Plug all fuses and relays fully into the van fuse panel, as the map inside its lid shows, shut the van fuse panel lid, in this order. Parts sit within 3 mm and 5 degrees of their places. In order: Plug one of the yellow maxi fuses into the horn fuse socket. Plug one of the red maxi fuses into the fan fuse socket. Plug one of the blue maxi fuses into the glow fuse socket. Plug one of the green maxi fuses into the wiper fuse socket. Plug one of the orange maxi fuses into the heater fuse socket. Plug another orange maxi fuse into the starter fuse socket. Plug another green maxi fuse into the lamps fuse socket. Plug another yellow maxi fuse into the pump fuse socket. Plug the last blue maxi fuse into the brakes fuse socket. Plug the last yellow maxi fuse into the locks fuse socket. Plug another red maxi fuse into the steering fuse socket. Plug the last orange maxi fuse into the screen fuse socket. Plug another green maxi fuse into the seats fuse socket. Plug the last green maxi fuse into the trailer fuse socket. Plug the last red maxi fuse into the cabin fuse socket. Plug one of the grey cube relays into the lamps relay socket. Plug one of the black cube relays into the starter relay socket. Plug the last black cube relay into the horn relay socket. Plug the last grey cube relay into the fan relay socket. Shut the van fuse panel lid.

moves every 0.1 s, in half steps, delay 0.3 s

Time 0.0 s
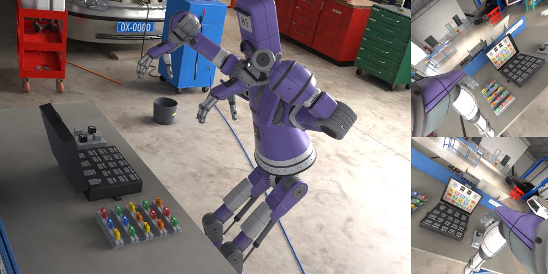C526 R477658688500600500406500465096t515488623i521606624m504606625r487607622e495633769 L533650599500600500594500535096t515512623i521394624m504394625r487393622e622634590

hold
B505499504
B517497514
B533494527
B546492537
B553491543
B554491543
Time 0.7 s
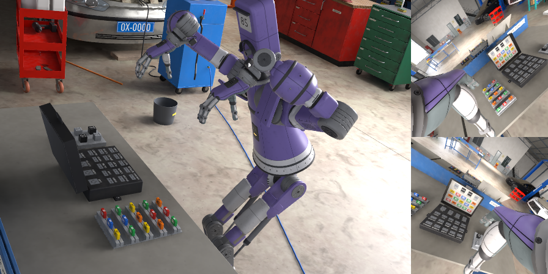C526 R475657684499600500407499462096t515488623i521606624m504606625r487607622e491633767 L533650597499600500593501538096t515512623i521394624m504394625r487393622e621634590

B546492537
B535494529
B518497515
hold
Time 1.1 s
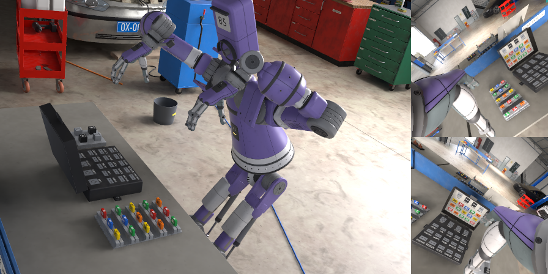C526 R455658664500600500413500451096t515488623i521606624m504606625r487607622e465633749 L524650584500600500587500549096t515512623i521394624m504394625r487393622e615634589

hold
hold
hold
hold
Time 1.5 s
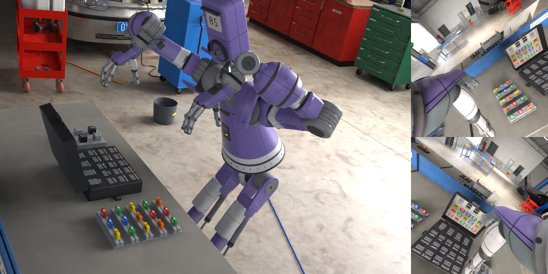C526 R450658657500600500415500448096t515488623i521606624m504606625r487607622e453633740 L522650580500600500585500552096t515512623i521394624m504394625r487393622e611634588

hold
hold
hold
hold
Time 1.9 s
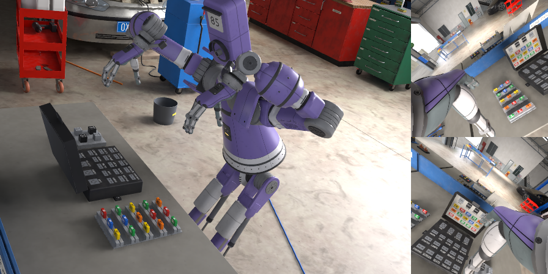C526 R451658658500600500415500448096t515488623i521606624m504606625r487607622e453633741 L522650580500600500585500552096t515512623i521394624m504394625r487393622e612634588

hold
R500492500 L500494500
R503476503499500502500e498494493 L503478503499500502500e508472509
R504456501e501484493 L505458504e515446516
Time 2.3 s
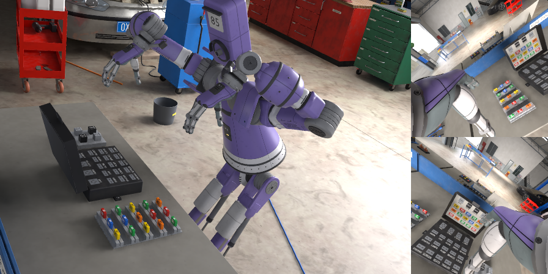C526 R451658658500600500415500448096t515488623i521606624m504606625r487607622e453633740 L522650580500600500585500552096t515512623i521394624m504394625r487393622e612634588

R504444501499500502500e505468494 L503442503499500502500e514430520
R502446501e508466494 L503446500499500502500e513432519
R502450501499500502500e511462499 L503450500e513434519
R502458501499500502500e513462503 L502458501e513438516
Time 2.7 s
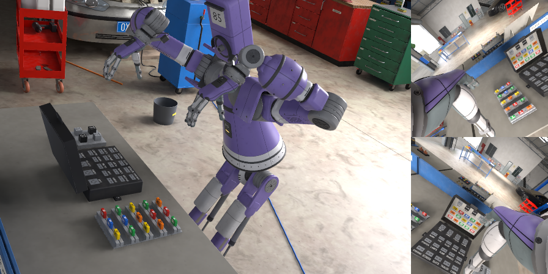C526 R452651658499600499415499448096t515488623i521606624m504606625r487607622e453631740 L523644581499600499585501552096t515512623i521394624m504394625r487393622e613628590

R502462501e515464504 L502462501e511438515
R500460500e519460503 L500460500e511432518
R497468497501500498500e520464504 L497468497e507430519
R493488496503500497500e520474504 L493486496503500497500e503436515
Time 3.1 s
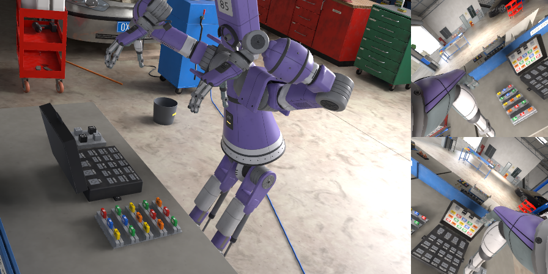C526 R452640658498600499415498448096t515488623i521606624m504606625r487607622e456623739 L524633581498600499585502552096t515512623i521394624m504394625r487393622e615614594

R491506495503500497500e510494501 L491502495e496464507
L494508495501500498500
R498510499
hold
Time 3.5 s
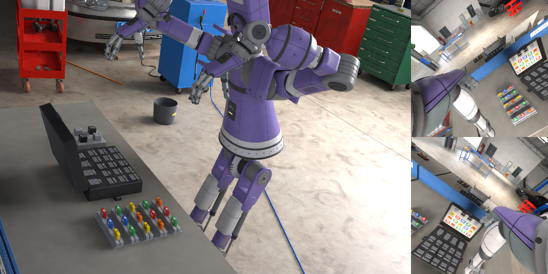C526 R452634658499600500415499448096t515488623i521606624m504606625r487607622e460616740 L523627581500600500585501552096t515512623i521394624m504394625r487393622e617599598

hold
E499503
E491521
E479548
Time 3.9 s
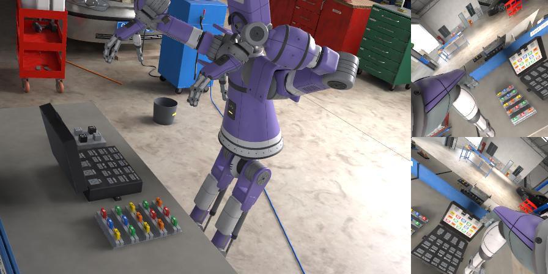C526 R451636658500600500415500448096t515488623i521606624m504606625r487607622e460616740 L522629580500600500585500552096t515512623i521394624m504394625r487393622e616598598

E469572
E466579
E474562
hold
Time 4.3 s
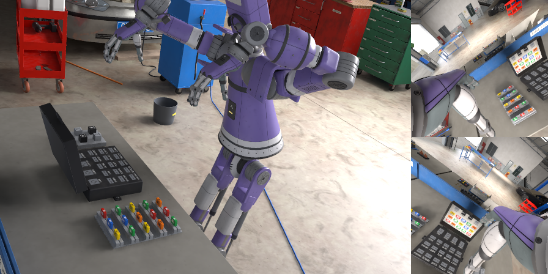C526 R451636658500600500415500448096t515488623i521606624m504606625r487607622e460616740 L522629580500600500585500552096t515512623i521394624m504394625r487393622e616598598

hold
hold
hold
hold
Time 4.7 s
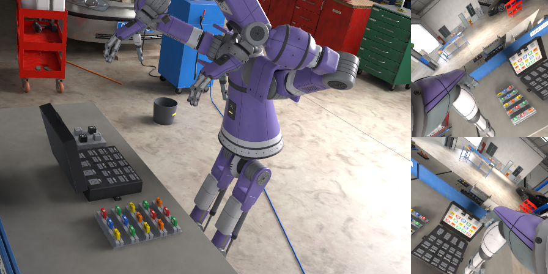C526 R451636658500600500415500448096t515488623i521606624m504606625r487607622e460616740 L522628580500600500585500552096t515512623i521394624m504394625r487393622e616598598

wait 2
R501500498498500499500
R508504495496498495500
R516510489493498489500
R526514481487496478500
R538518472481496470500
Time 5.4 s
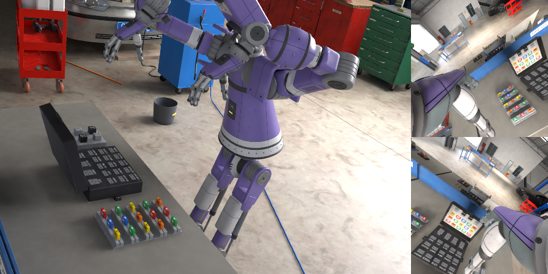C526 R451636657500600499415500448096t515488623i521606624m504606625r487607622e460616740 L523628580500600500585500552096t515512623i521394624m504394625r487393622e616598598

R551518466477496460500e493530503
R564516464472496450500e494530506
R572506462469496439500e493538507
R582496461465498427500e493550507
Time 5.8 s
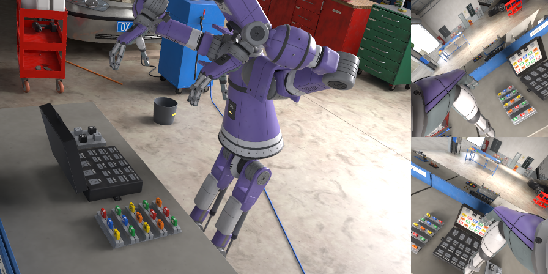C526 R459639652518598489417509445096t515488623i521606624m504606625r487607622e459620740 L522628580500600500585500552096t515512623i521394624m504394625r487393622e616598598

R585476465464502417500e494556510
R580456472464506405500e496560514
R569436479466510395500e498566515
R549412488469512382500e501570517
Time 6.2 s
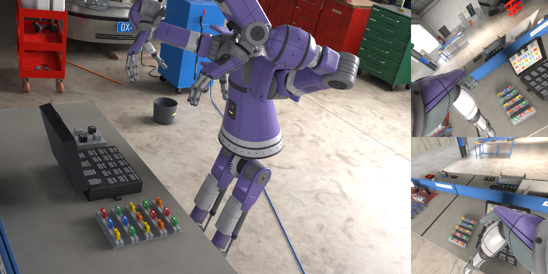C526 R477638643560574469428533439096t515488623i521606624m504606625r487607622e458628741 L523628580500600500585500552096t515512623i521394624m504394625r487393622e616598598

R519400500472512373500e505574519
R480390514476514363500e510576525
R438388525479514354500e516576528
R396398535482512349500e518574528
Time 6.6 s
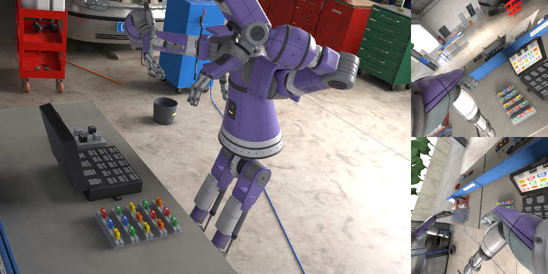C526 R491621639588502453462562431096t515488623i521606624m504606625r487607622e457641744 L523628580500600500585500552096t515512623i521394624m504394625r487393622e616598598

R358420545484508342500e522574525
R334448553482504341500e523568523
R319480563481500339500
R316524568479496339500
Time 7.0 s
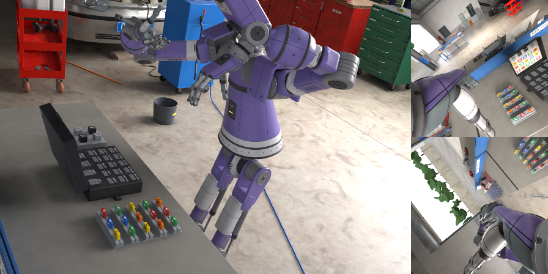C526 R473595645538421452525559423096t515488623i521606624m504606625r487607622e460656749 L523628580500600500585500552096t515512623i521394624m504394625r487393622e617598598

R325564571474494343500
R344602571472492347500
R368636570471492349500
R402658564469494355500
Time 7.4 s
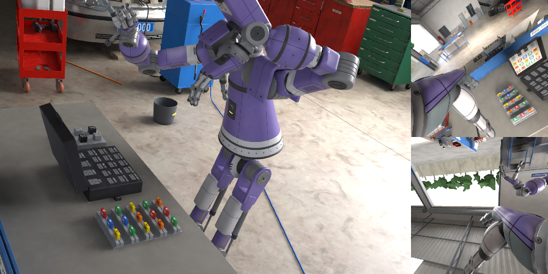C526 R432594658440429463559492420096t515488623i521606624m504606625r487607622e465669755 L523628580500600500585500552096t515512623i521394624m504394625r487393622e617598598

R437668560469496362500
R467674557472500366500
R493668557478506374500
R512652554488510392500e531528519
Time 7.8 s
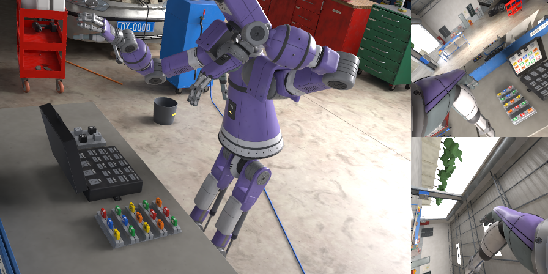C526 R406626672407511464518429432096t515488623i521606624m504606625r487607622e472680759 L522628580500600500585500552096t515512623i521394624m504394625r487393622e617598598

R519638554499516410500e526524511
R519622556510518426500e520520505
R517604557519518441500e514514499
R515592556524516454500e509510496
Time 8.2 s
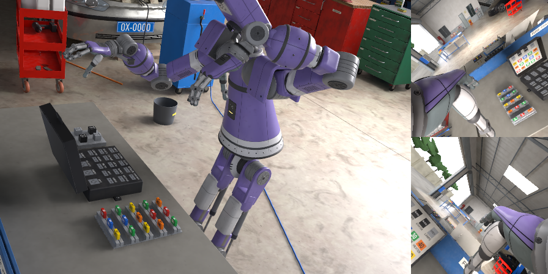C526 R406663684444574462451434443096t515488623i521606624m504606625r487607622e479687764 L523628580500600500585500552096t515512623i521394624m504394625r487393622e617598598

R513578552526514462500e506508494
R515568549525510466500e502506492
R516554543524508472500e501504494
R517546538521508478500e501504494
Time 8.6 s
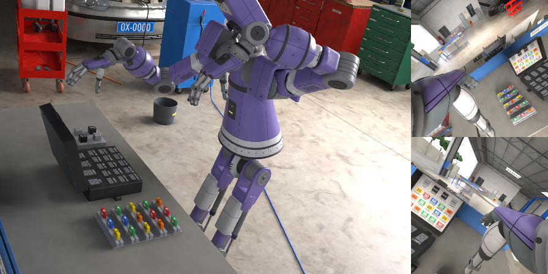C526 R411686697475594478423467445096t515488623i521606624m504606625r487607622e483691765 L523628580500600500585500552096t515512623i521394624m504394625r487393622e617598598

R515536533516506482500e501504494
R513526524512504484500e500502496
R509516515509502489500e499500497
R505508508506502494500e499500497
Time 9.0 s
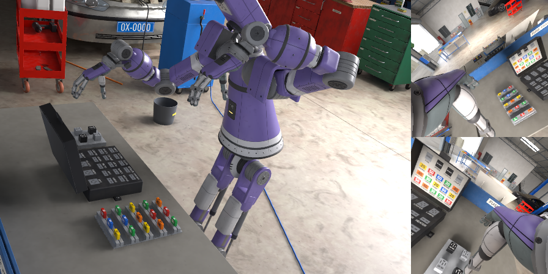C526 R415697706493600495416491447096t515488623i521606624m504606625r487607622e484692764 L522628580500600500585500552096t515512623i521394624m504394625r487393622e617598598

hold
R500500500
hold
hold
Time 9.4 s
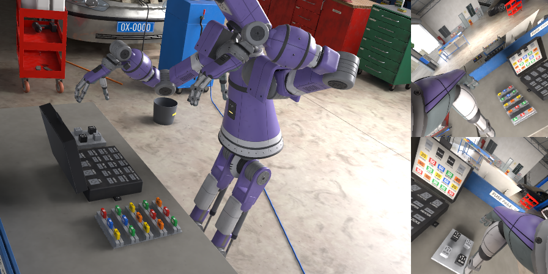C526 R417700709500600500415500448096t515488623i521606624m504606625r487607622e484693763 L523628580500600500585500552096t515512623i521394624m504394625r487393622e617598598

hold
Rr500498500
Ri501500500m501500500r500475500
Ri502500500m502500500r501445484
Ri502500500r502441459
Rr502462446
Rr501489464
Rr501498484
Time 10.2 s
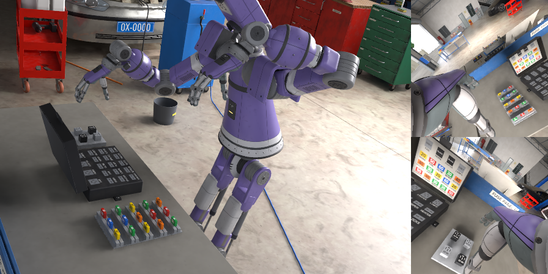C526 R417700709500600500415500448096t515488623i522605624m505606625r488578620e484693763 L523628580500600500585500552096t515512623i521394624m504394625r487393622e617598598

Rr501500495
hold
L502504497
L507512488501498498500
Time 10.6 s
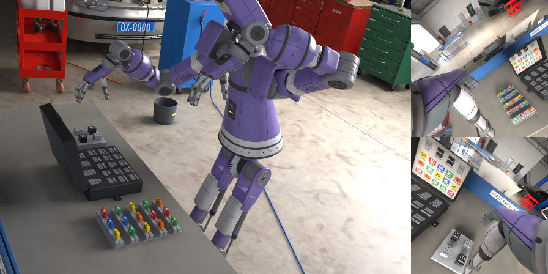C526 R417700709500600500415500448096t515488623i523606624m506606625r490541569e484693763 L523628580500600500585500552096t515512623i521394624m504394625r487393622e617598598

L514524478499496497500
L521536466499496497500e508536484
L526550457500496496500e514552478
L530566450500494493500e513562475
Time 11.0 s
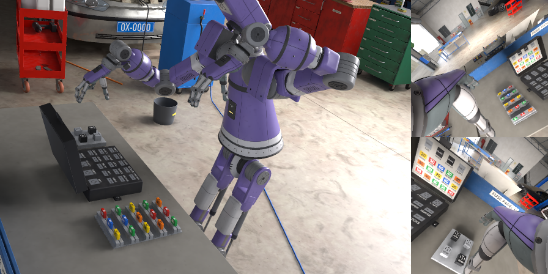C526 R417700709500600500415500448096t515488623i523606624m506606625r490541566e484693763 L523629579500600500585500552096t515512623i521394624m504394625r487393622e617599598

L532580452499494490500e512568477
L531598453500496488500e510582476
L529612457501498487500e506594475
L523620467501500487500
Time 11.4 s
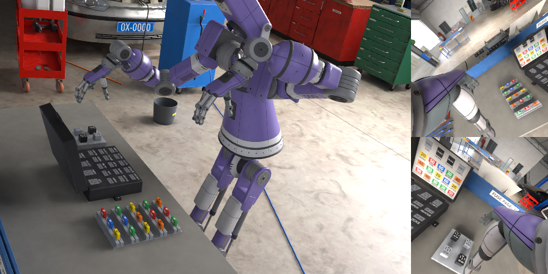C526 R417700709500600500415500448096t515488623i523606624m506606625r490541566e484693763 L528639571504600500583497555096t515512623i521394624m504394625r487393622e620609594

L514632481501502487500
L503634495501504487500e486618489
L484620504501504491500e475616494
L466598510498504499500e464614501
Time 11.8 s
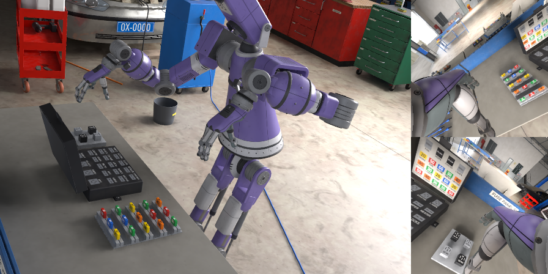C526 R417700709500600500415500448096t515488623i523606624m506606625r490541566e484692763 L535662562512599501582489557096t515512623i521394624m504394625r487393622e621628589

L450584516499504506500e456618511
L445582525499502509500e451618519
L438572532498502508500e444610527
L434566539498502508500e437604534
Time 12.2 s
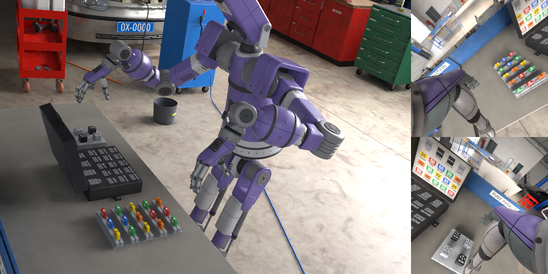C526 R417700709500600500415500448096t515488623i523606624m506606625r490541566e484693763 L532688562518598501582484555096t515512623i521394624m504394625r487393622e616653587

L430552546499502509500e433592541
L427552554500500507500e430586546
L429536555499500509500e431574547
L433530555500502507500e434564551
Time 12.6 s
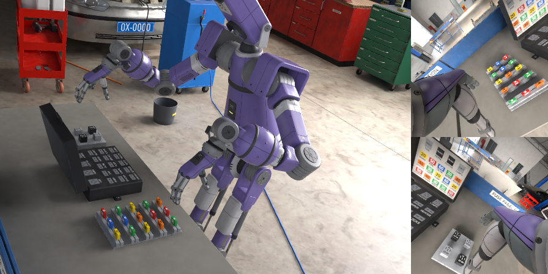C526 R417700709500600500415500448096t515488623i523606624m506606625r490541566e484693763 L519703568512599500584490553096t515512623i521394624m504394625r487393622e604677592

L438520556499502506500e437554550
L442512553499500506500e442542549
L448510550499500506500e450536544
L457502544499502506500e457526539
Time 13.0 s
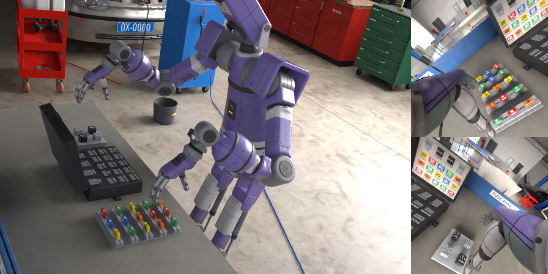C526 R417701709500600500415500448096t515488623i523606624m506606625r490541566e484693763 L504712580506600501585494553096t515512623i521394624m504394625r487393622e589693603

L466502536500502504500e465520535
L473498528e473514526
L483500520501500503500e482510517
L492500509
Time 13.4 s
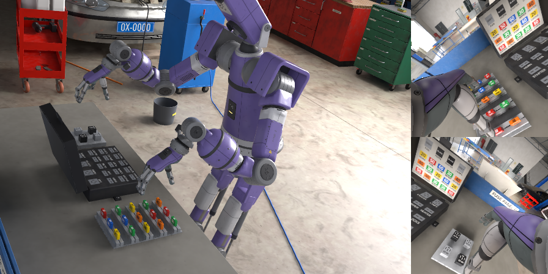C526 R417701709500600500415500448096t515488623i523606624m506606625r490541566e484693763 L493714590502600500585498552096t515512623i521394624m504394625r487393622e578701612

hold
hold
L500500500
hold
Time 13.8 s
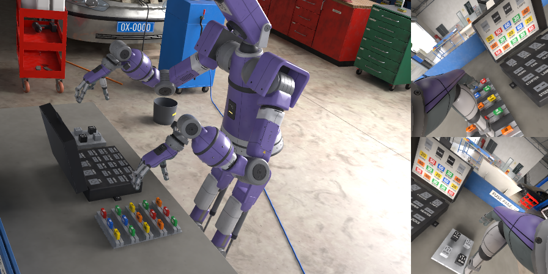C526 R417700709500600500415500448096t515488623i523606624m506606625r490541566e484693763 L488714595500600500586500552096t515512623i521394624m504394625r487393622e573703616

hold
Lr500504501
Li501500500m501500500r500524499
Li502500500m502500500r501558481
Li502500500r502559455
Lr503538450
hold
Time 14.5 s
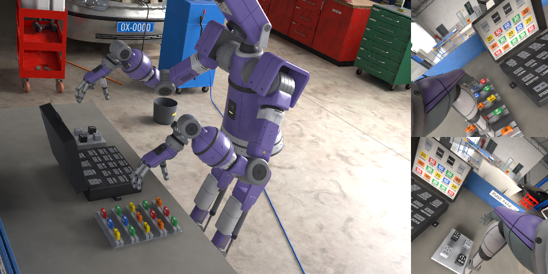C526 R417700709500600500415500448096t515488623i523606624m506606625r490541566e484693763 L488714595500600500586500552096t515512623i522394624m505394625r487410622e573703616

hold
Lr500500494
L497504498t500496501i501507501m500504500r500499496
L489516495t500491501i501513501m500509500
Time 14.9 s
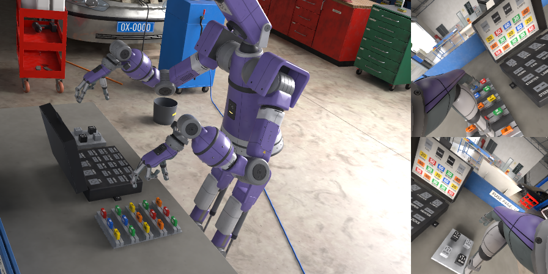C526 R417700709500600500415500448096t515488623i523606624m506606625r490541566e484693763 L488714595500600500586500552096t515512623i523394624m506394625r490460571e573703616

L479532492t500489501i500514501m500512500
L471546487t500487500i500512500m500512500
L465552484500498500500t500488500i500511500m500512500
L464554483t500487500i500511500m500512500
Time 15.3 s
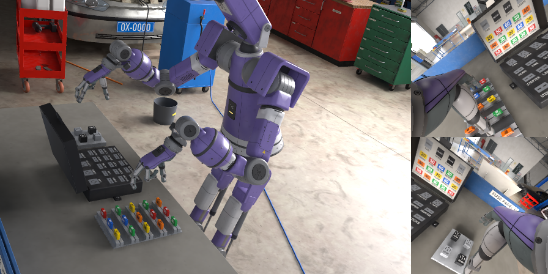C526 R417700709500600500415500448096t515488623i523606624m506606625r490541566e484693763 L487716594500600500586500552088t515506624i524405626m506400625r490460566e573703616

L466550486t500486500i500511500m500512500
L474542489t500488500i500512500m500512500
L482528491t500490500i500512500m500512500
L491514495t500491500i500506500m500512500
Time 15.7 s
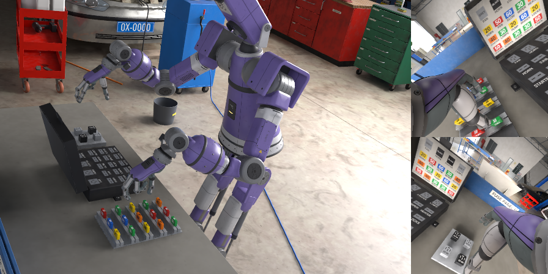C526 R417700709500600500415500448096t515488623i523606624m506606625r490541566e484693763 L480727591500600500585499553058t515490624i524419626m506416625r490460566e570704618

Lt500491500i500506500m500505500
Lt500497500m500505500
Lt500497500
Lt500495499i499504499m500504499r500500499
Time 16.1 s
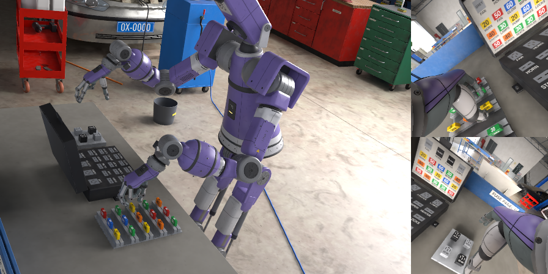C526 R417700709500600500415500448096t515488623i523606624m506606625r490541566e484693763 L476732589500600500585500552032t515477624i524431626m506430625r490460566e567704619

L502504501t500498500i500504500m501503500r500501500
L502516501t500496500i500505500m501505500r500501500
L502528504t500497500i500504500
L501528503t500496500i500506500m500505500
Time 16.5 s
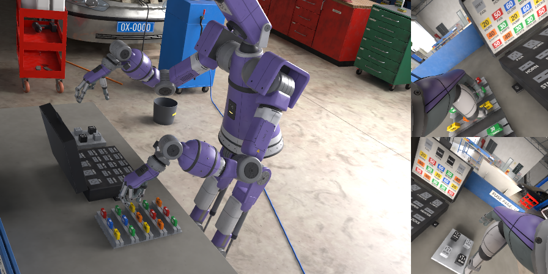C526 R417700709500600500415500448096t515488623i523606624m506606625r490541566e484693763 L477732589500600500585500553022t515472624i523436625m506434625r490460566e567704619

L502522501t500496500i500505500m500505500r500499500
Lt500496500i500505500m500505500
L500504500t500496500i500506500m500505500
Lt500496500i500501500m500505500
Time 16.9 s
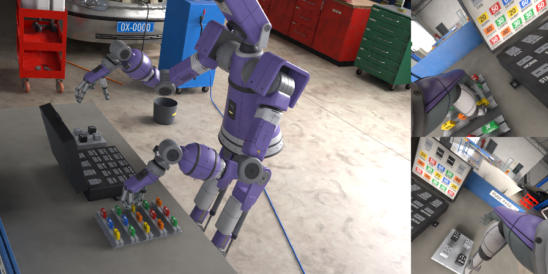C526 R417700709500600500415500448096t515488623i523606624m506606625r490541566e484693763 L477737590500600500585500553013t515469624i524442626m507440625r490460566e568705620

Lt500501500m500506500
Lt500494498i499505498m499503498
Lt501486495i498509497m499505496r500500497
Lt502479493i498512496m499508495
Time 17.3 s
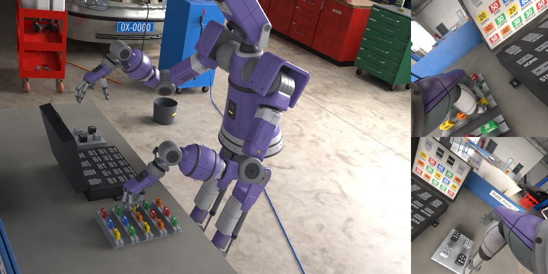C526 R417700709500600500415500448096t515488623i523606624m506606625r490541566e484693763 L477738590500600500585500553007t515466625i524444626m507445626r490460566e569705621

L502494501t502480493r500500497
L502476501i497512495r500500497
L497458505m499509495
L485442517r500500497
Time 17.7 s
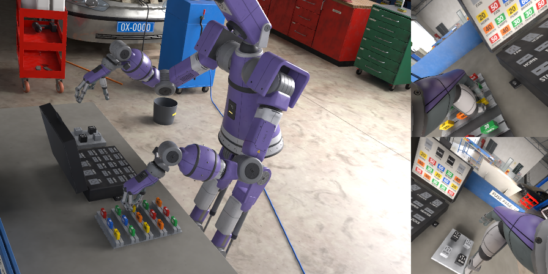C526 R417700709500600500415500448096t515488623i523606624m506606625r490541566e484693763 L477738590500600500585500553004t515464624i524446626m507445625r490459563e569705621

L471440532
L455452550r500499497
L443470566
L437486572e446486516
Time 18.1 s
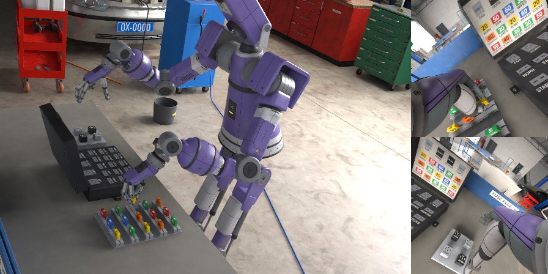C526 R417700709500600500415500448096t515488623i523606624m506606625r490541566e484693763 L475728592500600500585500553004t515464624i524446626m507445625r490459560e566704620

L437496572r500499498e454476498
L444502564e461472488
L453506554e467474489
L466512540e475480492
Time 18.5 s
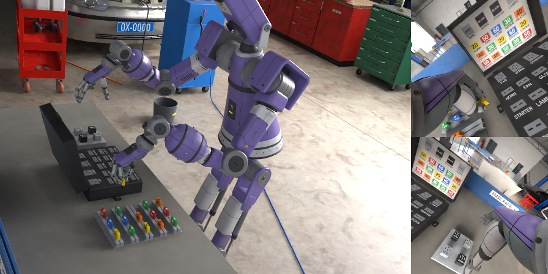C526 R417700709500600500415500448096t515488623i523606624m506606625r490541566e484693763 L463723606500600500585500553004t515464624i524446626m507445625r490458558e555701623

L479512527e485484493
L490510513e494492494
hold
hold
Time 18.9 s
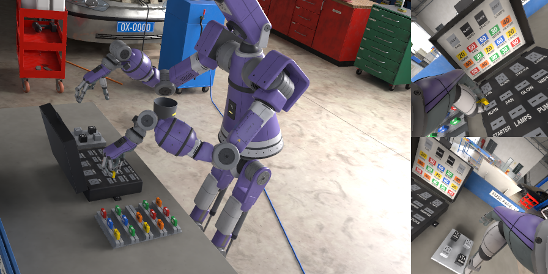C526 R417700709500600500415500448096t515488623i523606624m506606625r490541566e484693763 L454725617500600500585500553004t515464624i524446626m507445625r490458556e548696621

hold
hold
L498506499501496498500
L498510499501492498500
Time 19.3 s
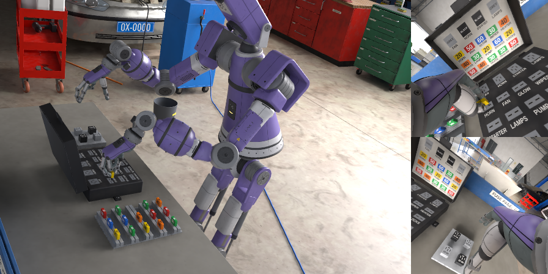C526 R417700709500600500415500448096t515488623i523606624m506606625r490541566e484693763 L453725617500600500585500553004t515464624i524446626m507445625r490458556e547695620

L498512499501492498500
L500514500
L500510500
hold
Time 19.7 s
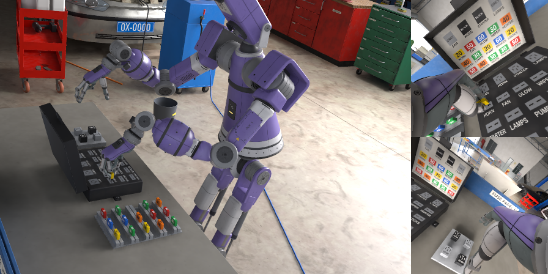C526 R417700709500600500415500448096t515488623i523606624m506606625r490541566e484693763 L453727617501600501583499556004t515464624i524446626m507445625r490458556e546695621

hold
L500514500t504475489i497514494m499512494
L500526500t507459476i495522489m498520488r500500501
L503538499t510449462i492529483m497527482
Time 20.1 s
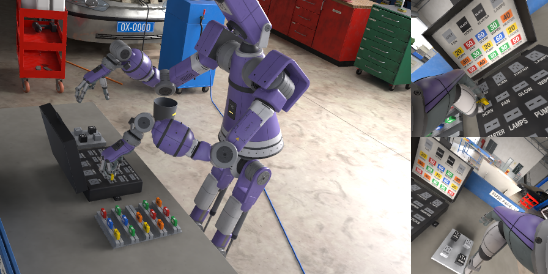C526 R417700709500600500415500448096t515488623i523606624m506606625r490541566e484693763 L453728617501600501583499556004t515464624i524446626m507445625r490458556e546695622

L503542499t510449461i492530482m496527481r500499500
L504544498501500498500
L501532498
L501518498t510449462m497526482r500500499
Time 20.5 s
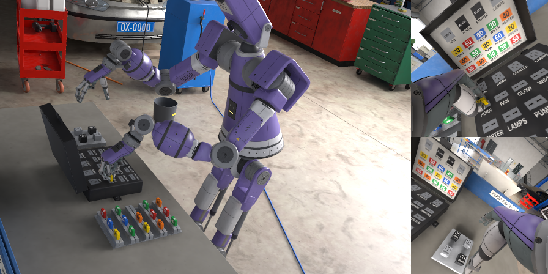C526 R418700710500600500415500448096t515488623i523606624m506606625r490541566e484693763 L453730617500600501583500556002t515463623i524446626m506445625r490458557e546696622

L503504499
L501498498
L501496498
hold
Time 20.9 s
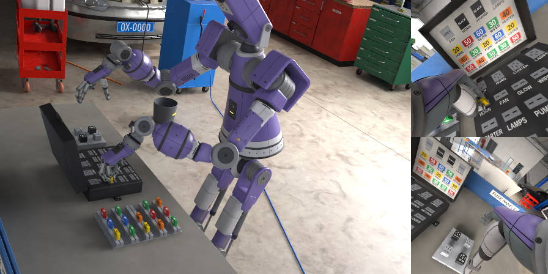C526 R417701710500600500415500448096t515488623i523606624m506606625r490541566e484693763 L453731617500600501583500556002t514463623i524447625m507446624r490457556e547696622

hold
hold
hold
Lt507457474i494523488m498521487
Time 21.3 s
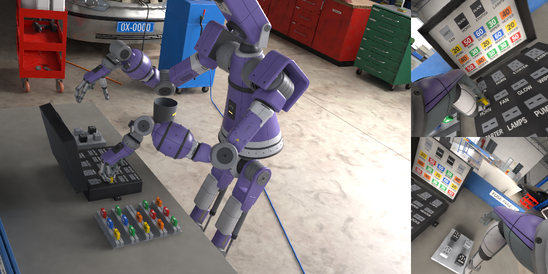C526 R417700709500600500415500448096t515488623i523606624m506606625r490541566e484693763 L453731617500600501583499556002t515463623i524447625m507446625r490457556e547696622

L501500498t502484494i498508496m499508496
Lt500501500i500499500m500499500
L501496498t500501500
L501478498t500501500i500498500m500498500
L502462492t500501499i500498499m500498499
L504462467t500504500i500493500m500495500r500501502
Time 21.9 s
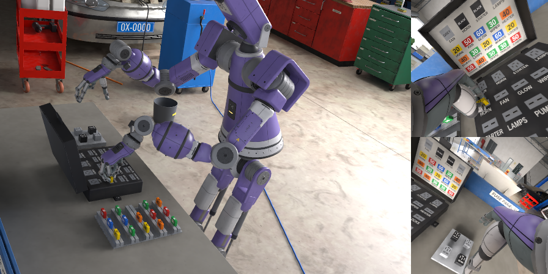C526 R417700709500600500415500448096t515488623i523606624m506606625r490541566e484693763 L453731617500600501583499556006t515466624i524445626m506444625r490457556e547696622

L505474438500502500500t500507500i500490500m500491500r500501505
L505490414500504500500t500505501r500503506
L505506407500504500500r500502506
L506520405r500501505
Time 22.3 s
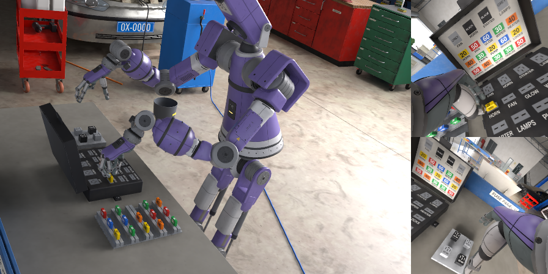C526 R417700709500600500415500448096t515488623i523606624m506606625r490541566e484693763 L453724612500600501583499556013t515468623i524441625m506440625r490457557e546694620

L508526406499502502500r500500504
L509532416499504502500
L506530424
L505524442
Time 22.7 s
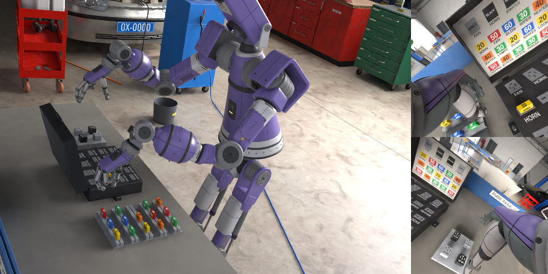C526 R417700709500600500415500448096t515488623i523606624m506606625r490541566e484693763 L454725593501600501584499554023t515472624i524434625m506434625r490460564e548690613

L502518462497502501500
L502512478
hold
hold
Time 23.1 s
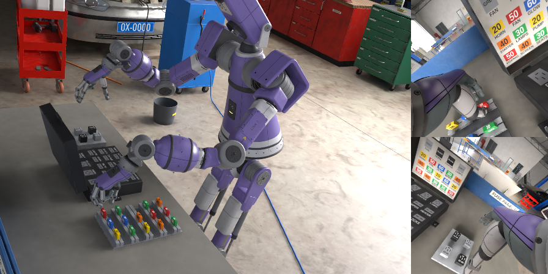C526 R417700709500600500415500448096t515488623i523606624m506606625r490541566e484693763 L456731578500600501585500553023t515472624i524434625m506434625r490460566e549688609

hold
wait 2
L499514502t500495500i500505500m500504500
L499528502
L500530500i500505500m500504500
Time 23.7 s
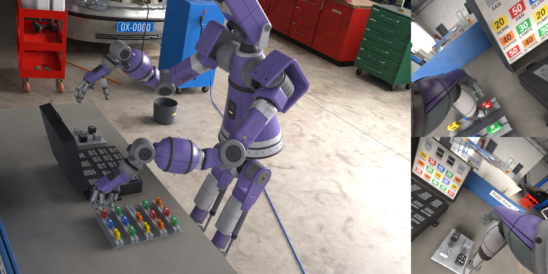C526 R417700709500600500415500448096t515488623i523606624m506606625r490541566e484693763 L456732577500600499585500552023t515472624i524434625m506434625r490460566e549687609

L498524499t500496500i500505500m500504500
L500514500t500496500i500505500m500504500
Li500505500m500504500
Lt500496500i500505500m500504500
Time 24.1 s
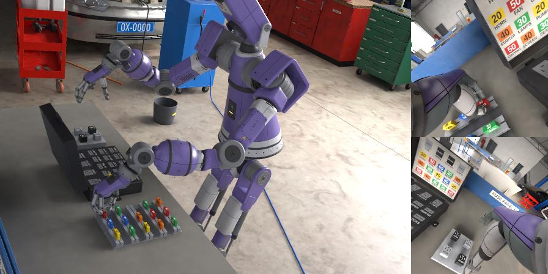C526 R417700709500600500415500448096t515488623i523606624m506606625r490541566e484693763 L456736577500600500585500552014t515468624i524439625m506438625r490460566e549688610

Lt500501500i500501500m500504500
Lt500499500i499502499m499500500
L500498500t501492497i498505498m500502498r500500499
L500478500t502483494i498509497m500505497r500500497
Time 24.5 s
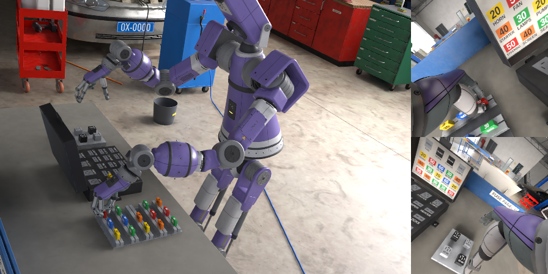C526 R417700709500600500415500448096t515488623i523606624m506606625r490541566e484693763 L456738577500600499585500552007t515465624i524444626m506442625r490460566e549688610

L501452503t502479492i498511496m500508496e503486483
L500426516502500501500t502481493r500500497e504484482
L497416536m499509496r500500497
L493434569
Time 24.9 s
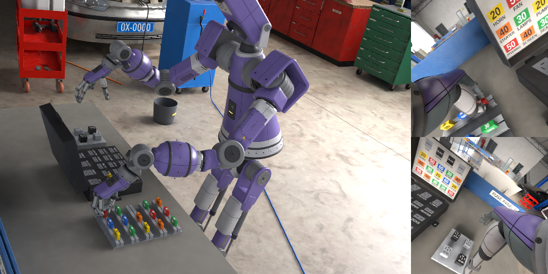C526 R417700709500600500415500448096t515488623i523606624m506606625r490541566e484693763 L456737577500600500585500552005t515464624i524444626m506443624r490460565e549688610

L492462594r500500497
L489484610
L482494613r500499497
L478500613
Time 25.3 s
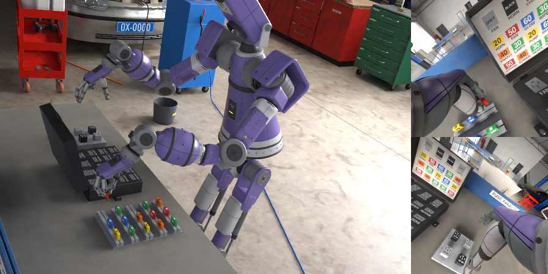C526 R417700709500600500415500448096t515488623i523606624m506606625r490541566e484693763 L455721584499600500585501552004t515463624i524445626m507443625r490460561e549686608

L474502608
L472508603501500498500r500499498
L474516592
L484526561
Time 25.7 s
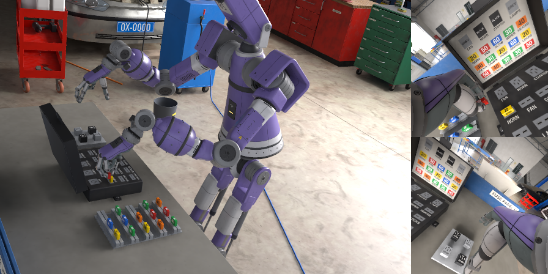C526 R417700709500600500415500448096t515488623i523606624m506606625r490541566e484693763 L452719608499600500585500552004t515463624i524445626m507443625r490459558e546691616

L493536535e497508517
L497526512
hold
hold
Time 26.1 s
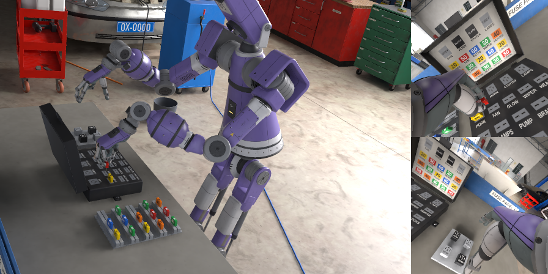C526 R417700709500600500415500448096t515488623i523606624m506606625r490541566e484693763 L447722626500600500585500552004t515463624i524445626m507443625r490458556e540693626

hold
L500506500499496502500
L500510500498492503500
L500514500
L500514500
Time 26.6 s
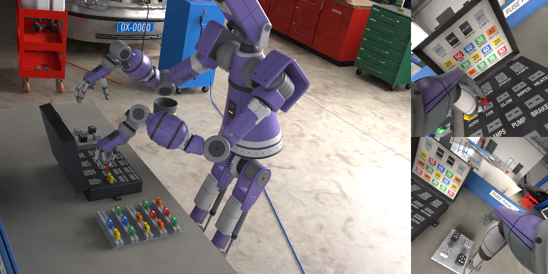C526 R417700709500600500415500448096t515488623i523606624m506606625r490541566e484693763 L446725628500600500585500552004t515463624i524445626m507443625r490458556e540693627

hold
L502508501
hold
hold
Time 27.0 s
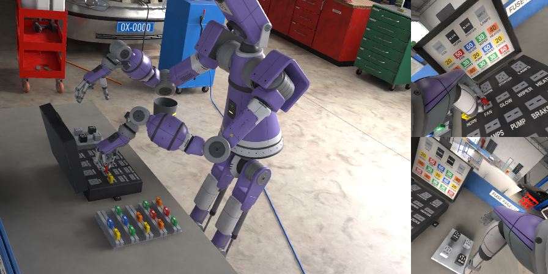C526 R417700709500600500415500448096t515488623i523606624m506606625r490541566e484693763 L446727628498600499583502555004t515463624i524445626m507443625r490458556e541694628

L502510501
L502512501
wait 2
L502498501
L502488501
L500486500
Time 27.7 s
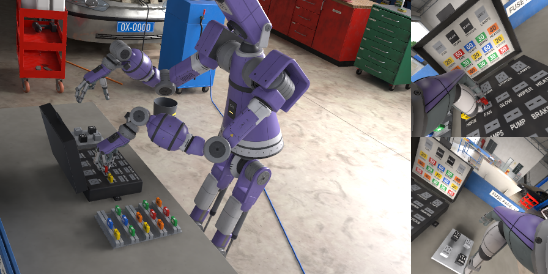C526 R417700709500600500415500448096t515488623i523606624m506606625r490541566e484693763 L446728628498600499583502555004t515463624i524445626m507444625r490458556e541694628

hold
hold
hold
L500504500500498500500
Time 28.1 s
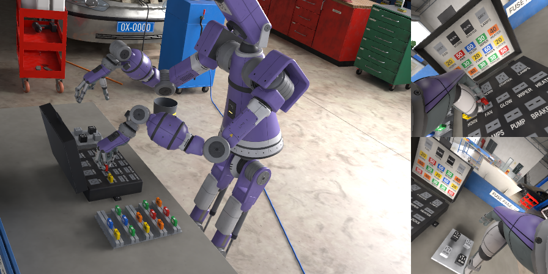C526 R417700709500600500415500448096t515488623i523606624m506606625r490541566e484693763 L446726628499600500583501555004t515463624i524445626m507443625r490458556e540694627

L500510500499496502500
L502514501
L502514501
L501508498
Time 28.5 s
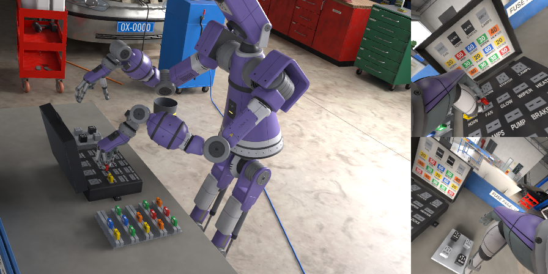C526 R417700709500600500415500448096t515488623i523606624m506606625r490541566e484693763 L446726628498600499583502556004t515463624i524445626m507443625r490458556e540694628

hold
hold
L500502500
L500504500t504477490i497514494m499511494r500499501
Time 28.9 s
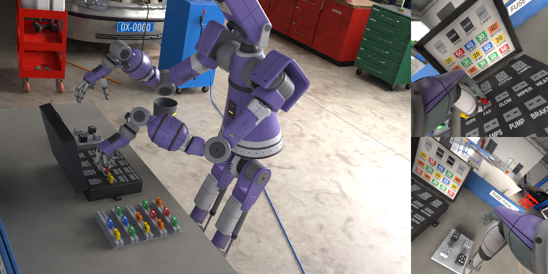C526 R417700709500600500415500448096t515488623i523606624m506606625r490541566e484693763 L447728628498600499582502557004t515463624i524445626m507444625r490458556e541695628

L500514500t507460477i495522489m498519489
L500524500t510449463i492529483m498526483
L500534500t510450462i492530482m497526482
L501540498t510450462m497527482r500500499
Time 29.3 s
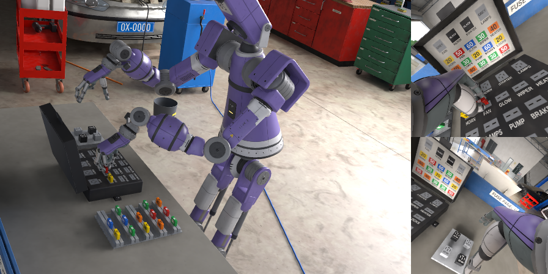C526 R417700709500600500415500448096t515488623i523606624m506606625r490541566e484693763 L447728628498600499582502557003t515463624i525445626m507444624r490457556e541695628

L501536498t510449461m498526483
L501532498
L501518498
L501504498
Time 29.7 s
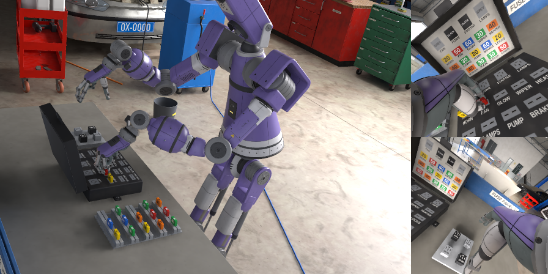C526 R418700710500600500415500448096t515488623i523606624m506606625r490541566e484692763 L446731628496600499582504557002t515462623i524446625m506444624r490457556e542696629

L501498498
L501496498
hold
hold
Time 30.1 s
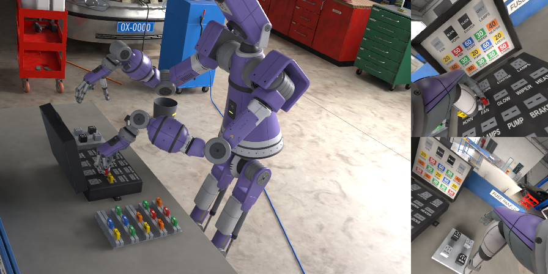C526 R417701709500600500415500448096t515488623i523606624m506606625r490541566e484693763 L446731628498600499582502557002t514462623i524445625m506444624r490457556e541696629

hold
hold
L500500500t507458474i494523488m498521488
Lt502484494i498508497m499508497
Lt500501500i500499500m500499500
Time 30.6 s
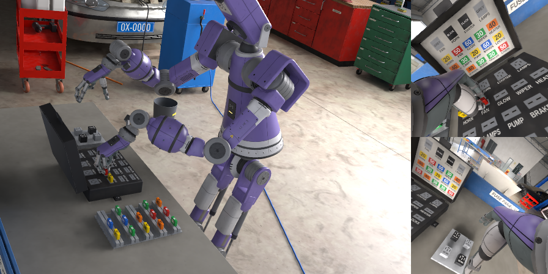C526 R417700709500600500415500448096t515488623i523606624m506606625r490541566e484693763 L446731628498600499582502557002t515462623i524445625m506444624r490457556e541696629

L501496498t500501500i500499500
L502480497t500501499i500498499m500498499
L504462490t500501499i500498499m500498499
L509460463t500505500i500494500m500494500r500501502
L518472432t500508501i500491501m500492501r500501505e514486454
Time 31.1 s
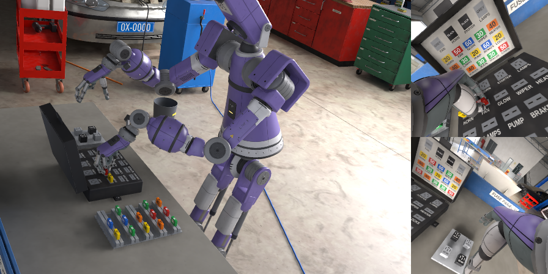C526 R417700709500600500415500448096t515488623i523606624m506606625r490541566e484693763 L447730628498600499582502557007t515465624i524444626m506442625r490457556e541696629

L524486411501502498500m500494501r500503506
L525496401t500503501r500502506
L524504402501502498500r500501505
L525508401501502498500r500500504
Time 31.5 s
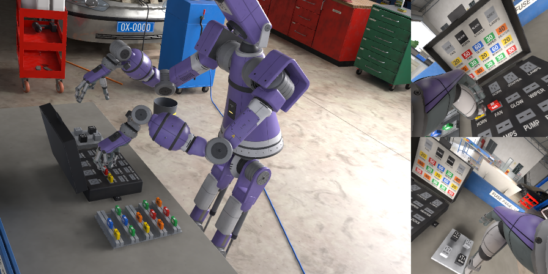C526 R417700709500600500415500448096t515488623i523606624m506606625r490541566e484693763 L448723621498600499582502557017t515469624i524438625m506437625r490458558e542694623

L525514401500502500500
L526520399500502500500
L526526403500502500500
L526526403500502500500
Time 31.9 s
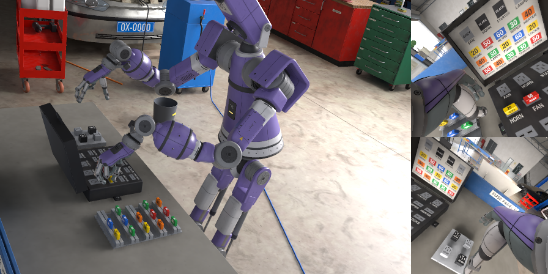C526 R417700709500600500415500448096t515488623i523606624m506606625r490541566e484693763 L454723600499600500583501555023t515472625i524434626m506434625r490460565e549691614

L524524411500502500500
L521520419500502500500
L514516438
L511514455
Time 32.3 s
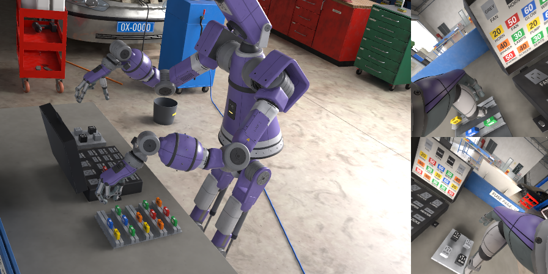C526 R417700709500600500415500448096t515488623i523606624m506606625r490541566e484693763 L459728579499600500584501554023t515472625i524434626m506434625r490460566e553688607

L506508478498500499500
L502502492
hold
hold
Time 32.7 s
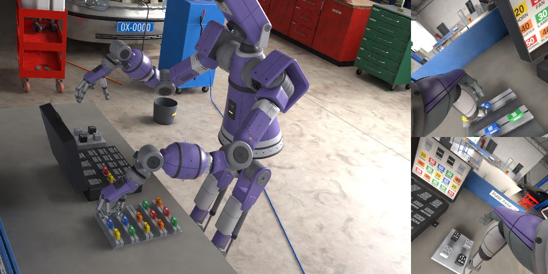C526 R417700709500600500415500448096t515488623i523606624m506606625r490541566e484693763 L463732565499600500585500553023t515472625i524434626m506434625r490460566e554685604

hold
hold
L501514503t500494500i499507500m500505500
L500528504
L500532504t500494500i500507500m500505500
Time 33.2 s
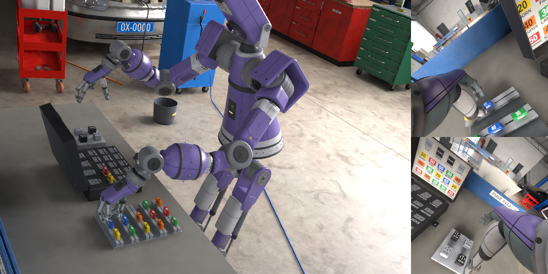C526 R417700709500600500415500448096t515488623i523606624m506606625r490541566e484693763 L463732564500600500585500553023t515472625i524434626m506434625r490460566e554685604

L499524502t500495500i500507499m500505500
L500514500t500495500i500507499m500505500
Lt500495500i500506500m500505500
Lt500500499i500501500m500503500
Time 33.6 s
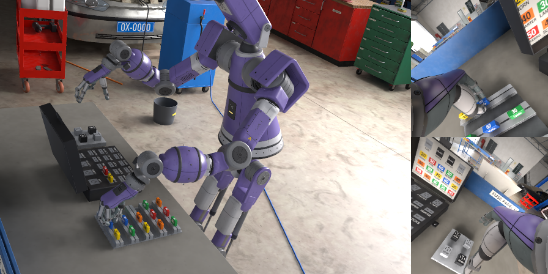C526 R417700709500600500415500448096t515488623i523606624m506606625r490541566e484693763 L463737565500600500585500553011t515466625i524441626m506439625r490460566e553686605

L502498501t501491497i499504498m500503498r500500499
L502478501t502484494i498508496m499506496r500500497
L500452504t502478491i497511495m499508495
L495428520t502479492r500500497e506484483
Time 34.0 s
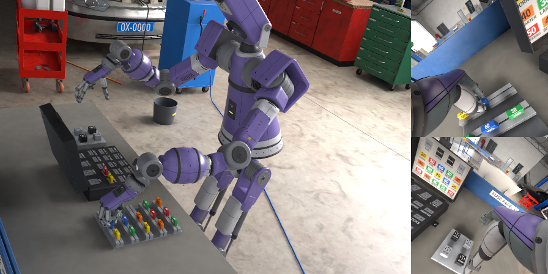C526 R417700709500600500415500448096t515488623i523606624m506606625r490541566e484693763 L463738565500600500585500553006t515465625i524444626m506443626r490460566e553686605

L489420540r500500497e501486487
L481436570503502499500t503481493i498511496
L475458595r500500497
L472482607
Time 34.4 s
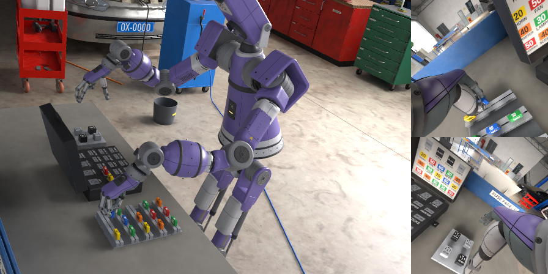C526 R417700709500600500415500448096t515488623i523606624m506606625r490541566e484693763 L463727567500600499585501553004t515462624i524444626m506443625r490460562e554685603

L470492611r500499497
L468500610
L466500610500500500500
L464502609r500499499
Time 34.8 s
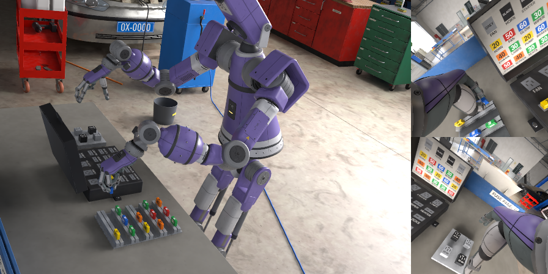C526 R417700709500600500415500448096t515488623i523606624m506606625r490541566e484693763 L457719587500600500585500552004t515463624i524444626m506443625r490460559e552686606

L463502606
L461500610
L462500608r500499499
L465506600e460496550
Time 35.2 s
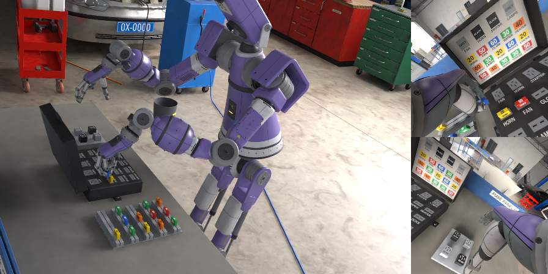C526 R417700709500600500415500448096t515488623i523606624m506606625r490541566e484693763 L450719610500600500585500552004t515463624i524444626m506443625r490458557e545690615

L468514586
L479526557
L490534531
L497526512
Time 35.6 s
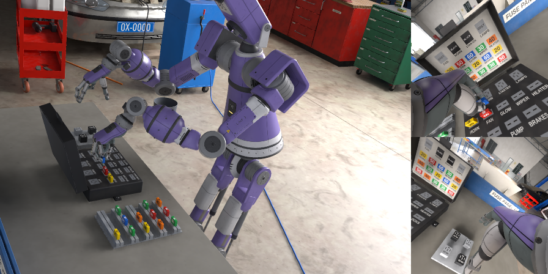C526 R417700709500600500415500448096t515488623i523606624m506606625r490541566e484693763 L442720632500600500585500552004t515463624i524444626m506443625r490457556e536690627

hold
hold
hold
L501508498500496500500i497512495
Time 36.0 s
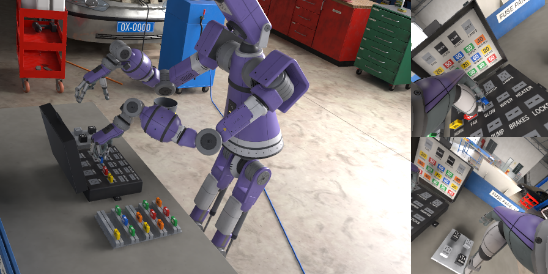C526 R417700709500600500415500448096t515488623i523606624m506606625r490541566e484693763 L440725639500600500585500552004t515463624i524444626m506443625r490457556e533691633

L501514498500492500500
L500516500
L500514500
L500508500
L500506500
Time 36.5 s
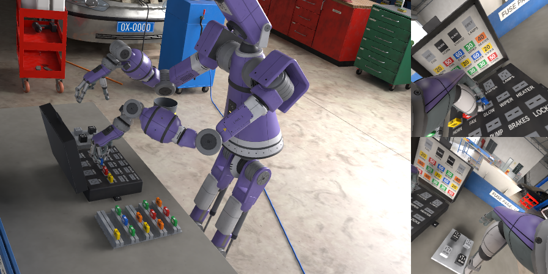C526 R417700709500600500415500448096t515488623i523606624m506606625r490541566e484693763 L440727638500600500583500555004t515463624i524444626m506443625r490457556e533691634

hold
hold
L501514498t503475489i497515493m500510495
L501526498t506459476i495523488m499519489r500500501
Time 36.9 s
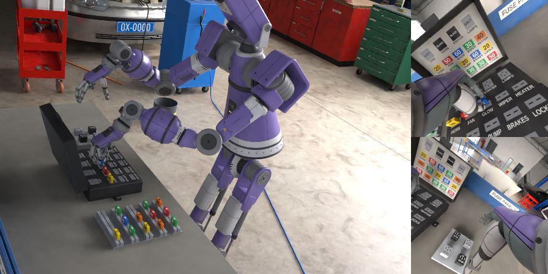C526 R417700709500600500415500448096t515488623i523606624m506606625r490541566e484693763 L440728639500600500583500555004t515463624i523444626m506443625r490457556e534692634

L501538498t510448461i493530482m498526484
L501544498t510448461i493530482
L501536498t511448460i493529483m498526483r500500499
L501534498499500497500
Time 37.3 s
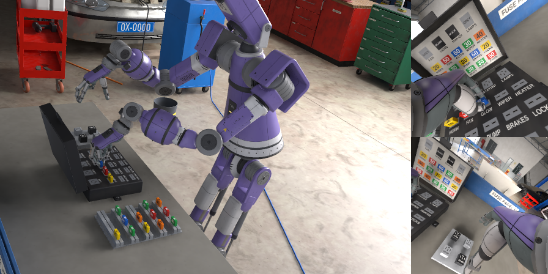C526 R417700709500600500415500448096t515488623i523606624m506606625r490541566e484693763 L440730639499600500583501555002t514462624i524445625m506444624r490457556e534692634

R494502499 L501520498
L501506498
L501500498
L501498498
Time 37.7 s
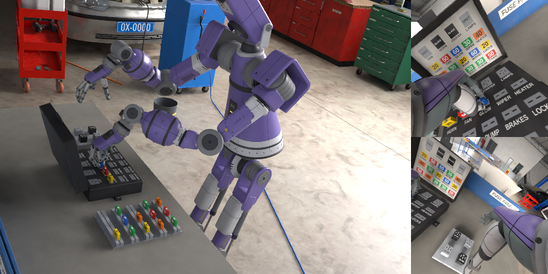C526 R418700710500600500415500448096t515488623i523606624m506606625r490541566e484693763 L440731639498600500583502555002t514462624i524446625m506445624r490457556e534692635

hold
hold
L500498500
hold
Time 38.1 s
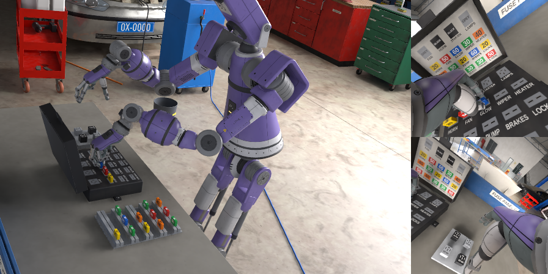C526 R417700709500600500415500448096t515488623i523606624m506606625r490541566e484693763 L440731639500600500583500555002t515462624i524446625m506445624r490457556e534693635

Lt507456473i495522489m498520488
L500500500t502483494i498508497m499507497
L500502500t500501500i500499500m499500500
Lt500501500i500499500m500499500
L501498498t500501500i500498500m500498500
L503478495t500501499i500498499m500498499
L507460485t500505500i500495500m500494500r500501502
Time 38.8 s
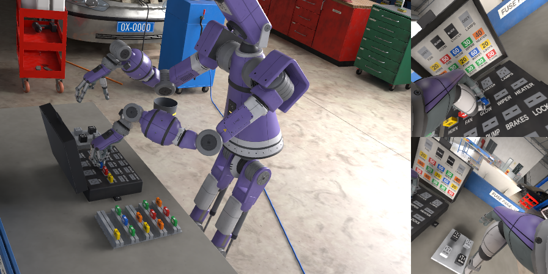C526 R417700710500600500415500448096t515488623i523606624m506606625r490541566e484693763 L440731639499600500583501555004t515464624i524445625m506444625r490457556e534692635

L519460458t501509499i500492500m500491500r500501505e514494462
L536474426t501507500m500494501r500501505e532500444
L546488406t500503500r500501506e545504438
L546498402501502498500i500498500r500501505
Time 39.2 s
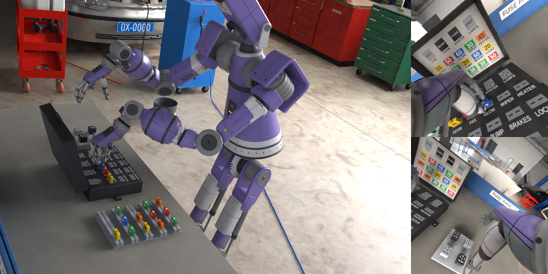C526 R417700709500600500415500448096t515488623i523606624m506606625r490541566e484693763 L441726637499600500583501555010t514466624i524442625m506441624r490457556e534692633

L547502400r500501504
L548506398500502500500r500501503
L548514398500502500500
L546522402500502500500r500500501
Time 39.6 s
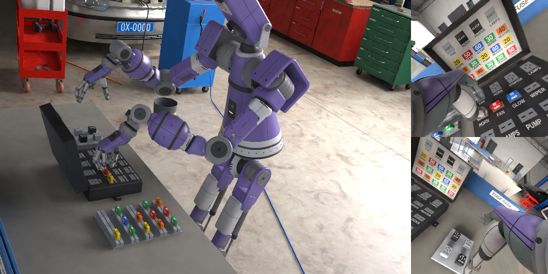C526 R417700709500600500415500448096t515488623i523606624m506606625r490541566e484693763 L449722619500600500584500555023t515473624i524435625m506435625r490459563e542692621

L545532408
L538536418500502500500
L529532438
L521526454
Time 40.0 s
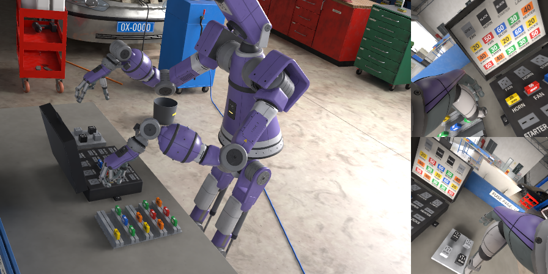C526 R417700709500600500415500448096t515488623i523606624m506606625r490541566e484693763 L459725598500600500584500554023t515473624i524434625m506435625r490460566e554692611

L511512478
L504504493
hold
hold
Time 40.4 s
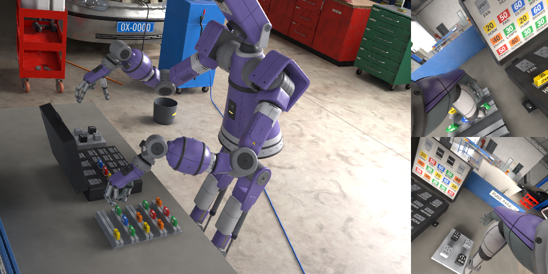C526 R417700709500600500415500448096t515488623i523606624m506606625r490541566e484693763 L466732584500600500585500553023t515473624i524434625m506435625r490460566e561692607

L500516500t500496500i500504500m500505500
L500530500
L502532501t500496500i500504500m500505500
L500522500498502499500t500497500i500504500m500505500
L500512500t500497500i500504500m500505500
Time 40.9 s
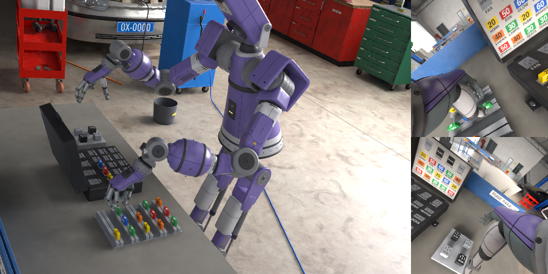C526 R417700709500600500415500448096t515488623i523606624m506606625r490541566e484693763 L466733583500600500585500553022t515472624i524435625m506436625r490460566e561692607

L500504500500500500500t500497500i500505500m500505500
Lt500496500i500505500m500505500
Li500505500m501500500
Lt500501500i500505500
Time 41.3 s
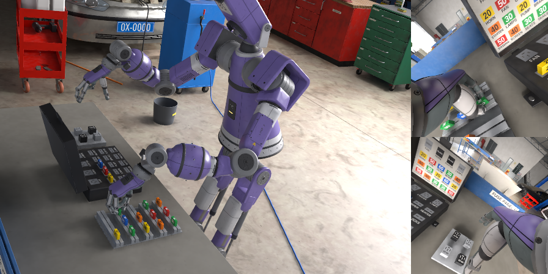C526 R417700709500600500415500448096t515488623i523606624m506606625r490541566e484693763 L466738583500600499585500552011t515467624i524440625m506442625r490460566e561693608

L500496500t500495499i499502499m500504498
L500478500t501488496i498505497m499508496r500500497e500490488
L498454503t502480493i498508496m499510496
L492432516t502480492r500500497
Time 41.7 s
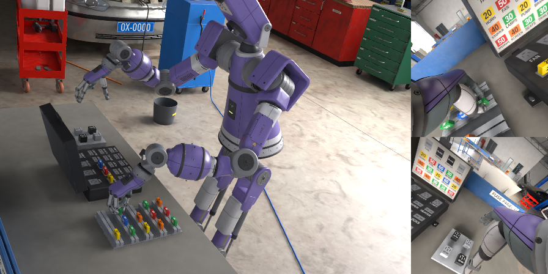C526 R417700709500600500415500448096t515488623i523606624m506606625r490541566e484693763 L466738583500600500585500552007t515466625i524444626m507443626r490460566e561693608

L483424536t502481493i498509497m499509496r500500497
L468434560m499510495r500500497
L459456583i498510496r500500497
L453478596r500500497
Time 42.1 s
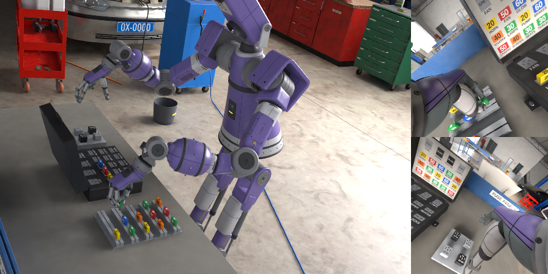C526 R417700709500600500415500448096t515488623i523606624m506606625r490541566e484693763 L466730584500600500585500552004t515464624i524445625m507445625r490460563e561691606

L451492599
L451500599r500499497
L452502597
L452500597e446494549
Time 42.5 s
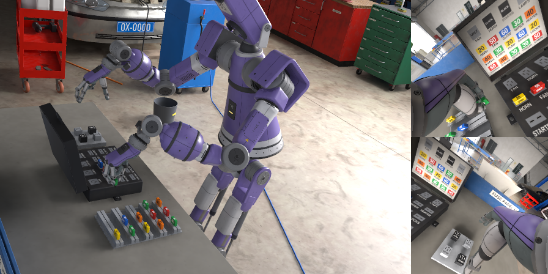C526 R417700709500600500415500448096t515488623i523606624m506606625r490541566e484693763 L458720600500600500585500552004t515464624i524445625m507445626r490460560e552690610

L452500597r500499499e447490552
L452500597e448488558
L452502597e447482559
L454508594r499499499e451472545
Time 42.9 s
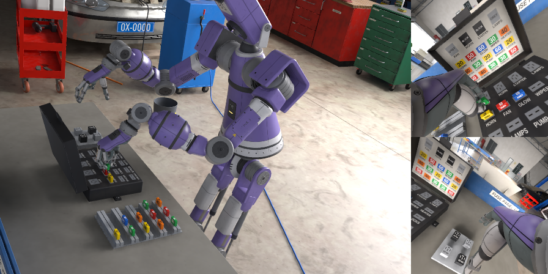C526 R417700709500600500415500448096t515488623i523606624m506606625r490541566e484693763 L447719621500600500585500552004t515464624i524445625m507445626r490459557e540690621

L461516579e457464528
L473528552e471472513
L487532525e486484503
L496524510e496494500
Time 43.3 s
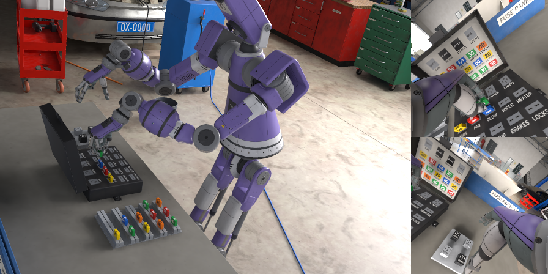C526 R417700710500600500415500448096t515488623i523606624m506606625r490541566e484693763 L437720642501600499585500552004t515464624i524445625m507445626r490458556e529686633

hold
L500502500
L500502500
L500502500
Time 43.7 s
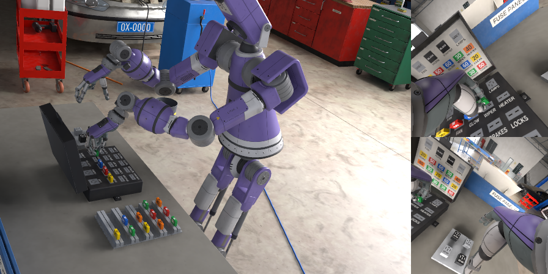C526 R417700709500600500415500448096t515488623i523606624m506606625r490541566e484693763 L434726649500600499585500552004t515464624i524445625m507445626r489457555e525682635

L500506500499502502500
L501510498496506502500e503500488
L501514498e501496487
L499514497e498496492
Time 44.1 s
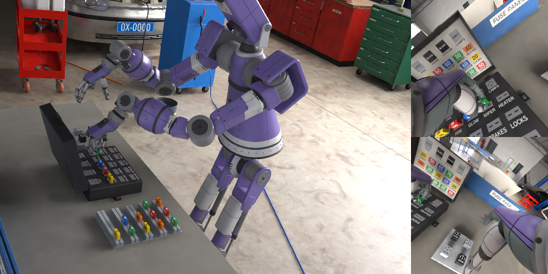C526 R417700709500600500415500448096t515488623i523606624m506606625r490541566e484693763 L434726649500600500585500552004t515464624i524445625m507445626r489457555e525682635

Le499496497
hold
hold
hold
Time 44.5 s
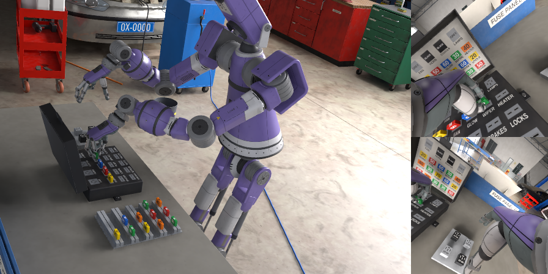C526 R417700709500600500415500448096t515488623i523606624m506606625r490541566e484693763 L433728649499600498587502550004t515464624i524445625m507445625r489457555e525682633

L500516500t502477490i497512495m499513493r500500501
L500528500t505460478i495521490m498521487r501500502e501500498
L502538501t509449463i493528483m497528480e499498495
L503544499t509449462r501500500e498498496
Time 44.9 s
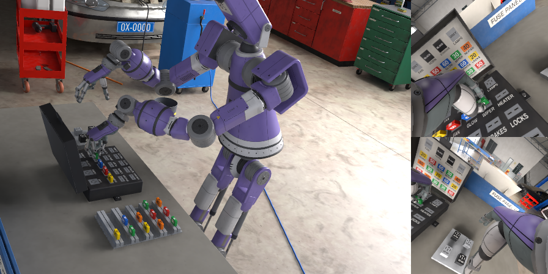C526 R417700710500600500415500448096t515488623i523606624m506606625r490541566e484693763 L433728649499600498587502550004t515464624i524445625m507445625r489457555e525681633

L503544499t510449461m497527481r500500499e499500497
L503532499e501498498
L503518499e500500496
L503504499
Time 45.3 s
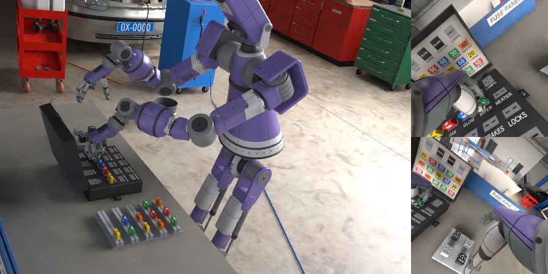C526 R418700710500600500415500448096t515488623i523606624m506606625r490541566e484693763 L433731649498600498587503550002t514463623i523447624m506447624r490457557e525680632

L501500498
L500496500
hold
hold
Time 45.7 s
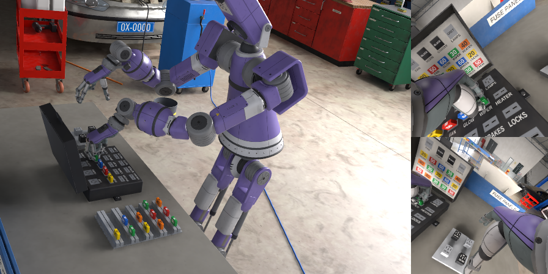C526 R417701710500600500415500448096t515488623i523606624m506606625r490541566e484693763 L433731649499600498587502550002t515463623i524446624m506446624r490457556e524679630

hold
hold
L502500501t507456473i495521489m498521487
Lt502484494i498507497m499508496
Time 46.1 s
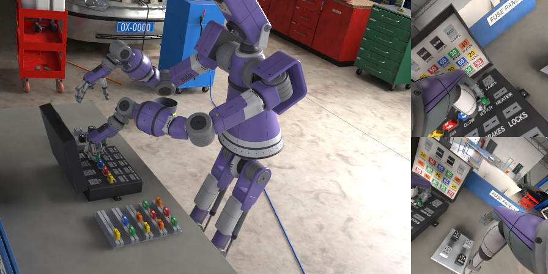C526 R417700709500600500415500448096t515488623i523606624m506606625r490541566e484693763 L433731649499600498587502550002t515463623i524446624m506446624r490457556e524679630

Lt500501500i500499500m500499500
L501496498t500501500
L503476495t500501500i500499500m500499500
L510458487t500501499i500498499m500499499
L528458461t500504500i500495500m500494500r500501502
L549474431t500507500i500491500m500490500r500501505
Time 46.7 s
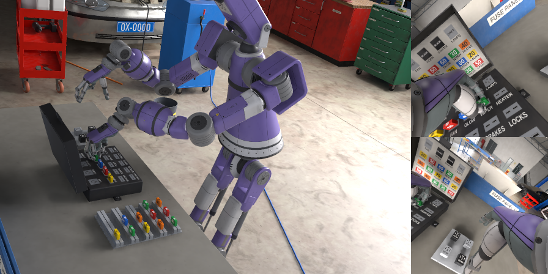C526 R417700709500600500415500448096t515488623i523606624m506606625r490541566e484693763 L433730649499600498587502550007t515466624i524444625m506444625r490457556e524678630

L563490412t500506501i500493501r500501505e563506416
L566498407503498499500t500503501r500501506e569502418
L566502407i500498501r500501505e574500425
L566502407i500499500r500501504e576498434
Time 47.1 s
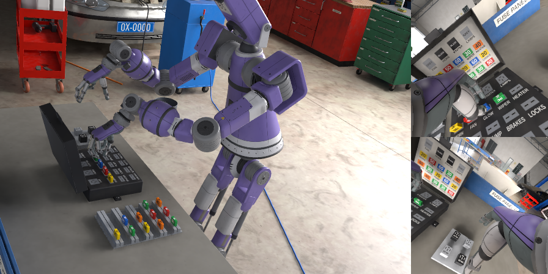C526 R417700710500600500415500448096t515488623i523606624m506606625r490541566e484693763 L441723639499600498587502550018t515471624i524437625m506437625r490458559e529678621

L566502407e577496439
L566504407501498498500e577492444
L566512407e579490452
L565516406e579488459
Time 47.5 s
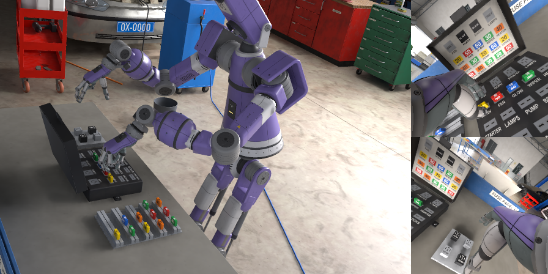C526 R417700710500600500415500448096t515488623i523606624m506606625r490541566e484693763 L455723619499600499586502551023t515473625i524435625m506434625r490460565e545678604

L565522406501498498500e578486464
L565530409
L562528414
L557526422
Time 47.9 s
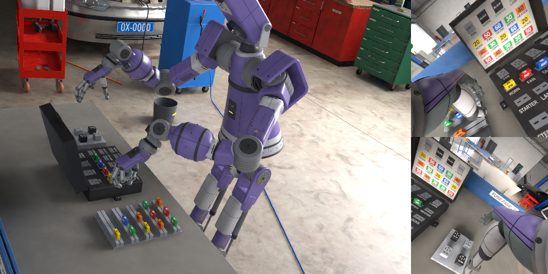C526 R417700709500600500415500448096t515488623i523606624m506606625r490541566e484692763 L469725599499600499586501552023t515472625i524434625m506434625r490460566e562676594

L545522438
L531516453
L516508477
L504502493
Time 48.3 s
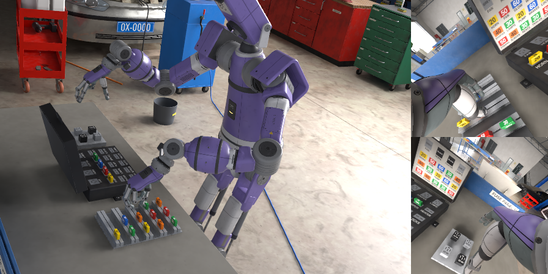C526 R417700709500600500415500448096t515488623i523606624m506606625r490541566e484693763 L482731582500600500585500552023t515472625i524434625m506434625r490460566e576674589

hold
hold
L499516502t500496500i500502500m500502500
L498528503503498499500t500494500i500504500m500504500
L501532503i500504500
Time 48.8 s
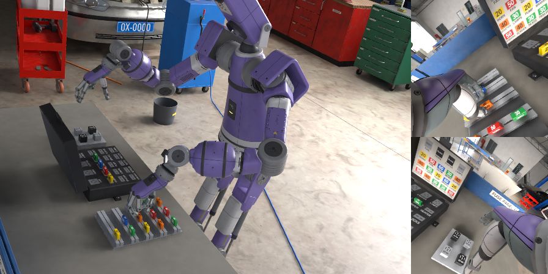C526 R417700709500600500415500448096t515488623i523606624m506606625r490541566e484693763 L484732577500600500585500552023t515472625i524434625m506434625r490460566e580673588

L499522502500500500500t500495500i500505500m500504500
L500514500t500495500i500505500m500504500
L500504500t500495500i500505500m500504500
Lt500495500i500505500m500504500
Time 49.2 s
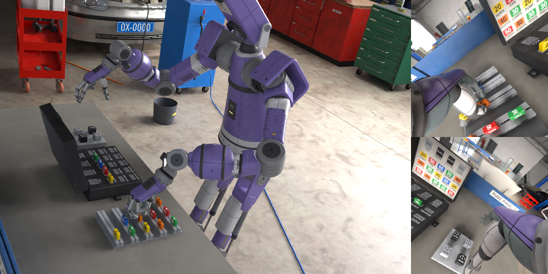C526 R417700709500600500415500448096t515488623i523606624m506606625r490541566e484693763 L484737578500600501585499553015t515468625i524438625m506437625r490460566e579674589

Lt500500499i500501500m500504501
Lt501495498i499502499m500501499
L500498500t501487495i499505497m500504497r500500498
L500478500t502479493i498509497m499506496r500500497
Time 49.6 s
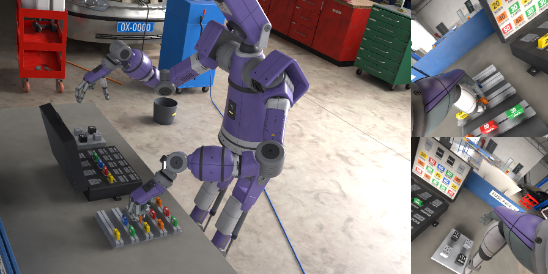C526 R417700709500600500415500448096t515488623i523606624m506606625r490541566e484693763 L484738578500600500585500553007t515464625i524442626m506441625r490460566e579675589

L498452503t502480492i498510496m499508496
L488430516t502481493r500500497e494472487
L475422534r500500497
L457434558
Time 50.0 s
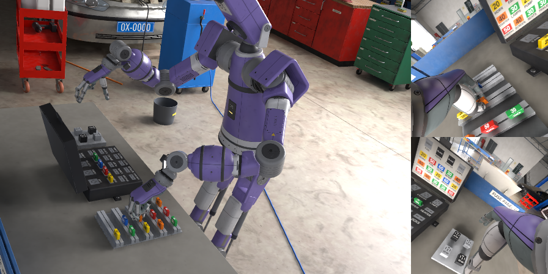C526 R417700709500600500415500448096t515488623i523606624m506606625r490541566e484693763 L484737578500600500585500553004t515462624i524443625m506442625r490460564e579675589

L445458579r500499497
L439480589
L435492591
L434500593r500499498e419516537
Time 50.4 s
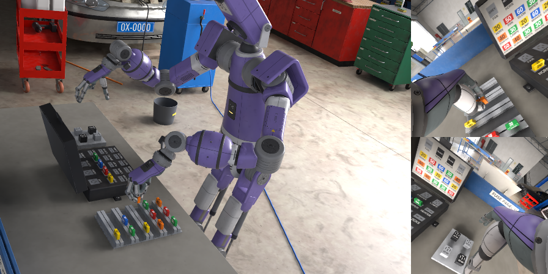C526 R417700709500600500415500448096t515488623i523606624m506606625r490541566e484693763 L479722585500600500585500553004t515461624i524443625m506442625r490460560e575671587

L435500591e418510542
L437500592e421510548
L435500594m500509496r500499499e422510555
L434500593e421506560
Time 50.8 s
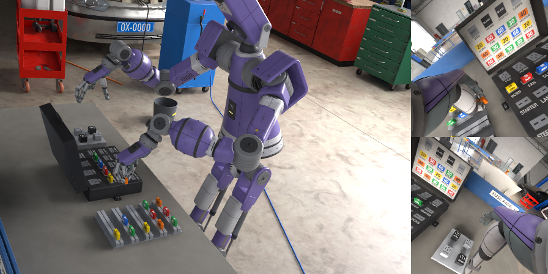C526 R417700709500600500415500448096t515488623i523606624m506606625r490541566e484693763 L466719604500600500585499553004t515461624i524443625m506442625r490458558e559675594

L437500592e425502565
L437498592e427498570
L437498592e430492577
L435502591e433488583
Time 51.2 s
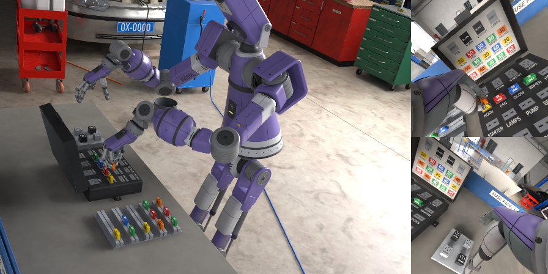C526 R417700709500600500415500448096t515488623i523606624m506606625r490541566e484693763 L452719623501600500585499553004t515461624i524443625m507442625r490457556e542676605

L437500588e439482585
L442508587e441468581
L449514576e447456571
L464526551e465466554
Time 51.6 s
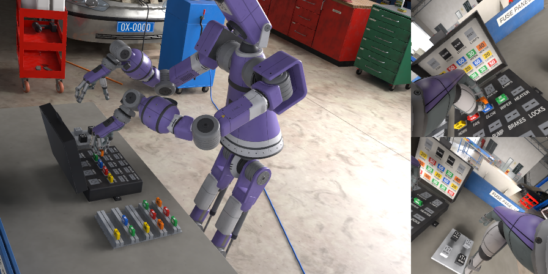C526 R417700709500600500415500448096t515488623i523606624m506606625r490541566e484693763 L438719643501600500585499553004t515461624i524443625m507442625r490457556e527675621

L480534525e482484533
L493522507
L499508502
hold
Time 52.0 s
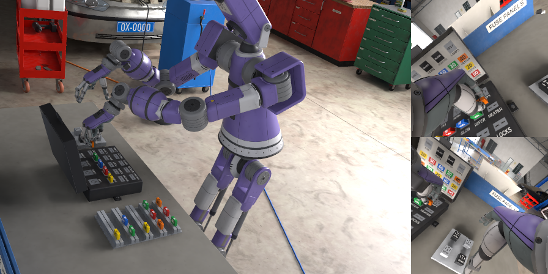C526 R417700710500600500415500448096t515488623i523606624m506606625r490541566e484693763 L428723659501600500585499553004t515461624i524443625m507442625r490457556e516667637

hold
L503506502501496503500
L505514503500494504500
L503518502500496504500
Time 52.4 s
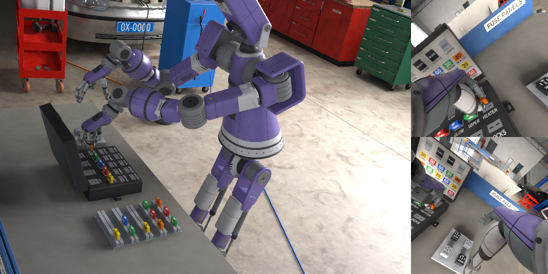C526 R417700709500600500415500448096t515488623i523606624m506606625r490541566e484693763 L427725660500600500585500553004t515461624i524443625m507442625r490457556e515667639

L502514501
L500508500
hold
hold
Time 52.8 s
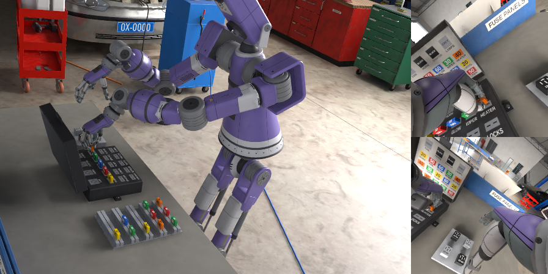C526 R417700709500600500415500448096t515488623i523606624m506606625r490541566e484693763 L427728660498600500584502555004t515461624i524443625m507442625r490457556e516669639

hold
L500514500t505468484i497517493m498515492r500500501
L500526500t509453468i495526487m498524485
L500536500t510449461i494529484m498526482
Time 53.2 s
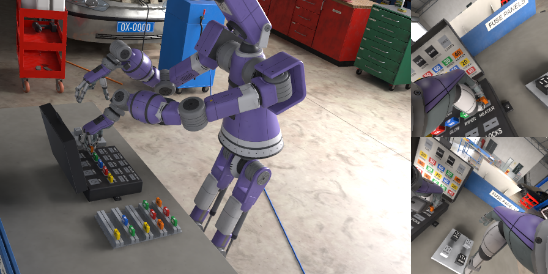C526 R417700710500600500415500448096t515488623i523606624m506606625r490541566e484693763 L427728660497600500584502555004t515461624i524443625m507442625r490457556e516669639

L501542498t510449460m500526483r500500499
L501536498m499525484
L501532498t511449460
L501518498
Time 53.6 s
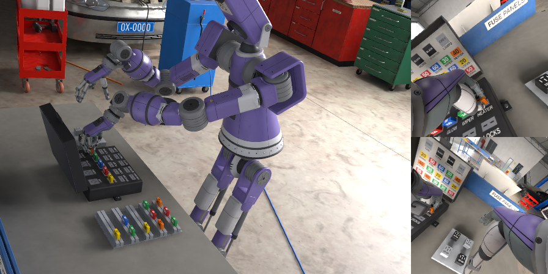C526 R417700710500600500415500448096t515488623i523606624m506606625r490541566e484693763 L427731660497600500584502555002t514461624i523444625m505443624r490457557e516670641

L501504498
L500500500
L500498500
L500496500
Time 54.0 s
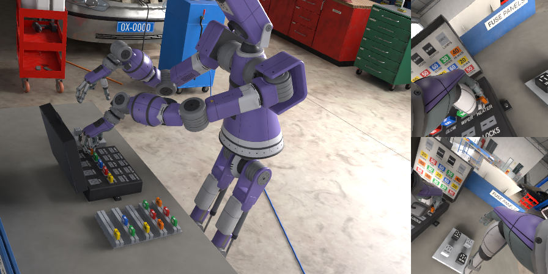C526 R418701710500600500415500448096t515488623i523606624m506606625r490541566e484693763 L427731660496600500584503555002t514460623i523444625m506443624r490457556e516671641

hold
hold
L500500500t507458474i496522489m499520489
L500502500t502484494i499508497m500507497
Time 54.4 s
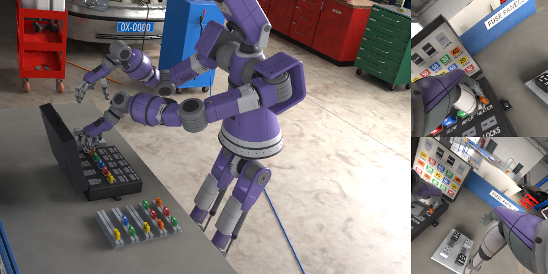C526 R417700709500600500415500448096t515488623i523606624m506606625r490541566e484693763 L427731660498600500584502555002t515460623i523444625m506443624r490457556e516671640

L500500500t500501500i500499500m500499500
L501496498t500501500i500499500
L502478497t500501500i500498500m500498500
L508460491t500501499i500498499m500498499e498478473
L527460467t500506500i500495500m500495500r500501502e511476439
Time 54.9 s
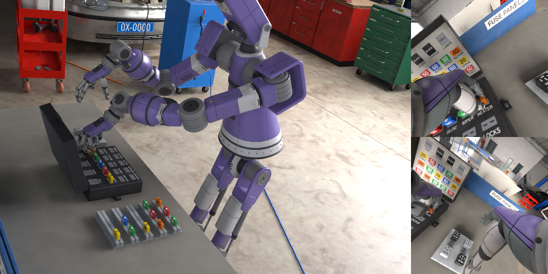C526 R417700710500600500415500448096t515488623i523606624m506606625r490541566e484693763 L427731660497600500584502555004t515462624i524443625m506442625r490457556e516671640

L548474445t500509500i500493500m500493500r500501505e530490413
L564490426m500495501r500503506e546504402
L568498420r500502506e557506403
L569500418r500501505e561504411
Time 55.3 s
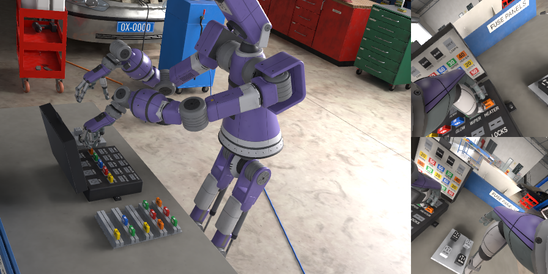C526 R417700710500600500415500448096t515488623i523606624m506606625r490541566e484692763 L428725659497600500584502555008t515464624i523441625m506440624r490457556e517667633

L573504415e568502415
L572502417r500500502
L569502418499502497500
L569502418r500500501
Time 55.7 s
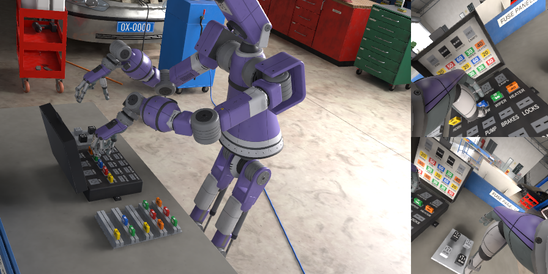C526 R417700709500600500415500448096t515488623i523606624m506606625r490541566e484693763 L443722641497600500584502555023t515472624i523434625m506434625r490460564e529668613

L569502418e579486440
L568504420501500498500
L569506418
L571510419501502498500
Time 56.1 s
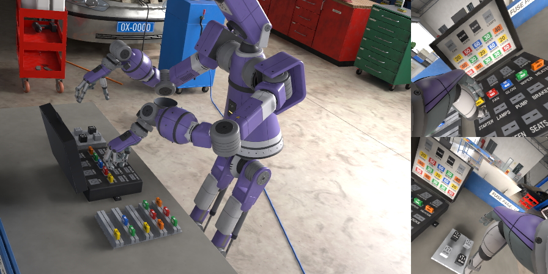C526 R417700709500600500415500448096t515488623i523606624m506606625r490541566e484693763 L458723623498600500584502554023t515472624i523434625m506434625r490460566e545667598

L568514420
L569518418e579480473
L567522421e575478480
L567522421499502497500e572480485
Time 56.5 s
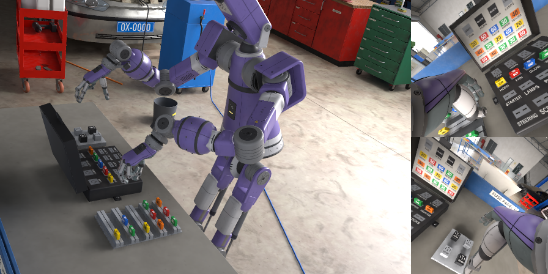C526 R417700709500600500415500448096t515488623i523606624m506606625r490541566e484693763 L473724607498600500584501554023t515472624i523434625m506434625r490460566e563665588

L568522420e572480490
L564520426e561482493
L558518432
L545516445
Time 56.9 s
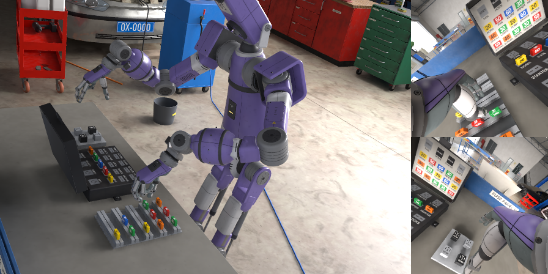C526 R417700709500600500415500448096t515488623i523606624m506606625r490541566e484693763 L488728589499600500585501553023t515472624i523434625m506434625r490460566e580660583

L531508460
L517506480
hold
hold
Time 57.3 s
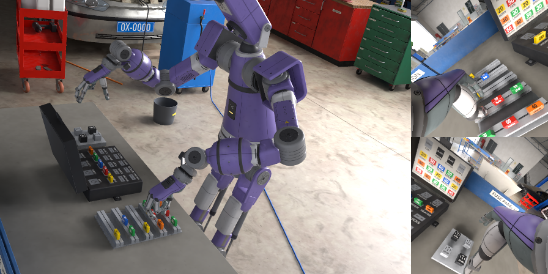C526 R417700709500600500415500448096t515488623i523606624m506606625r490541566e484693763 L499732575500600500585500552023t515472624i523434625m506434625r490460566e591657582

hold
L501514498t500497500i500504500m500505500
L503526495
L505530496t500497500i500504500m500505500
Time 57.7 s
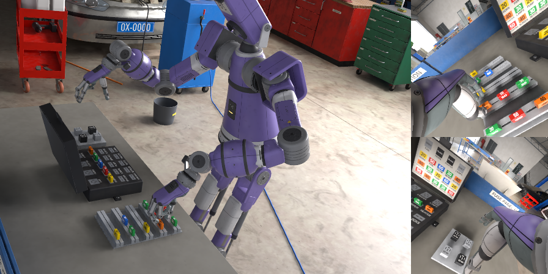C526 R417700709500600500415500448096t515488623i523606624m506606625r490541566e484693763 L502733573500600500585500553023t515472624i523434625m506434625r490460566e593657582

L501522498t500497500i500504500m500505500
L500514500i500504500m500505500
Lt500497500i500504500m500505500
L500500500t500497500i500505500m500505500
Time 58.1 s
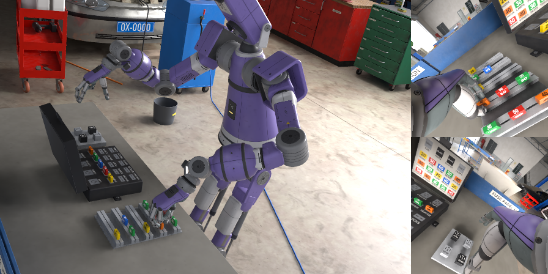C526 R417700709500600500415500448096t515488623i523606624m506606625r490541566e484693763 L502737572500600500585500553016t515469624i523438625m506439625r490460566e593658582

Lt500497500i500505500m500505500
Lt500497501i500505500m501500500
L500496500t500498500i500501500m500502499
L499480502t501490497i499504498m500505497r500500498
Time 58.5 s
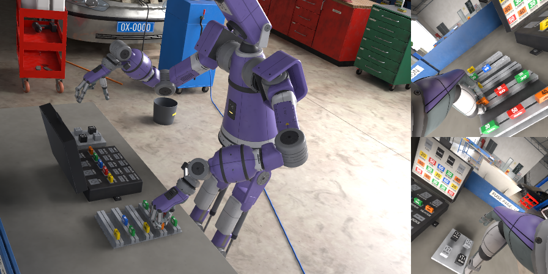C526 R417700709500600500415500448096t515488623i523606624m506606625r490541566e484693763 L502738572500600500585500553007t515466624i524443625m506444626r490460566e592659583

L497458505t502483493i498507496m499510495r500500497
L486440519t502481492i498509496m499510495
L470436538t502481493i498510496m499511495r500500497
L452450560r500500497e460494497
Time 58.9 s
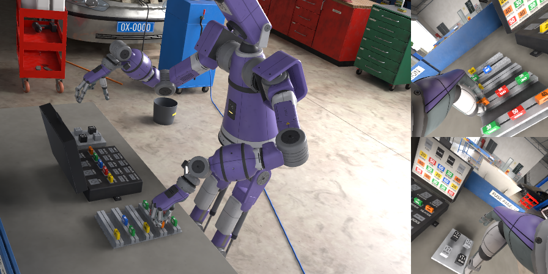C526 R417700709500600500415500448096t515488623i523606624m506606625r490541566e484693763 L502735572500600500585500553005t515465624i524445625m507445625r490460565e592659583

L440470576
L436488583i498509497r500500497
L435498584
L434500581
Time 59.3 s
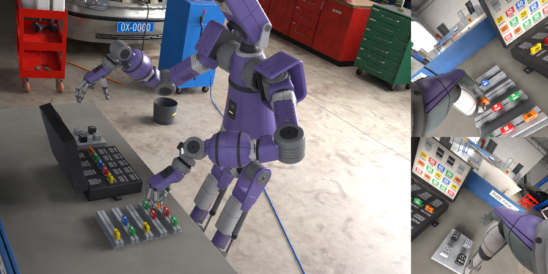C526 R417700709500600500415500448096t515488623i523606624m506606625r490541566e484693763 L495724582500600500585500553004t515465624i524446625m507446625r490460561e590656582

L433500583r500499498e415520521
L435502584e414516525
L435500584500502500500
L439502580r500499498
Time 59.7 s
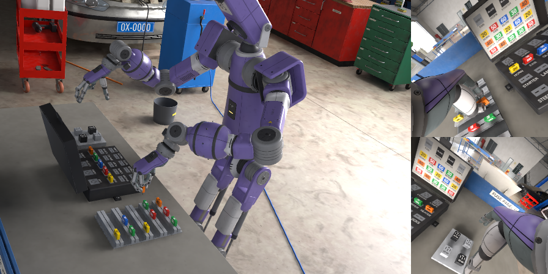C526 R417700709500600500415500448096t515488623i523606624m506606625r490541566e484693763 L480723599500600500585500553004t515465624i524446625m507446625r490460559e574661584

L447504568
L459512552
L471514536
L487510518
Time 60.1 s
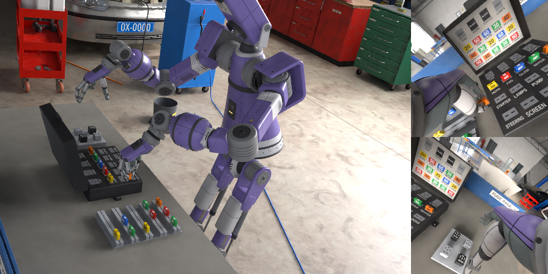C526 R417700709500600500415500448096t515488623i523606624m506606625r490541566e484693763 L467723616500600500585500552004t515465624i524446625m507446625r490458556e556665591

hold
hold
hold
hold
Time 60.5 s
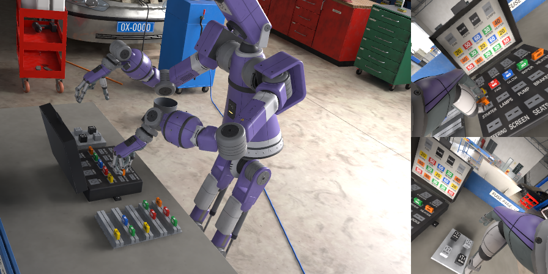C526 R417700709500600500415500448096t515488623i523606624m506606625r490541566e484693763 L462726623500600500585500552004t515465624i524446625m507446625r490458556e548668596

L499506497498502503500
L500512496497506505500
L502516497
L501514498e503500499
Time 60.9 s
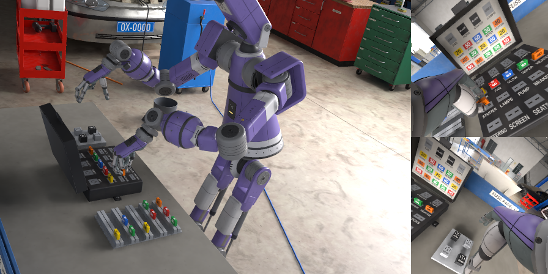C526 R417700709500600500415500448096t515488623i523606624m506606625r490541566e484693763 L462726623500600500586500552004t515465624i524446625m507446625r490458556e548668596

L500510500
hold
hold
hold
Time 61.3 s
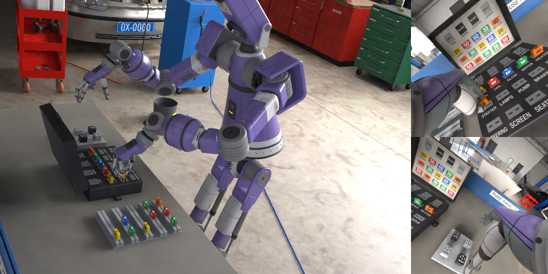C526 R417700709500600500415500448096t515488623i523606624m506606625r490541566e484693763 L462728622498600499587503550004t515465624i524446625m507446625r490458556e549669596

L500514500t503475490i497512495m498513493r500499501
L500524500t506459477i495521490m497521487
L502534501t509449462i493528484m497528480
L503542499t510448461i493528483
L501538498m497528480r500500499
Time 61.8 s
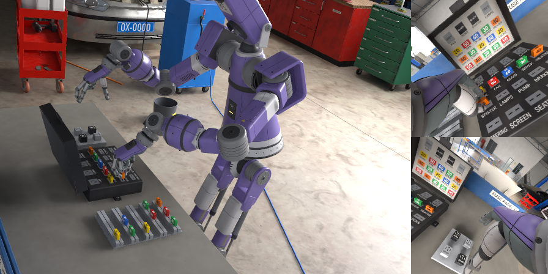C526 R417700709500600500415500448096t515488623i523606624m506606625r490541566e484693763 L462729622498600499587503550003t515464624i524446625m507446625r490458556e549669596

L501532498i493528483
L503518499
L503504499
L503498499501500498500
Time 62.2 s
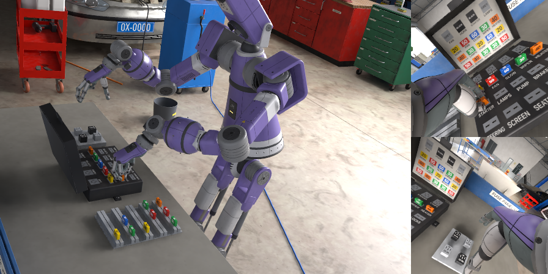C526 R418700710500600500415500448096t515488623i523606624m506606625r490541566e485692763 L462731622496600499587504550002t515464623i524447625m506447624r490457556e549671597

L503496499
hold
hold
hold
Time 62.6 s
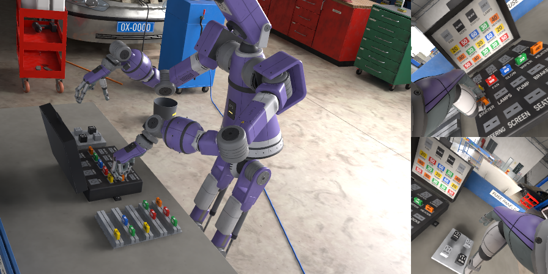C526 R417701709500600500415500448096t515488623i523606624m506606625r490541566e484693763 L462731622498600499587503550002t515464623i523447625m506447625r490457556e549671596

hold
L500498500t506456474i495522488m498522486
L500500500t502484494i498508497m499508496
Lt500501500i500499500m500499500
L503496499t500501500i500499500
L502478497t500501500i500498500m500498500e498484492
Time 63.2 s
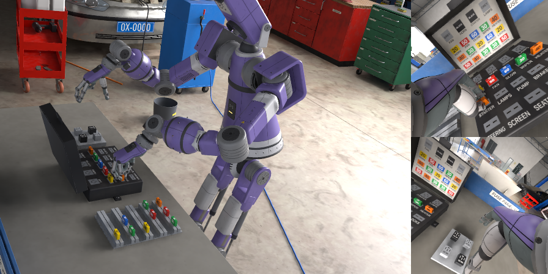C526 R417700709500600500415500448096t515488623i523606624m506606625r490541566e484693763 L462731622497600499587503549002t515464623i523447625m506447625r490457556e549671597

L504462490t500501499i500498499m500498499e502474485
L512460465t500504499i500494499m500494499r500501502
L521472435t500507500i500491500m500490500r500501505
L525488412501498498500t500505501r500503506
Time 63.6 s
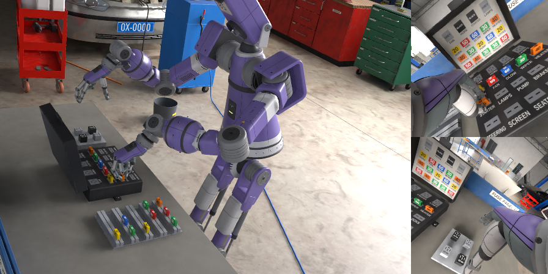C526 R417700709500600500415500448096t515488623i523606624m506606625r490541566e484693763 L462729622497600499587503550007t515467624i523444625m506445625r490457556e550669596

L529504403r500502506
L531514399r500501505e551484475
L532518402501498498500i500499500r500500504e546484479
L529518403e540488485
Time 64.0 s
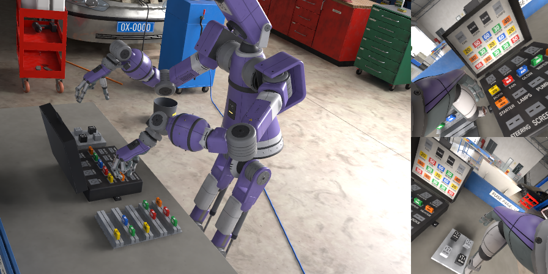C526 R417700709500600500415500448096t515488623i523606624m506606625r490541566e484693763 L466723610498600499587502550021t515472623i523436625m506436625r490459560e556665590

L528520405e536492487
L530520401500498500500e532492489
L528520407
L527516409500498500500
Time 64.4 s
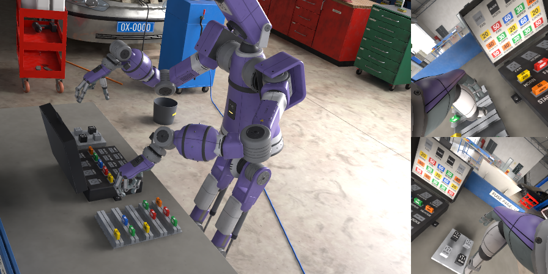C526 R417700709500600500415500448096t515488623i523606624m506606625r490541566e484693763 L472726590499600500586501551023t515473624i523435625m506434625r490460565e566662586

L525518421
L519514439
L515510456499498497500
L507504476
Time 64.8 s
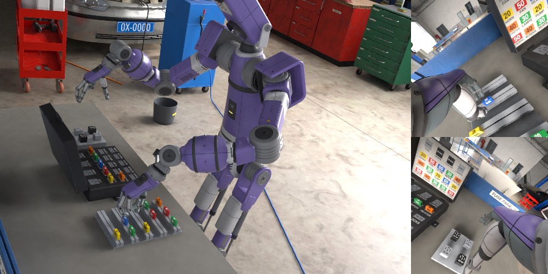C526 R417700709500600500415500448096t515488623i523606624m506606625r490541566e484693763 L478730569499600500585501552023t515473624i523434625m506434625r490460566e572660584

hold
hold
hold
L500514500t500496500i500504500m500504500
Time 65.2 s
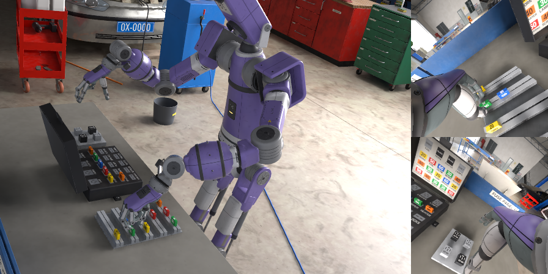C526 R417700709500600500415500448096t515488623i523606624m506606625r490541566e484693763 L482732559500600500585500553023t515473624i523434625m506434625r490460566e573660584

L497528501499502502500
L497532501t500496500i500504500m500505500
L497522501t500496500i500504500m500505500
L501514498i500504500m500505500
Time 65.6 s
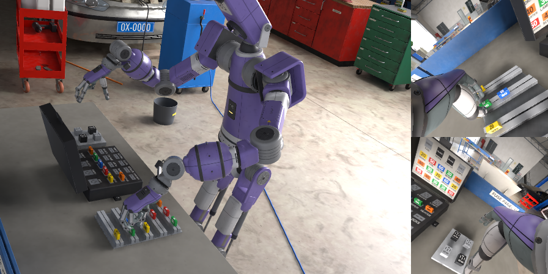C526 R417700709500600500415500448096t515488623i523606624m506606625r490541566e484693763 L481734559500600500585500553020t515471624i523436625m506436625r490460566e572661584

Lt500497500i500504500m500505500
L500500500t500497500i500504500m500505500
Lt499496500i500504500m500505500
Lt499501500i500505500m500499500
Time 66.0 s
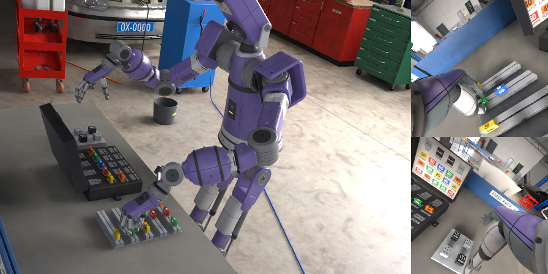C526 R417700709500600500415500448096t515488623i523606624m506606625r490541566e484693763 L481738559500600500585501552010t515466624i523441625m506442625r490460566e571663585

L500496500t500497499i500501500m500502499
L500476500t501489496i499504498m500506497r500500498
L500452504t502481494i498506497m499510496r500500497e509472489
L494430522t502480493i498509496m499510495
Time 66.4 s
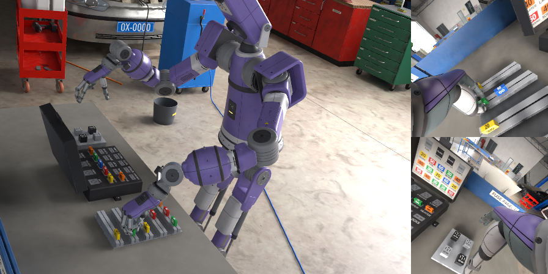C526 R417700709500600500415500448096t515488623i523606624m506606625r490541566e484693763 L481738559499600500585501552007t515467625i524445626m506444626r490460566e571663585

L486420543r500500497
L476436570m500510495r500500497
L467458592
L464484605501500498500m499510495r500500497
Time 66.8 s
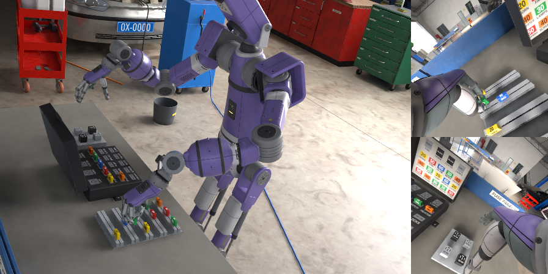C526 R417700709500600500415500448096t515488623i523606624m506606625r490541566e484693763 L480727562499600499585501552004t515464624i523444625m506445625r490460563e573659583

L461494610e455508512
L462500613e447510517
L462500608t502481493r500499498e445514521
L463502611e439518526
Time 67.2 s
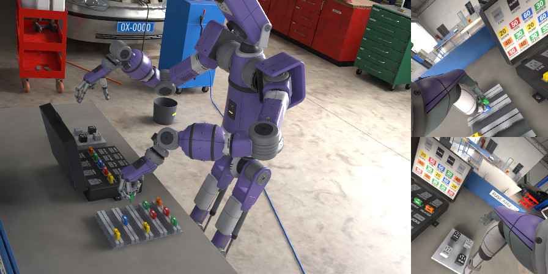C526 R417700709500600500415500448096t515488623i523606624m506606625r490541566e484693763 L473719582500600500585500552004t515464624i523445625m507446625r490460559e570657584

L465502607e437516530
L462498608r500499499e433516537
L462500608e432516543
L465506603e436518548
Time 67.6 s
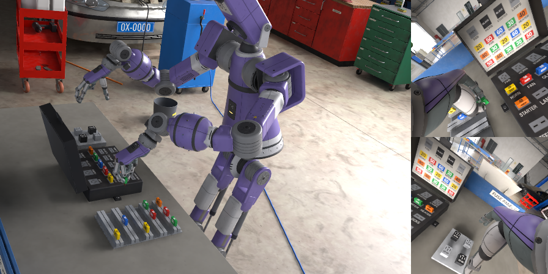C526 R417700709500600500415500448096t515488623i523606624m506606625r490541566e484693763 L465720605500600500585500552004t515464624i523445625m506446625r490459557e558660588

L469514589r500499499e446518547
L480528563e463520538
L490536531
L495524511
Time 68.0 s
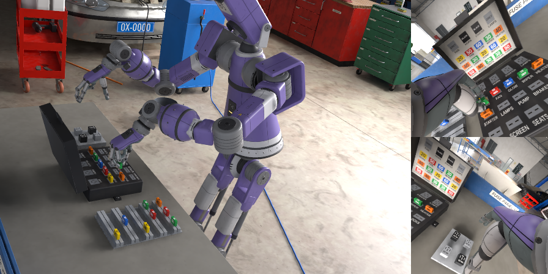C526 R417700710500600500415500448096t515488623i523606624m506606625r490541566e484693763 L458720627500600500585500552004t515464624i523445625m506446625r490458556e544664597

hold
hold
hold
L501506498498508503500
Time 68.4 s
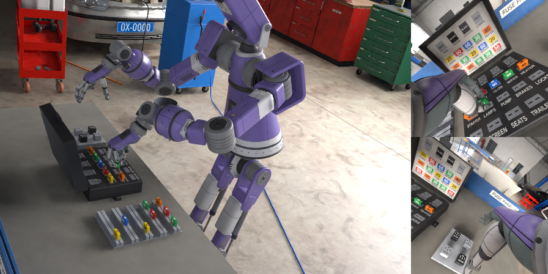C526 R417700709500600500415500448096t515488623i523606624m506606625r490541566e484693763 L456726634500600500585500552004t515464624i523445625m506446625r490457556e538667603

L499512497497514505500
L501516498498510503500
L501514498499504502500
L500510500
hold
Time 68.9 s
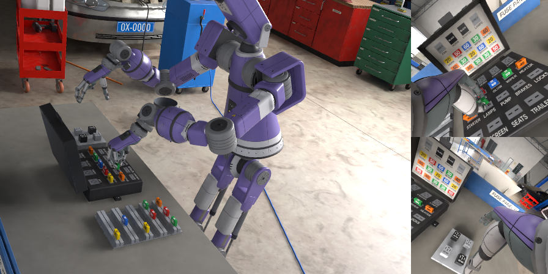C526 R417700709500600500415500448096t515488623i523606624m506606625r490541566e484693763 L456727633498600499588502548004t515464624i523445625m506446625r490457556e540668602

hold
hold
L500514500t504467484i497516493m499516491r500500501
L500526500t508452467i495525486m498525483
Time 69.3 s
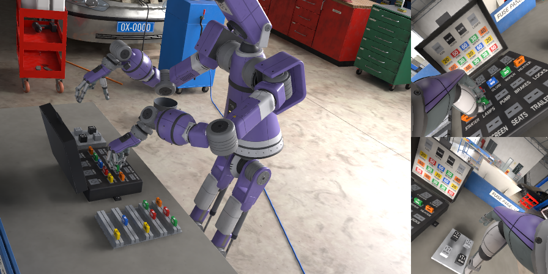C526 R417700710500600500415500448096t515488623i523606624m506606625r490541566e484693763 L455728633497600498589503546004t515464624i523445625m506446625r490457556e540669602

L500538500t509448462i494528484m498527481
L501544498t509449461i493528483
L501544498i494528484
L501532498r500500499
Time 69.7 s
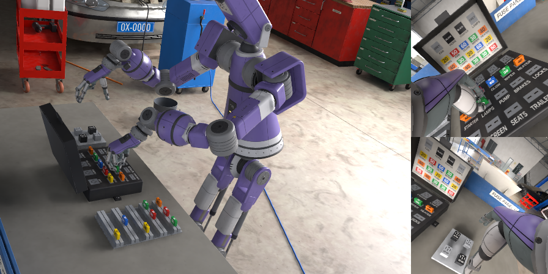C526 R417700710500600500415500448096t515488623i523606624m506606625r490541566e484693763 L455730633497600498589504546002t515463624i524445625m505446625r490457556e540670602

L501518498
L501504498e498494496
L501498498
L500496500
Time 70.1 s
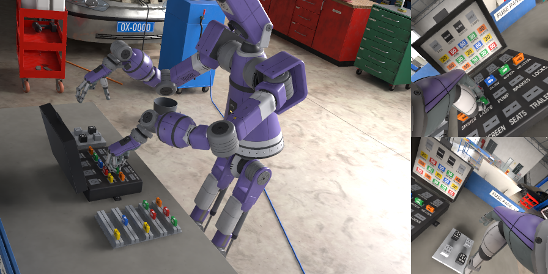C526 R418700710500600500415500448096t515488623i523606624m506606625r490541566e485693763 L455731633496600498589505546002t516463623i523446624m506447624r490457556e541671603

hold
hold
hold
hold
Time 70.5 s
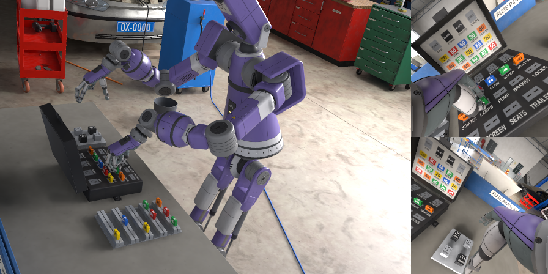C526 R417701709500600500415500448096t515488623i523606624m506606625r490541566e484693763 L455731633497600498589503546002t516463623i523446625m506447624r490457556e540670602

L500500500t506457474i495521489m498521487
Lt501484494i498508497m499508496
Lt500501500i500499500m500499500
L500496500t500501500i500499500m500499500
L502480497t500501500i500498500m500498500
L506462490t500501500i500498500m500498500
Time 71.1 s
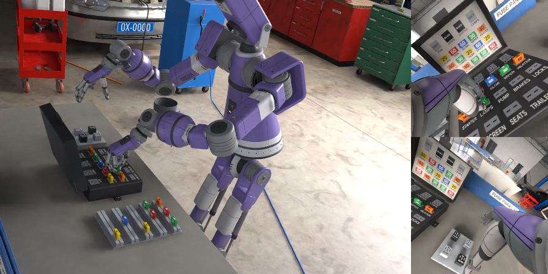C526 R417700709500600500415500448096t515488623i523606624m506606625r490541566e484693763 L455731633497600498589503546002t516463623i524446625m506447625r490457556e540670602

L518460467t500504500i500494500m500494500r500501502
L534472441t499507500i500492500m500491500r500501505
L545486419501498498500t499505500m500492500r500501506e561478450
L547498412i500496500r500501505e566478453
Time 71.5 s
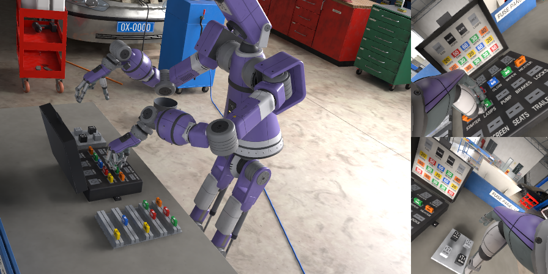C526 R417700710500600500415500448096t515488623i523606624m506606625r490541566e484693763 L456727632497600498589504546008t516467624i524443625m506444625r490457556e541668601

L549504408501498498500r500501505e570482458
L548508410501496498500r500501504e567486466
L547514412e564488471
L547516412501498498500e563488477
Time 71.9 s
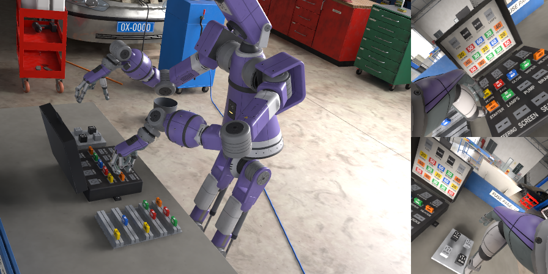C526 R417700709500600500415500448096t515488623i523606624m506606625r490541566e484693763 L464723617498600498588503547022t515472624i524435625m506435625r490459561e552664592

L547518412501498498500r500500501e560488483
L546520409501496498500e556488485
L547524412501496498500e549490488
L547522412e548490490
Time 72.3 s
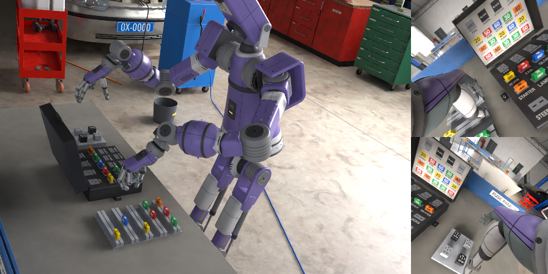C526 R417700709500600500415500448096t515488623i523606624m506606625r490541566e484693763 L474725598499600499587502549023t515472624i524435625m506435625r490460565e566661585

L543516418500498500500e539490493
L540518426501496498500e531492495
L530512443
L522510460500498500500
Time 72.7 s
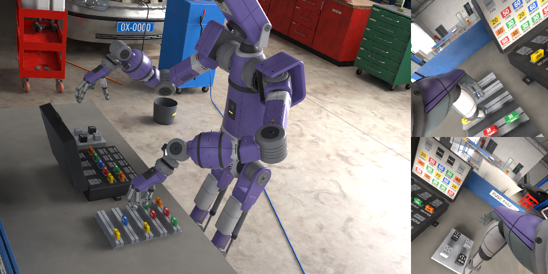C526 R417700709500600500415500448096t515488623i523606624m506606625r490541566e484693763 L484729579499600500586501551023t515472624i524435625m506435625r490460566e577658583

L512506477
hold
hold
hold
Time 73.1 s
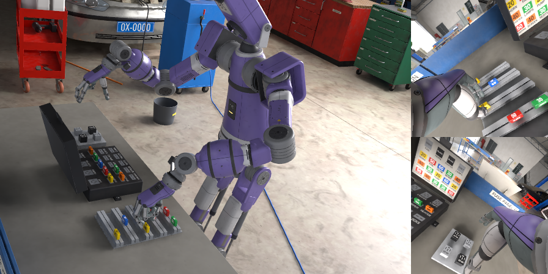C526 R417700709500600500415500448096t515488623i523606624m506606625r490541566e484693763 L491732566500600500585500552023t515472624i524435625m506435625r490460566e583657582

hold
L501514503t500498500i500502500m500502500
L500526504t500496500i500504500m500504500
L500528504
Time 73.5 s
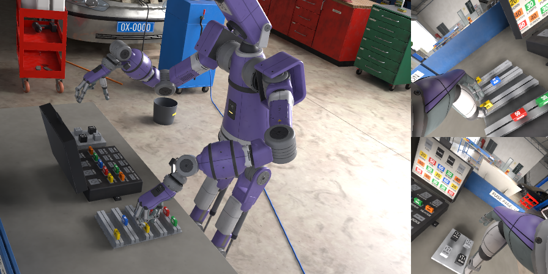C526 R417700709500600500415500448096t515488623i523606624m506606625r490541566e484693763 L492733565500600500585500552023t515472624i524435625m506435625r490460566e583657582

L499522502t500496500i500504500m500504500
L500514500t500497500i500504500m500504500
Lt500497500i500504500m500504500
Lt500497500i500504500m500504500
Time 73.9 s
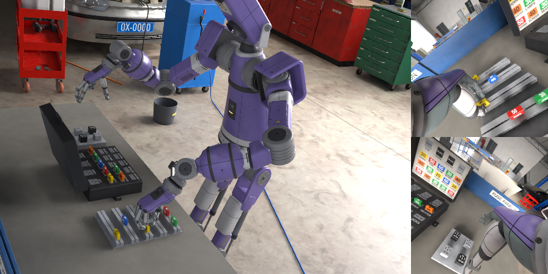C526 R417700709500600500415500448096t515488623i523606624m506606625r490541566e484693763 L492737566500600500585500552016t515469624i524438625m506438625r490460566e582659582

Lt500497500i500504500m500504500
Lt500497500i500504500m500504500
L500496500t500499500i499500500m500501500
L500476500t501492498i499503499m500503498r500500499
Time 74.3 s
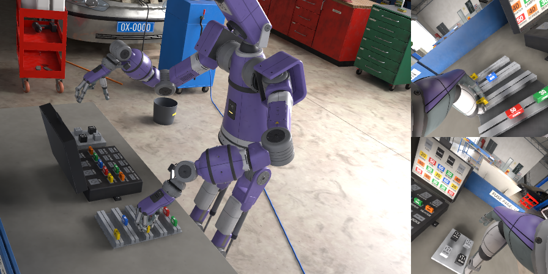C526 R417700709500600500415500448096t515488623i523606624m506606625r490541566e484693763 L492738566500600500585500552008t515466624i524442625m506442625r490460566e582660583

L498452503t502484494i498506497m500506496r500500497
L491430518t502481492i498509496m499508495
L482424538m499508496r500500497
L464436562i498510496m499509496r500500497e477480495
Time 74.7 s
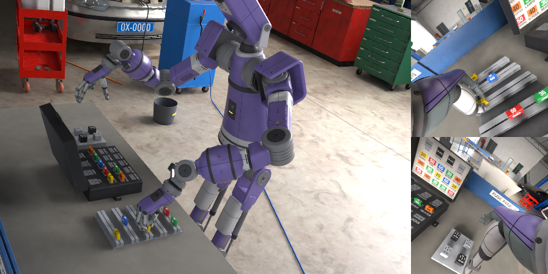C526 R417700709500600500415500448096t515488623i523606624m506606625r490541566e484693763 L491736566500600500585500552006t515465624i524444625m506444625r490460566e582659582

L453458584t501483494e457492502
L448480597r500500497e442506507
L444490599
L446502600r500499497
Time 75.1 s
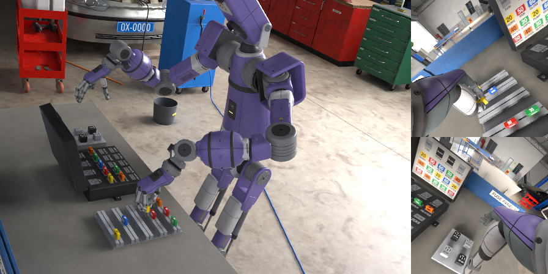C526 R417700709500600500415500448096t515488623i523606624m506606625r490541566e484693763 L487722574499600500585501553004t515463623i523444625m506444625r490459562e582654581

L447500599
L446500600e421516529
L447500599r500499498e418512534
L443500601
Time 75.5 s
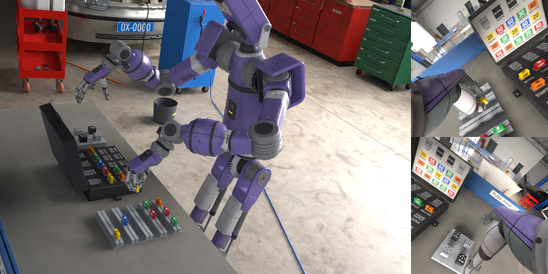C526 R417700709500600500415500448096t515488623i523606624m506606625r490541566e484693763 L476719594500600500585500553004t515463624i523444625m505445625r490459559e569657584

L446502600
L445500602
L448500597e423508561
L452506590e429506562
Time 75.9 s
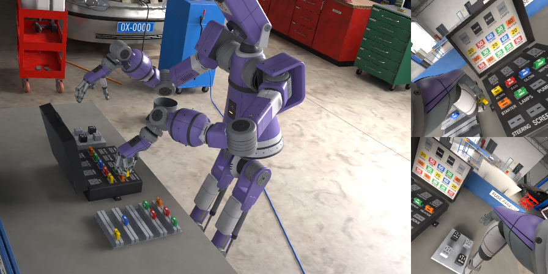C526 R417700709500600500415500448096t515488623i523606624m506606625r490541566e484693763 L465719615500600500585500553004t515463624i523444625m505445625r490458556e552661591

L455514581e439510561
L470530557
L484532530
L494524510
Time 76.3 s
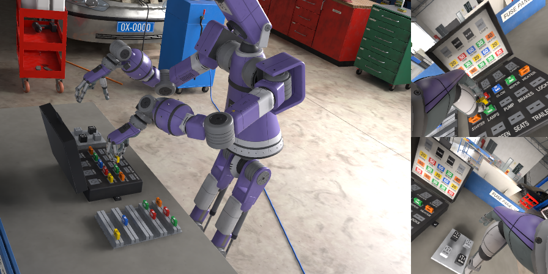C526 R417700709500600500415500448096t515488623i523606624m506606625r490541566e484692763 L453720636500600500585500553004t515463624i523444625m505445625r490458556e536663603

hold
hold
hold
L502506501498508503500
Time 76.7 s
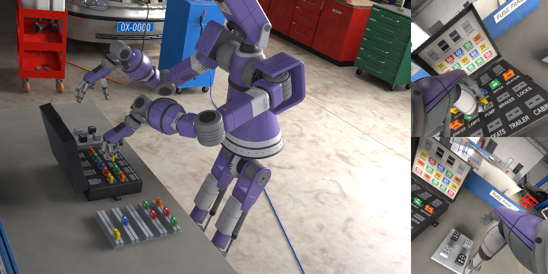C526 R417700709500600500415500448096t515488623i523606624m506606625r490541566e484693763 L449726644500600500585500553004t515463624i523444625m505445625r490458556e530667611

L501512503497514505500
L502516501498512503500
L500512500
L500508500t500483494r500499500
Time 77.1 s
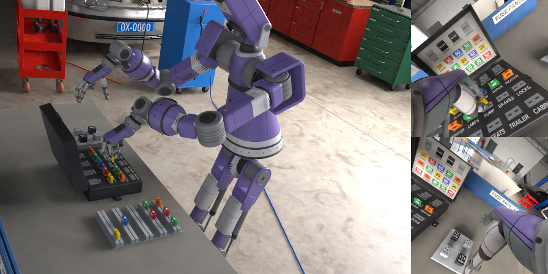C526 R417700710500600500415500448096t515488623i523606624m506606625r490541566e484693763 L449727644498600499587502549004t515463624i523444625m505445625r490458556e530667610

hold
hold
hold
L500514500t502469485i497517493m500515492r500500501
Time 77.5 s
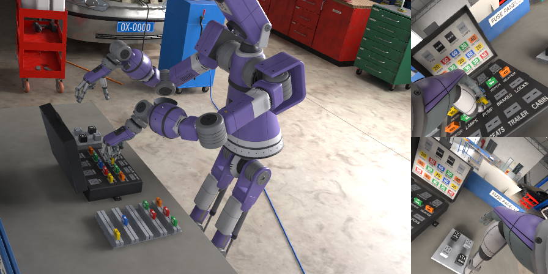C526 R417700710500600500415500448096t515488623i523606624m506606625r490541566e484693763 L449728644497600499589503546004t515463624i523444625m505445625r490457556e532668610

L500526500t507454469i495526486m499524485
L500534500t508450462i495529483m497526482
L501540498t508449462m495526483r500500499
L501534498t510449461m497526482
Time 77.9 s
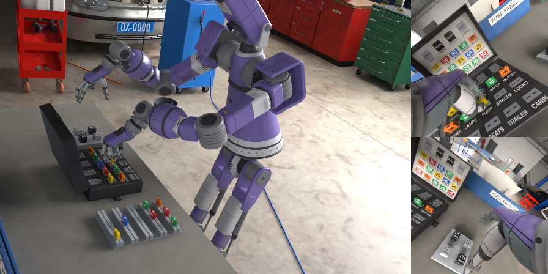C526 R417700710500600500415500448096t515488623i523606624m506606625r490541566e484693763 L449730644497600499589503546003t515463624i522444625m509445624r490457556e532669610

hold
L501518498
L503502499
L501498498
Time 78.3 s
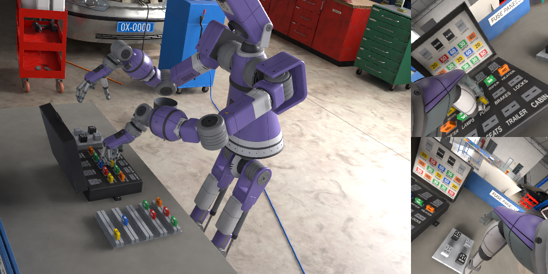C526 R418700710500600500415500448096t515488623i523606624m506606625r490541566e485693763 L449731644496600499589504546002t515462623i523445624m506446624r490457556e532670611

L501496498500500500500e498490496
hold
L500496500
hold
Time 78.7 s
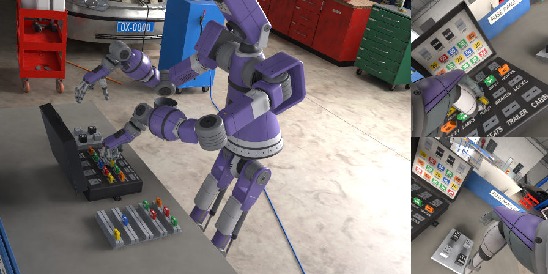C526 R417701709500600500415500448096t515488623i523606624m506606625r490541566e484693763 L449731644497600499589503546002t516462623i523445625m506446624r490457556e532670610

hold
L500498500t506457474i496522489m498520488
L500500500t501484494i499508497m499507496
Lt500501500i500499500m500499500
L501494498t500501500i500499500
L502478497t500501500i500498500m500498500
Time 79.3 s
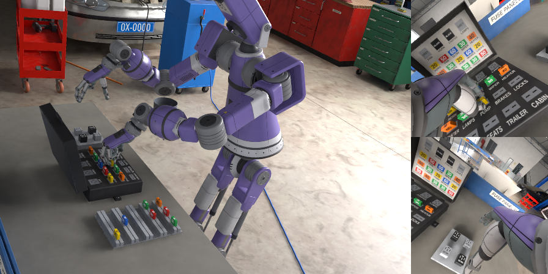C526 R417700709500600500415500448096t515488623i523606624m506606625r490541566e484693763 L449731644497600499589503546002t515463623i523445625m506446624r490457556e532669610

L504462490t500501499i500498499
L513460463t500505500i500494500m500494500r500501502
L523472435t500508500i500492500m500492500r500501505
L530486413501498498500t500506501m500493501r500503506e549480446
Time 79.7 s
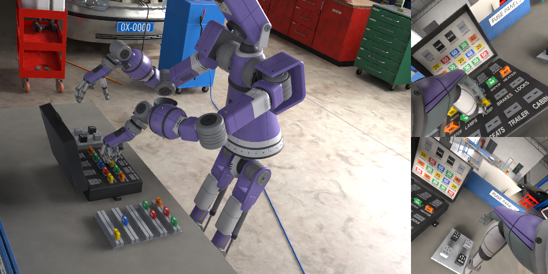C526 R417700709500600500415500448096t515488623i523606624m506606625r490541566e484693763 L449728644497600499589503546008t515466624i523442625m506443625r490457556e532668610

L532496405m500496501r500502506e553480448
L532500402501496498500r500501505
L534502399m500499500r500500504
L534504399499498497500
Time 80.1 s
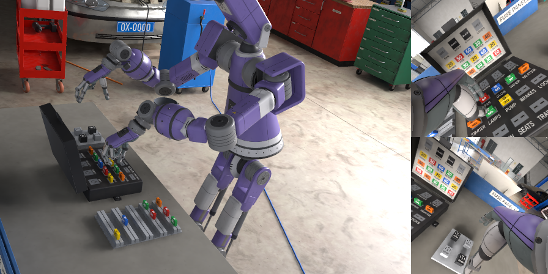C526 R417700709500600500415500448096t515488623i523606624m506606625r490541566e484693763 L454723629497600499588503547022t515472624i523435625m506436625r490459561e539664601

L533508403499498497500i501500501e552486468
L533514403501496498500e549486474
L533518400e547490477
L531524404500496500500e541496483
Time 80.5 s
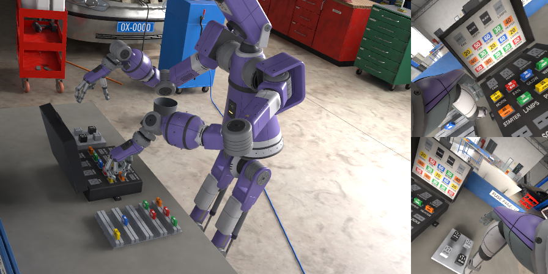C526 R417700709500600500415500448096t515488623i523606624m506606625r490541566e484693763 L461723608498600499587502548023t515473624i523434625m506435625r490460566e551662592

L532526405499496497500
L530524413
L526522420500498500500
L521518438500498500500
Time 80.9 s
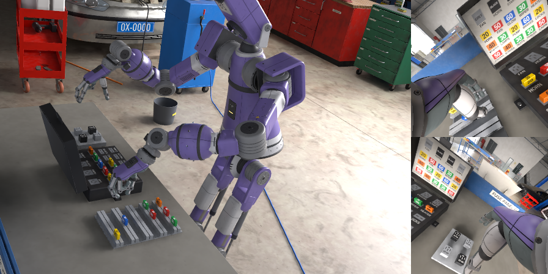C526 R417701709500600500415500448096t515488623i523606624m506606625r490541566e484693763 L468727588499600500586501551023t515473624i524434626m506435625r490460566e561660587

L515512456500498500500
L507506476
hold
hold
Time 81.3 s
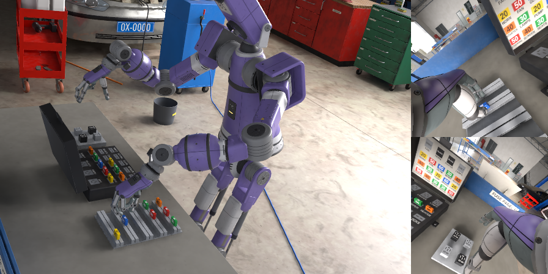C526 R417700709500600500415500448096t515488623i523606624m506606625r490541566e484693763 L473731572500600500586500552023t515473624i524434626m506435625r490460566e566660585

hold
L501516503t500495500i500506500m500505500
L500530504
L500532504t500495500i499507500m500505500
L499524502t500495500i499507500m500505500
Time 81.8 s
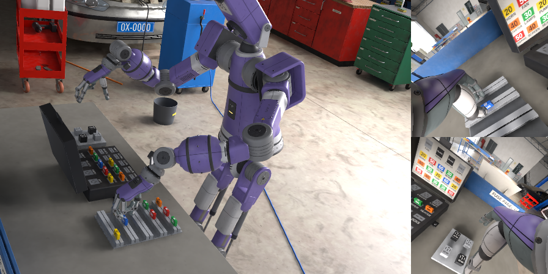C526 R417700709500600500415500448096t515488623i523606624m506606625r490541566e484693763 L474732570500600500585500552023t515473624i524434626m506435625r490460566e566660585

Li500507500m500505500
L500504500t499496500i500507499m500505500
Lt499500500i500502499m500505500
L500498500m500503500
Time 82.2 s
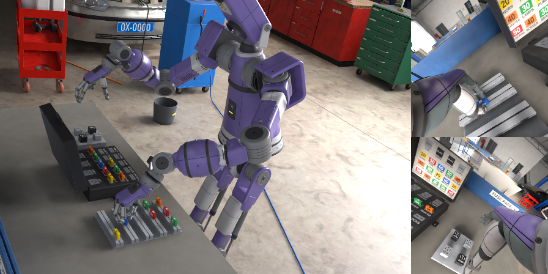C526 R417700709500600500415500448096t515488623i523606624m506606625r490541566e484693763 L474738571500600500585500552011t516467624i524442626m506440625r490460566e565663586

L501478503t501491497i499506498m500503498r500500499
L500452504t502482494i498510497m499505496r500500497e505472489
L493430519t502477492i497512496m499508495
L485422540r500500497
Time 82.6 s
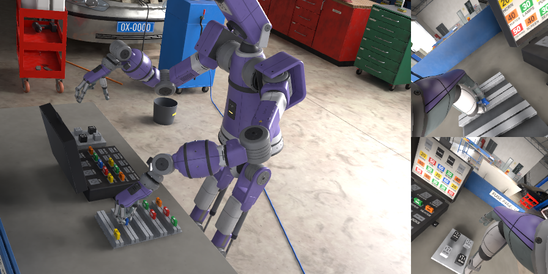C526 R417700709500600500415500448096t515488623i523606624m506606625r490541566e484693763 L474738571500600500585500552007t515467625i524445626m506445626r490460566e565663586

L474438569r500500497
L465458589t503480492i497512495
L461482603r500500497e450500516
L460494604e443504521
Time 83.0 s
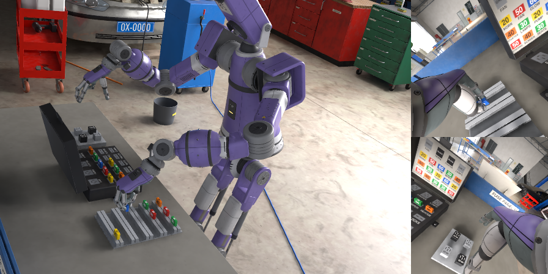C526 R417700709500600500415500448096t515488623i523606624m506606625r490541566e484693763 L472725575500600500585500552004t515464624i524446626m506445625r490460563e566657584

L459500609r500499497
L460502607
L460498607
L461500605t503480493r500499498e432510545
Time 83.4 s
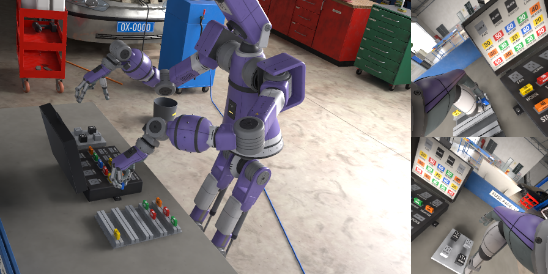C526 R417700709500600500415500448096t515488623i523606624m506606625r490541566e484693763 L465719593500600500585500552004t515464624i523446626m506445625r490460560e557657587

L460502607e429508551
L460500607e430508558
L460502607e433512564
L460500607500500500500e435510573
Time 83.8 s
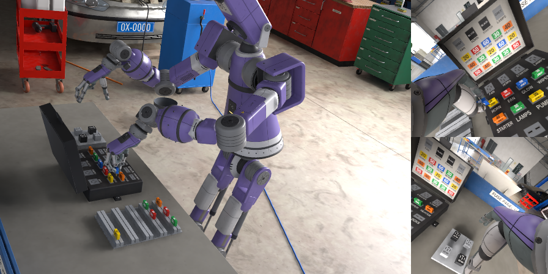C526 R417700709500600500415500448096t515488623i523606624m506606625r490541566e484693763 L456719618500600500585500552004t515464624i523446626m506445625r490458557e544660595

L465510600e444512573
L467514588e453512570
L478528559e470516552
L488534530
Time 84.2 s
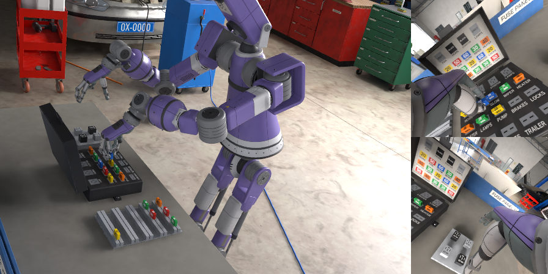C526 R417700709500600500415500448096t515488623i523606624m506606625r490541566e484693763 L448720641500600500585500552004t515464624i523446626m506445625r490458556e529662609

L496524510
hold
L500500500
hold
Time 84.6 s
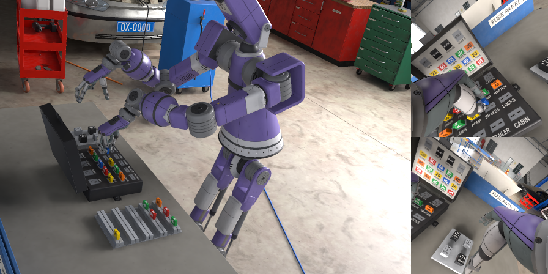C526 R417700710500600500415500448096t515488623i523606624m506606625r490541566e484693763 L443725654501600500585500552004t515464624i523446626m506445625r490458556e522665620

L500502500
L499504497500494500500
L499508497502490501500
L500512500
L500514500
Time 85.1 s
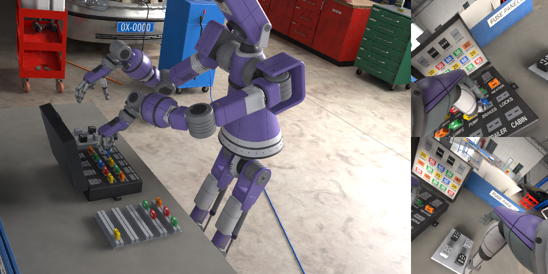C526 R417700709500600500415500448096t515488623i523606624m506606625r490541566e484693763 L442726655500600500585500552004t515464624i523446626m506445625r490458556e522666621

hold
L500504500
hold
hold
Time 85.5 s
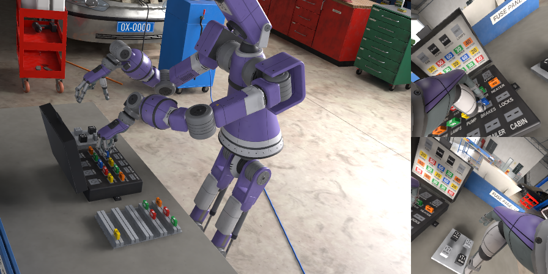C526 R417700709500600500415500448096t515488623i523606624m506606625r490541566e484693763 L442728655500600501583500556004t515464624i523446626m506445625r490458556e523667622

L500514500t505466483i496519491m499516491r500499501
L500524500t509451467i493528484m498524484
L500534500t510447460i492531481m498526482
L501540498i492532481m497527482
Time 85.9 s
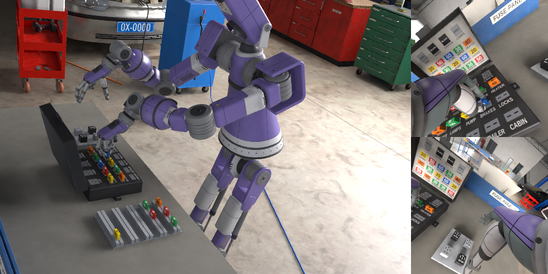C526 R417700709500600500415500448096t515488623i523606624m506606625r490541566e484693763 L442728655500600501583500556004t515464624i523446626m506445625r490458556e522667622

L502536501r500500499
L500534500499498497500t511447460i491531482
L502520501
L503504499499500497500
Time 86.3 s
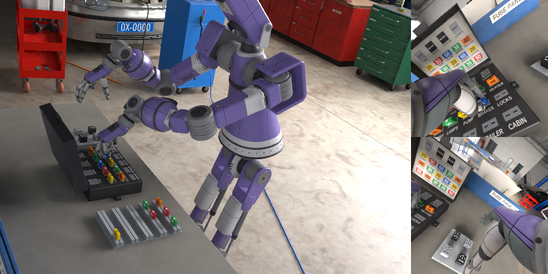C526 R418700710500600500415500448096t515488623i523606624m506606625r490541566e484693763 L442731655498600501583501556002t514463624i524447626m506446624r490457557e523669623

L502500501e499492495
L502498501
L502496501
hold
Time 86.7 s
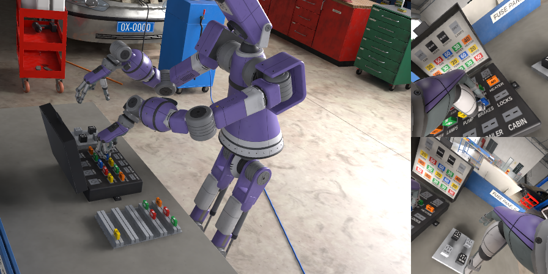C526 R417701709500600500415500448096t515488623i523606624m506606625r490541566e484693763 L442731654499600500582501557002t514464624i524448626m506446624r490457556e523669623

hold
L502500501t507455473i493524487m499520487
L502502501t502483494i498508496m500508496
L502500501t500501500i500499500m500499500
L502496501t500501500i500499500
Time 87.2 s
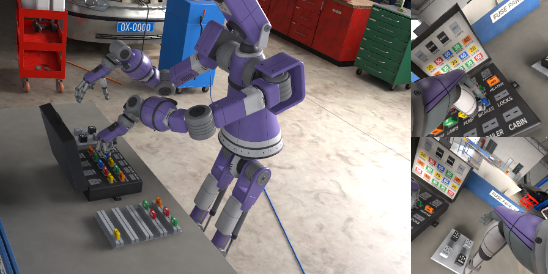C526 R417700709500600500415500448096t515488623i523606624m506606625r490541566e484693763 L442731654499600500582501557002t515464624i524448626m506446625r490457556e522668622

L501478498t500501500i499499500m499499500
L503460488t500501499i499498499m500499499
L512460458t500504499i500494499m500495499r500501502
L523476425t500508500i500488500m500490500r500501505
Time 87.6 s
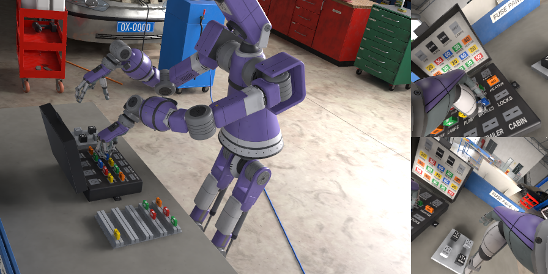C526 R417700709500600500415500448096t515488623i523606624m506606625r490541566e484693763 L442730654499600500582500557007t515466624i525445626m506444625r490457556e522668622

L527488402t500506501i500490500r500503506e545484429
L529496396500502500500t500503501m500495501r500502506e550484430
L530500394i500499500r500501505e554486435
L530502397501502498500t500499500r500500504
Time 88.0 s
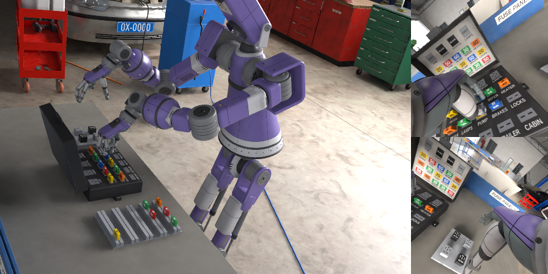C526 R417700710500600500415500448096t515488623i523606624m506606625r490541566e484693763 L445723646499600500582501557016t515470624i524439625m506439624r490458558e526665615

L528498393
L529502396
L530504394e553486460
L529506396500502500500
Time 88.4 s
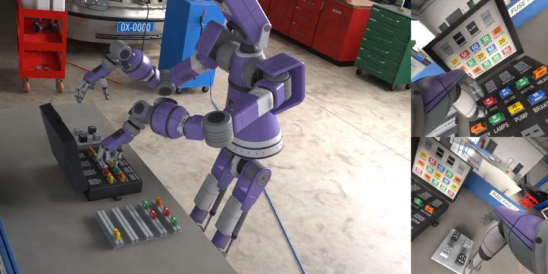C526 R417700709500600500415500448096t515488623i523606624m506606625r490541566e484693763 L451723624499600500583500556024t515473624i524434625m506434625r490460565e538662601

L527510395
L530516394498502499500
L529518398
L529520396e531494484
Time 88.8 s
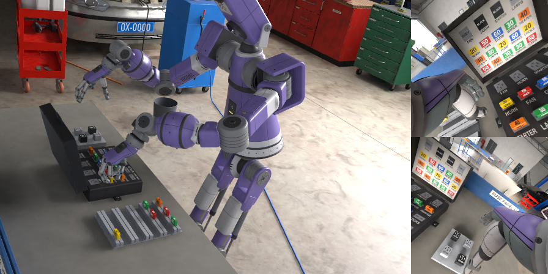C526 R417700709500600500415500448096t515488623i523606624m506606625r490541566e484693763 L457723602500600500584500555023t515472624i524434626m506434625r490460566e549660592

L528522397500502500500e523494489
L529520398e519498493
L527518402e512502496
L523518416e503504499
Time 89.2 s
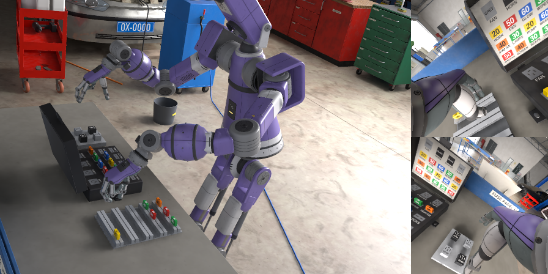C526 R417700709500600500415500448096t515488623i523606624m506606625r490541566e484693763 L463727580500600500584500554023t515472624i524434626m506434625r490460566e557659588

L520516433500502500500
L513508452
L506506475
L501502491
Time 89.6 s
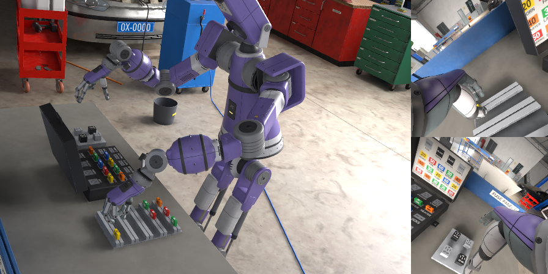C526 R417701709500600500415500448096t515488623i523606624m506606625r490541566e484693763 L469731560500600500585500553023t515472624i524434626m506434625r490460566e559659587

hold
hold
L500516500t500495500i500505500m500505500
L501528498
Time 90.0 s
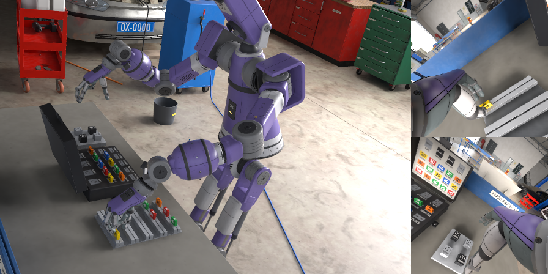C526 R417700709500600500415500448096t515488623i523606624m506606625r490541566e484693763 L470732553500600500585500552023t515472624i524434626m506434625r490460566e559660587

L500530500t500495500i500506500m500505500
L500524500t500496500i500506500m500505500
L499514502t500496500i500506500m500505500
Lt500496500i500506500m500505500
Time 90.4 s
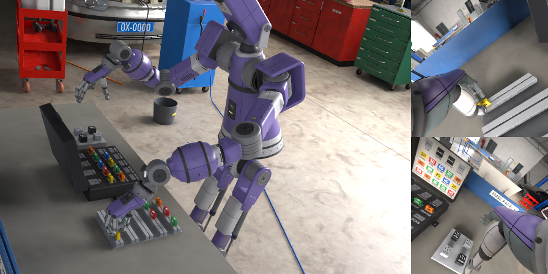C526 R417700709500600500415500448096t515488623i523606624m506606625r490541566e484693763 L471736553500600500585500552015t515468624i524438626m506438625r490460566e558661588

Lt500495500i500506500m500505500
Lt501497499i499503499m500502499
Lt501489496i498506497m500505497r500500498
L500498500t502481492i497509495m500508495r500500497
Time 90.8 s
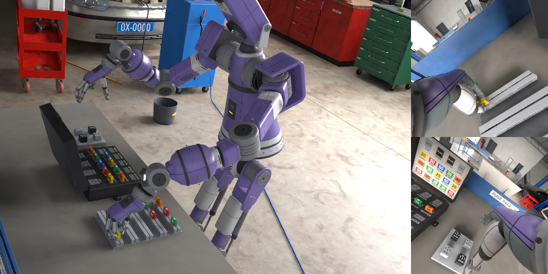C526 R417700709500600500415500448096t515488623i523606624m506606625r490541566e484693763 L470738553500600500585500552007t515465625i524444626m506443626r490460566e557663589

L500478500t502479492i498510495
L499454502i498511496m499509496r500500497
L495434516t502481493r500500497
L490424536
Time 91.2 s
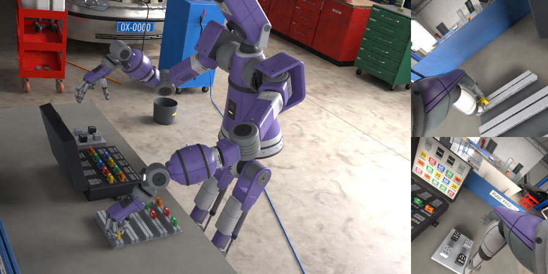C526 R417700709500600500415500448096t515488623i523606624m506606625r490541566e484693763 L470738553500600500585500552004t515463624i524445626m506444625r490460564e557663589

L480434563m500510495r500500497e510464487
L475456583e496474495
L469478596r500499497
L468492602
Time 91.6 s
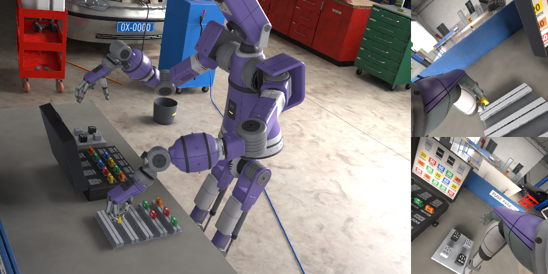C526 R417700709500600500415500448096t515488623i523606624m506606625r490541566e484693763 L469726556500600500585500552004t515463624i524445626m506444625r490460561e561657586

L467500604
L470500603r500499499
L468500607e456506522
L469502605e451504526
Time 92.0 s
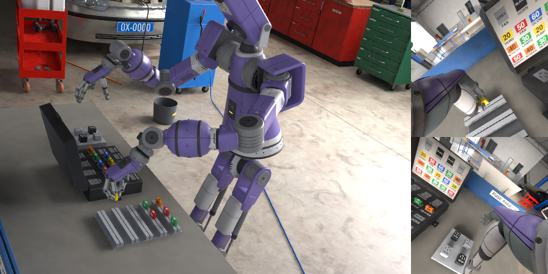C526 R417700709500600500415500448096t515488623i523606624m506606625r490541566e484693763 L462719578500600500585500553004t515463624i524445626m507444625r490459557e558655586

L467500604t503481493r499499499e449508530
L469502601e449512534
L469502605e444510541
L468500602e444508546
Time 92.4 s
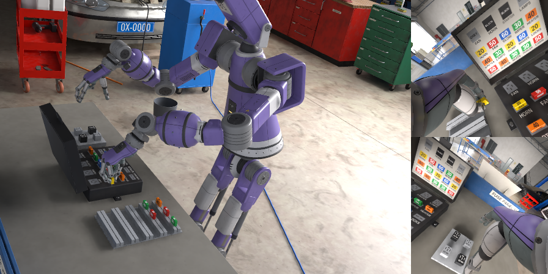C526 R417700709500600500415500448096t515488623i523606624m506606625r490541566e484693763 L456719600500600500585500553004t515463624i524445626m507444625r490458556e549656591

L469502605e443510552
L470502603e442510556
L468498602e445508560
L468500602e445508567
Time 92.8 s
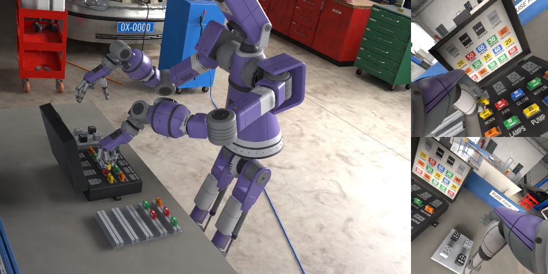C526 R417700709500600500415500448096t515488623i523606624m506606625r490541566e484692763 L449720622500600500585500553004t515463624i524445626m507444625r489457556e538658599

L468500602e447506571
L469500605
L470508594
L475516583
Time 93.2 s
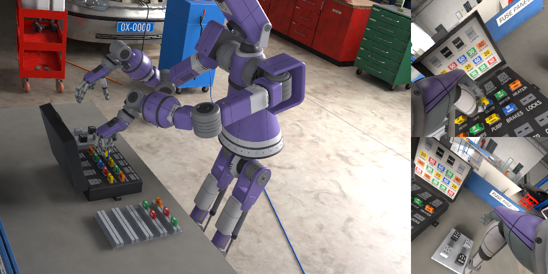C526 R417700709500600500415500448096t515488623i523606624m506606625r490541566e484693763 L442720644500600500585500553004t515463624i524445626m507444625r489457556e526660612

L484528556
L492532528
L496524510
hold
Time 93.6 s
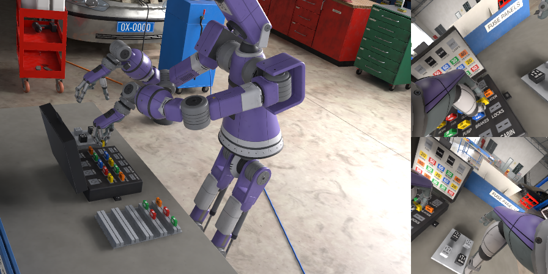C526 R417700710500600500415500448096t515488623i523606624m506606625r490541566e484693763 L436722663500600500585500552004t515463624i524445626m507444625r489457556e517663628

hold
hold
L501504498499496502500
L501510498499492502500
L500514500497492501500
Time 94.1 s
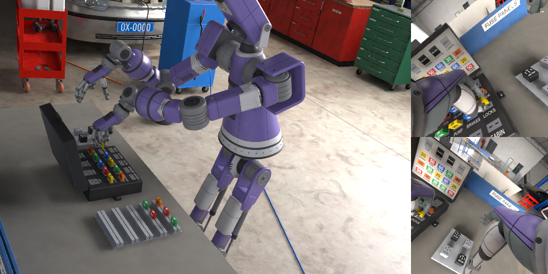C526 R417700709500600500415500448096t515488623i523606624m506606625r490541566e484693763 L436726666500600500585500552004t515463624i524445626m507444625r489457556e517665632

L500514500
L500510500500500500500
hold
hold
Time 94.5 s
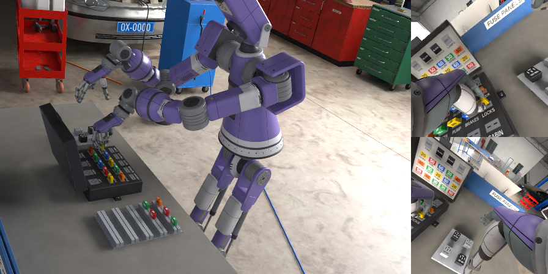C526 R417700709500600500415500448096t515488623i523606624m506606625r490541566e484693763 L436728665499600499583501556004t515463624i524445626m507444625r489457556e516666634

hold
L501514498t505475490i497513495m498513493r500500501
L501526498t507459476i494522489m497521487
L501536498t510448462i492529483m497527481
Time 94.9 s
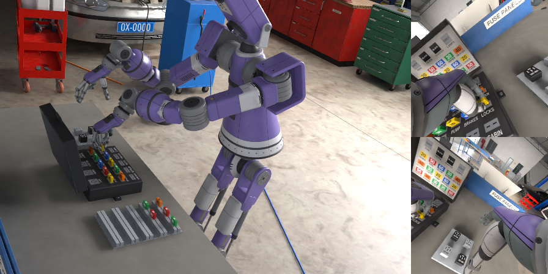C526 R417700709500600500415500448096t515488623i523606624m506606625r490541566e484693763 L436728665499600499583501556004t515463624i524445626m507444625r489457556e516666634

L501542498t511448461m498527481e508528514
L500536500t510449461m497527482
L501534498r500500499
L501518498m498526483
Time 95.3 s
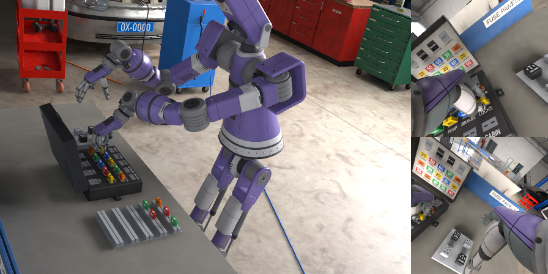C526 R417700710500600500415500448096t515488623i523606624m506606625r490541566e484693763 L436731665498600499583502556002t515463624i524446625m507445624r489457557e517668635

L501504498
L501498498
L501496498
hold
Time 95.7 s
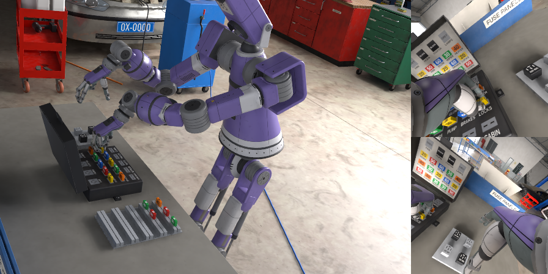C526 R418701710500600500415500448096t515488623i523606624m506606625r490541566e485693763 L436731665499600499583502556002t514463623i524446625m506445624r489457556e517669636

hold
hold
hold
L501500498t507457473i494522488m498521487
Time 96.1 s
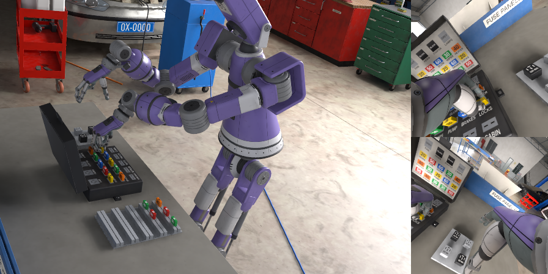C526 R417700710500600500415500448096t515488623i523606624m506606625r490541566e484693763 L436731665499600499583501556002t515463623i524446625m506445624r489457556e517669635

Lt502484494i498508497m499508496
Lt500501500i500499500m500499500
L501496498t500501500i500499500m500499500
L503476495t500501500i500498500m500498500
L510458487t500501499i500498499m500498499
L528460461t500504500i500494500m500495500r500501502
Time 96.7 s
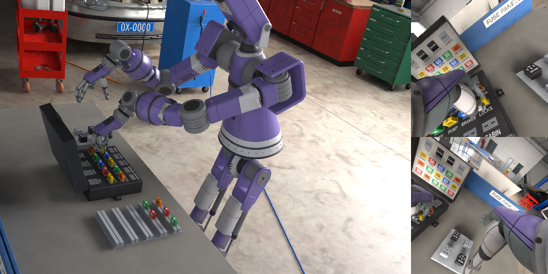C526 R417700710500600500415500448096t515488623i523606624m506606625r490541566e484693763 L436731665499600499583501556004t515464624i524445626m506444625r489457556e517669635

L550474434t500507500i500491500m500491500r500501505e536490414
L562488414m500493501r501503506e550494402
L567496410i499496500r501502506e561496404
L569502406501502498500r500501505e571498407
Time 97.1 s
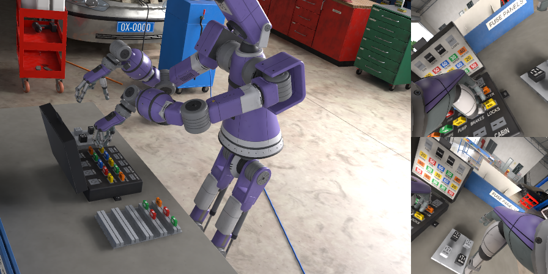C526 R417700710500600500415500448096t515488623i523606624m506606625r490541566e484693763 L439724662499600499583502556010t515467624i524442625m506441624r489457556e519667629

L567500410r500500504e574494417
L568502408t500500501e579490424
L569502406501502498500
L569502406
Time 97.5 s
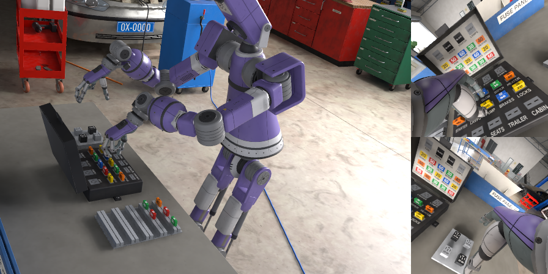C526 R417700709500600500415500448096t515488623i523606624m506606625r490541566e484693763 L452722643499600499583502555023t515472624i524435625m506434625r490460563e532666608

L566504407
L566508407e589480454
L568516408499502497500e589478461
L566522411e587484469
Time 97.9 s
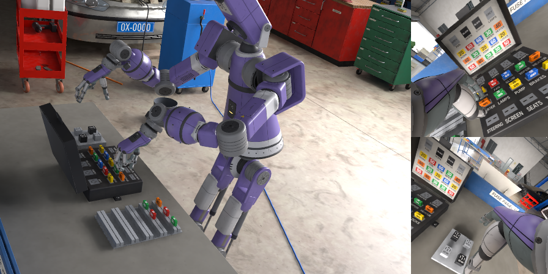C526 R417700709500600500415500448096t515488623i523606624m506606625r490541566e484693763 L467723623499600500584501554023t515473625i523435625m506434625r490460566e550664593

L563528412500502500500e585488477
L561528415e578488484
L556526419e569486491
L544522440e548490494
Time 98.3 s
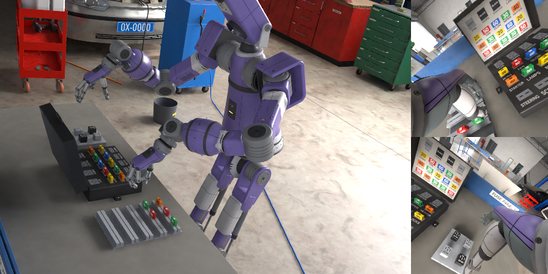C526 R417700709500600500415500448096t515488623i523606624m506606625r490541566e484693763 L481725603500600499585500553023t515472625i523435625m506434625r490460566e569660585

L532516456501500498500
L516508477
L505502491500500500500
hold
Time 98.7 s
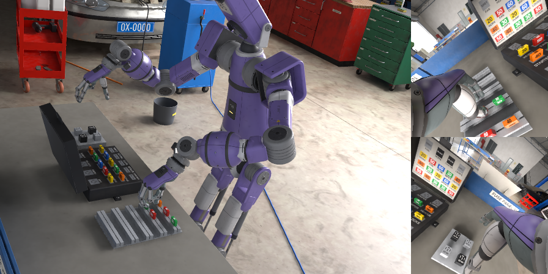C526 R417700709500600500415500448096t515488623i523606624m506606625r490541566e484693763 L493731587499600499585501553023t515472625i523435625m506434625r490460566e583658582

hold
L500514500t500496500i500503500m500503500
L500528500t500494500i500505500m500505500
L502532501t500494500m500505500
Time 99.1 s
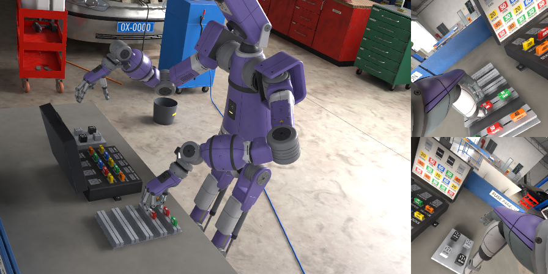C526 R417700709500600500415500448096t515488623i523606624m506606625r490541566e484693763 L495732584500600500585500553023t515472625i523435625m506434625r490460566e585657582

L502524501t500494500i500505500m500505500
L500512500t500494500i500505500m500505500
Lt500494500i500505500m500505500
Lt500498500i500506500m500505500
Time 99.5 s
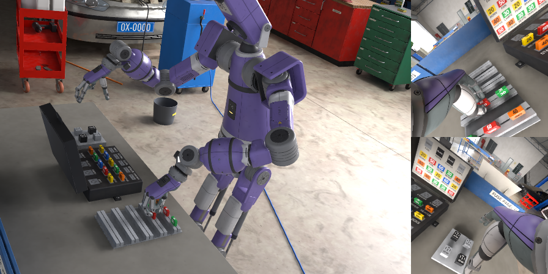C526 R417700709500600500415500448096t515488623i523606624m506606625r490541566e484693763 L495736584500600500585500553014t515467625i524439625m506439625r490460566e585659582

L500498500t501494498i500502499m500502499
L500480500t501486495i499505498m500505497r500499498
L498460503t502478491i498508496m499508495r500500497
L490442520i498510496m499509495
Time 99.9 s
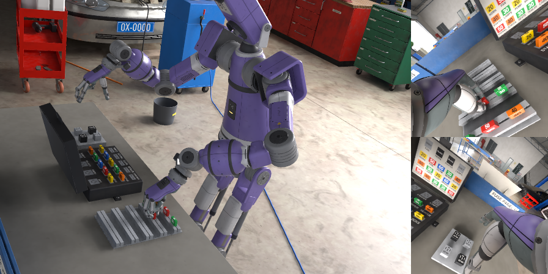C526 R417700709500600500415500448096t515488623i523606624m506606625r490541566e484693763 L495738584500600500585500553006t515464626i524443626m506443626r490460566e584660583

L480438540t502479492i498511496m499511495r500500497
L467452562r500500497e463490499
L456470576
L451486587r500500497
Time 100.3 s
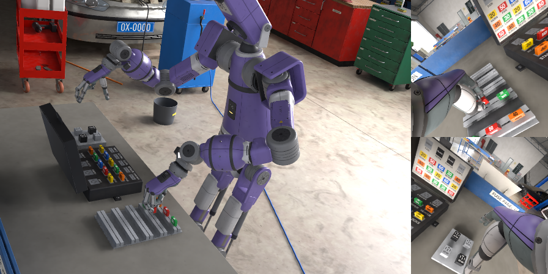C526 R417700709500600500415500448096t515488623i523606624m506606625r490541566e484693763 L494730586500600500585500553004t515462624i524443626m506443625r490460563e585658582

L451496592
L451500592e423522523
L451500587r500499498e421518529
L454502582e425518531
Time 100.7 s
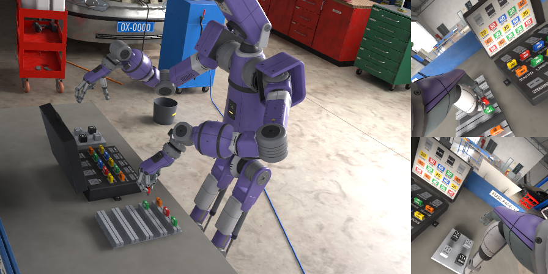C526 R417700709500600500415500448096t515488623i523606624m506606625r490541566e484693763 L486723601500600500585500553004t515462624i524444626m506443625r490460560e574658583

L460506574
L471512555t503479492r500499499
L479512539
L491512518
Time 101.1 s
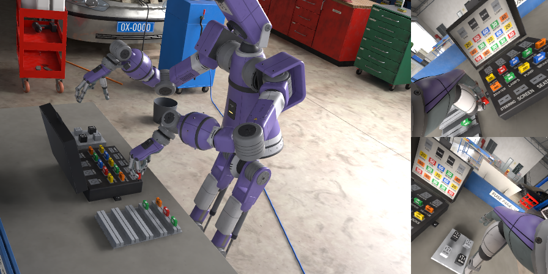C526 R417700709500600500415500448096t515488623i523606624m506606625r490541566e484693763 L476723620500600500585500553004t515462624i524444626m506443625r490459557e558663589

hold
hold
hold
L501504498501500503500
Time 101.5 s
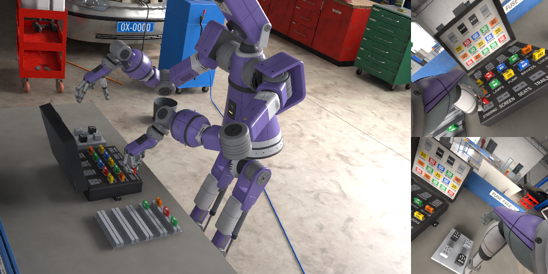C526 R417700709500600500415500448096t515488623i523606624m506606625r490541566e484693763 L471725628500600500585500553004t515462625i524444626m506443625r490458556e550666594

L501510498500500504500
L504514498
L501514498499500502500
L500510500
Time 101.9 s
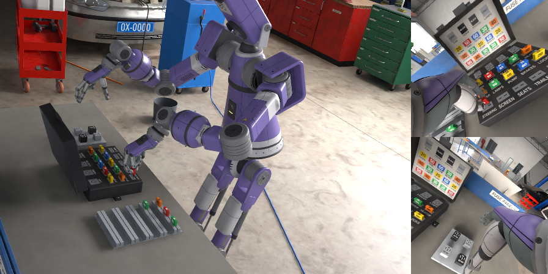C526 R417700710500600500415500448096t515488623i523606624m506606625r490541566e484693763 L471726628499600500585501553004t515462625i524444626m506443625r490458556e551667594

hold
hold
L500514500t505466483i495518492m499517491
L500526500t509451466i493527485m498525484r500500501
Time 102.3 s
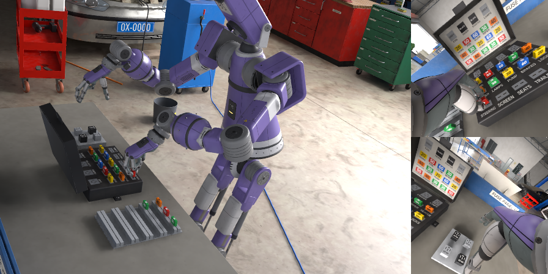C526 R417700710500600500415500448096t515488623i523606624m506606625r490541566e484693763 L471728628498600499585502553003t515462625i524444626m506443625r490458556e552668594

L501536498t511447459i494530482m498528481r500499500
L502544497e500514507
L501542498t510447458i494529483
Lt510446458r500500499
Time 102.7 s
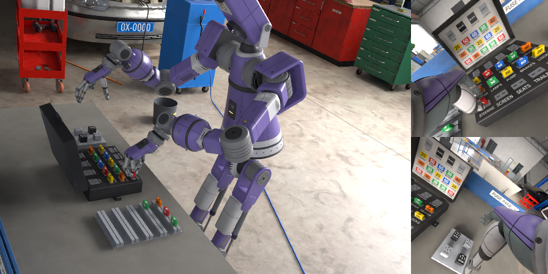C526 R417700710500600500415500448096t515488623i523606624m506606625r490541566e484693763 L471730628497600499585503553002t514461624i522444625m505444625r490458557e552669594

L501518498i494527484
L503502499
L501498498
L500496500
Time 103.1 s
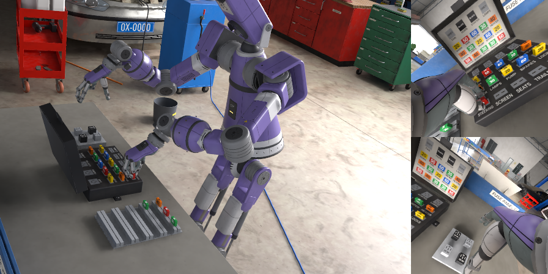C526 R418701710500600500415500448096t515488623i523606624m506606625r490541566e485693763 L471731628496600499585504553002t515462624i523446625m506445624r490457556e552669595

hold
L500496500
hold
hold
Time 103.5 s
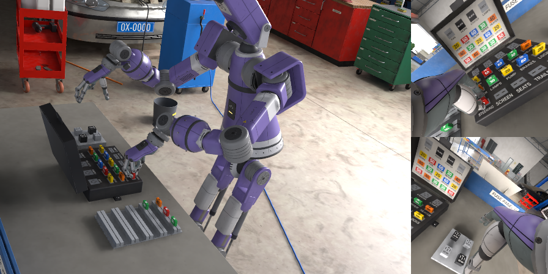C526 R417700709500600500415500448096t515488623i523606624m506606625r490541566e484693763 L471731628498600499585502553002t515462624i523445625m507445624r490457556e552669594

L500498500t504468484i497515493m499514492
L500500500t499500500i500501500m500501500
Lt500501500i500499500m499499500
L502494501t500501500i500498500m498498500
L504478498t500500499i500498499m499498499
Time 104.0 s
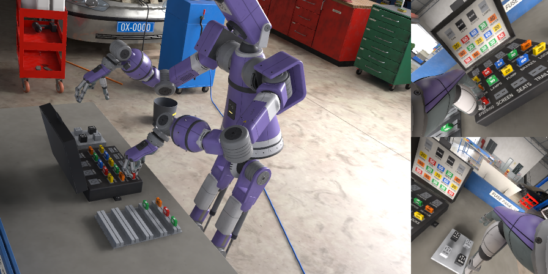C526 R417700709500600500415500448096t515488623i523606624m506606625r490541566e484693763 L471731628498600499585502553003t516463624i523445625m510445624r490457556e552669594

L511460490t500501500i500498500m499498500
L534462467t500508499i500491500m499491500r500501504e535470470
L559476445501500498500t500508500i500492501m499492501r500501505e567468459
L573502430t500505500r500501505e588478460
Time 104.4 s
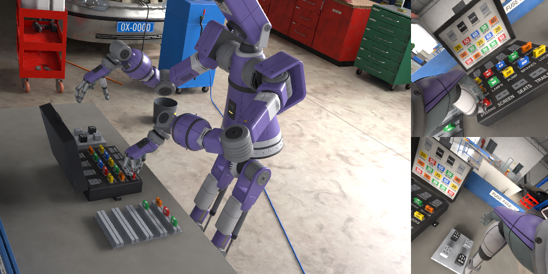C526 R417700709500600500415500448096t515488623i523606624m506606625r490541566e484693763 L472727628498600499585502553008t515466624i523443625m507442624r490457556e552668594

L575522426501502498500r500501505e594484468
L572536432r500501505
L561534441501500498500r500501504
L550534453502500497500
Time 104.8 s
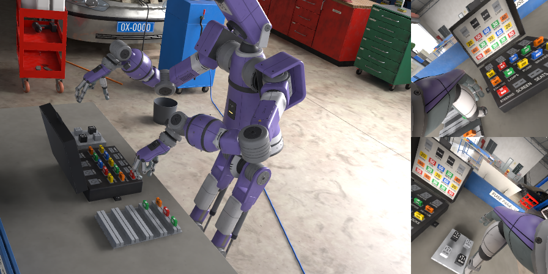C526 R417700709500600500415500448096t515488623i523606624m506606625r490541566e484693763 L484724616498600500585502553023t515473624i523435625m506435625r490458561e564662586

L535524465
L519514481r500500501
hold
hold
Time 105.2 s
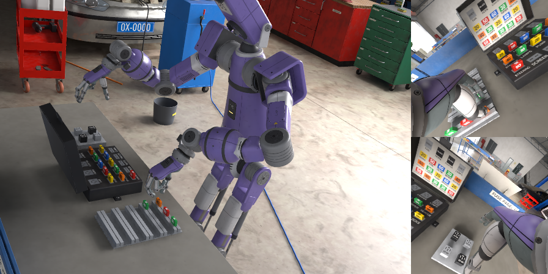C526 R417700709500600500415500448096t515488623i523606624m506606625r490541566e484693763 L496731604500600501585500552023t515472624i523435625m506434625r490460565e581661583

hold
L503514499498500499500t500495500i500505500m500505500
L504528498
L503530499i500506500m500505500
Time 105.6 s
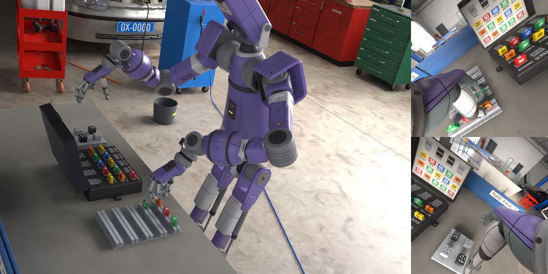C526 R417700709500600500415500448096t515488623i523606624m506606625r490541566e484693763 L498732603500600501585500552023t515472624i523435625m506434625r490460566e584661583

L500522500t500496500i500506500m500505500
L500512500t500496500i500506500m500505500
Lt500496500i500506500m500505500
Lt500496500i500505500m500505500
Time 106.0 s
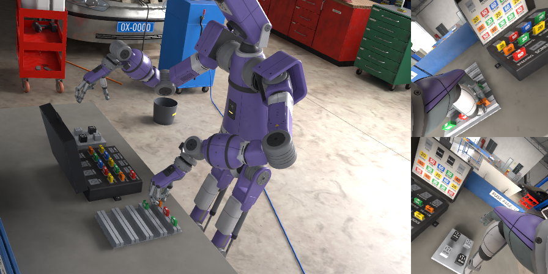C526 R417700709500600500415500448096t515488623i523606624m506606625r490541566e484693763 L498737602500600500585500552013t515468624i524440626m506440625r490459566e583663583

Lt500497499i500503499m500501499
Lt501489496i499506497m500504497r500500498
L500498500t501482493i498509496m500507496r500500497
L499478502t502480493i497510496m500508496
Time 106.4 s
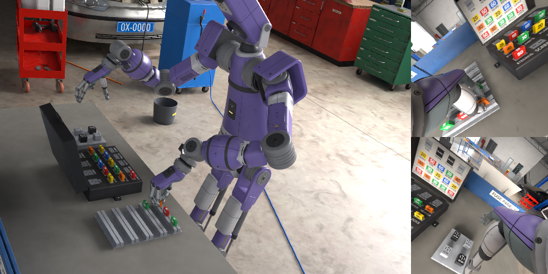C526 R417700709500600500415500448096t515488623i523606624m506606625r490541566e484693763 L498738602500600500585500552006t515466625i524445627m506444626r490459566e583663584

L498454503t502481493i497511496m499509496r500500497e501476491
L489432514r500500497e492470490
L474424527e475476494
L452432548r500500497e445490502
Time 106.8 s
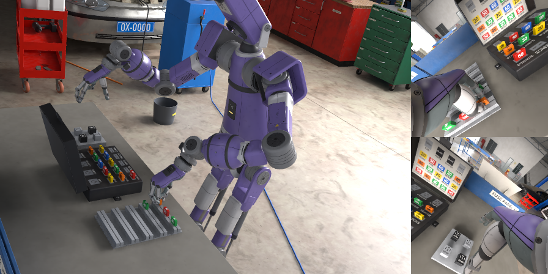C526 R417700709500600500415500448096t515488623i523606624m506606625r490541566e484693763 L498735603500600500585500552004t516463624i524445626m507444625r490459563e583663583

L438456567e417504513
L430480577e402516522
L426490579r500499497e398520534
L425500581e398522541
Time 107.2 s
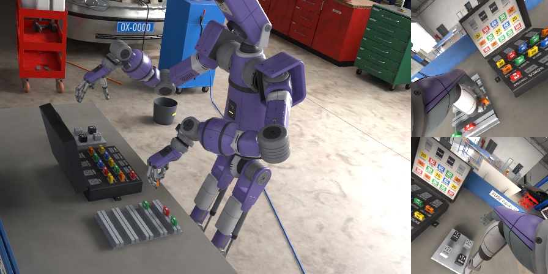C526 R417700709500600500415500448096t515488623i523606624m506606625r490541566e484693763 L491721610500600500585500552004t515464624i524445626m506445625r490459560e578658582

L425498581e403518548
L435510573r500499499e418518550
L442516565e429518551
L461528544
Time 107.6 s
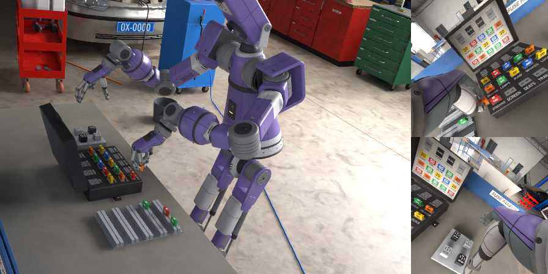C526 R417700709500600500415500448096t515488623i523606624m506606625r490541566e484693763 L475719627500600500585500552004t515464624i524445626m506445625r490458557e557662589

L479534522
L492522505
hold
hold
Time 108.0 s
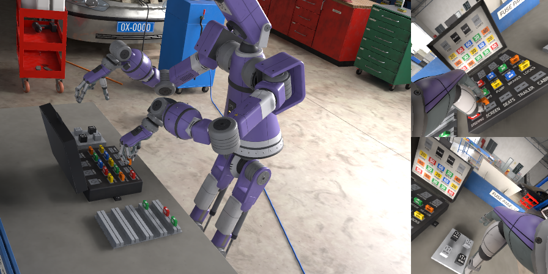C526 R417701710500600500415500448096t515488623i523606624m506606625r490541566e484693763 L465724638501600500585500552004t515464624i524445626m506445625r490458556e542666599

hold
L501506498501498503500
L501512498
L503516499501498503500
L500514500
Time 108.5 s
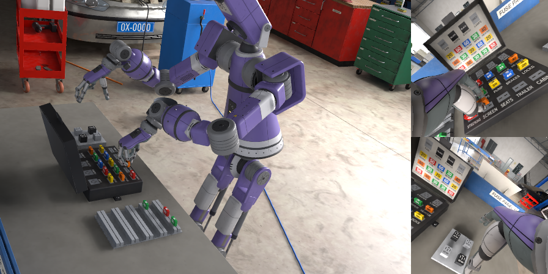C526 R417700709500600500415500448096t515488623i523606624m506606625r490541566e484693763 L464726639500600500585500552004t515464624i524445626m506445625r490458556e541667600

L500510500
hold
hold
L500514500t504468484i496519491m499515492r500500501
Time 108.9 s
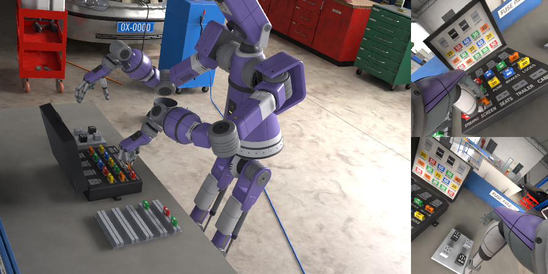C526 R417700709500600500415500448096t515488623i523606624m506606625r490541566e484693763 L464728639498600500585502553004t515464624i524445626m506445625r490458556e542669601

L500526500t508452468i493528484m498523485
L501536498t510449461i494531481m500526482
L502544497r500499499
L501536498t510449461i494529482
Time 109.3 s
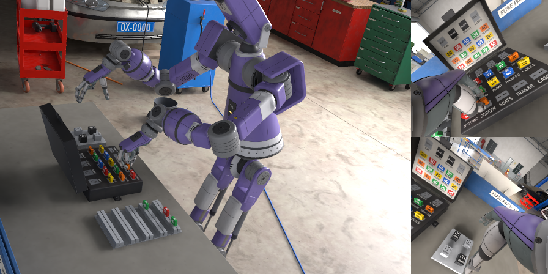C526 R417700710500600500415500448096t515488623i523606624m506606625r490541566e484693763 L464729639498600500585502553003t515463624i522445626m504445625r490458556e542670601

hold
L501520498
L503504499e497494498
L503500499
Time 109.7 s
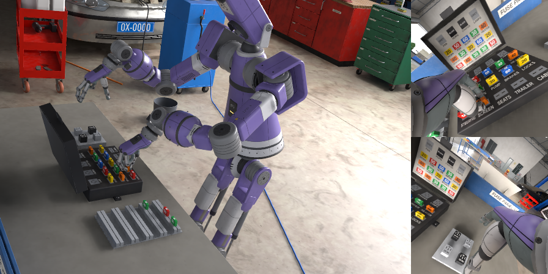C526 R418700710500600500415500448096t515488623i523606624m506606625r490541566e484693763 L464731639496600500585503553002t515463623i523447625m506446623r490457556e542671602

L503498499
hold
L500498500
hold
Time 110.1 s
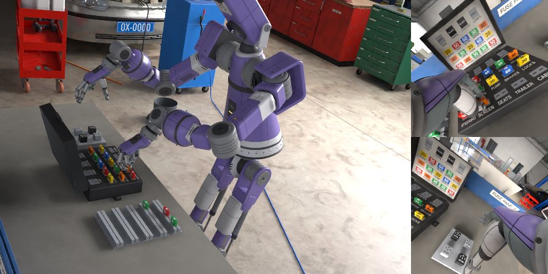C526 R417701709500600500415500448096t515488623i523606624m506606625r490541566e484693763 L464731639498600500585502553002t515463623i523447625m506446623r490457556e542670601

hold
L503500499t506456473i495522488m499520488
L503502499t502484494i498508497m500507497
Lt500501500i500499500m500499500
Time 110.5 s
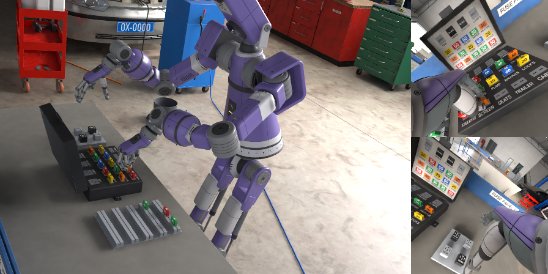C526 R417700709500600500415500448096t515488623i523606624m506606625r490541566e484693763 L464731639498600500585502553002t515463623i523447625m506446624r490457556e542670601

L501496498t500501500i500499500
L502478497t500501500i500498500m500498500
L507460488t500501499m500498499
L522458460t500505500i500494500m500495500r500501502
L537474431t500507500i500491500m500492501r500501505e554470451
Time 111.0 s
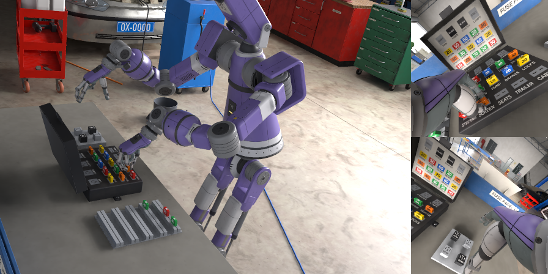C526 R417700709500600500415500448096t515488623i523606624m506606625r490541566e484693763 L465730638498600500585501553007t516466624i524444625m506444624r490457556e542670601

L548488410r500501505
L554502404501500498500t500502501m500496501r500501505
L552514403m500498500r500501505
L550524406499502497500r500501504e580484469
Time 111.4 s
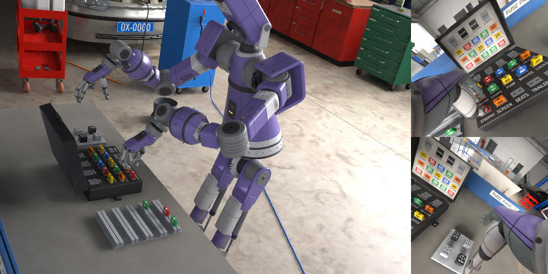C526 R417700710500600500415500448096t515488623i523606624m506606625r490541566e484693763 L469723630498600500585502553016t516470624i523439625m506439624r490458558e548665594

L548532414r500501503e567486478
L542536423e559490484
L534532441
L522522457
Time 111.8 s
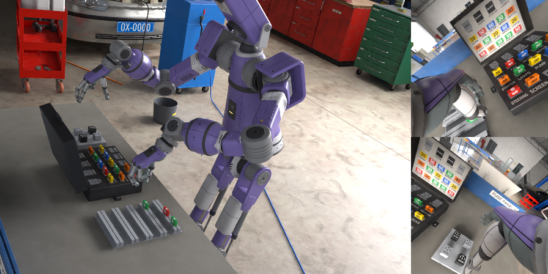C526 R417700709500600500415500448096t515488623i523606624m506606625r490541566e484693763 L481726608499600500585501553022t516472625i523435625m506435625r490459565e566662586

L511514478
hold
L500500500
hold
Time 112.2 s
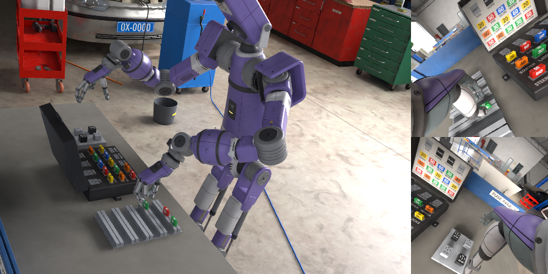C526 R417700709500600500415500448096t515488623i523606624m506606625r490541566e484693763 L488732596499600500585501553022t516472625i523435625m506435625r490460566e576660583

L500502500t499496500i500502500m500502501
L499514502t499494500i500505500m500504501
L499526502m500504500
L499528502t500494500i500505500m500506500
L500524500t500495500i500505500m500506500
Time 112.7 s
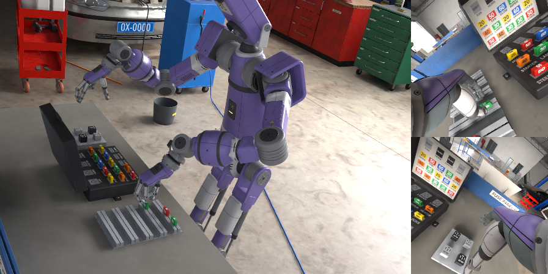C526 R417700709500600500415500448096t515488623i523606624m506606625r490541566e484693763 L488733596499600500585501553020t515470625i523436625m506435625r490460566e577661583

L500514500t500495500i500505500
Li500505500m500506500
Lt501495498i500502499m500502498
Lt502487495i499505498m500505497r500500498
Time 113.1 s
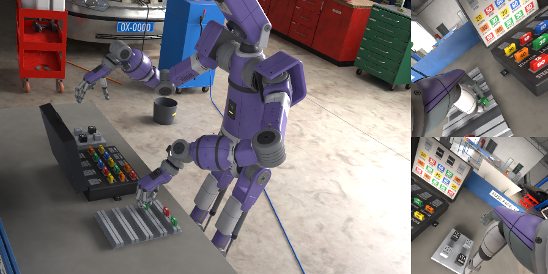C526 R417700709500600500415500448096t515488623i523606624m506606625r490541566e484693763 L488738596499600500585501553007t515464625i523442626m506442626r490460566e576663584

Lt502479491i498507496m500508495r500500497
L500496500t502479492i498509497
L500478500i498510496m499510495r500500497
L498454503t502481493r500500497
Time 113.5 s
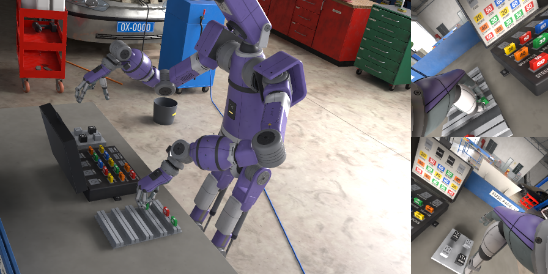C526 R417700709500600500415500448096t515488623i523606624m506606625r490541566e484693763 L488738596499600500585501553005t515463625i524443626m506443625r490460565e576663584

L491434515
L483424532r500500497e481470493
L467436557e455480501
L457456579501500498500e433498513
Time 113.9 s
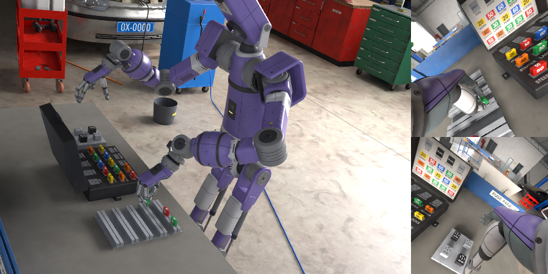C526 R417700709500600500415500448096t515488623i523606624m506606625r490541566e484693763 L487732597499600500585501553004t515462624i523443625m506443625r490460561e576662584

L449476591r500499498e420512524
L448492593e415516532
L446500596e412520540
L446498596r500499499e414518548
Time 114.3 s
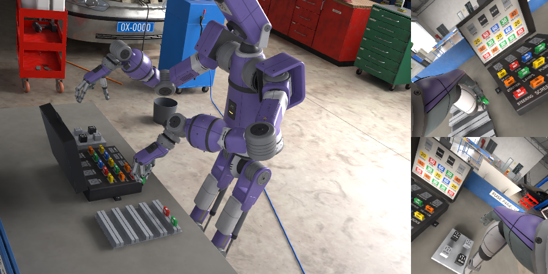C526 R417700709500600500415500448096t515488623i523606624m506606625r490541566e484693763 L480720610500600500585500553004t515462624i523443625m506443625r490459558e568658584

L446500596e416518554
L446502596e419516560
L452510590e428516561
L459514575
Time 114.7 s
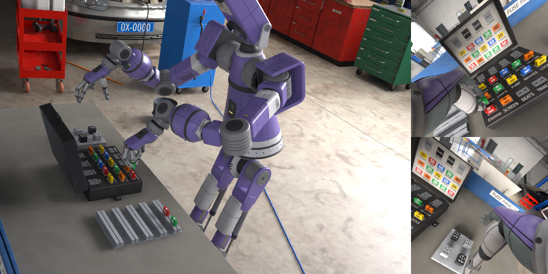C526 R417700709500600500415500448096t515488623i523606624m506606625r490541566e484693763 L469719630500600500585500553004t515462624i523443625m506443625r490458557e550662592

L474526550
L486532527
L495524509
hold
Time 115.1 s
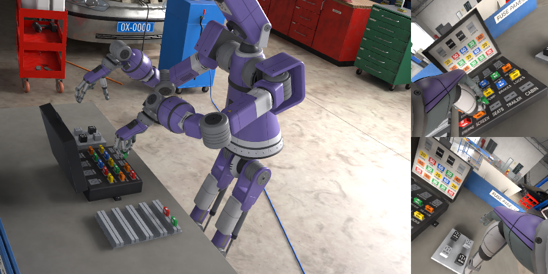C526 R417700710500600500415500448096t515488623i523606624m506606625r490541566e484693763 L459722648500600500585500553004t515462624i523443625m506443625r490458556e534665605

hold
hold
L503506499498502503500
L503512499496502507500
L503516499497502505500
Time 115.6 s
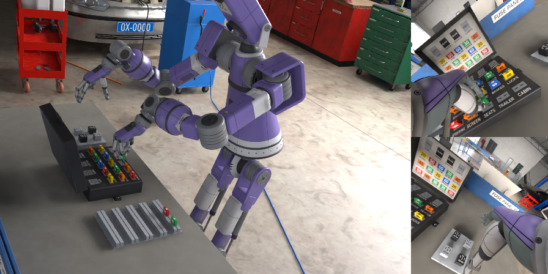C526 R417700709500600500415500448096t515488623i523606624m506606625r490541566e484693763 L458726650500600500585500553004t515462624i523443625m506443625r490458556e532668609

L502514501
L500510500
hold
hold
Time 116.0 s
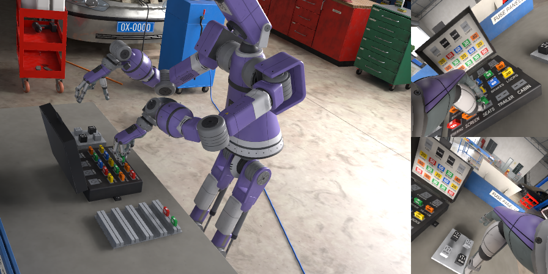C526 R417700709500600500415500448096t515488623i523606624m506606625r490541566e484693763 L458728650497600498586504551004t515462624i523443625m506443625r490458556e533670609

L500502500500500500500
L500504500t502475489i498513495m500512494
L500514500t506459476i496522490m499520489r500500501
L500526500t509449460i494529483m498527482
L500536500t510448460r500499500
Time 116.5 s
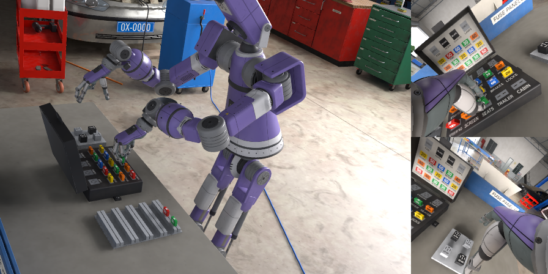C526 R417700709500600500415500448096t515488623i523606624m506606625r490541566e484693763 L458728650496600498586504551004t515462624i523443625m506443625r490458556e534670609

L501544498i494529483m498527482e502514508
L501542498t510449460
L501534498t511448459i494528484
L501518498
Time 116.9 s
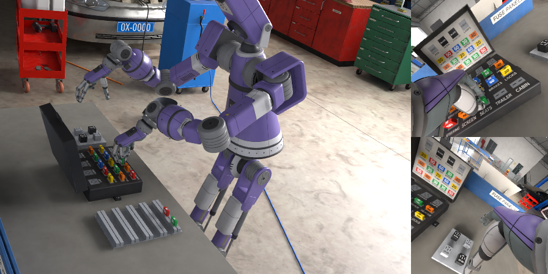C526 R418700710500600500415500448096t515488623i523606624m506606625r490541566e484693763 L458731650495600498586505552002t515461624i523444625m506444624r490457557e534671609

L501504498
L501500498
L500498500
L500498500
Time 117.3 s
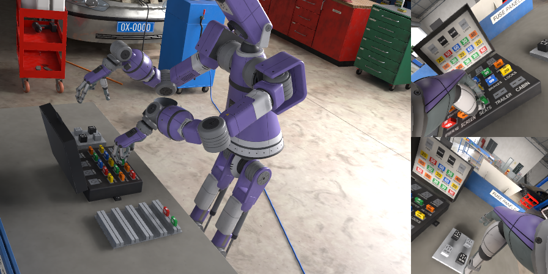C526 R417701710500600500415500448096t515488623i523606624m506606625r490541566e485693763 L458731650496600498586505551002t515461623i523445625m506444624r490457556e534671609

L500498500
hold
hold
L500500500t507457473i495522489m499521487r500500499
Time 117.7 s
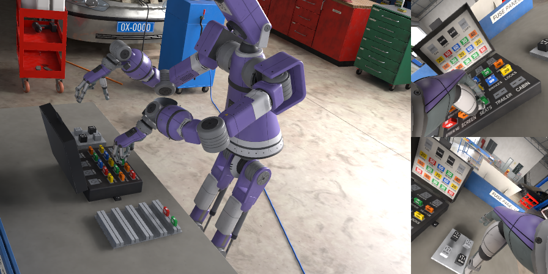C526 R417700709500600500415500448096t515488623i523606624m506606625r490541566e484693763 L458731650496600498586504551002t515461623i524444625m506444624r490457556e534671609

L500502500t502483494i498508497m500508497r500500499
Lt500501500i500499500m500499500r500500501
L500496500t500501500m500499500r500500501
L502480497t500501500i500498500m500498500
L508462491t500501499i500498499m500498499
L526460469t500505500i500494500m500495500r500501501e522474464
L543472444t500508500i500492500m500492500r500502504e545474445
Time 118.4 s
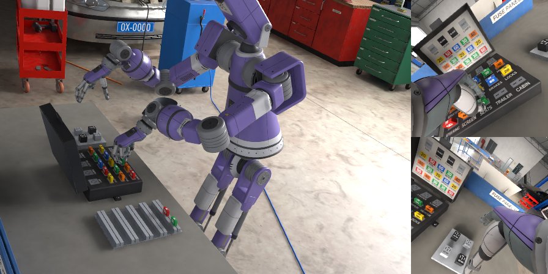C526 R417700709500600500415500448096t515488623i523606624m506606625r490541566e484693763 L458731650496600498586504551007t515464624i524443625m506443625r490457557e534671609

L556488427i500494501m500494501r500501505e564480438
L563496416501500498500r500501506e576484436
L562500418r500501505e582484442
L563500416501498498500r500501504e587482450
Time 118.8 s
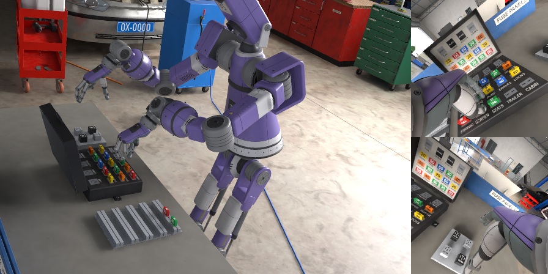C526 R417700710500600500415500448096t515488623i523606624m506606625r490541566e484693763 L463723644496600498586504551016t515469624i524437625m506438625r490458558e538666602

L564504417e590480456
L564508417501500498500e591480462
L565514416e590480468
L562514418501500498500
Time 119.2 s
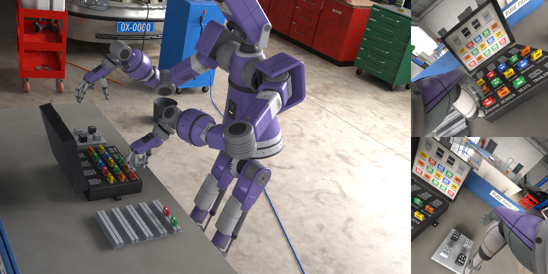C526 R417700709500600500415500448096t515488623i523606624m506606625r490541566e484693763 L476723626497600499585504552023t515472624i524434626m506434625r490459565e556663590

L562516418
L561520420499500497500
L563522419500500496500
L561520420
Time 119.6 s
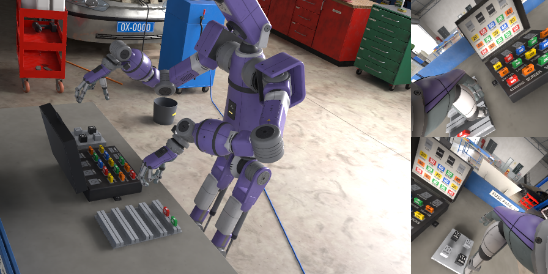C526 R417700709500600500415500448096t515488623i523606624m506606625r490541566e484693763 L490725608498600499585503552023t515472624i524434626m506434625r490459566e576659583

L559520423501498498500
L552518434
L539514447
L528510461
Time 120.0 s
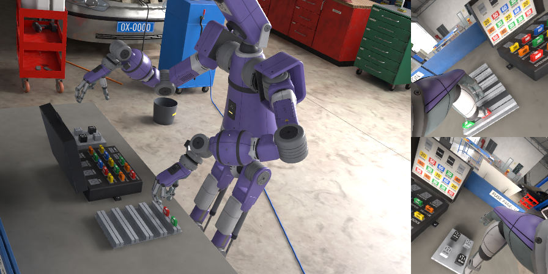C526 R417700709500600500415500448096t515488623i523606624m506606625r490541566e484693763 L503729591499600500586501552023t515472624i524434626m506434625r490459566e592655581

L514506481
L507502493
Le497492498
hold
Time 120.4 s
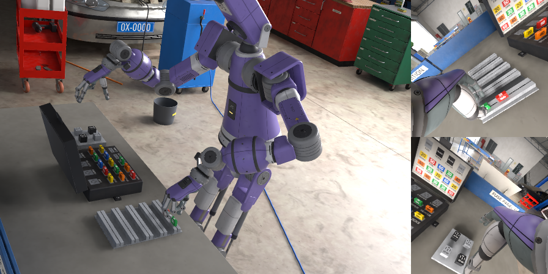C526 R417700709500600500415500448096t515488623i523606624m506606625r490541566e484693763 L512732579500600500585500552023t515472624i524434626m506434625r490459566e601652582

hold
hold
L499514502t500498500i500503500m500503500
L498528503t500496500i500506500m500505500
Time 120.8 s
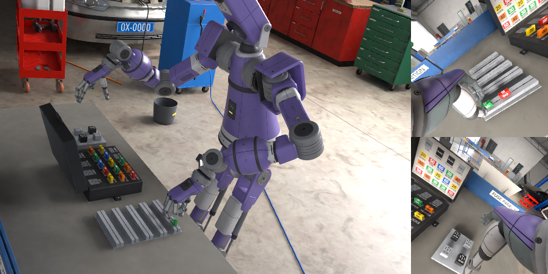C526 R417700709500600500415500448096t515488623i523606624m506606625r490541566e484693763 L513732578500600500585501552023t515472624i524434626m506434625r490459566e601651582

L499530502t500496500m500505500
L500522500t500496500i500506500m500505500
L500512500t500497500i500506500m500505500
Lt500497500i500506500m500505500
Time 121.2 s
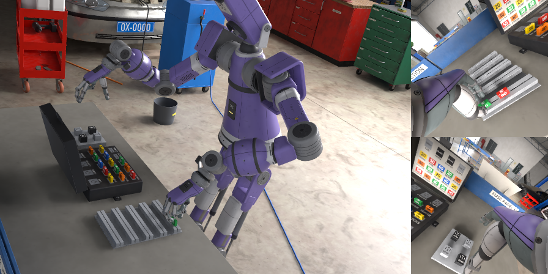C526 R417700709500600500415500448096t515488623i523606624m506606625r490541566e484693763 L513735579500600500585500552019t515471624i524437626m506437625r490459566e600652582

Lt500496501i500506500m500505500
Lt500496500i500503499m500505499
Lt500497499i499504499m500502499
L500496500t501489496i498506497m500504497r500500498
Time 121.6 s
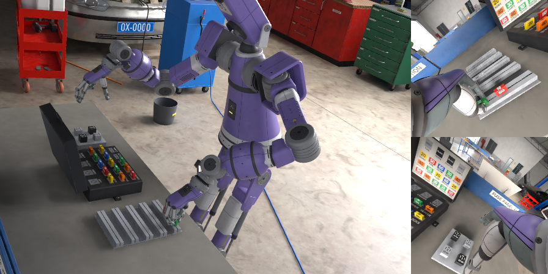C526 R417700709500600500415500448096t515488623i523606624m506606625r490541566e484693763 L513738579500600500585500552008t515467624i524444626m506443626r490459566e599653582

L499476502t502482493i497510496m499507496r500500497
L498452503t502480492i497511495m499509495
L487432518i498511496r500500497
L474422535r500500497
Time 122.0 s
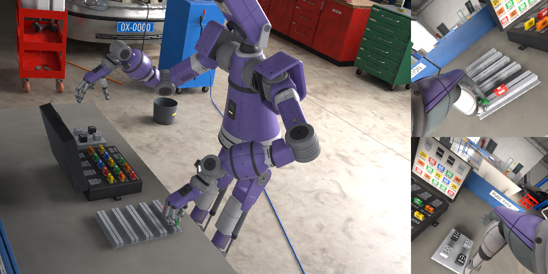C526 R417700709500600500415500448096t515488623i523606624m506606625r490541566e484693763 L513738579500600500585500552006t515466625i524446626m506445625r490459565e599653582

L455436559501500498500m500509496
L440458578r500500497
L432480588e414516495
L432494588e406520501
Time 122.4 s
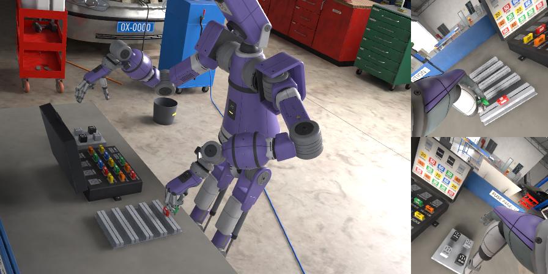C526 R417700709500600500415500448096t515488623i523606624m506606625r490541566e484693763 L510725582500600500585501553004t515464624i525446626m506445625r490459561e601650582

L431498589m499510495r500499498e401524508
L432502592e396528516
L432500592e397526524
L430500591r500499499e396526532
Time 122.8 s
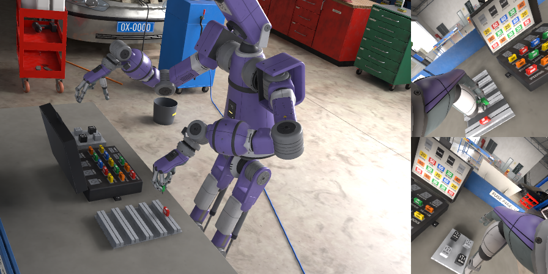C526 R417700709500600500415500448096t515488623i523606624m506606625r490541566e484693763 L497719600500600500585500553004t515464624i525446626m507445625r490459559e584653581

L430500591e398524541
L433500590e402520550
L431500594e404518558
L431500589e410514562
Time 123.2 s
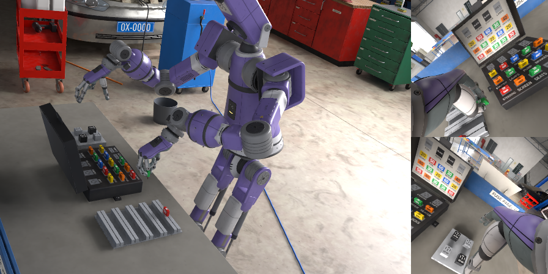C526 R417700709500600500415500448096t515488623i523606624m506606625r490541566e484693763 L482719619500600500585500553004t515464624i525446626m507445625r490458557e562658586

L433502590e413514569
L430500591e419510575
L436506585e432510578
L444514576e444510573
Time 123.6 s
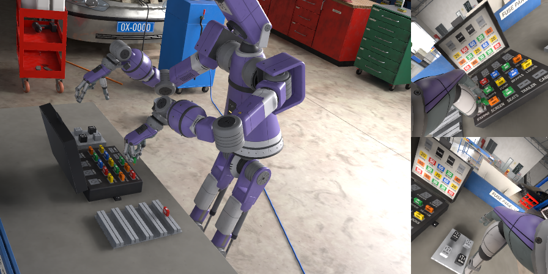C526 R417700709500600500415500448096t515488623i523606624m506606625r490541566e484693763 L468720639501600500585499553004t515464624i525446626m507445625r490458556e542662598

L462528552t503482494m498511495r499499499
L480534525
L492524509
L499508502
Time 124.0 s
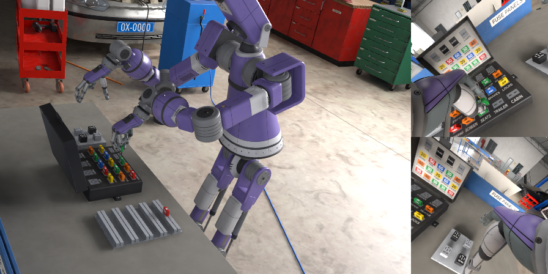C526 R417700710500600500415500448096t515488623i523606624m506606625r490541566e484693763 L454721657501600500585499553004t515464624i525446626m507445625r490458556e526664614

hold
Li496511495m500509495
Lt503480492
L501506498499498502500
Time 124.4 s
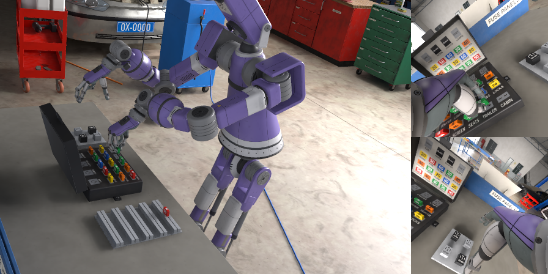C526 R417700709500600500415500448096t515488623i523606624m506606625r490541566e484693763 L451726660500600500585500553004t515465624i525447626m505446625r489457555e524667618

L499512497498494503500
L500516500
L500514500499498502500
L500508500
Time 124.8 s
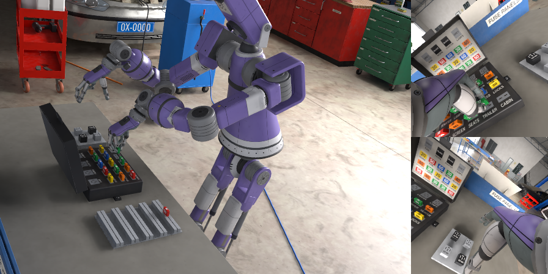C526 R417700709500600500415500448096t515488623i523606624m506606625r490541566e484693763 L451726660500600500585500553004t515465624i523446626m506446625r489457555e524667618

hold
hold
L501510498
L501512498
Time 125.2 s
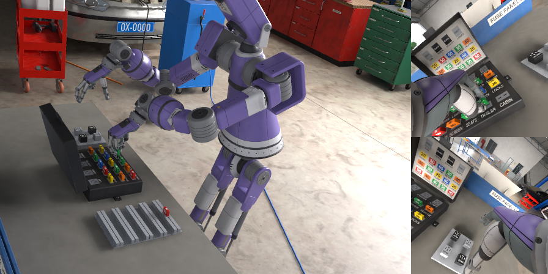C526 R417700710500600500415500448096t515488623i523606624m506606625r490541566e484693763 L451728660498600499584502555003t516465624i523446626m506446625r489457555e525669619

Lt502481494
hold
hold
L501494498
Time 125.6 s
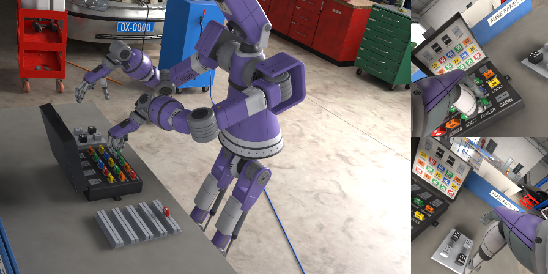C526 R417700710500600500415500448096t515488623i523606624m506606625r490541566e484693763 L451728660498600499584502555003t515465624i523446626m506446625r489457555e525669619

L501482498
L499484497
L500492500
hold
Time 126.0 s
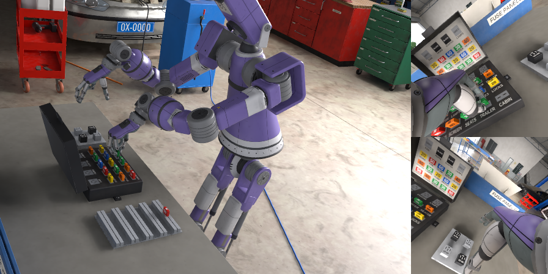C526 R417701709500600500415500448096t515488623i523606624m506606625r490541566e484693763 L451728660498600499584502555004t515465624i523447625m506446625r489457555e525669619

hold
L499504502500502500500
L498508503
L499512502501502498500
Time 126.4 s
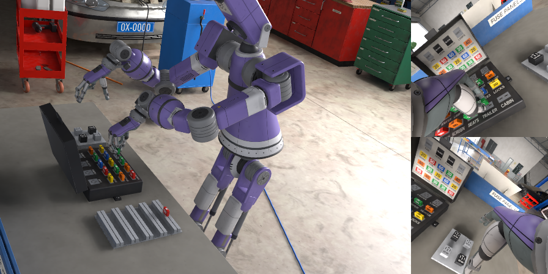C526 R417700709500600500415500448096t515488623i523606624m506606625r490541566e484693763 L451726660499600499584502555004t515465624i523446625m506446625r489457555e525668619

L499512502
L500508500
Lt503480492i498510496m500508496
hold
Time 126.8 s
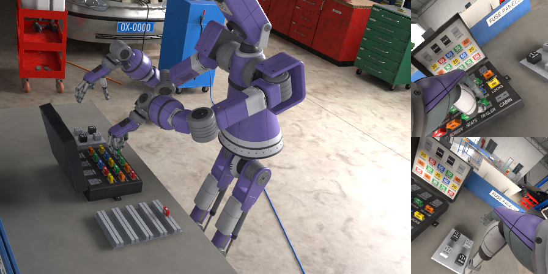C526 R417700709500600500415500448096t515488623i523606624m506606625r490541566e484693763 L451728660499600499584501554004t515465624i523446625m506446625r489457555e525669619

hold
L500514500t504467484i496518492m498516491r501501501
L500526500t508452468i494527485m497524484
L502536501t509448461i491529483m497527481e500510507
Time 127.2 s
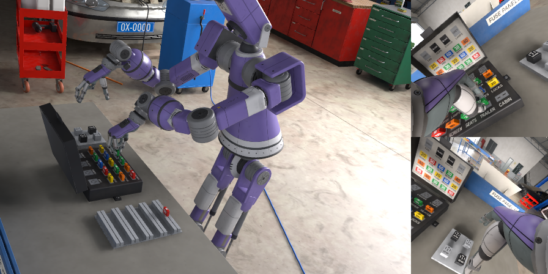C526 R417700709500600500415500448096t515488623i523606624m506606625r490541566e484693763 L451728660499600499584501554004t515464624i523446626m507446625r489457555e525669619

L501542503i489527484m497526482
L500538500i491529482r500499500
L500532500i492529482
L500518500
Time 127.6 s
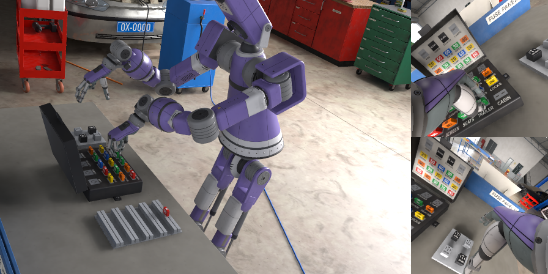C526 R417700710500600500415500448096t515488623i523606624m506606625r490541566e484693763 L451731660498600499584502554002t515463623i524447625m506446624r490458556e525670620

L502502501
L502498501
L502496501498500499500
hold
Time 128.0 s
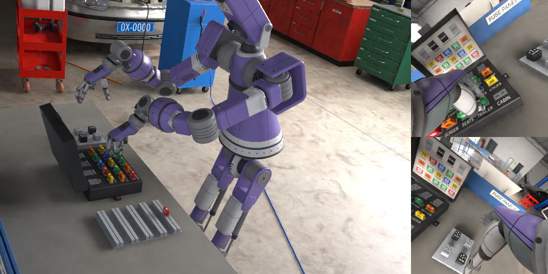C526 R417701710500600500415500448096t515488623i523606624m506606625r490541566e485693763 L451731660499600500584501554002t514464623i524447625m506447624r490457556e525670620

hold
hold
hold
L500498500t507457474i494523488m498521487
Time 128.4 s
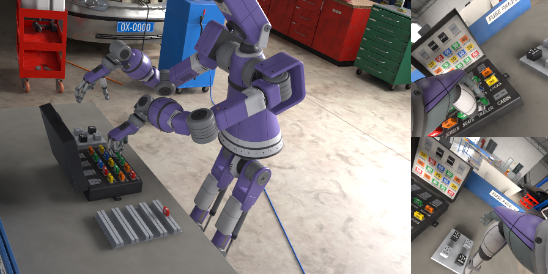C526 R417700709500600500415500448096t515488623i523606624m506606625r490541566e484693763 L451731660499600499584501554002t514463623i524447625m506446625r490457556e525670620

L500500500t502484494i498508497m500508496
Lt500501500i500499500m500499500
L502496501t500501500i500499500
L503478499t500501500i500498500m499498500
L507460493t500501499i500498499m499498499
L523460470t500504499i500494499m500495499r500501501e515476460
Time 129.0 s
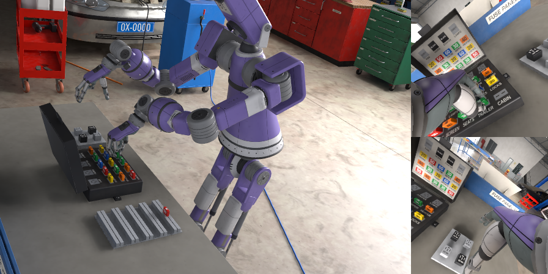C526 R417700709500600500415500448096t515488623i523606624m506606625r490541566e484693763 L451731660499600499584502554004t515465624i524446626m507445625r490457556e525670620

L543472444t500507500i500490500m500491500r500502505e536478437
L556484427t500505501r500503507e555486426
L563494419r500502506e567490424
L563502419r500501505e572490429
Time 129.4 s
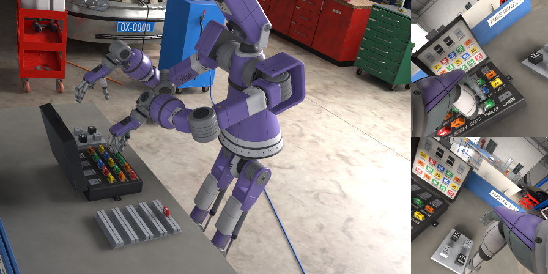C526 R417700710500600500415500448096t515488623i523606624m506606625r490541566e484693763 L453725658499600499584502554010t515467623i524443625m506442624r490457556e526667616

L561502420501502498500
L563502416
L565502416
L567504417e589480451
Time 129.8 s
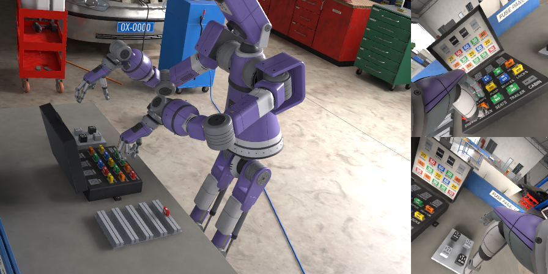C526 R417700709500600500415500448096t515488623i523606624m506606625r490541566e484693763 L466722642499600499584502554023t515472624i524434626m506435625r490460564e539664600

L563508419e589476458
L562512418
L563518416501500498500
L563526419
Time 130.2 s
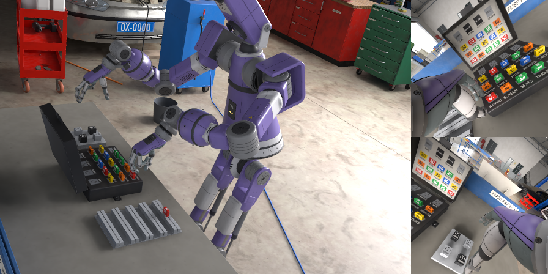C526 R417700709500600500415500448096t515488623i523606624m506606625r490541566e484693763 L478723626499600499585501553023t515472624i524434626m506435625r490460566e558661588

L562528421
L558526428500502500500e573480491
L551524435
L538518448
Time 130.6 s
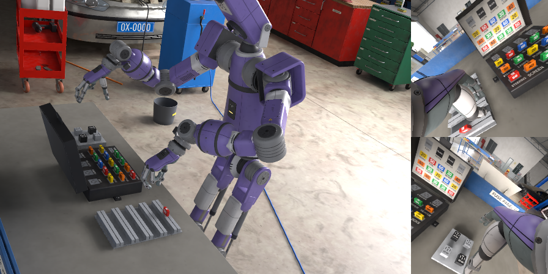C526 R417700709500600500415500448096t515488623i523606624m506606625r490541566e484693763 L493726607500600500585500553023t515472624i524434626m506435625r490460566e577658583

L527514463
L514508481
L504502493
L500500500
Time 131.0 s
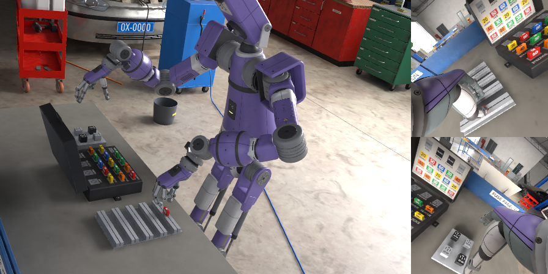C526 R417700709500600500415500448096t515488623i523606624m506606625r490541566e484693763 L503731593500600500585500552023t515472624i524434626m506435625r490460566e591655581

hold
L499502502t500498500i500503500m500502500
L500514500t500496500i500506500m500504500
L501526498t500496500m500504500
L502528501501500498500t500496500i499506500m500505500
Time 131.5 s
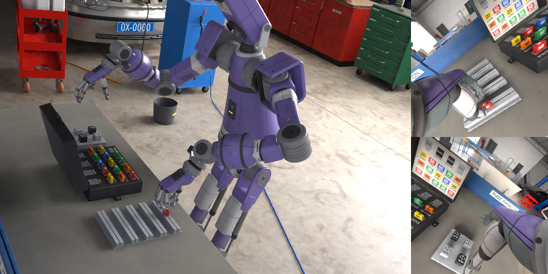C526 R417700709500600500415500448096t515488623i523606624m506606625r490541566e484693763 L505732591500600500585500552023t515472624i524434626m506435625r490460566e593654581

L500524500t500497500i499506500m500505500
L500512500t500497500i500506500m500505500
Lt500497500i500506499m500505500
Lt500496500i500502499m500505500
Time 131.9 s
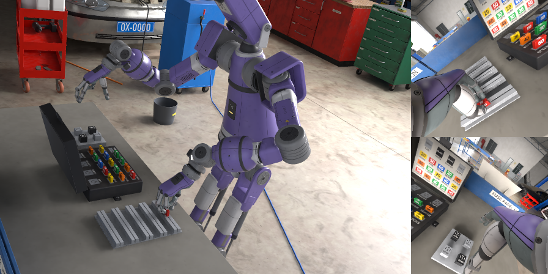C526 R417700709500600500415500448096t515488623i523606624m506606625r490541566e484693763 L506736591500600500585500552014t515468624i524440626m506439625r490460566e592656582

Lt500501500m500505500
Lt500495499i499504499m500501499
L500498500t501487496i498508498m500504497r500500498
L500478500t502479492i498510496m500507495r500500497
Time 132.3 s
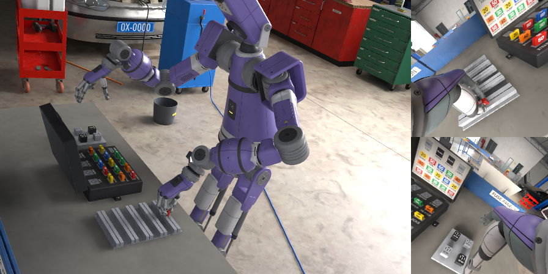C526 R417700709500600500415500448096t515488623i523606624m506606625r490541566e484693763 L505738591500600500585500552007t515466625i524445626m506445626r490460566e591657582

L498454503i498511496
L488430516t502480493i498512496m499509496r500500497
L475422534t502481493m499510495r500500497
L456434557e452488494
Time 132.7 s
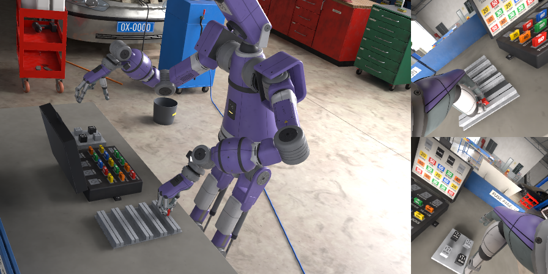C526 R417700709500600500415500448096t515488623i523606624m506606625r490541566e484693763 L505736591500600500585500552004t515465624i524446626m506445625r490460564e592656582

L441458577r500500497e421500499
L434480586500500500500e404516507
L430492591t503481493i496510495r500499497e396524516
L430500591e393526526
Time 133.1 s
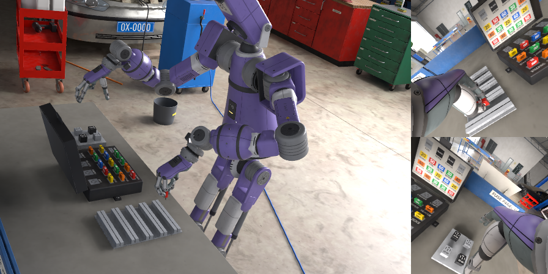C526 R417700709500600500415500448096t515488623i523606624m506606625r490541566e484693763 L500722598500600500585500552004t515464624i525447626m507445625r490460560e588652581

L431500589e395522534
L431500589r500499499e397520542
L433500590e402520550
L433498590e406518558
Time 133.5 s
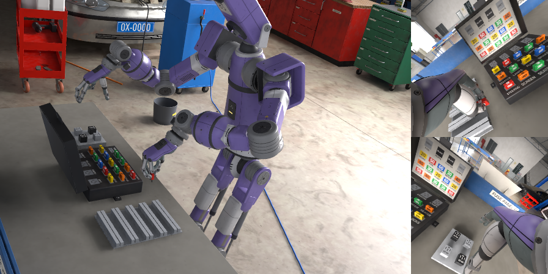C526 R417700709500600500415500448096t515488623i523606624m506606625r490541566e484693763 L486719616500600500585500552004t515464624i524446626m507445625r490459557e567656584

L432500592r499499499e408516566
L432502588e415512570
L431500589e420510578
L431498589e427508582
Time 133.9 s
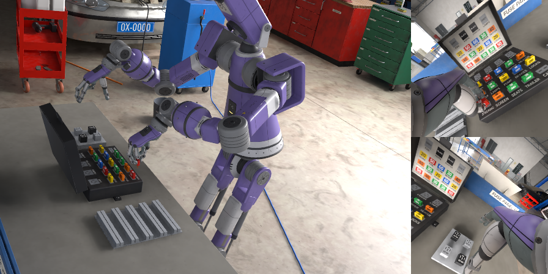C526 R417700709500600500415500448096t515488623i523606624m506606625r490541566e484693763 L471719636500600500585500552004t515464624i523446626m507445625r490458556e545660594

L433500590e434506586
L439508585e442506587
L444514576e454506582
L463528550
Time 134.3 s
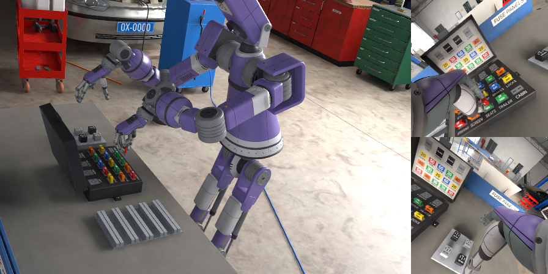C526 R417700709500600500415500448096t515488623i523606624m506606625r490541566e484693763 L457719654501600500585500552004t515464624i523446626m507445625r489457555e528663611

L480534525
L493524507
hold
hold
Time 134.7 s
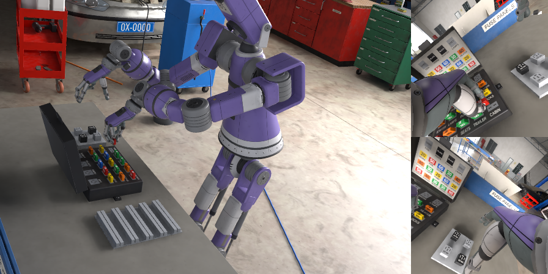C526 R417700710500600500415500448096t515488623i523606624m506606625r490541566e484693763 L446722670501600500585499552004t515464624i523446626m507445625r489457555e518664627

hold
L500506496499492502500
L500512496498484503500
L501516498
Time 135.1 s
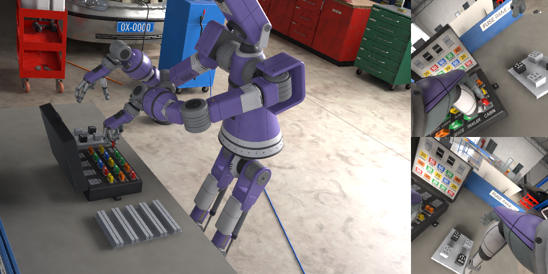C526 R417700709500600500415500448096t515488623i523606624m506606625r490541566e484693763 L445725671500600500585500552004t515464624i523446626m507445625r489457555e518666629

L500514500
L500508500e505512503
Lt504481493i498510496m498511494
L499504497
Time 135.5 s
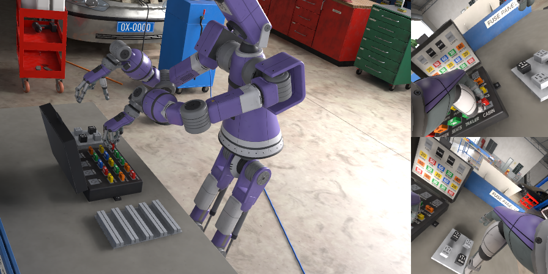C526 R417700710500600500415500448096t515488623i523606624m506606625r490541566e484693763 L445728670499600499581502558004t515464624i523446625m507445625r489457555e518668631

hold
L501506498t505475490i497513495m500513494r500500501
L501514498500498500500t508459476i495522489m499521487
L501526498t510448462i492529483m498528481
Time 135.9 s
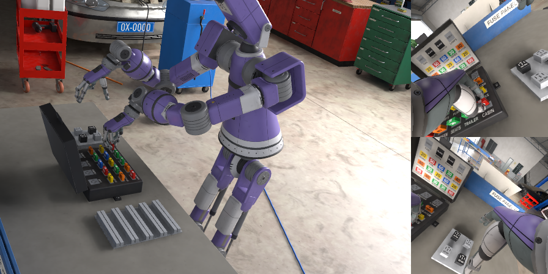C526 R417700710500600500415500448096t515488623i523606624m506606625r490541566e484693763 L445728670498600499581502558004t515464624i524446625m505445625r489457555e519669632

L500534500t510448461m497528479
L501542498i492530482
L499536497m497527481e511528509
Lr500500499e512530507
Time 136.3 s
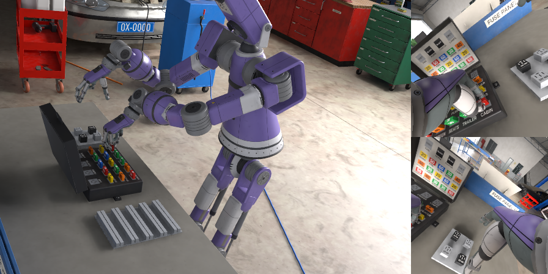C526 R417700710500600500415500448096t515488623i523606624m506606625r490541566e484693763 L445730671498600499581502559002t515463623i524447626m506445625r489457556e519670632

L502520497
L502504497
L501500498
L501498498
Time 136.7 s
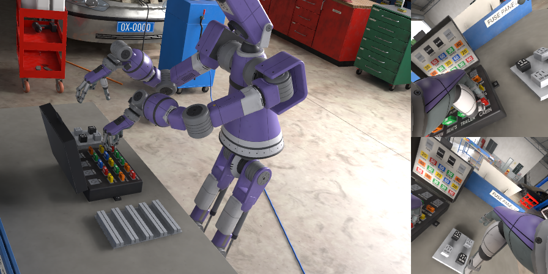C526 R418701710500600500415500448096t515488623i523606624m506606625r490541566e485693763 L444731671497600500581503559002t514464623i524448625m506446624r489457556e520673633

L501498498
hold
hold
hold
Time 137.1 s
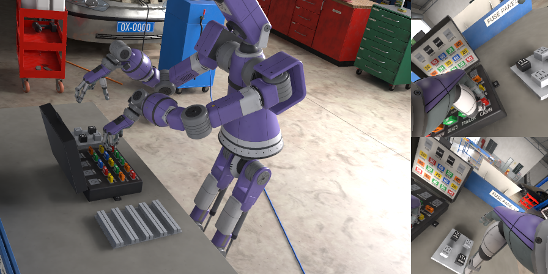C526 R417701710500600500415500448096t515488623i523606624m506606625r490541566e484693763 L445731670498600499581502559002t515464623i524448625m507446624r489457555e520673633

R492522498t500503501i501494501m500497500 L501500498t507455473i493522488m498521487
R482546496t500508501i501489501m500492500 L501502498t502483494i498508497m499508496
R472570497t500512501i500486501m500488500 L501500498t500501500i500499500m501500500
R464586494t500512500i500488500m500488500 L501496498t500501500m500499500
R461592495t500511500i500489500m500488500 L501478498t500501500i499498500m500498500
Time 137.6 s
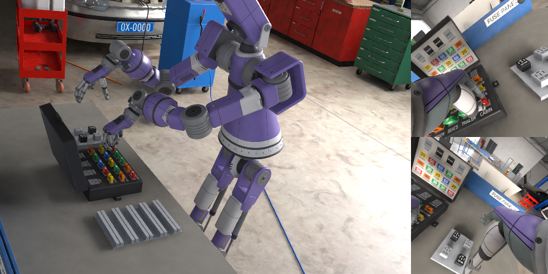C526 R416702709500600500415500448096t515488623i523604625m506606625r490541566e484693763 L445731670498600499581502559002t515464623i524448625m506446624r489457555e520673633

R464586494t500512500i500489500m500488500 L503456495500502500500t500501499i500498499m500498499
R473570495t500514500i500488500m500488500 L517440480t500504499i500493499m500494499r500501502
R480550497t500512500i500490500m500488500 L534438460501502498500t500509500i500487500m500489500r500501505
R489526498t500509500i500495500m500495500 L552448438501502498500t500513501i500483501m500484501r501502507e533478419
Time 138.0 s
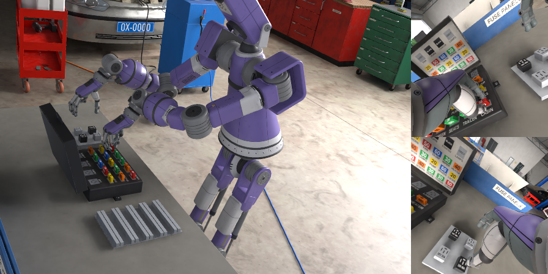C526 R409718708501600500415501448071t515503624i524587625m506591625r490541566e487696761 L445729670498600499581502559007t515467624i525446626m507444625r489457555e520672632

Rt500503500i500497500m501495500 L562462425i499486501r501502506e547480412
R500500500t500502500m501497500 L568476420501502498500r500501505e559486412
Rt500503499i500497499m500497499 L570482416e568490415
R500502500t501514497i499492498m500493498r500500498 L570484416499502497500m499499500r500500502e575490419
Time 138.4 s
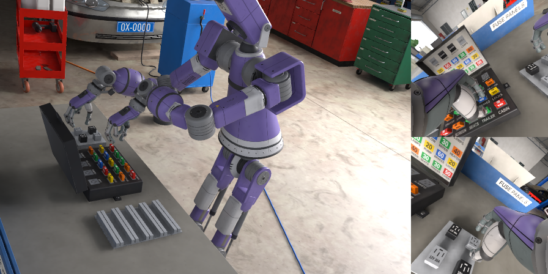C526 R405729708500600500415500448044t515517624i524575626m506577625r490541566e487697758 L451717662498600499582502557027t515475624i524433625m507433624r489459560e524668620

Rt500502500i500499500m500498500r500499500 L567484417e578486426
Rt500497501i500503501m500501501 L567486417501502498500e584482432
Rr500500501 L570486416501502498500r500500501e593480435
L569484418e595476443
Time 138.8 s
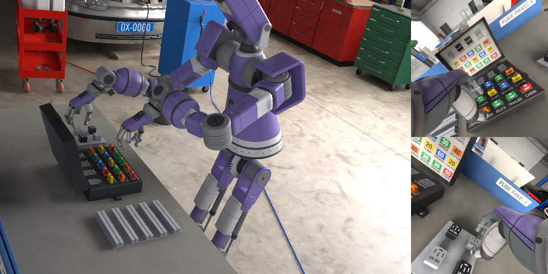C526 R405729708500600500415500448034t515523623i524571625m506573624r490541566e487697758 L466712645499600500583501556040t515481624i523425626m507426625r490460565e538665602

L569486418499502497500e600474451
L567486417e605470459
L566484419500502500500e609468468
L569484418500502500500e612466474
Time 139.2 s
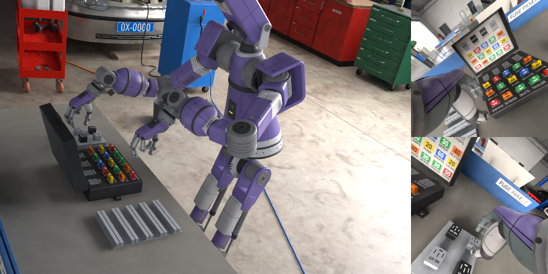C526 R405729708500600500415500448038t515520624i524573626m506574625r490540566e487697758 L480709627499600500583501555040t515481624i523425626m506426625r490460566e557661589

L568486420e608466484
L564486422501502498500e602464494
L557486429
L545490445500502500500
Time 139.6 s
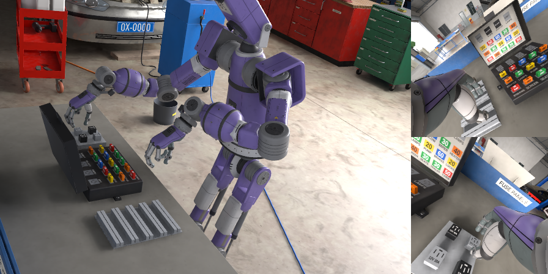C526 R405729708500600500415500448039t515520624i524574626m506574625r490540566e487697758 L495705610499600500584501554040t515481624i523425626m506426625r490460566e580654581

L533494461
L517496480
hold
hold
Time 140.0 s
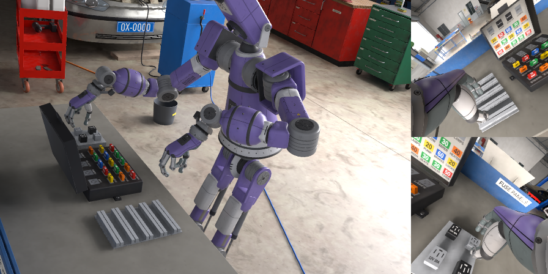C526 R405729708500600500415500448039t515520624i524574626m506574625r490540566e487697758 L507702595499600500585501553040t515481624i523425626m506426625r490460566e599648581

hold
R497522501t500506500i500494500m500495500
R497544501
R497544501i500494500m500495500
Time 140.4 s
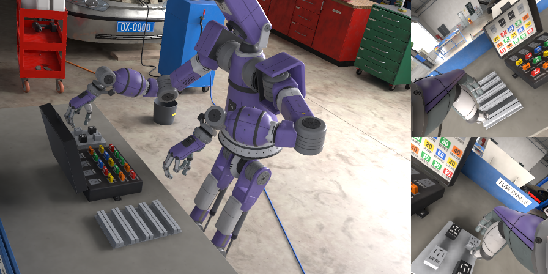C526 R405729708500600500415500448039t515520624i524574626m506574625r490540566e487697758 L509702593499600500585500552040t515481624i523425626m506426625r490460566e602646582

R500526500t500505500i500494500m500495500
R500512500i500494500m500495500
Rt500499500i500499500m500495500
R500502500t500505499i500497499m500498499
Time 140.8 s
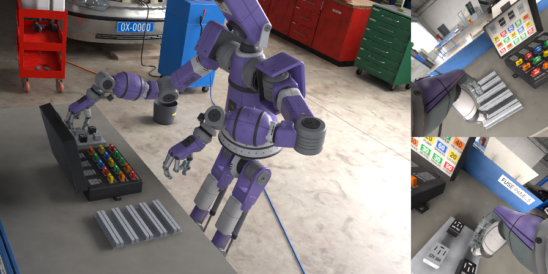C526 R404736708500600500415500448028t515525624i524568626m506569625r490540566e488698757 L509702593499600500585500553040t515481624i523425626m506426625r490460566e602647582

R500498500t501514496i499494498m500496498r500500498
R500478500t502522494i499491497m500493497r500500497
R501454494t502521494i499490497m499492497
R504436470t502521494i498489497m499491497r500500497
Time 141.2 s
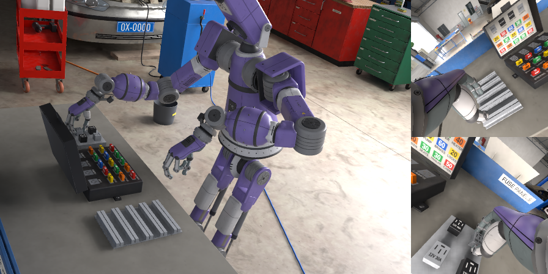C526 R404737708500600500415500448025t515525625i524565626m506565626r490540566e488698757 L509702593499600500585500553040t515481624i523425626m506426625r490460566e602647582

R512436442t502520494i498489497r500500497
R517452414
R520474398r500500497
R523488390
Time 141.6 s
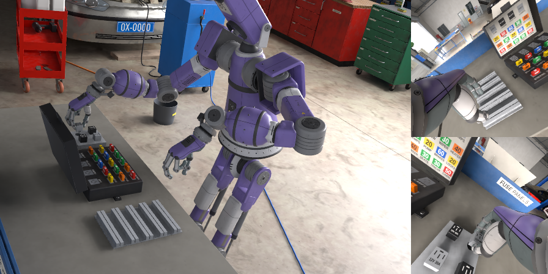C526 R404731707500600500414500448023t515527624i524565625m506566625r490540563e487697756 L509702593499600500585500552040t515481624i523425626m506426625r490460566e602647582

R524496388r500501497
R523500390
R522500391
R521502396r499501499
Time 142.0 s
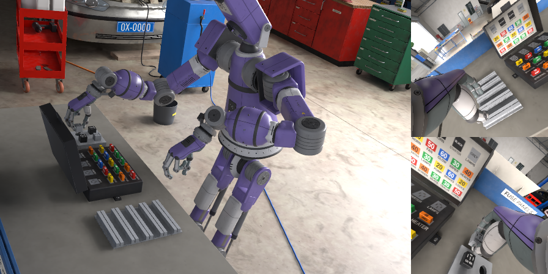C526 R409722685500600500415500448023t515528624i523565626m506566625r490540559e483697744 L509702593499600500585500553040t515481624i523425626m506426625r490460566e602647582

R522504403e492480444
R516510428e485478470
R510514452e485482486 L500500500
R504512479
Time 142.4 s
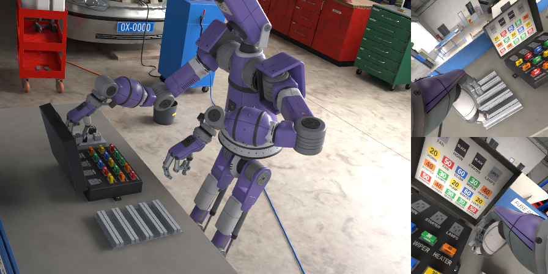C526 R413722662500600500414500448023t515528624i523565626m506566625r490542557e483695727 L509702593499600500585500553040t515481624i523425626m506426625r490460566e602647582

hold
R501500498
hold
hold
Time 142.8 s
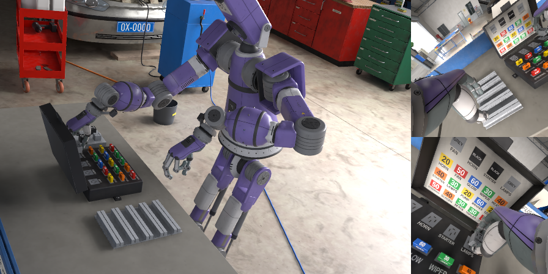C526 R416725651500600501414500448023t515528624i523565626m506566625r489542557e480691722 L509702593499600500585500553040t515481624i523425626m506426625r490460566e602647582

hold
R502506501499502502500
R503510502
R502514501499502502500
R500512500
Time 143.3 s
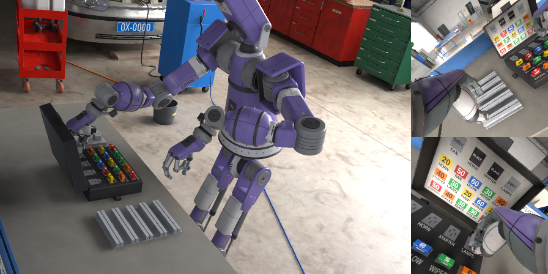C526 R416725650500600500415500448023t515528624i523565626m506566625r489542557e481691722 L509702593499600500585500552040t515481624i523425626m506426625r490460566e602647582

R500510500
hold
hold
R502516501t502526491i498486495m500488495r500501500
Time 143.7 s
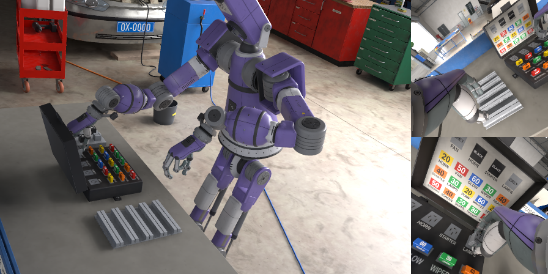C526 R416727651499600499414498449023t515528624i523565626m506566625r489542557e482693723 L509702593499600500585500553040t515481624i523425626m506426625r490460566e602647582

R502528501t505543479i497477491m499479490
R502538501t508554465i496469486m499472485
R502544501t509554464i496469485m499473485
R501544503
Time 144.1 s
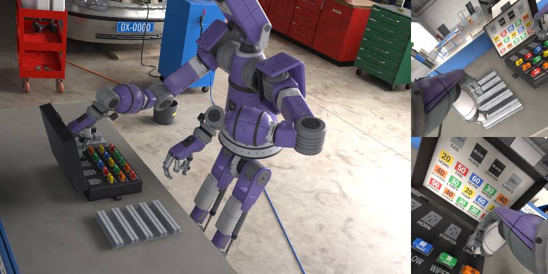C526 R416728650498600499414498449022t515528624i523565625m506565625r489542556e482693723 L509702593499600500585500553040t515481624i523425626m506426625r490460566e602647582

R500540504m500473485r500500499
R501518503
R501504503
R501498503
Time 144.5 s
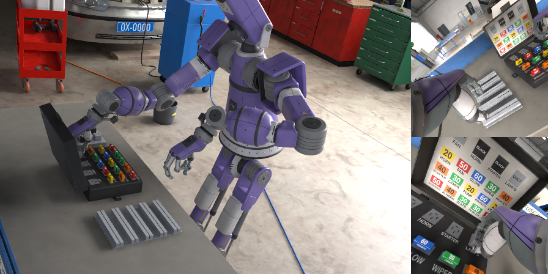C526 R416730650498600499414497449021t514529624i523564625m505565624r489543556e483693723 L510702593499600500585501552040t515481624i523425626m506426625r490460566e602647582

R501496503
hold
hold
hold
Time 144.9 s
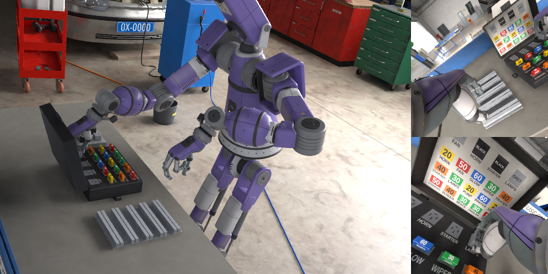C526 R416730650499600499414498449021t515528624i523564625m506564624r489543556e482693723 L509702593500600500585500553040t515481624i523425626m506426625r490460566e602647582

hold
R502500501t506545477i497476491m499479490
Rt502517495i499492497m500492497
Rt500499500i500501500m501500500
R501496503i500501500m501501500
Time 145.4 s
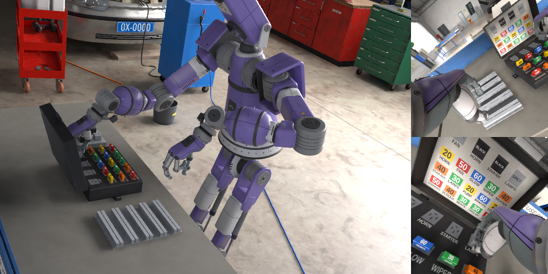C526 R416730650499600499414498449021t515528624i523564625m506565624r489543556e482693723 L509702593499600500585501553040t515481624i523425626m506426625r490460566e602646582

R500478504t500498500i500501500m500501500
R498460511i500501499m500501499
R496458537t500494499i500504499m501504499r500499502
R493470569t500492500i500508500m501509500r500499505
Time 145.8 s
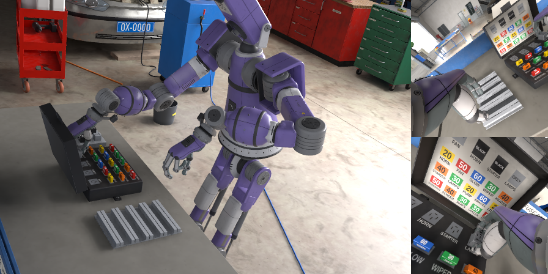C526 R416729651499600499414499449026t515526624i523567626m505567625r489543556e482693723 L509702593499600500585500552040t515481624i523425626m506426625r490460566e602646582

R490488593501498498500t500494501i500506501m501506501r501497506
R490502601t500498501m500502501r501498507
R490518601499498497500r500499505
R488526600r500500504
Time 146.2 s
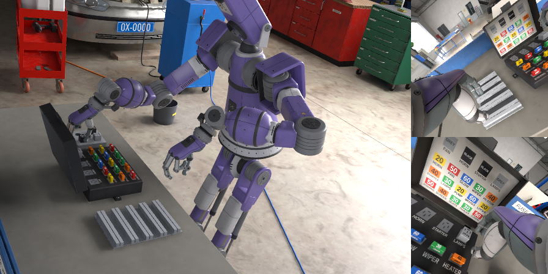C526 R415721661499600499414498449038t515520624i523572625m506573625r490542559e481693729 L509702593499600500585500552040t515481624i523425626m506426625r490460566e602647582

R489530591501498498500
R491530584
R494524564500498500500
R496516545e507496539
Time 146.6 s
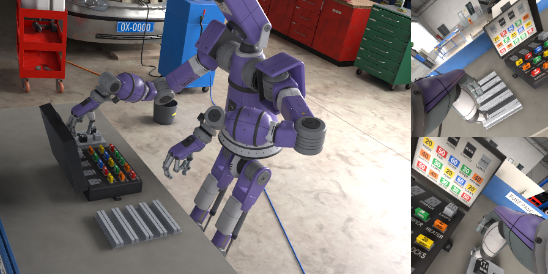C526 R413725682500600499415499448039t514519624i523574626m506574625r490540565e483696746 L509702593499600500585500552040t515481624i523425626m506426625r490460566e602647582

R498510522
hold
R499502502
hold
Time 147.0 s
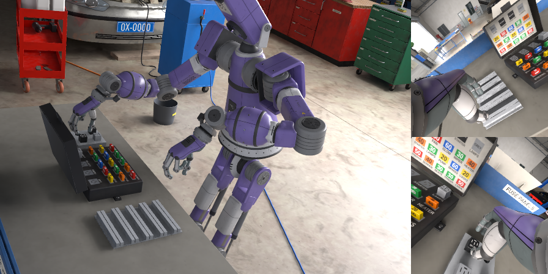C526 R412729694500600499415499447039t514519624i523574626m506574625r490540566e486696757 L509702593499600500585500552040t515481624i523425626m506426625r490460566e602647582

hold
hold
R502522501t501505500i500494500m500495500
R502542501
R502542501t500505500i500494500m500495500
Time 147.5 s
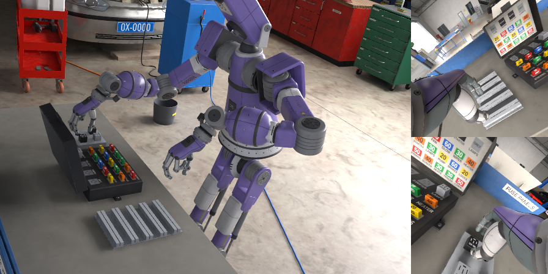C526 R412730695500600499415500447039t514519624i523574626m506574625r490540566e486696758 L509702593499600500585500553040t515481624i523425626m506426625r490460566e602647582

R500526500t500504500i500494500m500495500
R501514498t500504500i500494500m500495500
Rt500504500i500494500m500495500
Rt500503499i500497499m500499499
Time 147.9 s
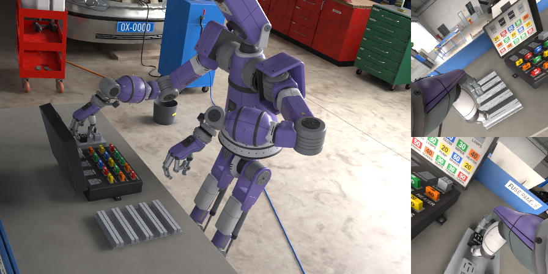C526 R412736695500600500415500447029t515524624i523568626m506568625r490540566e487697758 L509702593499600500585500552040t515481624i523425626m506426625r490460566e602647582

R502498501t501511497i499495498m500496498r500500498
R502480501t502519495i499492497m500493497r500500497
R499456497t502521494i499490497m500491497
R502432485i499489496r500500497
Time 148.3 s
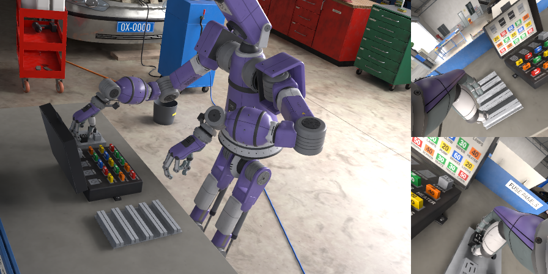C526 R412737695500600500415500447025t515525625i524564626m506565625r490540566e488698758 L509702593499600500585500553040t515481624i523425626m506426625r490460566e602647582

R505420468m500490496r500500497
R512430442501500498500
R518450417i498489497r500500497
R521472400
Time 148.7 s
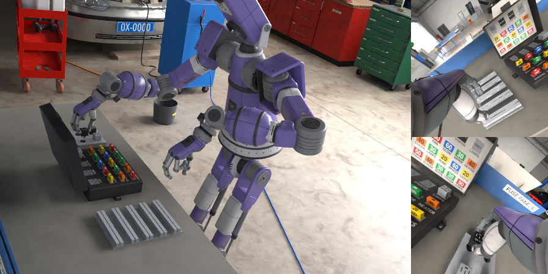C526 R412727693500600499415499447023t515527624i524564625m506565625r490540562e486696758 L509702593499600500585500552040t515481624i523425626m506426625r490460566e602647582

R522488394r500501497
R522496394
R523498392
R522500394t503520494r500501499
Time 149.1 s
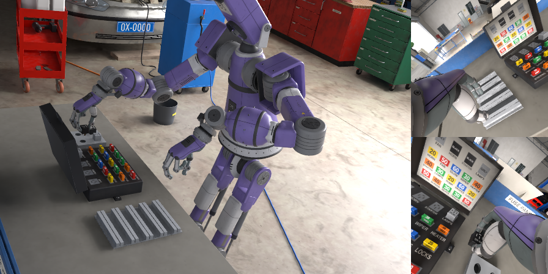C526 R416718675501600500415500447023t515527624i524564625m507565625r490540559e481694746 L509702593499600500585500553040t515481624i523425626m506426625r490460566e602647582

R522502394
R522510403e497476435
R519522418t502520494r499501499e497476451
R511532451
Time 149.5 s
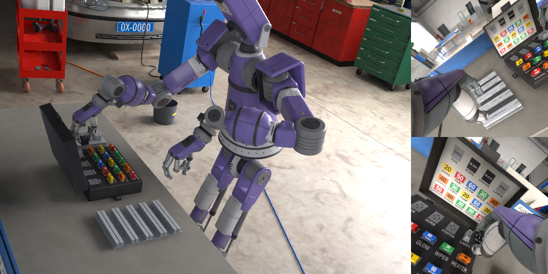C526 R421718653501600500415501447023t515527624i524564625m507565625r490542557e480692728 L509702593499600500585500553040t515481624i523425626m506426625r490460566e602647582

R506538475
R501526494
R501510498 L500500500
hold
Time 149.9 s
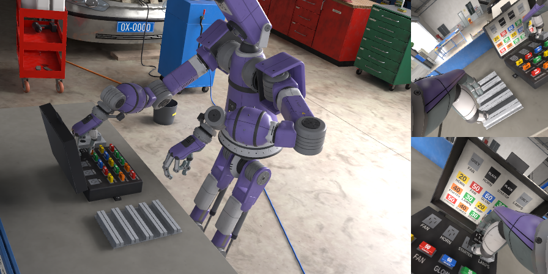C526 R424723638501600500415501447023t516527624i524564626m507565625r489543556e480688716 L509702593499600500585500553040t515481624i523425626m506426625r490460566e602646582

hold
R496504502499504502500
R496510502499506502500
R496514502
R497512501500502500500
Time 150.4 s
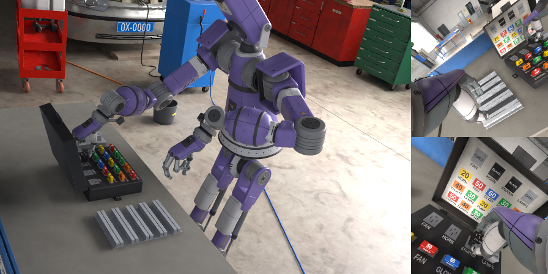C526 R424725638500600500415500447023t516527624i524564626m507565625r489543556e481689716 L509702593499600500585500552040t515481624i523425626m506426625r490460566e602646582

R500508500
hold
hold
R500516500t503526491i498486495m499488495
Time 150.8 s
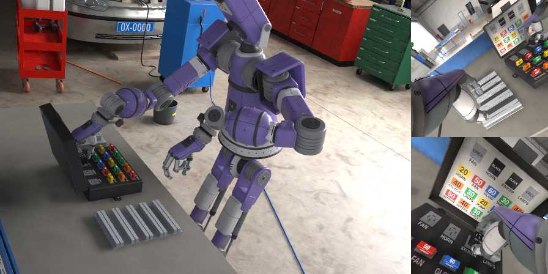C526 R424727638500600499414499450023t516527624i524564625m507565625r489543556e482690716 L509702593499600500585500553040t515481624i523425626m506426625r490460566e602646582

R500526500t505543479i497477491m498480490r501500501
R501536503t508554465i495470485m498473485
R501544503t509555464i495470485
R501542503t509554465m500473485
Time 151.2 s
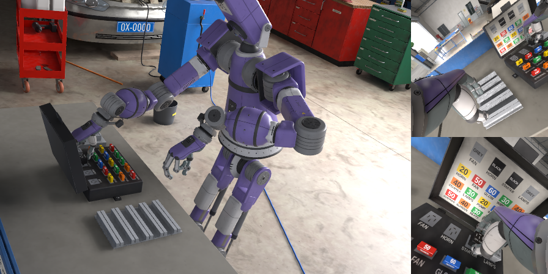C526 R424728638500600499414499450022t516527624i524564625m507564625r489543556e482690716 L509702593499600500585500553040t515481624i523425626m506426625r490460566e602646582

Rr500500499
R501518503
R500504504
R498498503
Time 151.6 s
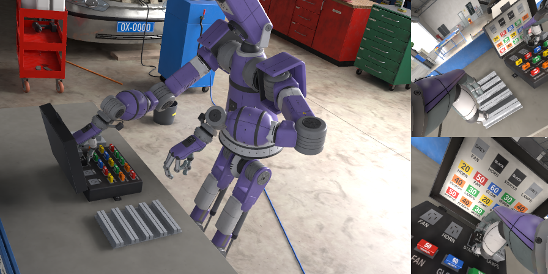C526 R424730638499600498414498450021t514527624i523563625m506563624r490543557e483690715 L510702593499600500585501552040t515481624i523425626m506426625r490460566e602646582

R498496503
hold
hold
hold
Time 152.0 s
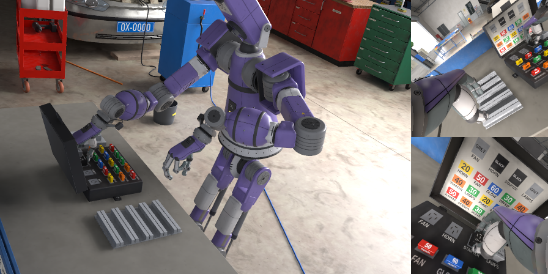C526 R424730638500600499414500450021t514527624i523563625m505564624r490543556e482691715 L509702593500600500585500553040t515481624i523425626m506426625r490460566e602647582

hold
R501500503t506546477i497477491m500479490
Rt502517495i499492497m500492497
Rt500499500i500501500m499500500
R499496502t500498500m499501500
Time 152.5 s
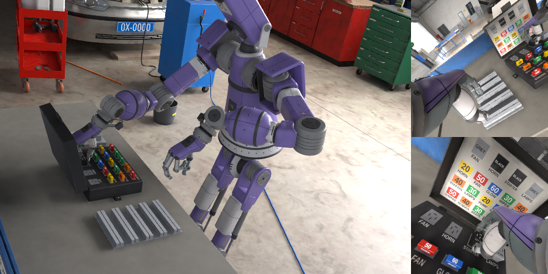C526 R424730638500600499414499450021t514527624i523563625m505564624r490543556e483690715 L509702593499600500585501553040t515481624i523425626m506426625r490460566e602646582

R500478504t500498500i500501500m500501500
R500460512t500499499i500501499m500501499
R498458538t500494500i500505500m500505500r500499502
R494468567t500493500i500509500m500509500r500499505
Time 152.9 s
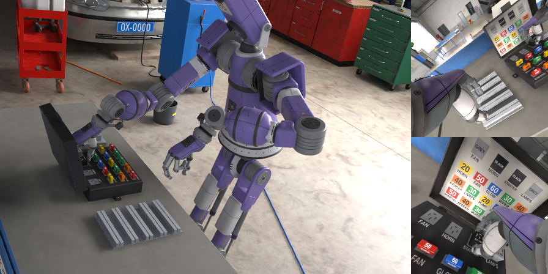C526 R424729638500600499414499450026t514525624i523565625m505566625r490543556e483690716 L509702593499600500585501552040t515481624i523425626m506426625r490460566e602646582

R491484591t500495501i500507501m501506501r500499505
R491494600t501499500r500499505e494514590
R490502604t501501500r500499505
R490502604503498499500r500499505
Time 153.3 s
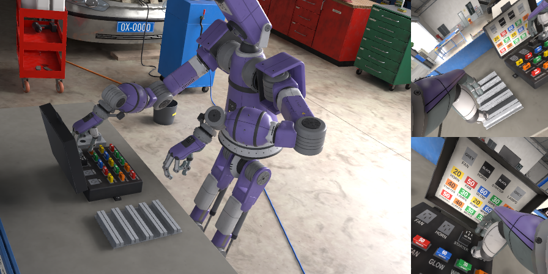C526 R423722646499600499413499450035t514520624i523570625m505571625r490542558e481691722 L509702593499600500585500552040t515481624i523425626m506426625r490460566e602646582

R491508602
R490510604
R490516604
R491518602500498500500
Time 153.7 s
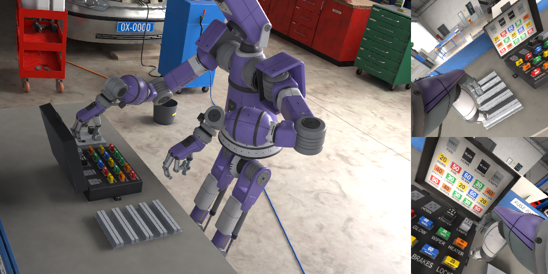C526 R421721667499600500414499449039t515519624i523574626m506574625r490541565e481694741 L509702593499600500585500552040t515481624i523425626m506426625r490460566e602646582

R491522602
R492520598
R492520594
R491518584
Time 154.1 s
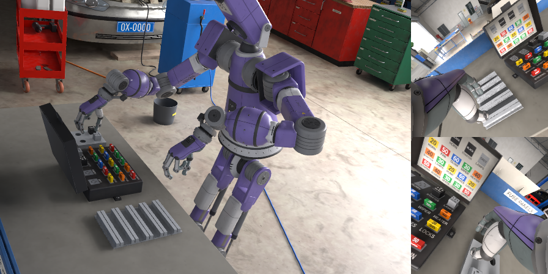C526 R419724690499600500414499449039t515519624i523574626m506574625r490540566e484694760 L509702593499600500585500552040t515481624i523425626m506426625r490460566e602646582

R493514566
R497510547500498500500
R499506525
hold
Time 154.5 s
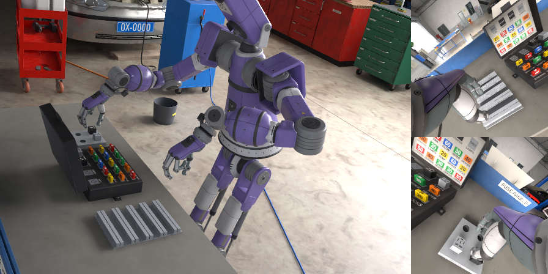C526 R417728709499600500414499448039t515519624i523574626m506574625r490540566e489690776 L509702593499600500585500552040t515481624i523425626m506426625r490460566e602646582

R500502500
hold
hold
R500500500
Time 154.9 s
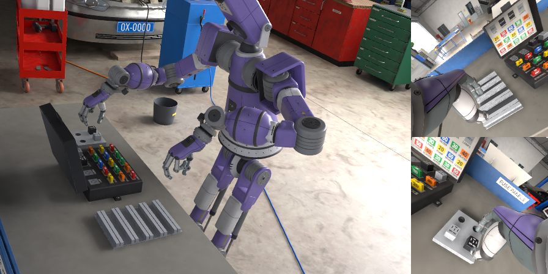C526 R417729716499600500415499447039t515519624i523574626m506574625r490540566e491689780 L509702593499600500585500553040t515481624i523425626m506426625r490460566e602646582

R500512500t500504501i500494500m500495500
R500534500501500498500
R503544499t500504501i500494500m500495500
R500532500t500505500i500494500m500495500
R500520500t500506500i500494500m500495500
Rt500506500i500494500m500495500
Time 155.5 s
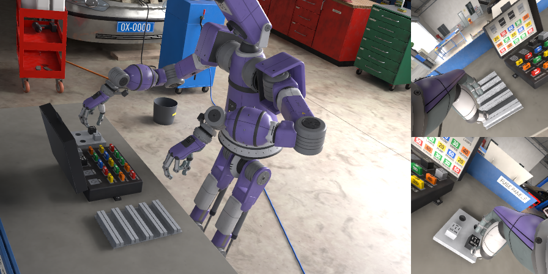C526 R417733716500600500415500447033t515522625i523569626m506570626r490540566e492690779 L509702593499600500585500552040t515481624i523425626m506426625r490460566e602646582

Rt500504499i500497499m500498499
Rt501512497i499494498m500495498r500500498
R500492500t502520494i499491497m500492497r500500497
R500470500t502522493i499489496m500491496
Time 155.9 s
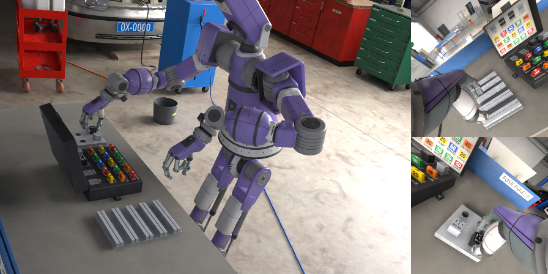C526 R417737715500600500415500447025t515525625i524565626m506566626r490540566e493691779 L509702593499600500585501552040t515481624i523425626m506426625r490460566e602646582

R501442491t502522493i498488496m499489496r500500497
R504424479r500500497
R507424455
R510436429m500490496r500500497
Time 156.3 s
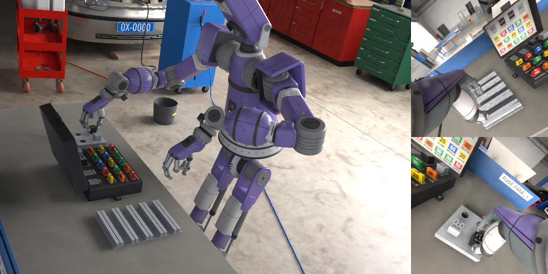C526 R417735716500600501415500447023t515527625i524564626m507565625r490541563e492690779 L509702593499600500585500552040t515481624i523425626m506426625r490460566e602647582

R514460408
R518480398r500501497
R518494394
R518498394
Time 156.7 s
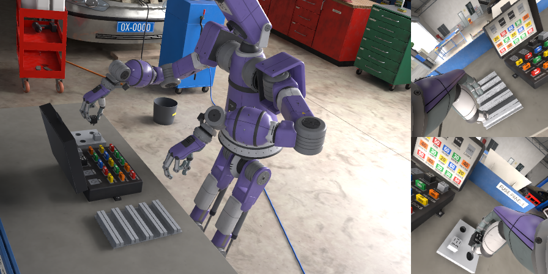C526 R418720707500600500415500447023t515527624i523564626m506565625r490541560e487689775 L509702593499600500585500553040t515481624i523425626m506426625r490460566e602646582

R517500396r500501498
R517500396
R517500396
R518500394
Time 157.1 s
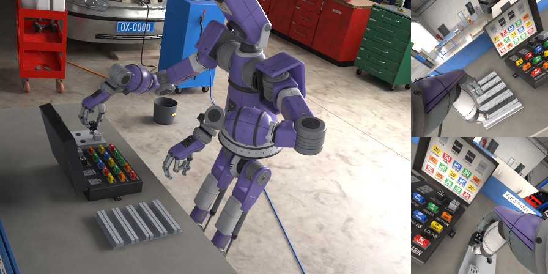C526 R422717685500600501415500448023t515527624i523564626m506565625r490541557e482692757 L509702593499600500585500553040t515481624i523425626m506426625r490460566e602646582

R518500394
R517500396
R516500397
R518500394
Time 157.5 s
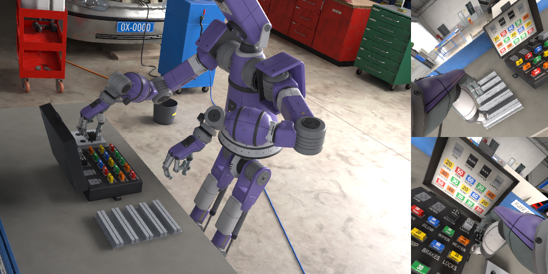C526 R426718662500600501415501447022t515527624i523564626m506565625r490542556e480693738 L509702593499600500585500553040t515481624i523425626m506426625r490460566e602646582

R517506403
R515516411
R510528434
R506536464497500501500
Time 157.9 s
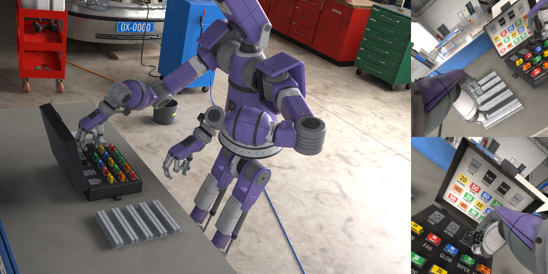C526 R429718640500600501415501448022t515527624i523564626m506565625r490542556e480689718 L509702593499600500585500553040t515481624i523425626m506426625r490460566e602646582

R503532488
R501518498
hold
hold
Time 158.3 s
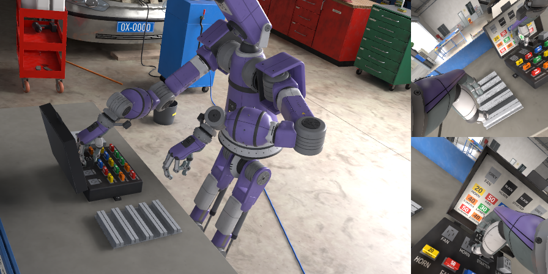C526 R432723625500600501415500447022t515527624i523564626m506565625r490542556e484686706 L509702593499600500585500553040t515481624i523425626m506426625r490460566e602646582

hold
R500506500502504501500
R500510500501506503500
R500514500501504503500
R500514500
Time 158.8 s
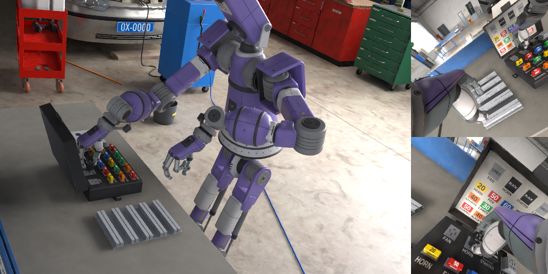C526 R432725625500600500415500447022t515527624i523564626m506565625r490542556e484686706 L509702593499600500585500552040t515481624i523425626m506426625r490460566e602646582

R500510500
hold
hold
R499516502t504536485i498481493m499483492r499500501
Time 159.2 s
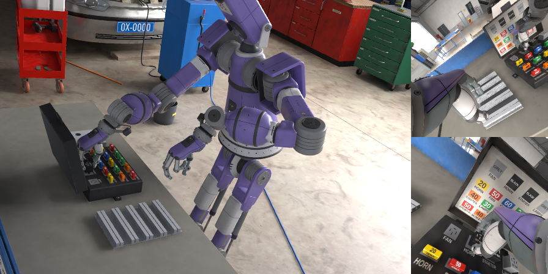C526 R432727625498600500414499450022t515527624i523564625m506565625r490542556e485687705 L509702593499600500585500553040t515481624i523425626m506426625r490460566e602646582

R499528502t507552470i496472487m498474486
R499538502t509556464i495469485m498472484
R499544502t509556463m498472484r500501500
R499546502
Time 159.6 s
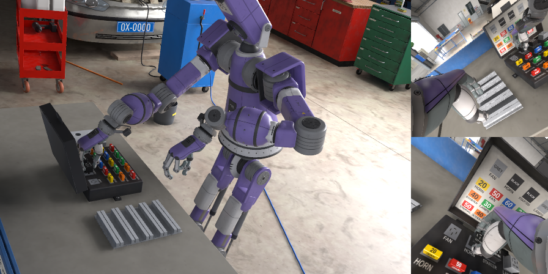C526 R432728625498600500414499450022t515527624i523564625m506564625r490542556e485687705 L509702593499600500585500553040t515481624i523425626m506426625r490460566e602646582

R499540502
R500518504
R501504505
R501498503e492498505
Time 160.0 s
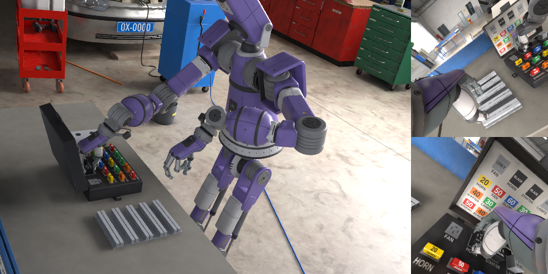C526 R431730625498600499414498450021t514526624i525561625m506562623r489543556e486687705 L510702593499600500585500552040t515481624i523425626m506426625r490460566e602646582

R501496503
hold
hold
hold
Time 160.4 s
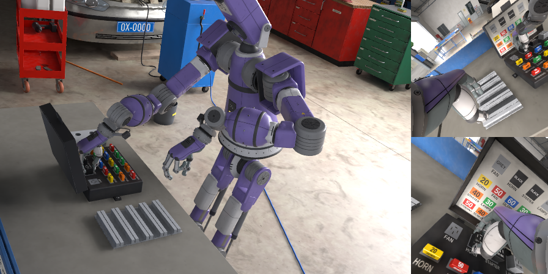C526 R431730624499600500413499450021t514526624i525561625m505562624r490543556e485687705 L509702592500600500585500553040t515481624i523425626m506426625r490460566e602647582

hold
R501498503t507548476i495478490m499479489
R501500503t502518495i498492497m500492497
Rt499499500i500501500m498500500
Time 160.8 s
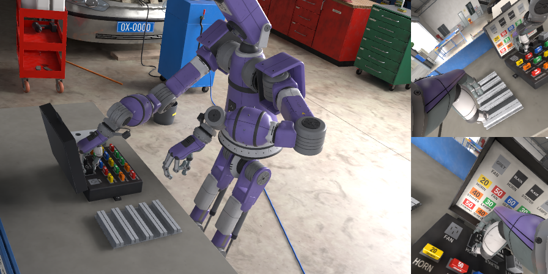C526 R431730625498600500413499450021t514526624i525561625m506562624r490543556e485687706 L509702592499600500585501553040t515481624i523425626m506426625r490460566e602646582

R502496501501500498500t499499500i500501500m495501500
R501478505t499498500i500501500m498501500
R500460512t500498499i500501499m499501499
R498458538t500495499i500504499m500504499r500499501
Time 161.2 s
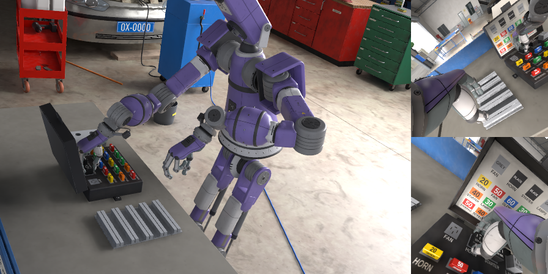C526 R431730625498600500413499450025t515524624i525563625m507564625r490543556e485687706 L509702593499600500585501553040t515481624i523425626m506426625r490460566e602646582

R495468570t500494500i499509500m500510500r500499505
R493486592t500496501m500508501r500497507
R490494601t500499501i499505501m500504501r500498507
R491500607501498498500
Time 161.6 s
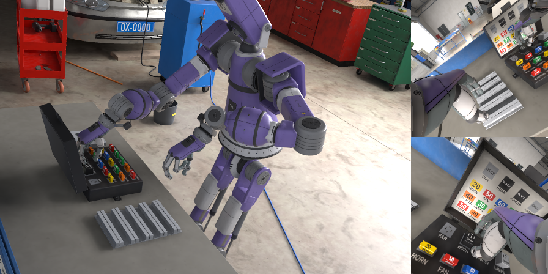C526 R431722630499600501413499450031t514521624i525567624m506568624r490543557e483687709 L509702593499600500585501552040t515481624i523425626m506426625r490460566e602646582

R490500604t501502500r500500503
R490502604m501500500e497510597
R490502604
R491506607
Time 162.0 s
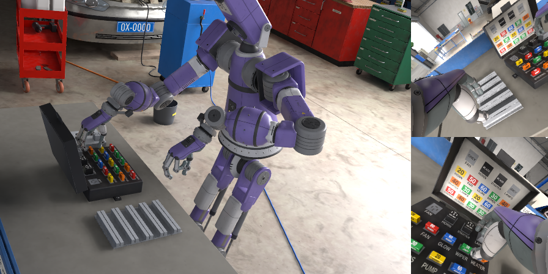C526 R429721652499600500414499449040t514518625i524574625m506574625r490540565e482694727 L509702593499600500585500552040t515481624i523425626m506426625r490460566e602646582

R491510602499498497500
R490518601
R492524598
R492528594
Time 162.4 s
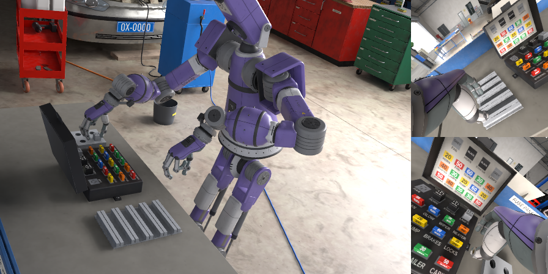C526 R427722674499600500414499449039t515520624i524574625m507574625r490540566e482695748 L509702593499600500585501552040t515481624i523425626m506426625r490460566e602647582

R493526580500498500500
R494522564
R495518546
R497510524
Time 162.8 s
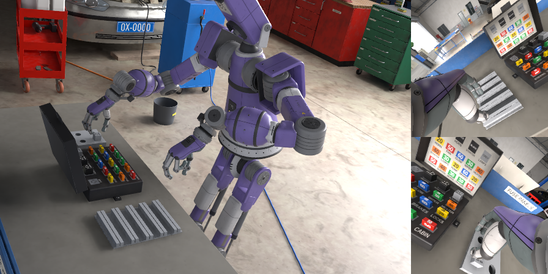C526 R426726695500600500414500448039t515520624i524574625m507574625r490540566e487694766 L509702593499600500585501552040t515481624i523425626m506426625r490460566e602647582

hold
hold
hold
R500524500t500505500i499494500m500496500
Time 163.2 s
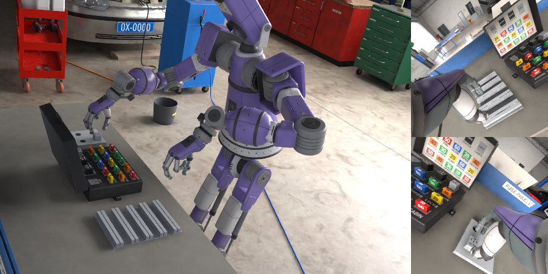C526 R425729703500600500415500447039t515520624i524574625m507574625r490540566e490692775 L509702593499600500585500553040t515481624i523425626m506426625r490460566e602647582

R500544500
R502544501t500505500i500494500m500496500
R499526502t500504500i500494500m500496500
R500514500t500504500i500494500m500496500
Rt500499500i500499500m500496500
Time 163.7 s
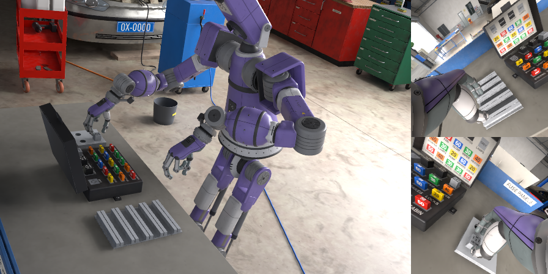C526 R425734703500600500415500448032t515523624i524569626m507571625r490540566e491693774 L509702593499600500585500552040t515481624i523425626m506426625r490460566e602647582

Rt500499500m500496501
R502498501t500503499i500497499m499500500
R500480500t501512498i499493499m500498499r500500499
R499456497t501518496i499490498m500494497r500500497
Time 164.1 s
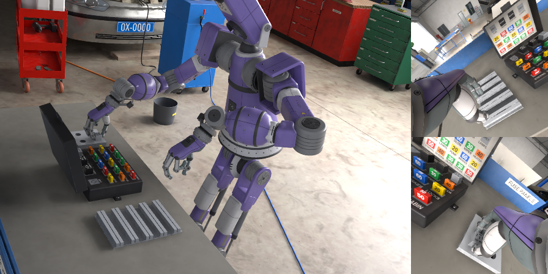C526 R425737703500600500415500448026t515525625i524565626m507567625r490540566e492694774 L509702593499600500585500552040t515481624i523425626m506426625r490460566e602647582

R502432485t502522494i498488497m500491496
R504420470t502520494i498488496r500500497
R509430442t503521494i498487496m499490497r500500497
R513450417
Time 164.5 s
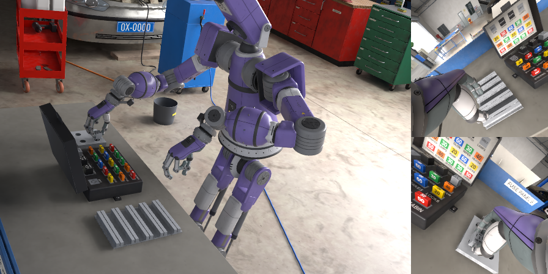C526 R425733703500600500415500448024t515527624i524565626m507566625r490540565e491693774 L509702593499600500585500552040t515481624i523425626m506426625r490460566e602647582

R515472402r500501497
R515488394
R518496394r500501497
R518498394
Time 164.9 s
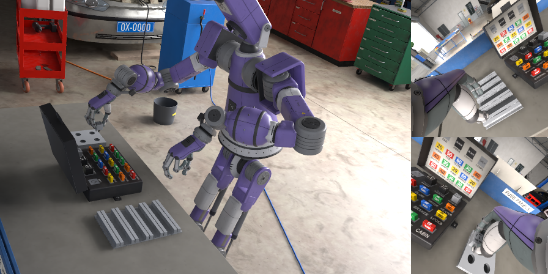C526 R427719691500600500415500448023t515527624i524564626m506565625r490540561e485692766 L509702593499600500585500553040t515481624i523425626m506426625r490460566e602647582

R516500393
R518500394r500501498
R517500396
R518500394
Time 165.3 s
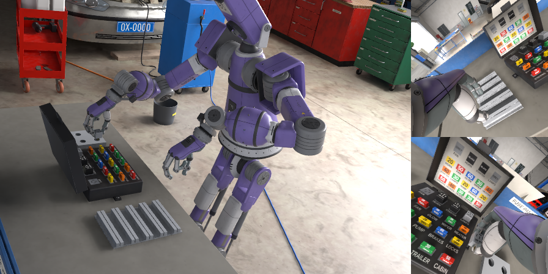C526 R430717669500600500415500448023t515527625i524564626m506565625r490542558e481695746 L509702593499600500585500553040t515481624i523425626m506426625r490460566e602647582

R517500396e502478412
R517500396e505472412
R518500394e510466410
R518502398
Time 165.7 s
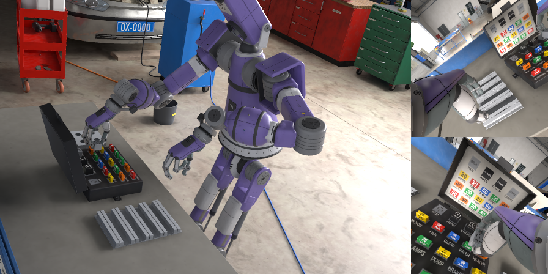C526 R434718647500600501415500448023t515527625i524564626m506565625r490543556e481693726 L509702593499600500585500553040t515481624i523425626m506426625r490460566e602647582

R516510404
R514524419e510458434
R508534449e499468464
R502536478e497484486
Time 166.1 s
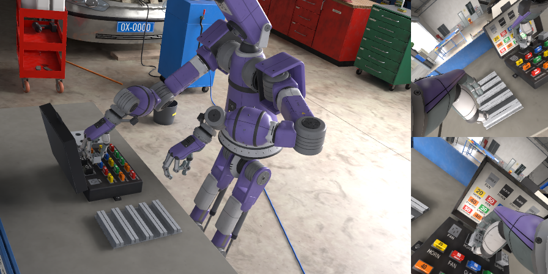C526 R437718624500600501415500448023t515527625i524564626m506565625r490543556e483686707 L509702593499600500585501553040t515481624i523425626m506426625r490460566e602646582

R500526496e498498499
hold
hold
hold
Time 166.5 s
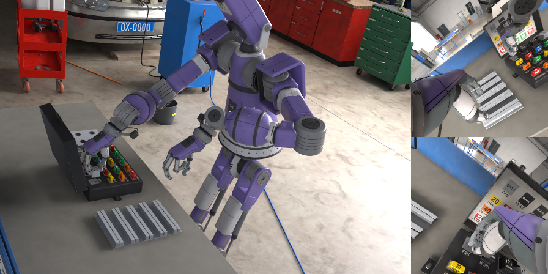C526 R439724612500600501415500448023t515527625i524564626m506565625r490543556e484679697 L509702593500600500585500553040t515481624i523425626m506426625r490460566e602647582

R500506500498506499500
R500512500498512499500e500496496
R500514500500510500500e498494496
R499512502e496494500
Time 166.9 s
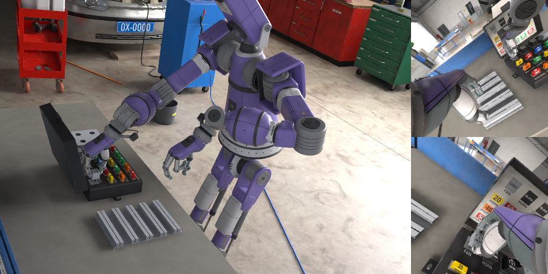C526 R439725612500600500415500448023t515527625i524564626m506565625r490543556e484679697 L509702593499600500585500552040t515481624i523425626m506426625r490460566e602646582

R499510502
hold
hold
hold
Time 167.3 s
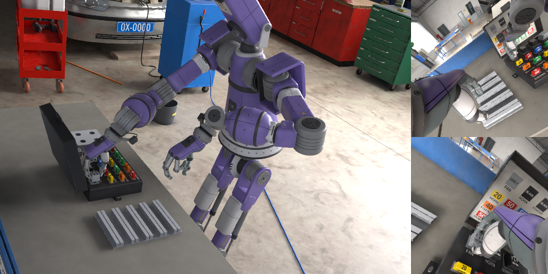C526 R440727612500600500412500453023t515527625i524564626m506565625r490543556e484678696 L509702593499600500585501553040t515481624i523425626m506426625r490460566e602647582

R500518500t503527491i498485495m499488495
R499528502t506544478i496475489m499480489r500500501e500502500
R501538503t509556464i495468484m499473484e497500501
R498546503t510556463e498500499
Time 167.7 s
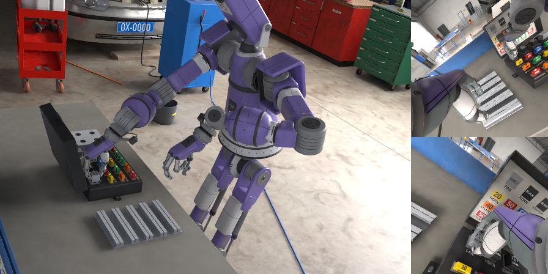C526 R439727612500600499412500453023t515527625i524564626m506565625r490543556e484678696 L509702593499600500585500552040t515481624i523425626m506426625r490460566e602646582

R498546503t510556463m499474486e500502500
R497536505r500500499e499502502
R500516504e491496506
R500502504e486490508
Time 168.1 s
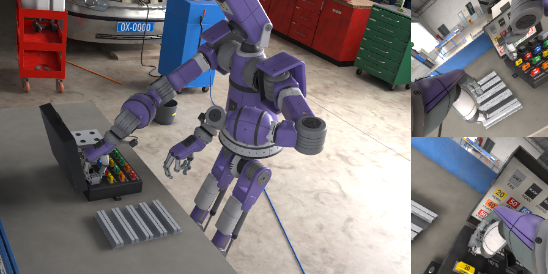C526 R440731612499600499412499453021t514527624i523562625m505563623r489543557e484676696 L510702593499600500585500552040t515481624i523425626m506426625r490460566e602646582

R500496504e489492507
R500494504e495494504
Re499496502
hold
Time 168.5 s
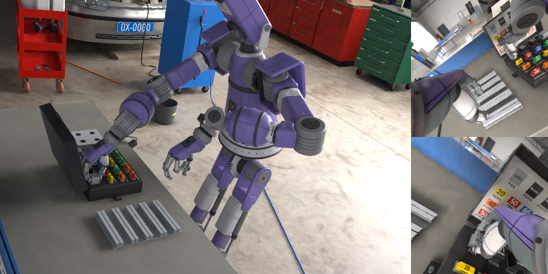C526 R439730612500600499412500453021t514527624i523562625m505563623r490543556e481675697 L509702593500600500585500553040t515481624i523425626m506426625r490460566e602647582

hold
R501498503t507547476i497476489m500480490
R501500503t502518495i499491497m500493497
R501498503t500499500i500501500m499500500
R501494503t500499500i500501500m499501500
R501474503t500498500i500501500m500501500
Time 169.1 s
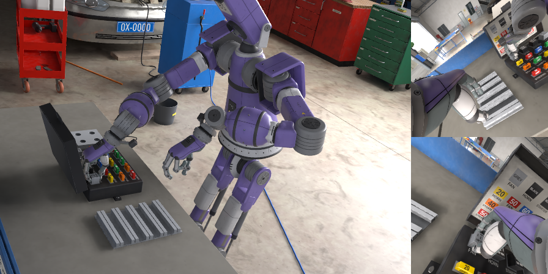C526 R439730612500600499412499453021t514527624i523562625m506563624r490543556e481674697 L509702592499600500585501553040t515481624i523425626m506426625r490460566e602646582

R500450504i500501500m500501500
R497426512t500494500i500505500m500505500r500499502
R494410525t500494500i500508500m500509501r500499505
R490406539498500503500t500496500i500506500m501507501r500499505
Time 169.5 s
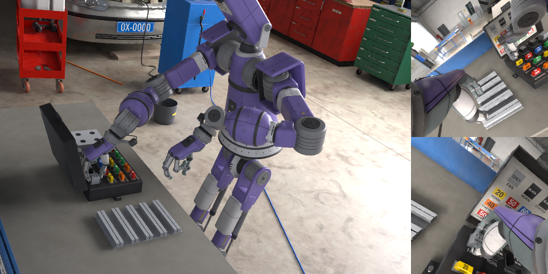C526 R439728612500600500412500453026t514524624i523565626m505566624r490543556e480674698 L509702593499600500585500552040t515481624i523425626m506426625r490460566e602646582

R485402544496498507500t501500500m501502501r500499506e457474551
R477400545495496509500r500499505
R469398535495496509500r500499504
R461400525495496509500t500501500
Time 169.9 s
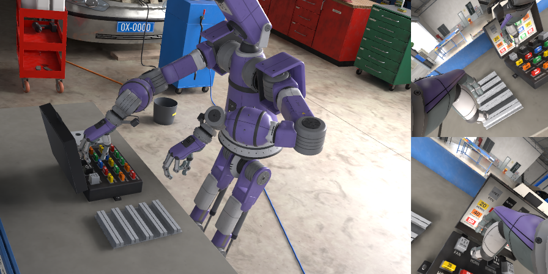C526 R438710617499600499412498453039t514519624i523572626m505574625r490541560e474670704 L509702593499600500585500552040t515481624i523425626m506426625r490460566e602646582

R454402519496496510500r500500501
R444408511495496511500
R434414500494498510500
R421438480495498509500e496446476
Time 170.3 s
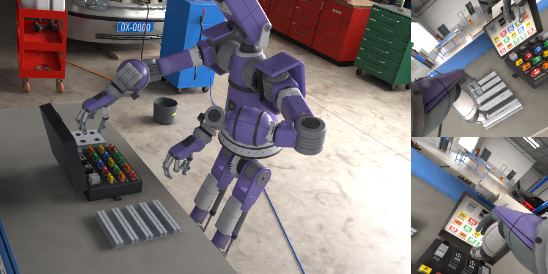C526 R433691624493600495413491451038t515520624i523572626m506573625r490540565e467663712 L509702593499600500585500552040t515481624i523425626m506426625r490460566e602646582

R417470463496498507500e508450456
R423510460497498505500
R445540467
R474556484
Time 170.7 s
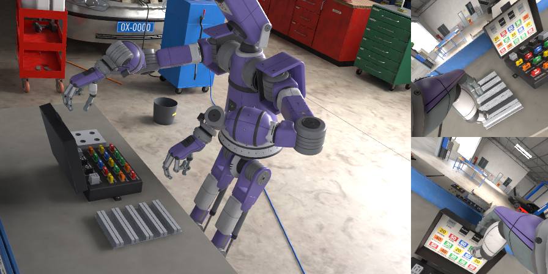C526 R418671624485598490416482449037t515521624i523572626m506573625r490540565e464653711 L509702593499600500585501552040t515481624i523425626m506426625r490460566e602647582

R498548499
R505530503
R502512501
hold
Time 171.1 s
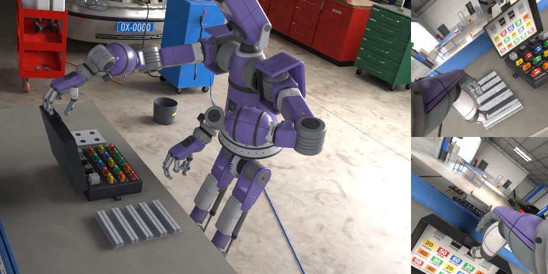C526 R406677618484598489416481449037t515521624i523572626m506573625r490540565e468649702 L509702593499600500585500553040t515481624i523425626m506426625r490460566e602647582

hold
hold
hold
R502500501t500505500i500494500m500495500
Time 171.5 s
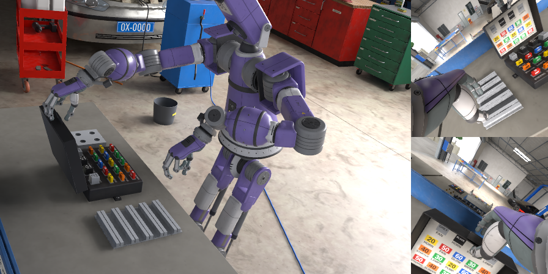C526 R407680618483598489417480449037t515521624i523572626m506573625r490540565e468652703 L509702593499600500585501552040t515481624i523425626m506426625r490460566e602646582

R502500501501500503500
Rt500505500i500494500m500495500
Rt500504500i500494500m500495500
Rt500504500i500494500m500495500
R502498501t500504500i500494500m500495500
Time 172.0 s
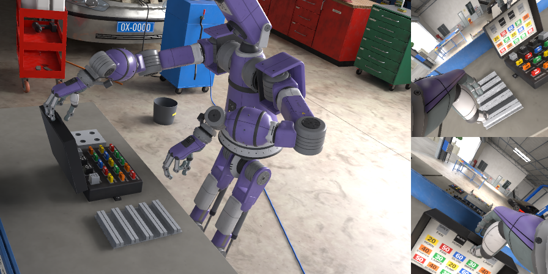C526 R407680618482598489417479449030t515524624i523568626m506569626r490540565e468652703 L509702593499600500585500553040t515481624i523425626m506426625r490460566e602646582

R509496505499500502500t500504500i500494500m500494500
R519494511497500505500t500504500i500494500m500495500
R531494522495500509500t500504500m500494500
R545494530494500510500t500505500i500499499m500494500
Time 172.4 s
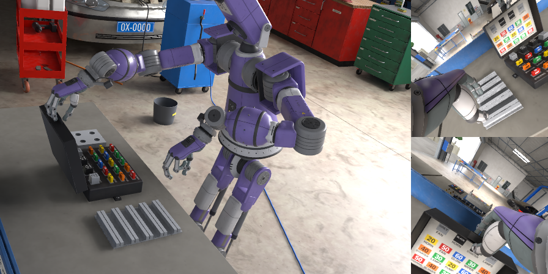C526 R407680618482598489417479449019t515529624i523561626m506563626r490540565e467652704 L509702593499600500585500553040t515481624i523425626m506426625r490460566e602647582

R556494534493500512500t500505500i500500499m500494500
R565496540491500515500t500505500m500499499e490536566
R568502542488500516500t500505500e493536566
R572508544488500516500t499505500
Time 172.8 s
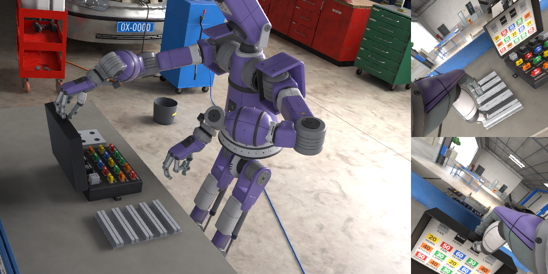C526 R413679622476596486418472450009t515534624i524557626m506557626r490540565e465658712 L509702593499600500585500552040t515481624i523425626m506426625r490460566e602647582

R576516544490500517500t499505500
R578522545490500520500t500502499i500498500m500496499
R573530542490500517500t501506497i499495498m500494497r500500498
R568536542490500517500t501510496i499493498m500492497r500500497e519540549
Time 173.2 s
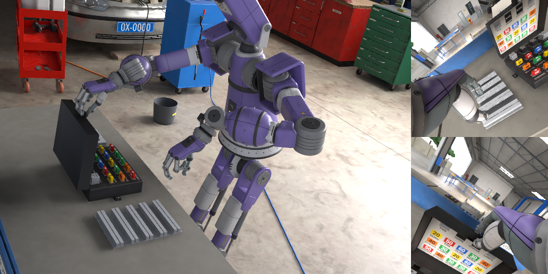C526 R427679631465591478422458453004t515539625i524558626m506558626r490540565e464667726 L509702593499600500585500552040t515481624i523425626m506426625r490460566e602647582

R568544542489498519500t501511496i499495498m499494497e523542547
R568550539489500519500r500500497e528546545
R568560539489500519500r500500497e535550542
R558562535489500519500t502511496m500495498e539546540
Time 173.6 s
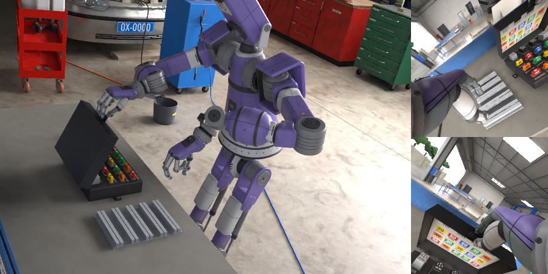C526 R442684640453583471429444457001t515540624i523556625m507556625r490540564e467676737 L509702593499600500585500552040t515481624i523425626m506426625r490460566e602647582

R553568532490500520500r500501497e541546537
R546568528490500520500e539540528
R539568524490500517500e537536525
R532568520491500515500r500501498e533532518
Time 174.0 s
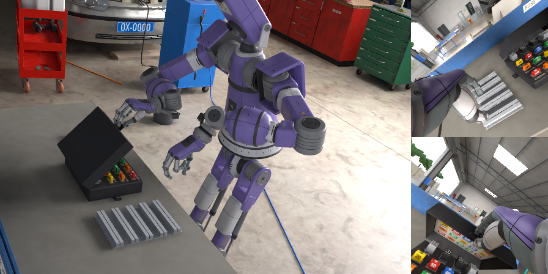C526 R454694647443574465437433461001t515540624i523556625m506555625r490540561e474686747 L509702593499600500585501552040t515481624i523425626m506426625r490460566e602646582

R528564515492500514500e531526510
R523564512493500512500e527524505
R517560510493500512500i500498499r500501499e526522500
R515556509494500510500e524520496
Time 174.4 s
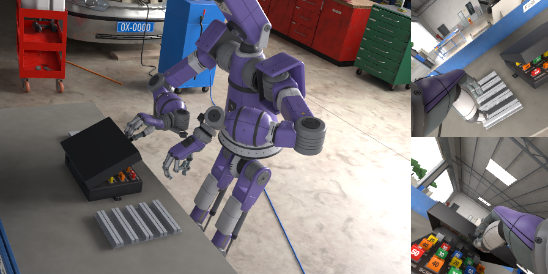C526 R463710653433561459448421468001t515539624i523555624m506555625r490542558e482694752 L509702593499600500585500552040t515481624i523425626m506426625r490460566e602647582

R510546506495500509500
R508540502496500507500
R506532501
R504522500499500502500
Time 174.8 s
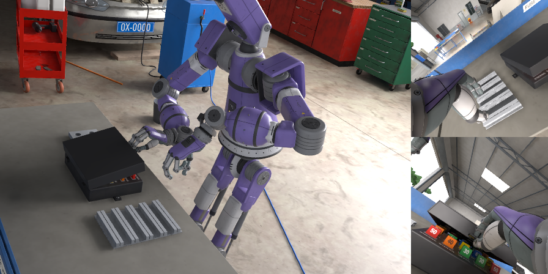C526 R467722656427552455456415473002t516538625i524555624m506555625r489543556e487699753 L509702593499600500585500552040t515481624i523425626m506426625r490460566e602647582

R502518501499500502500
R502516501499500502500
R502512501
R502510501500500500500
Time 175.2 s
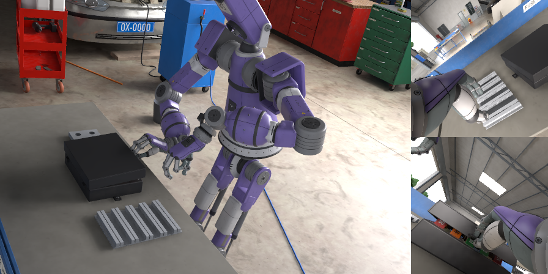C526 R468729656425548454459412475003t516538625i524555624m506556625r489543556e491701751 L509702593499600500585500552040t515481624i523425626m506426625r490460566e602646582

R500508500
R500508500500500500500
R500508500
R500510500
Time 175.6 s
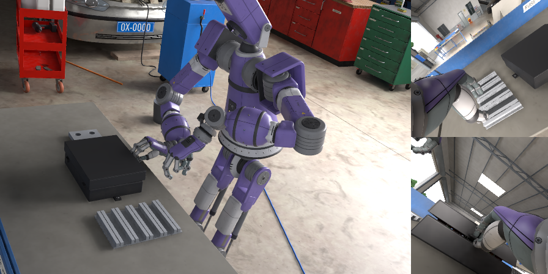C526 R468731656424546454461411476003t516538625i524556624m506556625r489543556e492702750 L509702593499600500585500552040t515481624i523425626m506426625r490460566e602646582

R500512500
R498512499
R498512499
hold
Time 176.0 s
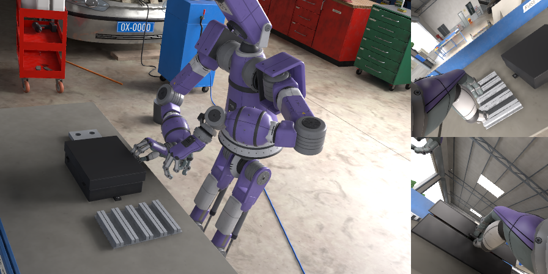C526 R469732656423544453462410477003t516539624i524557625m506557625r489543556e492703750 L509702593499600500585501553040t515481624i523425626m506426625r490460566e602646582

hold
Rt500508497m500493498
R500506500t500503499i500498499m500498499
R510502506t500499500i500501500m500501500
R524496515t500498500i500501500m500501500
R533484534t500497500i500501500m500501500e499494528
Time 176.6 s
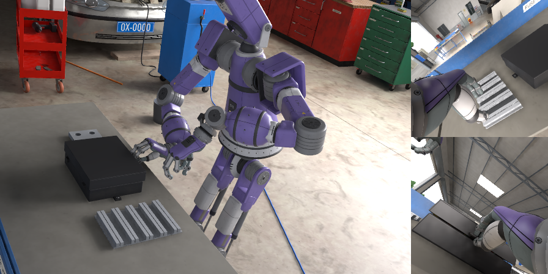C526 R469733657423544453462410477003t516540624i524558625m507559626r489543556e493703750 L509702593499600500585500552040t515481624i523425626m506426625r490460566e602647582

R530474554t500497500i500502500m500502500e495486544
R506470571501500498500t500491500i500506500m500506499r500499504e485472566
R478470585503500495500t499486500i499511500m500510499r500499505e478456582
R462470589504500493500t499486500i499511500m500510499r500499505e473440587
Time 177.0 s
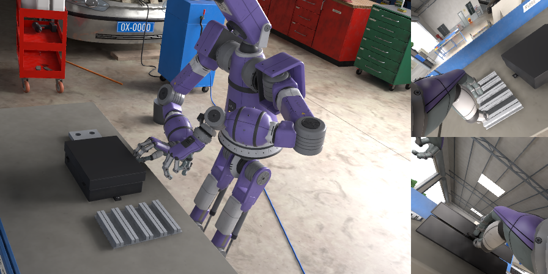C526 R473732660424546454461411476007t516539624i525560625m507561626r489543556e493703753 L509702593499600500585500553040t515481624i523425626m506426625r490460566e602647582

R456470588504500493500i499506500m500506500r500499505e476432586
R454470587505500491500i500502500r500499504e481426582
R455472590505500491500r500499504e486418581
R458472580504500493500
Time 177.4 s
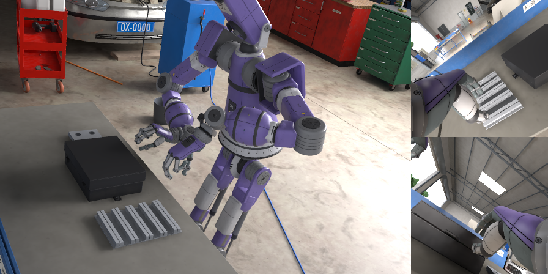C526 R471725677426549454458413474029t515526624i524570625m507570625r490542561e489694770 L509702593499600500585501553040t515481624i523425626m506426625r490460566e602646582

R462476573504500493500
R473482556503502495500
R479486541502502497500
R488494523
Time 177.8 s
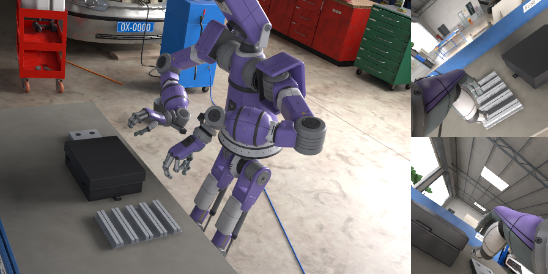C526 R461719696429555456453417471035t515522624i524572625m507572625r490541566e486677786 L509702593499600500585501553040t515481624i523425626m506426625r490460566e602646582

R495498509
hold
hold
hold
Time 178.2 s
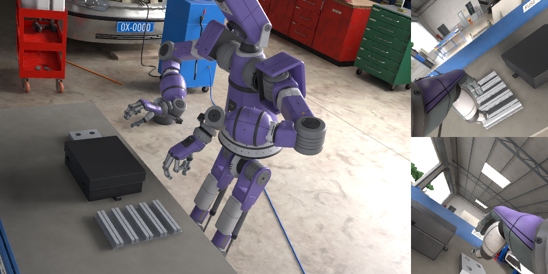C526 R457716705431558457450419470035t515522624i524572625m507572625r490541566e487667794 L509702593499600500585500552040t515481624i523425626m506426625r490460566e602646582

hold
hold
hold
hold
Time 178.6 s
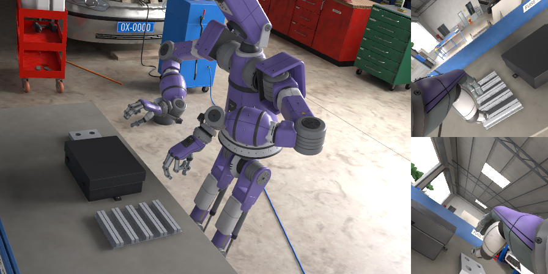C526 R457716705431558458451419470035t515522624i524572625m507572625r490541566e487667794 L509702593499600500585500552040t515481624i523425626m506426625r490460566e602646582

hold
hold
hold
hold
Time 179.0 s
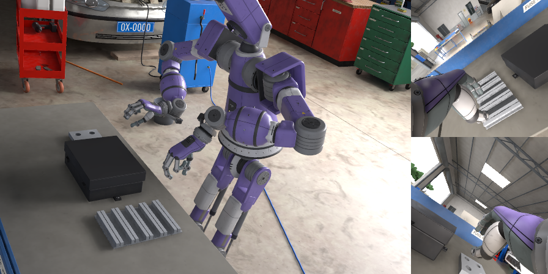C526 R457716705430558458451419470035t515522624i524572625m507572625r490541566e487667794 L509702593499600500585500553040t515481624i523425626m506426625r490460566e602646582

done
